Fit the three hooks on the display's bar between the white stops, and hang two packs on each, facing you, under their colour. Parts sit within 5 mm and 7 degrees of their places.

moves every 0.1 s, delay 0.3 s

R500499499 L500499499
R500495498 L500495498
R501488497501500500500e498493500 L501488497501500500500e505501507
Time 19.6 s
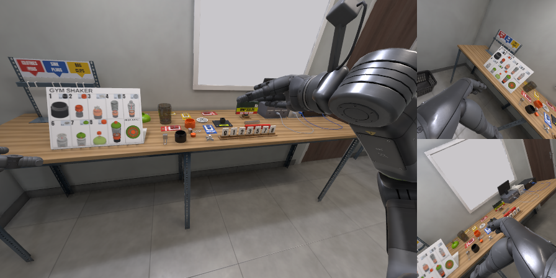C530 R529522348423538551554496584096t515488623i521606624m504606625r487607622l472604602e611557305 L423545301538548579592482466096t515512623i521394624m504394625r487393622l472396602e374563221 E475522

R501478496e497486499 L501478497e509499511
R501471496e496479499 L501472497e512494512
R501472497e496478500 L500472498e511490509
R500476499e498479498 L500476499e510489506
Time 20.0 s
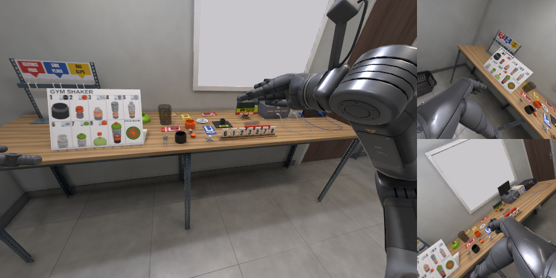C530 R529521348423538552554496584096t515488623i521606624m504606625r487607622l472604602e610558307 L423544302538547579592482466096t515512623i521394624m504394625r487393622l472396602e375565223 E475522

R499479500e499480497 L500479500e509489504
R499480500e500481496 L500481500e509490502
R499480500e500480496 L499480500e510491504
R499481501e501481496 L499482500e512494506
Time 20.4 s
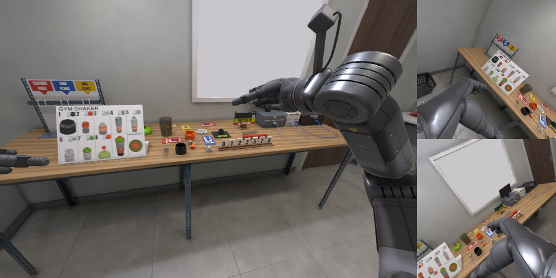C527 R526521353423538551554495584096t515488623i521606624m504606625r487607622l472604602e606560312 L420544307538547580592482466096t515512623i521394624m504394625r487393622l472396602e376572232 E475522

R499487501e503483494 L499487501e513499505
R499495501499500500500 L499495501499500500500e511505506
Le506505504
hold
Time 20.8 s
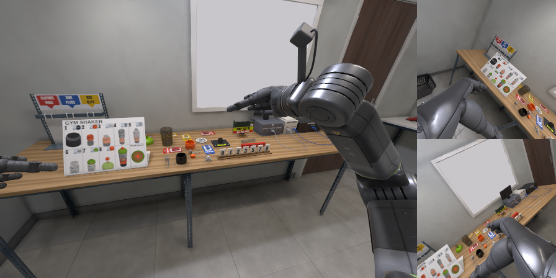C525 R524524359423538551554495584096t515488623i521606624m504606625r487607622l472604602e604562315 L417546312538547580593482466096t515512623i521394624m504394625r487393622l472396602e378579238 E475522

hold
hold
hold
E512506
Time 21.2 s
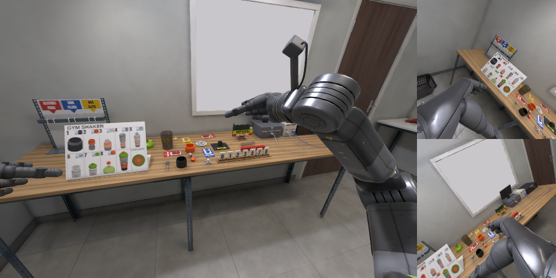C525 R523527360423538551554496584096t515488623i521606624m504606625r487607622l472604602e604563315 L417549313538548579593482467096t515512623i521394624m504394625r487393622l472396602e380583241 E475522

E539519
E569534
E589544
E586543
E562531
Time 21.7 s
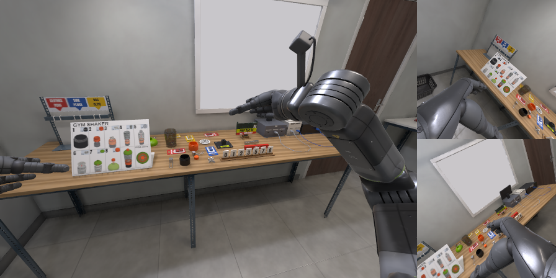C526 R529526359425538555558496582096t515488623i521606624m504606625r487607622l472604602e608562311 L421548317541548577591482462096t515512623i521394624m504394625r487393622l472396602e381582247 E477523

hold
hold
hold
hold
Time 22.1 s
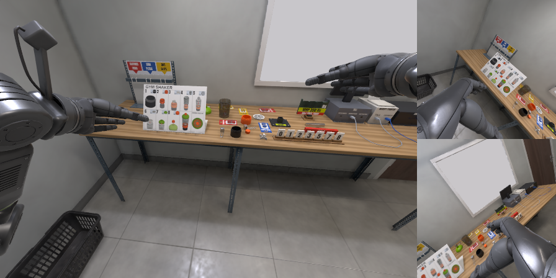C536 R572522343448538577582496557096t515488623i521606624m504606625r487607622l472604602e630558271 L456544340565548559573482434096t515512623i521394624m504394625r487393622l472396602e395578287 E497533

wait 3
Li499500500m500504500
Li498500500m500524497r500516501l500505502
Li496500500m501551480r500543492l502529507
Li495500500m502555456r502563465l506558492
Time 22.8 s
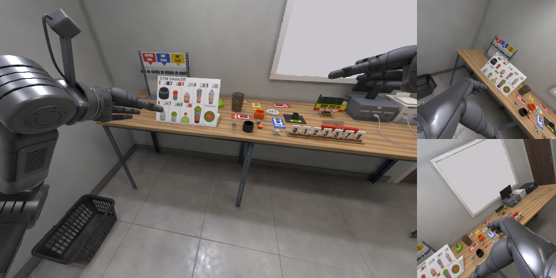C538 R577521340452538579585496553096t515488623i521606624m504606625r487607622l472604602e632558265 L462544342568548556570482430096t515512623i521394624m504394625r487393622l472396602e398578292 E500534

Lm502536456r503549448l507559464
Lm501513472r502524457l505535455
Lr501504479l502509465
Lm500501495l500499486
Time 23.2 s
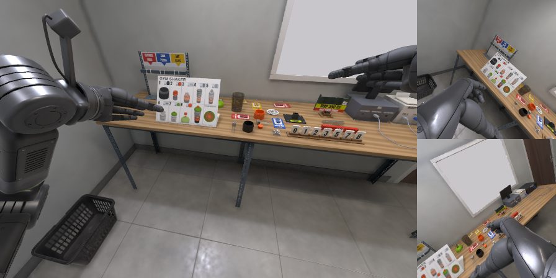C538 R577521340452538579585496553096t515488623i521606624m504606625r487607622l472604602e632558265 L462544342568548556570482430078t515512623i517394624m505443606r488437613l473426609e398578292 E500534

Lr500500498
Ri499500500m500496500 Lr500500498l500500498
Ri497500500m500476497r500484501l500495502 Lr500500498
Ri496500500m501449480r500456492l502471507 Lr500500498l500500499
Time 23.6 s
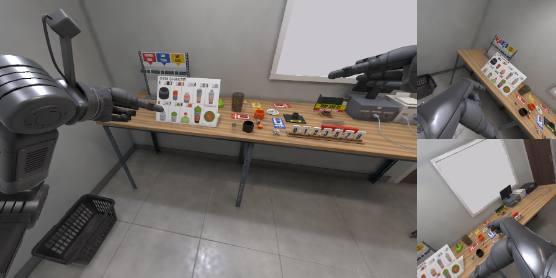C538 R577521340452538579585496553096t515488623i521606624m504606625r487607622l472604602e632558265 L462544342568548556570482430071t515512623i515396624m506456577r490461570l479461562e398578292 E500534

Ri495500500m502444456r502437465l506442492
Rm502464456r503451448l507441464
Rm501487472r502477456l505465455 Lr500499499
Rm501497491r501496479l501492465
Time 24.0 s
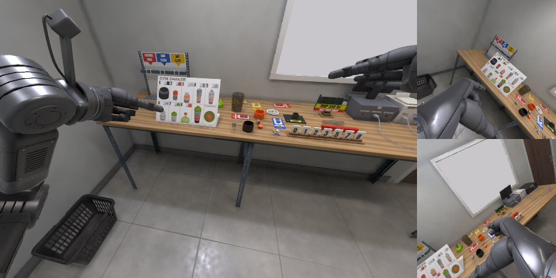C538 R577521340452538579585496553090t515488623i519606624m504580621r487588622l472596606e632558265 L462544342568548556570482430071t515512623i515396624m506456575r490461568l479461560e398578292 E500534

Rm500499495r500500495l500500488
Rr500500498l501500498
Rr500501496l501500497
Rl501500498
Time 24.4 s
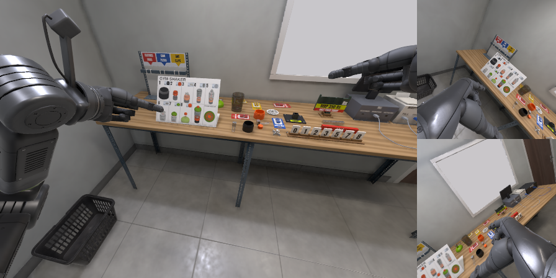C538 R577521340452538579585496553072t515488623i515605624m506544578r490539570l478538565e632558265 L462544342568548556570482430071t515512623i515396624m506456575r490460567l479461560e398578292 E500534

Ri500498501l500501497 Li500501500
R502504502499499498500t500506502i500488502l500500499 L499503505500498501500t500494501i500506501e497498499
R506511507496498496500t500511501i500483501 L498508514498494503500t500489502i500511501e496492500
R511522512493497494500t500511501 L497517526496489505500t500488501i500509500e495484501
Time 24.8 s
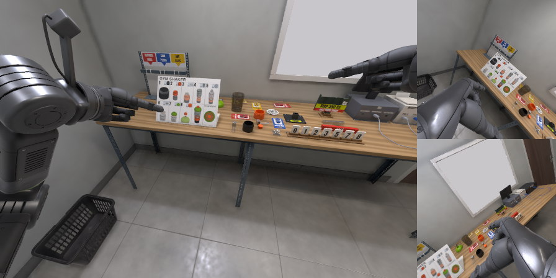C538 R577521340452538579585496553072t515488623i515605624m506544575r490540567l479539561e632558265 L462544342568548556570482430071t515512623i515396624m506456575r490460566l479461560e398578292 E500534

R515531515490496492500t500512500i500490500 L497525536494485507500t500487500e502483506
R516538515488496490500t500511500i500495500 L497533541493481509500t500490500i500507499e514490513
R515539514488496490500t500501500 L498538543492479511500t500489500i500509500e525497518
R511533510491496492500t500512500i501484499m500500498r500500499l500500499 L499542541492478511500t500488500i500510500e531501519
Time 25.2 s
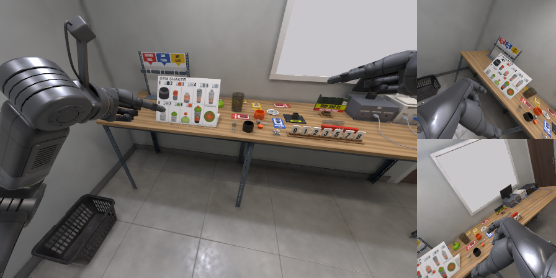C538 R580526342452544576583495555054t515498625i515589625m506544575r490540566l479539560e633559262 L461547348562552559575483436055t515503625i515408627m506456575r490460566l479461560e397574293 E500534

R507525507494497495500t500502500i500499500m500500499r500500501l500501500 L499546538492478511500t500490500i500511500e534504518
R503514503497498497500t500503500r500500501l500500501 L498549533492478511500t500501500i500500499e535507516
R500506500t500500499m500500501r500500501l500500501 L499552530492479510500t501489499i501513498m500500498r500500498l500500499e537509515
Rt500501500 L499551526493481509500t499500500i500503500m500500499r500500499e536510512
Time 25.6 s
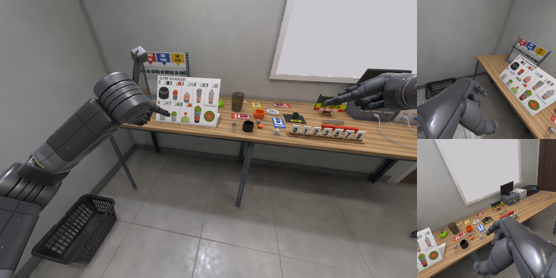C538 R586542347455561565579493561042t515505625i515582625m506544574r490540566l479539559e634561257 L459563365537565566591489461037t515489625i516418626m506456575r490460566l479461560e404572298 E500534

L499549522494483508500t499497500i499503500e534510509
L499540517495487507500t500492499i500506499
L499530512497491505500t500498500i499499500m500500501r500500501l501500501
L499517506498495503500
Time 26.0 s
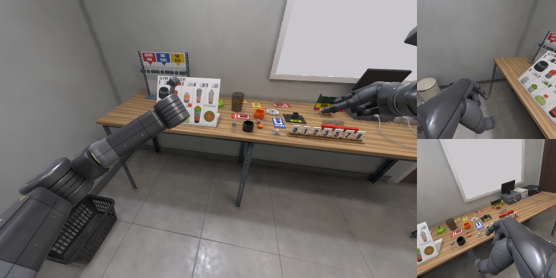C538 R587546348455564562578493563038t515510624i515583625m506543574r490540567l478539560e635561255 L457584378507576565599500489023t516481624i516428625m506456573r490460565l478461559e418575304 E500534

L499507501
L499500499500499500500t500502500
hold
L499499499
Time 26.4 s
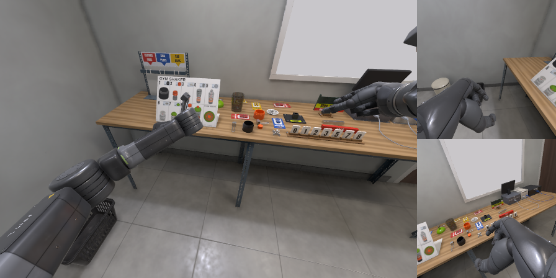C538 R587546348455564563578493563038t515510625i515583625m506544574r490540567l478539560e635561255 L456597384492579560600507503022t515479624i515427625m506457574r490460566l479461560e427578306 E500534

hold
hold
R498498499
R498497498 L499498498
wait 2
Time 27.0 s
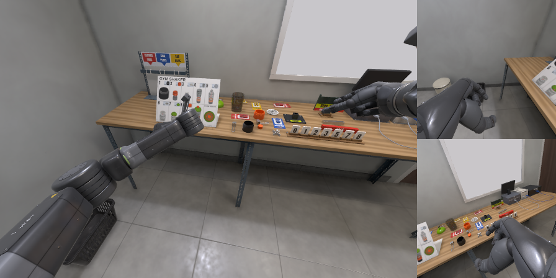C538 R587546348455564563578493563038t515510625i515583625m506544574r490540567l478539560e635561255 L457598384492579560600507504024t515481624i515426625m506456574r490460566l479461560e428579306 E500534

hold
hold
B502497500
B505491501
B509484501
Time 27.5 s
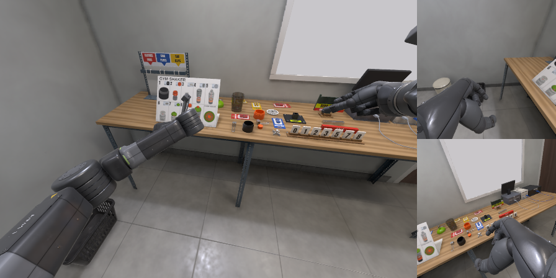C538 R586546348455564563578493563038t515510625i515583625m506544574r490540567l478539560e635561256 L457597384492579560600507504024t515481624i515426625m506456574r490460566l479461560e428579306 E500534

B512478502
B516473502
B519467503
B522462503
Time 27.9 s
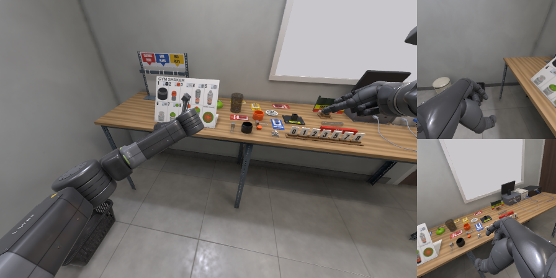C538 R587545348455564563578493563038t515510625i515583625m506544574r490540567l478539560e635561255 L457597384492579560600507504024t515481624i515426625m506456574r490460566l479461560e428579306 E500534

B524457504
B527452504
B529449504
B532445504
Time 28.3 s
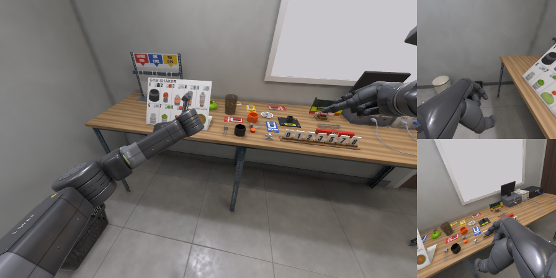C538 R587546348455564563578493563038t515510625i515583625m506544574r490540567l478539560e633561254 L457597384492579560600507504024t515481624i515426625m506456574r490460566l479461560e426579305 E500534

B534441505
B536438505
B537437505
B536437505
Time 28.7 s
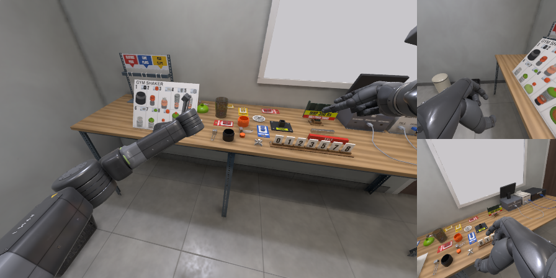C538 R587546348455564563578493563038t515510625i515583625m506544574r490540567l478539560e632561254 L457597384492579560600507504024t515481624i515426625m506456574r490460566l479461560e425578305 E500534

B537435506
B537435506
L499499499 B537436505
B536437505
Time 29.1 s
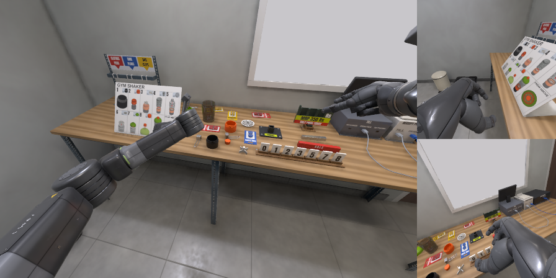C538 R587546348455564563578493563038t515510625i515583625m506544574r490540567l478539560e631561253 L457598384492579560600507504024t515481624i515426625m506456574r490460566l479461560e425578304 E500534

B536437505
B534441505
B532444504
B530448504
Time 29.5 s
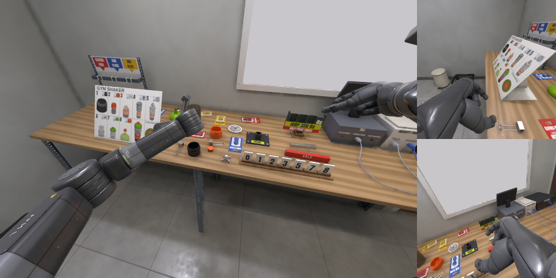C538 R586546348455564563578493563038t515510625i515583625m506544574r490540567l478539560e631561253 L456597384492579560600507504024t515481624i515426625m506456574r490460566l479461560e425579304 E500534

B528451504
B526456504
B523460504
B520464503
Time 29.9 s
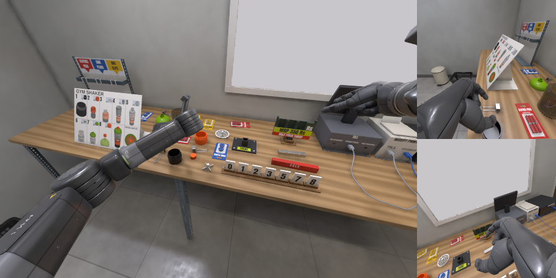C538 R586546348455564563578493563038t515510625i515583625m506544574r490540567l478539560e632561254 L456597383492579560600507504024t515481624i515426625m506456574r490460566l479461560e425579304 E500534

B517469502
B514476502
B511482502
B507488501
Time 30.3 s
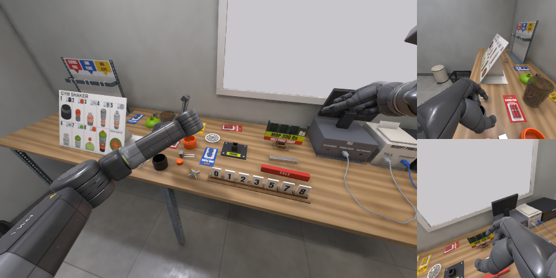C538 R586546348455564563578493563038t515510625i515583625m506544574r490540567l478539560e633561254 L456598383492579560600507504024t515481624i515426625m506456574r490460566l479461560e425579305 E500534

hold
hold
R498498498
hold
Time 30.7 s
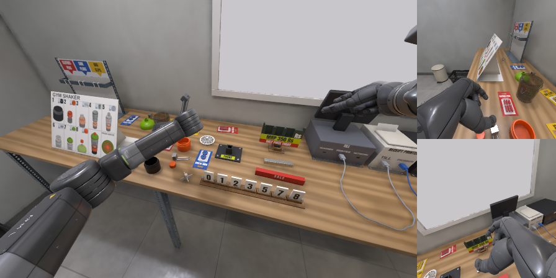C538 R586546348455564562578493563038t515510625i515583625m506544574r490540567l478539560e634561255 L456598383492579560600507504024t515481624i515426625m506456574r490460566l479461560e426579305 E500534

hold
hold
hold
hold
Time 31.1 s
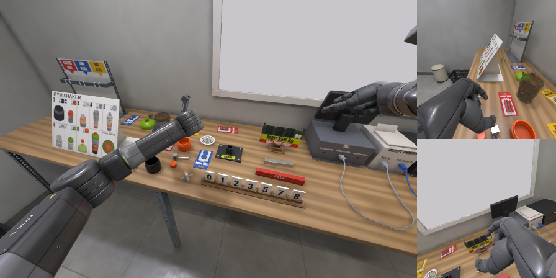C538 R586546348455564563578493563038t515510625i515583625m506544574r490540567l478539560e635561256 L457597384492579560600507504024t515481624i515426625m506456574r490460566l479461560e428579306 E500534

hold
L500508498
R499499499 L503520497
L504533496
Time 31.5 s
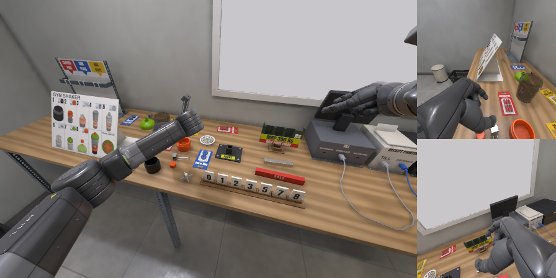C538 R586546348455564563578493563038t515510625i515583625m506544574r490540567l478539560e635561256 L456597384492579560600507504024t515481624i515426625m506456574r490460566l479461560e428578306 E500534

L503539497500501500500
L501542501
L500539505e506514496
L500530507
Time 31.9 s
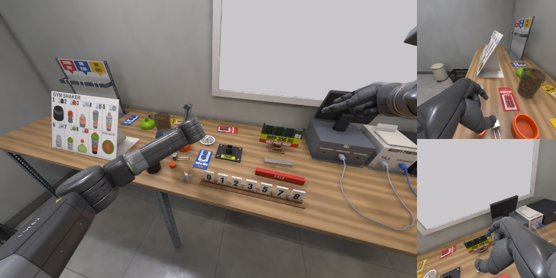C538 R586546348455564563578493563038t515510625i515583625m506544574r490540567l478539560e635561256 L458607383492579560600507504024t515481624i515426625m506456574r490460566l479461560e428583305 E500534

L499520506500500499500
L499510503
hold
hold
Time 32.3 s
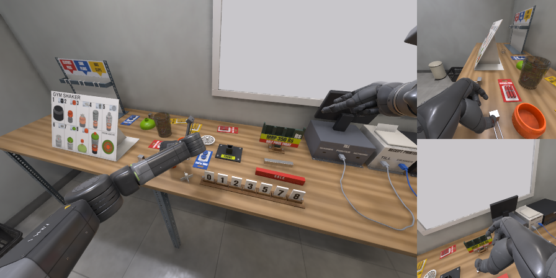C538 R586546348455564563578493563038t515510625i515583625m506544574r490540567l478539560e635561256 L458621385492579560600507503024t515481624i515426625m506456574r490460566l479461560e431589303 E500534

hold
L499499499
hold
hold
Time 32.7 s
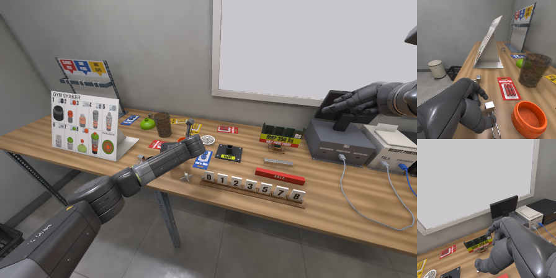C538 R586546348455564563578493563038t515510625i515583625m506544574r490540567l478539560e635561256 L458623386493580560600507503024t515481624i515426625m506456574r490460566l479461560e431590303 E500534

L498486501494498499500
L497473501486497499500
L493459499478495498500
L489457494473493497500e519454516
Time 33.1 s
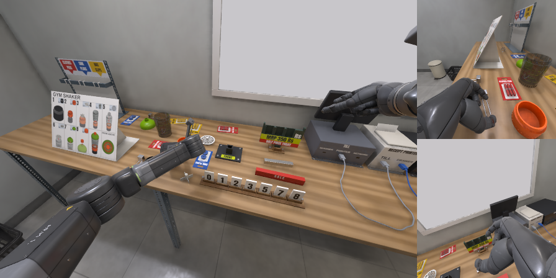C538 R586546348455564563578493563038t515510625i515583625m506544574r490540567l478539560e635561256 L458623386493580560600507503024t515481624i515426625m506456574r490460566l479461560e431590303 E500534

L485461490473493497500e510441515
L481471487476494497500e502439510
L476478486478494498500e501446505
L471480482477494497500e501450501
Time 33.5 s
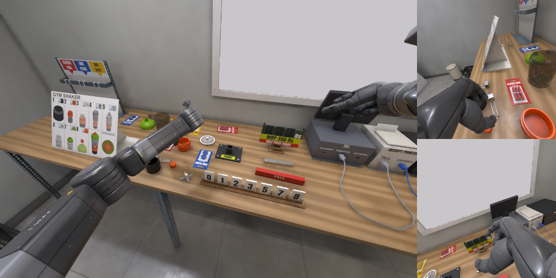C538 R586546348455564563578493563038t515510625i515583625m506544574r490540567l478539560e635561256 L455609384492594532599505509024t515481624i515426625m506456574r490460566l479461560e437578308 E500534

L465484475475494497500e498454498
L457485469474493496500e493458496
L453490465475494496500e487466494
L455494466478494497500e487475494
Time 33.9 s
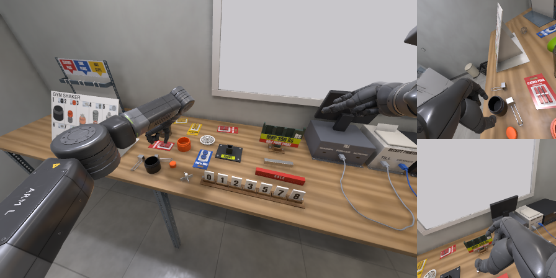C538 R586546348455564563578493563038t515510625i515583625m506544574r490540567l478539560e635561256 L446601377494600500599506515024t515481624i515426625m506456574r490460566l479461560e437556310 E500534

L465498473484496498500e490483495
L476500481490497499500e492491497
L488499490495499499500
hold
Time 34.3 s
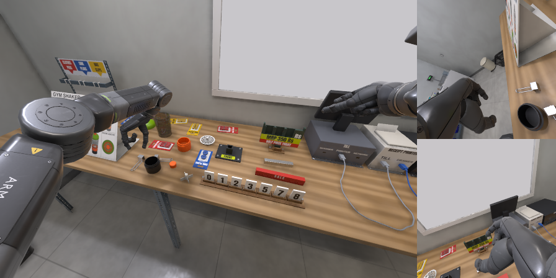C538 R586546348455564563578493563038t515510625i515583625m506544574r490540567l478539560e635561256 L429597363499595470597507521024t515481624i515426625m506456574r490460566l479461560e432541308 E500534

hold
hold
B503503492
L499500499 B509510477
B516518459
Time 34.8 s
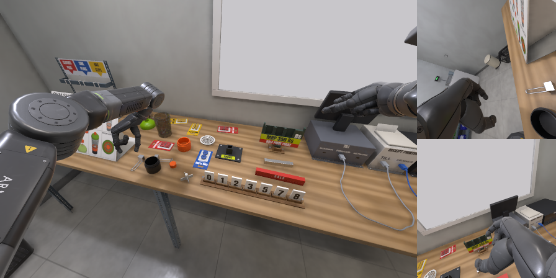C538 R587546348455564563578493563038t515510625i515583625m506544574r490540567l478539560e635561255 L425597359501593463597508522024t515481624i515426625m506456574r490460566l479461560e430539307 E500534

B522524446
B525528438
B526528437
B522524444
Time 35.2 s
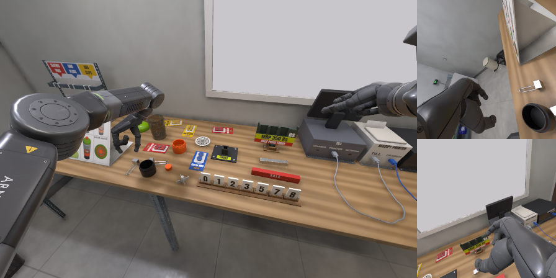C538 R586546348455564563578493563038t515510625i515583625m506544574r490540567l478539560e633561257 L424597360501593464597508522024t515481624i515426625m506456574r490460566l479461560e429539308 E500534

B517518457
B509511475
hold
hold
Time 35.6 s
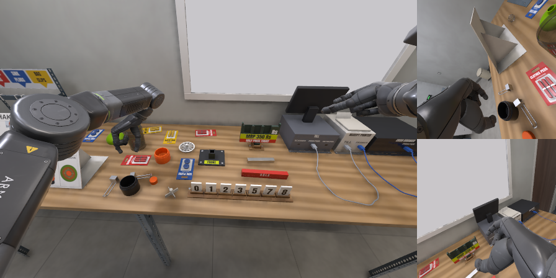C538 R587546348455564562578493563038t515510625i515583625m506544574r490540567l478539560e636561255 L425598359501593463597508522024t515481624i515426625m506456574r490460566l479461560e431539307 E500534

hold
hold
hold
hold
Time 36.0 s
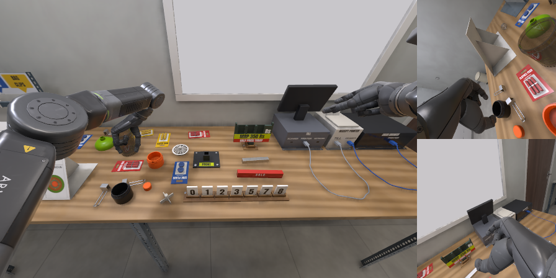C538 R587546348455564563578493563038t515510625i515583625m506544574r490540567l478539560e635561255 L425597359501593463597508522024t515481624i515426625m506456574r490460566l479461560e430538307 E500534

hold
hold
hold
hold
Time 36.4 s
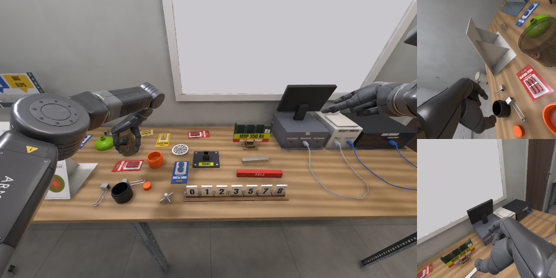C538 R586546348455564562578493563038t515510625i515583625m506544574r490540567l478539560e635561255 L425597359501593463597508522024t515481624i515426625m506456574r490460566l479461560e430539307 E500534

hold
L489503495
L479509490
L471523486
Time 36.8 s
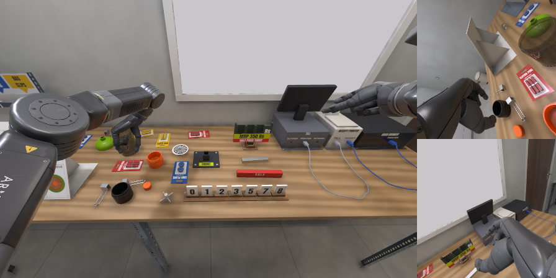C538 R587546348455564563578493563038t515510625i515583625m506544574r490540567l478539560e635561255 L425597359501593463597508522024t515481624i515426625m506456574r490460566l479461560e430539307 E500534

L471536486500499500500
L479546488500498500500
L488546490500498500500e493520502
L496537493500498500500
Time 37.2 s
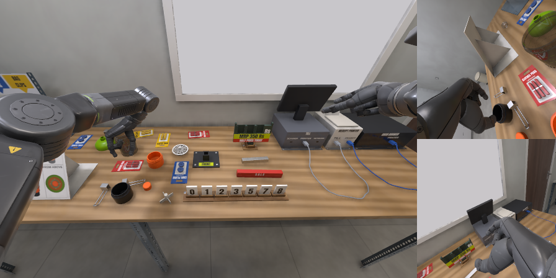C538 R586546348455564563578493563038t515510625i515583625m506544574r490540567l478539560e635561255 L418601357501593463597508522024t515481624i515426625m506456574r490460566l479461560e423539306 E500534

L499526494
L500513496
L499505498
hold
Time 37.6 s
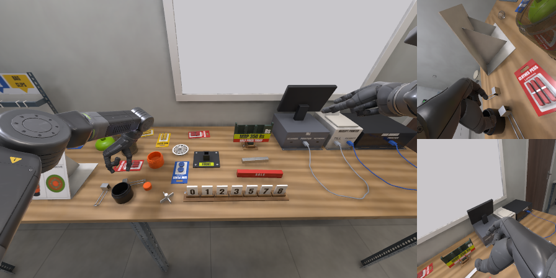C538 R587546348455564563578493563038t515510625i515583625m506544574r490540567l478539560e635561255 L413619353502593463597508525024t515481624i515426625m506456574r490460566l479461560e419546306 E500534

L500499499
hold
hold
hold
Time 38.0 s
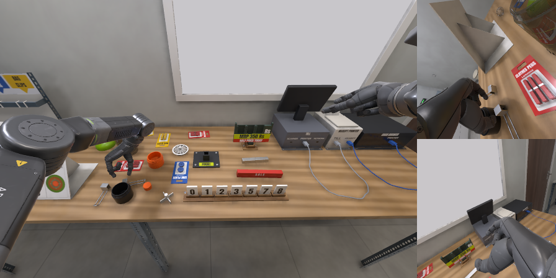C538 R587546348455564563578493563038t515510625i515583625m506544574r490540567l478539560e635561255 L413623352502593463596508525024t515481624i515426625m506456574r490460566l479461560e418548306 E500534

L500506498t500499500i500501500
L501514497t501490499i501509499m500500499r500500499l500500499
L501519497t500498500i500502500m501500500r500500499
L501518497t501493499i501507499m500500499
L500515496t501483496i502516496m500500497r500500497l500499498
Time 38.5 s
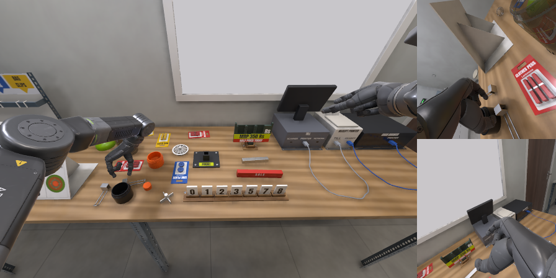C538 R587546348455564563578493563038t515510625i515583625m506544574r490540567l478539560e635561255 L413623352502593463596508525024t515480624i515426625m506456574r490460566l479461560e418549306 E500534

L500513496t500501500i500499500m499500501r500500501l500500501e497511499
L499508497r500500501l500500501e496510499
Lt499510502i498491502m500500502
Lt499505501i499496501
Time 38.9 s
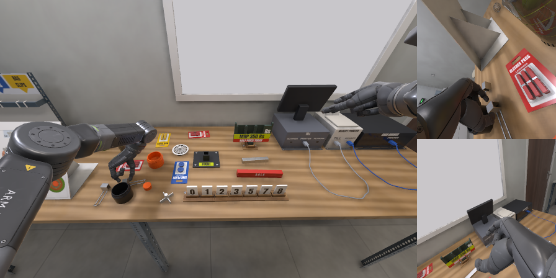C538 R587546348455564563578493563038t515510625i515583625m506544574r490540567l478539560e635561255 L414631351502593463596508525010t516471623i516435624m506457573r490460565l479461559e419553306 E500534

Lt500501500
Li500501500
Lt500494500i500506500
Lt500495500
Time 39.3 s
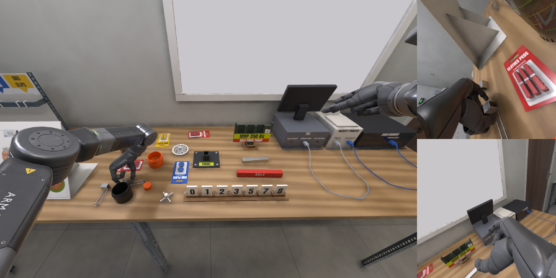C538 R587546348455564563578493563038t515510625i515583625m506544574r490540567l478539560e635561255 L414633350502593463596508525019t515477624i515429626m506457574r490460566l479461560e418555306 E500534

Li500506500
Lt500496500i500506500
Li501506500
Lt500496500i501506500
Lt500496500i500503500
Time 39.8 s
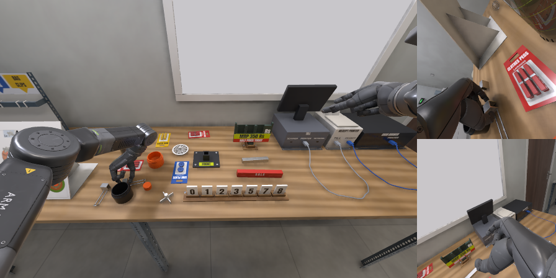C538 R587546348455564563578493563038t515510625i515583625m506544574r490540567l478539560e635561255 L414633350502593463596508525011t515472624i515435626m506457574r490460566l479461560e418555306 E500534

Lt500497499i500505498
Lt501493498i501509497m500500498r500500498l500500498
Lt501490497i502512496m500500497r500500497l501500497
Lt501489497i502510497m500500497
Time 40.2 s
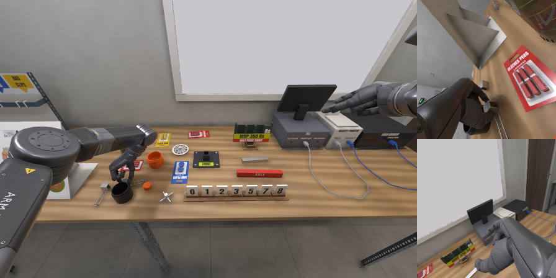C538 R587546348455564563578493563038t515510625i515583625m506544574r490540567l478539560e635561255 L414633350502593463596508525007t515470625i515439626m506457574r490460566l479461560e418555306 E500534

Lt501488497i502511497m500500497r500500497l501499497
Lm500500497r500500497
Lt501489497m500500497l501500498
Lm500500497r500500497l500500498
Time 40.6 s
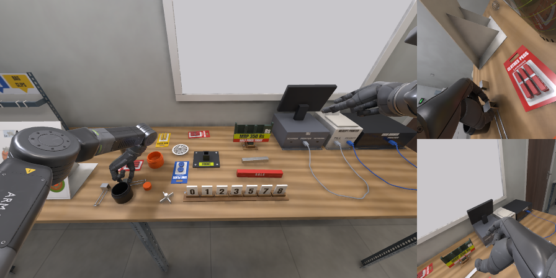C538 R587546348455564563578493563038t515510625i515583625m506544574r490540567l478539560e635561255 L414633350502593463596508525006t515470624i516440625m506456571r490460563l479461557e418555306 E500534

hold
Lm500500497r500499497l500500498
hold
L499495499m500500497l500499498
L499487499r499499498
L499475500500501500500
L499464500m500499498l500499499
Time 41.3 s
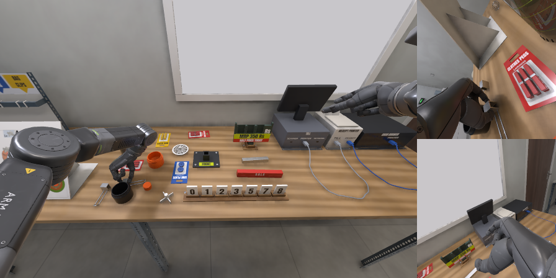C538 R587546348455564563578493563038t515510625i515583625m506544574r490540567l478539560e635561255 L414633350502593463596508525006t515469624i516440626m506456566r490459558l479460553e418555306 E500534

L500452503500507500500r500498499
L501444507500515500500e496462492
L501440512500524500500e498457490
L501440515500530500500
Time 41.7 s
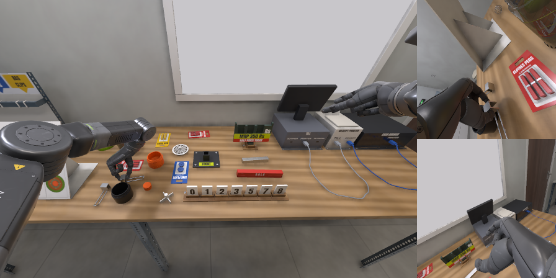C538 R587546348455564563578493563038t515510625i515583625m506544574r490540567l478539560e635561255 L414624350501593463597508524006t515469624i516440626m507456564r490459556l478459551e416550305 E500534

L501442517500532500500
L501447517500532500500
L501450518500533500500
L501452519500533500500e493473483
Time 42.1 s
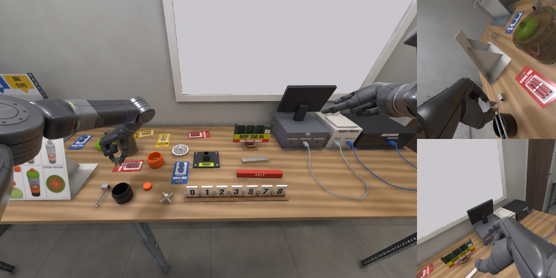C538 R587546348455564563578493563038t515510625i515583625m506544574r490540567l478539560e635561255 L414602355491593464600508495007t515469624i516440626m507455562r490457556l478459551e414535301 E500534

L501455520500533500500e492477483
L501457520500533500500e488485485
L501458521500533500500e483493486
L499461522500532500500e485496488
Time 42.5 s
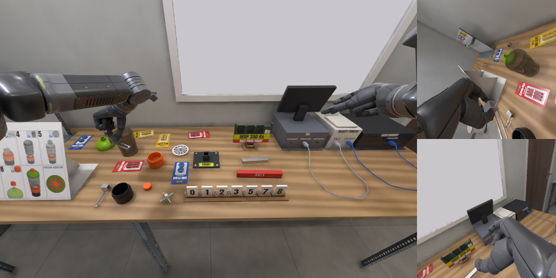C538 R587546348455564563578493563038t515510625i515583625m506544574r490540567l478539560e635561255 L414582363476593472587508452007t515469624i516440626m507455562r490457556l478459551e411523295 E500534

L499463525500533499500e488496489
L499463527500533499500
L499466526501532500500
L499469525501530500500t502489497
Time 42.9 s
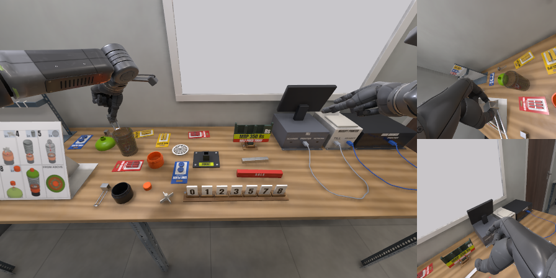C538 R587546348455564563578493563038t515510625i515583625m506544574r490540567l478539560e635561256 L414565373466593485557508419007t515469624i516440626m507455562r490457556l478459551e406519290 E500534

L499474523501525500500
L499481518500519500500
L500489511500512500500
L500494504
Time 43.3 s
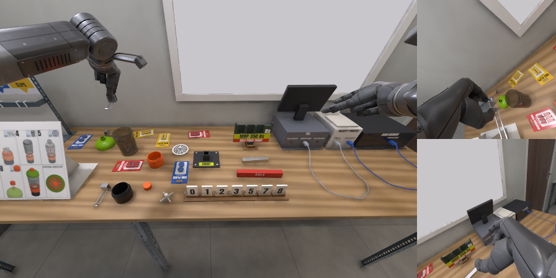C538 R587546348455564563578493563038t515510625i515583625m506544574r490540567l478539560e635561256 L414551384463593501517508402007t515469624i516440626m507455562r490457556l478459551e404518288 E500534

hold
L499499498
hold
hold
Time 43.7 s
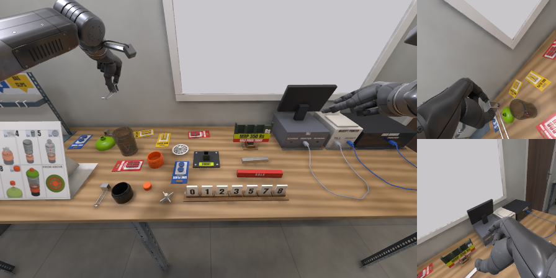C538 R587546348455564563578493563038t515510625i515583625m506544574r490540567l478539560e635561255 L414546390464593508498508400007t516470624i516440626m507455562r490457556l478459551e405520290 E500534

hold
B500501500
B501505500
B502511500
B503517500
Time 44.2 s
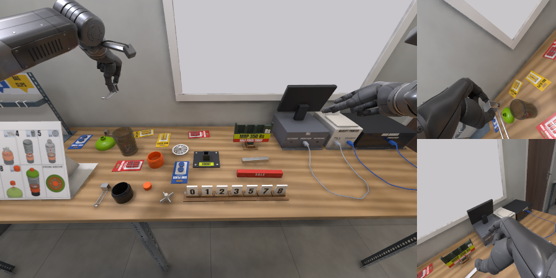C538 R587546348455564563578493563038t515510625i515583625m506544574r490540567l478539560e635561256 L414546390464593508498508400007t516470624i516440626m507455562r490457556l478459551e405520290 E500534

B503523500
B504529501
B505534501
B506539501
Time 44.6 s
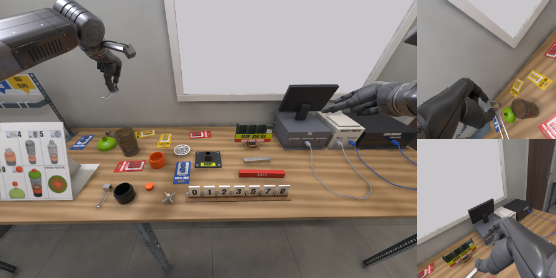C538 R586546348455564563578493563038t515510625i515583625m506544574r490540567l478539560e634561256 L414546390463593508498508400007t516470624i516440626m507455562r490457556l478459551e404520290 E500534

B506544500
B507548500
B508552500
B509557501
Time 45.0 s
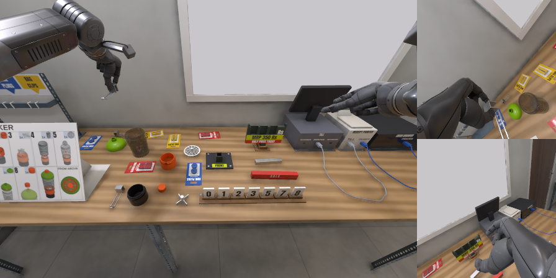C538 R586546348455564563578493563038t515510625i515583625m506544574r490540567l478539560e634561256 L414546390464593508499508400007t516470624i516440626m507455562r490457556l478459551e404520290 E500534

B509561501
B509564501
B510566501
B510570501
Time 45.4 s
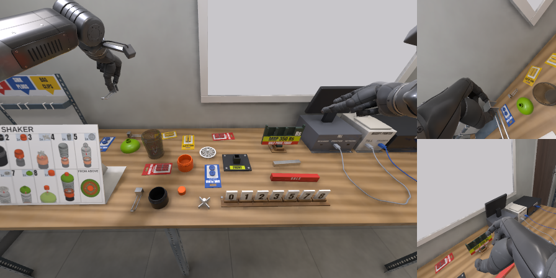C538 R586546348455564563578493563038t515510625i515583625m506544574r490540567l478539560e634561256 L414546390464593508498508400007t516470624i516440626m507455562r490457556l478459551e404520290 E500534

B510571501
B511572501
B511573501
B511574501
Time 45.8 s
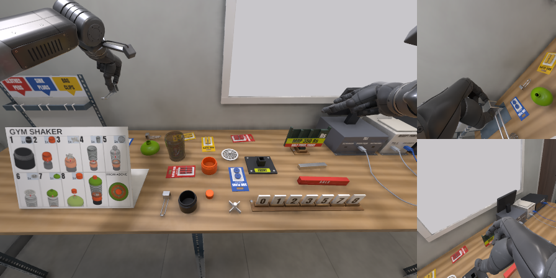C538 R586546348455564563578493563038t515510625i515583625m506544574r490540567l478539560e635561256 L414546390464593508498508400007t516470624i516440626m507455562r490457556l478459551e405520290 E500534

B511574501
B511574501
B511574500
B511572500
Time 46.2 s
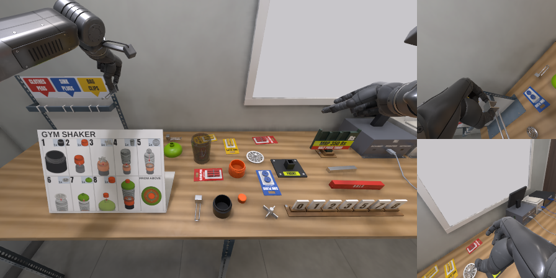C538 R587546348455564563578493563038t515510625i515583625m506544574r490540567l478539560e635561255 L414546390464593508498508400007t516470624i516440626m507455562r490457556l478459551e405520290 E500534

B511570501
B510568501
B509565501
B509564501
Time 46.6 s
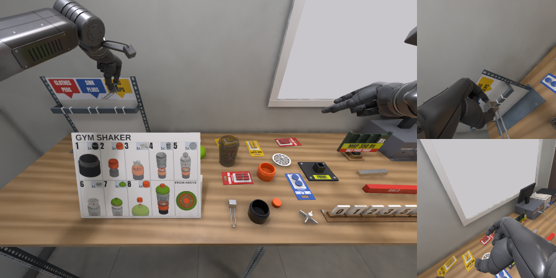C538 R587546348455564563578493563038t515510625i515583625m506544574r490540567l478539560e635561256 L414546390464593508498508400007t516470624i516440626m507455562r490457556l478459551e405520290 E500534

B509560501
B509555501
B508551500
B507546500
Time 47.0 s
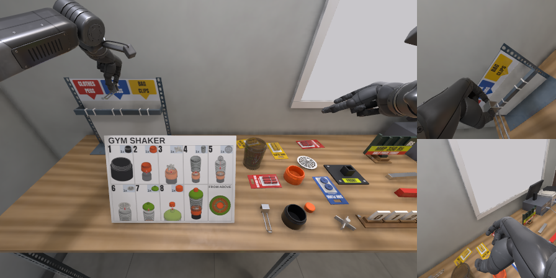C538 R587546348455564563578493563038t515510625i515583625m506544574r490540567l478539560e635561255 L414546390464593508498508400007t516470624i516440626m507455562r490457556l478459551e405520289 E500534

B506542500
B505537501
B504532501
B504527500
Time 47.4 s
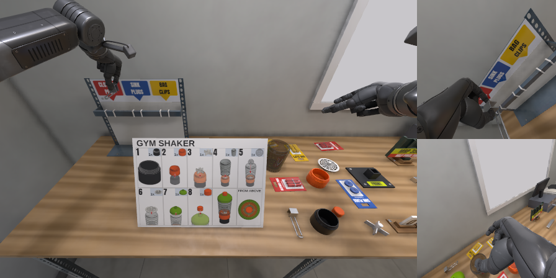C538 R587546348455564563578493563038t515510625i515583625m506544574r490540567l478539560e636561255 L414547390464593508498508400007t516470624i516440626m507455562r490457556l478459551e406520289 E500534

B503520500
B503514500
B502509500
hold
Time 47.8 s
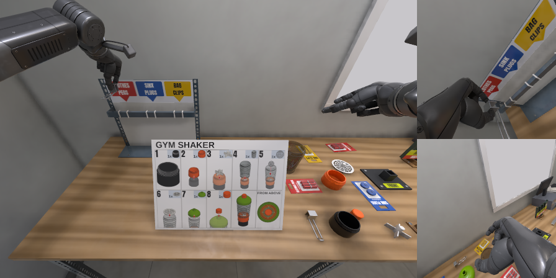C538 R587546348455564563578493563038t515510625i515583625m506544574r490540567l478539560e636561255 L414546390464593508498508400007t516470624i516440626m507455562r490457556l478459551e406520290 E500534

hold
hold
hold
hold
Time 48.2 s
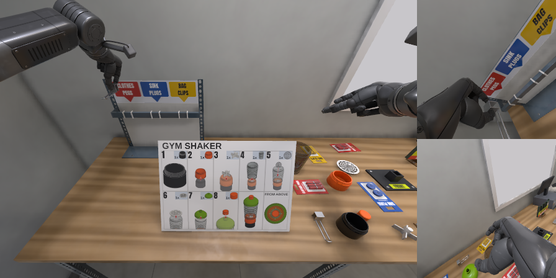C538 R587546348455564563578493563038t515510625i515583625m506544574r490540567l478539560e636561255 L414546390464593508498508400007t516470624i516440626m507455562r490457556l478459551e406520289 E500534

hold
L498509500t500488497i501510497
L497519501
L496533503499500500500
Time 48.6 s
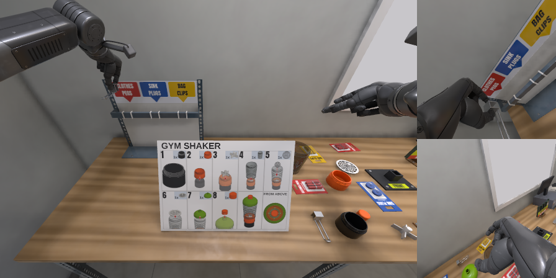C538 R587546348455564563578493563038t515510625i515583625m506544574r490540567l478539560e635561256 L414546390464593508498508400007t516470624i516440626m507455562r490457556l478459551e405520290 E500534

L496539506498500499500
L497539514
L499531521499500500500
L500522521
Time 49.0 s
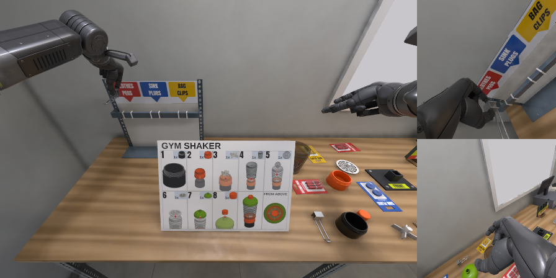C538 R587546348455564563578493563038t515510625i515583625m506544574r490540567l478539560e635561256 L413553391464593508498507400007t516469624i515440626m507455562r490457556l478459551e403523290 E500534

L500514515
L500506508
hold
hold
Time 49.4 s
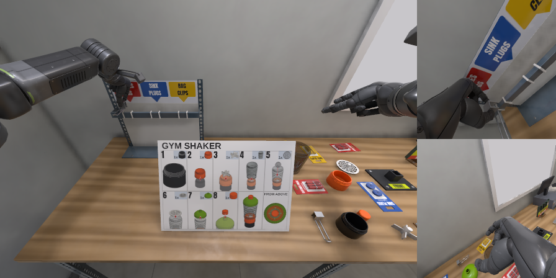C538 R587546348455564563578493563038t515510625i515583625m506544574r490540567l478539560e635561255 L413567398464593505499505400007t516469624i515440626m507455562r490457556l478459551e407530296 E500534

hold
hold
L500502499e501497499
L500505498
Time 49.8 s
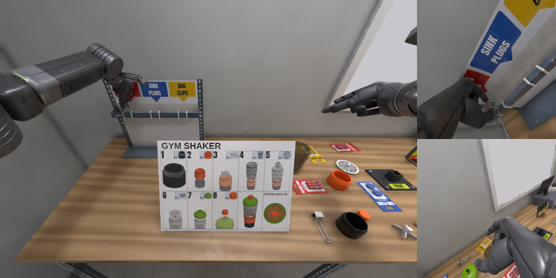C538 R587546348455564563578493563038t515510625i515583625m506544574r490540567l478539560e635561255 L413569400464593505498505400007t516469624i515440626m507455562r490457556l478459551e409531298 E500534

L500507498
L499508498
L499509499
L499508499
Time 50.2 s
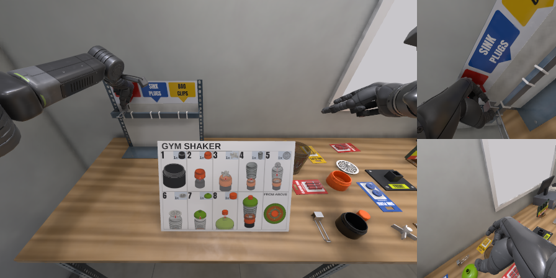C538 R587546348455564563578493563038t515510625i515583625m506544574r490540567l478539560e635561255 L413571400464593506498505400007t516469624i515440626m507455562r490457556l478459551e409531298 E500534

L499509499
L499511499
L499513499
L499512499
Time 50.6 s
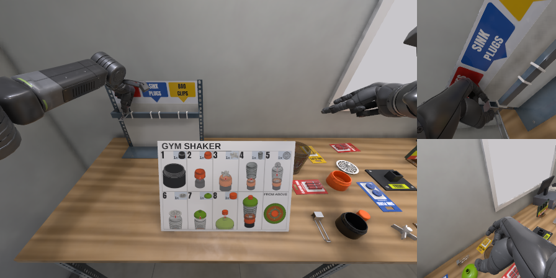C538 R587546348455564563578493563038t515510625i515583625m506544574r490540567l478539560e635561255 L413574400464593505498505400007t515469624i515440626m507455562r490457556l478459551e408532298 E500534

L500506499
L500501499
hold
hold
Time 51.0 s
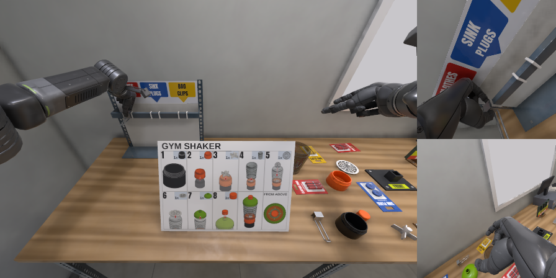C538 R587546348455564563578493563038t515510625i515583625m506544574r490540567l478539560e635561255 L413579400464593505499505400007t515469624i516440626m507455562r490457556l478459551e407535298 E500534

Lt500494498i501506498
Lt500499500i500500501
Lt500501500i500499500
Lt500502500i500498500
L499500499t501502500i500498499
Lt501503500i500497500
Lt500506500i499492500m500501504r500502504l500501503
Li500494500r500501504
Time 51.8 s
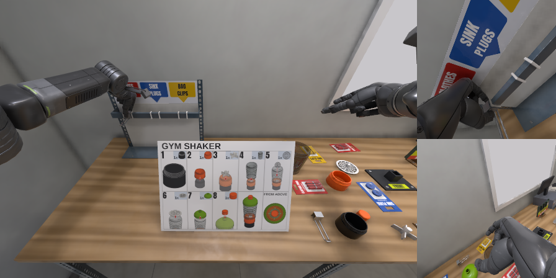C538 R587546348455564563578493563038t515510625i515583625m506544574r490540567l478539560e635561256 L413580400464593505498505400009t515471625i515438626m507455562r490457556l478459551e407535298 E500534

Lt500502500i500496499m500501508r500502507l501502506
Lt500499500m500500504r500500504l500501504
Lm500500503r500500504l500500503
Lm500500502r500500502l500500502
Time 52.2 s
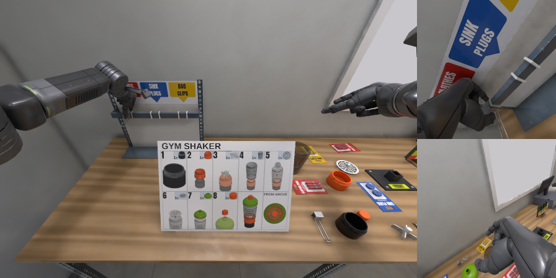C538 R587546348455564563578493563038t515510625i515583625m506544574r490540567l478539560e635561255 L413580400464593505498505400017t515476625i515432626m507456565r490458559l478459553e407535298 E500534

Lr500500502
Lm500500502
Lm500500502r500501501l501500501
Lm500500502r500501501l501500501
Lm500500502
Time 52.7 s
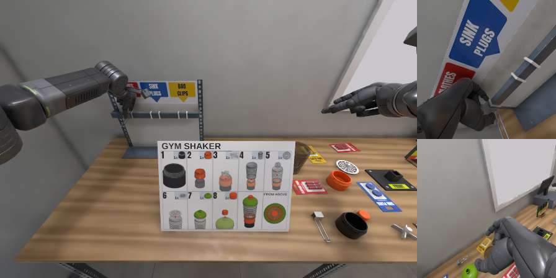C538 R587546348455564563578493563038t515510625i515583625m506544574r490540567l478539560e635561255 L413580400464593505498505400017t515475625i515431625m507457571r490459565l478461558e407535298 E500534

Lr500500501l500500501
L500494499
L499485499m499500501
L499474495
L499467488
L507466478e490479485
L520470468500501499500e487477482
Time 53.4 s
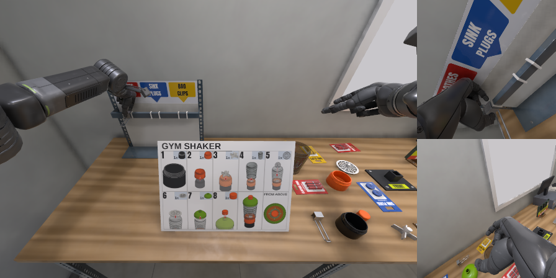C538 R587546348455564563578493563038t515510625i515583625m506544574r490540567l478539560e635561255 L413578400464593506499505400017t515475625i515431625m507457574r490459566l478461560e407534298 E500534

L536480462499502499500e490478483
L549490463498503499500e497483489
L558497465498503499500e505486496
L561499467498503498500e510486499
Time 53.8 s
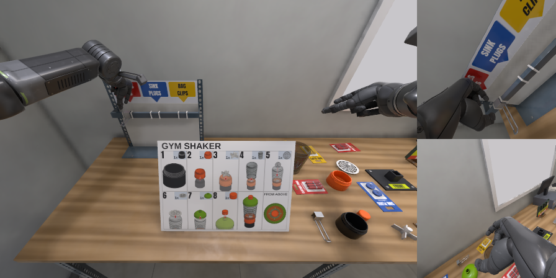C538 R587546348455564563578493563038t515510625i515583625m506544574r490540567l478539560e635561255 L416565393464593506498506400016t515475625i515431625m506457574r490459566l478461560e404526292 E500534

L561500467498503497500
L559499466499503497500
L560500465499504497500
L559498466500504496500e519488503
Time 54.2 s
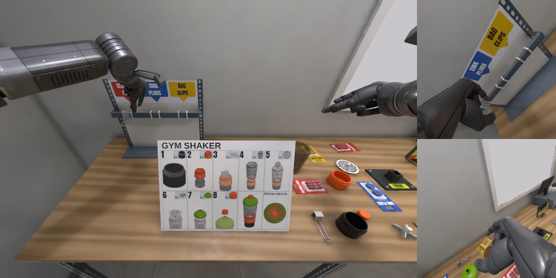C538 R587546348455564563578493563038t515510625i515583625m506544574r490540567l478539560e635561256 L438563379466594506494504400016t515475625i515431625m506457574r490459566l478461560e404520289 E500534

L559499466500503495500e522487503
L558499466500503494500e524488504
L558499466500503492500e523491505
L557499466501503491500e524492505
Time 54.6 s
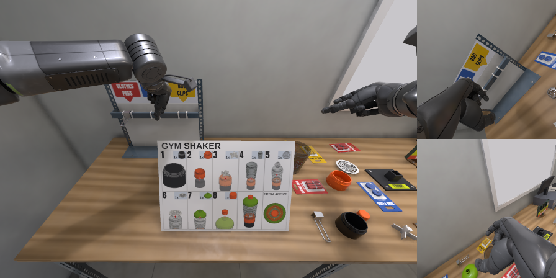C538 R587546348455564563578493563038t515510625i515583625m506544574r490540567l478539560e635561256 L462563366470595507489504401016t515475625i515431625m506457574r490459566l478461560e410516291 E500534

L556499466501503490500e525494505
L558499466501503488500e526495505
L557499467501502486500e526496505
L557500466501501484500e526497505
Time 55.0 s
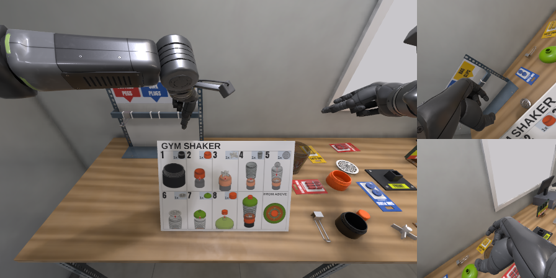C538 R586546348455564563578493563038t515510625i515583625m506544574r490540567l478539560e635561256 L486563354479597509486506401016t515475625i515431625m506457574r490459566l478461560e419512292 E500534

L556500466501500482500e525499505
L556500466500500480500e525502506
L556500467499499477500e525505507
L555501468498497474500e524506507
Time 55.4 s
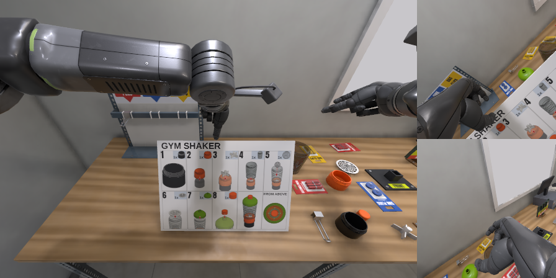C538 R586546348455564563578493563038t515510625i515583625m506544574r490540567l478539560e634561256 L510563341497599511485511402016t515475625i515431625m506457574r490459566l478461560e430510294 E500534

L553501468496496472500
L550501469494495472500
L542501474494495475500
L531501481495496481500
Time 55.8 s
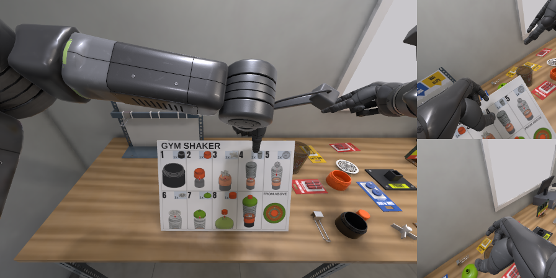C538 R586546348455564563578493563038t515510625i515583625m506544574r490540567l478539560e634561256 L534564328527596511490514401016t515475625i515431625m506457574r490459566l478461560e439511297 E500534

L518500489497497487500
L507499495
Le503497498
hold
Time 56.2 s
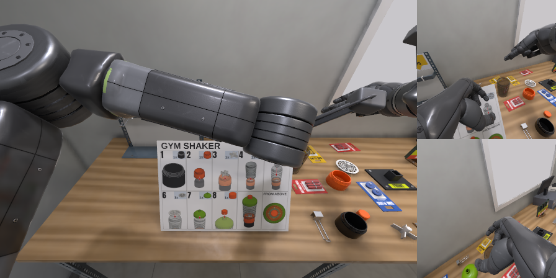C538 R586546348455564563578493563038t515510625i515583625m506544574r490540567l478539560e634561256 L553564317556582507500508400016t515475625i515431625m506457574r490459566l478461560e448517300 E500534

hold
B500499500
B500493500
L499499499 B501482500
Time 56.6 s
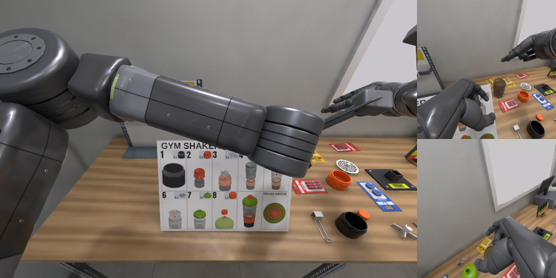C538 R586546348455564563578493563038t515510625i515583625m506544574r490540567l478539560e634561256 L556564316561579507502507400016t515475625i515431625m506457574r490459566l478461560e449517300 E500534

B501469500
B501459499
B501453499
B501449499
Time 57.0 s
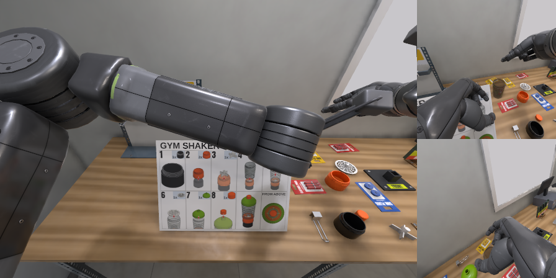C538 R587545348456564563578493563038t515510625i515583625m506544574r490540567l478539560e636561256 L556564316561579507502507400016t515475625i515431625m506457574r490459566l478461560e452517301 E500534

B501450500
B501455500
B501463499
B501475499
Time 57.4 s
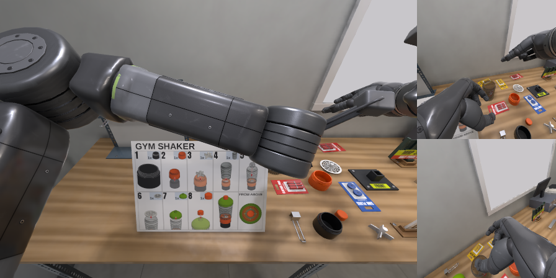C538 R587546348455564563578493563038t515510625i515583625m506544574r490540567l478539560e634561256 L556564316560579507502507400016t515475625i515431625m506457574r490459566l478461560e450517300 E500534

B501488500
hold
hold
hold
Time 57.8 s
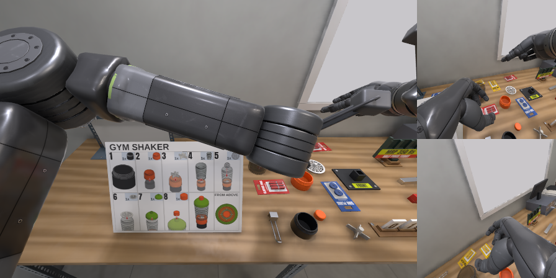C538 R585546348455564563578493563038t515510625i515583625m506544574r490540567l478539560e632561257 L555564316560580507502507400016t515475625i515431625m506457574r490459566l478461560e447517300 E500534

hold
hold
hold
hold
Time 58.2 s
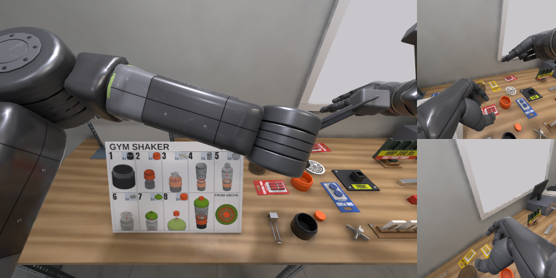C538 R586545348455564563578493563038t515510625i515583625m506544574r490540567l478539560e635561257 L555563316561579507502507400016t515475625i515431625m506457574r490459566l478461560e450516300 E500534

hold
hold
hold
L500511498t500501500i500499500
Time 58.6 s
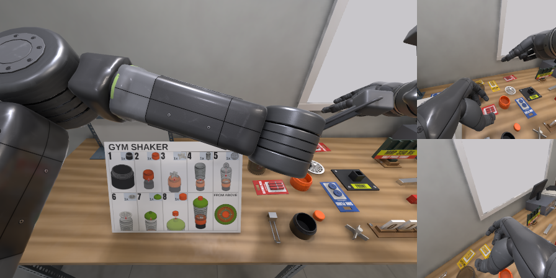C538 R586546348455564563578493563038t515510625i515583625m506544574r490540567l478539560e634561256 L555564316560580507502507400016t515475625i515431625m506457574r490459566l478461560e449517300 E500534

L500525497t500505500i500495500
L499542497
L498551499t500504500e509541517
Re500499499 L498559499e506566523
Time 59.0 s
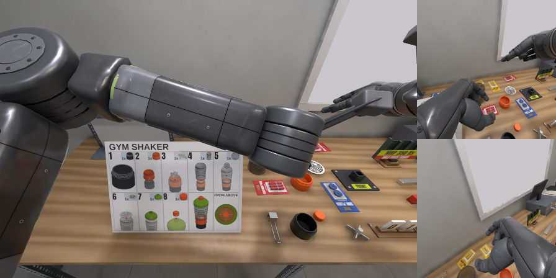C538 R586546348455564563578493563038t515510625i515583625m506544574r490540567l478539560e634561256 L556565316560579507502507400017t515475625i516431625m506457574r490459566l478461560e450517301 E500534

L498562499e503585522
L498564499e501594514
L498562499500500500500e498591504
L499558499e499571497
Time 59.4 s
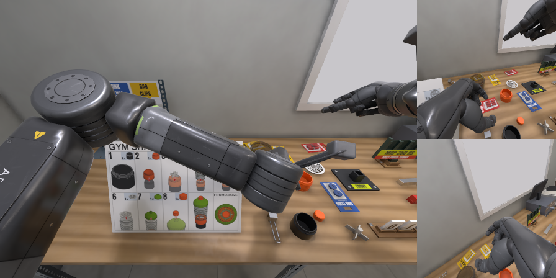C538 R586546348455564563578493563038t515510625i515583625m506544574r490540567l478539560e634561256 L555584316560579507502507400024t515480625i516426625m506457574r490459566l478461560e452533307 E500534

L499552498e502547494
L499540499e502527495
L499528499e502517496
L499514499
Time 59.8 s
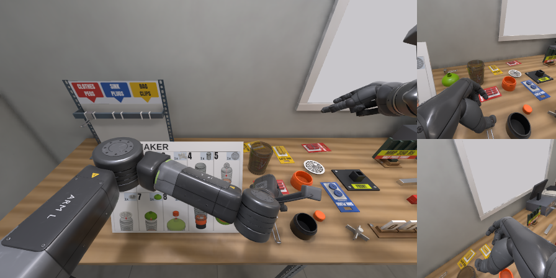C538 R586546348455564563578493563038t515510625i515583625m506544574r490540567l478539560e634561256 L555610315560580506501507400024t515480625i516426625m506457574r490459566l478461560e451567310 E500534

L499505499
hold
hold
hold
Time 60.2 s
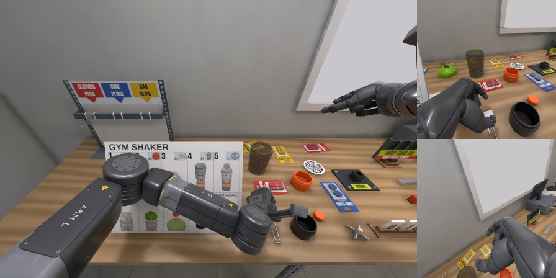C538 R586546348455564563578493563038t515510625i515583625m506544574r490540567l478539560e634561256 L555623315560580507502507400024t515480625i516426625m506457574r490459566l478461560e451576309 E500534

hold
hold
L499498500
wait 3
L499506499t500496500i499504500
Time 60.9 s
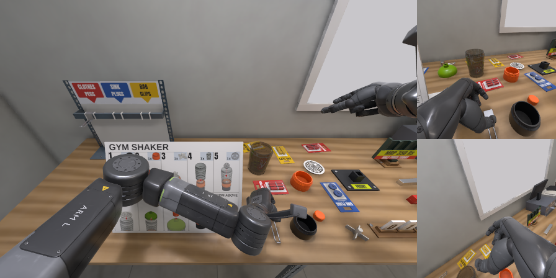C538 R586546348455564563578493563038t515510625i515583625m506544574r490540567l478539560e634561256 L555623316560580507502507400024t515480625i516426625m506457574r490459566l478461560e451576309 E500534

L499513499t501494499i500504500m500500499r500500499l500500499
L499518499t500497500i499501500m500499500r500501500l501500500
L499517499t500497500i500501500
L499516499t500495499i500505499m500500499r500500499l500500499e499519495
L499514499t500499500i500502500m500500501r500499500l500501500e498520494
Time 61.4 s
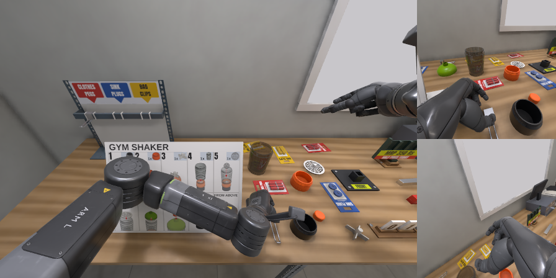C538 R586546348455564563578493563038t515510625i515583625m506544574r490540567l478539560e634561256 L555626316560580507502507400019t515476624i515429625m506457574r490459566l478461559e451578308 E500534

L499508499t500502500e499514495
Lr500500501l500500501
hold
hold
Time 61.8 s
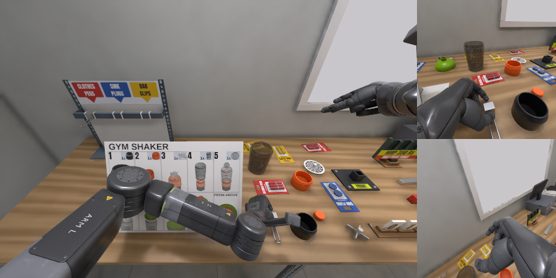C538 R586546348455564563578493563038t515510625i515583625m506544574r490540567l478539560e634561256 L555632315560580506502507400015t515473624i515430625m506457574r490460565l479461559e451584306 E500534

L499499500t500495500i500505500
hold
Lt500495500i500505500
Lt500496500i500505500
Lt500496500i500505500
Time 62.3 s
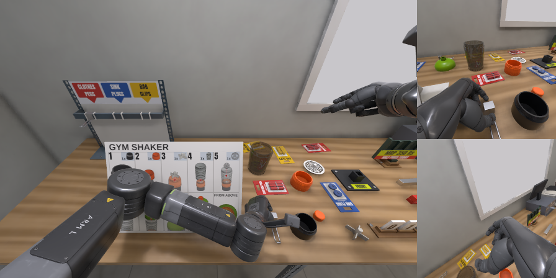C538 R586546348455564563578493563038t515510625i515583625m506544574r490540567l478539560e634561256 L555633315560580507502507400017t515476624i515430625m506457574r490460566l478461560e451586306 E500534

Li500505500
Lt500496500i501505500
Lt500498499i500503499
Lt500493498i501507498m500500498r500500498l501500498
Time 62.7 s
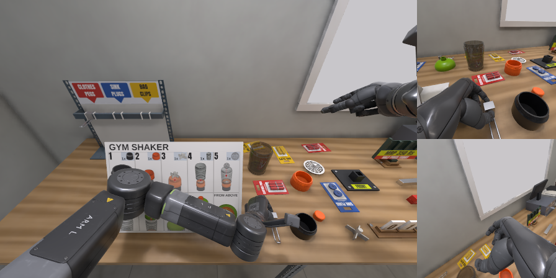C538 R586546348455564563578493563038t515510625i515583625m506544574r490540567l478539560e634561256 L555633316560580507502507400008t515470624i515437626m506457574r490460566l478461560e451586306 E500534

Lt500489496i501511496m500500497r500500497
Lt501489497l501500497
Lt501489497m500500497r500500497l501500497
Lm500500497r500500497
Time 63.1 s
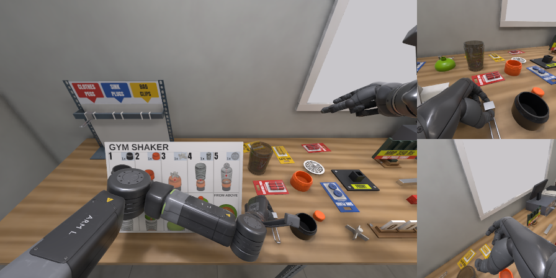C538 R586546348455564563578493563038t515510625i515583625m506544574r490540567l478539560e634561256 L555633316560580507502507400007t515469624i516439626m506456574r490460566l479461559e451586306 E500534

Lm500500497r500500497l500500498
Lm500500497r500500497l500500498
hold
Lm500500497r500499497l500499498
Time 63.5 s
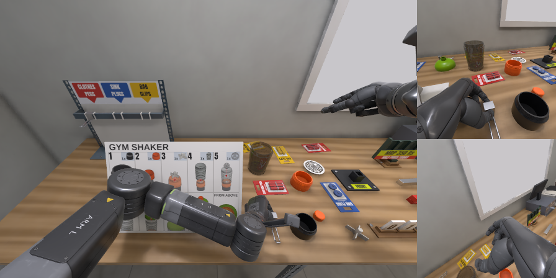C538 R586546348455564563578493563038t515510625i515583625m506544574r490540567l478539560e634561256 L555633316560580507502507400006t515468624i515439625m506456570r490460561l479461555e451586306 E500534

hold
L499494499m500500497l500499498
L499486499m500500497r499499498
L499473499
L498461499e500478507
L494451495m500499499r500498499l500499499e498471509
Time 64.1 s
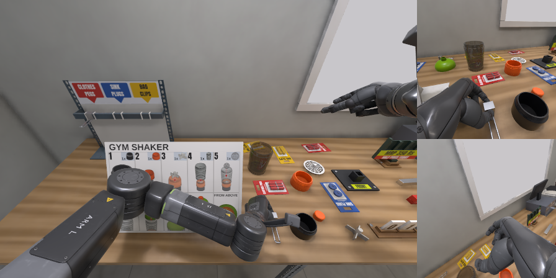C538 R586546348455564563578493563038t515510625i515583625m506544574r490540567l478539560e634561256 L555632315560580507502507400006t515468624i515439625m506456565r491459558l479460552e451585306 E500534

L487444488e494469509
L480440483e490468507
L475438482e487466506
L471438484e484465504
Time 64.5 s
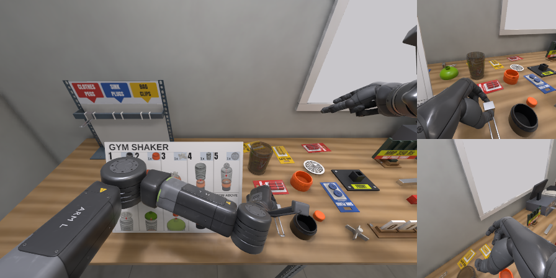C538 R586546348455564563578493563038t515510625i515583625m506544574r490540567l478539560e634561256 L554616314560579507502507400006t515468624i515439625m506455563r490458556l478459551e450578308 E500534

L468440487e479466503
L465440491e476466500
L463442494e470467498
L460443498e464469495
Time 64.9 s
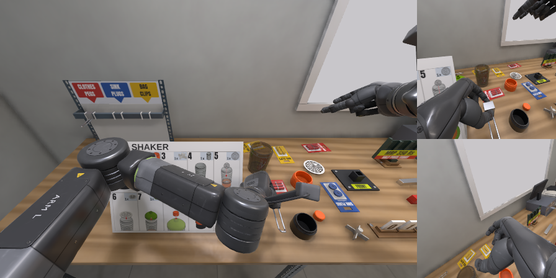C538 R586546348455564563578493563038t515510625i515583625m506544574r490540567l478539560e634561256 L544592308560579507502507400006t515468624i515439625m506455563r490457556l478459551e445565311 E500534

L457446503499499500500
L454449507
L452452511
L450455515
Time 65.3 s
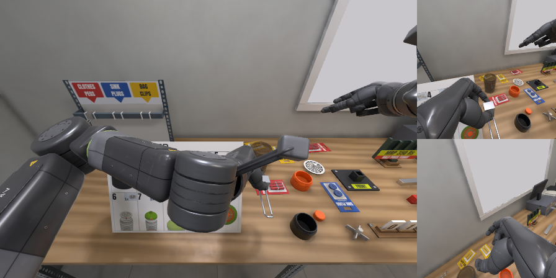C538 R586546348455564563578493563038t515510625i515583625m506544574r490540567l478539560e634561256 L529569306560579507502507400006t515468624i515439625m506455563r490457556l478459551e432552310 E500534

L448459519500499500500
L447463523
L446467528e455500473
L446473531
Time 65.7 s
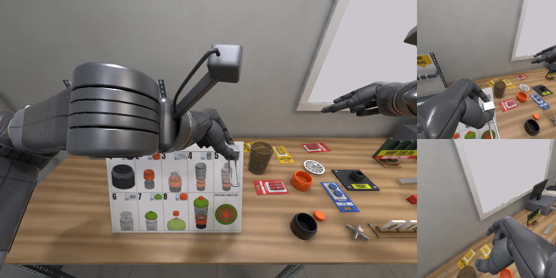C538 R586546348455564563578493563038t515510625i515583625m506544574r490540567l478539560e635561256 L510551311560580507503507400006t515468624i515439625m506455563r490457556l478459551e414545304 E500534

L446478534
L446485538500499500500
L446489542
L448495544
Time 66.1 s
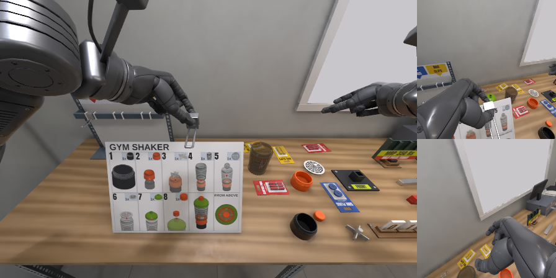C538 R587546348455564563578493563038t515510625i515583625m506544574r490540567l478539560e635561256 L489539322560580507503506400006t515468624i515439625m506455563r490457556l478459551e396545294 E500534

L450500546t503489497
L453506547501499500500
L455511548
L458516549
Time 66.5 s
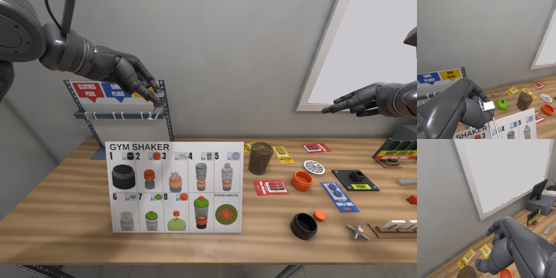C538 R587546348455564563578493563038t515510625i515583625m506544574r490540567l478539560e635561256 L468535339560580507504506400006t515468624i515439625m506455563r490457556l478459551e387550286 E500534

L461520550500499500500
L464525550e506508507
L467529550e508508508
L471532550
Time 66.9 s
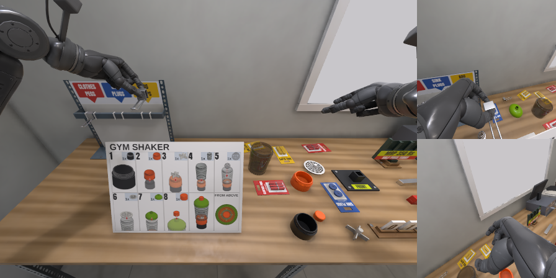C538 R587546348455564563578493563038t515510625i515583625m506544574r490540567l478539560e635561256 L451540359560579508505507400006t516469624i516439625m506455563r490457556l478459551e385555284 E500534

L474535549
L479537547
L487536542
L495530535501499501500t500489497
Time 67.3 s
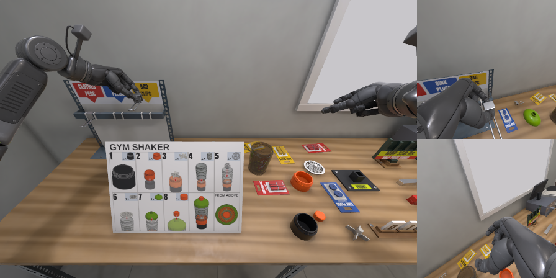C538 R587546348455564563578493563038t515510625i515583625m506544574r490540567l478539560e635561256 L437552379560579508505506400006t516469624i516439625m506455563r490457556l478459551e388559287 E500534

L500523526
L501514516
hold
hold
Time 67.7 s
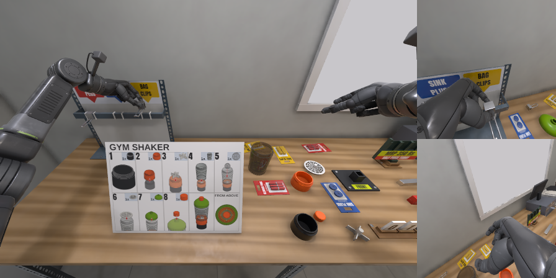C538 R587546348455564563578493563038t515510625i515583625m506544574r490540567l478539560e635561255 L432567395560580508505506400006t516469624i516439625m506455563r490457556l478459551e397561295 E500534

L500498499
hold
hold
hold
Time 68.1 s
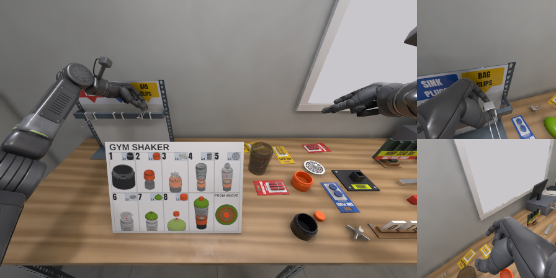C538 R587546348455564563578493563038t515510625i515583625m506544574r490540567l478539560e635561255 L432569399559580509506507400006t515469624i516439625m506455563r490457556l478459551e401562297 E500534

hold
hold
hold
L500498498
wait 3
L500503498499500498500
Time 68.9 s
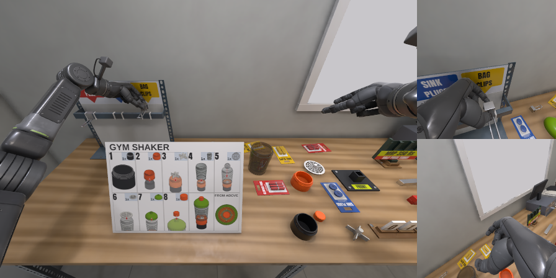C538 R587546348455564563578493563038t515510625i515583625m506544574r490540567l478539560e635561255 L432569399559580509506507400006t515469624i516439625m506455563r490457556l478459551e401562297 E500534

L500507498498500497500
L499509498498500498500
L499509499
L500511499
L500513499
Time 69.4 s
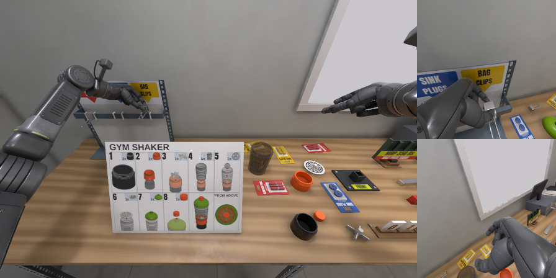C538 R587546348455564563578493563038t515510625i515583625m506544574r490540567l478539560e635561255 L432571398561579508506505400006t515469624i516439625m506455563r490457556l478459551e401563297 E500534

L500513499
L499513499
L499509498
hold
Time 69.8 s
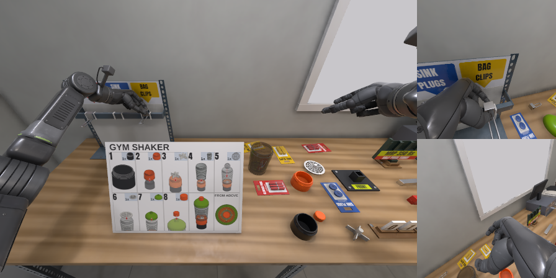C538 R587546348455564563578493563038t515510625i515583625m506544574r490540567l478539560e635561255 L432576398561579507506504400006t515468624i515439625m506455563r490457556l478459551e400565297 E500534

hold
hold
R501500497499503506500t500504500i500495500 Lt501495499i501505499
R503502496497506512500 Lt500501500i500501500
R505505494496509519500t500504500i500495500 Li500499500
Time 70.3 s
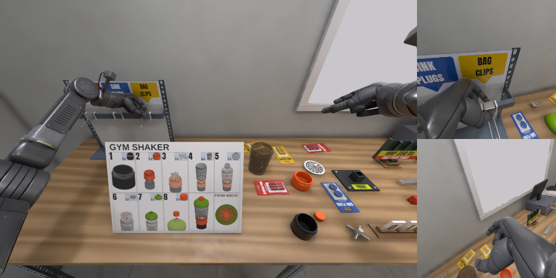C538 R587546348455564563578493563038t515510625i515583625m506544574r490540567l478539560e635561255 L432579398561579507506505400006t515468624i515439625m506455563r490457556l478459551e400568296 E500534

R506506493495511524500t500504500i500495500 Lt500502500i500499500
R507507491494514528500i500496500 Lt500502500i500498500
R507508490493515529500t500503500 L500499499t500503500i500498500
R507508491492516528500t500500499 Lt500505500i500494499m500502503r500502504l500500503
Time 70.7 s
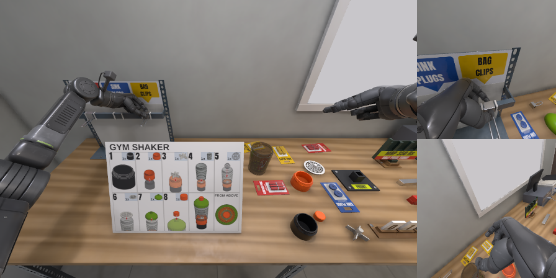C538 R588547347451559564582507557032t515514625i515579625m506544574r490540567l478539560e636561254 L432579398561579507506505400008t515469624i515437626m506455563r490457556l478459551e400567296 E500534

R506508491492517528500t500507499i500492499m500500499r500500498l500500499 L500497499i499495500m500501503r500501503l500501504
R505507491492518527500t500502500i500499500m501500500r500500499 L500490499m500501507r500502507l501502508
R505507491492518527500t500506500i500495500m500500499 L500480497i500499500m500501507r500500504l500501505
R505508491491519527500t500499500i500503500m500500501r500500501 L499468490m500502505r500500504l500500502e493486497
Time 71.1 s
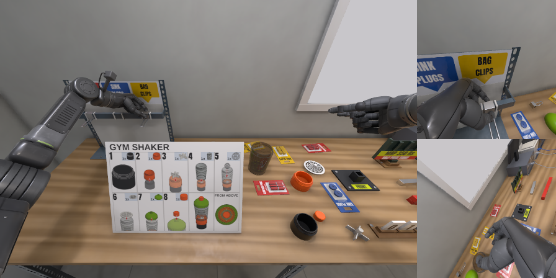C538 R590550344444544570582544538027t515517625i515575625m506544574r490540567l478539560e637561249 L432579398561579507506504400012t515472624i515435625m506455564r490457556l478459551e400567296 E500534

R505508491491520526500 L498462480501500500500m500501503r500500502l500500502e484487490
R504507491491520525500 L492463464505499503500m500500502r500500502l501500501e468496476
R503507492491520525500 L485468451510499508500l501501502e456501461
R502507492490521524500 L476475440514498512500r500501501
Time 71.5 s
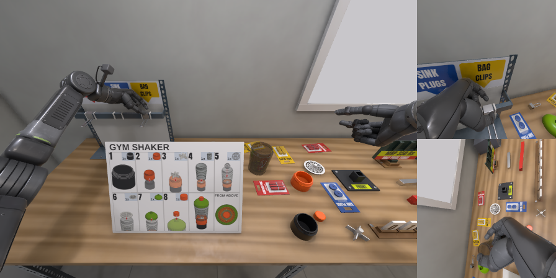C538 R593553341448532579565575512021t515521624i515571625m506543574r490540566l478539559e638560246 L432573397561579507506504400016t515475624i515431625m506458571r490459563l478460558e399564296 E500534

R501506492490521523500 L473479437517498515500m500499501r500501501
R502507493489522523500 L472483435519498516500m500499501r500501501
R503508494489523523500 L472485434520498517500m500499501
R503507495489523523500 L472486434519498517500
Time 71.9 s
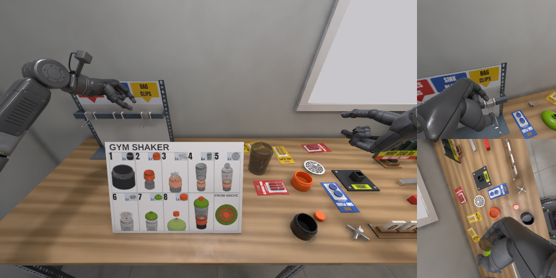C538 R595556339462528588535593486024t515519624i515574625m506543575r490540566l478539559e638560245 L427560380553583518507517402016t515475624i515431625m506458573r490459565l479461560e383564282 E500534

R502506495489523522500 L472487435518499516500
R502507495488523521500 L472488435517499515500
R502507495488523521500 L472489434517499515500e500459392
R503507496487523521500 L472490435516499514500
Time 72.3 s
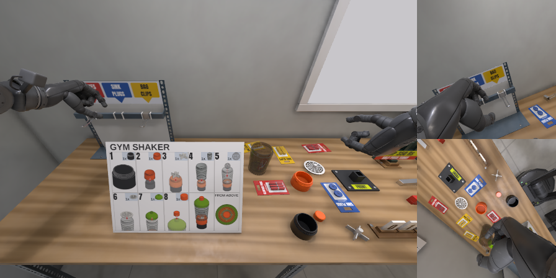C538 R597560337481532593497594466024t515519624i515574625m506543575r490540566l478539559e638561247 L416554356532585542504543410016t515475624i515431625m506457574r490460566l479461560e367562253 E500534

R504507497487524520500 L471490436515498513500
R503507498487524519500 L473492441513499512500
R503508498487523519500 L475493446512499511500
R502508499486523519500 L479494458510499509500
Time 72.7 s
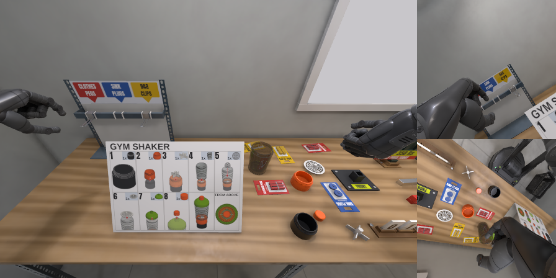C538 R598563335499545589458581458024t515519624i515574625m506543575r490540566l478539559e637562250 L404550330514577562494563423016t515475624i515431625m506457574r490460566l479461560e367546212 E500534

R503508500485524518500 L484496470507499506500
R502509500484524518500 L491498486503500503500
R503509500484524518500 L496499496501500501500
R504510500484524518500 L499500501
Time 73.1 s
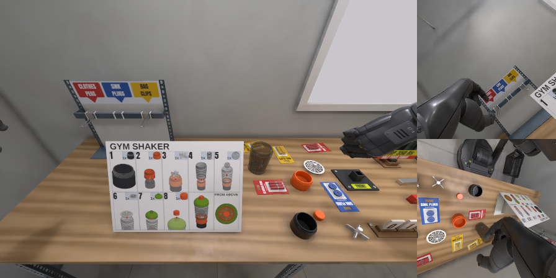C538 R600566334512562577427558464024t515519624i515574625m506543575r490540566l478539559e636563252 L394546309502567574485574434016t515475624i515431625m506457574r490460566l479461560e380546182 E500534

R504509500484523517500
R504509500484523517500
R504510500483524517500
R505511500482524517500
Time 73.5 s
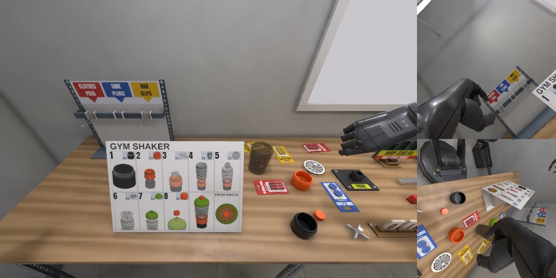C538 R602571332516581556406531483024t515519624i515574625m506543575r490540566l478539559e636564253 L392546305500564577483576437016t515475624i515431625m506457574r490460566l479461560e382553179 E500534

R505512500482523516500
R505512501483522516500
R505511501484519514500
R504509500487516511500
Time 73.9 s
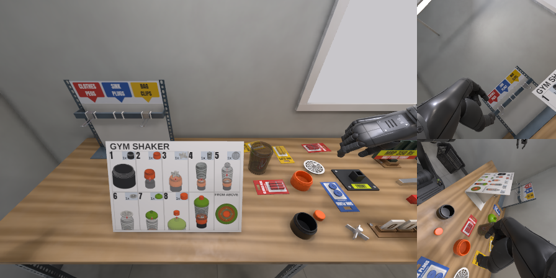C538 R603576331510595530401507510024t515519624i515574625m506543575r490540566l478539559e636564253 L392546305500564577483575437016t515475624i515431625m506457574r490460566l479461560e382553179 E500534

R503506500491511508500
R501503500495506504500
R500501501
hold
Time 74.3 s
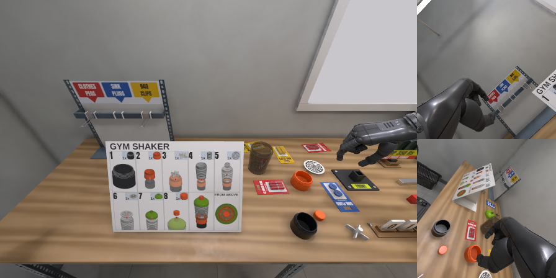C538 R604580330495600508407493537024t515519624i515574625m506543575r490540566l478539559e636565252 L391546305500564577483575436016t515475624i515431625m506457574r490460566l479461560e382553179 E500534

R500500502500500500500
hold
hold
hold
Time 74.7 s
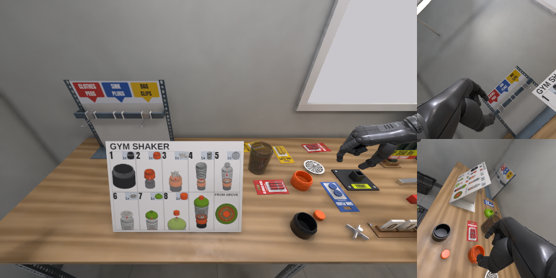C538 R605581329492600504410491542024t515519624i515574625m506543575r490540566l478539559e636565251 L391546305500564577483575437016t515475624i515431625m506457574r490460566l479461560e382553179 E500534

hold
R500500502 L500500503
R500500503 L500501504
L500501503
hold
R500500501
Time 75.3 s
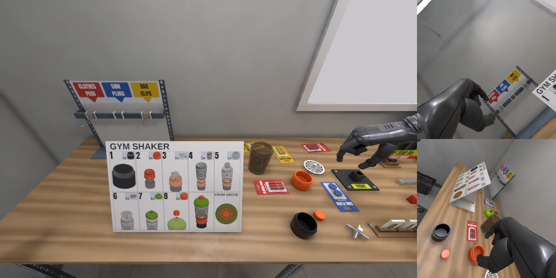C538 R605581330492600504410491542024t515519624i515574625m506543575r490540566l478539559e636565251 L392546305500564577483575437016t515475624i515431625m506457574r490460566l479461560e382553179 E500534

hold
B500500501
B503501508
B509504521
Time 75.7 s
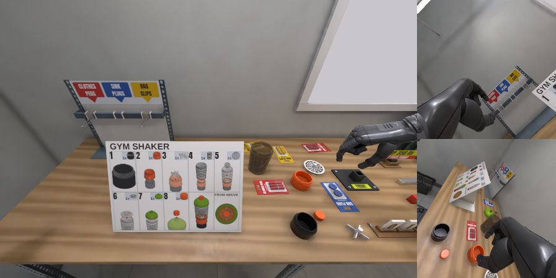C538 R605581330492600504410491542024t515519624i515574625m506543575r490540566l478539559e636565252 L392546305500564577483575437016t515475624i515431625m506457574r490460566l479461560e382553179 E500534

B516507536
B523510550
B527512562
B530514569
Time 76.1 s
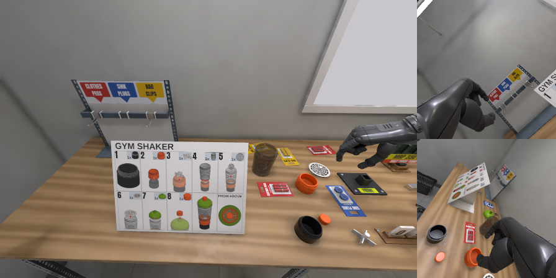C537 R605581331492600504410491542024t515519624i515574625m506543575r490540566l478539559e636565250 L391546306500564577483576437016t515475624i515431625m506457574r490460566l479461560e381553181 E500534

B532515573
B533516575
B531515572
B528514566
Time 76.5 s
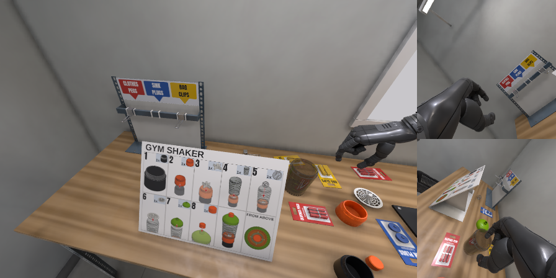C538 R605582330492600504410491542024t515519624i515574625m506543575r490540566l478539559e637566246 L392546306500564576483575436016t515475624i515431625m506457574r490460566l479461560e380552181 E500534

B524512558
B519509546
B514506531
B508503516
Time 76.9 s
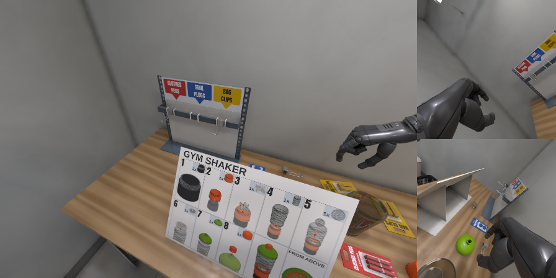C538 R605581330492600503410491542024t515519624i515574625m506543575r490540566l478539559e637565247 L392546305500564576483575436016t515475624i515431625m506457574r490460566l479461560e381553179 E500534

hold
hold
hold
hold
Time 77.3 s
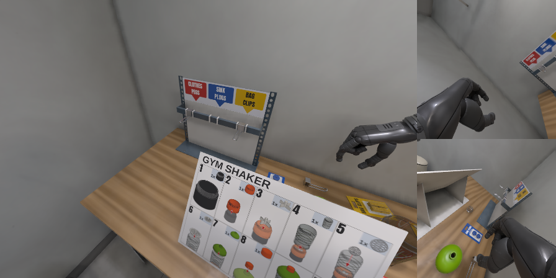C538 R605581330492600503410491542024t515519624i515574625m506543575r490540566l478539559e637565251 L392546305500564576484575436016t515475624i515431625m506457574r490460566l479461560e382553178 E500534

hold
R499501504
R499508512
R500517522
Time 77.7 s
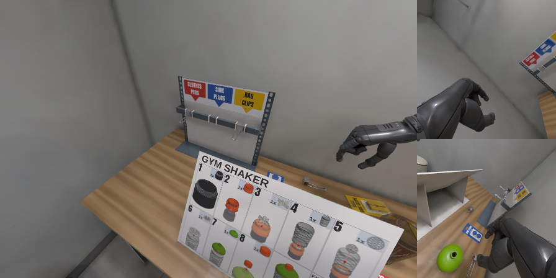C538 R605581330492600504410491542024t515519624i515574625m506543575r490540566l478539559e636565252 L392546305500564577483576437016t515475624i515431625m506457574r490460566l479461560e381553179 E500534

R499529533
R499539540
R498550542
R498554537
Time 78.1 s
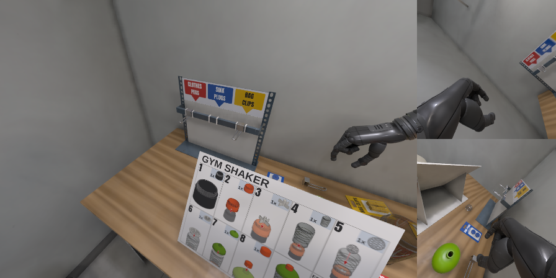C538 R605586336492600504410491542024t515519624i515574625m506543575r490540566l478539559e635567255 L392546305500564577483575437016t515475624i515431625m506457574r490460566l479461560e382553179 E500534

R498556526
R499554516500500499500
R500544508
R501531503
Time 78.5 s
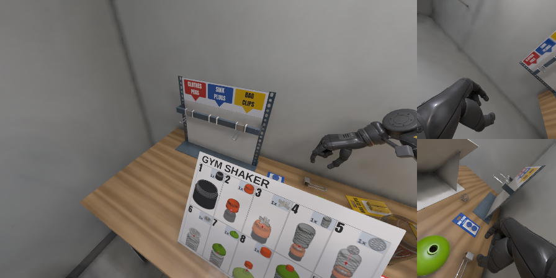C538 R604605350491600503410491542024t515519624i515574625m506543575r490540566l478539559e629575267 L392546305500564576483575436016t515475624i515431625m506457574r490460566l479461560e382553179 E500534

R500516501
R500506500
hold
hold
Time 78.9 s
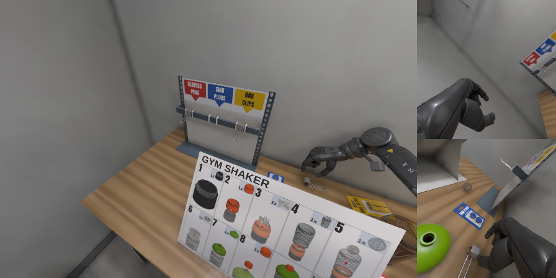C538 R604622353492600503410492542024t515519624i515574625m506543575r490540566l478539559e625582270 L392546305500564577483575436016t515475624i515431625m506457574r490460566l479461560e382553179 E500534

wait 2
R500507500t500502500i500499500
R501514500t500504500i500497500
R501519500t500501500i500501500
R500518500t501510499i501491499m500500498r500500499l501500499
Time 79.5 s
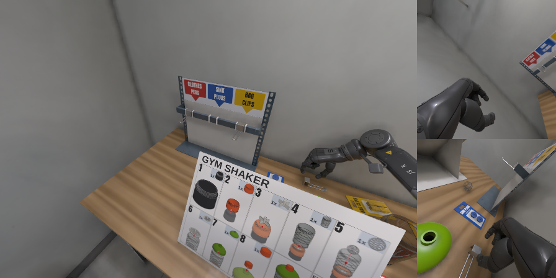C538 R604622353492600503410492542024t515519624i515574625m506543575r490540566l478539559e625582269 L392546305500564577483575436016t515475624i515431625m506457574r490460566l479461560e382553179 E500534

R500517500t500501500i500499500m500500499r500501500l501500500
R500514500501500500500t500506499i500494499r500500499
R500509501t501516496i502485496m500500498r500500497l500500498
Rt500502500i500498500m500500501r500499500l500500501
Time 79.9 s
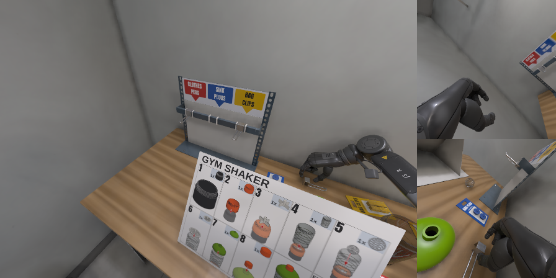C538 R604629353492600503410492542020t515523624i516572625m506543574r490540566l478539559e625584269 L392546305500564577483575436016t515475624i515431625m506457574r490460566l479461560e382553179 E500534

Rt499494502i499505502r500500501l500500501
Rt499490502i498509502
hold
Rt500505500i499496500
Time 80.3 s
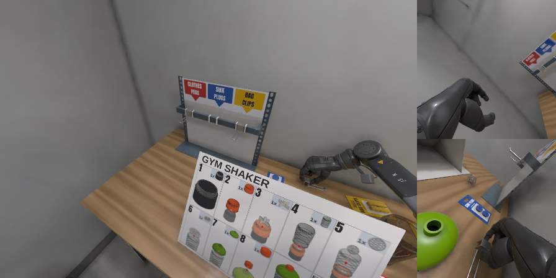C538 R604633353492600504410491542006t516532623i517563623m506543572r490540564l479539558e624586268 L392546305500564577483575436016t515475624i515431625m506457574r490460566l479461560e382553179 E500534

Ri500495500
Ri500494500
Rt500505500i500494500
Rt500504500i500494500
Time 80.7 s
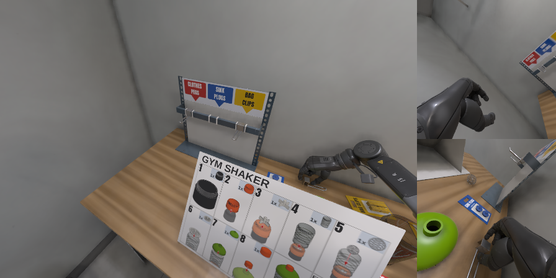C538 R604633353492600504410491542018t515524625i515571626m506543574r490540566l479539560e624586268 L392546305500564577483575436016t515475624i515431625m506457574r490460566l479461560e382553179 E500534

Rt500504500i501494500
Rt500501499i500497499
Rt500505498i501493498m500500499r500500499l500500499
R500500500t501510497i502490497m500500497r500500497l500500497
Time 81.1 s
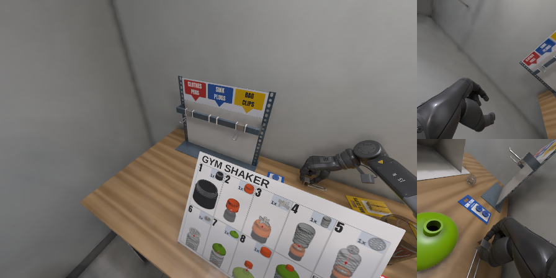C538 R604633353492600504410491542007t515531625i515563626m506543574r490540566l479539560e624586268 L392546305500564577483575436016t515475624i515431625m506457574r490460566l479461560e382553179 E500534

Rt501512497i502490497l501500497
Rm500500497r500500497
Ri501490497m500500497r500500497l501501497
Rm500500497
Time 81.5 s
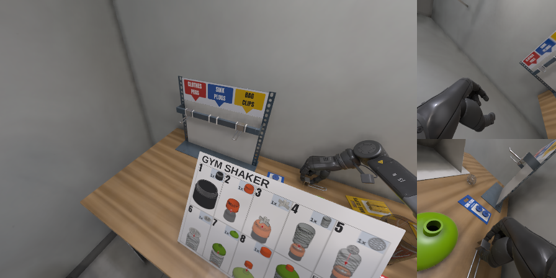C538 R604633353492600504410491542006t515531624i516561626m506543573r490540565l479539559e624586268 L392546305500564577483575436016t515475624i515431625m506457574r490460566l479461560e382553179 E500534

Rm500500497r500500497
Rm500500497r500500497l500500498
hold
Rm500500497r500501497l500500498
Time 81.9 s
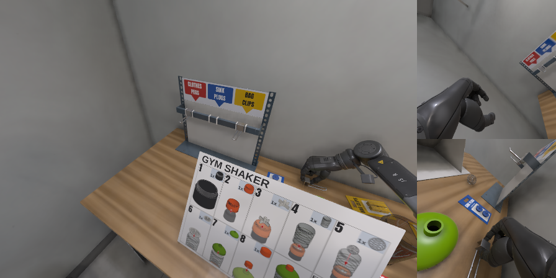C538 R604633353492600504410491542005t515532624i516561626m506544569r490540561l479540555e624586268 L392546305500564577483575436016t515475624i515431625m506457574r490460566l479461560e382553179 E500534

hold
R500495501m500500497l500501499
R500486501
R499474501500500501500m500501498r499501499l500501499
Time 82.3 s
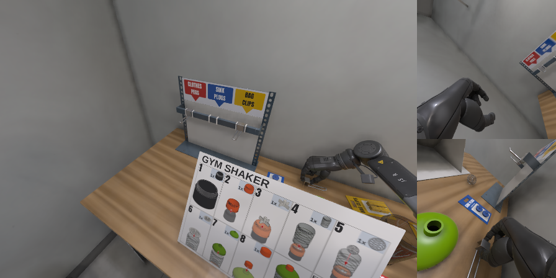C538 R604633353492600504410491542005t515532624i516561626m507544566r491540558l479540553e624586268 L392546305500564577483575436016t515475624i515431625m506457574r490460566l479461560e382553179 E500534

R499462501501500502500
R496453501506501506500
R491447501513502513500t502511497r500502499
R484447502518504520500
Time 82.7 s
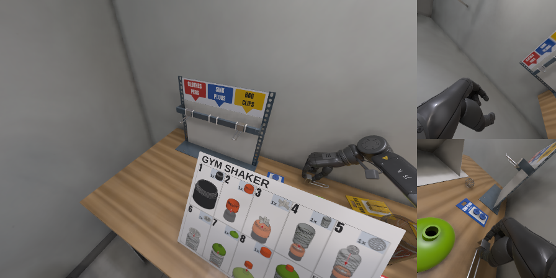C538 R604626353491600504410490542005t515532624i516561626m507544563r490541557l478541551e625584268 L392546305500564577483575436016t515475624i515431625m506457574r490460566l479461560e382553179 E500534

R480448504520505524500
R476450505520507526500
R473451507519510527500
R468451509517513528500e501516480
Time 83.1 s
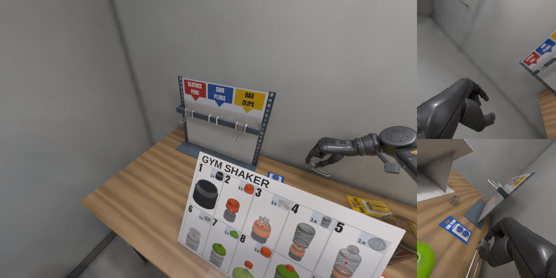C538 R599605354473593523416465541006t516532624i516561626m507545563r490543556l478541551e629581263 L392546305500564577483575436016t515475624i515431625m506457574r490460566l479461560e382553179 E500534

R464451510514514528500e496521486
R459452511510516528500
R456453513507518527500
R459461512503516523500
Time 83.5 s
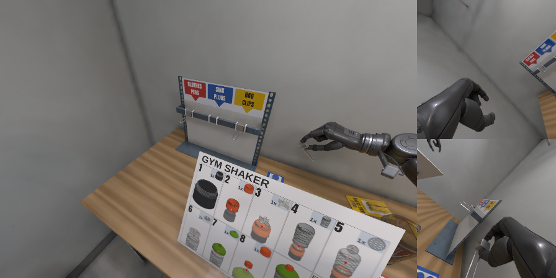C538 R587584358448570550441429538006t516532624i516561626m507545563r490543556l478541551e631584254 L392546305500564577483575437016t515475624i515431625m506457574r490460566l479461560e382553179 E500534

R470474509500512516500
R478483507499509510500
R482486506498507508500
R482486506498506508500
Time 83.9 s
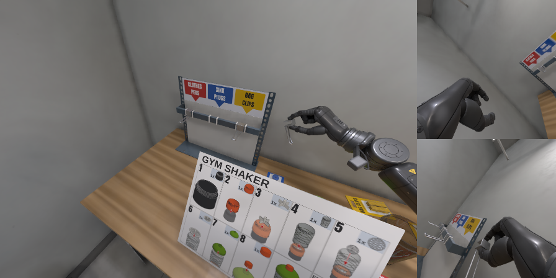C538 R570566362441546566477412541006t516532624i516561626m507545563r490543556l478541551e630589252 L392546305500564577483575436016t515475624i515431625m506457574r490460566l479461560e382553179 E500534

R482485506498507508500
R481486506497508507500
R481487507495508507500
R480489508494508506500
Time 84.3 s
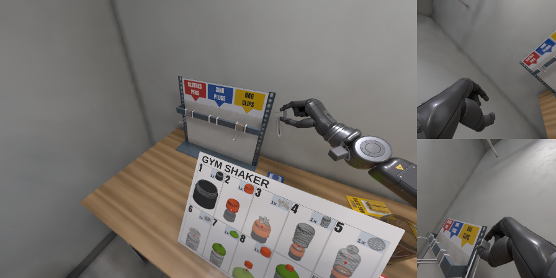C538 R562560365442541571492411545006t516532624i516561626m507545563r490543556l478541551e633579255 L392546305500564577483575437016t515475624i515431625m506457574r490460566l479461560e382553179 E500534

R478488508493508506500
R478488507493508506500
R471485509490510507500
R458481514484515508500e470475552
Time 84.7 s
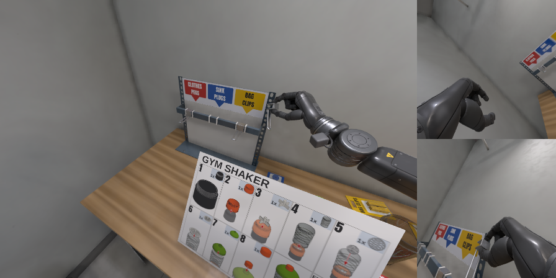C538 R555555367447540574505414551006t516532624i516561626m507545563r490543556l478541551e633566262 L392546305500564577483575436016t515475624i515431625m506457574r490460566l479461560e382553179 E500534

R445480518477518506500
R441485519472519502500
R444492519469517499500
R449497517469516496500t500511497l500501500e425457549
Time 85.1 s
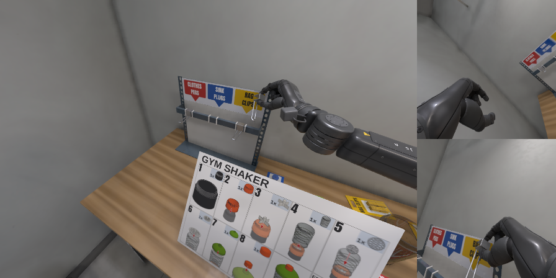C538 R541549371454548575523425562006t516532624i516561626m507545563r490543556l478541551e626560275 L392546305500564577483575437016t515475624i515431625m506457574r490460566l479461560e381553179 E500534

R454504516469514492500e424461537 Le500500499
R458510515470513489500e421467528
R463516514471511488500
R468520513473509487500
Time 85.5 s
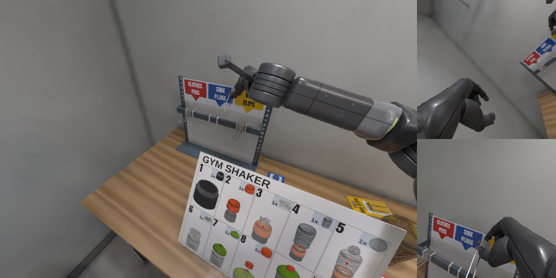C538 R521547377472577557538454580006t516532624i516561626m507545563r490543556l478542551e600544299 L392546305500564576484575436016t515475624i515431625m506457574r490460566l479461560e382553178 E500534

R475525513475508488500
R486530518480507489500
R496533522486505492500
R506529522493503496500
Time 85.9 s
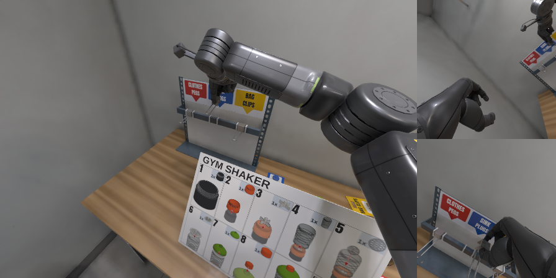C538 R507556381494597524544481588006t515532624i516561626m507545563r490543556l478542551e569534308 L392547305500564576484575436016t515475624i515431625m506457574r490460566l479461560e383552179 E500534

R510520518
R509509511501500500500
hold
hold
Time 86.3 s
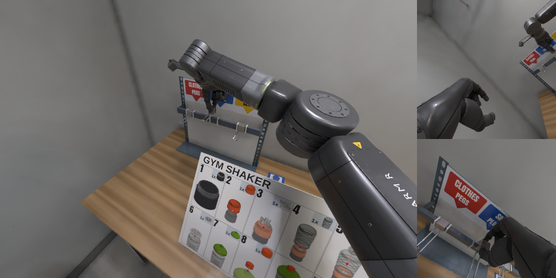C538 R505568388504600506548492587006t515532624i516561626m507545563r490543556l478542551e548537309 L392547305500564576484575436016t515475624i515431625m506457574r490460566l479461560e383552178 E500534

hold
hold
hold
hold
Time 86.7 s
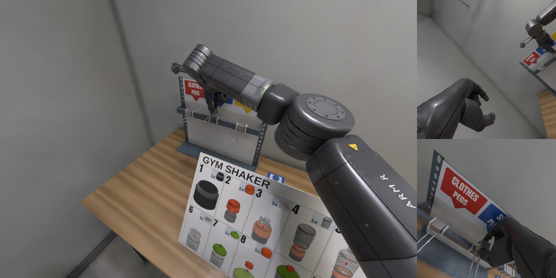C538 R506569390504600507548491587006t515532624i516561626m507545563r490543556l478542551e548539310 L392547305500564576484575436016t515475624i515431625m506457574r490460566l479461560e383552178 E500534

hold
R502499499
R503499499
R503499499
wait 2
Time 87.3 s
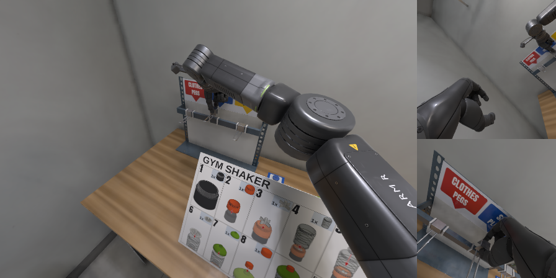C538 R506569390504600508548491587006t515532624i516561626m507545563r490543556l478542551e548539310 L392547305500564576483575436016t515475624i515431625m506457574r490460566l479461560e383552178 E500534

hold
R501503499498501500500
R501507499497502499500
R501510500
R501510500499501500500
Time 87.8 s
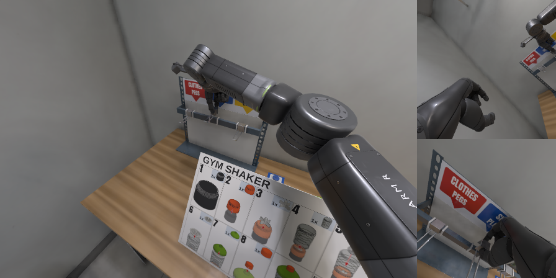C538 R507569390504600508548491587006t515532624i516561626m507545563r490543556l478542551e549539310 L392547305500564576484575436016t515475624i515431625m506457574r490460566l479461560e383552178 E500534

R502512500
R502513499
R501515499
R501514500
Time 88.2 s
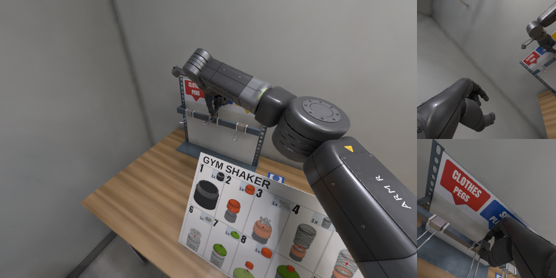C538 R507573390505600505549493587006t515532624i516561626m507545563r490543556l478542551e547541310 L392547305500564576484575436016t515475624i515431625m506457574r490460566l479461560e383552178 E500534

R501510500
hold
hold
hold
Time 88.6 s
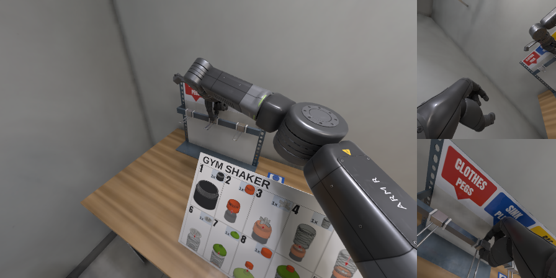C538 R507579390505600505550494587006t515532624i516561626m507545563r490543556l478542551e549544311 L392547305500564576483575436016t515475624i515431625m506457574r490460566l479461560e383552178 E500534

Rt502508498i501492498
Rt500503499i500497499
Rt500499500i500501500
Rt500499500i500501500
Rt500498500i500502500
Rt500497500i500502500
Rt500494500i500505500m500500502r500499501l500499501
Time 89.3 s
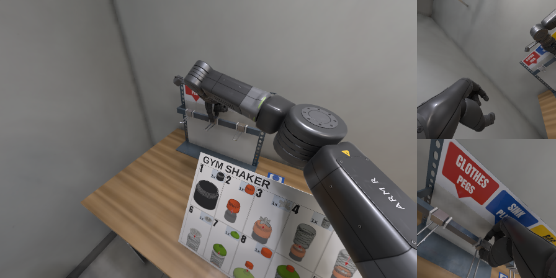C538 R507580390505600505550494586007t515532624i515562626m507545563r490543556l478542551e549544311 L392547305500564576484575436016t515475624i515431625m506457574r490460566l479461560e383552179 E500534

Rr500499502l500500503
Rm500499507r500498506l500499504
Rm500500506r500499504l501498506
Rm500500506r500498507l501498503
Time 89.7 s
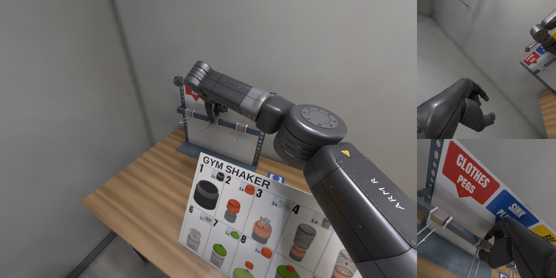C538 R507580390505600504550494587012t515528624i515565626m507545563r490543556l478542551e549544311 L392547305500564576483575436016t515475624i515431625m506457574r490460566l479461560e383552178 E500534

Rr500499505l500499502
Rr500499504l500500502
Rm499500502r500500502
hold
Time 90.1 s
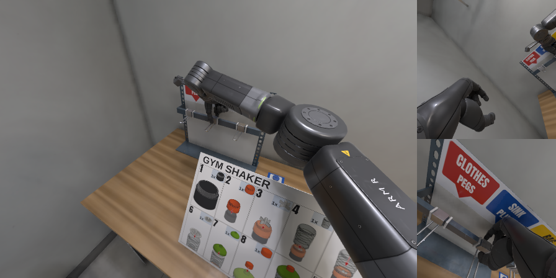C538 R507580390505600504550494587016t515525624i515569626m507544570r490541562l478540557e549544311 L392547305500564576484575436016t515475624i515431625m506457574r490460566l479461560e383552178 E500534

hold
R501498500m500500502l501499501
R501492500
R501485499
R500479497
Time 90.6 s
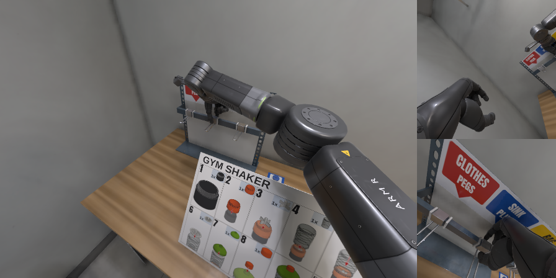C538 R507580390505600505550494587016t515525624i515569626m506544573r490540566l478540559e549544311 L392547305500564576484575436016t515475624i515431625m506457574r490460566l479461560e383552178 E500534

R499477495e495485497
R495475490e496484496
R493474486e496483496
R492477485
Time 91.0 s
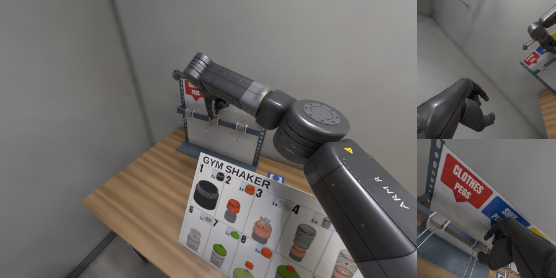C538 R507574389505600505550494586016t515525624i515569626m506544574r490540566l479539559e548542310 L392547305500564576483575436016t515475624i515431625m506457574r490460566l479461560e383552178 E500534

R495483488
R498491493
R500496498
hold
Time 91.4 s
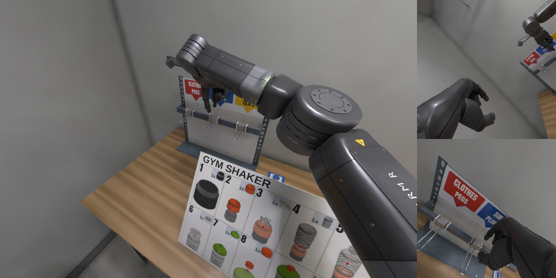C538 R504564384505600505550493587016t515525624i515569626m506544574r490540566l479539559e547535308 L392546305500564577484575436016t515475624i515431625m506457574r490460566l479461560e383552178 E500534

hold
hold
R506487498500499499500t500495500i500505499
R511474496501496497500t500489500i500510499
R518458493501492496500t500486500i500514500
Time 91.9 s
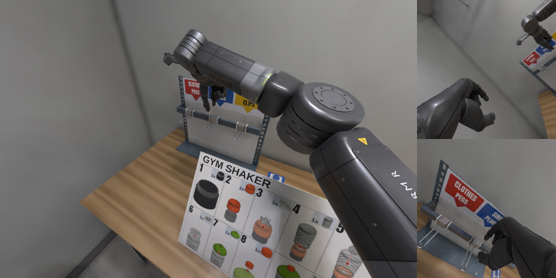C538 R503562383505600505550494587016t515525624i515569626m506544574r490540566l479539559e547534308 L392546305500564576483575436016t515475624i515431625m506457574r490460566l479461560e383552178 E500534

R524451490501487494500
R533449487501481491500
R540456484502476488500e550479490
R544470482502473487500e561487488
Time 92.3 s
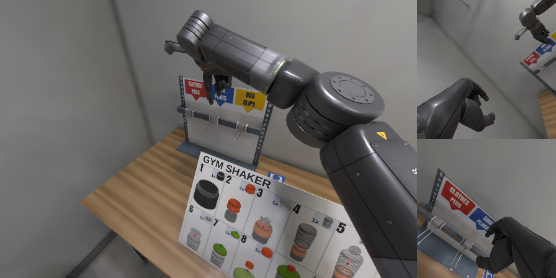C538 R508551381509599506543491590033t515514624i515580625m506544574r490540566l479539559e551530307 L392546305500564576484575436016t515475624i515431625m506457574r490460566l479461560e383552178 E500534

R546485481502471486500e565497487
R546502481502469486500e568510486
R545515482502469486500e568518482
R544528482502470486500
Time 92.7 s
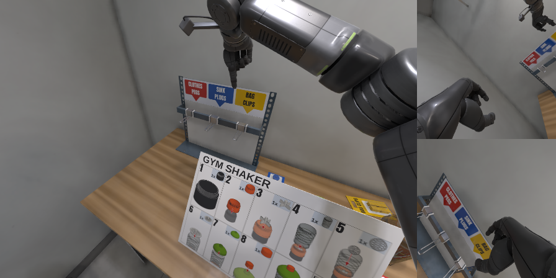C538 R524536375522597514509483598038t515510624i515583626m506544574r490540566l479539559e569522304 L392547305500564577484575436016t515475624i515431625m506457574r490460566l479461560e383552179 E500534

R544537482502470485500
R543547482502472486500
R540552483502474487500
R536557485501476489500
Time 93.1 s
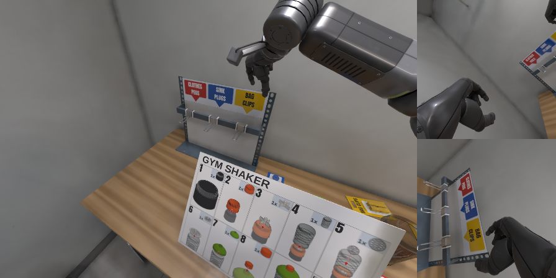C538 R542543369532590529464483592038t515510624i515583626m506544574r490540566l479539559e596528297 L392547305500564577483575436016t515475624i515431625m506457574r490460566l479461560e382553179 E500534

R533559487501479490500e539532463
R530561489501482492500e533529463
R527561490501484493500e526524465
R524563491501486493500
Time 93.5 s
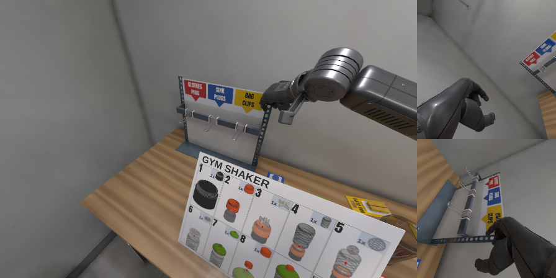C538 R557563363534583544432489573038t515510624i515583626m506544574r490540566l479539559e618543284 L392547305500564577483575437016t515475624i515431625m506457574r490460566l479461560e382553179 E500534

R522563492501488494500
R520568493500490495500
R517564495500492496500
R512562496500494497500
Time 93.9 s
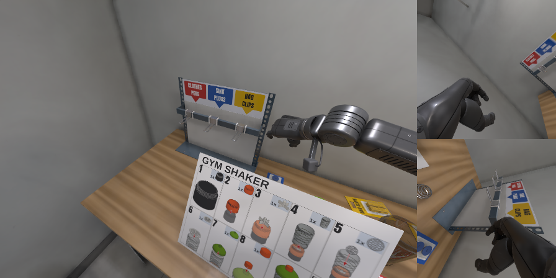C537 R567589359532578553417496556038t515510624i515583626m506544574r490540566l479539559e629554271 L392547306500564577483576437016t515475624i515431625m506457574r490460566l479461560e382553179 E500534

R508555497500496498500
R504543499
R501531500500499500500
R500516501
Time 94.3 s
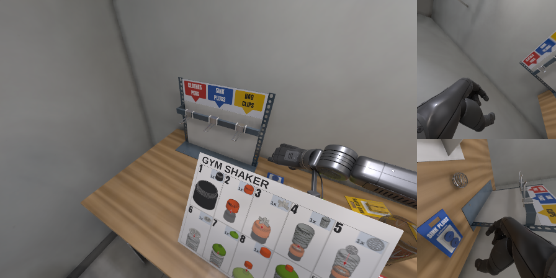C537 R573614357530577557412500547038t515510624i515583626m506544574r490540566l479539559e632562264 L392547306500564577483575437016t515475624i515431625m506457574r490460566l479461560e382553179 E500534

hold
hold
hold
hold
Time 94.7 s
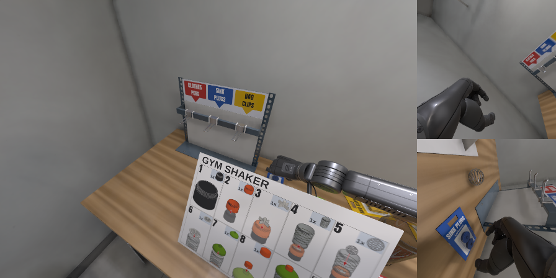C537 R574625356530576557411500546038t515510624i515583626m506544574r490540566l479539559e632567264 L392547306500564577483575436016t515475624i515431625m506457574r490460566l479461560e382553179 E500534

hold
R500500501
hold
R499501502
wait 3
R500508502t500504500i500498500
R499515502m500499500
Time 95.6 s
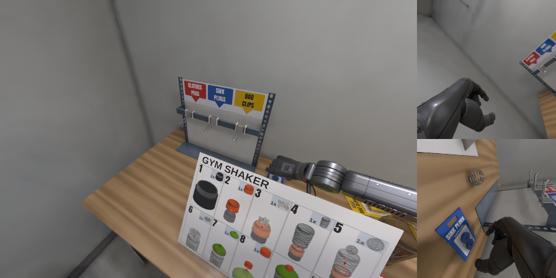C537 R573625357530577557411500546038t515510624i515583626m506544574r490540566l479539559e632567264 L392547306500564577483575437016t515475624i515431625m506457574r490460566l479461560e382553179 E500534

R499520502t500509500i500493500m500499498r500500498l500500499e498505505
R500519501t500501500i499497500m500499500r499500500l500501500
R500517501t500504500i500496500r499500500l500501500
R500515500t500498500i500501500m500500501r500500501l500500501
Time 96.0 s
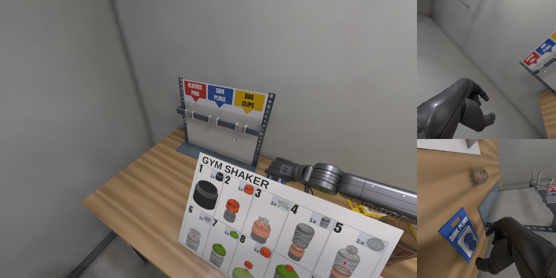C537 R573629357530577557411500546034t515514624i515582626m506544574r490540566l479539559e631568265 L392547306500564577483575436016t515475624i515431625m506457574r490460566l479461560e382553179 E500534

R500509500t500498500
R500504500
R500500501
hold
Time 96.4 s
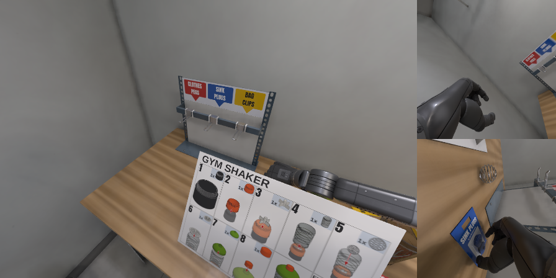C538 R573634357530576557411500546029t515516624i515578626m506543574r490540566l479539560e630570266 L392546305500564577483575437016t515475624i515431625m506457574r490460566l479461560e382553179 E500534

hold
Rt500505500i500495500
hold
Rt500505500i500494500
Rt500501500i500498500
Rt501506499i501492499m500500499r500500499l500500499
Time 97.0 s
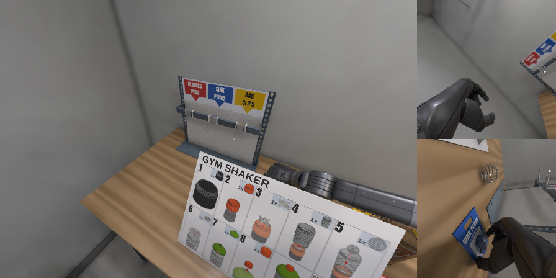C538 R573635357530576557411500546029t515516624i515577626m506543574r490540566l479539560e630570266 L392546305500564577483575437016t515475624i515431625m506457574r490460566l479461560e382553179 E500534

Rt501512498i501487497m500500497r500500497l501500497
Rt501515498i501484497
Rt501514498m500500497r500500497
Rt501514498i502487498m500500497r500500497l501500497
Rt501514497i502486497m500500497
Rm500500497r500500497
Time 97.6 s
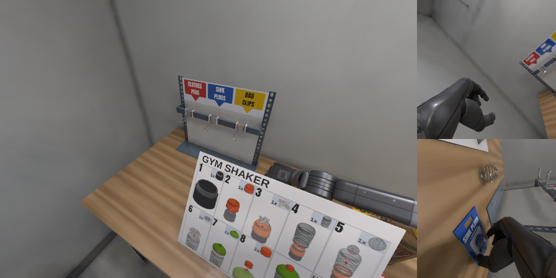C538 R573635357530576557411500546021t515521624i515571625m506543572r490540564l479539557e630570266 L392546305500564577483575437016t515475624i515431625m506457574r490460566l479461560e382553179 E500534

Rm500500497r500500497l500500498
hold
Rm500500497r500501497l500501498
R500496501
R500487501500501500500
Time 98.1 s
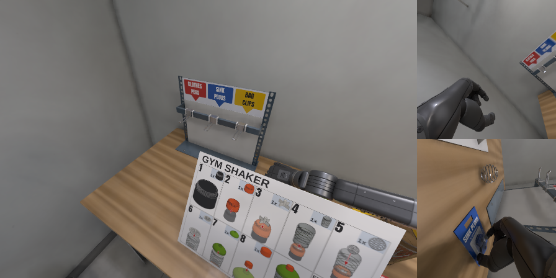C538 R573635357530576557411500546020t515522624i516571625m506543567r490540560l479539554e630570266 L392546305500564577483575437016t515475624i515431625m506457574r490460566l479461560e382553179 E500534

R500474501500500500500m500501498r499501499l500501499
R500463501499499499500
R501453502497494495500
R500447502493488488500m500501499r500502499l500501499
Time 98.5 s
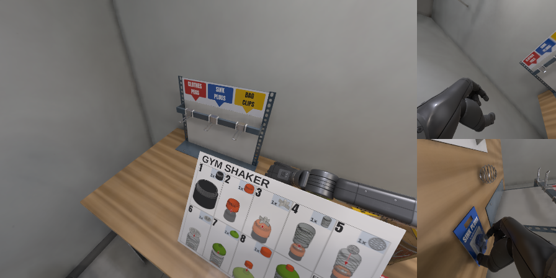C538 R573633357530576557411500546020t515522624i516571625m506543565r491540557l479540552e631569266 L392546305500564577483575436016t515475624i515431625m506457574r490460566l479461560e382553179 E500534

R498446501490481482500
R496449500488478479500
R495452500487476479500
R494455500487476479500
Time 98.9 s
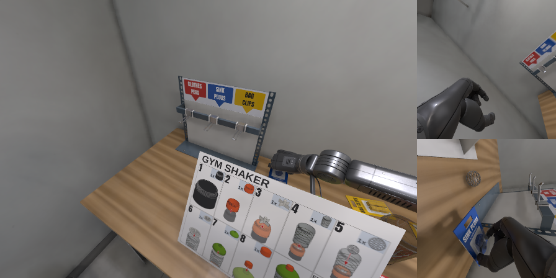C538 R573616357531576556408509539021t515522624i516571625m506544563r490541557l478541551e631561266 L392546305500564577483575437016t515475624i515431625m506457574r490460566l479461560e382553179 E500534

R493458499487476478500e479471529
R492460498487477478500e475471529
R491462498487477478500e472469528
R490465498488477478500e470472527
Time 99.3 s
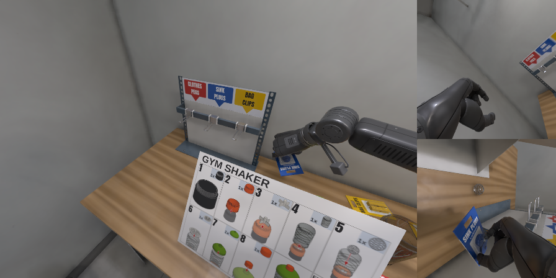C538 R572596356536576555408539506021t515522624i516571625m506545562r490543556l478542551e627551274 L392546305500564577483575437016t515475624i515431625m506457574r490460566l479461560e382553179 E500534

R489468498488477478500
R488471497488478478500
R486473496488477478500
R485475495488477478500
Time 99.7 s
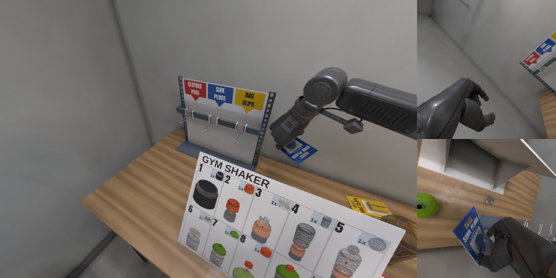C538 R568581355540573555428562470021t515522624i516571625m506545562r490543556l478542551e617539284 L392546305500564576483575436016t515475624i515431625m506457574r490460566l479461560e382553179 E500534

R483477494488477478500e463472514
R482479493488478478500e460464508
R480481493488478478500e457459502
R479483492488477478500e455459498
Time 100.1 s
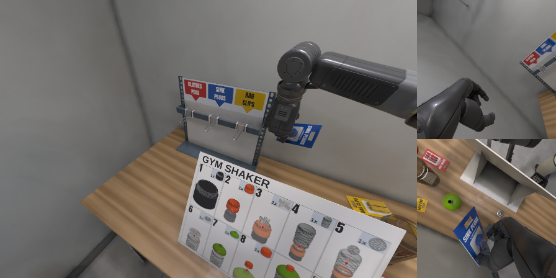C538 R563570353544569557464572441021t515522624i516571625m506545562r490543556l478542551e603530293 L392546305500564576484575436016t515475624i515431625m506457574r490460566l479461560e382553179 E500534

R478485492488477479500e453461495
R477487491488477479500e453467494
R475489490488477479500e452472493
R473490490488477478500e454480494
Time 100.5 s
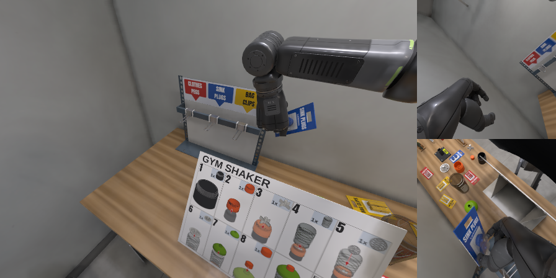C538 R555562350546565560507565424021t515522624i516571625m506545562r490543556l478542551e587515294 L392546305500564577484575436016t515475624i515431625m506457574r490460566l479461560e382552178 E500534

R471491489488477478500e458488497
R469494489488477479500e462495499
R469496488488478480500e464497498
R469497489489479481500e464497496
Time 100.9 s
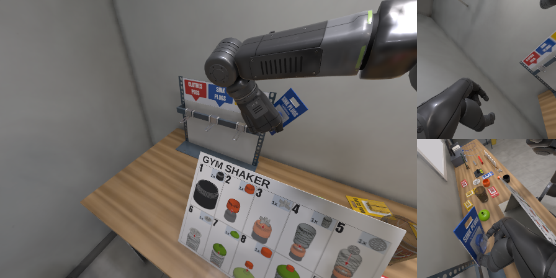C538 R545557346545562565549544424021t515522624i516571625m506545562r490543556l478542551e568503292 L392546305500564576483575436016t515475624i515431625m506457574r490460566l479461560e382552179 E500534

R473498490491482483500e467496494
R479498492493486487500e473495493
R488499496496492492500e483497495
R496500499
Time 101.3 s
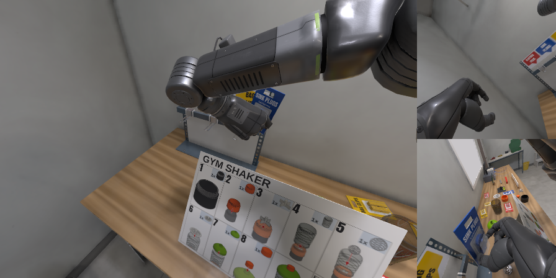C538 R532555341542560568578514440021t515522624i516571625m506545562r490543556l478542551e554501290 L392546305500564576483575436016t515475624i515431625m506457574r490460566l479461560e383552179 E500534

hold
R502500501
hold
hold
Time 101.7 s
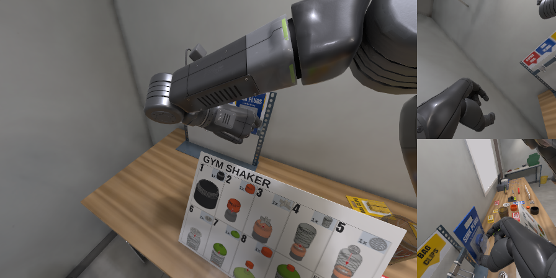C538 R526555339540559570587499450021t515522624i516571625m506545562r490543556l478542551e547500289 L392546305500564577484575436016t515475624i515431625m506457574r490460566l479461560e383552179 E500534

hold
hold
R502499501
hold
hold
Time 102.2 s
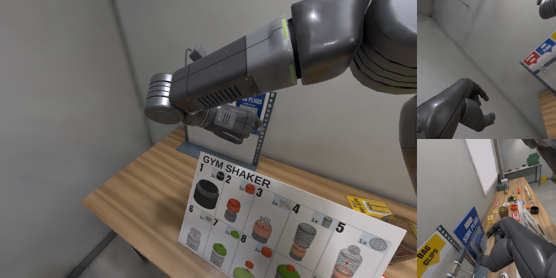C538 R526555339540559570587500450021t515522624i516571625m506545562r490543556l478542551e547500289 L392546305500564577484575436016t515475624i515431625m506457574r490460566l479461560e383552179 E500534

hold
B502503500
B507512500
B514525501
B521538502
B525546503
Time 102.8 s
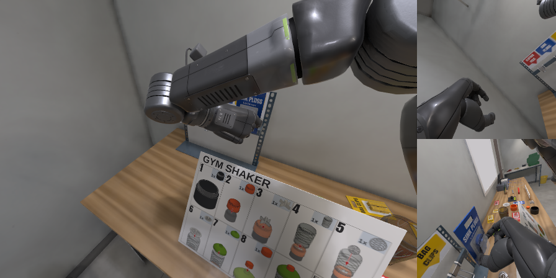C538 R526554339540559570587500450021t515522624i516571625m506545562r490543556l478542551e547500289 L392546305500564577483575437016t515475624i515431625m506457574r490460566l479461560e382552179 E500534

B528550502
B527549502
B524543502
B519534502
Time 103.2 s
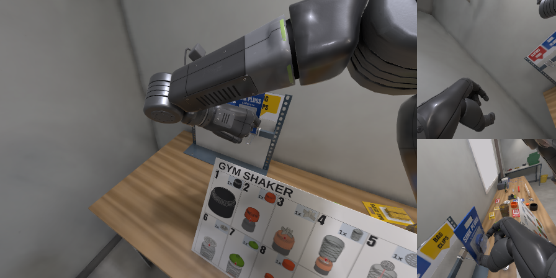C538 R525555340540559570587500450021t515522624i516571625m506545562r490543556l478542551e546500289 L391546306500564576483575436016t515475624i515431625m506457574r490460566l479461560e381552180 E500534

B513522501
hold
hold
R503499497
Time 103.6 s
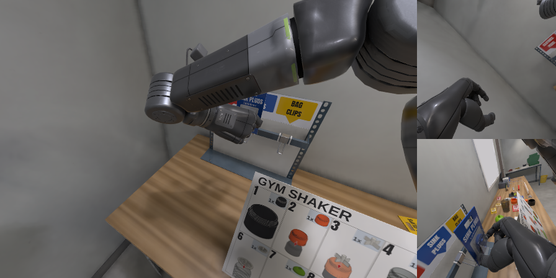C538 R526555339541559570587499450021t515522624i516571625m506545562r490543556l478542551e550500288 L393547305500565576484575436016t515475624i515431625m506457574r490460566l479461560e384552178 E500534

hold
hold
hold
hold
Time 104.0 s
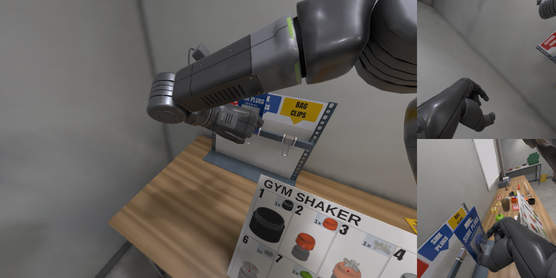C538 R527554339540559570587500450021t515522624i516571625m506545562r490543556l478542551e548500288 L393546305500564577483575436016t515475624i515431625m506457574r490460566l479461560e383552178 E500534

hold
hold
hold
hold
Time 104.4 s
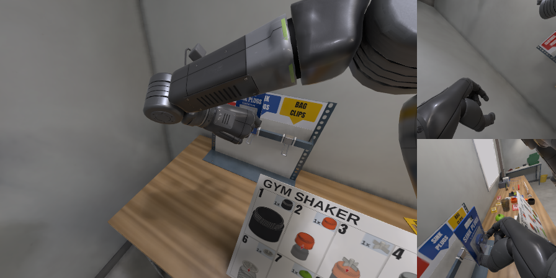C538 R525555339540559570587500450021t515522624i516571625m506545562r490543556l478542551e547500288 L392547305500564577484576437016t515475624i515431625m506457574r490460566l479461560e383552179 E500534

R500511500
R501524500500499500500e500514513
R502540500e501525522
R503550501e500534527
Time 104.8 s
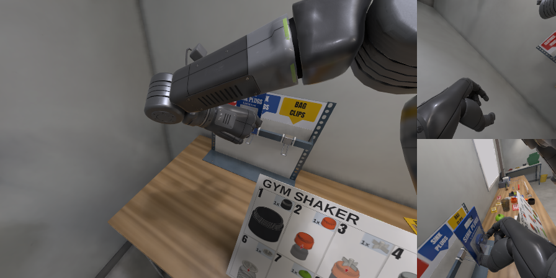C538 R526555339540559570587500450021t515522624i516571625m506545562r490543556l478542551e547500288 L392546305500564577483575437016t515475624i515431625m506457574r490460566l479461560e382552179 E500534

R502557501499500500500e499540528
R502560501e497546528
R502562500e497547525
R502559501500500500500e498549522
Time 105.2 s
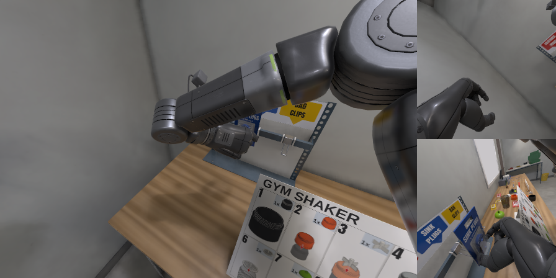C538 R526568339540559570587500451021t515522624i516571625m506545562r490543556l478542551e548508296 L392546305500564577483575437016t515475624i515431625m506457574r490460566l479461560e383552179 E500534

R507551509e501546518
R512540519499500499500e508539514
R515524523e510526508
R513511520e509516505
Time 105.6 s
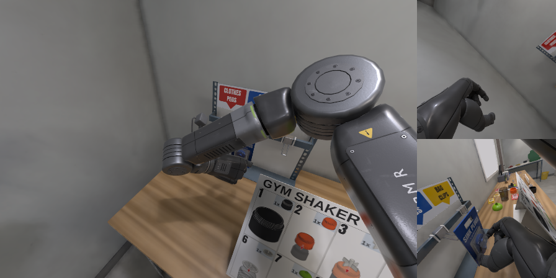C538 R526593339540559570587499451021t515522624i516571625m506545562r490543556l478542551e547527306 L392546305500564577484575436016t515475624i515431625m506457574r490460566l479461560e383552178 E500534

R508502512e506506502
hold
hold
hold
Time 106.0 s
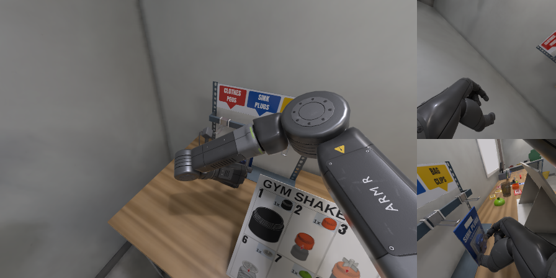C538 R531604346541559569587498451021t515522624i516571625m506545562r490543556l478542551e550539310 L392546305500564576483575436016t515475624i515431625m506457574r490460566l479461560e382552178 E500534

hold
hold
R504500506500500501500
R506500511
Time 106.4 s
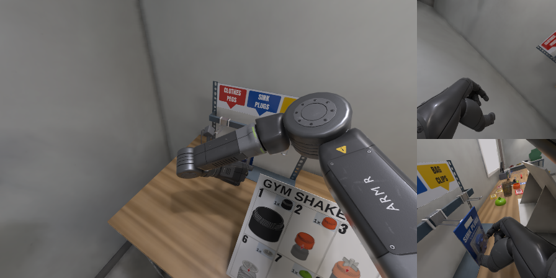C538 R531604347541559570587498451021t515522624i516571625m506545562r490543556l478542551e551539310 L392546305500564577484575436016t515475624i515431625m506457574r490460566l479461560e383552178 E500534

R508501513
R508502513
R509502515
R511501517
R512500519
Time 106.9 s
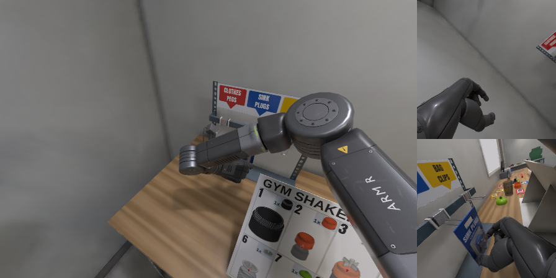C538 R533604351540559570587498451021t515522624i516571625m506545562r490543556l478542551e552539310 L392546305500564577483575436016t515475624i515431625m506457574r490460566l479461560e383552178 E500534

R513499521
R512500520
R510501517501500500500
R506502510
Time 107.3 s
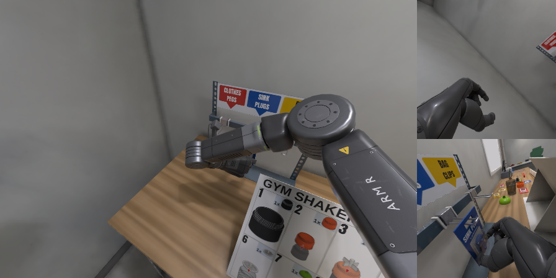C538 R537605357540559569587499451021t515522624i516571625m506545562r490543556l478542551e554540310 L392546305500564576484575436016t515475624i515431625m506457574r490460566l479461560e383552178 E500534

hold
hold
hold
hold
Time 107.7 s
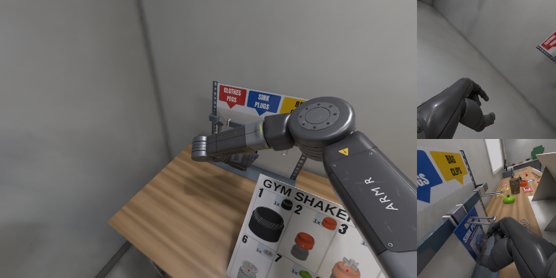C538 R540605364541559570587499451021t515522624i516571625m506545562r490543556l478542551e555541311 L392546305500564576483575436016t515475624i515431625m506457574r490460566l479461560e382552178 E500534

R501501500t501510498i501490498
R501503501t500503500i500496500
Rt500499500i500501500
Ri500501500
Rt499498500i500502500
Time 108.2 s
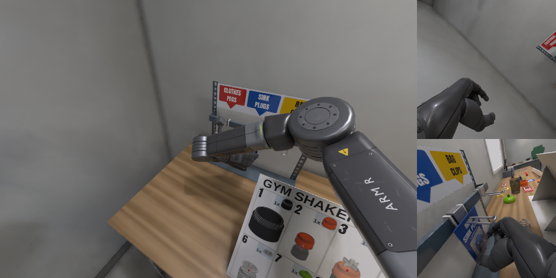C538 R540605364541559570587499451021t515522624i516571625m506545562r490543556l478542551e555542311 L392546305500564577484575436016t515475624i515431625m506457574r490460566l479461560e382552178 E500534

Rt499498500i500502500
R501500500t499494500i500506500m500499502r500499501l500499501
R500499499t500494500i500507500m500499506r500497503
R497495493i500505500r500498506l501498505
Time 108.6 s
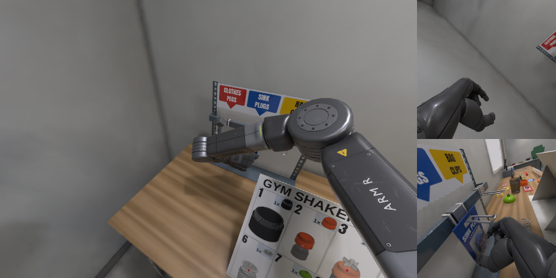C538 R540606364541559570587499451024t516520624i515573625m506545562r490543556l478542551e555542311 L392546305500564577483575436016t515475624i515431625m506457574r490460566l479461560e382552178 E500534

R493489486t500498500m500500506r500499504l500499504
R489484479m500500506r500500503l501499506
R485480473500501501500m500500505r500500502
R483472469501504504500m500500504r500500502l501499503e493477494
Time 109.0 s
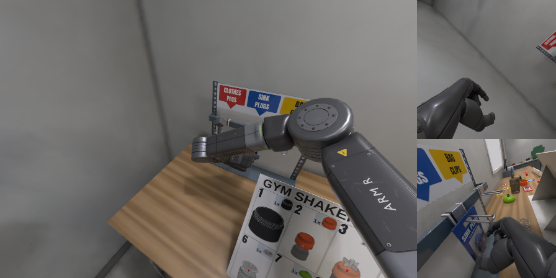C538 R540606363540559570587499451033t515514624i515580626m506544567r490540559l478541552e555542311 L392546305500564576483575436016t515475624i515431625m506457574r490460566l479461560e382552178 E500534

R483465470502509507500r500500502l500500502e493468490
R491460481503516513500r500500502e496462487
R499460492504522519500r500500502l500500501e503461485
R505459500506526522500r500500502e511465485
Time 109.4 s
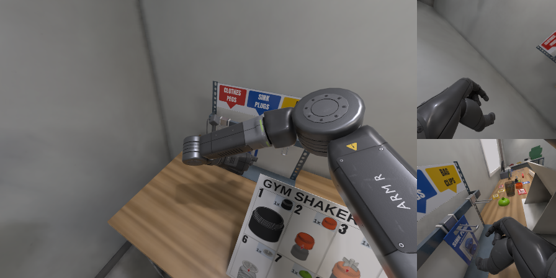C538 R534598353540559570586501449034t515513624i515580626m506544573r490540563l479539558e554536309 L392546305500564576484575436016t515475624i515431625m506457574r490460566l479461560e382552178 E500534

R507463501506526522500e518477489
R510465501505525522500e525484491
R512466500505525523500e529486491
R514469499506525522500
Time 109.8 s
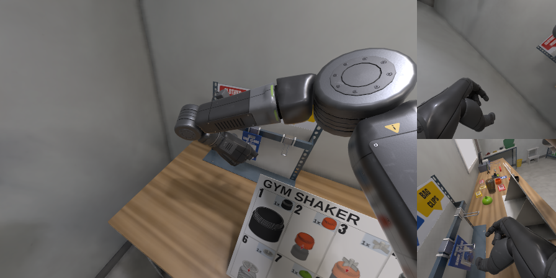C538 R532583348544565562567522429034t515513624i515580626m506544574r490540565l479539560e555521304 L392546305500564577484575437016t515475624i515431625m506457574r490460566l479461560e383552179 E500534

R516472498506525522500
R518474498506525522500
R521476497505525522500
R523478497505525522500
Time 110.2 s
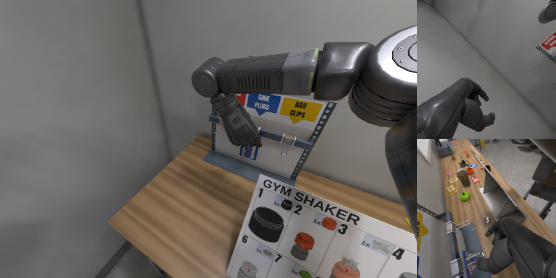C538 R536570347542574552529543415034t515513624i515580626m506544574r490540566l479539560e566515300 L392546305500564577483575436016t515475624i515431625m506457574r490460566l479461560e382552178 E500534

R526480496506525522500
R528482495506525522500
R530484494506525522500
R533486494505525522500
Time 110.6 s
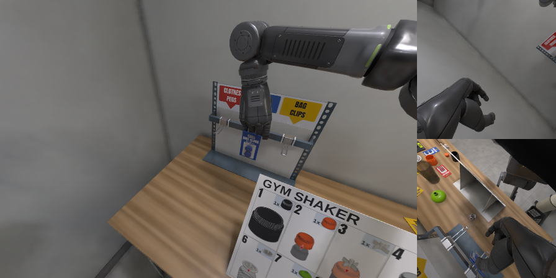C538 R543560345535583544484552416034t515513624i515580626m506544574r490540566l479539560e582514295 L392546305500564577484575436016t515475624i515431625m506457574r490460566l479461560e382552178 E500534

R536488494505525522500e549512468
R539490493505525522500
R542491491506525522500
R544493490506525522500
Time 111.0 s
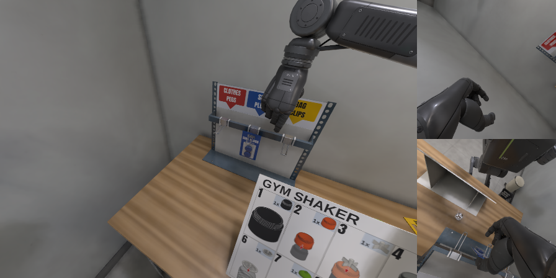C538 R554554343523588541441546434034t515513624i515580626m506544574r490540566l479539560e602517286 L392546305500564577484575437016t515475624i515431625m506457574r490460566l479461560e382553179 E500534

R546495490505524521500
R547497491505523520500e535530456
R544498491505521518500e528528458
R535499493504517515500
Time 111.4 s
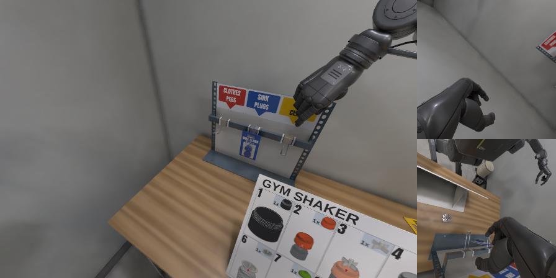C538 R569550339510590542411527462034t515513624i515580626m506544574r490540566l479539560e621525271 L392546305500564577483575437016t515475624i515431625m506457574r490460566l479461560e382553179 E500534

R525501495502512510500
R513500499501506505500
R504500501500502502500
hold
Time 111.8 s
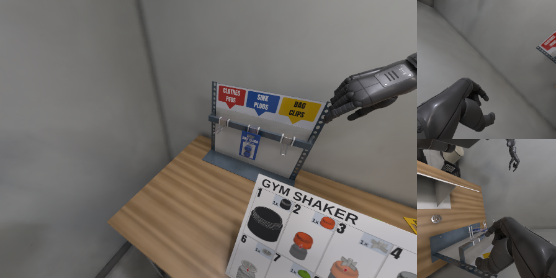C538 R586549336500589546400504491034t515513624i515580626m506544574r490540566l479539560e633537255 L392546305500564577483576437016t515475624i515431625m506457574r490460566l479461560e381553179 E500534

hold
hold
hold
hold
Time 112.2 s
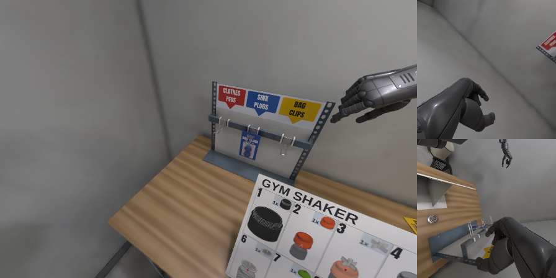C538 R589549335498588547400499497034t515513624i515580626m506544574r490540566l479539560e635539252 L392546305500564577483575436016t515475624i515431625m506457574r490460566l479461560e382553179 E500534

R499500502
hold
hold
hold
hold
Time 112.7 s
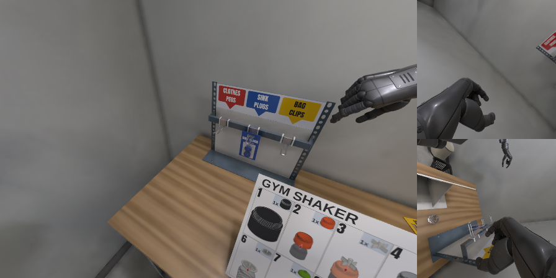C538 R589549335498588547400499497034t515513624i515580626m506544574r490540566l479539560e635539252 L392546305500564577483575437016t515475624i515431625m506457574r490460566l479461560e382553179 E500534

B497496497
B492490491
B485482484
B479475477
B473468471
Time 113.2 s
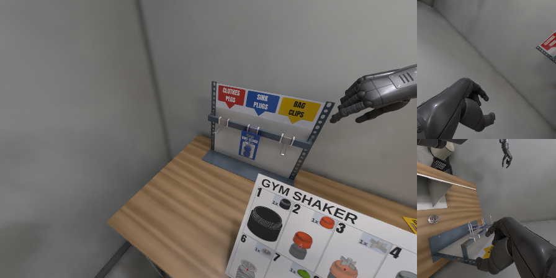C538 R589549335498588547400499497034t515513624i515580626m506544574r490540566l479539560e635539252 L392547305500565576484575436016t515475624i515431625m506457574r490460566l479461560e382553178 E500534

B468463466
B464458462
B460454458
B457451455
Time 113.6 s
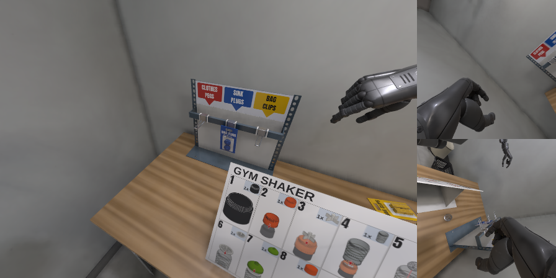C538 R589549335498588547400499497034t515513624i515580626m506544574r490540566l479539560e635539251 L392546305500564576483575436016t515475624i515431625m506457574r490460566l479461560e383552178 E500534

B454448452
B453447450
B453447451
B454447452
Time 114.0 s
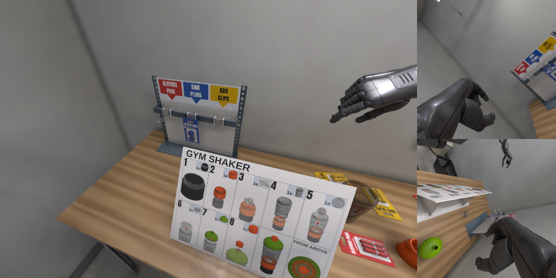C538 R589549335498588547400499497034t515513624i515580626m506544574r490540566l479539560e631539256 L392546305500565576484575436016t515475624i515431625m506457574r490460566l479461560e380553178 E500534

B455449453
B458452455
B460455458
B464458462
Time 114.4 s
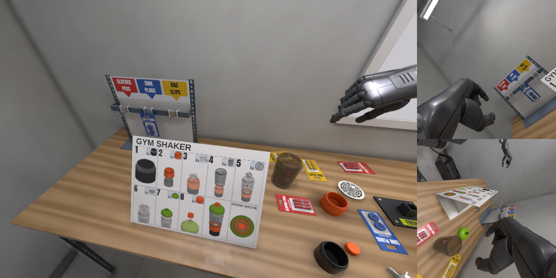C538 R589549335498588547400499497034t515513624i515580626m506544574r490540566l479539560e631539257 L392546305500564577483575437016t515475624i515431625m506457574r490460566l479461560e379553179 E500534

B469464467
B475470472
B480476478
B486483485
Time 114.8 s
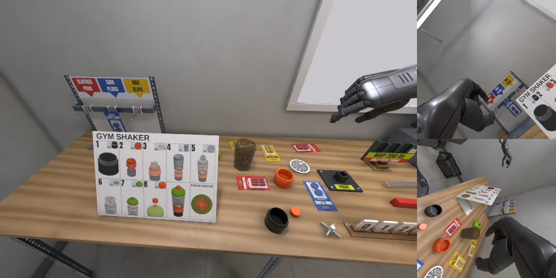C537 R589549335498588547400499497034t515513624i515580626m506544574r490540566l479539560e631539256 L391546306500564577483575437016t515475624i515431625m506457574r490460566l479461560e379553180 E500534

B492490492
hold
hold
hold
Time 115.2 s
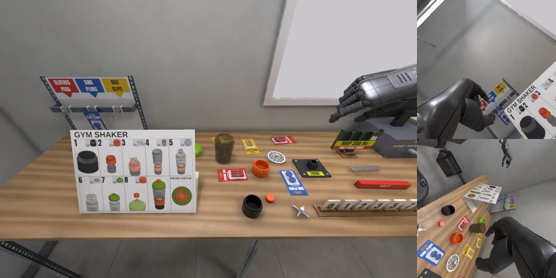C537 R588549336498588547400499497034t515513624i515580626m506544574r490540566l479539560e633539254 L391546306500564577483575436016t515475624i515431625m506457574r490460566l479461560e380553180 E500534

hold
hold
R503501512t500498500i500502500
R503505526500500499500t500497500i500503500
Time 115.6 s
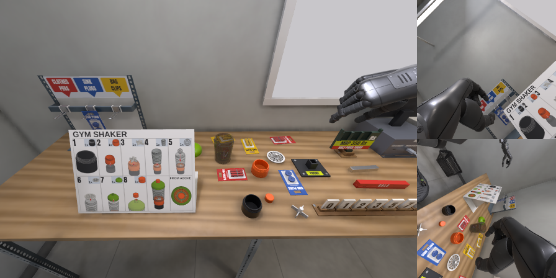C538 R589549335498588547400499497034t515513624i515580626m506544574r490540566l479539560e635539252 L392547306500565576484575436016t515475624i515431625m506457574r490460566l479461560e382552179 E500534

R502518538
R502532541
R502547535e495506517
R503557526e499512509
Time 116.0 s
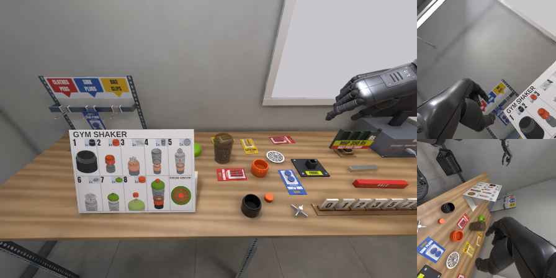C538 R589551342498588547400500497036t515511624i515582626m506544574r490540566l479539560e633538256 L392546305500564577483576437016t515475624i515431625m506457574r490460566l479461560e382553179 E500534

R503563516e502516504
R503564511e503519502
R502565507e503520502 L500500501
R501565506e502519502
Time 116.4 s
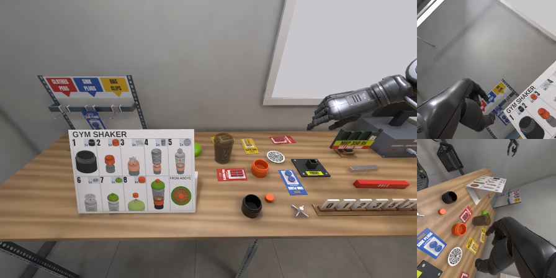C538 R590570354499588547400500497038t515510624i515583626m506544574r490540566l479539560e631540262 L392546305500564577483575436016t515475624i515431625m506457574r490460566l479461560e382553179 E500534

R500564504e501516502
R501563503
R501558504
R500552506
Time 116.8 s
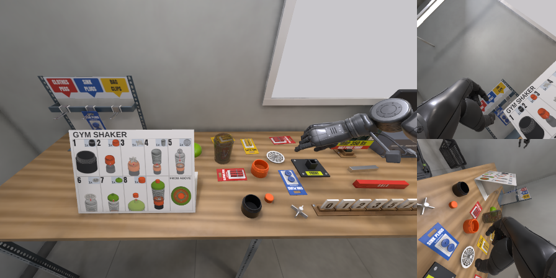C538 R591596357499588547400500497038t515510624i515583626m506544574r490540566l479539560e632547264 L392546305500564577483575436016t515475624i515431625m506457574r490460566l479461560e382553179 E500534

R499540507
R500528506
R500514504
R500505502
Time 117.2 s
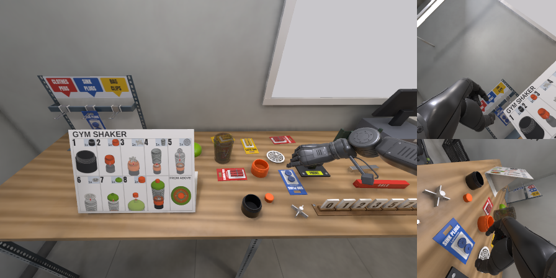C538 R591619358498588547400500497038t515510624i515583626m506544574r490540566l479539560e631554267 L392546305500564577483575437016t515475624i515431625m506457574r490460566l479461560e382553179 E500534

hold
hold
hold
R500507503t500502500i500499500e498500503
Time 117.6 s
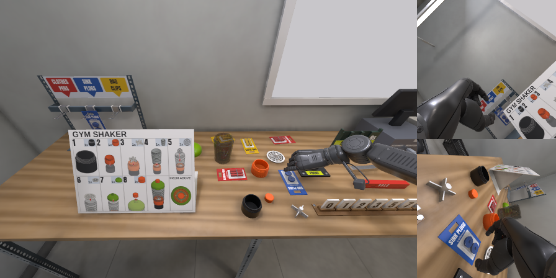C538 R591624360498588547400500497038t515510624i515583626m506544574r490540566l479539560e630557269 L392546305500564577483575436016t515475624i515431625m506457574r490460566l479461560e382553179 E500534

R499514504t500506500i500495500m500500499r500500499l500500499e496502507
R499519505t500503500i500498500m500499500r500500501l501500500
R499518505t500503500i500497500r500500501
R500517505t501500500i499500500r500500501
R499514504t501500500
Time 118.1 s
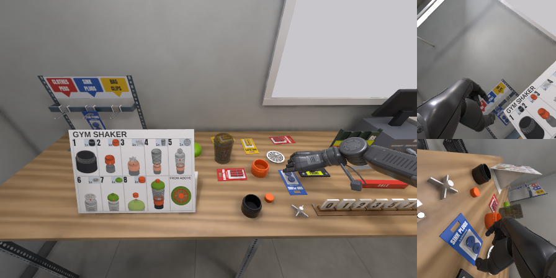C538 R591628361498588547400500497033t515513624i515580626m506544574r490540565l479539559e629558271 L392546305500564577483575437016t515475624i515431625m506457574r490460566l479461560e382553179 E500534

R500509503t500499500m500501500
Rt499500500
hold
R500499500i501500500
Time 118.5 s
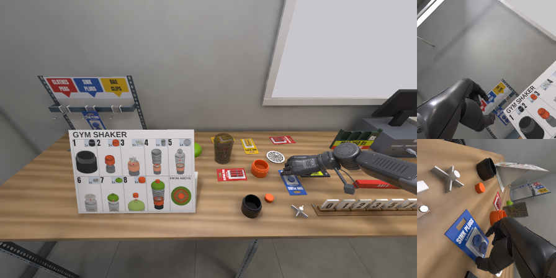C538 R591634362498588547400500497032t516514624i515579626m506543574r490540566l479539560e627561274 L392547305500564576483575436016t515475624i515431625m506457574r490460566l479461560e382553179 E500534

hold
Rt500505500i500495500
Ri500495500
Rt500505500i500495500
Rt500504500i500494500
Rt500504500i500494500
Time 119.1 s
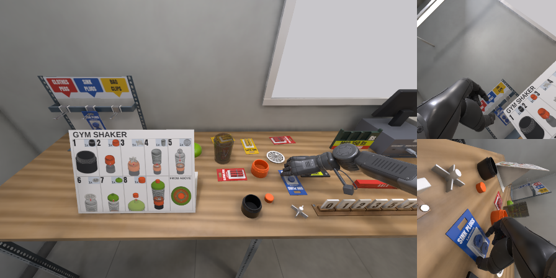C538 R591635362498588547400500497029t515516624i515577626m506544574r490540566l479539560e627562274 L392546305500564577483575436016t515475624i515431625m506457574r490460566l479461560e382553179 E500534

Rt500504500i500494500
Rt500502499i500497499
Rt501507499i501492498m500500498r500500498l500500499
Rt501513498i502487497m500500497r500500497l500500497
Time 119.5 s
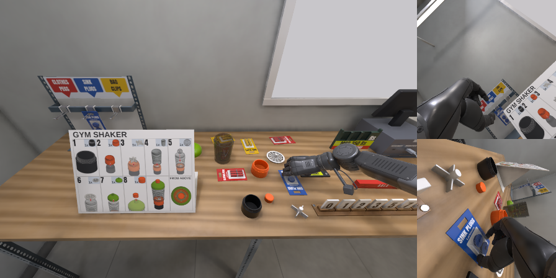C538 R591635362498588547400500497023t515520625i515572626m506544574r490540566l479539560e627562274 L392546305500564577483575436016t515475624i515431625m506457574r490460566l479461560e382553179 E500534

Rt501515497i502486497m500500497
Rt501515497i501486497m500500497r500500497
Rt501515497i501486497m500500497r500500497l501500497
Rm500500497
Ri502485497m500500497r500500497
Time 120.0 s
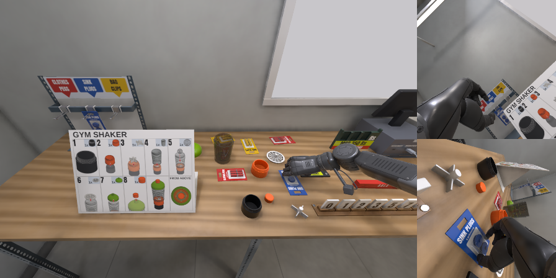C538 R591635362498588547400500497021t515521624i516570625m506544571r490540564l479539557e627562274 L392546305500564577483575436016t515475624i515431625m506457574r490460566l479461560e382553179 E500534

Rm500500497r500500497l500500498
hold
R500495501m500500497r500501497l500500498
R500486501
R500474501
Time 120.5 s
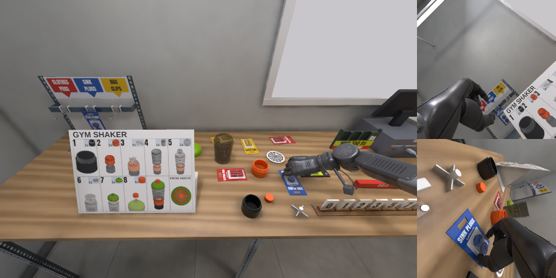C538 R591635362498588547400500497021t515521624i515570625m506544567r491540560l479539554e627562274 L392546305500564577483575436016t515475624i515431625m506457574r490460566l479461560e382553179 E500534

R500463500501499500500m500501498r499501499l500501499e505484492
R500451500504497498500e506479490
R499441499509493495500e508478485
R497436499514488492500r500502499l500501499e508481483
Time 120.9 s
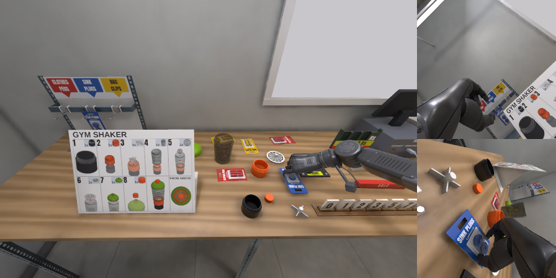C538 R591630362498588547400500497021t515521624i515570626m506544564r491541557l479539552e627560273 L392546305500564577483575436016t515475624i515431625m506457574r490460566l479461560e382553179 E500534

R495436500518484491500e507485484
R492436502521482490500e505487486
R489442503523481489500e503488490
R483449506524480488500
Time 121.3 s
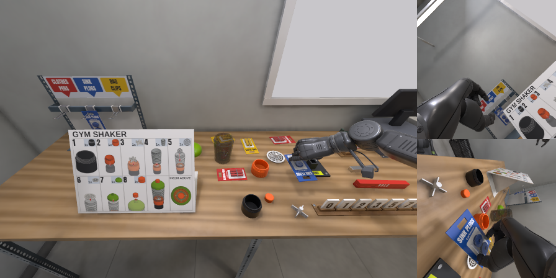C538 R590608362499582557401507488021t515521624i515570626m506545563r490542556l479540551e631551267 L392546305500564576483575436016t515475624i515431625m506457574r490460566l479461560e382553179 E500534

R479458508524480488500
R473466511525480488500
R469475513525480488500
R464483516524480488500
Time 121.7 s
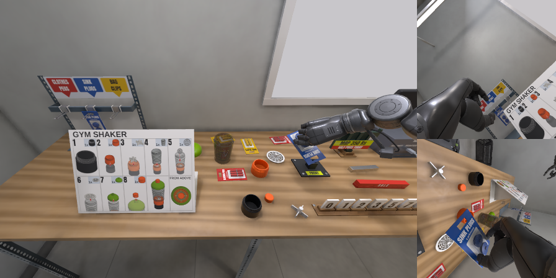C538 R586583364492561579409528469021t515521624i515570626m506545563r490543556l478541551e632547263 L392546305500564577483575437016t515475624i515431625m506457574r490460566l479461560e382553179 E500534

R459490518523480488500
R464492516517483483500e486489522
R478488510508488476500
R490482505501492469500
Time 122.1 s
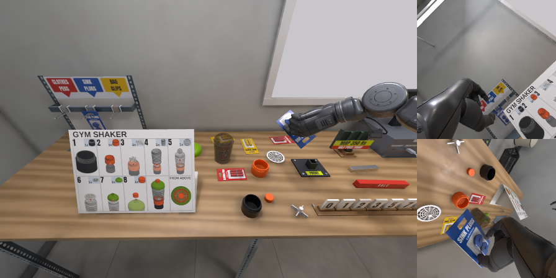C538 R573571369476534591427555460021t515521624i515570626m506545563r490543556l478541551e630546267 L392546305500564577483575437016t515475624i515431625m506457574r490460566l479461560e382553179 E500534

R496483502497496467500
R497484501495497466500e471463521
R497485502495497466500e467462521
R495486503495497467500e464465520
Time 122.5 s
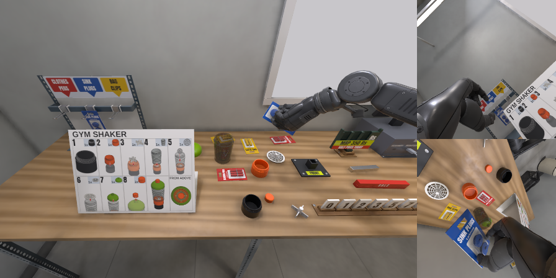C538 R562567373467528590451577458021t515521624i515570626m506545563r490543556l478541551e624539275 L392546305500564576483575436016t515475624i515431625m506457574r490460566l479461560e382553179 E500534

R493488503496497467500e461468520
R493490503496497466500e458471519
R492490502496497466500
R491492502495497466500
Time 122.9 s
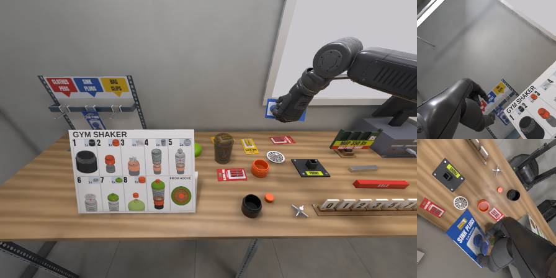C538 R561561373481547586498588452021t515521624i515570626m506545563r490543556l478541551e612525283 L392546305500564577483575436016t515475624i515431625m506457574r490460566l479461560e382553179 E500534

R490493503495497467500
R489495504496497467500e451486515
R489496504496497467500e450489513
R488497504496496467500e450493512
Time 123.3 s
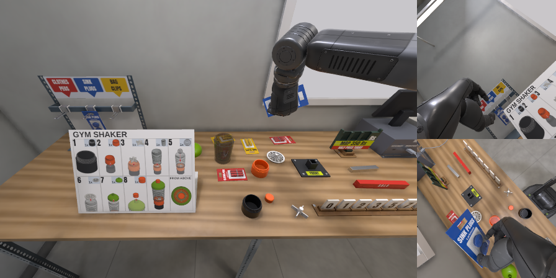C538 R559557374502556583540576448021t515521624i515570626m506545563r490543556l478541551e595515290 L392547305500564576484575436016t515475624i515431625m506457574r490460566l479461560e382553179 E500534

R487497504496496466500
R486499504496497467500
R486500504496497470500
R488501504497498475500
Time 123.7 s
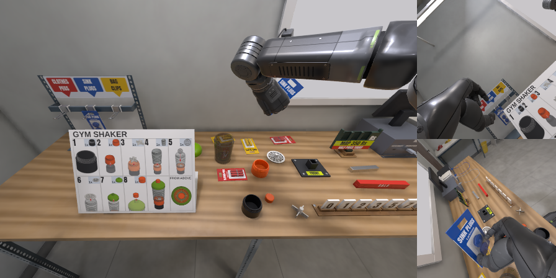C538 R555555375524555580571546447021t515521624i515570626m506545563r490543556l478541551e575510295 L392546305500564576484575436016t515475624i515431625m506457574r490460566l479461560e382552179 E500534

R491500503498498481500
R495500502499499488500
R499500500499499494500
hold
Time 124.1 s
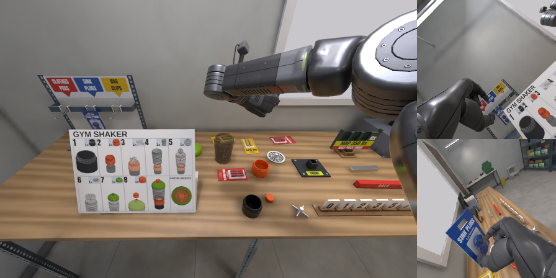C538 R550555377541545579586510450021t515521624i515570626m506545563r490543556l478541551e559513299 L392546305500564576484575436016t515475624i515431625m506457574r490460566l479461560e383552178 E500534

hold
hold
R501500501
hold
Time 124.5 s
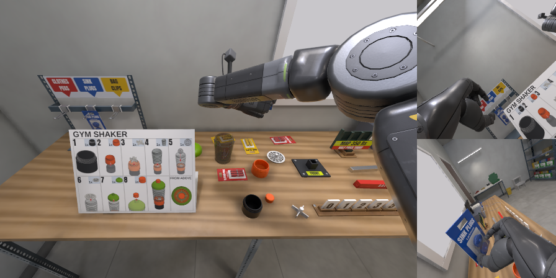C538 R548555377545541579587499451021t515521624i515570626m506545563r490543556l478541551e555514300 L392546305500564576483575436016t515475624i515431625m506457574r490460566l479461560e382552178 E500534

B501502501
B502507506
B504515512
B505524518
B507532524
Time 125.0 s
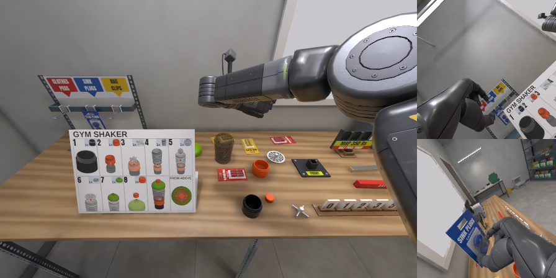C538 R548555377545541579587500451021t515521624i515570626m506545563r490543556l478541551e555514300 L392546305500564577483575436016t515475624i515431625m506457574r490460566l479461560e382552179 E500534

B508538529
B510545535
B511550538
B512554542
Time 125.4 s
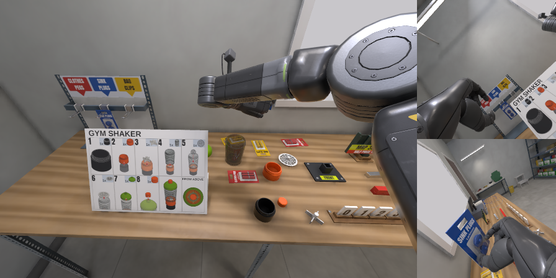C538 R548555377545541579587500451021t515521624i515570626m506545563r490543556l478541551e553514300 L392546305500564576483575436016t515475624i515431625m506457574r490460566l479461560e381553179 E500534

B512557544
B512560546
B512563548
B513563548
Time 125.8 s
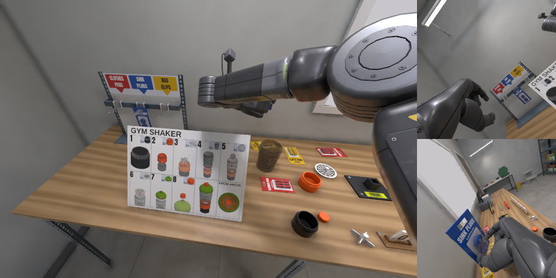C538 R548555377545541579587500451021t515521624i515570626m506545563r490543556l478541551e554514300 L392546305500564576483575436016t515475624i515431625m506457574r490460566l479461560e382553178 E500534

B513561547
B512559546
B511557545
B511552541
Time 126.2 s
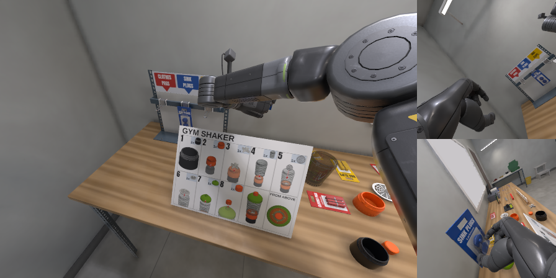C538 R548555377545541579587499451021t515521624i515570626m506545563r490543556l478541551e550514301 L392546305500564576484575436016t515475624i515431625m506457574r490460566l479461560e380553177 E500534

B511548537
B509542532
B508537528
B506528522
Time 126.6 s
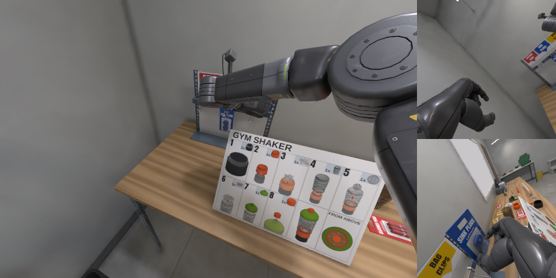C538 R549555377545541579587499451021t515521624i515570626m506545563r490543556l478541551e555514300 L392547305500564576483575436016t515475624i515431625m506457574r490460566l479461560e383552178 E500534

B505520516
B503513510
hold
hold
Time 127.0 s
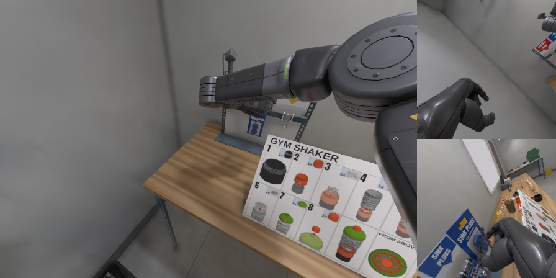C538 R549555377545541579587499451021t515521624i515570626m506545563r490543556l478541551e556514300 L392547305500564576484575436016t515475624i515431625m506457574r490460566l479461560e384552178 E500534

hold
hold
hold
Rt500515497l500501500
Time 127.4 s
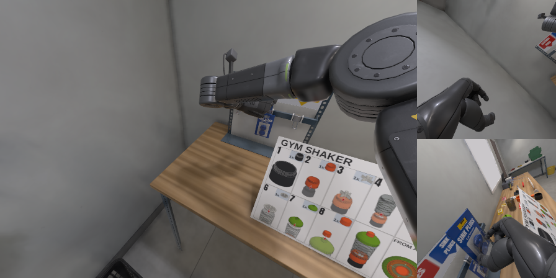C538 R549555377545541579587500451021t515521624i515570626m506545563r490543556l478541551e556514300 L393546305500564576483575436016t515475624i515431625m506457574r490460566l479461560e383552178 E500534

hold
hold
hold
R503511500
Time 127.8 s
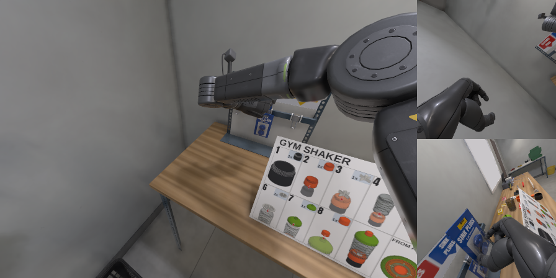C538 R548555377545541579587500451021t515521624i515570626m506545563r490543556l478541551e555514300 L392547305500564577484575436016t515475624i515431625m506457574r490460566l479461560e382553179 E500534

R504523501
R505539501
R505549501
R504557500
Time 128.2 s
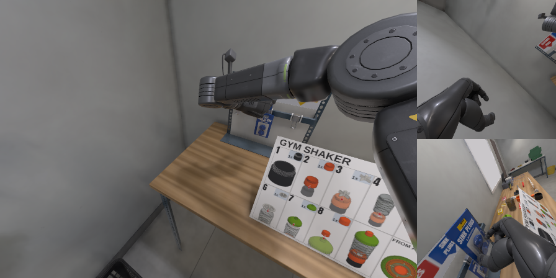C538 R548556377545541579587500451021t514521624i515570626m506545563r490543556l478542551e555514300 L392546305500564577483575436016t515475624i515431625m506457574r490460566l479461560e382552179 E500534

R503560500e500538516
R502561499e499541515
R503559501e499546514
R507551509499501500500e500546511
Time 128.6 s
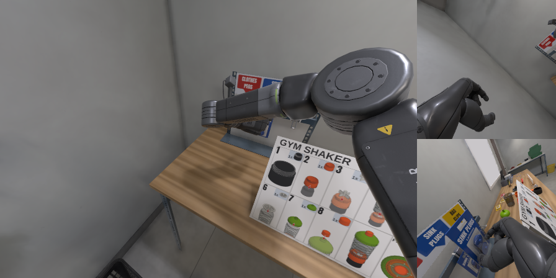C538 R550574377545541579587500451021t514521624i515570626m506545563r490543556l478542551e555524305 L392546305500564576484575436016t515475624i515431625m506457574r490460566l479461560e382552178 E500534

R512539518499501499500e500543508
R514522522e503532504
R512511519
R508502512
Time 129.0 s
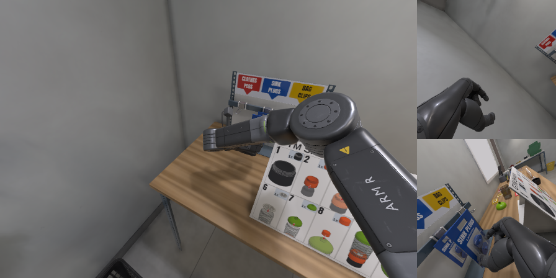C538 R551598378546541579587499450021t514521624i515570626m506545563r490543556l478542551e556542311 L392546305500564576484575436016t515475624i515431625m506457574r490460566l479461560e382552178 E500534

hold
hold
Rt502515497
hold
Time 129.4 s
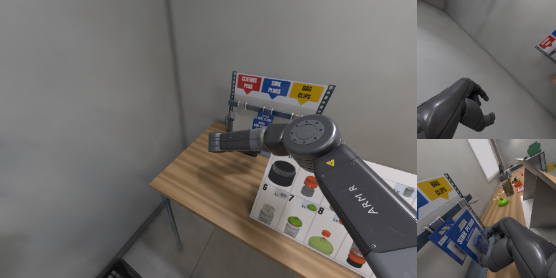C538 R555604386547541578586498449021t514521624i515570626m506545563r490543556l478542551e556551312 L392546305500564576483575436016t515475624i515431625m506457574r490460566l479461560e382552178 E500534

hold
hold
hold
R502499499
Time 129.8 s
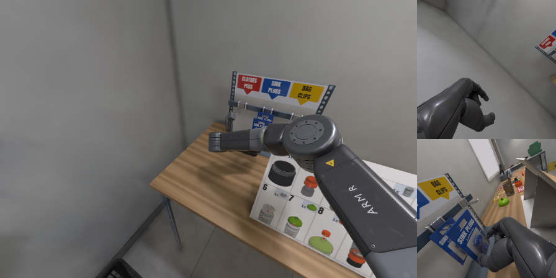C538 R555604386546541578586498450021t514521624i515570626m506545563r490543556l478542551e556551312 L392546305500564577484575436016t515475624i515431625m506457574r490460566l479461560e382552178 E500534

hold
hold
hold
R504500505501500501500
R506500509e501508501
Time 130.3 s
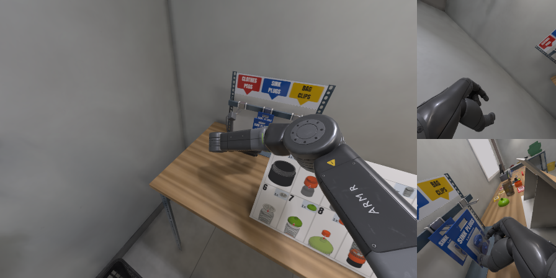C538 R556604386546541578586498450021t514521624i515570626m506545563r490543556l478542551e556551312 L392546305500564576483575436016t515475624i515431625m506457574r490460566l479461560e382552178 E500534

R508501512e502512501
R508502512
R508504513
R506504512
R504503507
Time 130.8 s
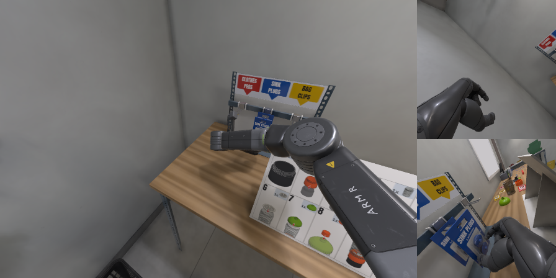C538 R557604389546541579586499450021t514521624i515570626m506545563r490543556l478542551e557553312 L392547305500564577484575436016t515475624i515431625m506457574r490460566l479461560e382552178 E500534

hold
hold
hold
hold
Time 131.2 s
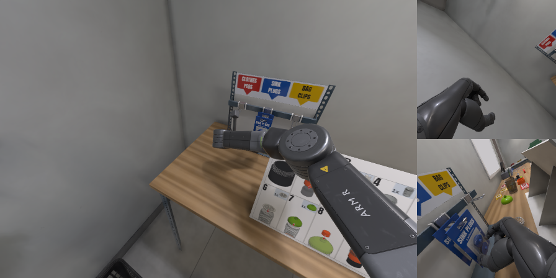C538 R559606393546541579586499450021t514521624i515570626m506545563r490543556l478542551e555557312 L392546305500564576484575436016t515475624i515431625m506457574r490460566l479461560e382552178 E500534

hold
R501501500t502507499i501493499
R501503500t501500500i500499500
Rt500499500i500501500
Rt499499500i500502500
Rt499498500i500502500
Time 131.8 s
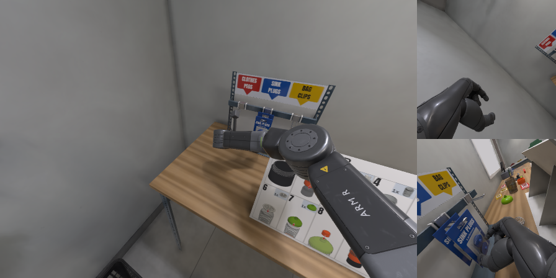C538 R560606393546541579586499450021t515521624i515570626m506545563r490543556l478542551e555557312 L392546305500564576484575436016t515475624i515431625m506457574r490460566l479461560e382552178 E500534

Rt499497500i500502500
Rt499492500i500508500m500499504r500499504l500499503
R500499499t500495500m500499506
R497495493r500498507l501498506
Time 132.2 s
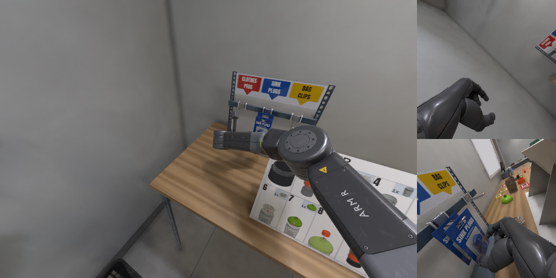C538 R560607393546541579586499450025t515519624i515573626m506545563r490543556l478542551e555557312 L392546305500564576484575436016t515475624i515431625m506457574r490460566l479461560e382552178 E500534

R493491485m500500506l500499503
R488487476501500501500m500500506r500500503l500500503
R485485472503501503500r500500502l500500502
R489480478509505510500r500500502
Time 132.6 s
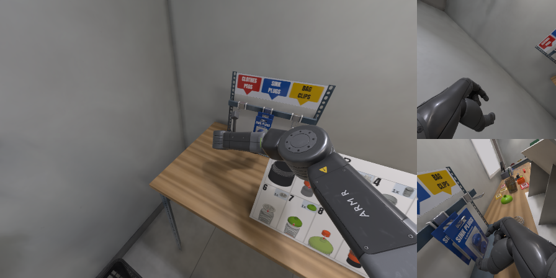C538 R559606392546541579586499450034t514513624i515580626m506544568r490542560l478541554e556557312 L392546305500564576484575436016t515475624i515431625m506457574r490460566l479461560e382552178 E500534

R494477488516508517500
R499475496521511522500r500500502l501500501
R501478499522512523500r500499501
R502479500522513523500
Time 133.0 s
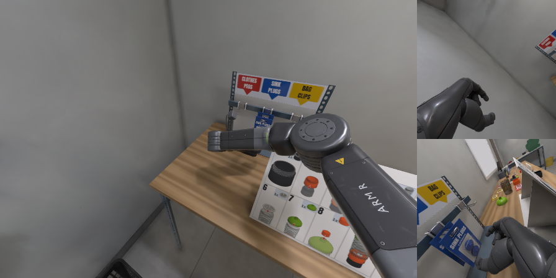C538 R554601383545539580585506448034t515513624i515581626m506544574r490541564l478540558e560550312 L392546305500564576484575436016t515475624i515431625m506457574r490460566l479461560e382552179 E500534

R502481500521514522500l500499501
R501480500521515522500
R502481501521516522500
R502483501520516522500
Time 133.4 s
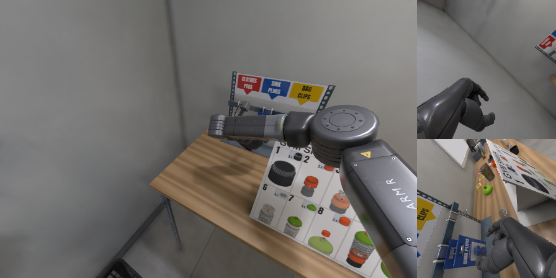C538 R553591382548530583568546444034t515513624i515581626m506544574r490540566l479540559e567545311 L392546305500564577483575436016t515475624i515431625m506457574r490460566l479461560e382552178 E500534

R502484501519517522500e509493497
R502485500518518522500
R502485500518519521500
R502487501518520521500
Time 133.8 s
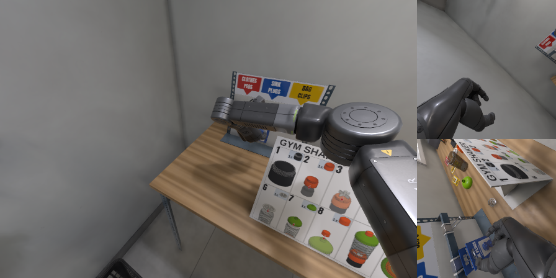C538 R554584382558523579537579450034t515513624i515581626m506544574r490540566l479539559e572543310 L392546305500564576484575436016t515475624i515431625m506457574r490460566l479461560e382552179 E500534

R503487501517520521500
R504487501516520521500
R504487501516521521500
R504488501516522521500
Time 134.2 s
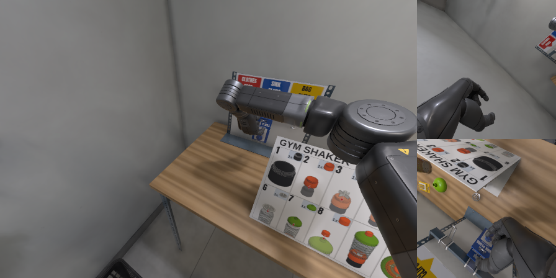C538 R555578381570523567500595468034t515513624i515581626m506544574r490540566l479539559e575542309 L392547305500564576484575436016t515475624i515431625m506457574r490460566l479461560e382552179 E500534

R504489501515522521500
R505490501514522521500
R506490501513522521500
R506491501513522521500e513497495
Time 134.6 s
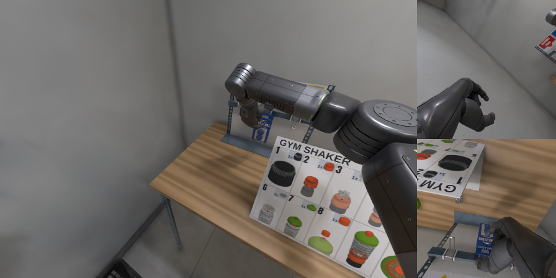C538 R556573381580532551466594494034t515513624i515581626m506544574r490540566l479539559e578541308 L392547305500564576483575436016t515475624i515431625m506457574r490460566l479461560e382552178 E500534

R507491501513523521500 Le500501500
R507492501513524521500
R508494500512523521500
R508492500511523522500
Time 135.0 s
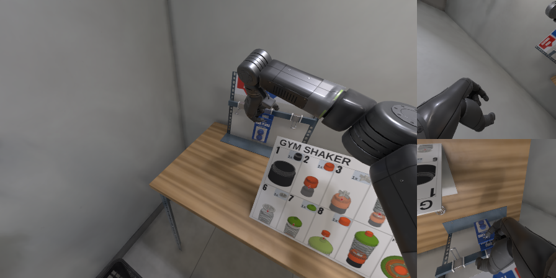C538 R558570381581548534443578525034t515513624i515581626m506544574r490540566l479539559e583542307 L392547305500564576484575436016t515475624i515431625m506457574r490460566l479461560e382553179 E500534

R509493500511523522500
R510494500510523522500e520504491
R510494499510523523500e522504489
R511496499510523523500 Le500499500
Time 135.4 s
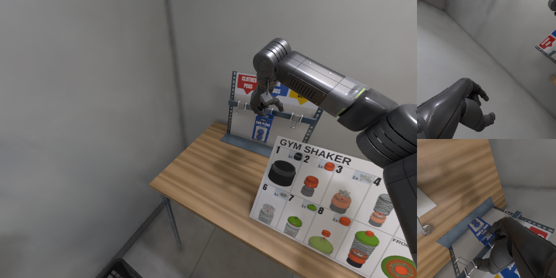C538 R560568380572567518436553556034t515513624i515581626m506544574r490540566l479539559e589542304 L392546305500564576484575436016t515475624i515431625m506457574r490460566l479461560e382552178 E500534

R511495499510523523500
R512501499508522521500
R511496499508520520500
R509499499506515516500e516505490
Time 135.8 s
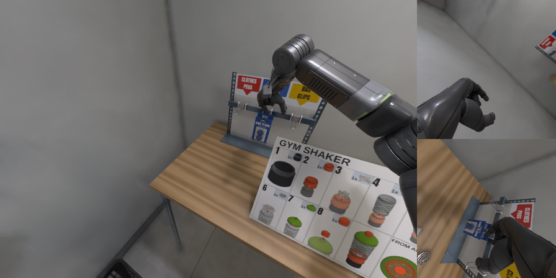C538 R563566380552585509446524581034t515513624i515581626m506544574r490540566l479539559e597545301 L392547306500564577483576437016t515475624i515431625m506457574r490460566l479461560e382553179 E500534

R506499499504511511500
R503500499502506506500
R501500500
hold
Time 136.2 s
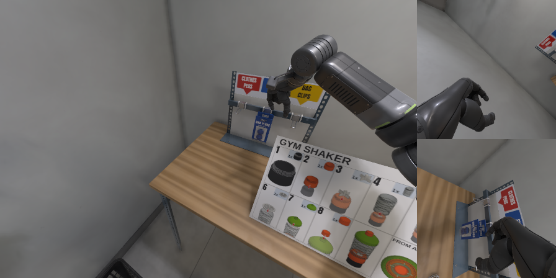C538 R566566379529595508466503594034t515513624i515581626m506544574r490540566l479539559e605549297 L392546305500564577484575436016t515475624i515431625m506457574r490460566l479461560e382552178 E500534

hold
hold
B500499499
B501494493
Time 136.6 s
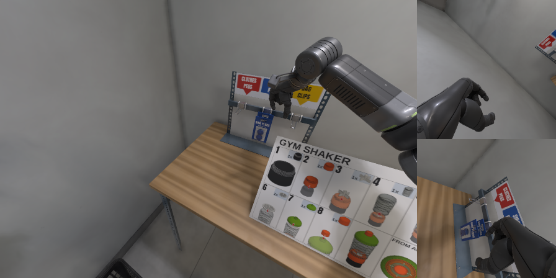C538 R566566379524597508471499596034t515513624i515581626m506544574r490540566l479539559e606549296 L392546305500564576483575436016t515475624i515431625m506457574r490460566l479461560e382552179 E500534

B504483481
B506470467
B508459455
B509449445
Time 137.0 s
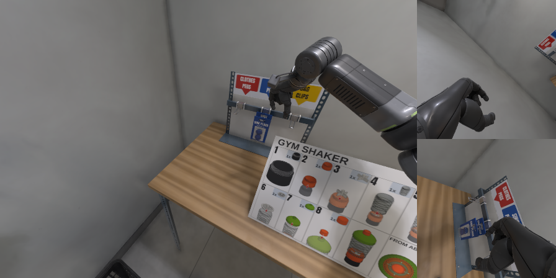C538 R566565379525597508471500596034t515513624i515581626m506544574r490540566l479539559e606549297 L392547305500564577484576437016t515475624i515431625m506457574r490460566l479461560e383552178 E500534

B511441436
B511436430
B511436429
B510435428
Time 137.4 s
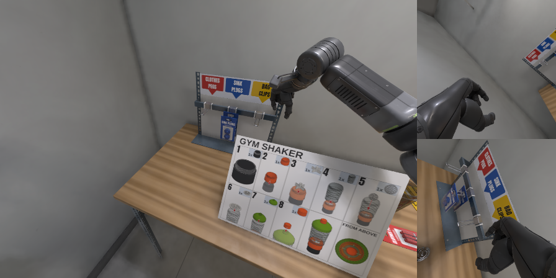C538 R567566379525597508471500596034t515513624i515581626m506544574r490540566l479539559e603549297 L393546305500564576483575436016t515475624i515431625m506457574r490460566l479461560e381551174 E500534

B510438431
B509443437
B508452447
B507462457
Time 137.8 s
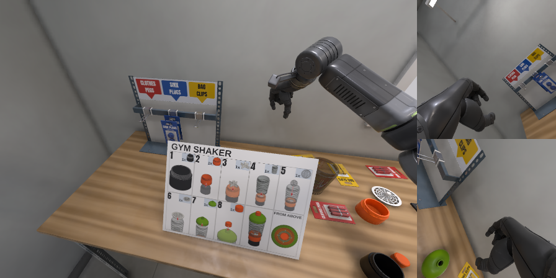C538 R566566379524597508471500596034t515513624i515581626m506544574r490540566l479539559e601549297 L392546305500565576483575436016t515475624i515431625m506457574r490460566l479461560e380552174 E500534

B506473469
B503486484
hold
hold
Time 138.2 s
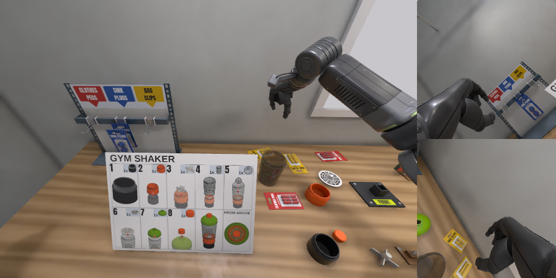C538 R565566379524597508471499596034t515513624i515581626m506544574r490540566l479539559e602549296 L391546305499565576483575436016t515475624i515431625m506457574r490460566l479461560e379552176 E500534

hold
hold
hold
hold
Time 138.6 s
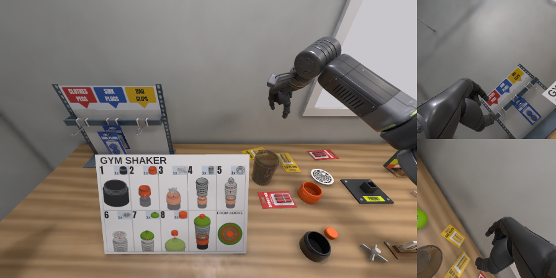C538 R565566379524597508471500596034t515513624i515581626m506544574r490540566l479539559e606549296 L391547305500564577484575436016t515475624i515431625m506457574r490460566l479461560e382553179 E500534

hold
hold
hold
R501501512t500497500i500503500
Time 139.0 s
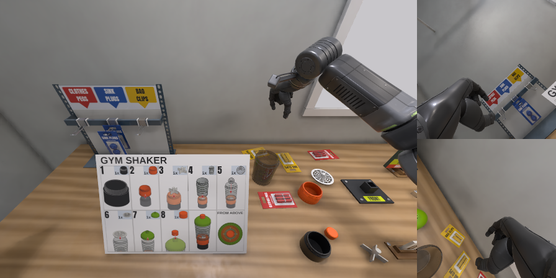C538 R566566379524597508471500596034t515513624i515581626m506544574r490540566l479539559e606549296 L392546305500564576483575436016t515475624i515431625m506457574r490460566l479461560e382552178 E500534

R502505524
R502515537
R502526542
R502541538
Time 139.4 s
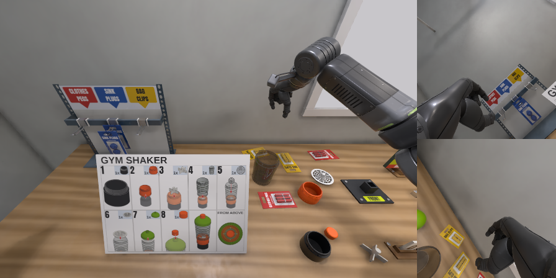C538 R566566382524597508471500596036t515512624i515582626m506544574r490540566l479539559e605549297 L392546305500564577484575436016t515475624i515431625m506457574r490460566l479461560e382552179 E500534

R502552529
R503559519
R502561511e498526501
R502563506
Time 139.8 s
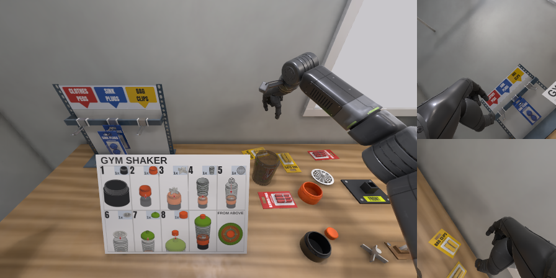C538 R566578397524597507471500596038t515510624i515584626m506544574r490540566l479539559e596552303 L392546305500564576484575436016t515475624i515431625m506457574r490460566l479461560e382552178 E500534

R502561503
R503558502
R504550501
R504538501
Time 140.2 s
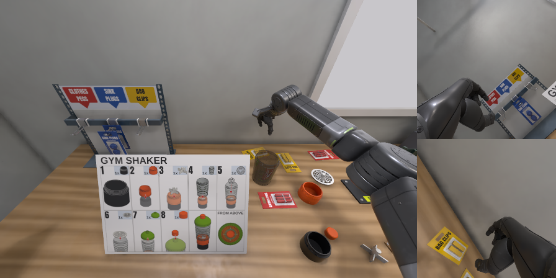C538 R567603401524597507471500596038t515510624i515584626m506544574r490540566l479539559e593563304 L392546305500564576484575436016t515475624i515431625m506457574r490460566l479461560e382552178 E500534

R503527501
R502513501500500499500
R501505500
hold
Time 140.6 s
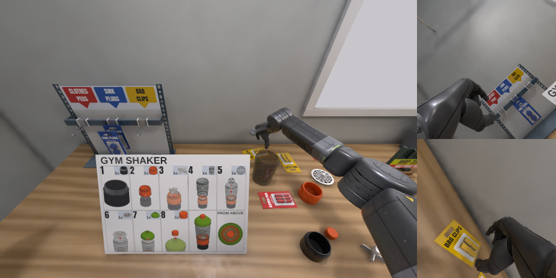C538 R568622402524597507471500596038t515510624i515584626m506544574r490540566l479539559e593573303 L392546305500564576483575436016t515475624i515431625m506457574r490460566l479461560e382552178 E500534

hold
hold
R502506499t500504500i500497500
R502514499500501501500
R503519499i500497500
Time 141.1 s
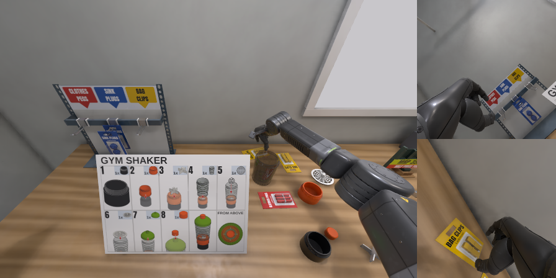C538 R568624402525596507471500596038t515510624i515584626m506544574r490540566l479539559e592574303 L392546305500564576484575436016t515475624i515431625m506457574r490460566l479461560e382552178 E500534

R502518500t500503500i500498500
R503517501t501507499i501493499m500500498r500501498l500500499e498504500
R502514501t500501500i500498500m500500501r500501500l501500500e498503500
R502509500i500501500r500500501
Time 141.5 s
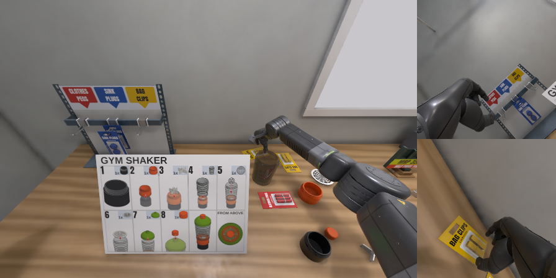C538 R569630402525597507472500596033t515514624i515581626m506544574r490540566l479539559e591576302 L392546305500564576484575436016t515475624i515431625m506457574r490460566l479461560e382552178 E500534

Rt500497500l500500501
Rt500498500
hold
hold
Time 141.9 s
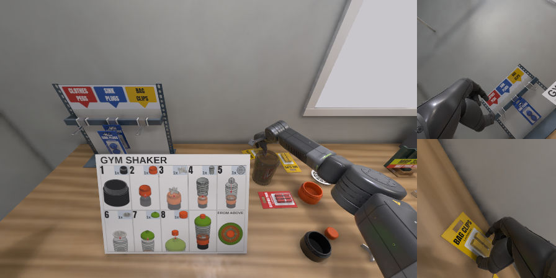C538 R569634402525597507472500596030t515516624i515578626m506544574r490540566l479539559e591578302 L392546305500564576483575436016t515475624i515431625m506457574r490460566l479461560e382552178 E500534

Rt500505500i500495500 Lt500507500i499494500
Lt500512500i499488500
Rt500505500i500495500 Lt500517500i500484500
Rt500504500i500494500 Lt500518500i500482500
Rt500504500i500494500 Lt500518500i500483500
Ri500494500
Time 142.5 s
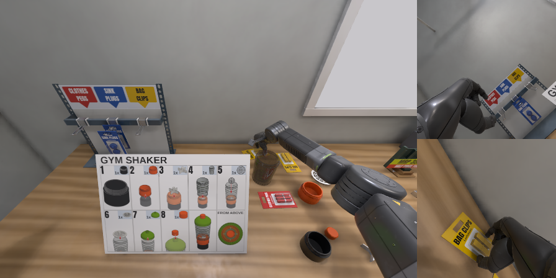C538 R569634402525597507472500596026t515519624i515576626m506544575r490540566l478539560e591578302 L392546305500564576484575436028t515483624i515423625m506457574r490460566l479461560e382552178 E500534

Rt500501500i500496499
Rt501507499i501491498m500500498r500500498l501500499
R501500500t501512498i502486497m500500497r500500497l501500497
Rt501515497i502486497m500500497
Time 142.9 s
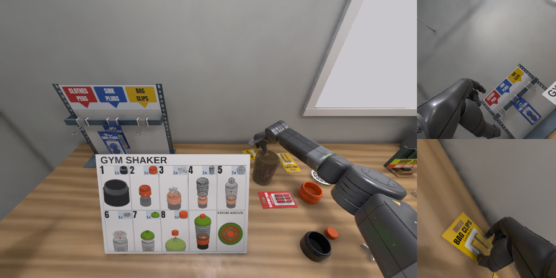C538 R569634402525597507472500596023t515520625i515573626m506544575r490540566l478539560e591578302 L392546305500564576484575436057t515503624i515404625m506457574r490460566l479461560e382552178 E500534

Rt501516497i502485497m500500497r500500497l501500497
Rm500500497r500500497l501500497
Rt501511498i501490498m500500497r500500497
Rt501507499i501493499m500500497r500500497l500500498
Rm500500497r500500497l500501498
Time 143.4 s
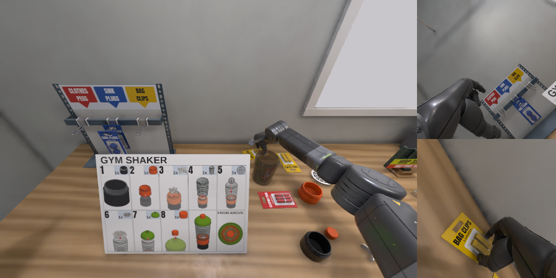C538 R569634402525597507472500596021t515521624i515571625m506544571r490540563l479539557e591578302 L392546305500564576484575436059t515504624i515403625m506457574r490460566l479461560e382552178 E500534

Rm500500497r500501498
R501495500m500500497l500501499
R501488500
R501476500r499502499l500501500 L504494502498503501500
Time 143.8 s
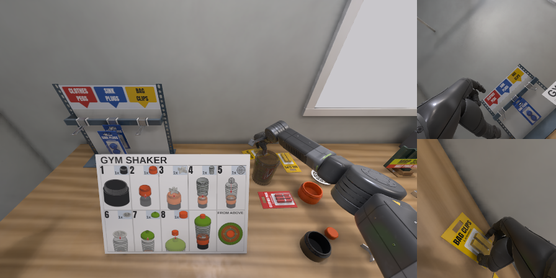C538 R569634402525597507472500596021t515521625i515571626m507544568r491540560l479539554e591578302 L392546305500564576484575436059t515504624i515403625m506457574r490460566l479461560e382552178 E500534

R501464500501500501500 L509484504495508503500
R500453499502502505500 L520471508492514507500
R498445496504505511500 L532461513489519511500
R497443494507507516500e524484490 L543461516488520513500
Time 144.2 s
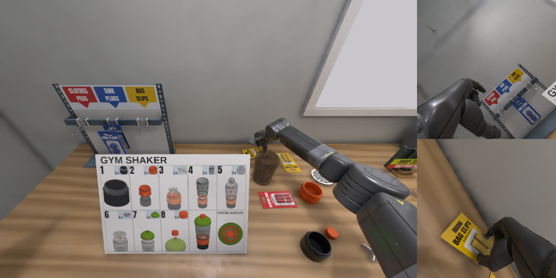C538 R569630402525597507472500596021t515521625i516571626m507544565r490541558l479540553e591576302 L392546305500565576482575436059t515504624i515403625m506457574r490460566l479461560e381553179 E500534

R495445492508508519500e525487487 L548467517490517512500
R494451491508509519500t500510498i500490498l500500499e522491487 L549475516492513511500
R491453489508510520500t500508498i500492498m500501499r500501499 L549479515494509510500
R489454487509510521500t500507499m500501500 L550482516496507509500
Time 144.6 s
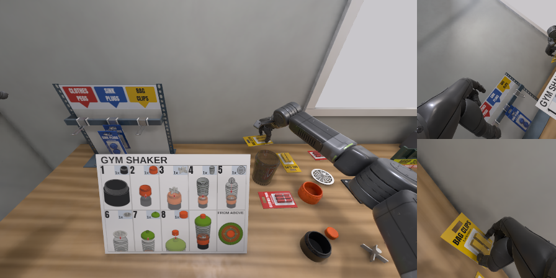C538 R568609401513598512478491597021t515521625i516571626m507544565r490542558l479541553e599570300 L403533310508575565458562433059t515504624i515403625m506457574r490460566l479461560e370551200 E500534

R486456485510510523500t501508499 L553485517497506508500
R481455481511511525500t501508499i501493499 L561486519497505509500e526479590
R476457477511512527500t501510499i501492499 L567487519497504510500
R471458472512512528500t501508499i501493499m500500499 L568488518498504510500
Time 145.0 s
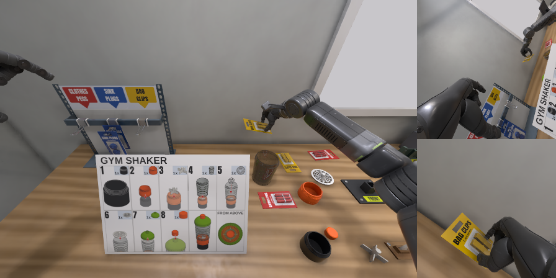C538 R563591397488597523495476597022t515521624i515571625m507545564r490543557l478541552e607568295 L422525316505582557441549435059t515504624i515403625m506457574r490460566l479461560e365554240 E500534

R466464469512512528500i501492499 L569491519499504509500
R460469467512512528500t500509498i501490498 L568492521499502507500
R455474465511512527500t501511498i502489498r500500499e489524503 L567493521499501507500
R452478463511512526500t501512497i502487497l500501499e480526509 L567494520500501506500
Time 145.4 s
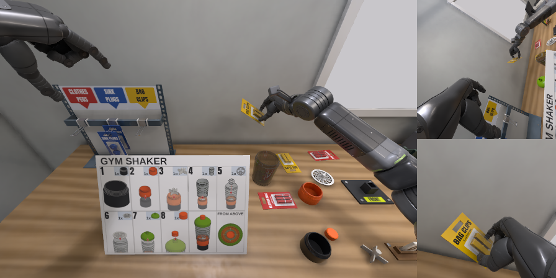C538 R553573389461582542521464591022t515521625i515571626m507545564r490543557l478541552e613571289 L446521324499585553432538437059t515504624i515403625m506457574r490460566l479461560e378545273 E500534

R450482462511511525500t501514497i502486497m500500499e470529514 L567495519500501506500
R449485460510510524500t501515496i502485496e459533517 L567496519500501505500
R448488460509510522500t501515497e450531519 L564499521500501505500
R452491464508509519500e447526518 L556506523501501504500
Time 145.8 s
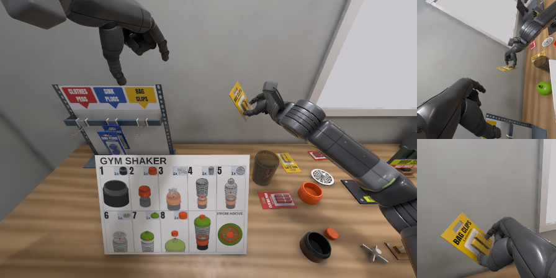C538 R535561376444556561550464579021t515521624i515571626m507545564r490543557l478541552e609580289 L473518333491585551427529438059t515504624i515403625m506457574r490460566l479461560e399533292 E500534

R455493468507507516500e449521515 L543513523501501503500
R466497477505505512500e459515510 L519519519
R476497484504503508500t500511498i501489498e471509506 L503518513
R488498492t500506499i500494499e486504502 L496510506
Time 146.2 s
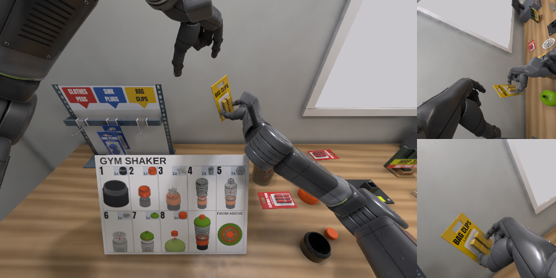C538 R516555361440529575570473566021t515522624i515571625m507545563r490543556l478542551e591592296 L498518342485585551425523438059t515504624i515403625m506457574r490460566l479461560e422525300 E500534

Rt500507499m500500501e495501500 L498503501
R500499498500500500500t501507499i501493499m500500502r500500501l501499501
hold
hold
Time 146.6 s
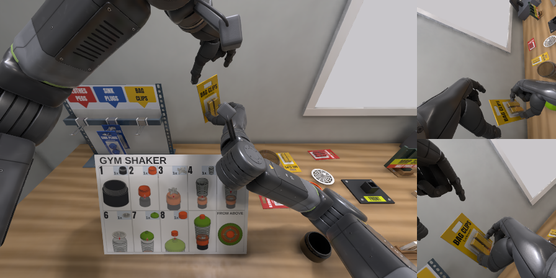C538 R506554354441517579576478561021t515521624i515571625m507545563r490543556l478542551e579596298 L503524348484585551424522439059t515504624i515403625m506457574r490460566l479461560e426528303 E500534

hold
hold
hold
L500498498
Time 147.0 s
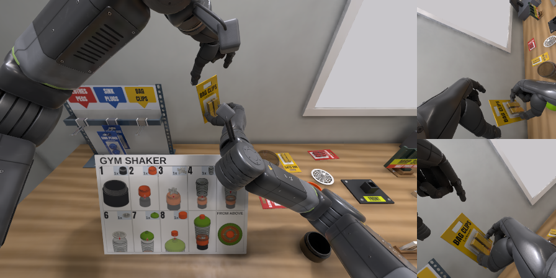C538 R506554354441517579576478561022t515521624i515571626m507545565r490543557l479541552e578597298 L503525348484584551424523439059t515504624i515403625m506457574r490460566l479461560e425528303 E500534

R499499499 L500498497
L500498496
hold
hold
hold
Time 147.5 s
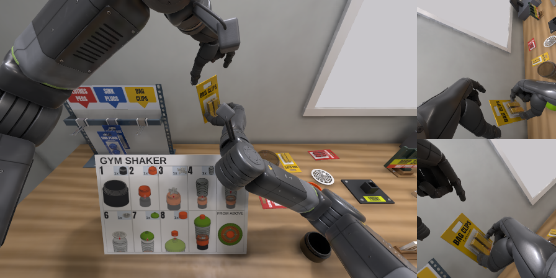C538 R506554354441518579576478561022t515521624i515571626m507545565r490543557l479541552e578597298 L503524348484584551424523439059t515504624i515403625m506457574r490460566l479461560e425528303 E500534

L497505503t500498500i500501500
Rt501506499i501494499m500499501r500499501l500500501 L495511508499499499500t500493501i500506501m500500499r500500499l500500499
Ri500495499m500499502r500499502 L494515510t500498500i500502500m499500500r500500501l500500499
Rt500505499l500499502 L496515509t500497500i500503500m499500500r499500500e493509501
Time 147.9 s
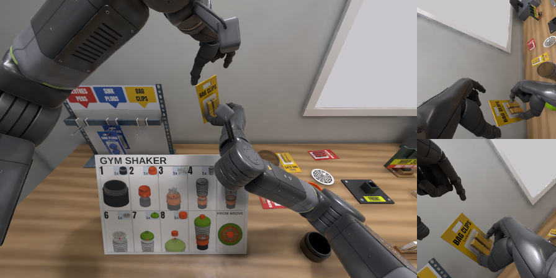C538 R506554354441518579576478561022t515521624i515571626m507545565r490543557l479541552e578597298 L503524347484584551424523439059t515504624i515403625m506457574r490460566l479461560e425528303 E500534

Rm500500502 L497513507t500494500i500506500m500500497r500499498l500499498
R500498498r500500501 L497512505t500501500i500499500m501500501r500500501l500500501
L499507502r500500501
Lm500500502l500500501
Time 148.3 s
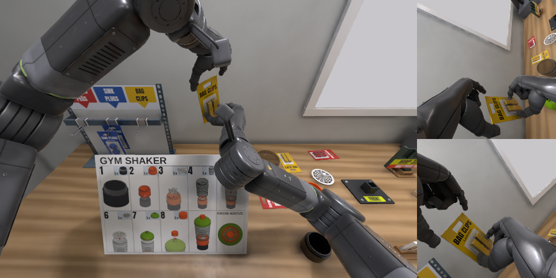C538 R506554354441518579576478561022t515521624i515571626m507544566r490542559l478540554e578597298 L501530351484585550425523438052t515499625i515407626m506457574r490460566l479461559e423532303 E500534

L500499499
hold
Ll501500500
hold
hold
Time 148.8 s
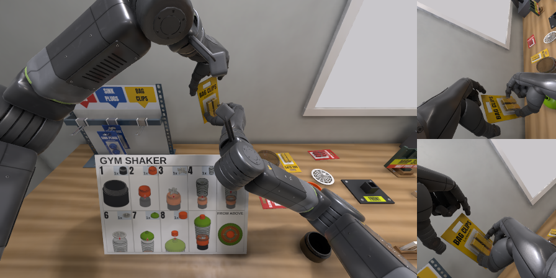C538 R506554354441518579576478561022t515521624i514571626m507544567r490542560l478540554e578597298 L500533353484585550425523438054t515500625i515406626m506457574r490460566l479461559e421534304 E500534

L500498500499501500500t500496500i500503500
L500498501499502500500
Li500503500
Lt500497500i500503500
Lt500497500i500503500
Lt500497500i500503500
Lt500497500i500503500
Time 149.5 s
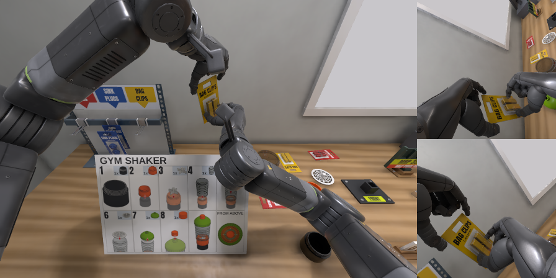C538 R506554354441518579576478561022t515521624i514571626m507544567r490542560l478540554e578597298 L500533353485586550424522439049t515497625i515409626m506457574r490460566l479461559e421534304 E500534

Lt500497500i500503500
Lt501500500i501500500
Lt500497500i500503500m500500498r500500498l500500499
Lm500500497r500500497l500500498
Rt500503500i500497500 Lm500500497l500500497
Rt499500500i500499500 Lt500496500m500500497r500500497
Rt500499500i500501500 Li501503500m500500497r500499498
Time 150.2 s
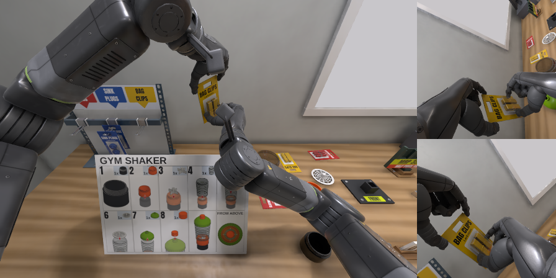C538 R506554354441518579576478561022t515521624i514571626m507544567r490542560l478540554e578597298 L500533353485586550424522439045t515495625i515412626m506457574r490460566l479461559e421534304 E500534

Rt500498500i500502500 Lr500499498l500499499
Rt500498500i500502500
Rt500497500i500503500
Rt500494500i500507500m500500503r500500502l500500502
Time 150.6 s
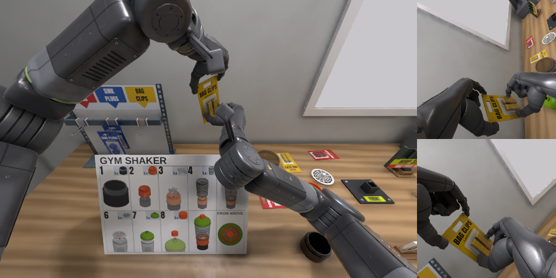C538 R506554354441518579576478561024t514519624i514573626m507544567r490542560l478540554e578597298 L500533353485586550424522439044t515494624i515412625m506457569r490459562l479461556e421534304 E500534

Rt501495500m500499505r500498503l501499503
Ri501504500m500499505r500499505l501498503
Rm500500504r500499503l501499503
Rr500500502
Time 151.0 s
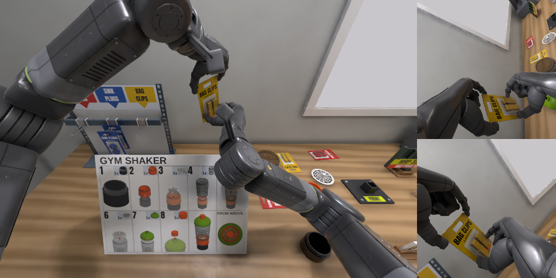C538 R506554354441518579576478561031t514515624i514578626m507544569r490542561l478540555e578597298 L500533353485586550424522439044t515494624i515412625m506457569r490459561l478460556e421534304 E500534

Rr500500502
Rl500500501
hold
hold
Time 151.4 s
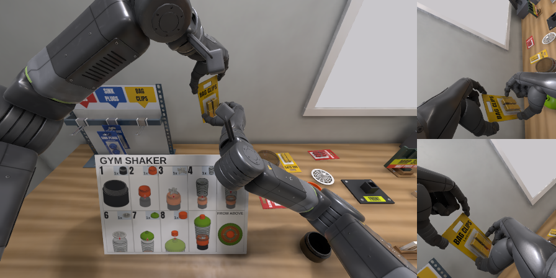C538 R506554354441518579576478561034t515513624i515580626m507544574r490540565l479539559e578597298 L500533353485586550424522439044t515494624i515412625m506457569r490459561l478460556e421534304 E500534

hold
hold
hold
R503498494
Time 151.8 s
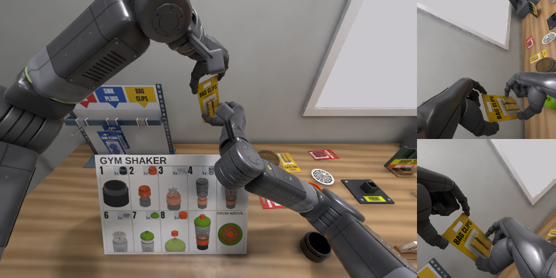C538 R506554354441518579576478561034t515513624i515580626m507544574r490540566l479539559e578597298 L500533353485586550424522439044t515494624i515412625m506457569r490459561l478460556e421534304 E500534

R509496486
R516494476e513499496
R523491468e517497495
R526481466500499496500e519488499
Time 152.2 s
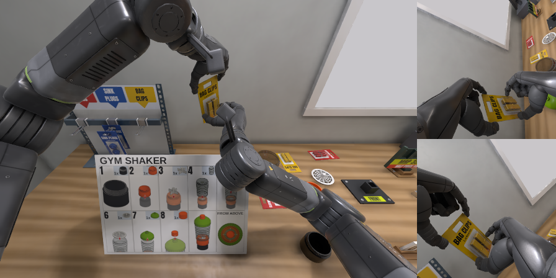C538 R506554353441518579576478561034t515513624i515580626m507544574r490540566l479539559e578597298 L500533353485586550424522439044t515494624i515412625m506457569r490459561l478460556e421534303 E500534

R525467471499497489500e518473507
R527453479498494482500e524457510 L494502499500501501500
R535447486498492475500e536447504 L482508500500503502500
R546451488498491473500e550451490 L468516501499507503500
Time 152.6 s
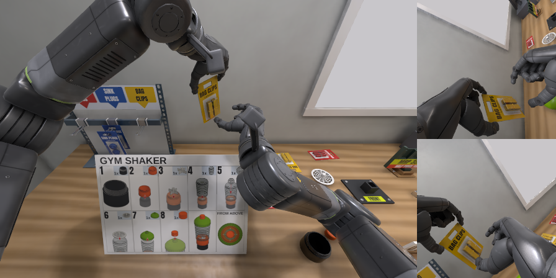C538 R515549341441520579575476562034t515513624i515580626m507544574r490540566l479539559e584595297 L500533353485586550424522439044t515494624i515412625m506457569r490459561l478460556e421534304 E500534

R556462487498491475500e558464473 L455523502499512503500t501497500i499504500
R562473485498492479500e562479458 L446528502499515504500
R564481485498494482500 L441530502498517505500
R566487485498495484500 L440531502498518506500
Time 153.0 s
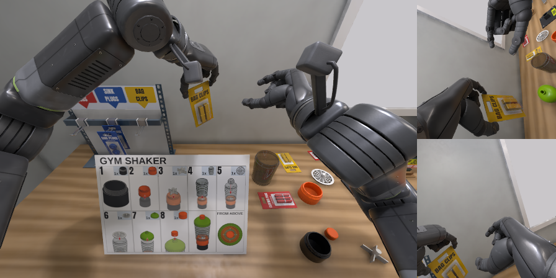C538 R531531336443541572556456570034t515513624i515580626m507544574r490540566l479539559e598577298 L492538354486585550419519444044t515494624i515412625m506457569r490459561l478460556e415537302 E500534

R567491485499495486500 L440531503498519506500
R565494485499495487500 L441532503498519506500
R562495485499496489500e525508445 L441531503498518506500
R553496487499497491500 L440532504499517506500
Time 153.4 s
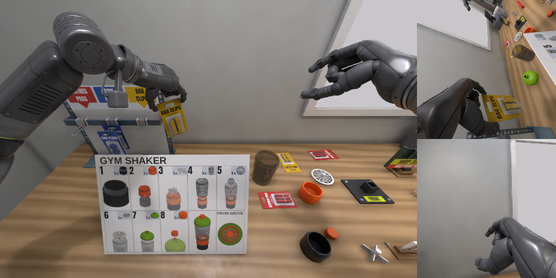C538 R557524330450556566538446575034t515513624i515580626m507544574r490540566l479539559e621571279 L469550355492586551407512465045t516494624i514413625m506457569r490459561l478460556e395550293 E500534

R539498490500498493500 L440532504499517506500
R524499495 L450535505499514505500
R510499498500500498500 L468539506499509503500
L485539507e495511492
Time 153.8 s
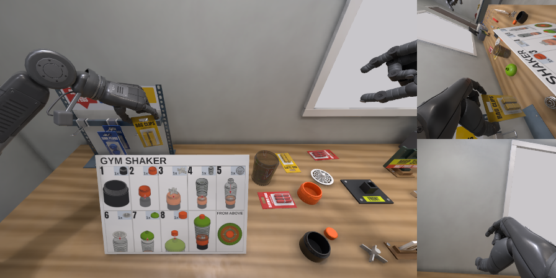C538 R581523325454563563526442577034t515513624i515580626m507544574r490540566l479539559e632574258 L446563357498586551401505488045t516494624i514413625m506457569r490459561l478460556e383560282 E500534

L496533506t499496500i501503500
L499521504
hold
L500501500
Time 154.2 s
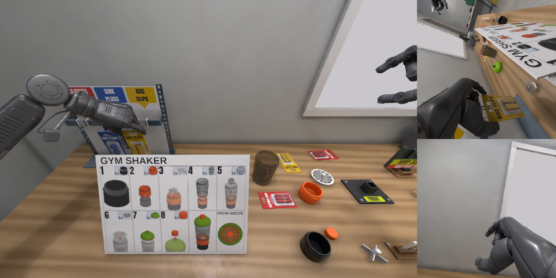C538 R585523324456564563524441577034t515513624i515580626m507544574r490540566l479539559e633576256 L435578359501587549400501499045t516494624i514413625m506457569r490459561l478460556e379566276 E500534

hold
hold
hold
hold
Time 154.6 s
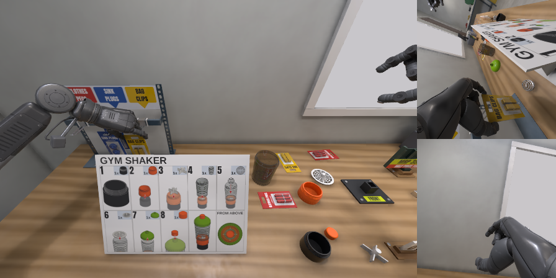C538 R585523324456564563524441577034t515513624i515580626m507544574r490540566l479539559e633576256 L434582360500587550400501499044t515494624i515412625m506457569r490459561l478460556e379567275 E500534

hold
L500499500
hold
hold
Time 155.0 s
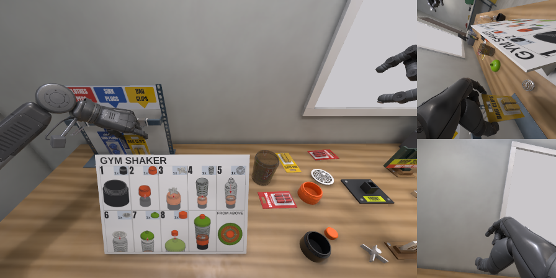C538 R585523324456564563524441577034t515513624i515580626m507544574r490540566l479539559e633576256 L435582360500587550400501499044t515494624i515412625m506457569r490459561l478460556e379567275 E500534

hold
L500500504
L500501509
L500501512
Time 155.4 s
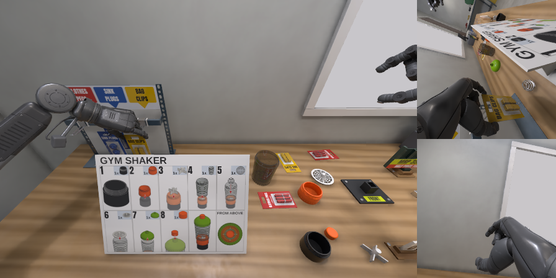C538 R585523324456564563524441577034t515513624i515580626m507544574r490540566l479539559e633576256 L435582360500587550400501499044t515494624i515412625m506457569r490459561l478460556e379567275 E500534

L499501512
L500501511
L500502512
L500501515
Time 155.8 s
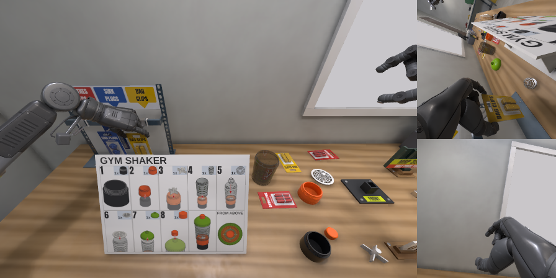C538 R585523324456564563524441577034t515513624i515580626m507544574r490540566l479539559e633576256 L435583363500587549400501499044t515494624i515412625m506457569r490459561l478460556e380568277 E500534

L499500518
L500499520
L500499520
L500500518
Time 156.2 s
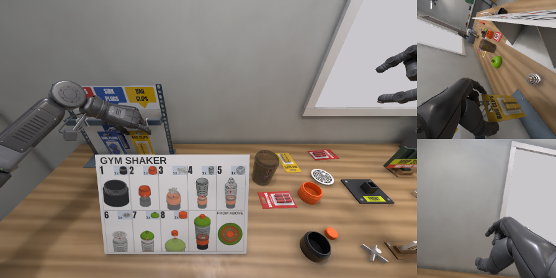C538 R585523324456564563524441577034t515513624i515580626m507544574r490540566l479539559e633576256 L435584369500587549400501499044t515494624i515412625m506457569r490459561l478460556e383568281 E500534

L500501515
L500500509
hold
hold
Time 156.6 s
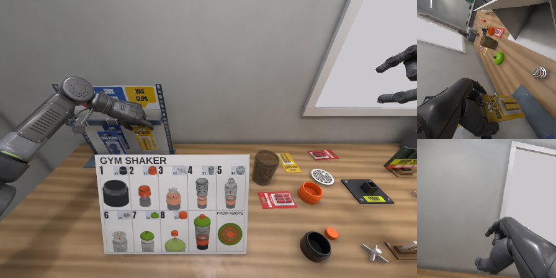C538 R585523324456564563524441577034t515513624i515580626m507544574r490540566l479539559e633576255 L435584377500587549400501499044t515494624i515412625m506457569r490459561l478460556e389567287 E500534

hold
hold
hold
L500501499t501498500
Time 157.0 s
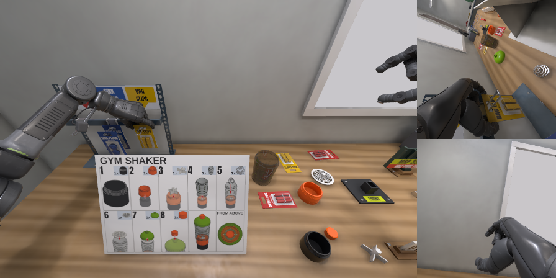C538 R585523324456564563524441577034t515513624i515580626m507544574r490540566l479539559e633576256 L435584379500587550400501499044t515494624i515412625m506457569r490459561l478460556e391567289 E500534

L500502499t500499500i500501500
Lt500501500i500499500
Lt500501500i500498500
Lt500502500i500498500
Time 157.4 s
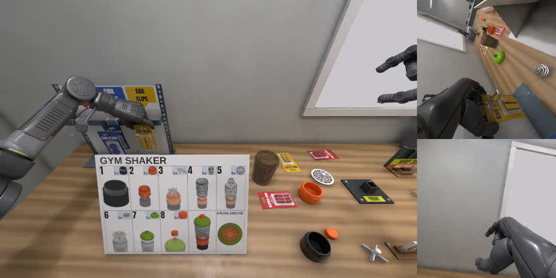C538 R585523324456564563524441577034t515513624i515580626m507544574r490540566l479539559e633576255 L435585379500587550400501499045t515494624i515412625m506457569r490459561l478460556e390567289 E500534

Lt500503500i500497500
Lt500506500i500494500m500500501r500500501l500500501
L500497498t500506500i500493500m500500503r500500502l500500502
L500492494m500500504r500501503l501501503
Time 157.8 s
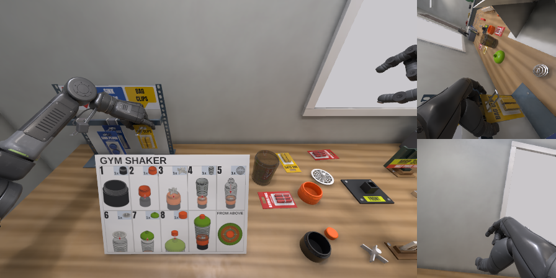C538 R585523324456564563524441577034t515513624i515580626m507544574r490540566l479539559e633576255 L435585379500587549400501499047t515496624i515410625m506457569r490459561l478460556e390568289 E500534

L499485488i500498500m500500504r500501503
L499477481t500501500r500500502l501501502
L499471476i500501500e487487489
L499464471501498498500r500500501
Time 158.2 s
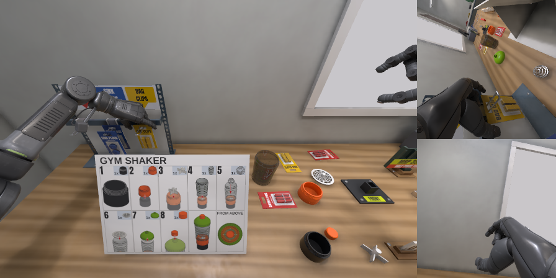C538 R585523324456564563524441577034t515513624i515580626m507544574r490540566l479539559e633576255 L435584377500587549400501499057t515502624i515403625m506457572r490460564l479460558e390567288 E500534

L498459468501494496500
L496459474503487489500
L494463482505480483500
L488468482507476479500
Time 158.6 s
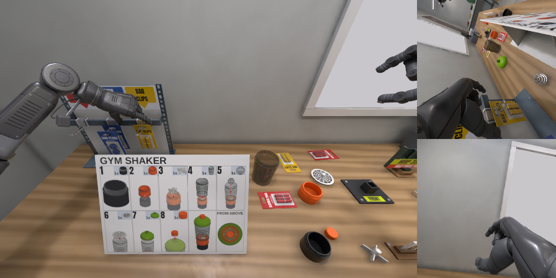C538 R585523324456564563524441577034t515513624i515580626m507544574r490540566l479539559e633576255 L435572368500586550400502497057t515503624i515404625m506457574r490460566l479461559e385563284 E500534

L484472477507475479500
L477476469507475479500
L473479462507475479500
L468483454507476480500
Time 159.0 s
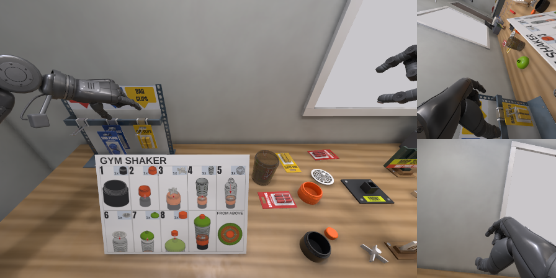C538 R585523324456564563524441577034t515513624i515580626m507544574r490540566l479539559e633576255 L432557360504582558408525471057t515503624i515404625m506457574r490460566l479461559e376562272 E500534

L466486448506477481500
L464490446505479482500e497463399
L463492445505481483500e511463398
L463495446505483485500e522475405
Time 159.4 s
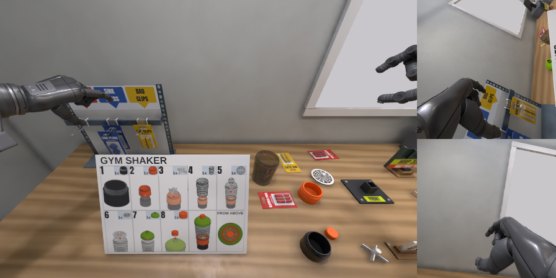C538 R585523324456564563524441577034t515513624i515580626m507544574r490540566l479539559e633576256 L421549345505574567433552447057t515502624i515404625m506457574r490460566l479461559e366559245 E500534

L462496446504484487500
L464497450504486488500
L467499456503488490500
L474500466502491492500
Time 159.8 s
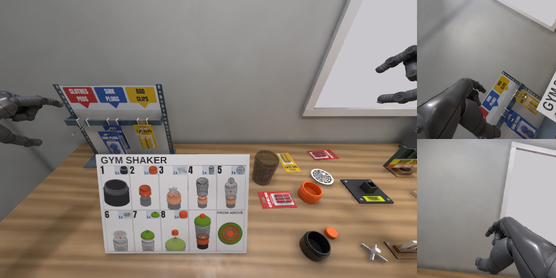C538 R585523324456564563524441577034t515513624i515580626m507544574r490540566l479539559e633576256 L406546323502568573462569438057t515503624i515404625m506457574r490460566l479461559e368545205 E500534

L482500477501494495500
L491500489
L496500497499499499500
hold
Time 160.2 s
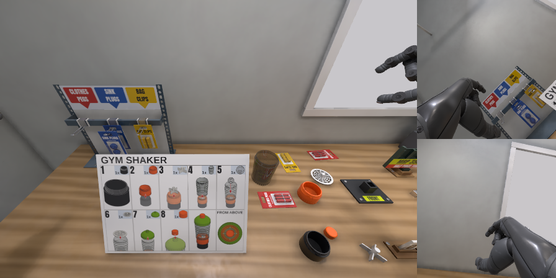C537 R585523325456564563524441577034t515513624i515580626m507544574r490540566l479539559e633576257 L394546306500564577481575437057t515503624i515404625m506457574r490460566l479461559e381550181 E500534

hold
hold
hold
hold
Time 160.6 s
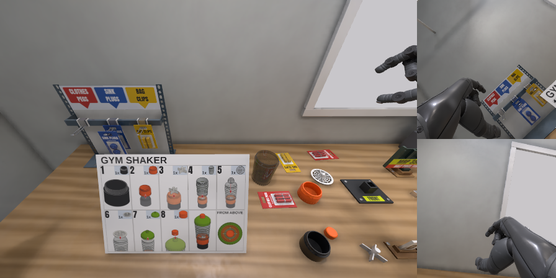C538 R585523325456564563524441577034t515513624i515580626m507544574r490540566l479539559e633576256 L393546304500564577483575437057t515503624i515404625m506457574r490460566l479461559e383553178 E500534

L500500503
hold
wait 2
R502510510498503501500t500498500i500503500 L500500501
R503522519496506502500t500497500
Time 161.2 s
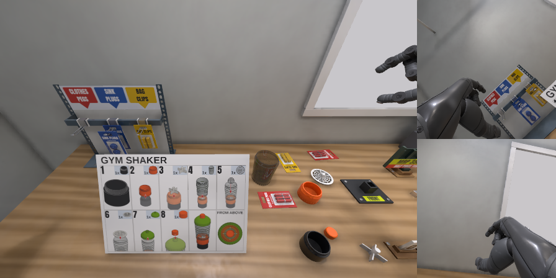C538 R585523325456564563524441577034t515513624i515580626m507544574r490540566l479539559e633576256 L393546304500564577483575437057t515503624i515404625m506457574r490460566l479461559e383552178 E500534

R505538529493512504500
R506547534491517504500
R506553537489521505500
R506556539488523506500
R507556540487524506500
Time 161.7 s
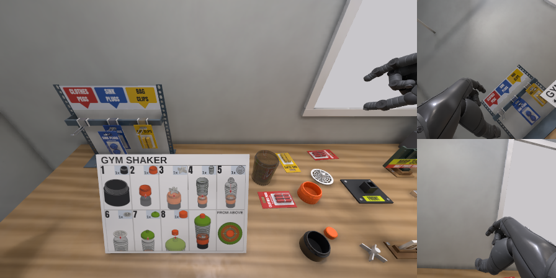C538 R586531331460566563532446578037t515511624i515583626m507544574r490540566l479539559e632580257 L393546304500564577483575437057t515503624i515404625m506457574r490460566l479461559e383553178 E500534

R507556540487524506500
R507556540487525506500
R507556540487525506500
R507556540486524506500
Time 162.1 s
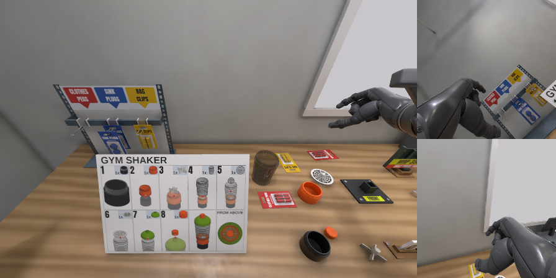C538 R589553346473574562559462571038t515510624i515583626m507544574r490540566l479539559e629584260 L393546304499564577483575437057t515503624i515404625m506457574r490460566l479461559e383553178 E500534

R507556541486524506500
R507556541487524506500
R507556541488524505500
R508557541488523505500
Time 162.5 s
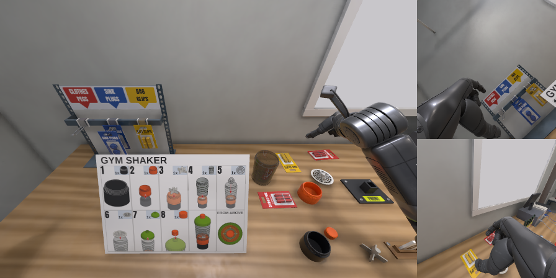C538 R593576361486583554582480553038t515510624i515583626m507544574r490540566l479539559e619591274 L393546304499564577483575437057t515503624i515404625m506457574r490460566l479461559e383553178 E500534

R508556539489521505500
R507556534491517505500e466499525
R505553527494512503500e473499517
R504543517497506502500
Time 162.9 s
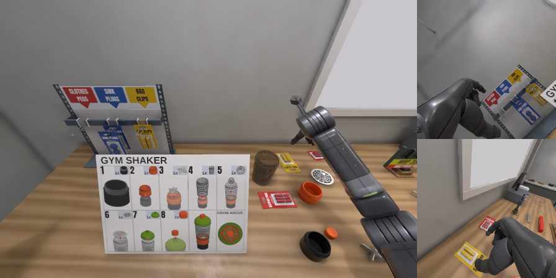C538 R596599376495591542596494526038t515510624i515583626m507544574r490540566l479539559e604595287 L393546304499564577483575436057t515503624i515404625m506457574r490460566l479461559e383553177 E500534

R502533509499502501500
R502518503
hold
hold
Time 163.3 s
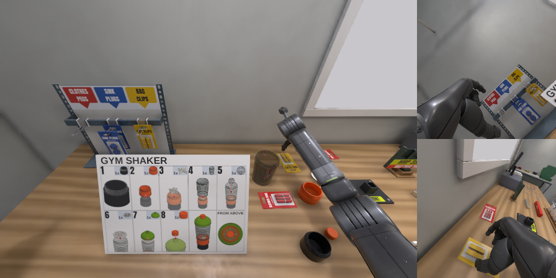C538 R598620387497594534600500509038t515510624i515583626m507544574r490540566l479539559e592595294 L393546304499564576483575436057t515503624i515404625m506457574r490460566l479461559e383553177 E500534

hold
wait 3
R501500501
hold
R501500501
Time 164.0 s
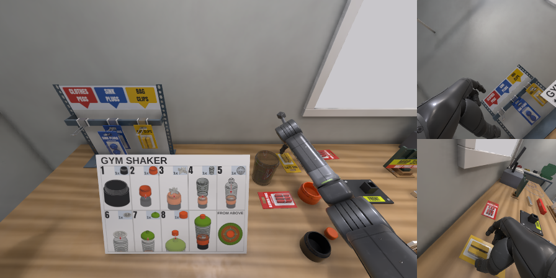C538 R598624388497594534600500508038t515510624i515583626m507544574r490540566l479539559e591596294 L393546304500564577483575436057t515503624i515404625m506457574r490460566l479461559e383553177 E500534

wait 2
R501507501t500501500
R501514502500501500500t500506500i500496500m500500499r500500499
R501519502t500503500i500499500m500500501r499500500
R500518503t500502500i500499500
R500517502t500506499i500494499m500500499r500500498l500501499
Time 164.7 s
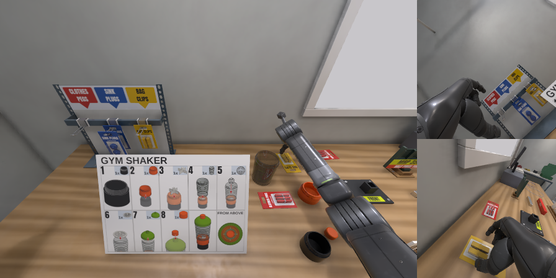C538 R598625388497594534600500508038t515510624i515583626m507544574r490540566l479539559e591596294 L393546304500564577483575437057t515503624i515404625m506457574r490460566l479461559e383553178 E500534

R500513502t500501500i500498500m499500500r501500500l500501500
R501508501t500505500i500494500m500500498r500500499l500501499
Rt500497500i500502500m500500501r500500501l500500501
Rt500498500
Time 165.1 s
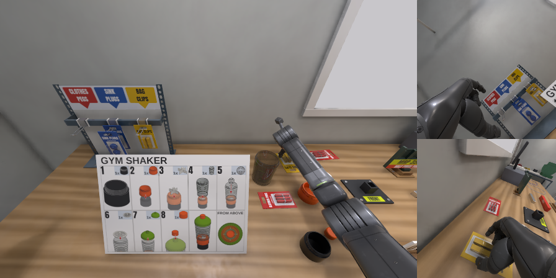C538 R598633389497594534600500507032t515515624i515580626m507544574r490540566l479539559e589598294 L393546304500564577483575436057t515503624i515404625m506457574r490460566l479461559e383553177 E500534

Rt500497500
hold
Rt500505500i500495500 Lt500501500i500499500
Ri500495500
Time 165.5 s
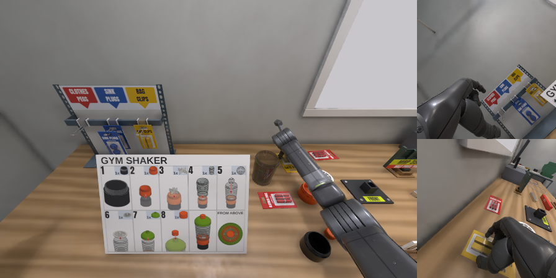C538 R598635390497594534600500508030t515516624i515578625m506544574r490540566l478539559e588599294 L393546304500564577483575436057t515503624i515404625m506457574r490460566l479461559e383553178 E500534

Ri500495500
Rt500504500i500495500
Rt500503500i500495500
Rt500503500i500495500
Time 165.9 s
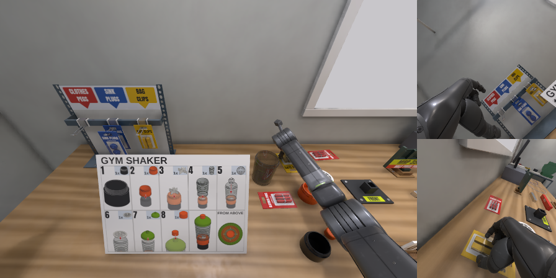C538 R598635390497594534600500507026t515518624i515575625m506544574r490540566l478539560e588599294 L393546304500564577483575436059t515503624i515403625m506457574r490460566l479461559e383553177 E500534

Rt500502500i500498500
Rt500507499i501493499m500500498r500500499l501500499
Rt500513498i501488497m500500497r500500497l501500497
Rt501514497i502486496m500500497
Rt501515497i502485497m500500497r500500497
Rm500500497r500500497l501500498
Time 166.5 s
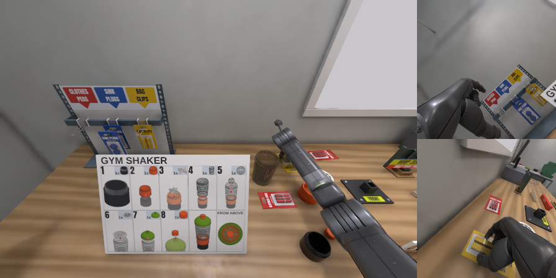C538 R598635390497594534600500507022t515521624i515572626m506544573r490540565l479539559e588599294 L393546304500564577483575436059t515504624i515403625m506457574r490460566l479461559e383553178 E500534

Ri501486497m500500497l501501498
Rm500500497r500500497l501501498
Rm500500497r500500497l500500498
hold
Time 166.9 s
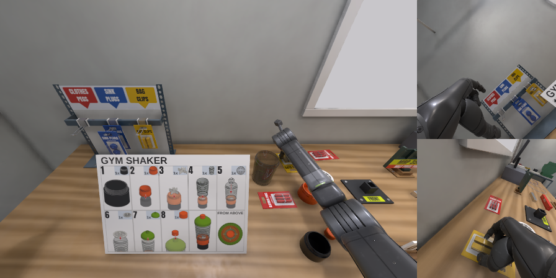C538 R598635390497594534600500507021t515522624i516571626m506544569r490540562l479539556e588599294 L393546304500564577483575436059t515504624i515403625m506457574r490460566l479461559e383553178 E500534

R500495500m500500497r500501497l500500498
R500486501
R501473501500499500500t501512497i502488497m500500497l500501498
R501461500500498500500t500508499i501492499m500501498r499501499
R498453499498491499500t500506499i501494499m500501499r499502500l500501499e514484503
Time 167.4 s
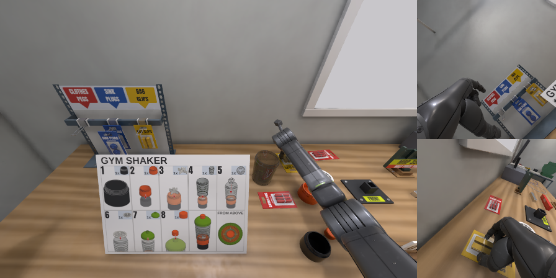C538 R598634389497594534600500508021t515521624i515571625m506544566r490540558l479540553e588599294 L393546304500564577483575436059t515504624i515403625m506457574r490460566l479461559e383553177 E500534

R495450499496480498500t500507499m500500501l500501500
R492453499494471497500r500501501l500500501
R490456498493467496500
R487460498494467494500m500500501
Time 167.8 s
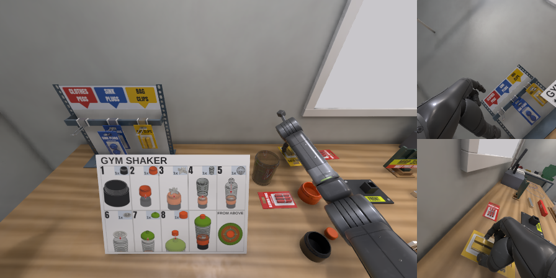C538 R598620389496594533599500512022t515521624i515571626m506545563r490542557l478541551e591594295 L393546304500564576483575436059t515504624i515403625m506457574r490460566l479461559e383553177 E500534

R485462498495467493500
R483465497496467492500
R482466496496466491500
R480468495497466490500
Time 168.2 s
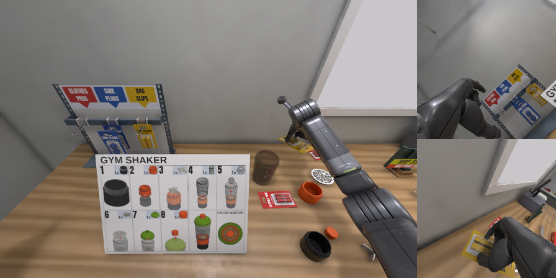C538 R593602388491597522585497552022t515521624i515571626m506544564r490543558l478541552e598587295 L393546304500564577483575437059t515504624i515403625m506457574r490460566l479461559e383553177 E500534

R478470495499467490500e508484500
R476472494500467489500
R475473494501468488500t501508499i501492499
R472476493501468487500t501507499i501493499 L503495502500502503500
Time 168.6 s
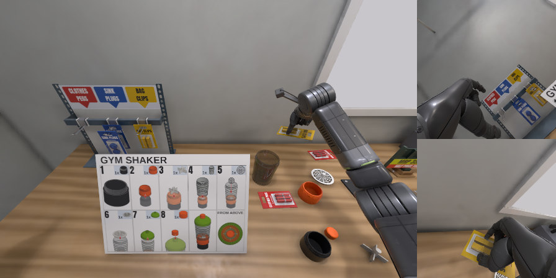C538 R586589386495599513552491585022t515521624i515571626m506544565r490543558l478541552e602582295 L393546304500564577483575437059t515504624i515403625m506457574r490460566l479461559e383553177 E500534

R471477493503469487500 L509486506499506507500
R468478492504469486500 L519475512499511512500
R466480491504469486500 L531468517499516517500
R465481490505470485500 L542468522499519519500
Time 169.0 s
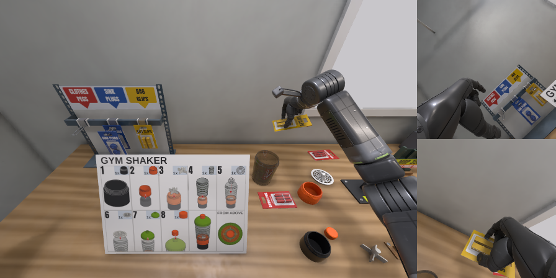C538 R576578384506599514508485599022t515521624i515571626m506544565r490543558l478541552e604577295 L393546304499564576481575437059t515504624i515403625m506457574r490460566l479461559e382553178 E500534

R463482489506470485500 L550472526499519518500
R461484488507470485500 L555478529499517517500
R460486488508470485500 L557483529499514515500
R458486487509471485500t500508499i500492498 L559486529499513513500
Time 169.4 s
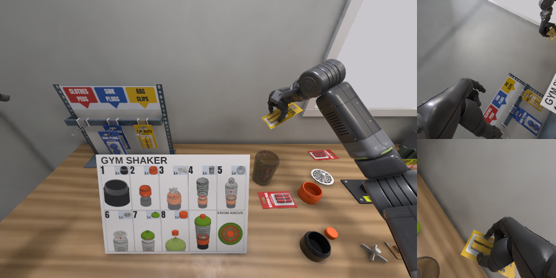C538 R563570380518595525463483591022t515521624i515571626m506544565r490543558l478541552e603573297 L404535310501566575455567442059t515504624i515403625m506457574r490460566l479461559e372553194 E500534

R456487486510471484500t500507499i500493499m500500499r500500499 L559488529500512511500e506511613
R453488485510471484500 L560490529500511510500e519505604
R452490484511472485500t501508499i501493499 L560492529500510510500e530494591
R450490482512472485500t501510498i502491498 L561493528500509510500e535488577
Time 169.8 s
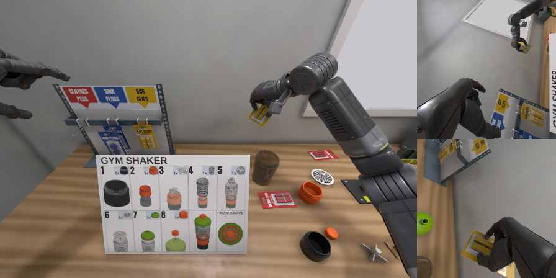C538 R547564376523587544427486566022t515521624i515571626m506544565r490543558l478541552e600571299 L426528322502568573430553453059t515504624i515403625m506457574r490460566l479461559e364553231 E500534

R448491481513472485500t501511498i502489498l500501499 L561494527500509509500
R446492481514473485500t500512497i501488497m500501499 L560495527500509508500
R443493481514473485500t501514497i501487497r500501499 L560497528500508508500
R442493482515473486500t501515497i502485496 L555500529500507507500
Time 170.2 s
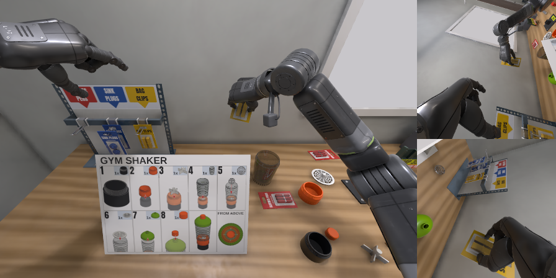C538 R527559370519573566405498531022t516521624i515571626m506544564r490542557l478541552e594568302 L449525334503569572417542463059t515504624i515403625m506457574r490460566l479461559e374552268 E500534

R443495482514475487500 L547506530500506506500
R452496484512479490500 L531513528
R463497487509484492500i501486497 L516516522
R478497492506490495500 L504513514501500500500
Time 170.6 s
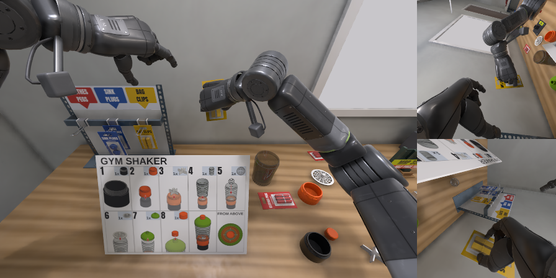C538 R503556364505555583401516495021t516521624i515571625m506545563r490543556l478542551e585566307 L472524346503570571410532472059t515504624i515403625m506457574r490460566l479461559e392547289 E500534

R490498496t500510498i500491498 L500505506
R499498498501499500500t500506499i500494499
R502499499i501494499m500499501r500499500
Rr500499501l501499501 L502499498
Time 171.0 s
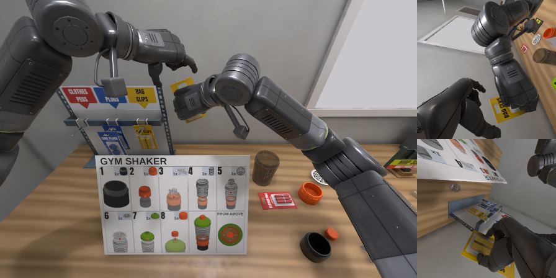C538 R487555359491544589408530476021t516521624i515571625m506545563r490543556l478542551e577563309 L480530355503570571408529475059t515504624i515403625m506457574r490460566l479461559e399549295 E500534

Rm500499502
hold
hold
hold
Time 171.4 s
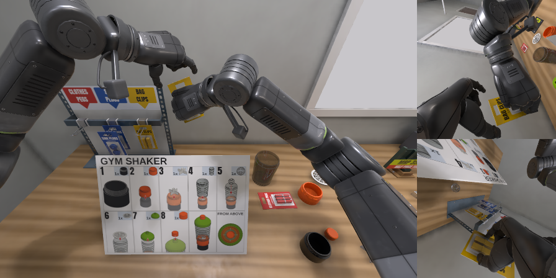C538 R486555359490543590408530475022t515521624i515571626m506545564r490543557l478542551e576563309 L480530356503570571408529475059t515504624i515403625m506457574r490460566l479461559e399549295 E500534

hold
R501498498 L502498497
hold
L502498497
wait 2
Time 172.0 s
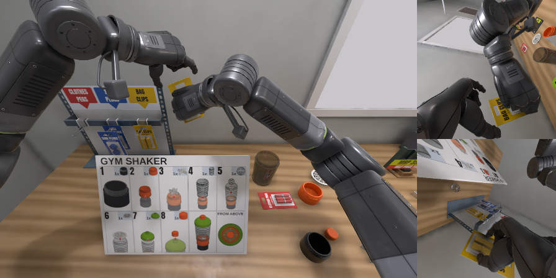C538 R487555359490543590408530475022t515521624i515571626m506544565r490542557l478541552e576564309 L480530356503570571408529475059t515504624i515403625m506457574r490460566l479461559e399549295 E500534

hold
L500504505499501500500t500498501i500503501
Rt500506499i501494499m500500501r500500501l500500501 L500509511497502499500t500493501i500508501m500500499r500500499l500500499
Rt500505499i501495499 L500512514t500498500i500503500m500500501r500500501l500500501
Ri500495499m500500502r500499502l500500502 L500511513t500495500i500505500m500500499r500500499l500500499
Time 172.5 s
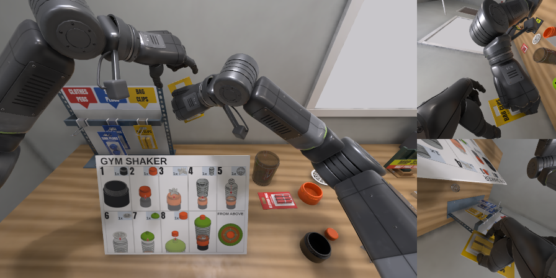C538 R487555359490543590408530475022t515521624i515571626m506544565r490542557l478541552e576563309 L480530355503570571408529475059t515503624i515403625m506457574r490460566l479461559e399549295 E500534

L501510511t500502499i500497499m500500501r500500501l500500501
L502508508
Rm500500501r500500501 L502505504i500497500
L501502501
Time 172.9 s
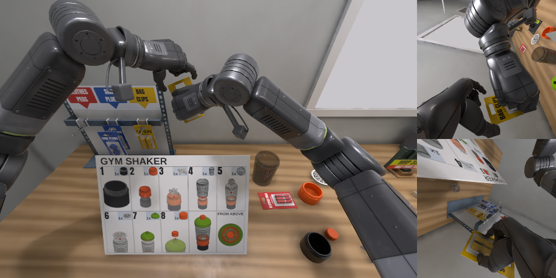C538 R487555359490543590408530475022t515521624i515571626m506544567r490542559l478541554e576563309 L480535361505572569408530476051t515499625i515409626m506457574r490460566l479461559e399552296 E500534

hold
hold
hold
L500498499500500501500t500494500i500504500
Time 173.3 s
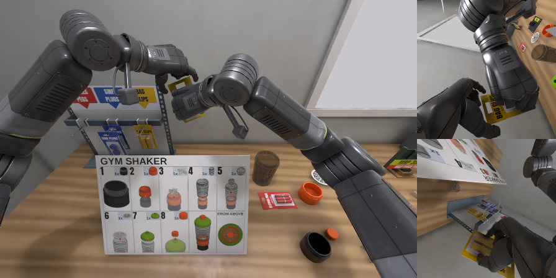C538 R486555359490543590408530475022t515521624i515571625m506544568r490541560l478541554e576563309 L480537363505572569408530476055t515501624i515406626m506457574r490460566l479461560e400553296 E500534

hold
Lt500494500i500504500
L501499499t500494500i500504500
Lt500494500i500504500
Li500504500
Lt500497500i500502500r500500499l500500499
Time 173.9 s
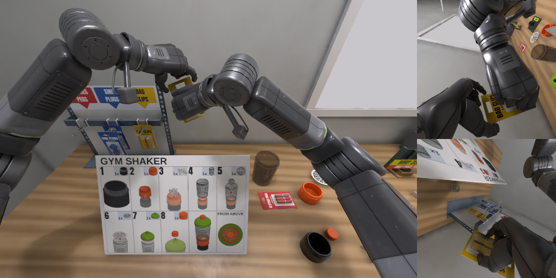C538 R486555359490543590408530475022t515521624i515571625m506544568r490541560l478541554e576563309 L480537363504572569407529476047t515496624i515410626m506457574r490460566l479461560e400553296 E500534

Lt500496500i500503500m500500497r500500497l500500498
Lt500495500i500504500l501500497
Lm500500497r500500497
Lm500500497r500499498l501499498
Rt500502500i501498500
Rt501500500i500499500
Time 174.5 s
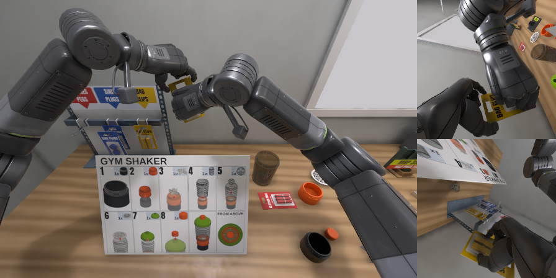C538 R487555359490543590408530475022t515521624i515571625m506544568r490541560l478541554e576563309 L480537363504572569407529476044t515493624i515412625m506457572r490460564l479461558e400553296 E500534

Rt500499500i500501500
Rt500498500i500502500
Rt500498500i500503500
Rt500497500i500503500
Rt500494500i500507500m500500502r500500502l500500502
Rt499496500m500499504l501498503 Lr500500499l500500499
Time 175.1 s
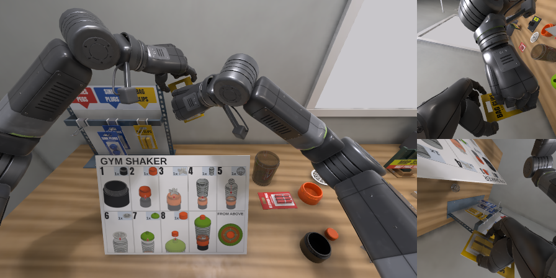C538 R487555359490543590408530475025t516519624i515573626m506544568r490541560l478541554e576563309 L480537363504572569407529476044t515493624i515412625m506457569r490459562l479460556e400553296 E500534

Rm500499505
Rm500500504r500500502l501499503
Rl500500502
Rr500500502
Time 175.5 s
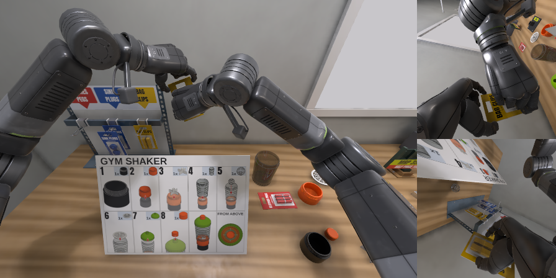C538 R487555359490543590408530475033t515514624i515580626m506543570r490541562l479540557e576563309 L480537363504572569407529476044t515493624i515412625m506457569r490459562l479460556e400553296 E500534

Rm500500501r500500502l500500501
hold
Rr500499501
Rr500499501
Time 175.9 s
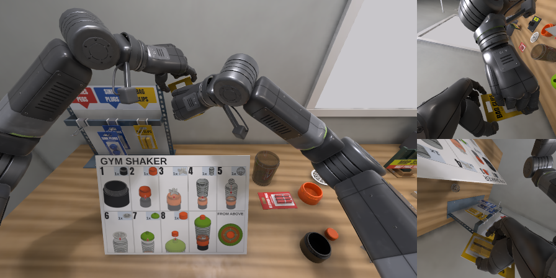C538 R487555359490543590408530475033t515514624i515581626m506544573r490541564l479539559e576563309 L480537363504572569407529476044t515493624i515412625m506457569r490459561l479460555e400553296 E500534

R501496494
R502492485
R503487474
R505483466
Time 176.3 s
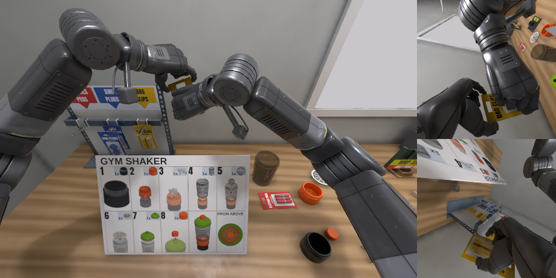C538 R487555359490543590408530475033t515514624i515581626m506544574r490540566l479539559e576563309 L480537363504572569407529476044t515493624i515412625m506457569r490459561l479460555e400553296 E500534

R512481461499501502500
R523483460497502505500
R538488463494504510500 L500494495
R552494470492507515500 L499485488e498489498
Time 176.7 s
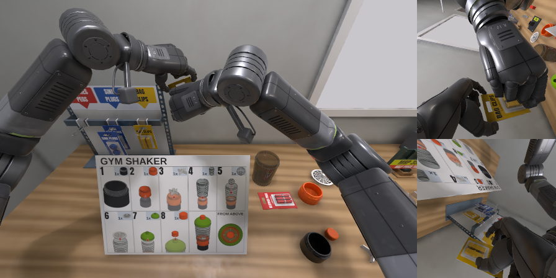C538 R488549348490543590408530475033t515514624i515581626m506544574r490540566l479539559e578561309 L480537363504572569407529476044t515493624i515412625m506457569r490459561l479460555e400553296 E500534

R562498474490508518500e557522472 L497473477500501501500e495482495
R565499475489509520500 L494462468501501502500e494477493
R564498475489509521500 L491454461501502502500e494472491
R563499476488509522500 L487452457501502502500e493472489
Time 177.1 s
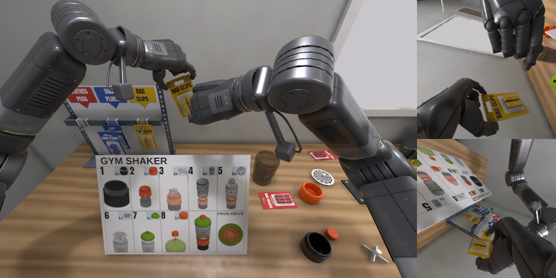C538 R504546335489549587403513480033t515514624i515581626m506544574r490540566l479539559e589562305 L479533360504572569407529476044t515493624i515412625m506457569r490459561l479460555e400551296 E500534

R562498477488509522500 L482455457502502503500
R560499478488510522500 L479459458502502504500
R556499480488510522500 L476467461502503505500
R549499482489508520500e530516432 L472479467503504506500
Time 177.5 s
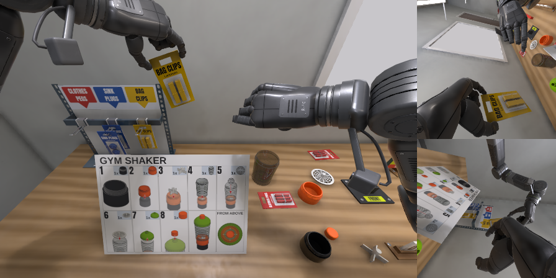C538 R529546325483557580402482492033t515514624i515581626m506544574r490540566l479539559e613572288 L475516345504571570406527479044t515493624i515412625m506457569r490459561l479460555e396541292 E500534

R543498484490507518500e515522447 L469489473504504506500
R541498485491507517500e496539471 L467501480504504507500
R549499484489509520500e482552483 L463518490504505507500
R557500481487511524500e477553485 L461537502503505508500
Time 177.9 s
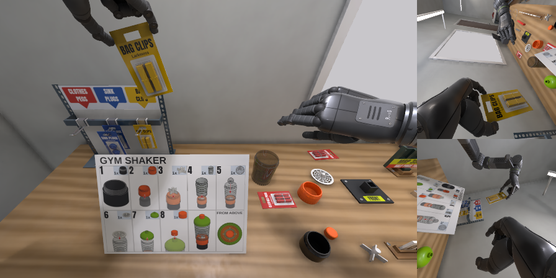C538 R549546317474563573411455508033t515514624i515581626m506544574r490540566l479539559e630579261 L465504331502568573403520484044t515493624i515412625m506457569r490459561l479460555e392533287 E500534

R559501480486511524500 L465550512503505507500
R555501481487510522500 L471554518503504506500
R544500485490508518500 L477556523503503505500
R531500490493506513500 L480557527502502504500
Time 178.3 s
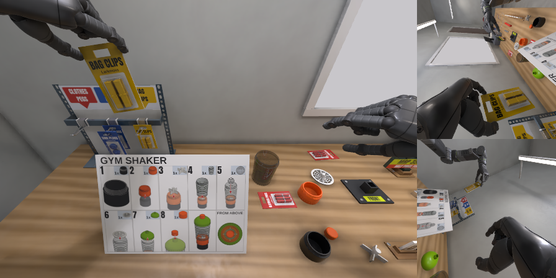C538 R569546310464565567430434526033t515514624i515581626m506544574r490540566l479539559e625598251 L451513328501564577401511491044t515493624i515412625m506457569r490459561l479460555e382541278 E500534

R516500496496503506500 L483557529501502504500
L485555530501502503500e490520479
R501499501499500500500 L487556531501502502500
L488556531501501502500
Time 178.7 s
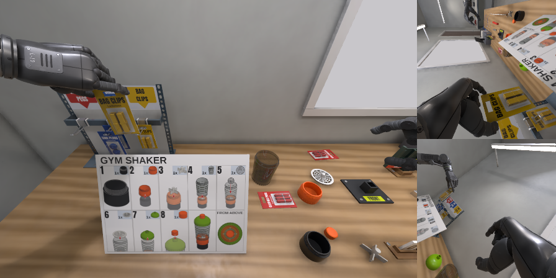C538 R584546304456564563449424541033t515514624i515581626m506544574r490540566l479539559e621607246 L442536338500561579400505496044t515493624i515412625m506457569r490459561l479460555e373556268 E500534

L491555531
L493554529501501501500
L496550523
L497544515
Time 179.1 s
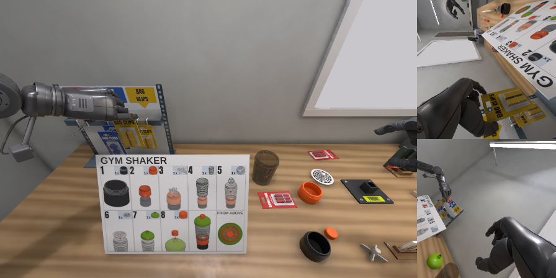C538 R585546304456564562449425542033t515514624i515581626m506544574r490540566l479539559e621607246 L437559350500560580400502498044t515493624i515412625m506457569r490459561l479460555e371564261 E500534

L499534508
L499525505
L500514502
hold
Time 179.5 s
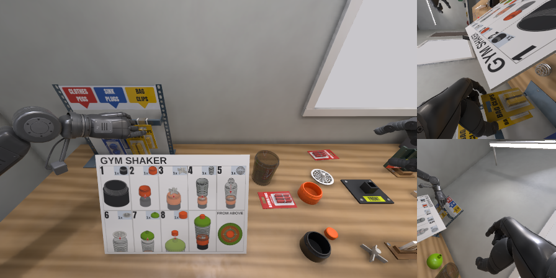C538 R585546304456564562449425542033t515514624i515581626m506544574r490540566l479539559e621607245 L435578358500559580400501499044t515493624i515412625m506457569r490459561l479460555e371571260 E500534

hold
hold
hold
hold
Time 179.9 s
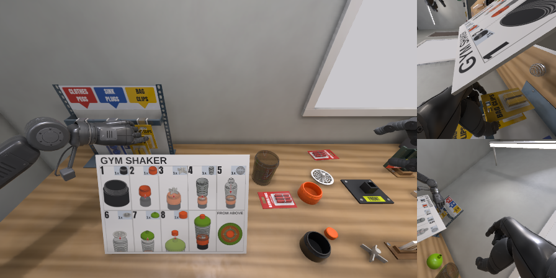C538 R585546304456564562449425542033t515514624i515581626m506544574r490540566l479539559e621607246 L435583359500559581400501499044t515493624i515412625m506457569r490459561l479460555e371574260 E500534

hold
R499500501 L499499501
L499499502
R499500501 L499500502
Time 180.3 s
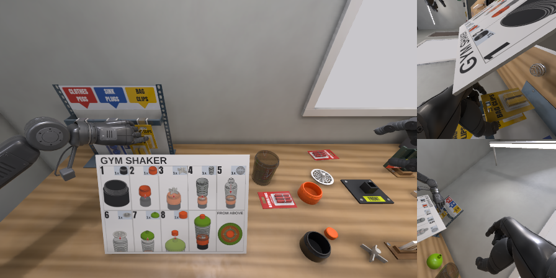C538 R585546304456564562449425542033t515514624i515581626m506544574r490540566l479539559e621607246 L435583359500559580400501499044t515493624i515412625m506457569r490459561l479460555e371573260 E500534

hold
hold
hold
L500500505500499501500
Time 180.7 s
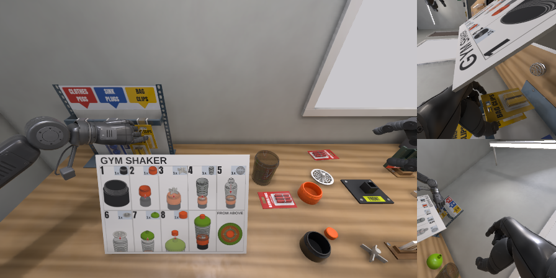C538 R585546305456564562449425542033t515514624i515581626m506544574r490540566l479539559e621607246 L435583360500559580400501499044t515493624i515412625m506457569r490459561l479460555e372574260 E500534

L499501510500498501500
L499501514
L499502514
L500503514
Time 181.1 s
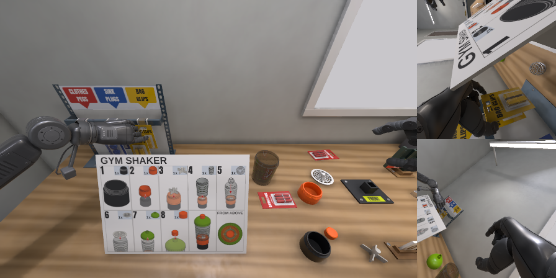C538 R585546305456564562449425542033t515514624i515581626m506544574r490540566l479539559e621607246 L435584361499559580400500498044t515493624i515412625m506457569r490459561l479460555e372574261 E500534

L500505512
L500503508
L500501503
hold
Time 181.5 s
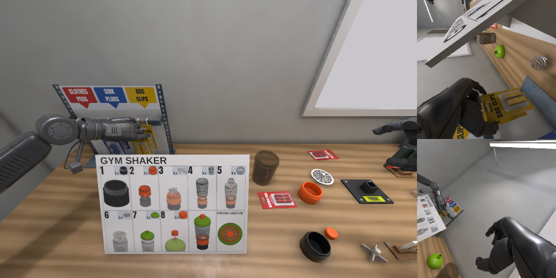C538 R585546305456564562449425542033t515514624i515581626m506544574r490540566l479539559e621607246 L434585366498559580400500497044t515493624i515412625m506457569r490459561l479460555e374576265 E500534

hold
hold
L500501500t500498500i500502500
L500502500t501500500i501500500
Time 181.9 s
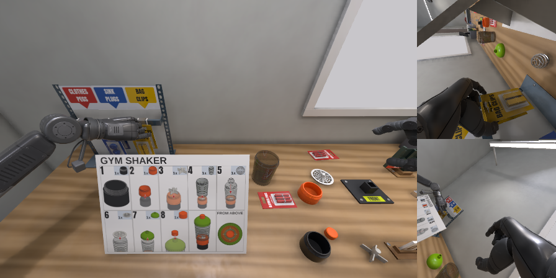C538 R585546305456564562449425542033t515514624i515581626m506544574r490540566l479539559e621607246 L434586368498559580400500497044t515493624i515412625m506457569r490459561l479460555e375576266 E500534

Lt500501500i500499500
Lt500502500i500498500
Lt500502500i500498500
Lt500503500i500497500
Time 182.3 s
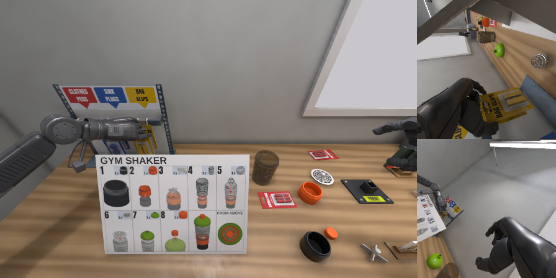C538 R585546305456564562449425542033t515514624i515581626m506544574r490540566l479539559e621607246 L434586368498559580400500497045t514494624i515411625m506457569r490459561l479460555e375576266 E500534

Lt500508500i500493500m500500502r500500502l500500502
L500498499i500495500m500500503l500501502
L500494492m500500504r500501503l500501503e495493494
L500489484r500500502l500500502
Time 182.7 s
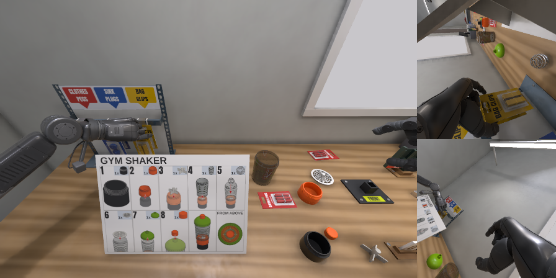C538 R585546305456564562449425542033t515514624i515581626m506544574r490540566l479539559e621607246 L434586368498559580400500497049t514496624i515408625m506457569r490459561l479460555e375577266 E500534

L500484476m500500502r500500502l500500502
L503480472
L517472481499500501500
L533464493498499501500r500500501
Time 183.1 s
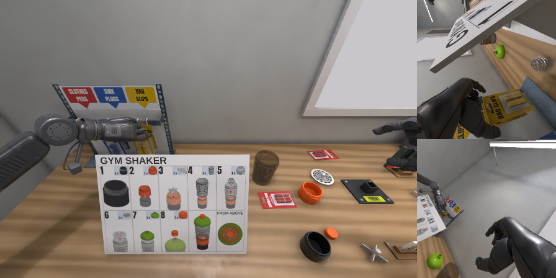C538 R585546305456564562449425542033t515514624i515581626m506544574r490540566l479539559e621607245 L434584364498559580400500497057t514503624i515404625m506457573r491460564l479461558e374574264 E500534

L547461505497499500500
L552464510496499500500
L556468512496500500500
L558470512497500500500
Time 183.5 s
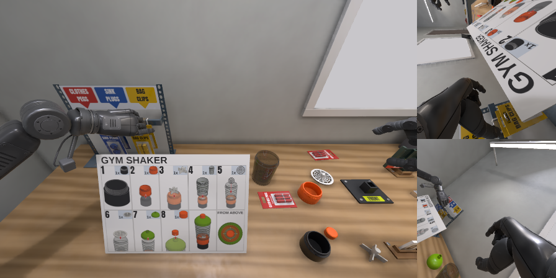C538 R585546305456564563449425542033t515514624i515581626m506544574r490540566l479539559e621607246 L443572358497560580400500496057t514503624i515404625m506457574r491460566l479461559e374571265 E500534

L559475512498499500500e544481546
L560477512498499500500e547479542
L556481512e545481534
L552484510499500499500
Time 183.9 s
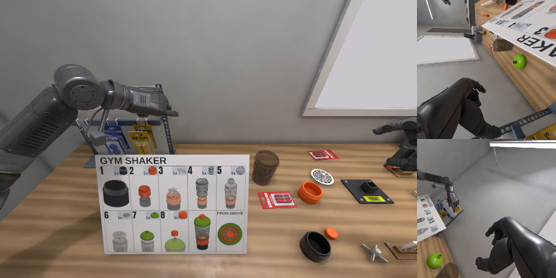C538 R585546305456565562449425542033t515514624i515581626m506544574r490540566l479539559e621607245 L465560362497565576400499496057t514503624i515404625m506457574r491460566l479461559e387567286 E500534

L540488508499500499500
L527492505
L513495502500500500500
hold
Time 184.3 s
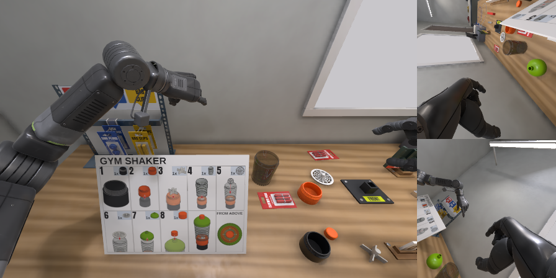C538 R585546305456564562449425542033t515514624i515581626m506544574r490540566l479539559e620607245 L488553367496567575400499495057t514503624i515404625m506457574r491460566l479461559e405559301 E500534

R498498499
hold
hold
hold
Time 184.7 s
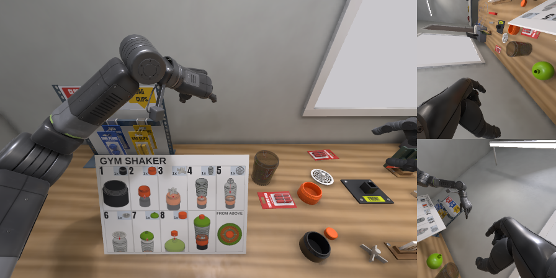C538 R584546305456564562449425542033t515514624i515581626m506544574r490540566l479539559e620607245 L493551368496567574400499495057t514503624i515404625m506457574r491460566l479461559e412557304 E500534

hold
L498499499
hold
L498499499
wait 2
B499498500
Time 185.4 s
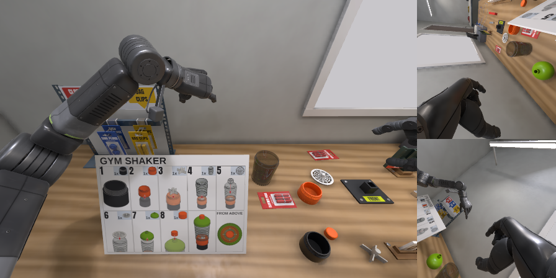C538 R585546305456564562449425542033t515514624i515581626m506544574r490540566l479539559e620607245 L493551368496567574400499495057t514503624i515404625m506457574r491460566l479461559e412557304 E500534

B495492500
B490482500
B485473500
B480464499
B476456499
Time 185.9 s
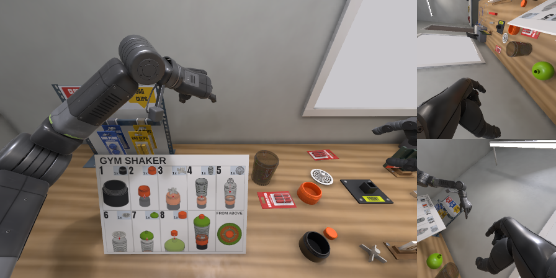C538 R585546305456565562449425542033t515514624i515581626m506544574r490540566l479539559e621607245 L493552368496567574400499495057t514503624i515404625m506457574r491460566l479461559e413557303 E500534

B472450499
B470446500
B467442500
B467440500
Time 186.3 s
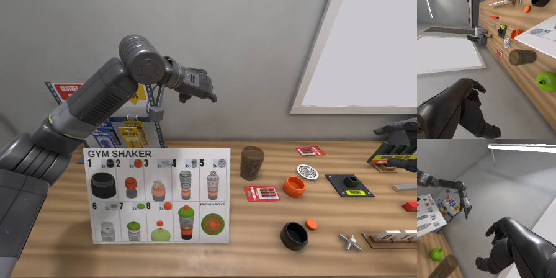C538 R585546304456565562449425542033t515514624i515581626m506544574r490540566l479539559e621607245 L493551368496567574400499495057t514503624i515404625m506457574r491460566l479461559e413557304 E500534

B466440499
B467440499
B468442499
B471447499
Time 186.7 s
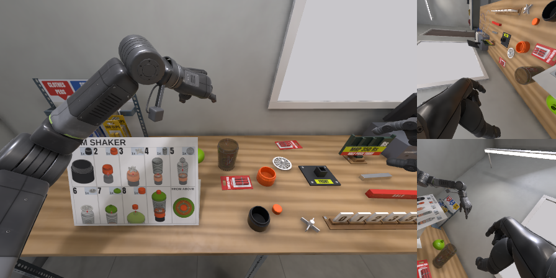C538 R585546305456565562449425542033t515514624i515581626m506544574r490540566l479539559e624607243 L493552368496567574400499495057t514503624i515404625m506457574r491460566l479461559e415557302 E500534

B473453499
B476459500
B482467500
B486475500
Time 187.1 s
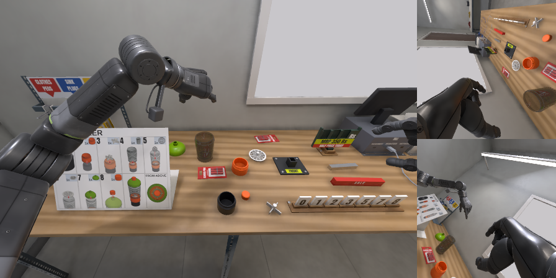C538 R584546305456564562450424542033t515514624i515581626m506544574r490540566l479539559e619607246 L493551368496567574400499495057t514503624i515404625m506457574r491460566l479461559e411557304 E500534

B492485500
B496494500
hold
hold
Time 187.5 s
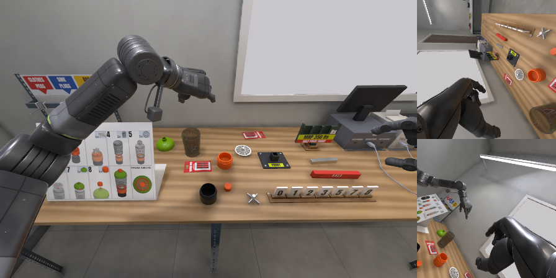C538 R584546305456564563449424542033t515514624i515581626m506544574r490540566l479539559e619607246 L492551368496567574400499495057t514503624i515404625m506457574r491460566l479461559e410557305 E500534

hold
hold
hold
hold
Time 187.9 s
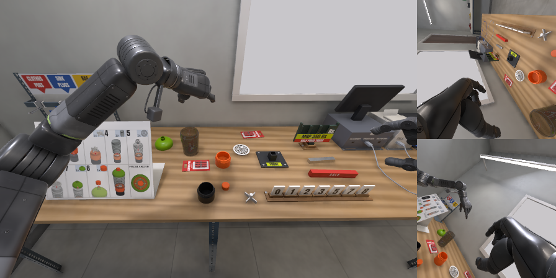C538 R584546305456565562449425542033t515514624i515581626m506544574r490540566l479539559e621607245 L492552368496567574400499495057t514503624i515404625m506457574r491460566l479461559e412557304 E500534

hold
hold
L498512499
L498526499
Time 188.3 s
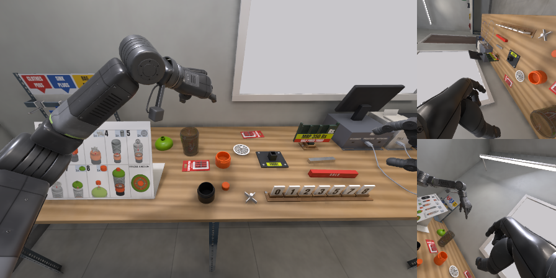C538 R585546305456564562449425542033t515514624i515581626m506544574r490540566l479539559e620607245 L493551368496567574400499495057t514503624i515404625m506457574r491460566l479461559e412557304 E500534

L497544499t501500500
L497555499
L497563499500500499500
L498565500
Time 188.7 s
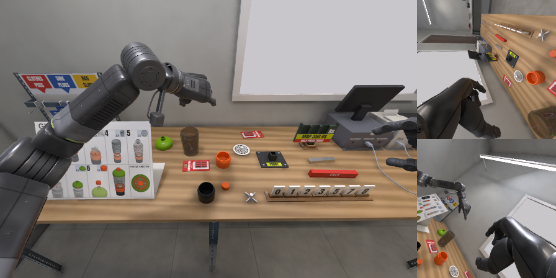C538 R584546305456564562449425542033t515514624i515581626m506544574r490540566l479539559e620607245 L493556368496567574400499495057t514503624i515404625m506457574r491460566l479461559e411560303 E500534

L498566500
L499567499
L499565499
R499499499 L498566500
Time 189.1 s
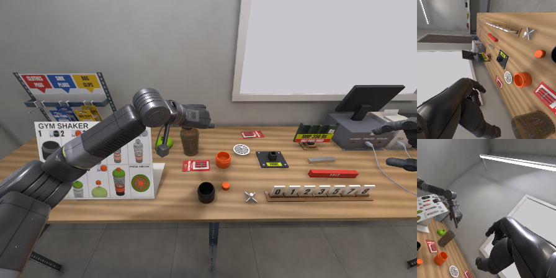C538 R585546305456564562449425542033t515514624i515581626m506544574r490540566l479539559e620607245 L492580368496567574400500495057t515503624i515404625m506457574r491460566l479461559e406574299 E500534

L498560505
L498553509
L499539511
L498528510
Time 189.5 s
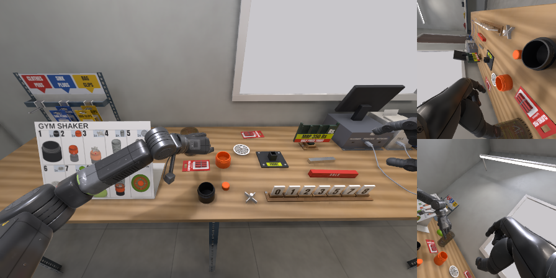C538 R585546305456564562449425542033t515514624i515581626m506544574r490540566l479539559e620607245 L492607368496567574400500495057t515503624i515404625m506457574r491460566l479461559e405588293 E500534

L499514506
L499505502
hold
hold
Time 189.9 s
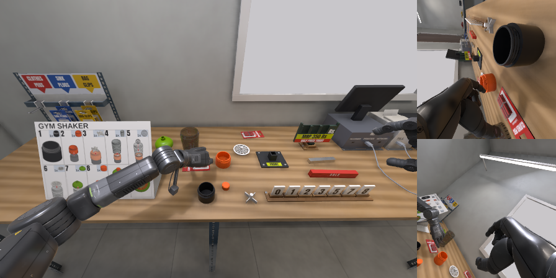C538 R585546305456564562449425542033t515514624i515581626m506544574r490540566l479539559e620607245 L492624372496567574400500495057t515503624i515404625m506457574r491460566l479461559e407595291 E500534

hold
L499505503t500496500i500503500
L500512507t500495501i500504501r500500499
L500516508t500494501i500505501m500500498r500500498l500500498
L499515508t500498500i500502500m500500501r499500500l501500500
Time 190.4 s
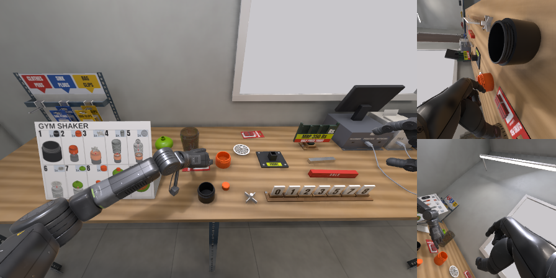C538 R585546305456564562449425542033t515514624i515581626m506544574r490540566l479539559e620607245 L491626373496567574400500495057t515503624i515404625m506457574r491460566l479461559e408596291 E500534

L499514507t500496500i500503500m500500499r499500499l500500499
L499512506m500500498r500500498l500500498
L499507503t500502500i500499500m500500501r500500501l500500501
hold
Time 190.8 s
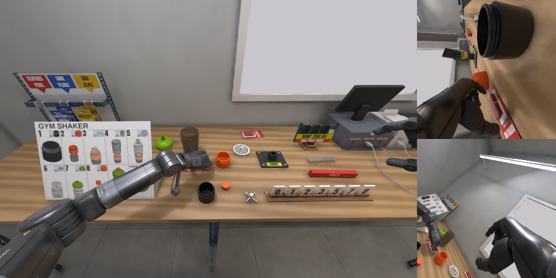C538 R585546305456564562449425542033t515514624i515581626m506544574r490540566l479539559e620607245 L492632376496567574400500495049t515497625i515409626m506457574r490460565l479461559e410597291 E500534

L499500499500500500500
hold
hold
Lt500496500i500503500
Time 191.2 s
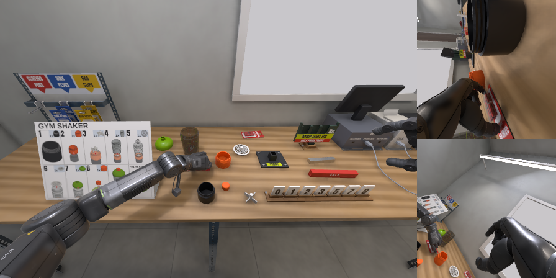C538 R585546305456564562449425542033t515514624i515581626m506544574r490540566l479539559e620607245 L491635378496567574400500495051t515498625i515408626m506457575r490460566l479461560e411598291 E500534

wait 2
Lt499497500i500503500
Lt499497500
Lt500497500i500503500
Lt500497500i500503500
Lt500497500
Lt500501500i500499500
Lt501495500i501504500m500500499r500500499l500500499
Lt501490500i501510500m500500497r500500497l501500497
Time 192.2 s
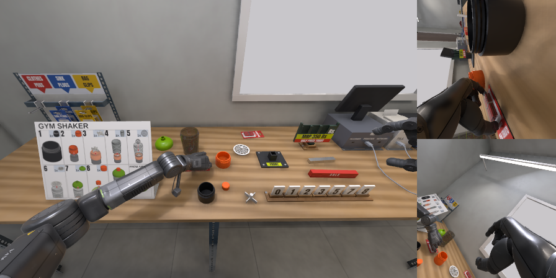C538 R585546305456564562449425542033t515514624i515581626m506544574r490540566l479539559e620607245 L491635377496567574400500495042t515492625i515414626m506457575r490460566l479461560e411598291 E500534

Lt501486499i501514499
Lm500500497r500500497
Lt501485499i501514499m500500497r500500497l501500498
Li501514499m500500497l501500498
Lm500500497r500500497l500500498
Lm500500497r500500497l500500498
hold
L499494500m500500497r500499497l500499498
L500486500
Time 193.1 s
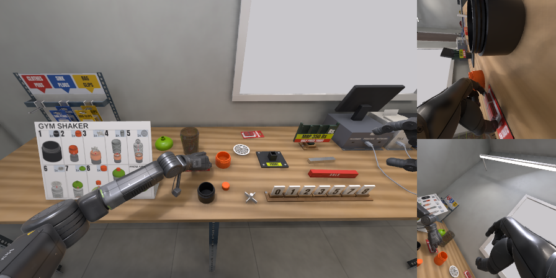C538 R585546305456564562449425542033t515514624i515581626m506544574r490540566l479539559e620607245 L491635377496567574400500495039t515490625i515416626m506457569r490460561l479461555e411598291 E500534

L499474500501500500500m500500497l500499498
L499463498502500500500e493484506
L497456494508500500500m500499498r500499499l500499499
L496454487518501499500
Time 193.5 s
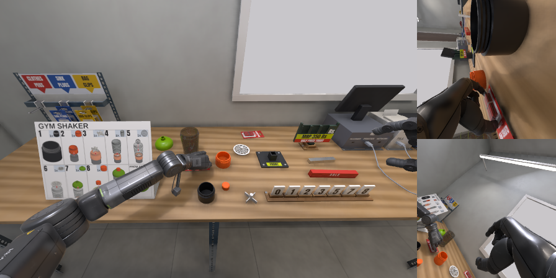C538 R585546305456564562449425542033t515514624i515581626m506544574r490540566l479539559e620607245 L492633378496567574400500495039t515490625i515416626m506457565r490459558l479460553e411597292 E500534

L494456481527503499500
L493460478531504499500m500499500r499498499
L493463478533506499500
L493465479533507500500
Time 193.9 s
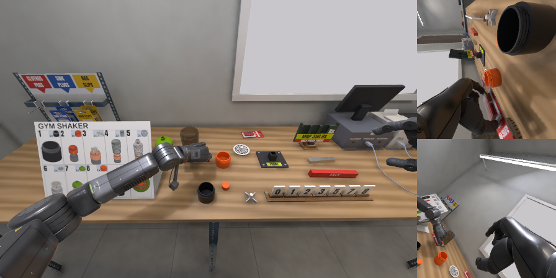C538 R585546305456564562449425542033t515514624i515581626m506544574r490540566l479539559e620607245 L491617376497558581400500496039t515490625i515416626m506456563r490459557l478459551e406594291 E500534

L492466479533509501500
L491466479532511503500
R499499500 L490467479531513504500
L490467479530514506500
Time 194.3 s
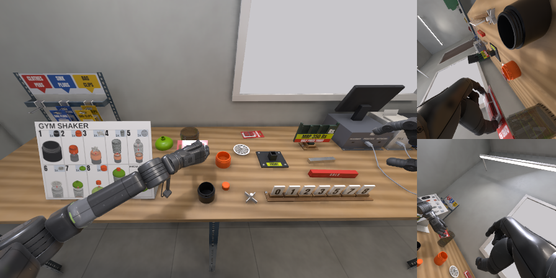C538 R585546305456564562449425542033t515514624i515581626m506544574r490540566l479539559e620607246 L489600368504518598400502504039t515490625i515416626m506455563r490457556l478459551e399602280 E500534

L490468478529515508500
L489468478527515510500
L489468477526516512500
L489468477525516514500
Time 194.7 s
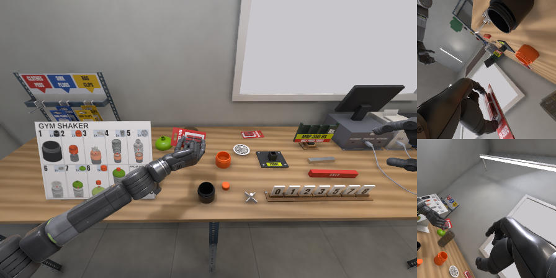C538 R585546305456564562449425542033t515514624i515581626m506544574r490540566l479539559e620607246 L486585359521477595402491519039t515490625i515416626m506455563r490457556l478459551e392602271 E500534

L488467475524515517500
L488467474523513520500
L487467472521512522500
L487466469520510525500
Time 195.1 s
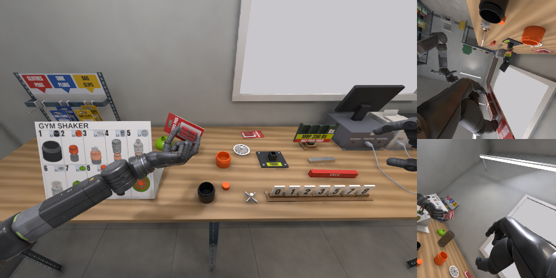C538 R585546305456564562449425542033t515514624i515581626m506544574r490540566l479539559e621607246 L484572349546451574412466532039t515490625i515416626m506455563r490457556l478459551e382590269 E500534

L487466467518508526500
L487466464517505527500
L487466462516502528500
L487466459516498529500
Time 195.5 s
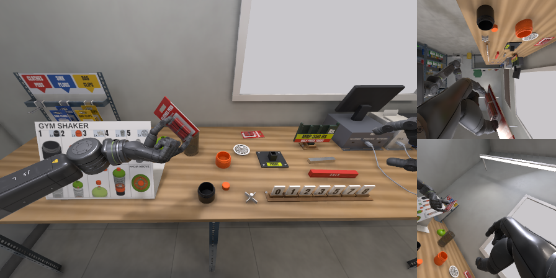C538 R585546305456564562449425542033t515514624i515581626m506544574r490540566l479539559e621607246 L480559337572451549433432530039t515490625i515416626m506455563r490457556l478459551e373570265 E500534

L487467458515495528500
L488470458514492526500
L489475464511491521500
L492481473509492515500
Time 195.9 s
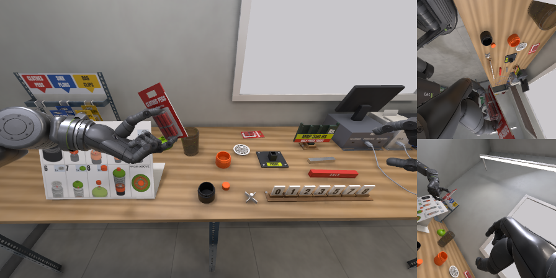C538 R585546305456564562449425542033t515514624i515581626m506544574r490540566l479539559e621607246 L475547321589473537466407514039t515490625i515416626m506455563r490457556l478459551e368554256 E500534

L495488484505495509500
L499494493
hold
hold
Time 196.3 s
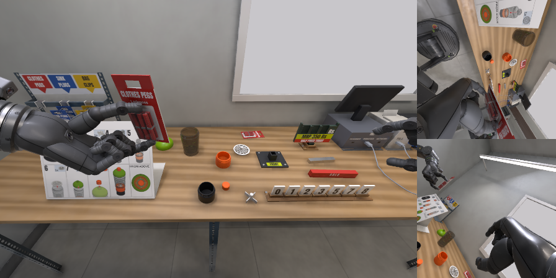C538 R585546305456564562449425542033t515514624i515581626m506544574r490540566l479539559e621607246 L471538307589494545495400495039t515490625i515416626m506455563r490457556l478459551e367548250 E500534

hold
hold
hold
hold
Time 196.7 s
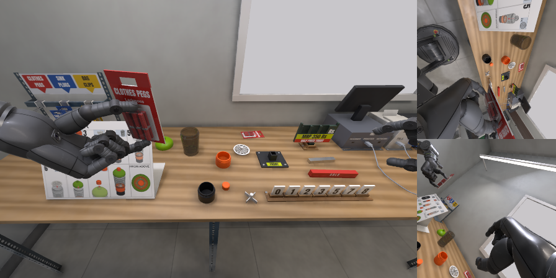C538 R585546305456564562449425542033t515514624i515581626m506544574r490540566l479539559e621607246 L471536305588496547499400494039t515490625i515416626m506455563r490457556l478459551e367546250 E500534

L501500502
hold
hold
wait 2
B501504501
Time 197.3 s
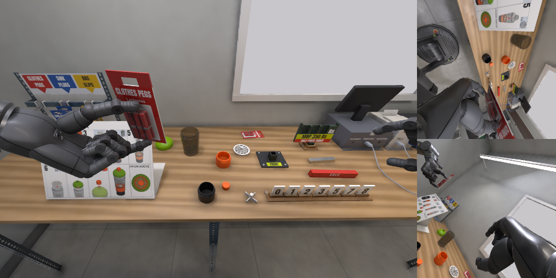C538 R585546305456564562449425542033t515514624i515581626m506544574r490540566l479539559e621607246 L471536305588496546498400494039t515490625i515416626m506455563r490457556l478459551e367546250 E500534

B504510503
B507518505
B509526507
B512533510
B514539512
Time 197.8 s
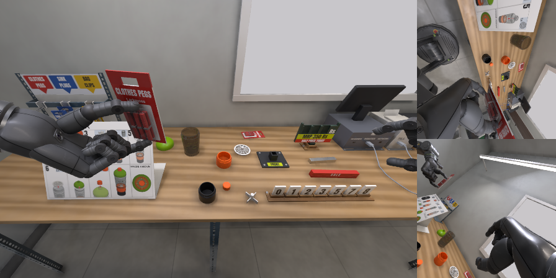C537 R585546305456564563450424542033t515514624i515581626m506544574r490540566l479539559e619607246 L471536305588496547499400494039t515490625i515416626m506455563r490457556l478459551e366546251 E500534

B516546513
B518551514
B520556516
B521560518
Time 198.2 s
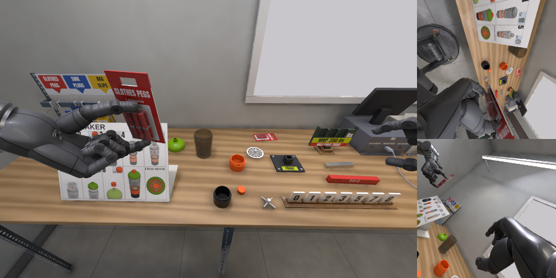C538 R584546305456564563449425542033t515514624i515581626m506544574r490540566l479539559e620607246 L470536305588496547498400494039t515490625i515416626m506455563r490457556l478459551e366547250 E500534

B522563519
B523566520
B524569520
B524569520
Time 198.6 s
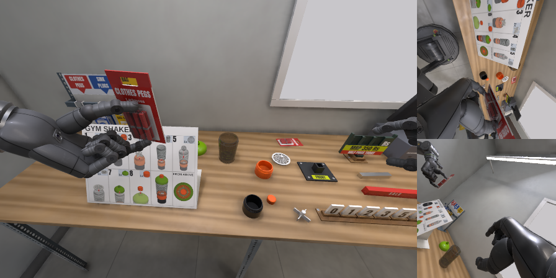C538 R584546305456564562449425542033t515514624i515581626m506544574r490540566l479539559e620607246 L471536305588496547499400494039t515490625i515416626m506455563r490457556l478459551e366546250 E500534

B525571520
B524569520
B523567520
B523565520
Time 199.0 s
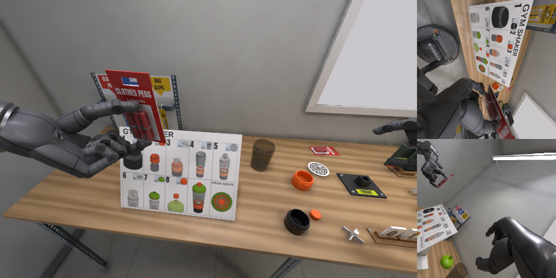C538 R585546305456564562449425542033t515514624i515581626m506544574r490540566l479539559e620607246 L471536305588496546499400494039t515490625i515416626m506455563r490457556l478459551e367546250 E500534

B522561518
L501499500 B520558517
B519554515
B517547514
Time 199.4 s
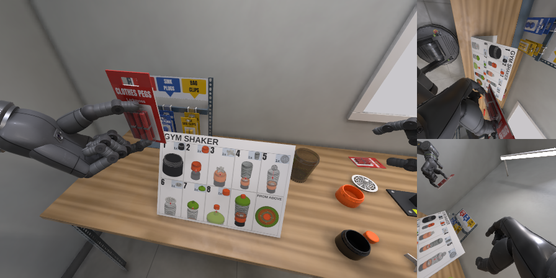C538 R585546305456565562449425542033t515514624i515581626m506544574r490540566l479539559e621607246 L471536305588496546498400494039t515490625i515416626m506455563r490457556l478459551e368546250 E500534

B515542512
B512535511
B510529508
B508521506
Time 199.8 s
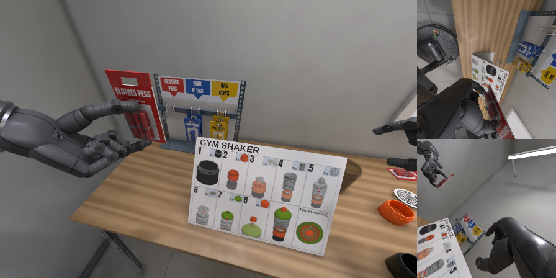C538 R585546305456565562449425542033t515514624i515581626m506544574r490540566l479539559e622607246 L471536305588496546498400494039t515490625i515416626m506455563r490457556l478459551e368546250 E500534

B506514504
hold
hold
hold
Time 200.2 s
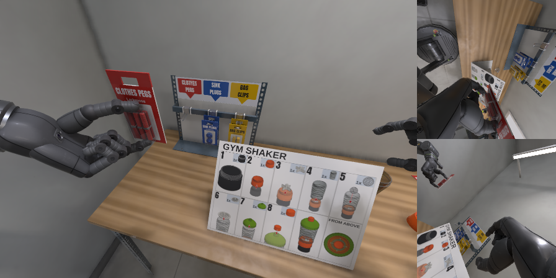C538 R585546305456565562449425542033t515514624i515581626m506544574r490540566l479539559e622607246 L471536305588496546498400494039t515490625i515416626m506455563r490457556l478459551e368546250 E500534

hold
hold
hold
hold
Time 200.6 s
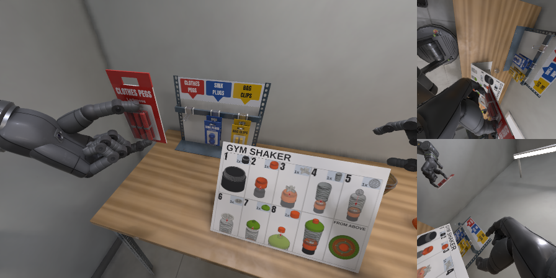C538 R585546305456564562449425542033t515514624i515581626m506544574r490540566l479539559e621607246 L471536305588496546498400494039t515490625i515416626m506455563r490457556l478459551e367546250 E500534

hold
hold
L499506513
L498513527
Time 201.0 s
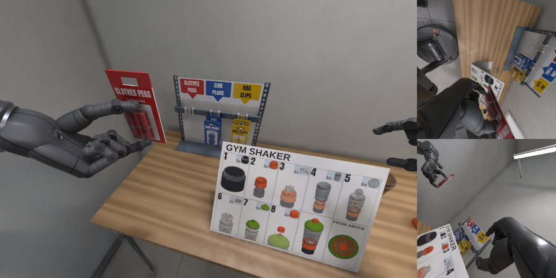C538 R585546305456564562449425542033t515514624i515581626m506544574r490540566l479539559e621607246 L471536305588496546498400494039t515490625i515416626m506455563r490457556l478459551e367546250 E500534

L497521543
L498527552
L498533559
L499536559
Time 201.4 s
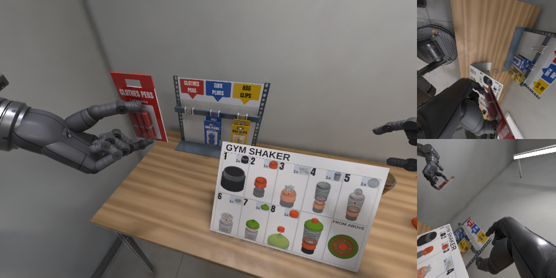C538 R585546305456564563449425542033t515514624i515581626m506544574r490540566l479539559e621607246 L470539310588496546498400494039t515490625i515416626m506455563r490457556l478459551e367547252 E500534

L499539559e511508527
L499542556
L499545554
L499548550
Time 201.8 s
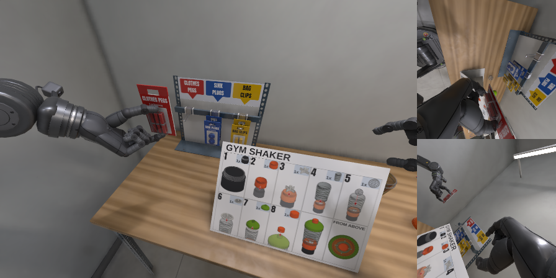C538 R585546305456564562449425542033t515514624i515581626m506544574r490540566l479539559e621607246 L470551331589496546498400494039t515490625i515416626m506455563r490457556l478459551e370551261 E500534

L499551547
L499553544
L499556541501500500500
L499555539
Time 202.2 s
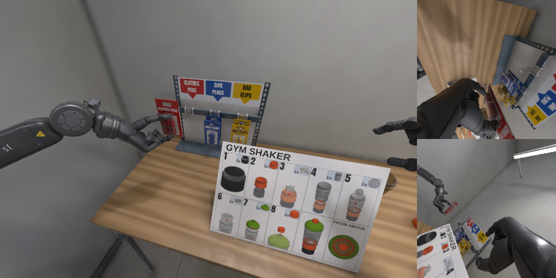C538 R585546305456564562449425542033t515514624i515581626m506544574r490540566l479539559e621607246 L470569353589496546498400494039t515490625i515416626m506455563r490457556l478459551e376556272 E500534

L501549539501499499500
L504540540
L506525536
L507511529
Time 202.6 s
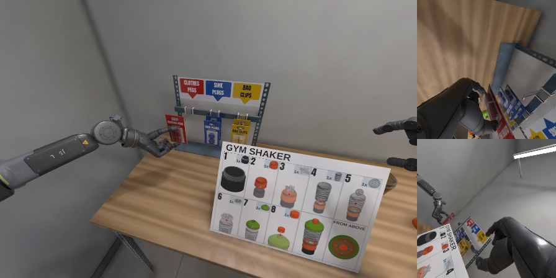C538 R585546305456564562449425542033t515514624i515581626m506544574r490540566l479539559e621607245 L469591369589495545498400493039t515490625i515416626m506455563r490457556l478459551e383567281 E500534

L504502516
hold
hold
L499498499
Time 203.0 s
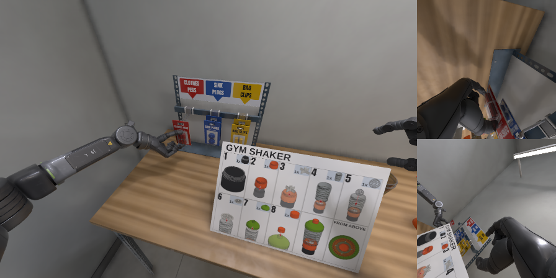C538 R585546305456565562449425542033t515514624i515581626m506544574r490540566l479539559e621607245 L471603383589494546497400493039t515490625i515416626m506455563r490457556l478459551e393575289 E500534

hold
hold
hold
hold
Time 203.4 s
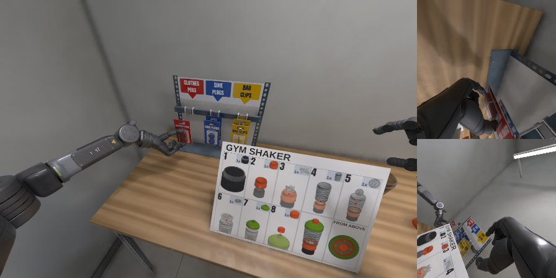C538 R585546305456564562449425542033t515514624i515581626m506544574r490540566l479539559e621607245 L472603385588494546498400493039t515490625i515416626m506455563r490457556l478459551e394575291 E500534

hold
L499498498
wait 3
L499499505
L499500511
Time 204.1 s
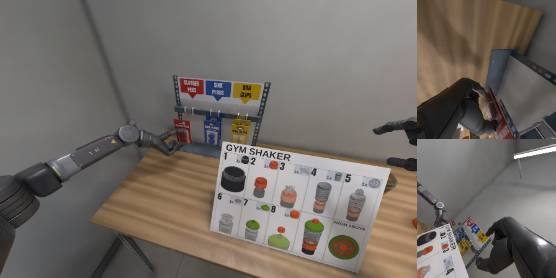C538 R585546305456564562449425542033t515514624i515581626m506544574r490540566l479539559e621607245 L472603385588494546498400493039t515490625i515416626m506455563r490457556l478459551e394575290 E500534

L501501514e512498510
L503502513e513498510
L505501515
L506500518
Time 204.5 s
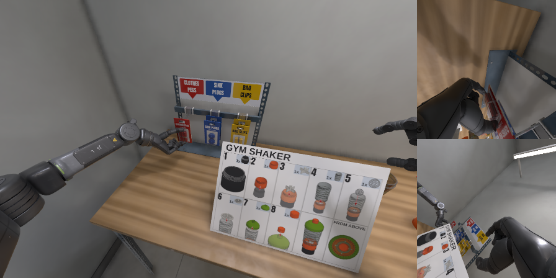C538 R585546305456564562449425542033t515514624i515581626m506544574r490540566l479539559e621607245 L471603388588494546497400493039t515490625i515416626m506455563r490457556l478459551e396575292 E500534

L506499521
L506498522
L506500521
L505501517
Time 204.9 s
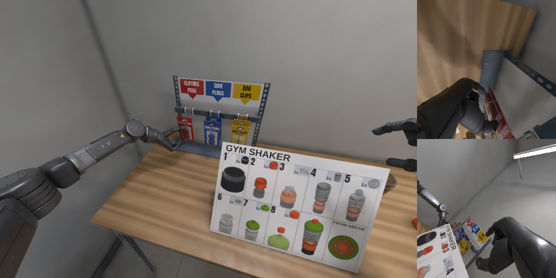C538 R585546305456564562449425542033t515514624i515581626m506544574r490540566l479539559e620607245 L474604395589494546497400493039t515490625i515416626m506455563r490457556l478459551e402575296 E500534

L503501510
hold
hold
hold
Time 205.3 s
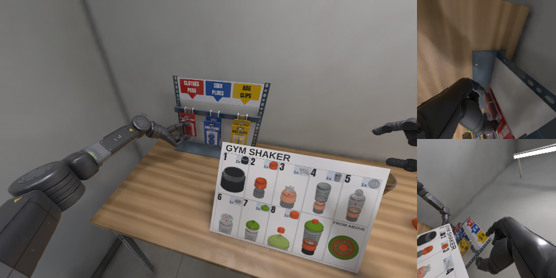C538 R585547305456564562449425542033t515514624i515581626m506544574r490540566l479539559e620607245 L476605403589494546497400493039t515490625i515416626m506455563r490457556l478459551e412575302 E500534

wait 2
L499500499t500493500i500507500
L499501499t500499500i500500501
Lt500501500i500499500
L499501499t500501500i500498500
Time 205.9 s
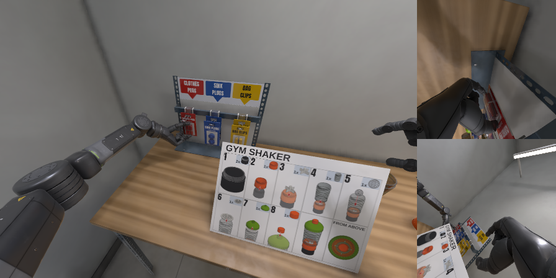C538 R585546305456564562449425542033t515514624i515581626m506544574r490540566l479539559e620607245 L476605403588494546498400493039t515490625i515416626m506455563r490457556l478459551e414575302 E500534

Lt500501500i500498499
Lt500502500i500497500
Lt500507500i500493500m500501504r500502504l500501502
L498499498t500508500m500500506r500501503l501502505
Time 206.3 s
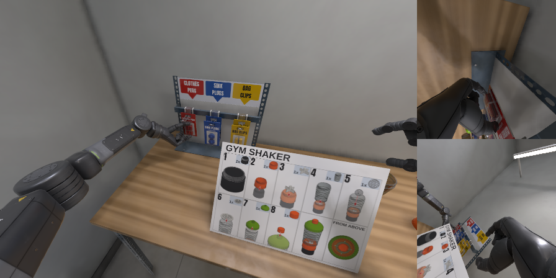C538 R585546305456564562449425542033t515514624i515581626m506544574r490540566l479539559e620607245 L476605403588494546498400493043t515493625i515414626m506455563r490457556l478459551e414576302 E500534

L492498494t500505500m500500506r500502507l500501504
L484498488m500500506r500500504
L474498480m500501505r500500504l500500502
L468497475500501500500m500501504r500500502
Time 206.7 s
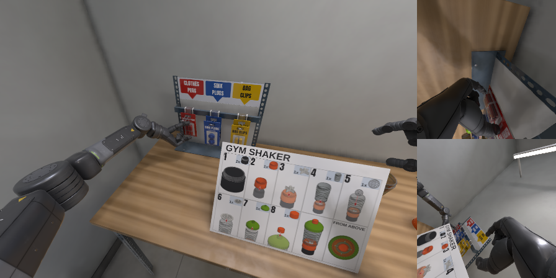C538 R585547305456564562449425542033t515514624i515581626m506544574r490540566l479539559e620607245 L476605403588495546498400493053t515500625i515408626m506456567r490458559l478460554e414576302 E500534

L466491473501505505500r500500502l501500502
L469483473502511511500m500500501r500500502
L480473480503517517500r500500502l501500502
L492466488503521522500
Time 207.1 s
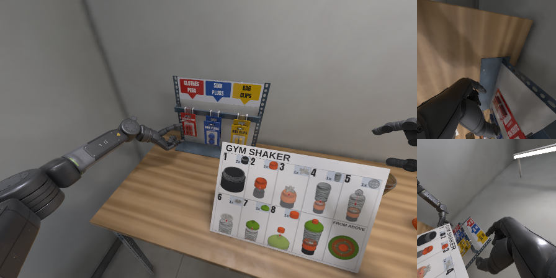C538 R585546305456564562449425542033t515514624i515581626m506544574r490540566l479539559e620607245 L466605395589495546498400493054t515500625i515407626m506456573r490459564l478460557e403576296 E500534

L500463493503522525500r500501501
L502464494503523526500l500501501
L502465493504523526500
L502466493504523525500
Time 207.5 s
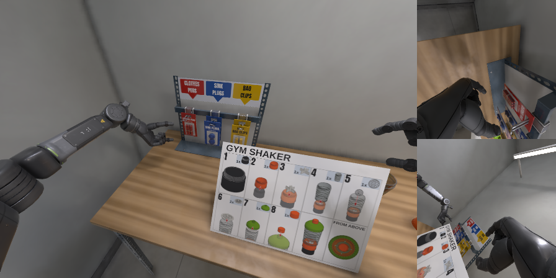C538 R585546305456564562449425542033t515514624i515581626m506544574r490540566l479539559e621607246 L459595387596517524520403487054t515500625i515407626m506456574r490459566l479460559e397567295 E500534

L502467492504523525500
L503468491503523526500
L503471491503523526500
L504472490504523525500
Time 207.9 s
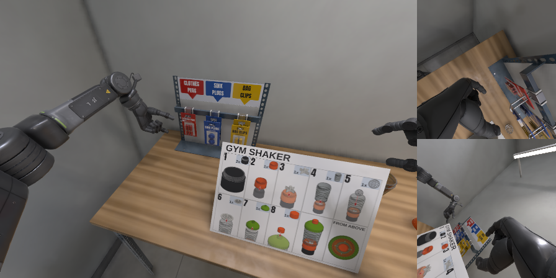C538 R585546305456564562449425542033t515514624i515581626m506544574r490540566l479539559e620607245 L459583384587549497546416472054t515500625i515407626m506456574r490460566l478461560e407552301 E500534

L504473489504523525500
L503474488504523525500
L503475488504523525500
L504477487504523525500
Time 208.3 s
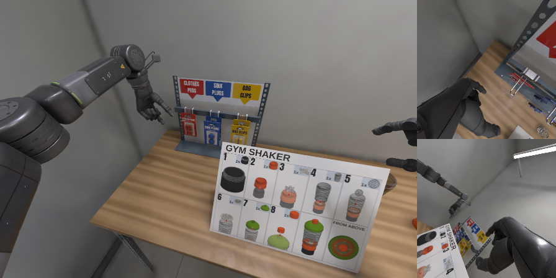C538 R585547305456564562449425542033t515514624i515581626m506544574r490540566l479539559e620607245 L460573379560576476560437451054t515500625i515407626m506456574r490460566l478461560e419539305 E500534

L504478486503522525500
L504479485503522525500
L504480484504523525500
L504481483504523525500
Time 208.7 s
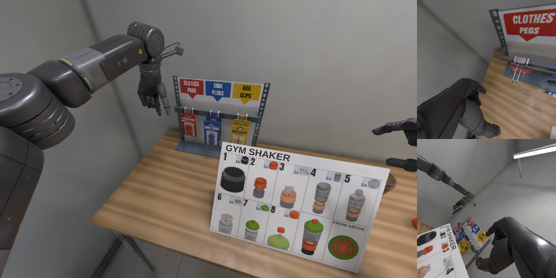C538 R585547305456564562449425542033t515514624i515581626m506544574r490540566l479539559e620607245 L460564375521592467559461429054t515500625i515407626m506456574r490460566l478461560e428530304 E500534

L503481482503523525500
L503483482503522524500
L503484481503521523500e499479488
L503486482503519521500
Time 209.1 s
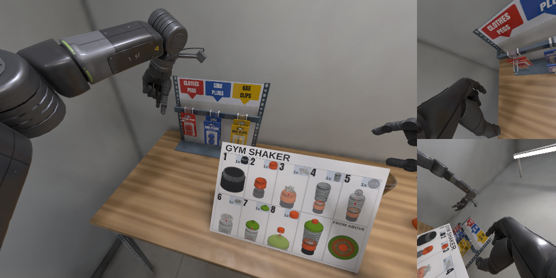C538 R585547305456564562449425542033t515514624i515581626m506544574r490540566l479539559e620607245 L460557369478593472543484411054t515500625i515407626m506456574r490460566l478461560e430522302 E500534

L502488485503515517500
L501492490502511512500
L499496494501506506500
hold
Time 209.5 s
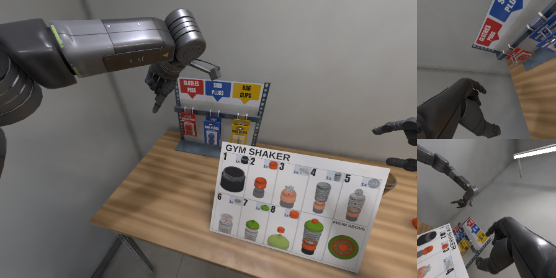C538 R585546305456564562449425542033t515514624i515581626m506544574r490540566l479539559e620607245 L460550362444581487519497402054t515500625i515407626m506456574r490460566l478461560e429514297 E500534

hold
L499499500
hold
B500499500
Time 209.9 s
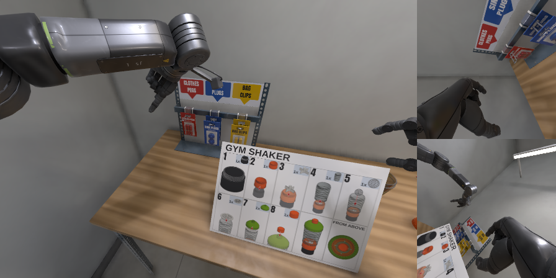C538 R585546305456564562449425542033t515514624i515581626m506544574r490540566l479539559e620607245 L460549361436577493512500401054t515500625i515407626m506456574r490460566l478461560e428511295 E500534

B499496499
B497491498
B495486497
B494481497
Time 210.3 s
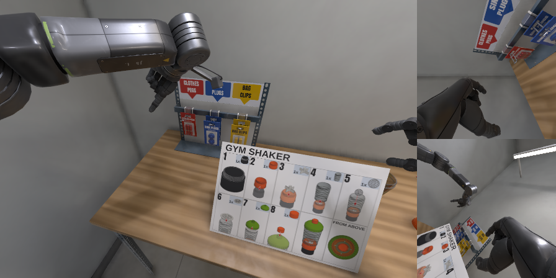C538 R585546305456564562449425542033t515514624i515581626m506544574r490540566l479539559e620607245 L460549361437577492512500401054t515500625i515407626m506456574r490460566l478461560e429511295 E500534

B492476496
B491472494
B490468493
B488464493
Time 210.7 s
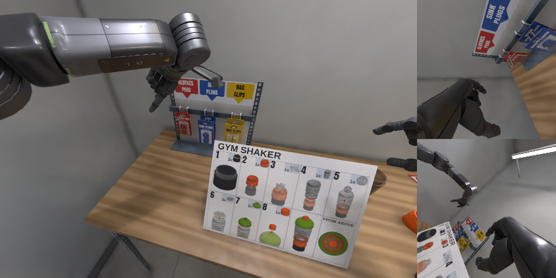C538 R585546305456565562449425542033t515514624i515581626m506544574r490540566l479539559e620607246 L461549361437577492512500401054t515500625i515407626m506456574r490460566l478461560e428511295 E500534

B487459493
B486456491
B484452490
B483449490
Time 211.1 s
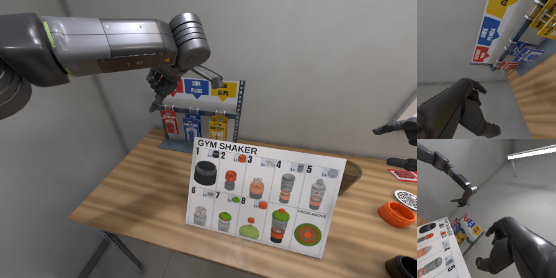C538 R585546305456565562449425542033t515514624i515581626m506544574r490540566l479539559e619607246 L461549361437577492512500401054t515500625i515407626m506456574r490460566l478461560e427511295 E500534

B482446490
B481442489
B480441488
B480439487
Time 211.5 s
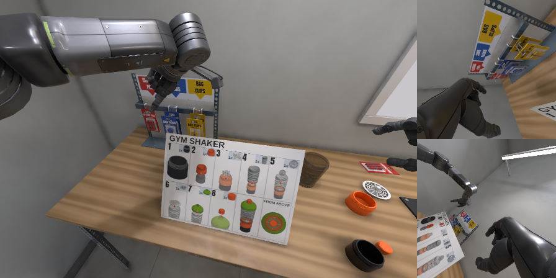C538 R585546305456564562449425542033t515514624i515581626m506544574r490540566l479539559e617607247 L461549361437577492512500401054t515500625i515407626m506456574r490460566l478461560e426511296 E500534

B479437487
B479434487
B478433487
B478434487
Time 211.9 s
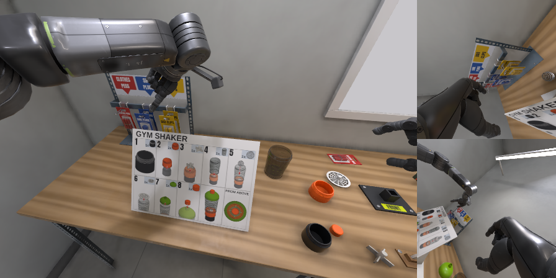C538 R585546305456564562449425542033t515514624i515581626m506544574r490540566l479539559e617607247 L461549361436577492512500401054t515500625i515407626m506456574r490460566l478461560e425511296 E500534

B478434487
B478433487
B478433487
B478433487
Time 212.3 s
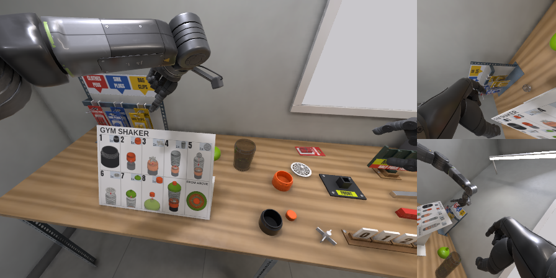C538 R585546305456564562450425542033t515514624i515581626m506544574r490540566l479539559e616607247 L460549361436577492512500401054t515500625i515407626m506456574r490460566l478461560e424511296 E500534

B478434487
B478435487
B479437488
B480439488
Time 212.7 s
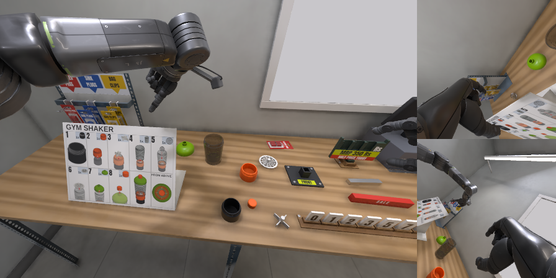C538 R585546305456565562449425542033t515514624i515581626m506544574r490540566l479539559e617607247 L460549361437577492512500401054t515500625i515407626m506456574r490460566l478461560e425511296 E500534

B481442489
B482445489
B483447489
B484451490
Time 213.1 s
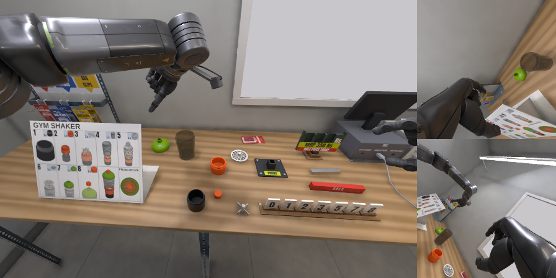C538 R584546305456564562449425542033t515514624i515581626m506544574r490540566l479539559e617607247 L460549361436577492512500401054t515500625i515407626m506456574r490460566l478461560e424511296 E500534

B485454491
B486458492
B487460492
B489465493
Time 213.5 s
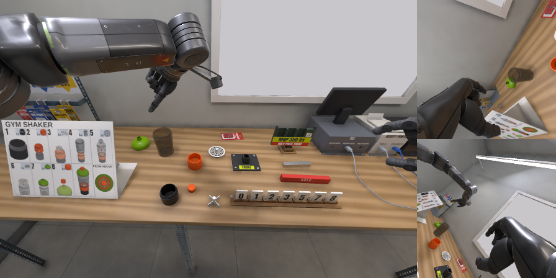C538 R584546305456564562449425542033t515514624i515581626m506544574r490540566l479539559e617607247 L460549361436577492512500401054t515500625i515407626m506456574r490460566l478461560e425511296 E500534

B490469494
B491474495
B493478496
B495483496
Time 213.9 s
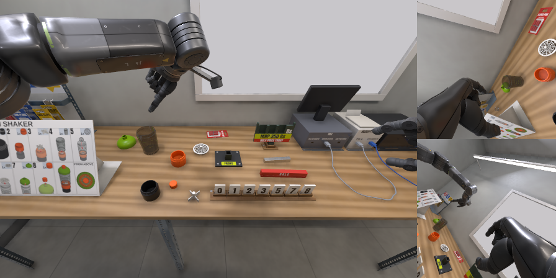C538 R584546305456564562449425542033t515514624i515581626m506544574r490540566l479539559e618607247 L460549361436577493512500401054t515500625i515407626m506456574r490460566l478461560e426511296 E500534

B496487497
B497493499
B500497500
B506496500
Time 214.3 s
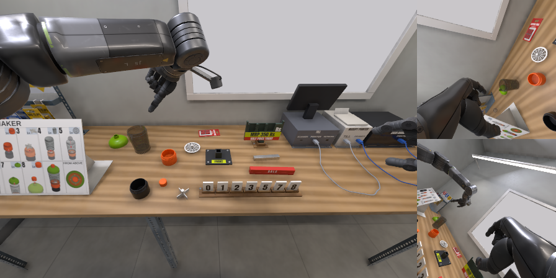C538 R584546305456564562449425542033t515514624i515581626m506544574r490540566l479539559e619607246 L460549361436577492512500401054t515500625i515407626m506456574r490460566l478461560e427511296 E500534

B516491500
B527484500
B536479500
B544474500
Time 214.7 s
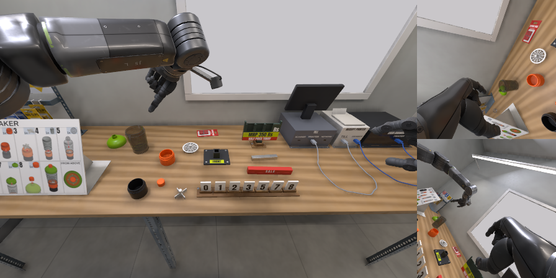C537 R584546305456564563449425542033t515514624i515581626m506544574r490540566l479539559e621607246 L460548361437577493512500401054t515500625i515407626m506456574r490460566l478461560e429511296 E500534

B551470500
B555467500
B557466500
B557466500
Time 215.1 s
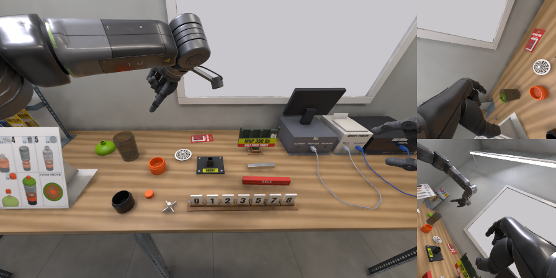C538 R585546305456564562449425542033t515514624i515581626m506544574r490540566l479539559e619607243 L461549361437577493512500401054t515500625i515407626m506456574r490460566l478461560e427512293 E500534

B556467500
B551470500
B546473500
L498499497500500500500 B538478500
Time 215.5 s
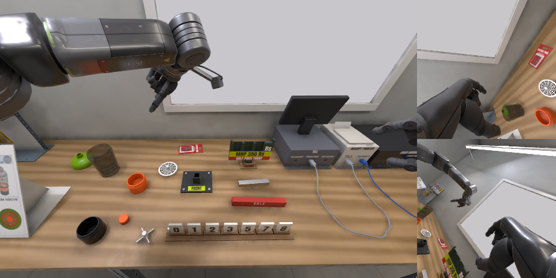C538 R585546305456564562449425542033t515514624i515581626m506544574r490540566l479539559e618607242 L460549361436577492512500401054t515500625i515407626m506456574r490460566l478461560e427511292 E500534

B529483500
B519488500
B508495500
L498498497
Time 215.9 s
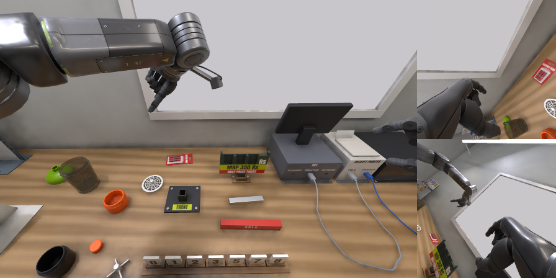C538 R584547304456565562449425542033t515514624i515581626m506544574r490540566l479539559e619607242 L460549360436577492512500401054t515500625i515407626m506456574r490460566l478461560e427511292 E500534

hold
hold
hold
hold
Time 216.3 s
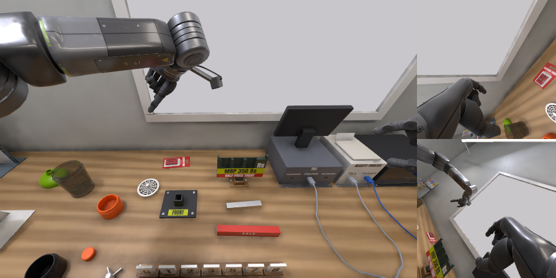C538 R584546304456564562449425542033t515514624i515581626m506544574r490540566l479539559e620607245 L460548360436577492512500401054t515500625i515407626m506456574r490460566l478461560e428511295 E500534

hold
hold
hold
hold
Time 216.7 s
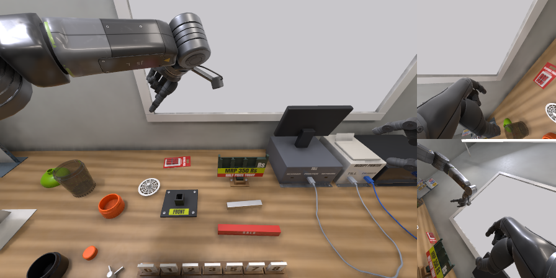C538 R585546305456564562449425542033t515514624i515581626m506544574r490540566l479539559e620607245 L461549361436577492512500401054t515500625i515407626m506456574r490460566l478461560e429511295 E500534

hold
L498509505i500501500
L497520512t500494500i500506500
L496535519t500490500i500510500
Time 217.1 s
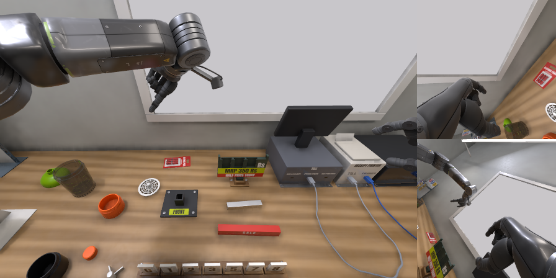C538 R585546305456564562449425542033t515514624i515581626m506544574r490540566l479539559e620607246 L460549361436577492512500401054t515500625i515407626m506456574r490460566l478461560e429511295 E500534

L495543524t500499500i499500500
L494550525500500500500t500496500i500504500m500500499r500500499l501500499
L494554524t500500499i500501500m500500501r501500500l501500500
L494556520i500502499r501500500
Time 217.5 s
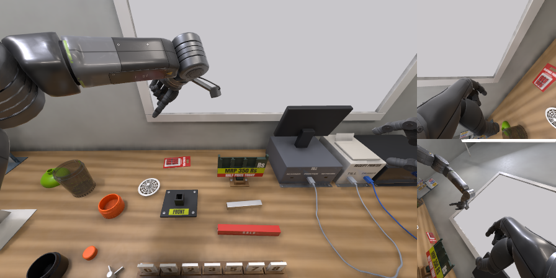C538 R585546305456564562449425542033t515514624i515581626m506544574r490540566l479539559e620607246 L460558366436577492512500401043t515494625i515414626m506456574r490460566l478461560e429515298 E500534

L494558518t500497500i500502500m500500501r500500501
L495559515t500496500i500503500r499500500
L495558514t500490500i500509500m500500497r499500498l500499498
L495559512t500499500i500501500m500500499r500500499l500499500
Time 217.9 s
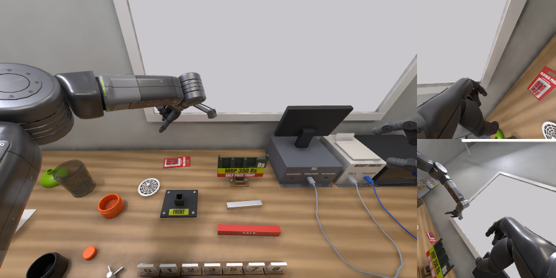C538 R585546305456564562449425542033t515514624i515581626m506544574r490540566l479539559e620607245 L457580375436577492512499401043t515493624i515415625m506456575r491460566l479461559e431527304 E500534

L495558510t500501500r500500501
L497553506i500496500m500500502r500500501l500500501
L498547504m500500501
L499535501e505526503
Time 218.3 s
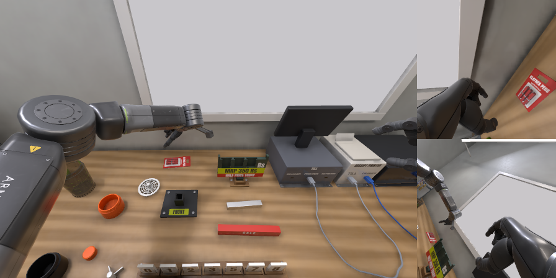C538 R585546305456564562449425542033t515514624i515581626m506544574r490540566l479539559e620607245 L456604381436577492512499401034t515487624i515420626m506456573r490460565l479460559e434540308 E500534

L499525499e501524502
L498513499e499515501
L498504499e500507501
hold
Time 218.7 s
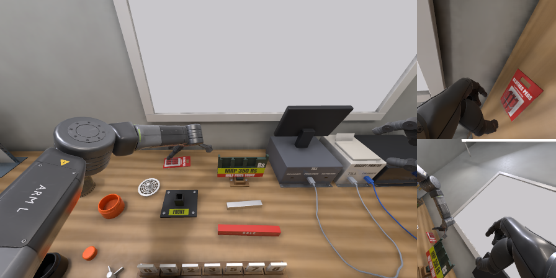C538 R585546305456564562449425542033t515514624i515581626m506544574r490540566l479539559e620607245 L455622383436576492512500401038t515490624i515417626m506456574r490460566l479461559e437552310 E500534

L500499499
hold
hold
L499506499t500499500i500501500
L499514499t500494500i500505500m500500499r500500499
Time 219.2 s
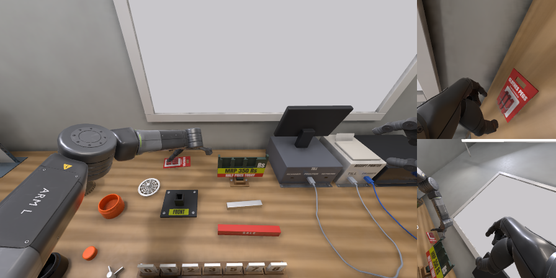C538 R585546305456564562449425542033t515514624i515581626m506544574r490540566l479539559e620607245 L455625383436577492512500401038t515490624i515417626m506456574r490460566l479461559e436556311 E500534

L500519499t500497500i500502500m500501500r501500500
L500517499t500497500i500503500m500501500r501500500
L499516499t500492499i500508499m500500498r500500498l500500499
L499513499t500499500i500503500m500499500r499500500l500501500
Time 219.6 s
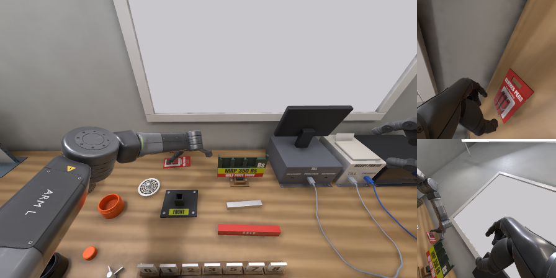C538 R585546305456564562449425542033t515514624i515581626m506544574r490540566l479539559e620607245 L455628383436577492512500401034t515487624i515420626m506456574r490460566l479461559e437558311 E500534

L499508499t500501500i500499500
hold
Lm500500501
hold
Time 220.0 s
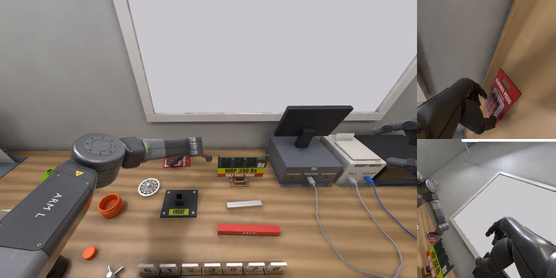C538 R585546305456564562449425542033t515514624i515581626m506544574r490540566l479539559e620607245 L455635383436577492512500401027t515482624i515425625m506456573r490460565l478461559e439562311 E500534

hold
Lt500495500i500505500
hold
Lt500495500i500505500
Lt500496500i500505500
Lt500496500i500505500
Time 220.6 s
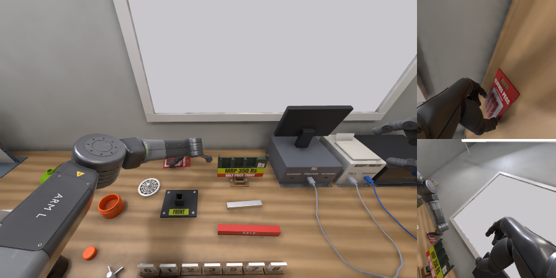C538 R585546305456564562449425542033t515514624i515581626m506544574r490540566l479539559e620607245 L455635383436577492512500401031t515485624i515422625m506456574r490460566l478461560e439563311 E500534

Lt500496500i500505500
Lt500496499i500505499m500500499
Lt500491498i501510498m500500497r500499498l501499498
Lt501486497i502514496r500500497
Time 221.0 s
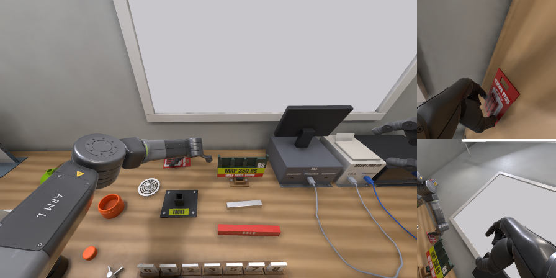C538 R585546305456564562449425542033t515514624i515581626m506544574r490540566l479539559e620607245 L455635383436577492512500401023t515480625i515427626m506456574r490460566l478461560e439563311 E500534

Li502513497m500500497l501499497
Lt501485497i502514497m500500497r500500497
Lm500500497r500500497l501500498
Lm500500497l500500498
Li501514497m500500497r500500497l500500498
hold
Lm500500497r500499497l500499498
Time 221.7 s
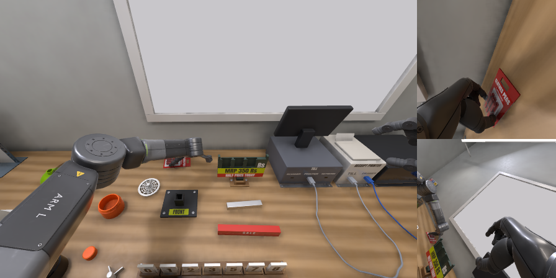C538 R585546305456564562449425542033t515514624i515581626m506544574r490540566l479539559e620607245 L455635383436577492512500401021t515479624i516429625m506456569r490460561l479460556e439563311 E500534

L499495499
L499486499m500500497r500499498l500499498
L499474500
L498463499501499499500
L494453498504496496500m500499499r500499499l500499499
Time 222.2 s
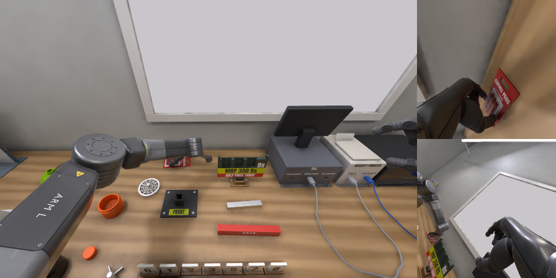C538 R585546305456564562449425542033t515514624i515581626m506544574r490540566l479539559e620607245 L455635383436577492512500401021t515479624i515429625m506456565r490459558l478459553e439562311 E500534

L486444496509492492500
L478439494515487487500
L472437493519484484500
L470439492520483482500
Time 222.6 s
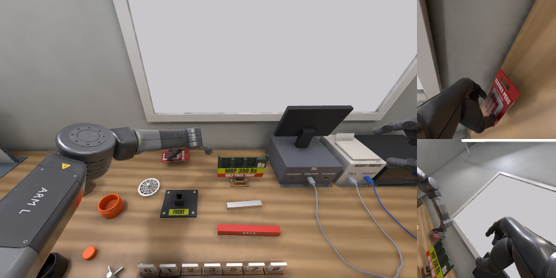C538 R585546305456564562449425542033t515514624i515581626m506544574r490540566l479539559e620607245 L455622383438578493514502401021t515479624i515429625m506456563r490459557l478459552e435554310 E500534

L470441492521483481500
L469445491520482481500
L468448491520482482500
L467452491520482482500
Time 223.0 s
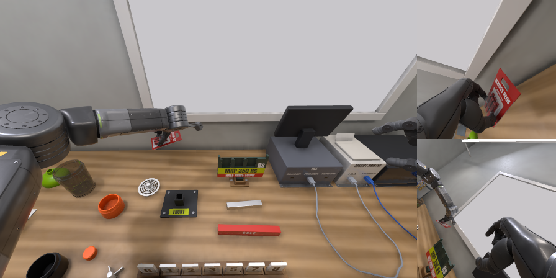C538 R585546305456564562449425542033t515514624i515581626m506544574r490540566l479539559e620607245 L446598381456590503535520408021t515479624i515430625m506455563r490458556l478458551e418540305 E500534

L465454491521482482500
L464456491521482482500
L462458490521482482500
L461461489521483481500
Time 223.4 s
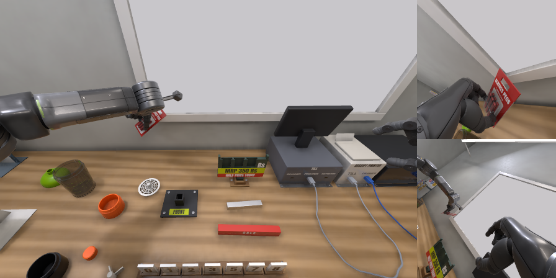C538 R585546305456564562449425542033t515514624i515581626m506544574r490540566l479539559e620607245 L435577378477595521562531428021t515479624i515430625m506455563r490458556l478458551e403534296 E500534

L460463489521483482500
L458464489521482482500
L457466489520482482500
L456467489520483482500
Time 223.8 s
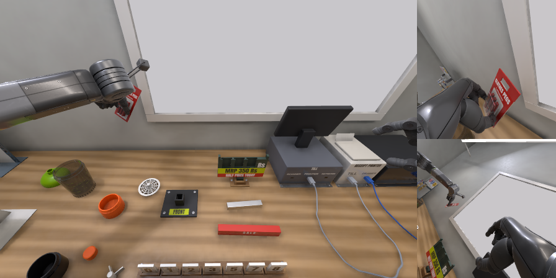C538 R585546305456564562449425542033t515514624i515581626m506544574r490540566l479539559e620607245 L421560375493589545585530456021t515479624i515430625m506455563r490458556l478458551e391533285 E500534

L458470489519484483500
L463475490516486486500
L471482493512490490500
L482489496508494494500
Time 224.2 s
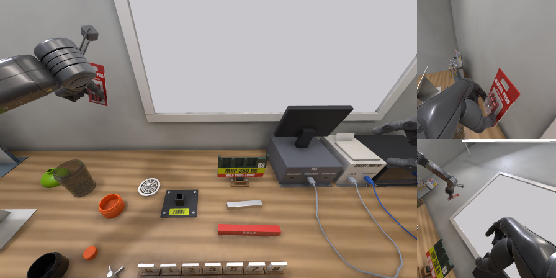C538 R585546305456564562449425542033t515514624i515581626m506544574r490540566l479539559e621607246 L404546372499573568598515485021t515479624i515430625m506455563r490458556l478458551e382535276 E500534

L492495498
hold
hold
hold
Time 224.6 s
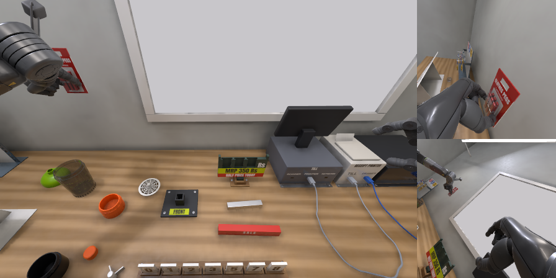C538 R585546305456564562449425542033t515514624i515581626m506544574r490540566l479539559e621607246 L392538369499560580600501501021t515479624i515430625m506455563r490458556l478458551e378537270 E500534

hold
L500500501
L501500501
hold
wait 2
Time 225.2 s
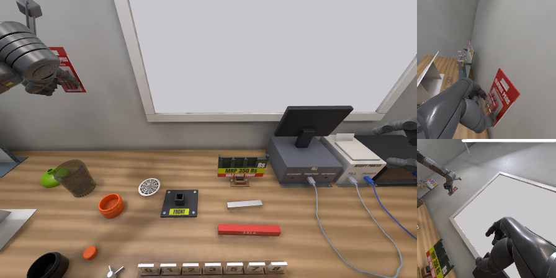C538 R585546305456564562449425542033t515514624i515581626m506544574r490540566l479539559e621607246 L392537369498559581600500502021t515479624i515430625m506455563r490458556l478458551e377537270 E500534

hold
B495504500
B485512500
B474520500
B465527501
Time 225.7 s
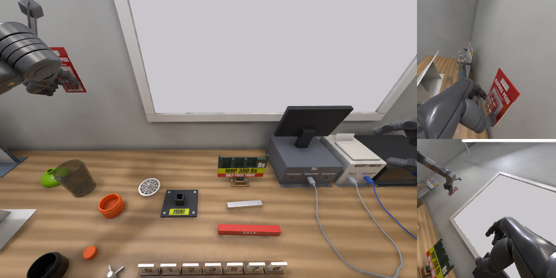C538 R585546305456564562449425542033t515514624i515581626m506544574r490540566l479539559e621607246 L392538370498559581600500502021t515479624i515430625m506455563r490458556l478458551e378537270 E500534

B457534501
B452538501
B449540500
B450539500
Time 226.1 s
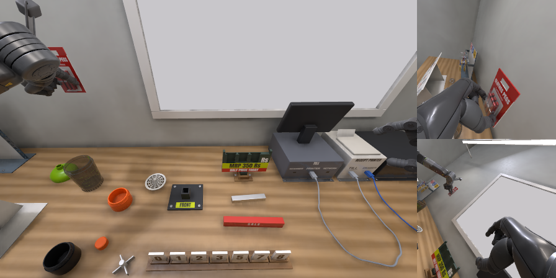C538 R584546304456565562449425542033t515514624i515581626m506544574r490540566l479539559e620607244 L392538369498559580600501502021t515479624i515430625m506455563r490458556l478458551e376537268 E500534

B451537500
B456533501
B464528501
B472522501
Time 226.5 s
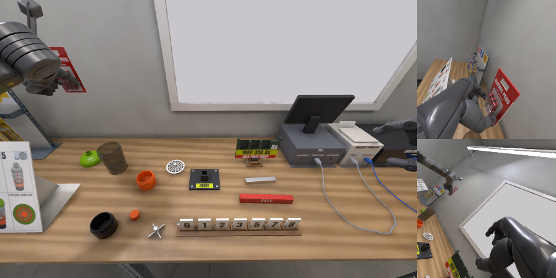C538 R585546305456564562449425542033t515514624i515581626m506544574r490540566l479539559e621607246 L392538370499559581600500502021t515479624i515430625m506455563r490458556l478458551e378537270 E500534

B482514500
B492506500
B499504500
B501508500
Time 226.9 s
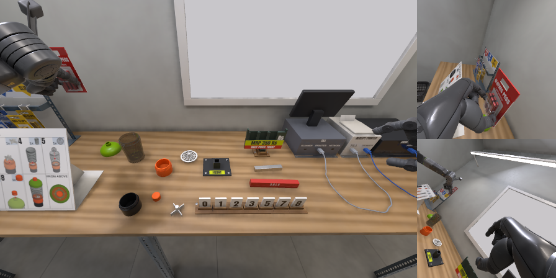C537 R585546305456564563449425542033t515514624i515581626m506544574r490540566l479539559e622607247 L392537370499559581600500502021t515479624i515430625m506455563r490458556l478458551e379537272 E500534

B500515500
B498523500
B497529500
B497535500
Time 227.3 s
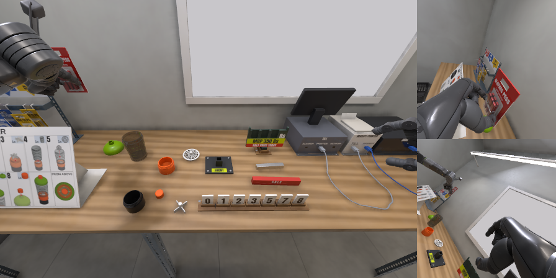C538 R585547305456564562450425542033t515514624i515581626m506544574r490540566l479539559e619607245 L392537370498559581600501502021t515479624i515430625m506455563r490458556l478458551e377537270 E500534

B498540500
B498545500
B497550500
B497555500
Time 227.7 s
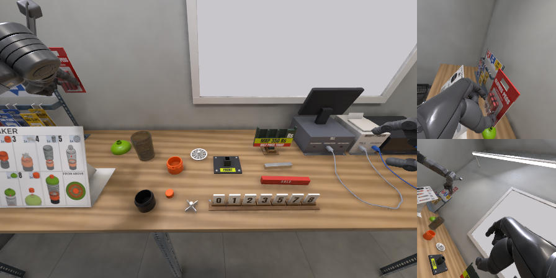C538 R584546305456564562449425542033t515514624i515581626m506544574r490540566l479539559e621607246 L392538369498559581600500502021t515479624i515430625m506455563r490458556l478458551e377537270 E500534

B496559500
B496562500
B496565500
B496568499
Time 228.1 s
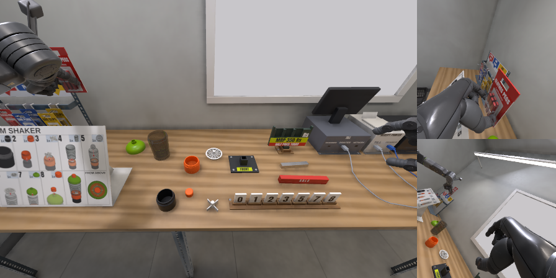C538 R585546305456564562449425542033t515514624i515581626m506544574r490540566l479539559e620607245 L392537369498559581600501502021t515479624i515430625m506455563r490458556l478458551e377537270 E500534

B496570499
B496572500
B496572500
B496573500
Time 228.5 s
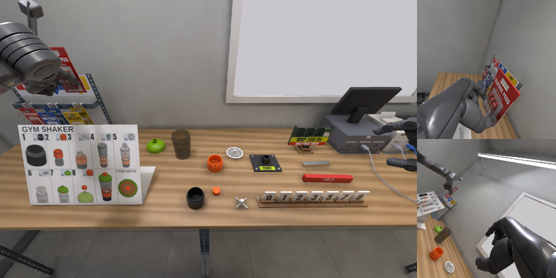C538 R585546305456564562449425542033t515514624i515581626m506544574r490540566l479539559e621607246 L392538370498559581600500502021t515479624i515430625m506455563r490458556l478458551e377537270 E500534

B496571500
B495570500
B495568500
B496566500
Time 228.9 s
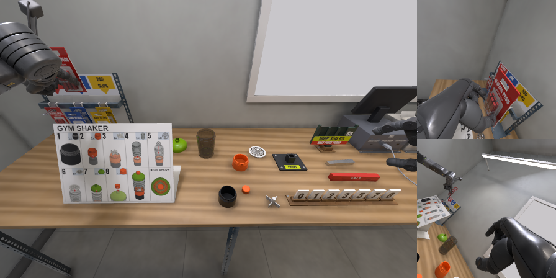C538 R585546305456564562449425542033t515514624i515581626m506544574r490540566l479539559e621607246 L392538370498559581600500502021t515479624i515430625m506455563r490458556l478458551e378537270 E500534

B497564500
B497560500
B496556500
B496552500
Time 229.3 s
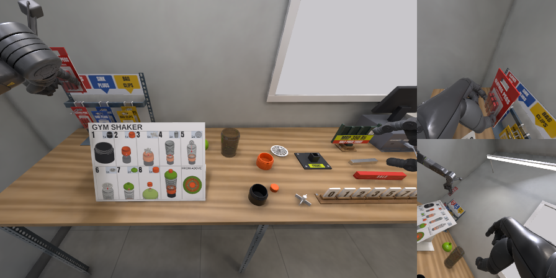C538 R585546305456564562449425542033t515514624i515581626m506544574r490540566l479539559e621607246 L392538370498559581600500502021t515479624i515430625m506455563r490458556l478458551e378537270 E500534

B497547500
B498542500
B498536500
B498530500
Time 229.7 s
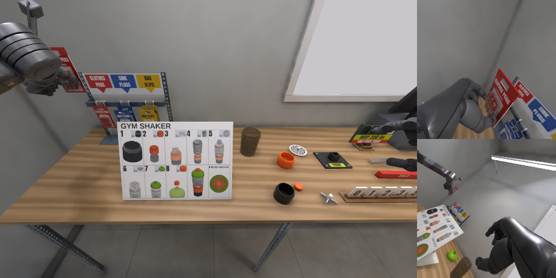C538 R585546305456565562449425542033t515514624i515581626m506544574r490540566l479539559e622607245 L392538370499559581600500502021t515479624i515430625m506455563r490458556l478458551e379537270 E500534

B499525500
B499518500
B499511500
hold
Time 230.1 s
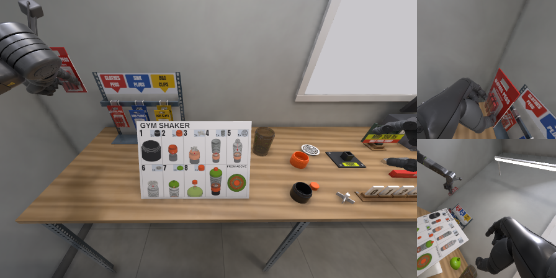C538 R585546305456565562449425542033t515514624i515581626m506544574r490540566l479539559e621607245 L392538370499559581600500502021t515479624i515430625m506455563r490458556l478458551e378537270 E500534

hold
hold
hold
hold
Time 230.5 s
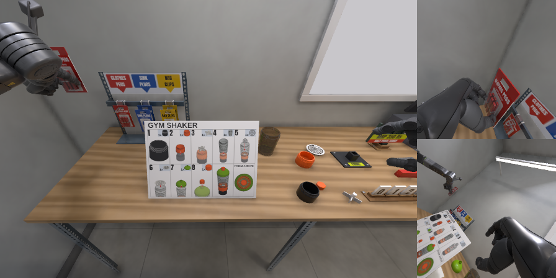C538 R585546305456565562449425542033t515514624i515581626m506544574r490540566l479539559e622607246 L392538370499559581600500502021t515479624i515430625m506455563r490458556l478458551e379537270 E500534

hold
L498511506
L497523514
L497540523
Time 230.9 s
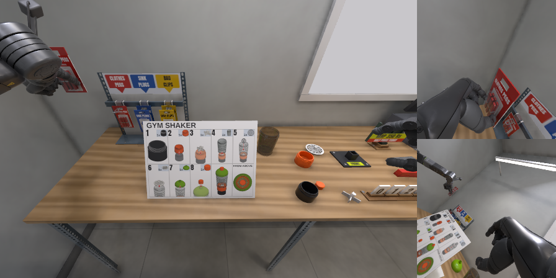C538 R585546305456564562449425542033t515514624i515581626m506544574r490540566l479539559e620607246 L392538370498559581600500502021t515479624i515430625m506455563r490458556l478458551e377537270 E500534

L498549527
L499558528
L499563526
L499565522
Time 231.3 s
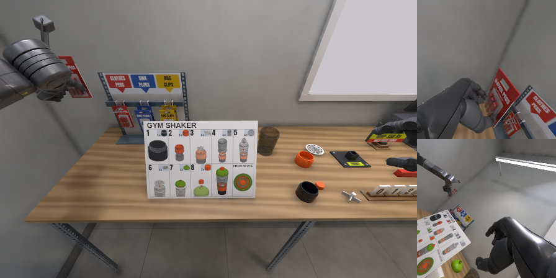C538 R585546305456564562449425542033t515514624i515581626m506544574r490540566l479539559e621607246 L391546375498559581600500502021t515479624i515430625m506455563r490458556l478458551e378540272 E500534

L499565518e507521513
L499564515e508521513
L499564515e510523514
L499558520501500500500e515522518
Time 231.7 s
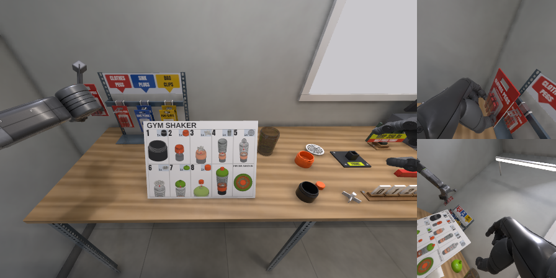C538 R585546305456564562449425542033t515514624i515581626m506544574r490540566l479539559e621607245 L391571385498559580600500502021t515479624i515430625m506455563r490458556l478458551e380548278 E500534

L500546526
L500528529
L500513525
L500502515
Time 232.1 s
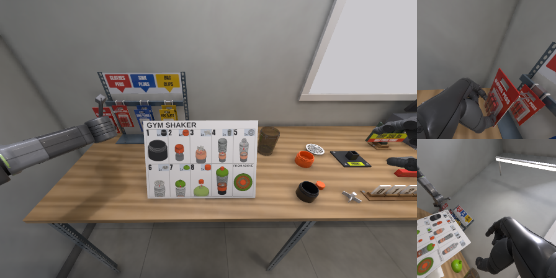C538 R585546305456564562449425542033t515514624i515581626m506544574r490540566l479539559e621607245 L390596392498559581600500502021t515479624i515430625m506455563r490458556l478458551e385557284 E500534

L500498505
hold
hold
hold
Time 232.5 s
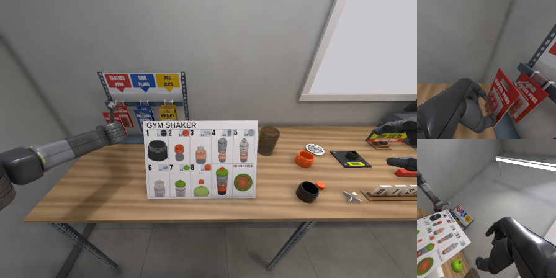C538 R585546305456565562449425542033t515514624i515581626m506544574r490540566l479539559e621607245 L390605402498559581600500502021t515479624i515430625m506455563r490458556l478458551e392561291 E500534

hold
hold
hold
L499498499
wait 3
L501499503
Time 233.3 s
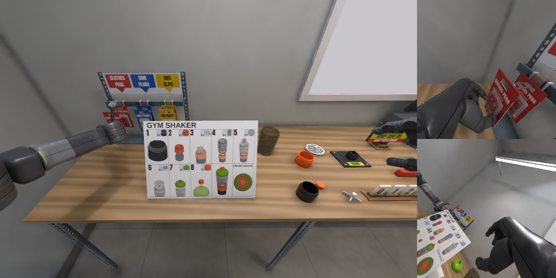C538 R585546305456564562449425542033t515514624i515581626m506544574r490540566l479539559e621607245 L390604402498559581600501502021t515479624i515430625m506455563r490458556l478458551e392561291 E500534

L502499508500499499500
L502499511
L501499510
L500500509
L500502509
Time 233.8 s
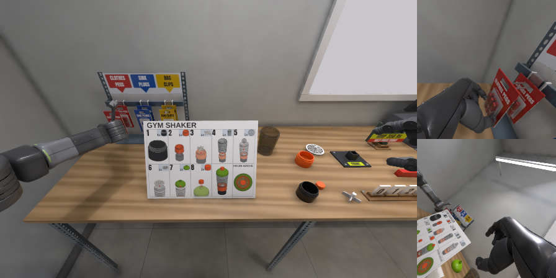C538 R585546305456564562449425542033t515514624i515581626m506544574r490540566l479539559e621607245 L391604404498559581600500502021t515479624i515430625m506455563r490458556l478458551e394561292 E500534

L501503510
L501503509
L501501506501500500500
hold
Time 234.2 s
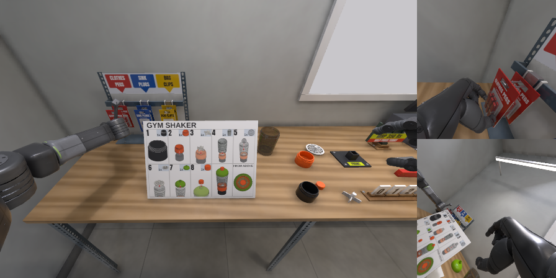C538 R585546305456564562449425542033t515514624i515581626m506544574r490540566l479539559e621607245 L391605408498559581600500502021t515479624i515430625m506455563r490458556l478458551e398562296 E500534

hold
hold
hold
L500501499t501493499i501507499
L500502500t500501500i500501500
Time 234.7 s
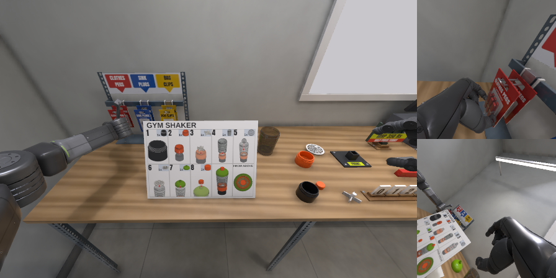C538 R585546305456564562449425542033t515514624i515581626m506544574r490540566l479539559e621607245 L391606411498558581600500502021t515479624i515430625m506455563r490458556l478458551e401563298 E500534

Li500499500
Lt500502500i500498500
Lt499502500i500498500
Lt499502500i500498500
Lt500506500i500493500m500501504r500501504l501502502
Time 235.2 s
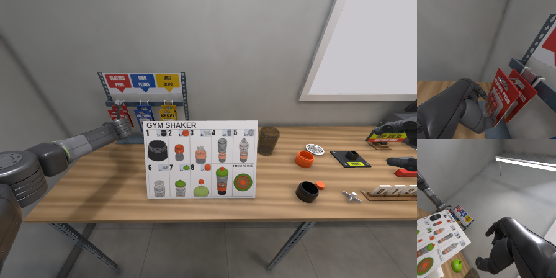C538 R585546305456564562449425542033t515514624i515581626m506544574r490540566l479539559e621607245 L391606411498558581600500502024t516481624i515428626m506455563r490458556l478458551e401564298 E500534

L500498498t500505500m500501506l500501503
L500494491m500500506r500503504l501502505
L499489483m500500506r500501505l500500504
L499484474m500500506l500501502
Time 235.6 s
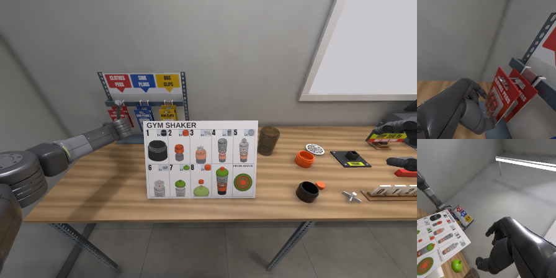C538 R585546305456564562449425542033t515514624i515581626m506544574r490540566l479539559e621607245 L391607411498558581600500502030t515484624i515423626m506456565r490459558l478459552e401564298 E500534

L501481467500499499500r500499503l500500502
L507481457499496500500r500500502
L513483447498493501500m500500501r500500502
L519486442498490501500l500500502
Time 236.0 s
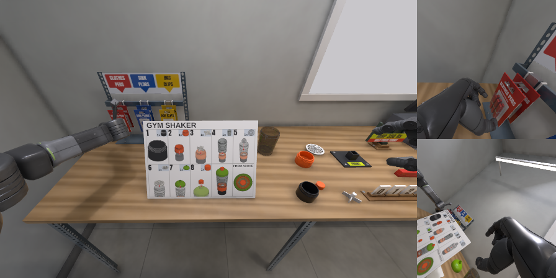C538 R585546305456564562449425542033t515514624i515581626m506544574r490540566l479539559e621607245 L391602404498558581600500503034t515487624i515420626m506456573r490460564l478460557e395561294 E500534

L521487440498488501500
L522488438497487501500e492491491
L521489439497488501500l501501501e495486494
L521490439497488501500e501477499
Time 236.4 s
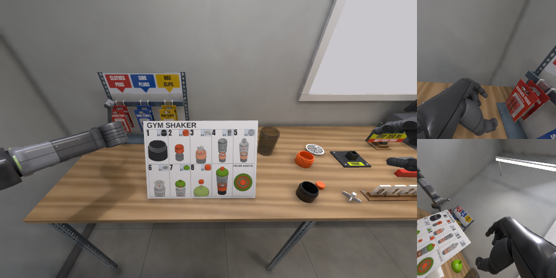C538 R585546305456564562449425542033t515514624i515581626m506544574r490540566l479539559e621607246 L397596383489560580599500513034t515487624i515420626m506456574r490460566l478460559e386557285 E500534

L522491439497489501500e505470502
Re500500500 L522491439497489501500e510461504
L522493439497490501500e518450506
L520493442498490501500e525443507
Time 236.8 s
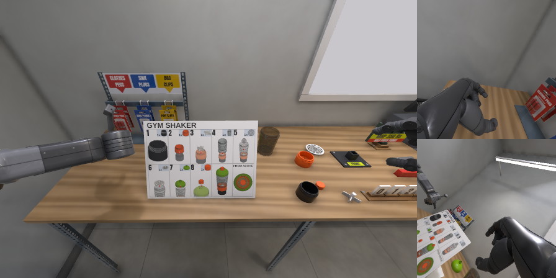C538 R585546305456564562449425542033t515514624i515581626m506544574r490540566l479539559e621607246 L405593359476562575596503529034t515487624i515420626m506456574r490460566l479461560e383552282 E500534

L517494446498491501500e528448506
L512494458498493501500e523463504
L508496470498495501500e517477503
L503498485e510489502
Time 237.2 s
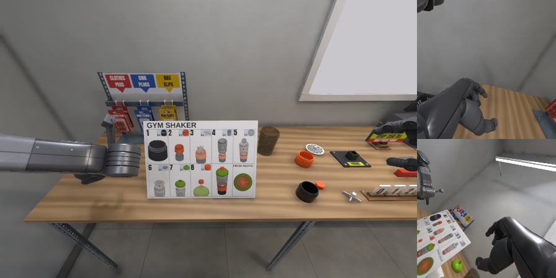C538 R585546305456564562449425542033t515514624i515581626m506544574r490540566l479539559e621607246 L413590335466563570591505541034t515487624i515420626m506456574r490460566l479461560e389534284 E500534

L501500495499498500500
hold
hold
L499499500
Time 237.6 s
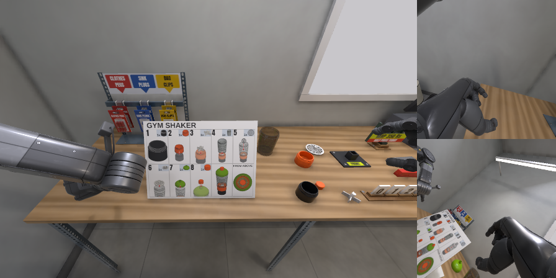C538 R585546305456564562449425542033t515514624i515581626m506544574r490540566l479539559e620607246 L416589325461564567589506545034t515487624i515420626m506456574r490460566l479461560e396524285 E500534

hold
hold
hold
hold
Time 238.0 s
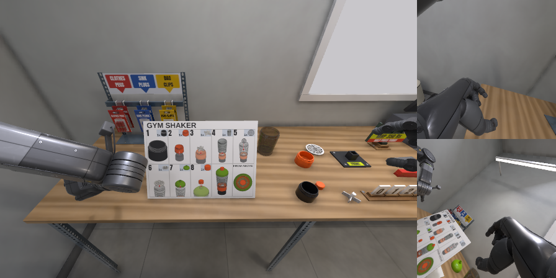C538 R585546305456564562449425542033t515514624i515581626m506544574r490540566l479539559e620607246 L416589325461564566589506546034t515487624i515420626m506456574r490460566l479461560e396523286 E500534

hold
hold
hold
hold
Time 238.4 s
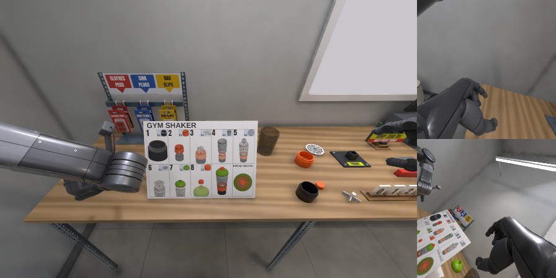C538 R585546305456564562449425542033t515514624i515581626m506544574r490540566l479539559e620607246 L416589325461564566589506546034t515487624i515420626m506456574r490460566l479461560e396523285 E500534

hold
hold
hold
hold
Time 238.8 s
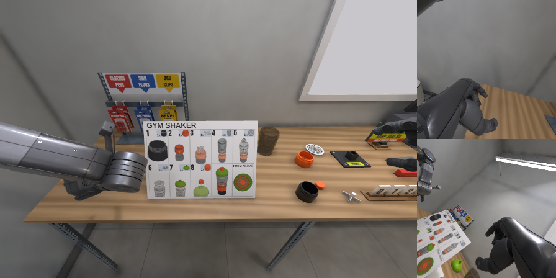C538 R585546305456564562449425542033t515514624i515581626m506544574r490540566l479539559e620607246 L416589325461564566589506546034t515487624i515420626m506456574r490460566l479461560e396523285 E500534

done
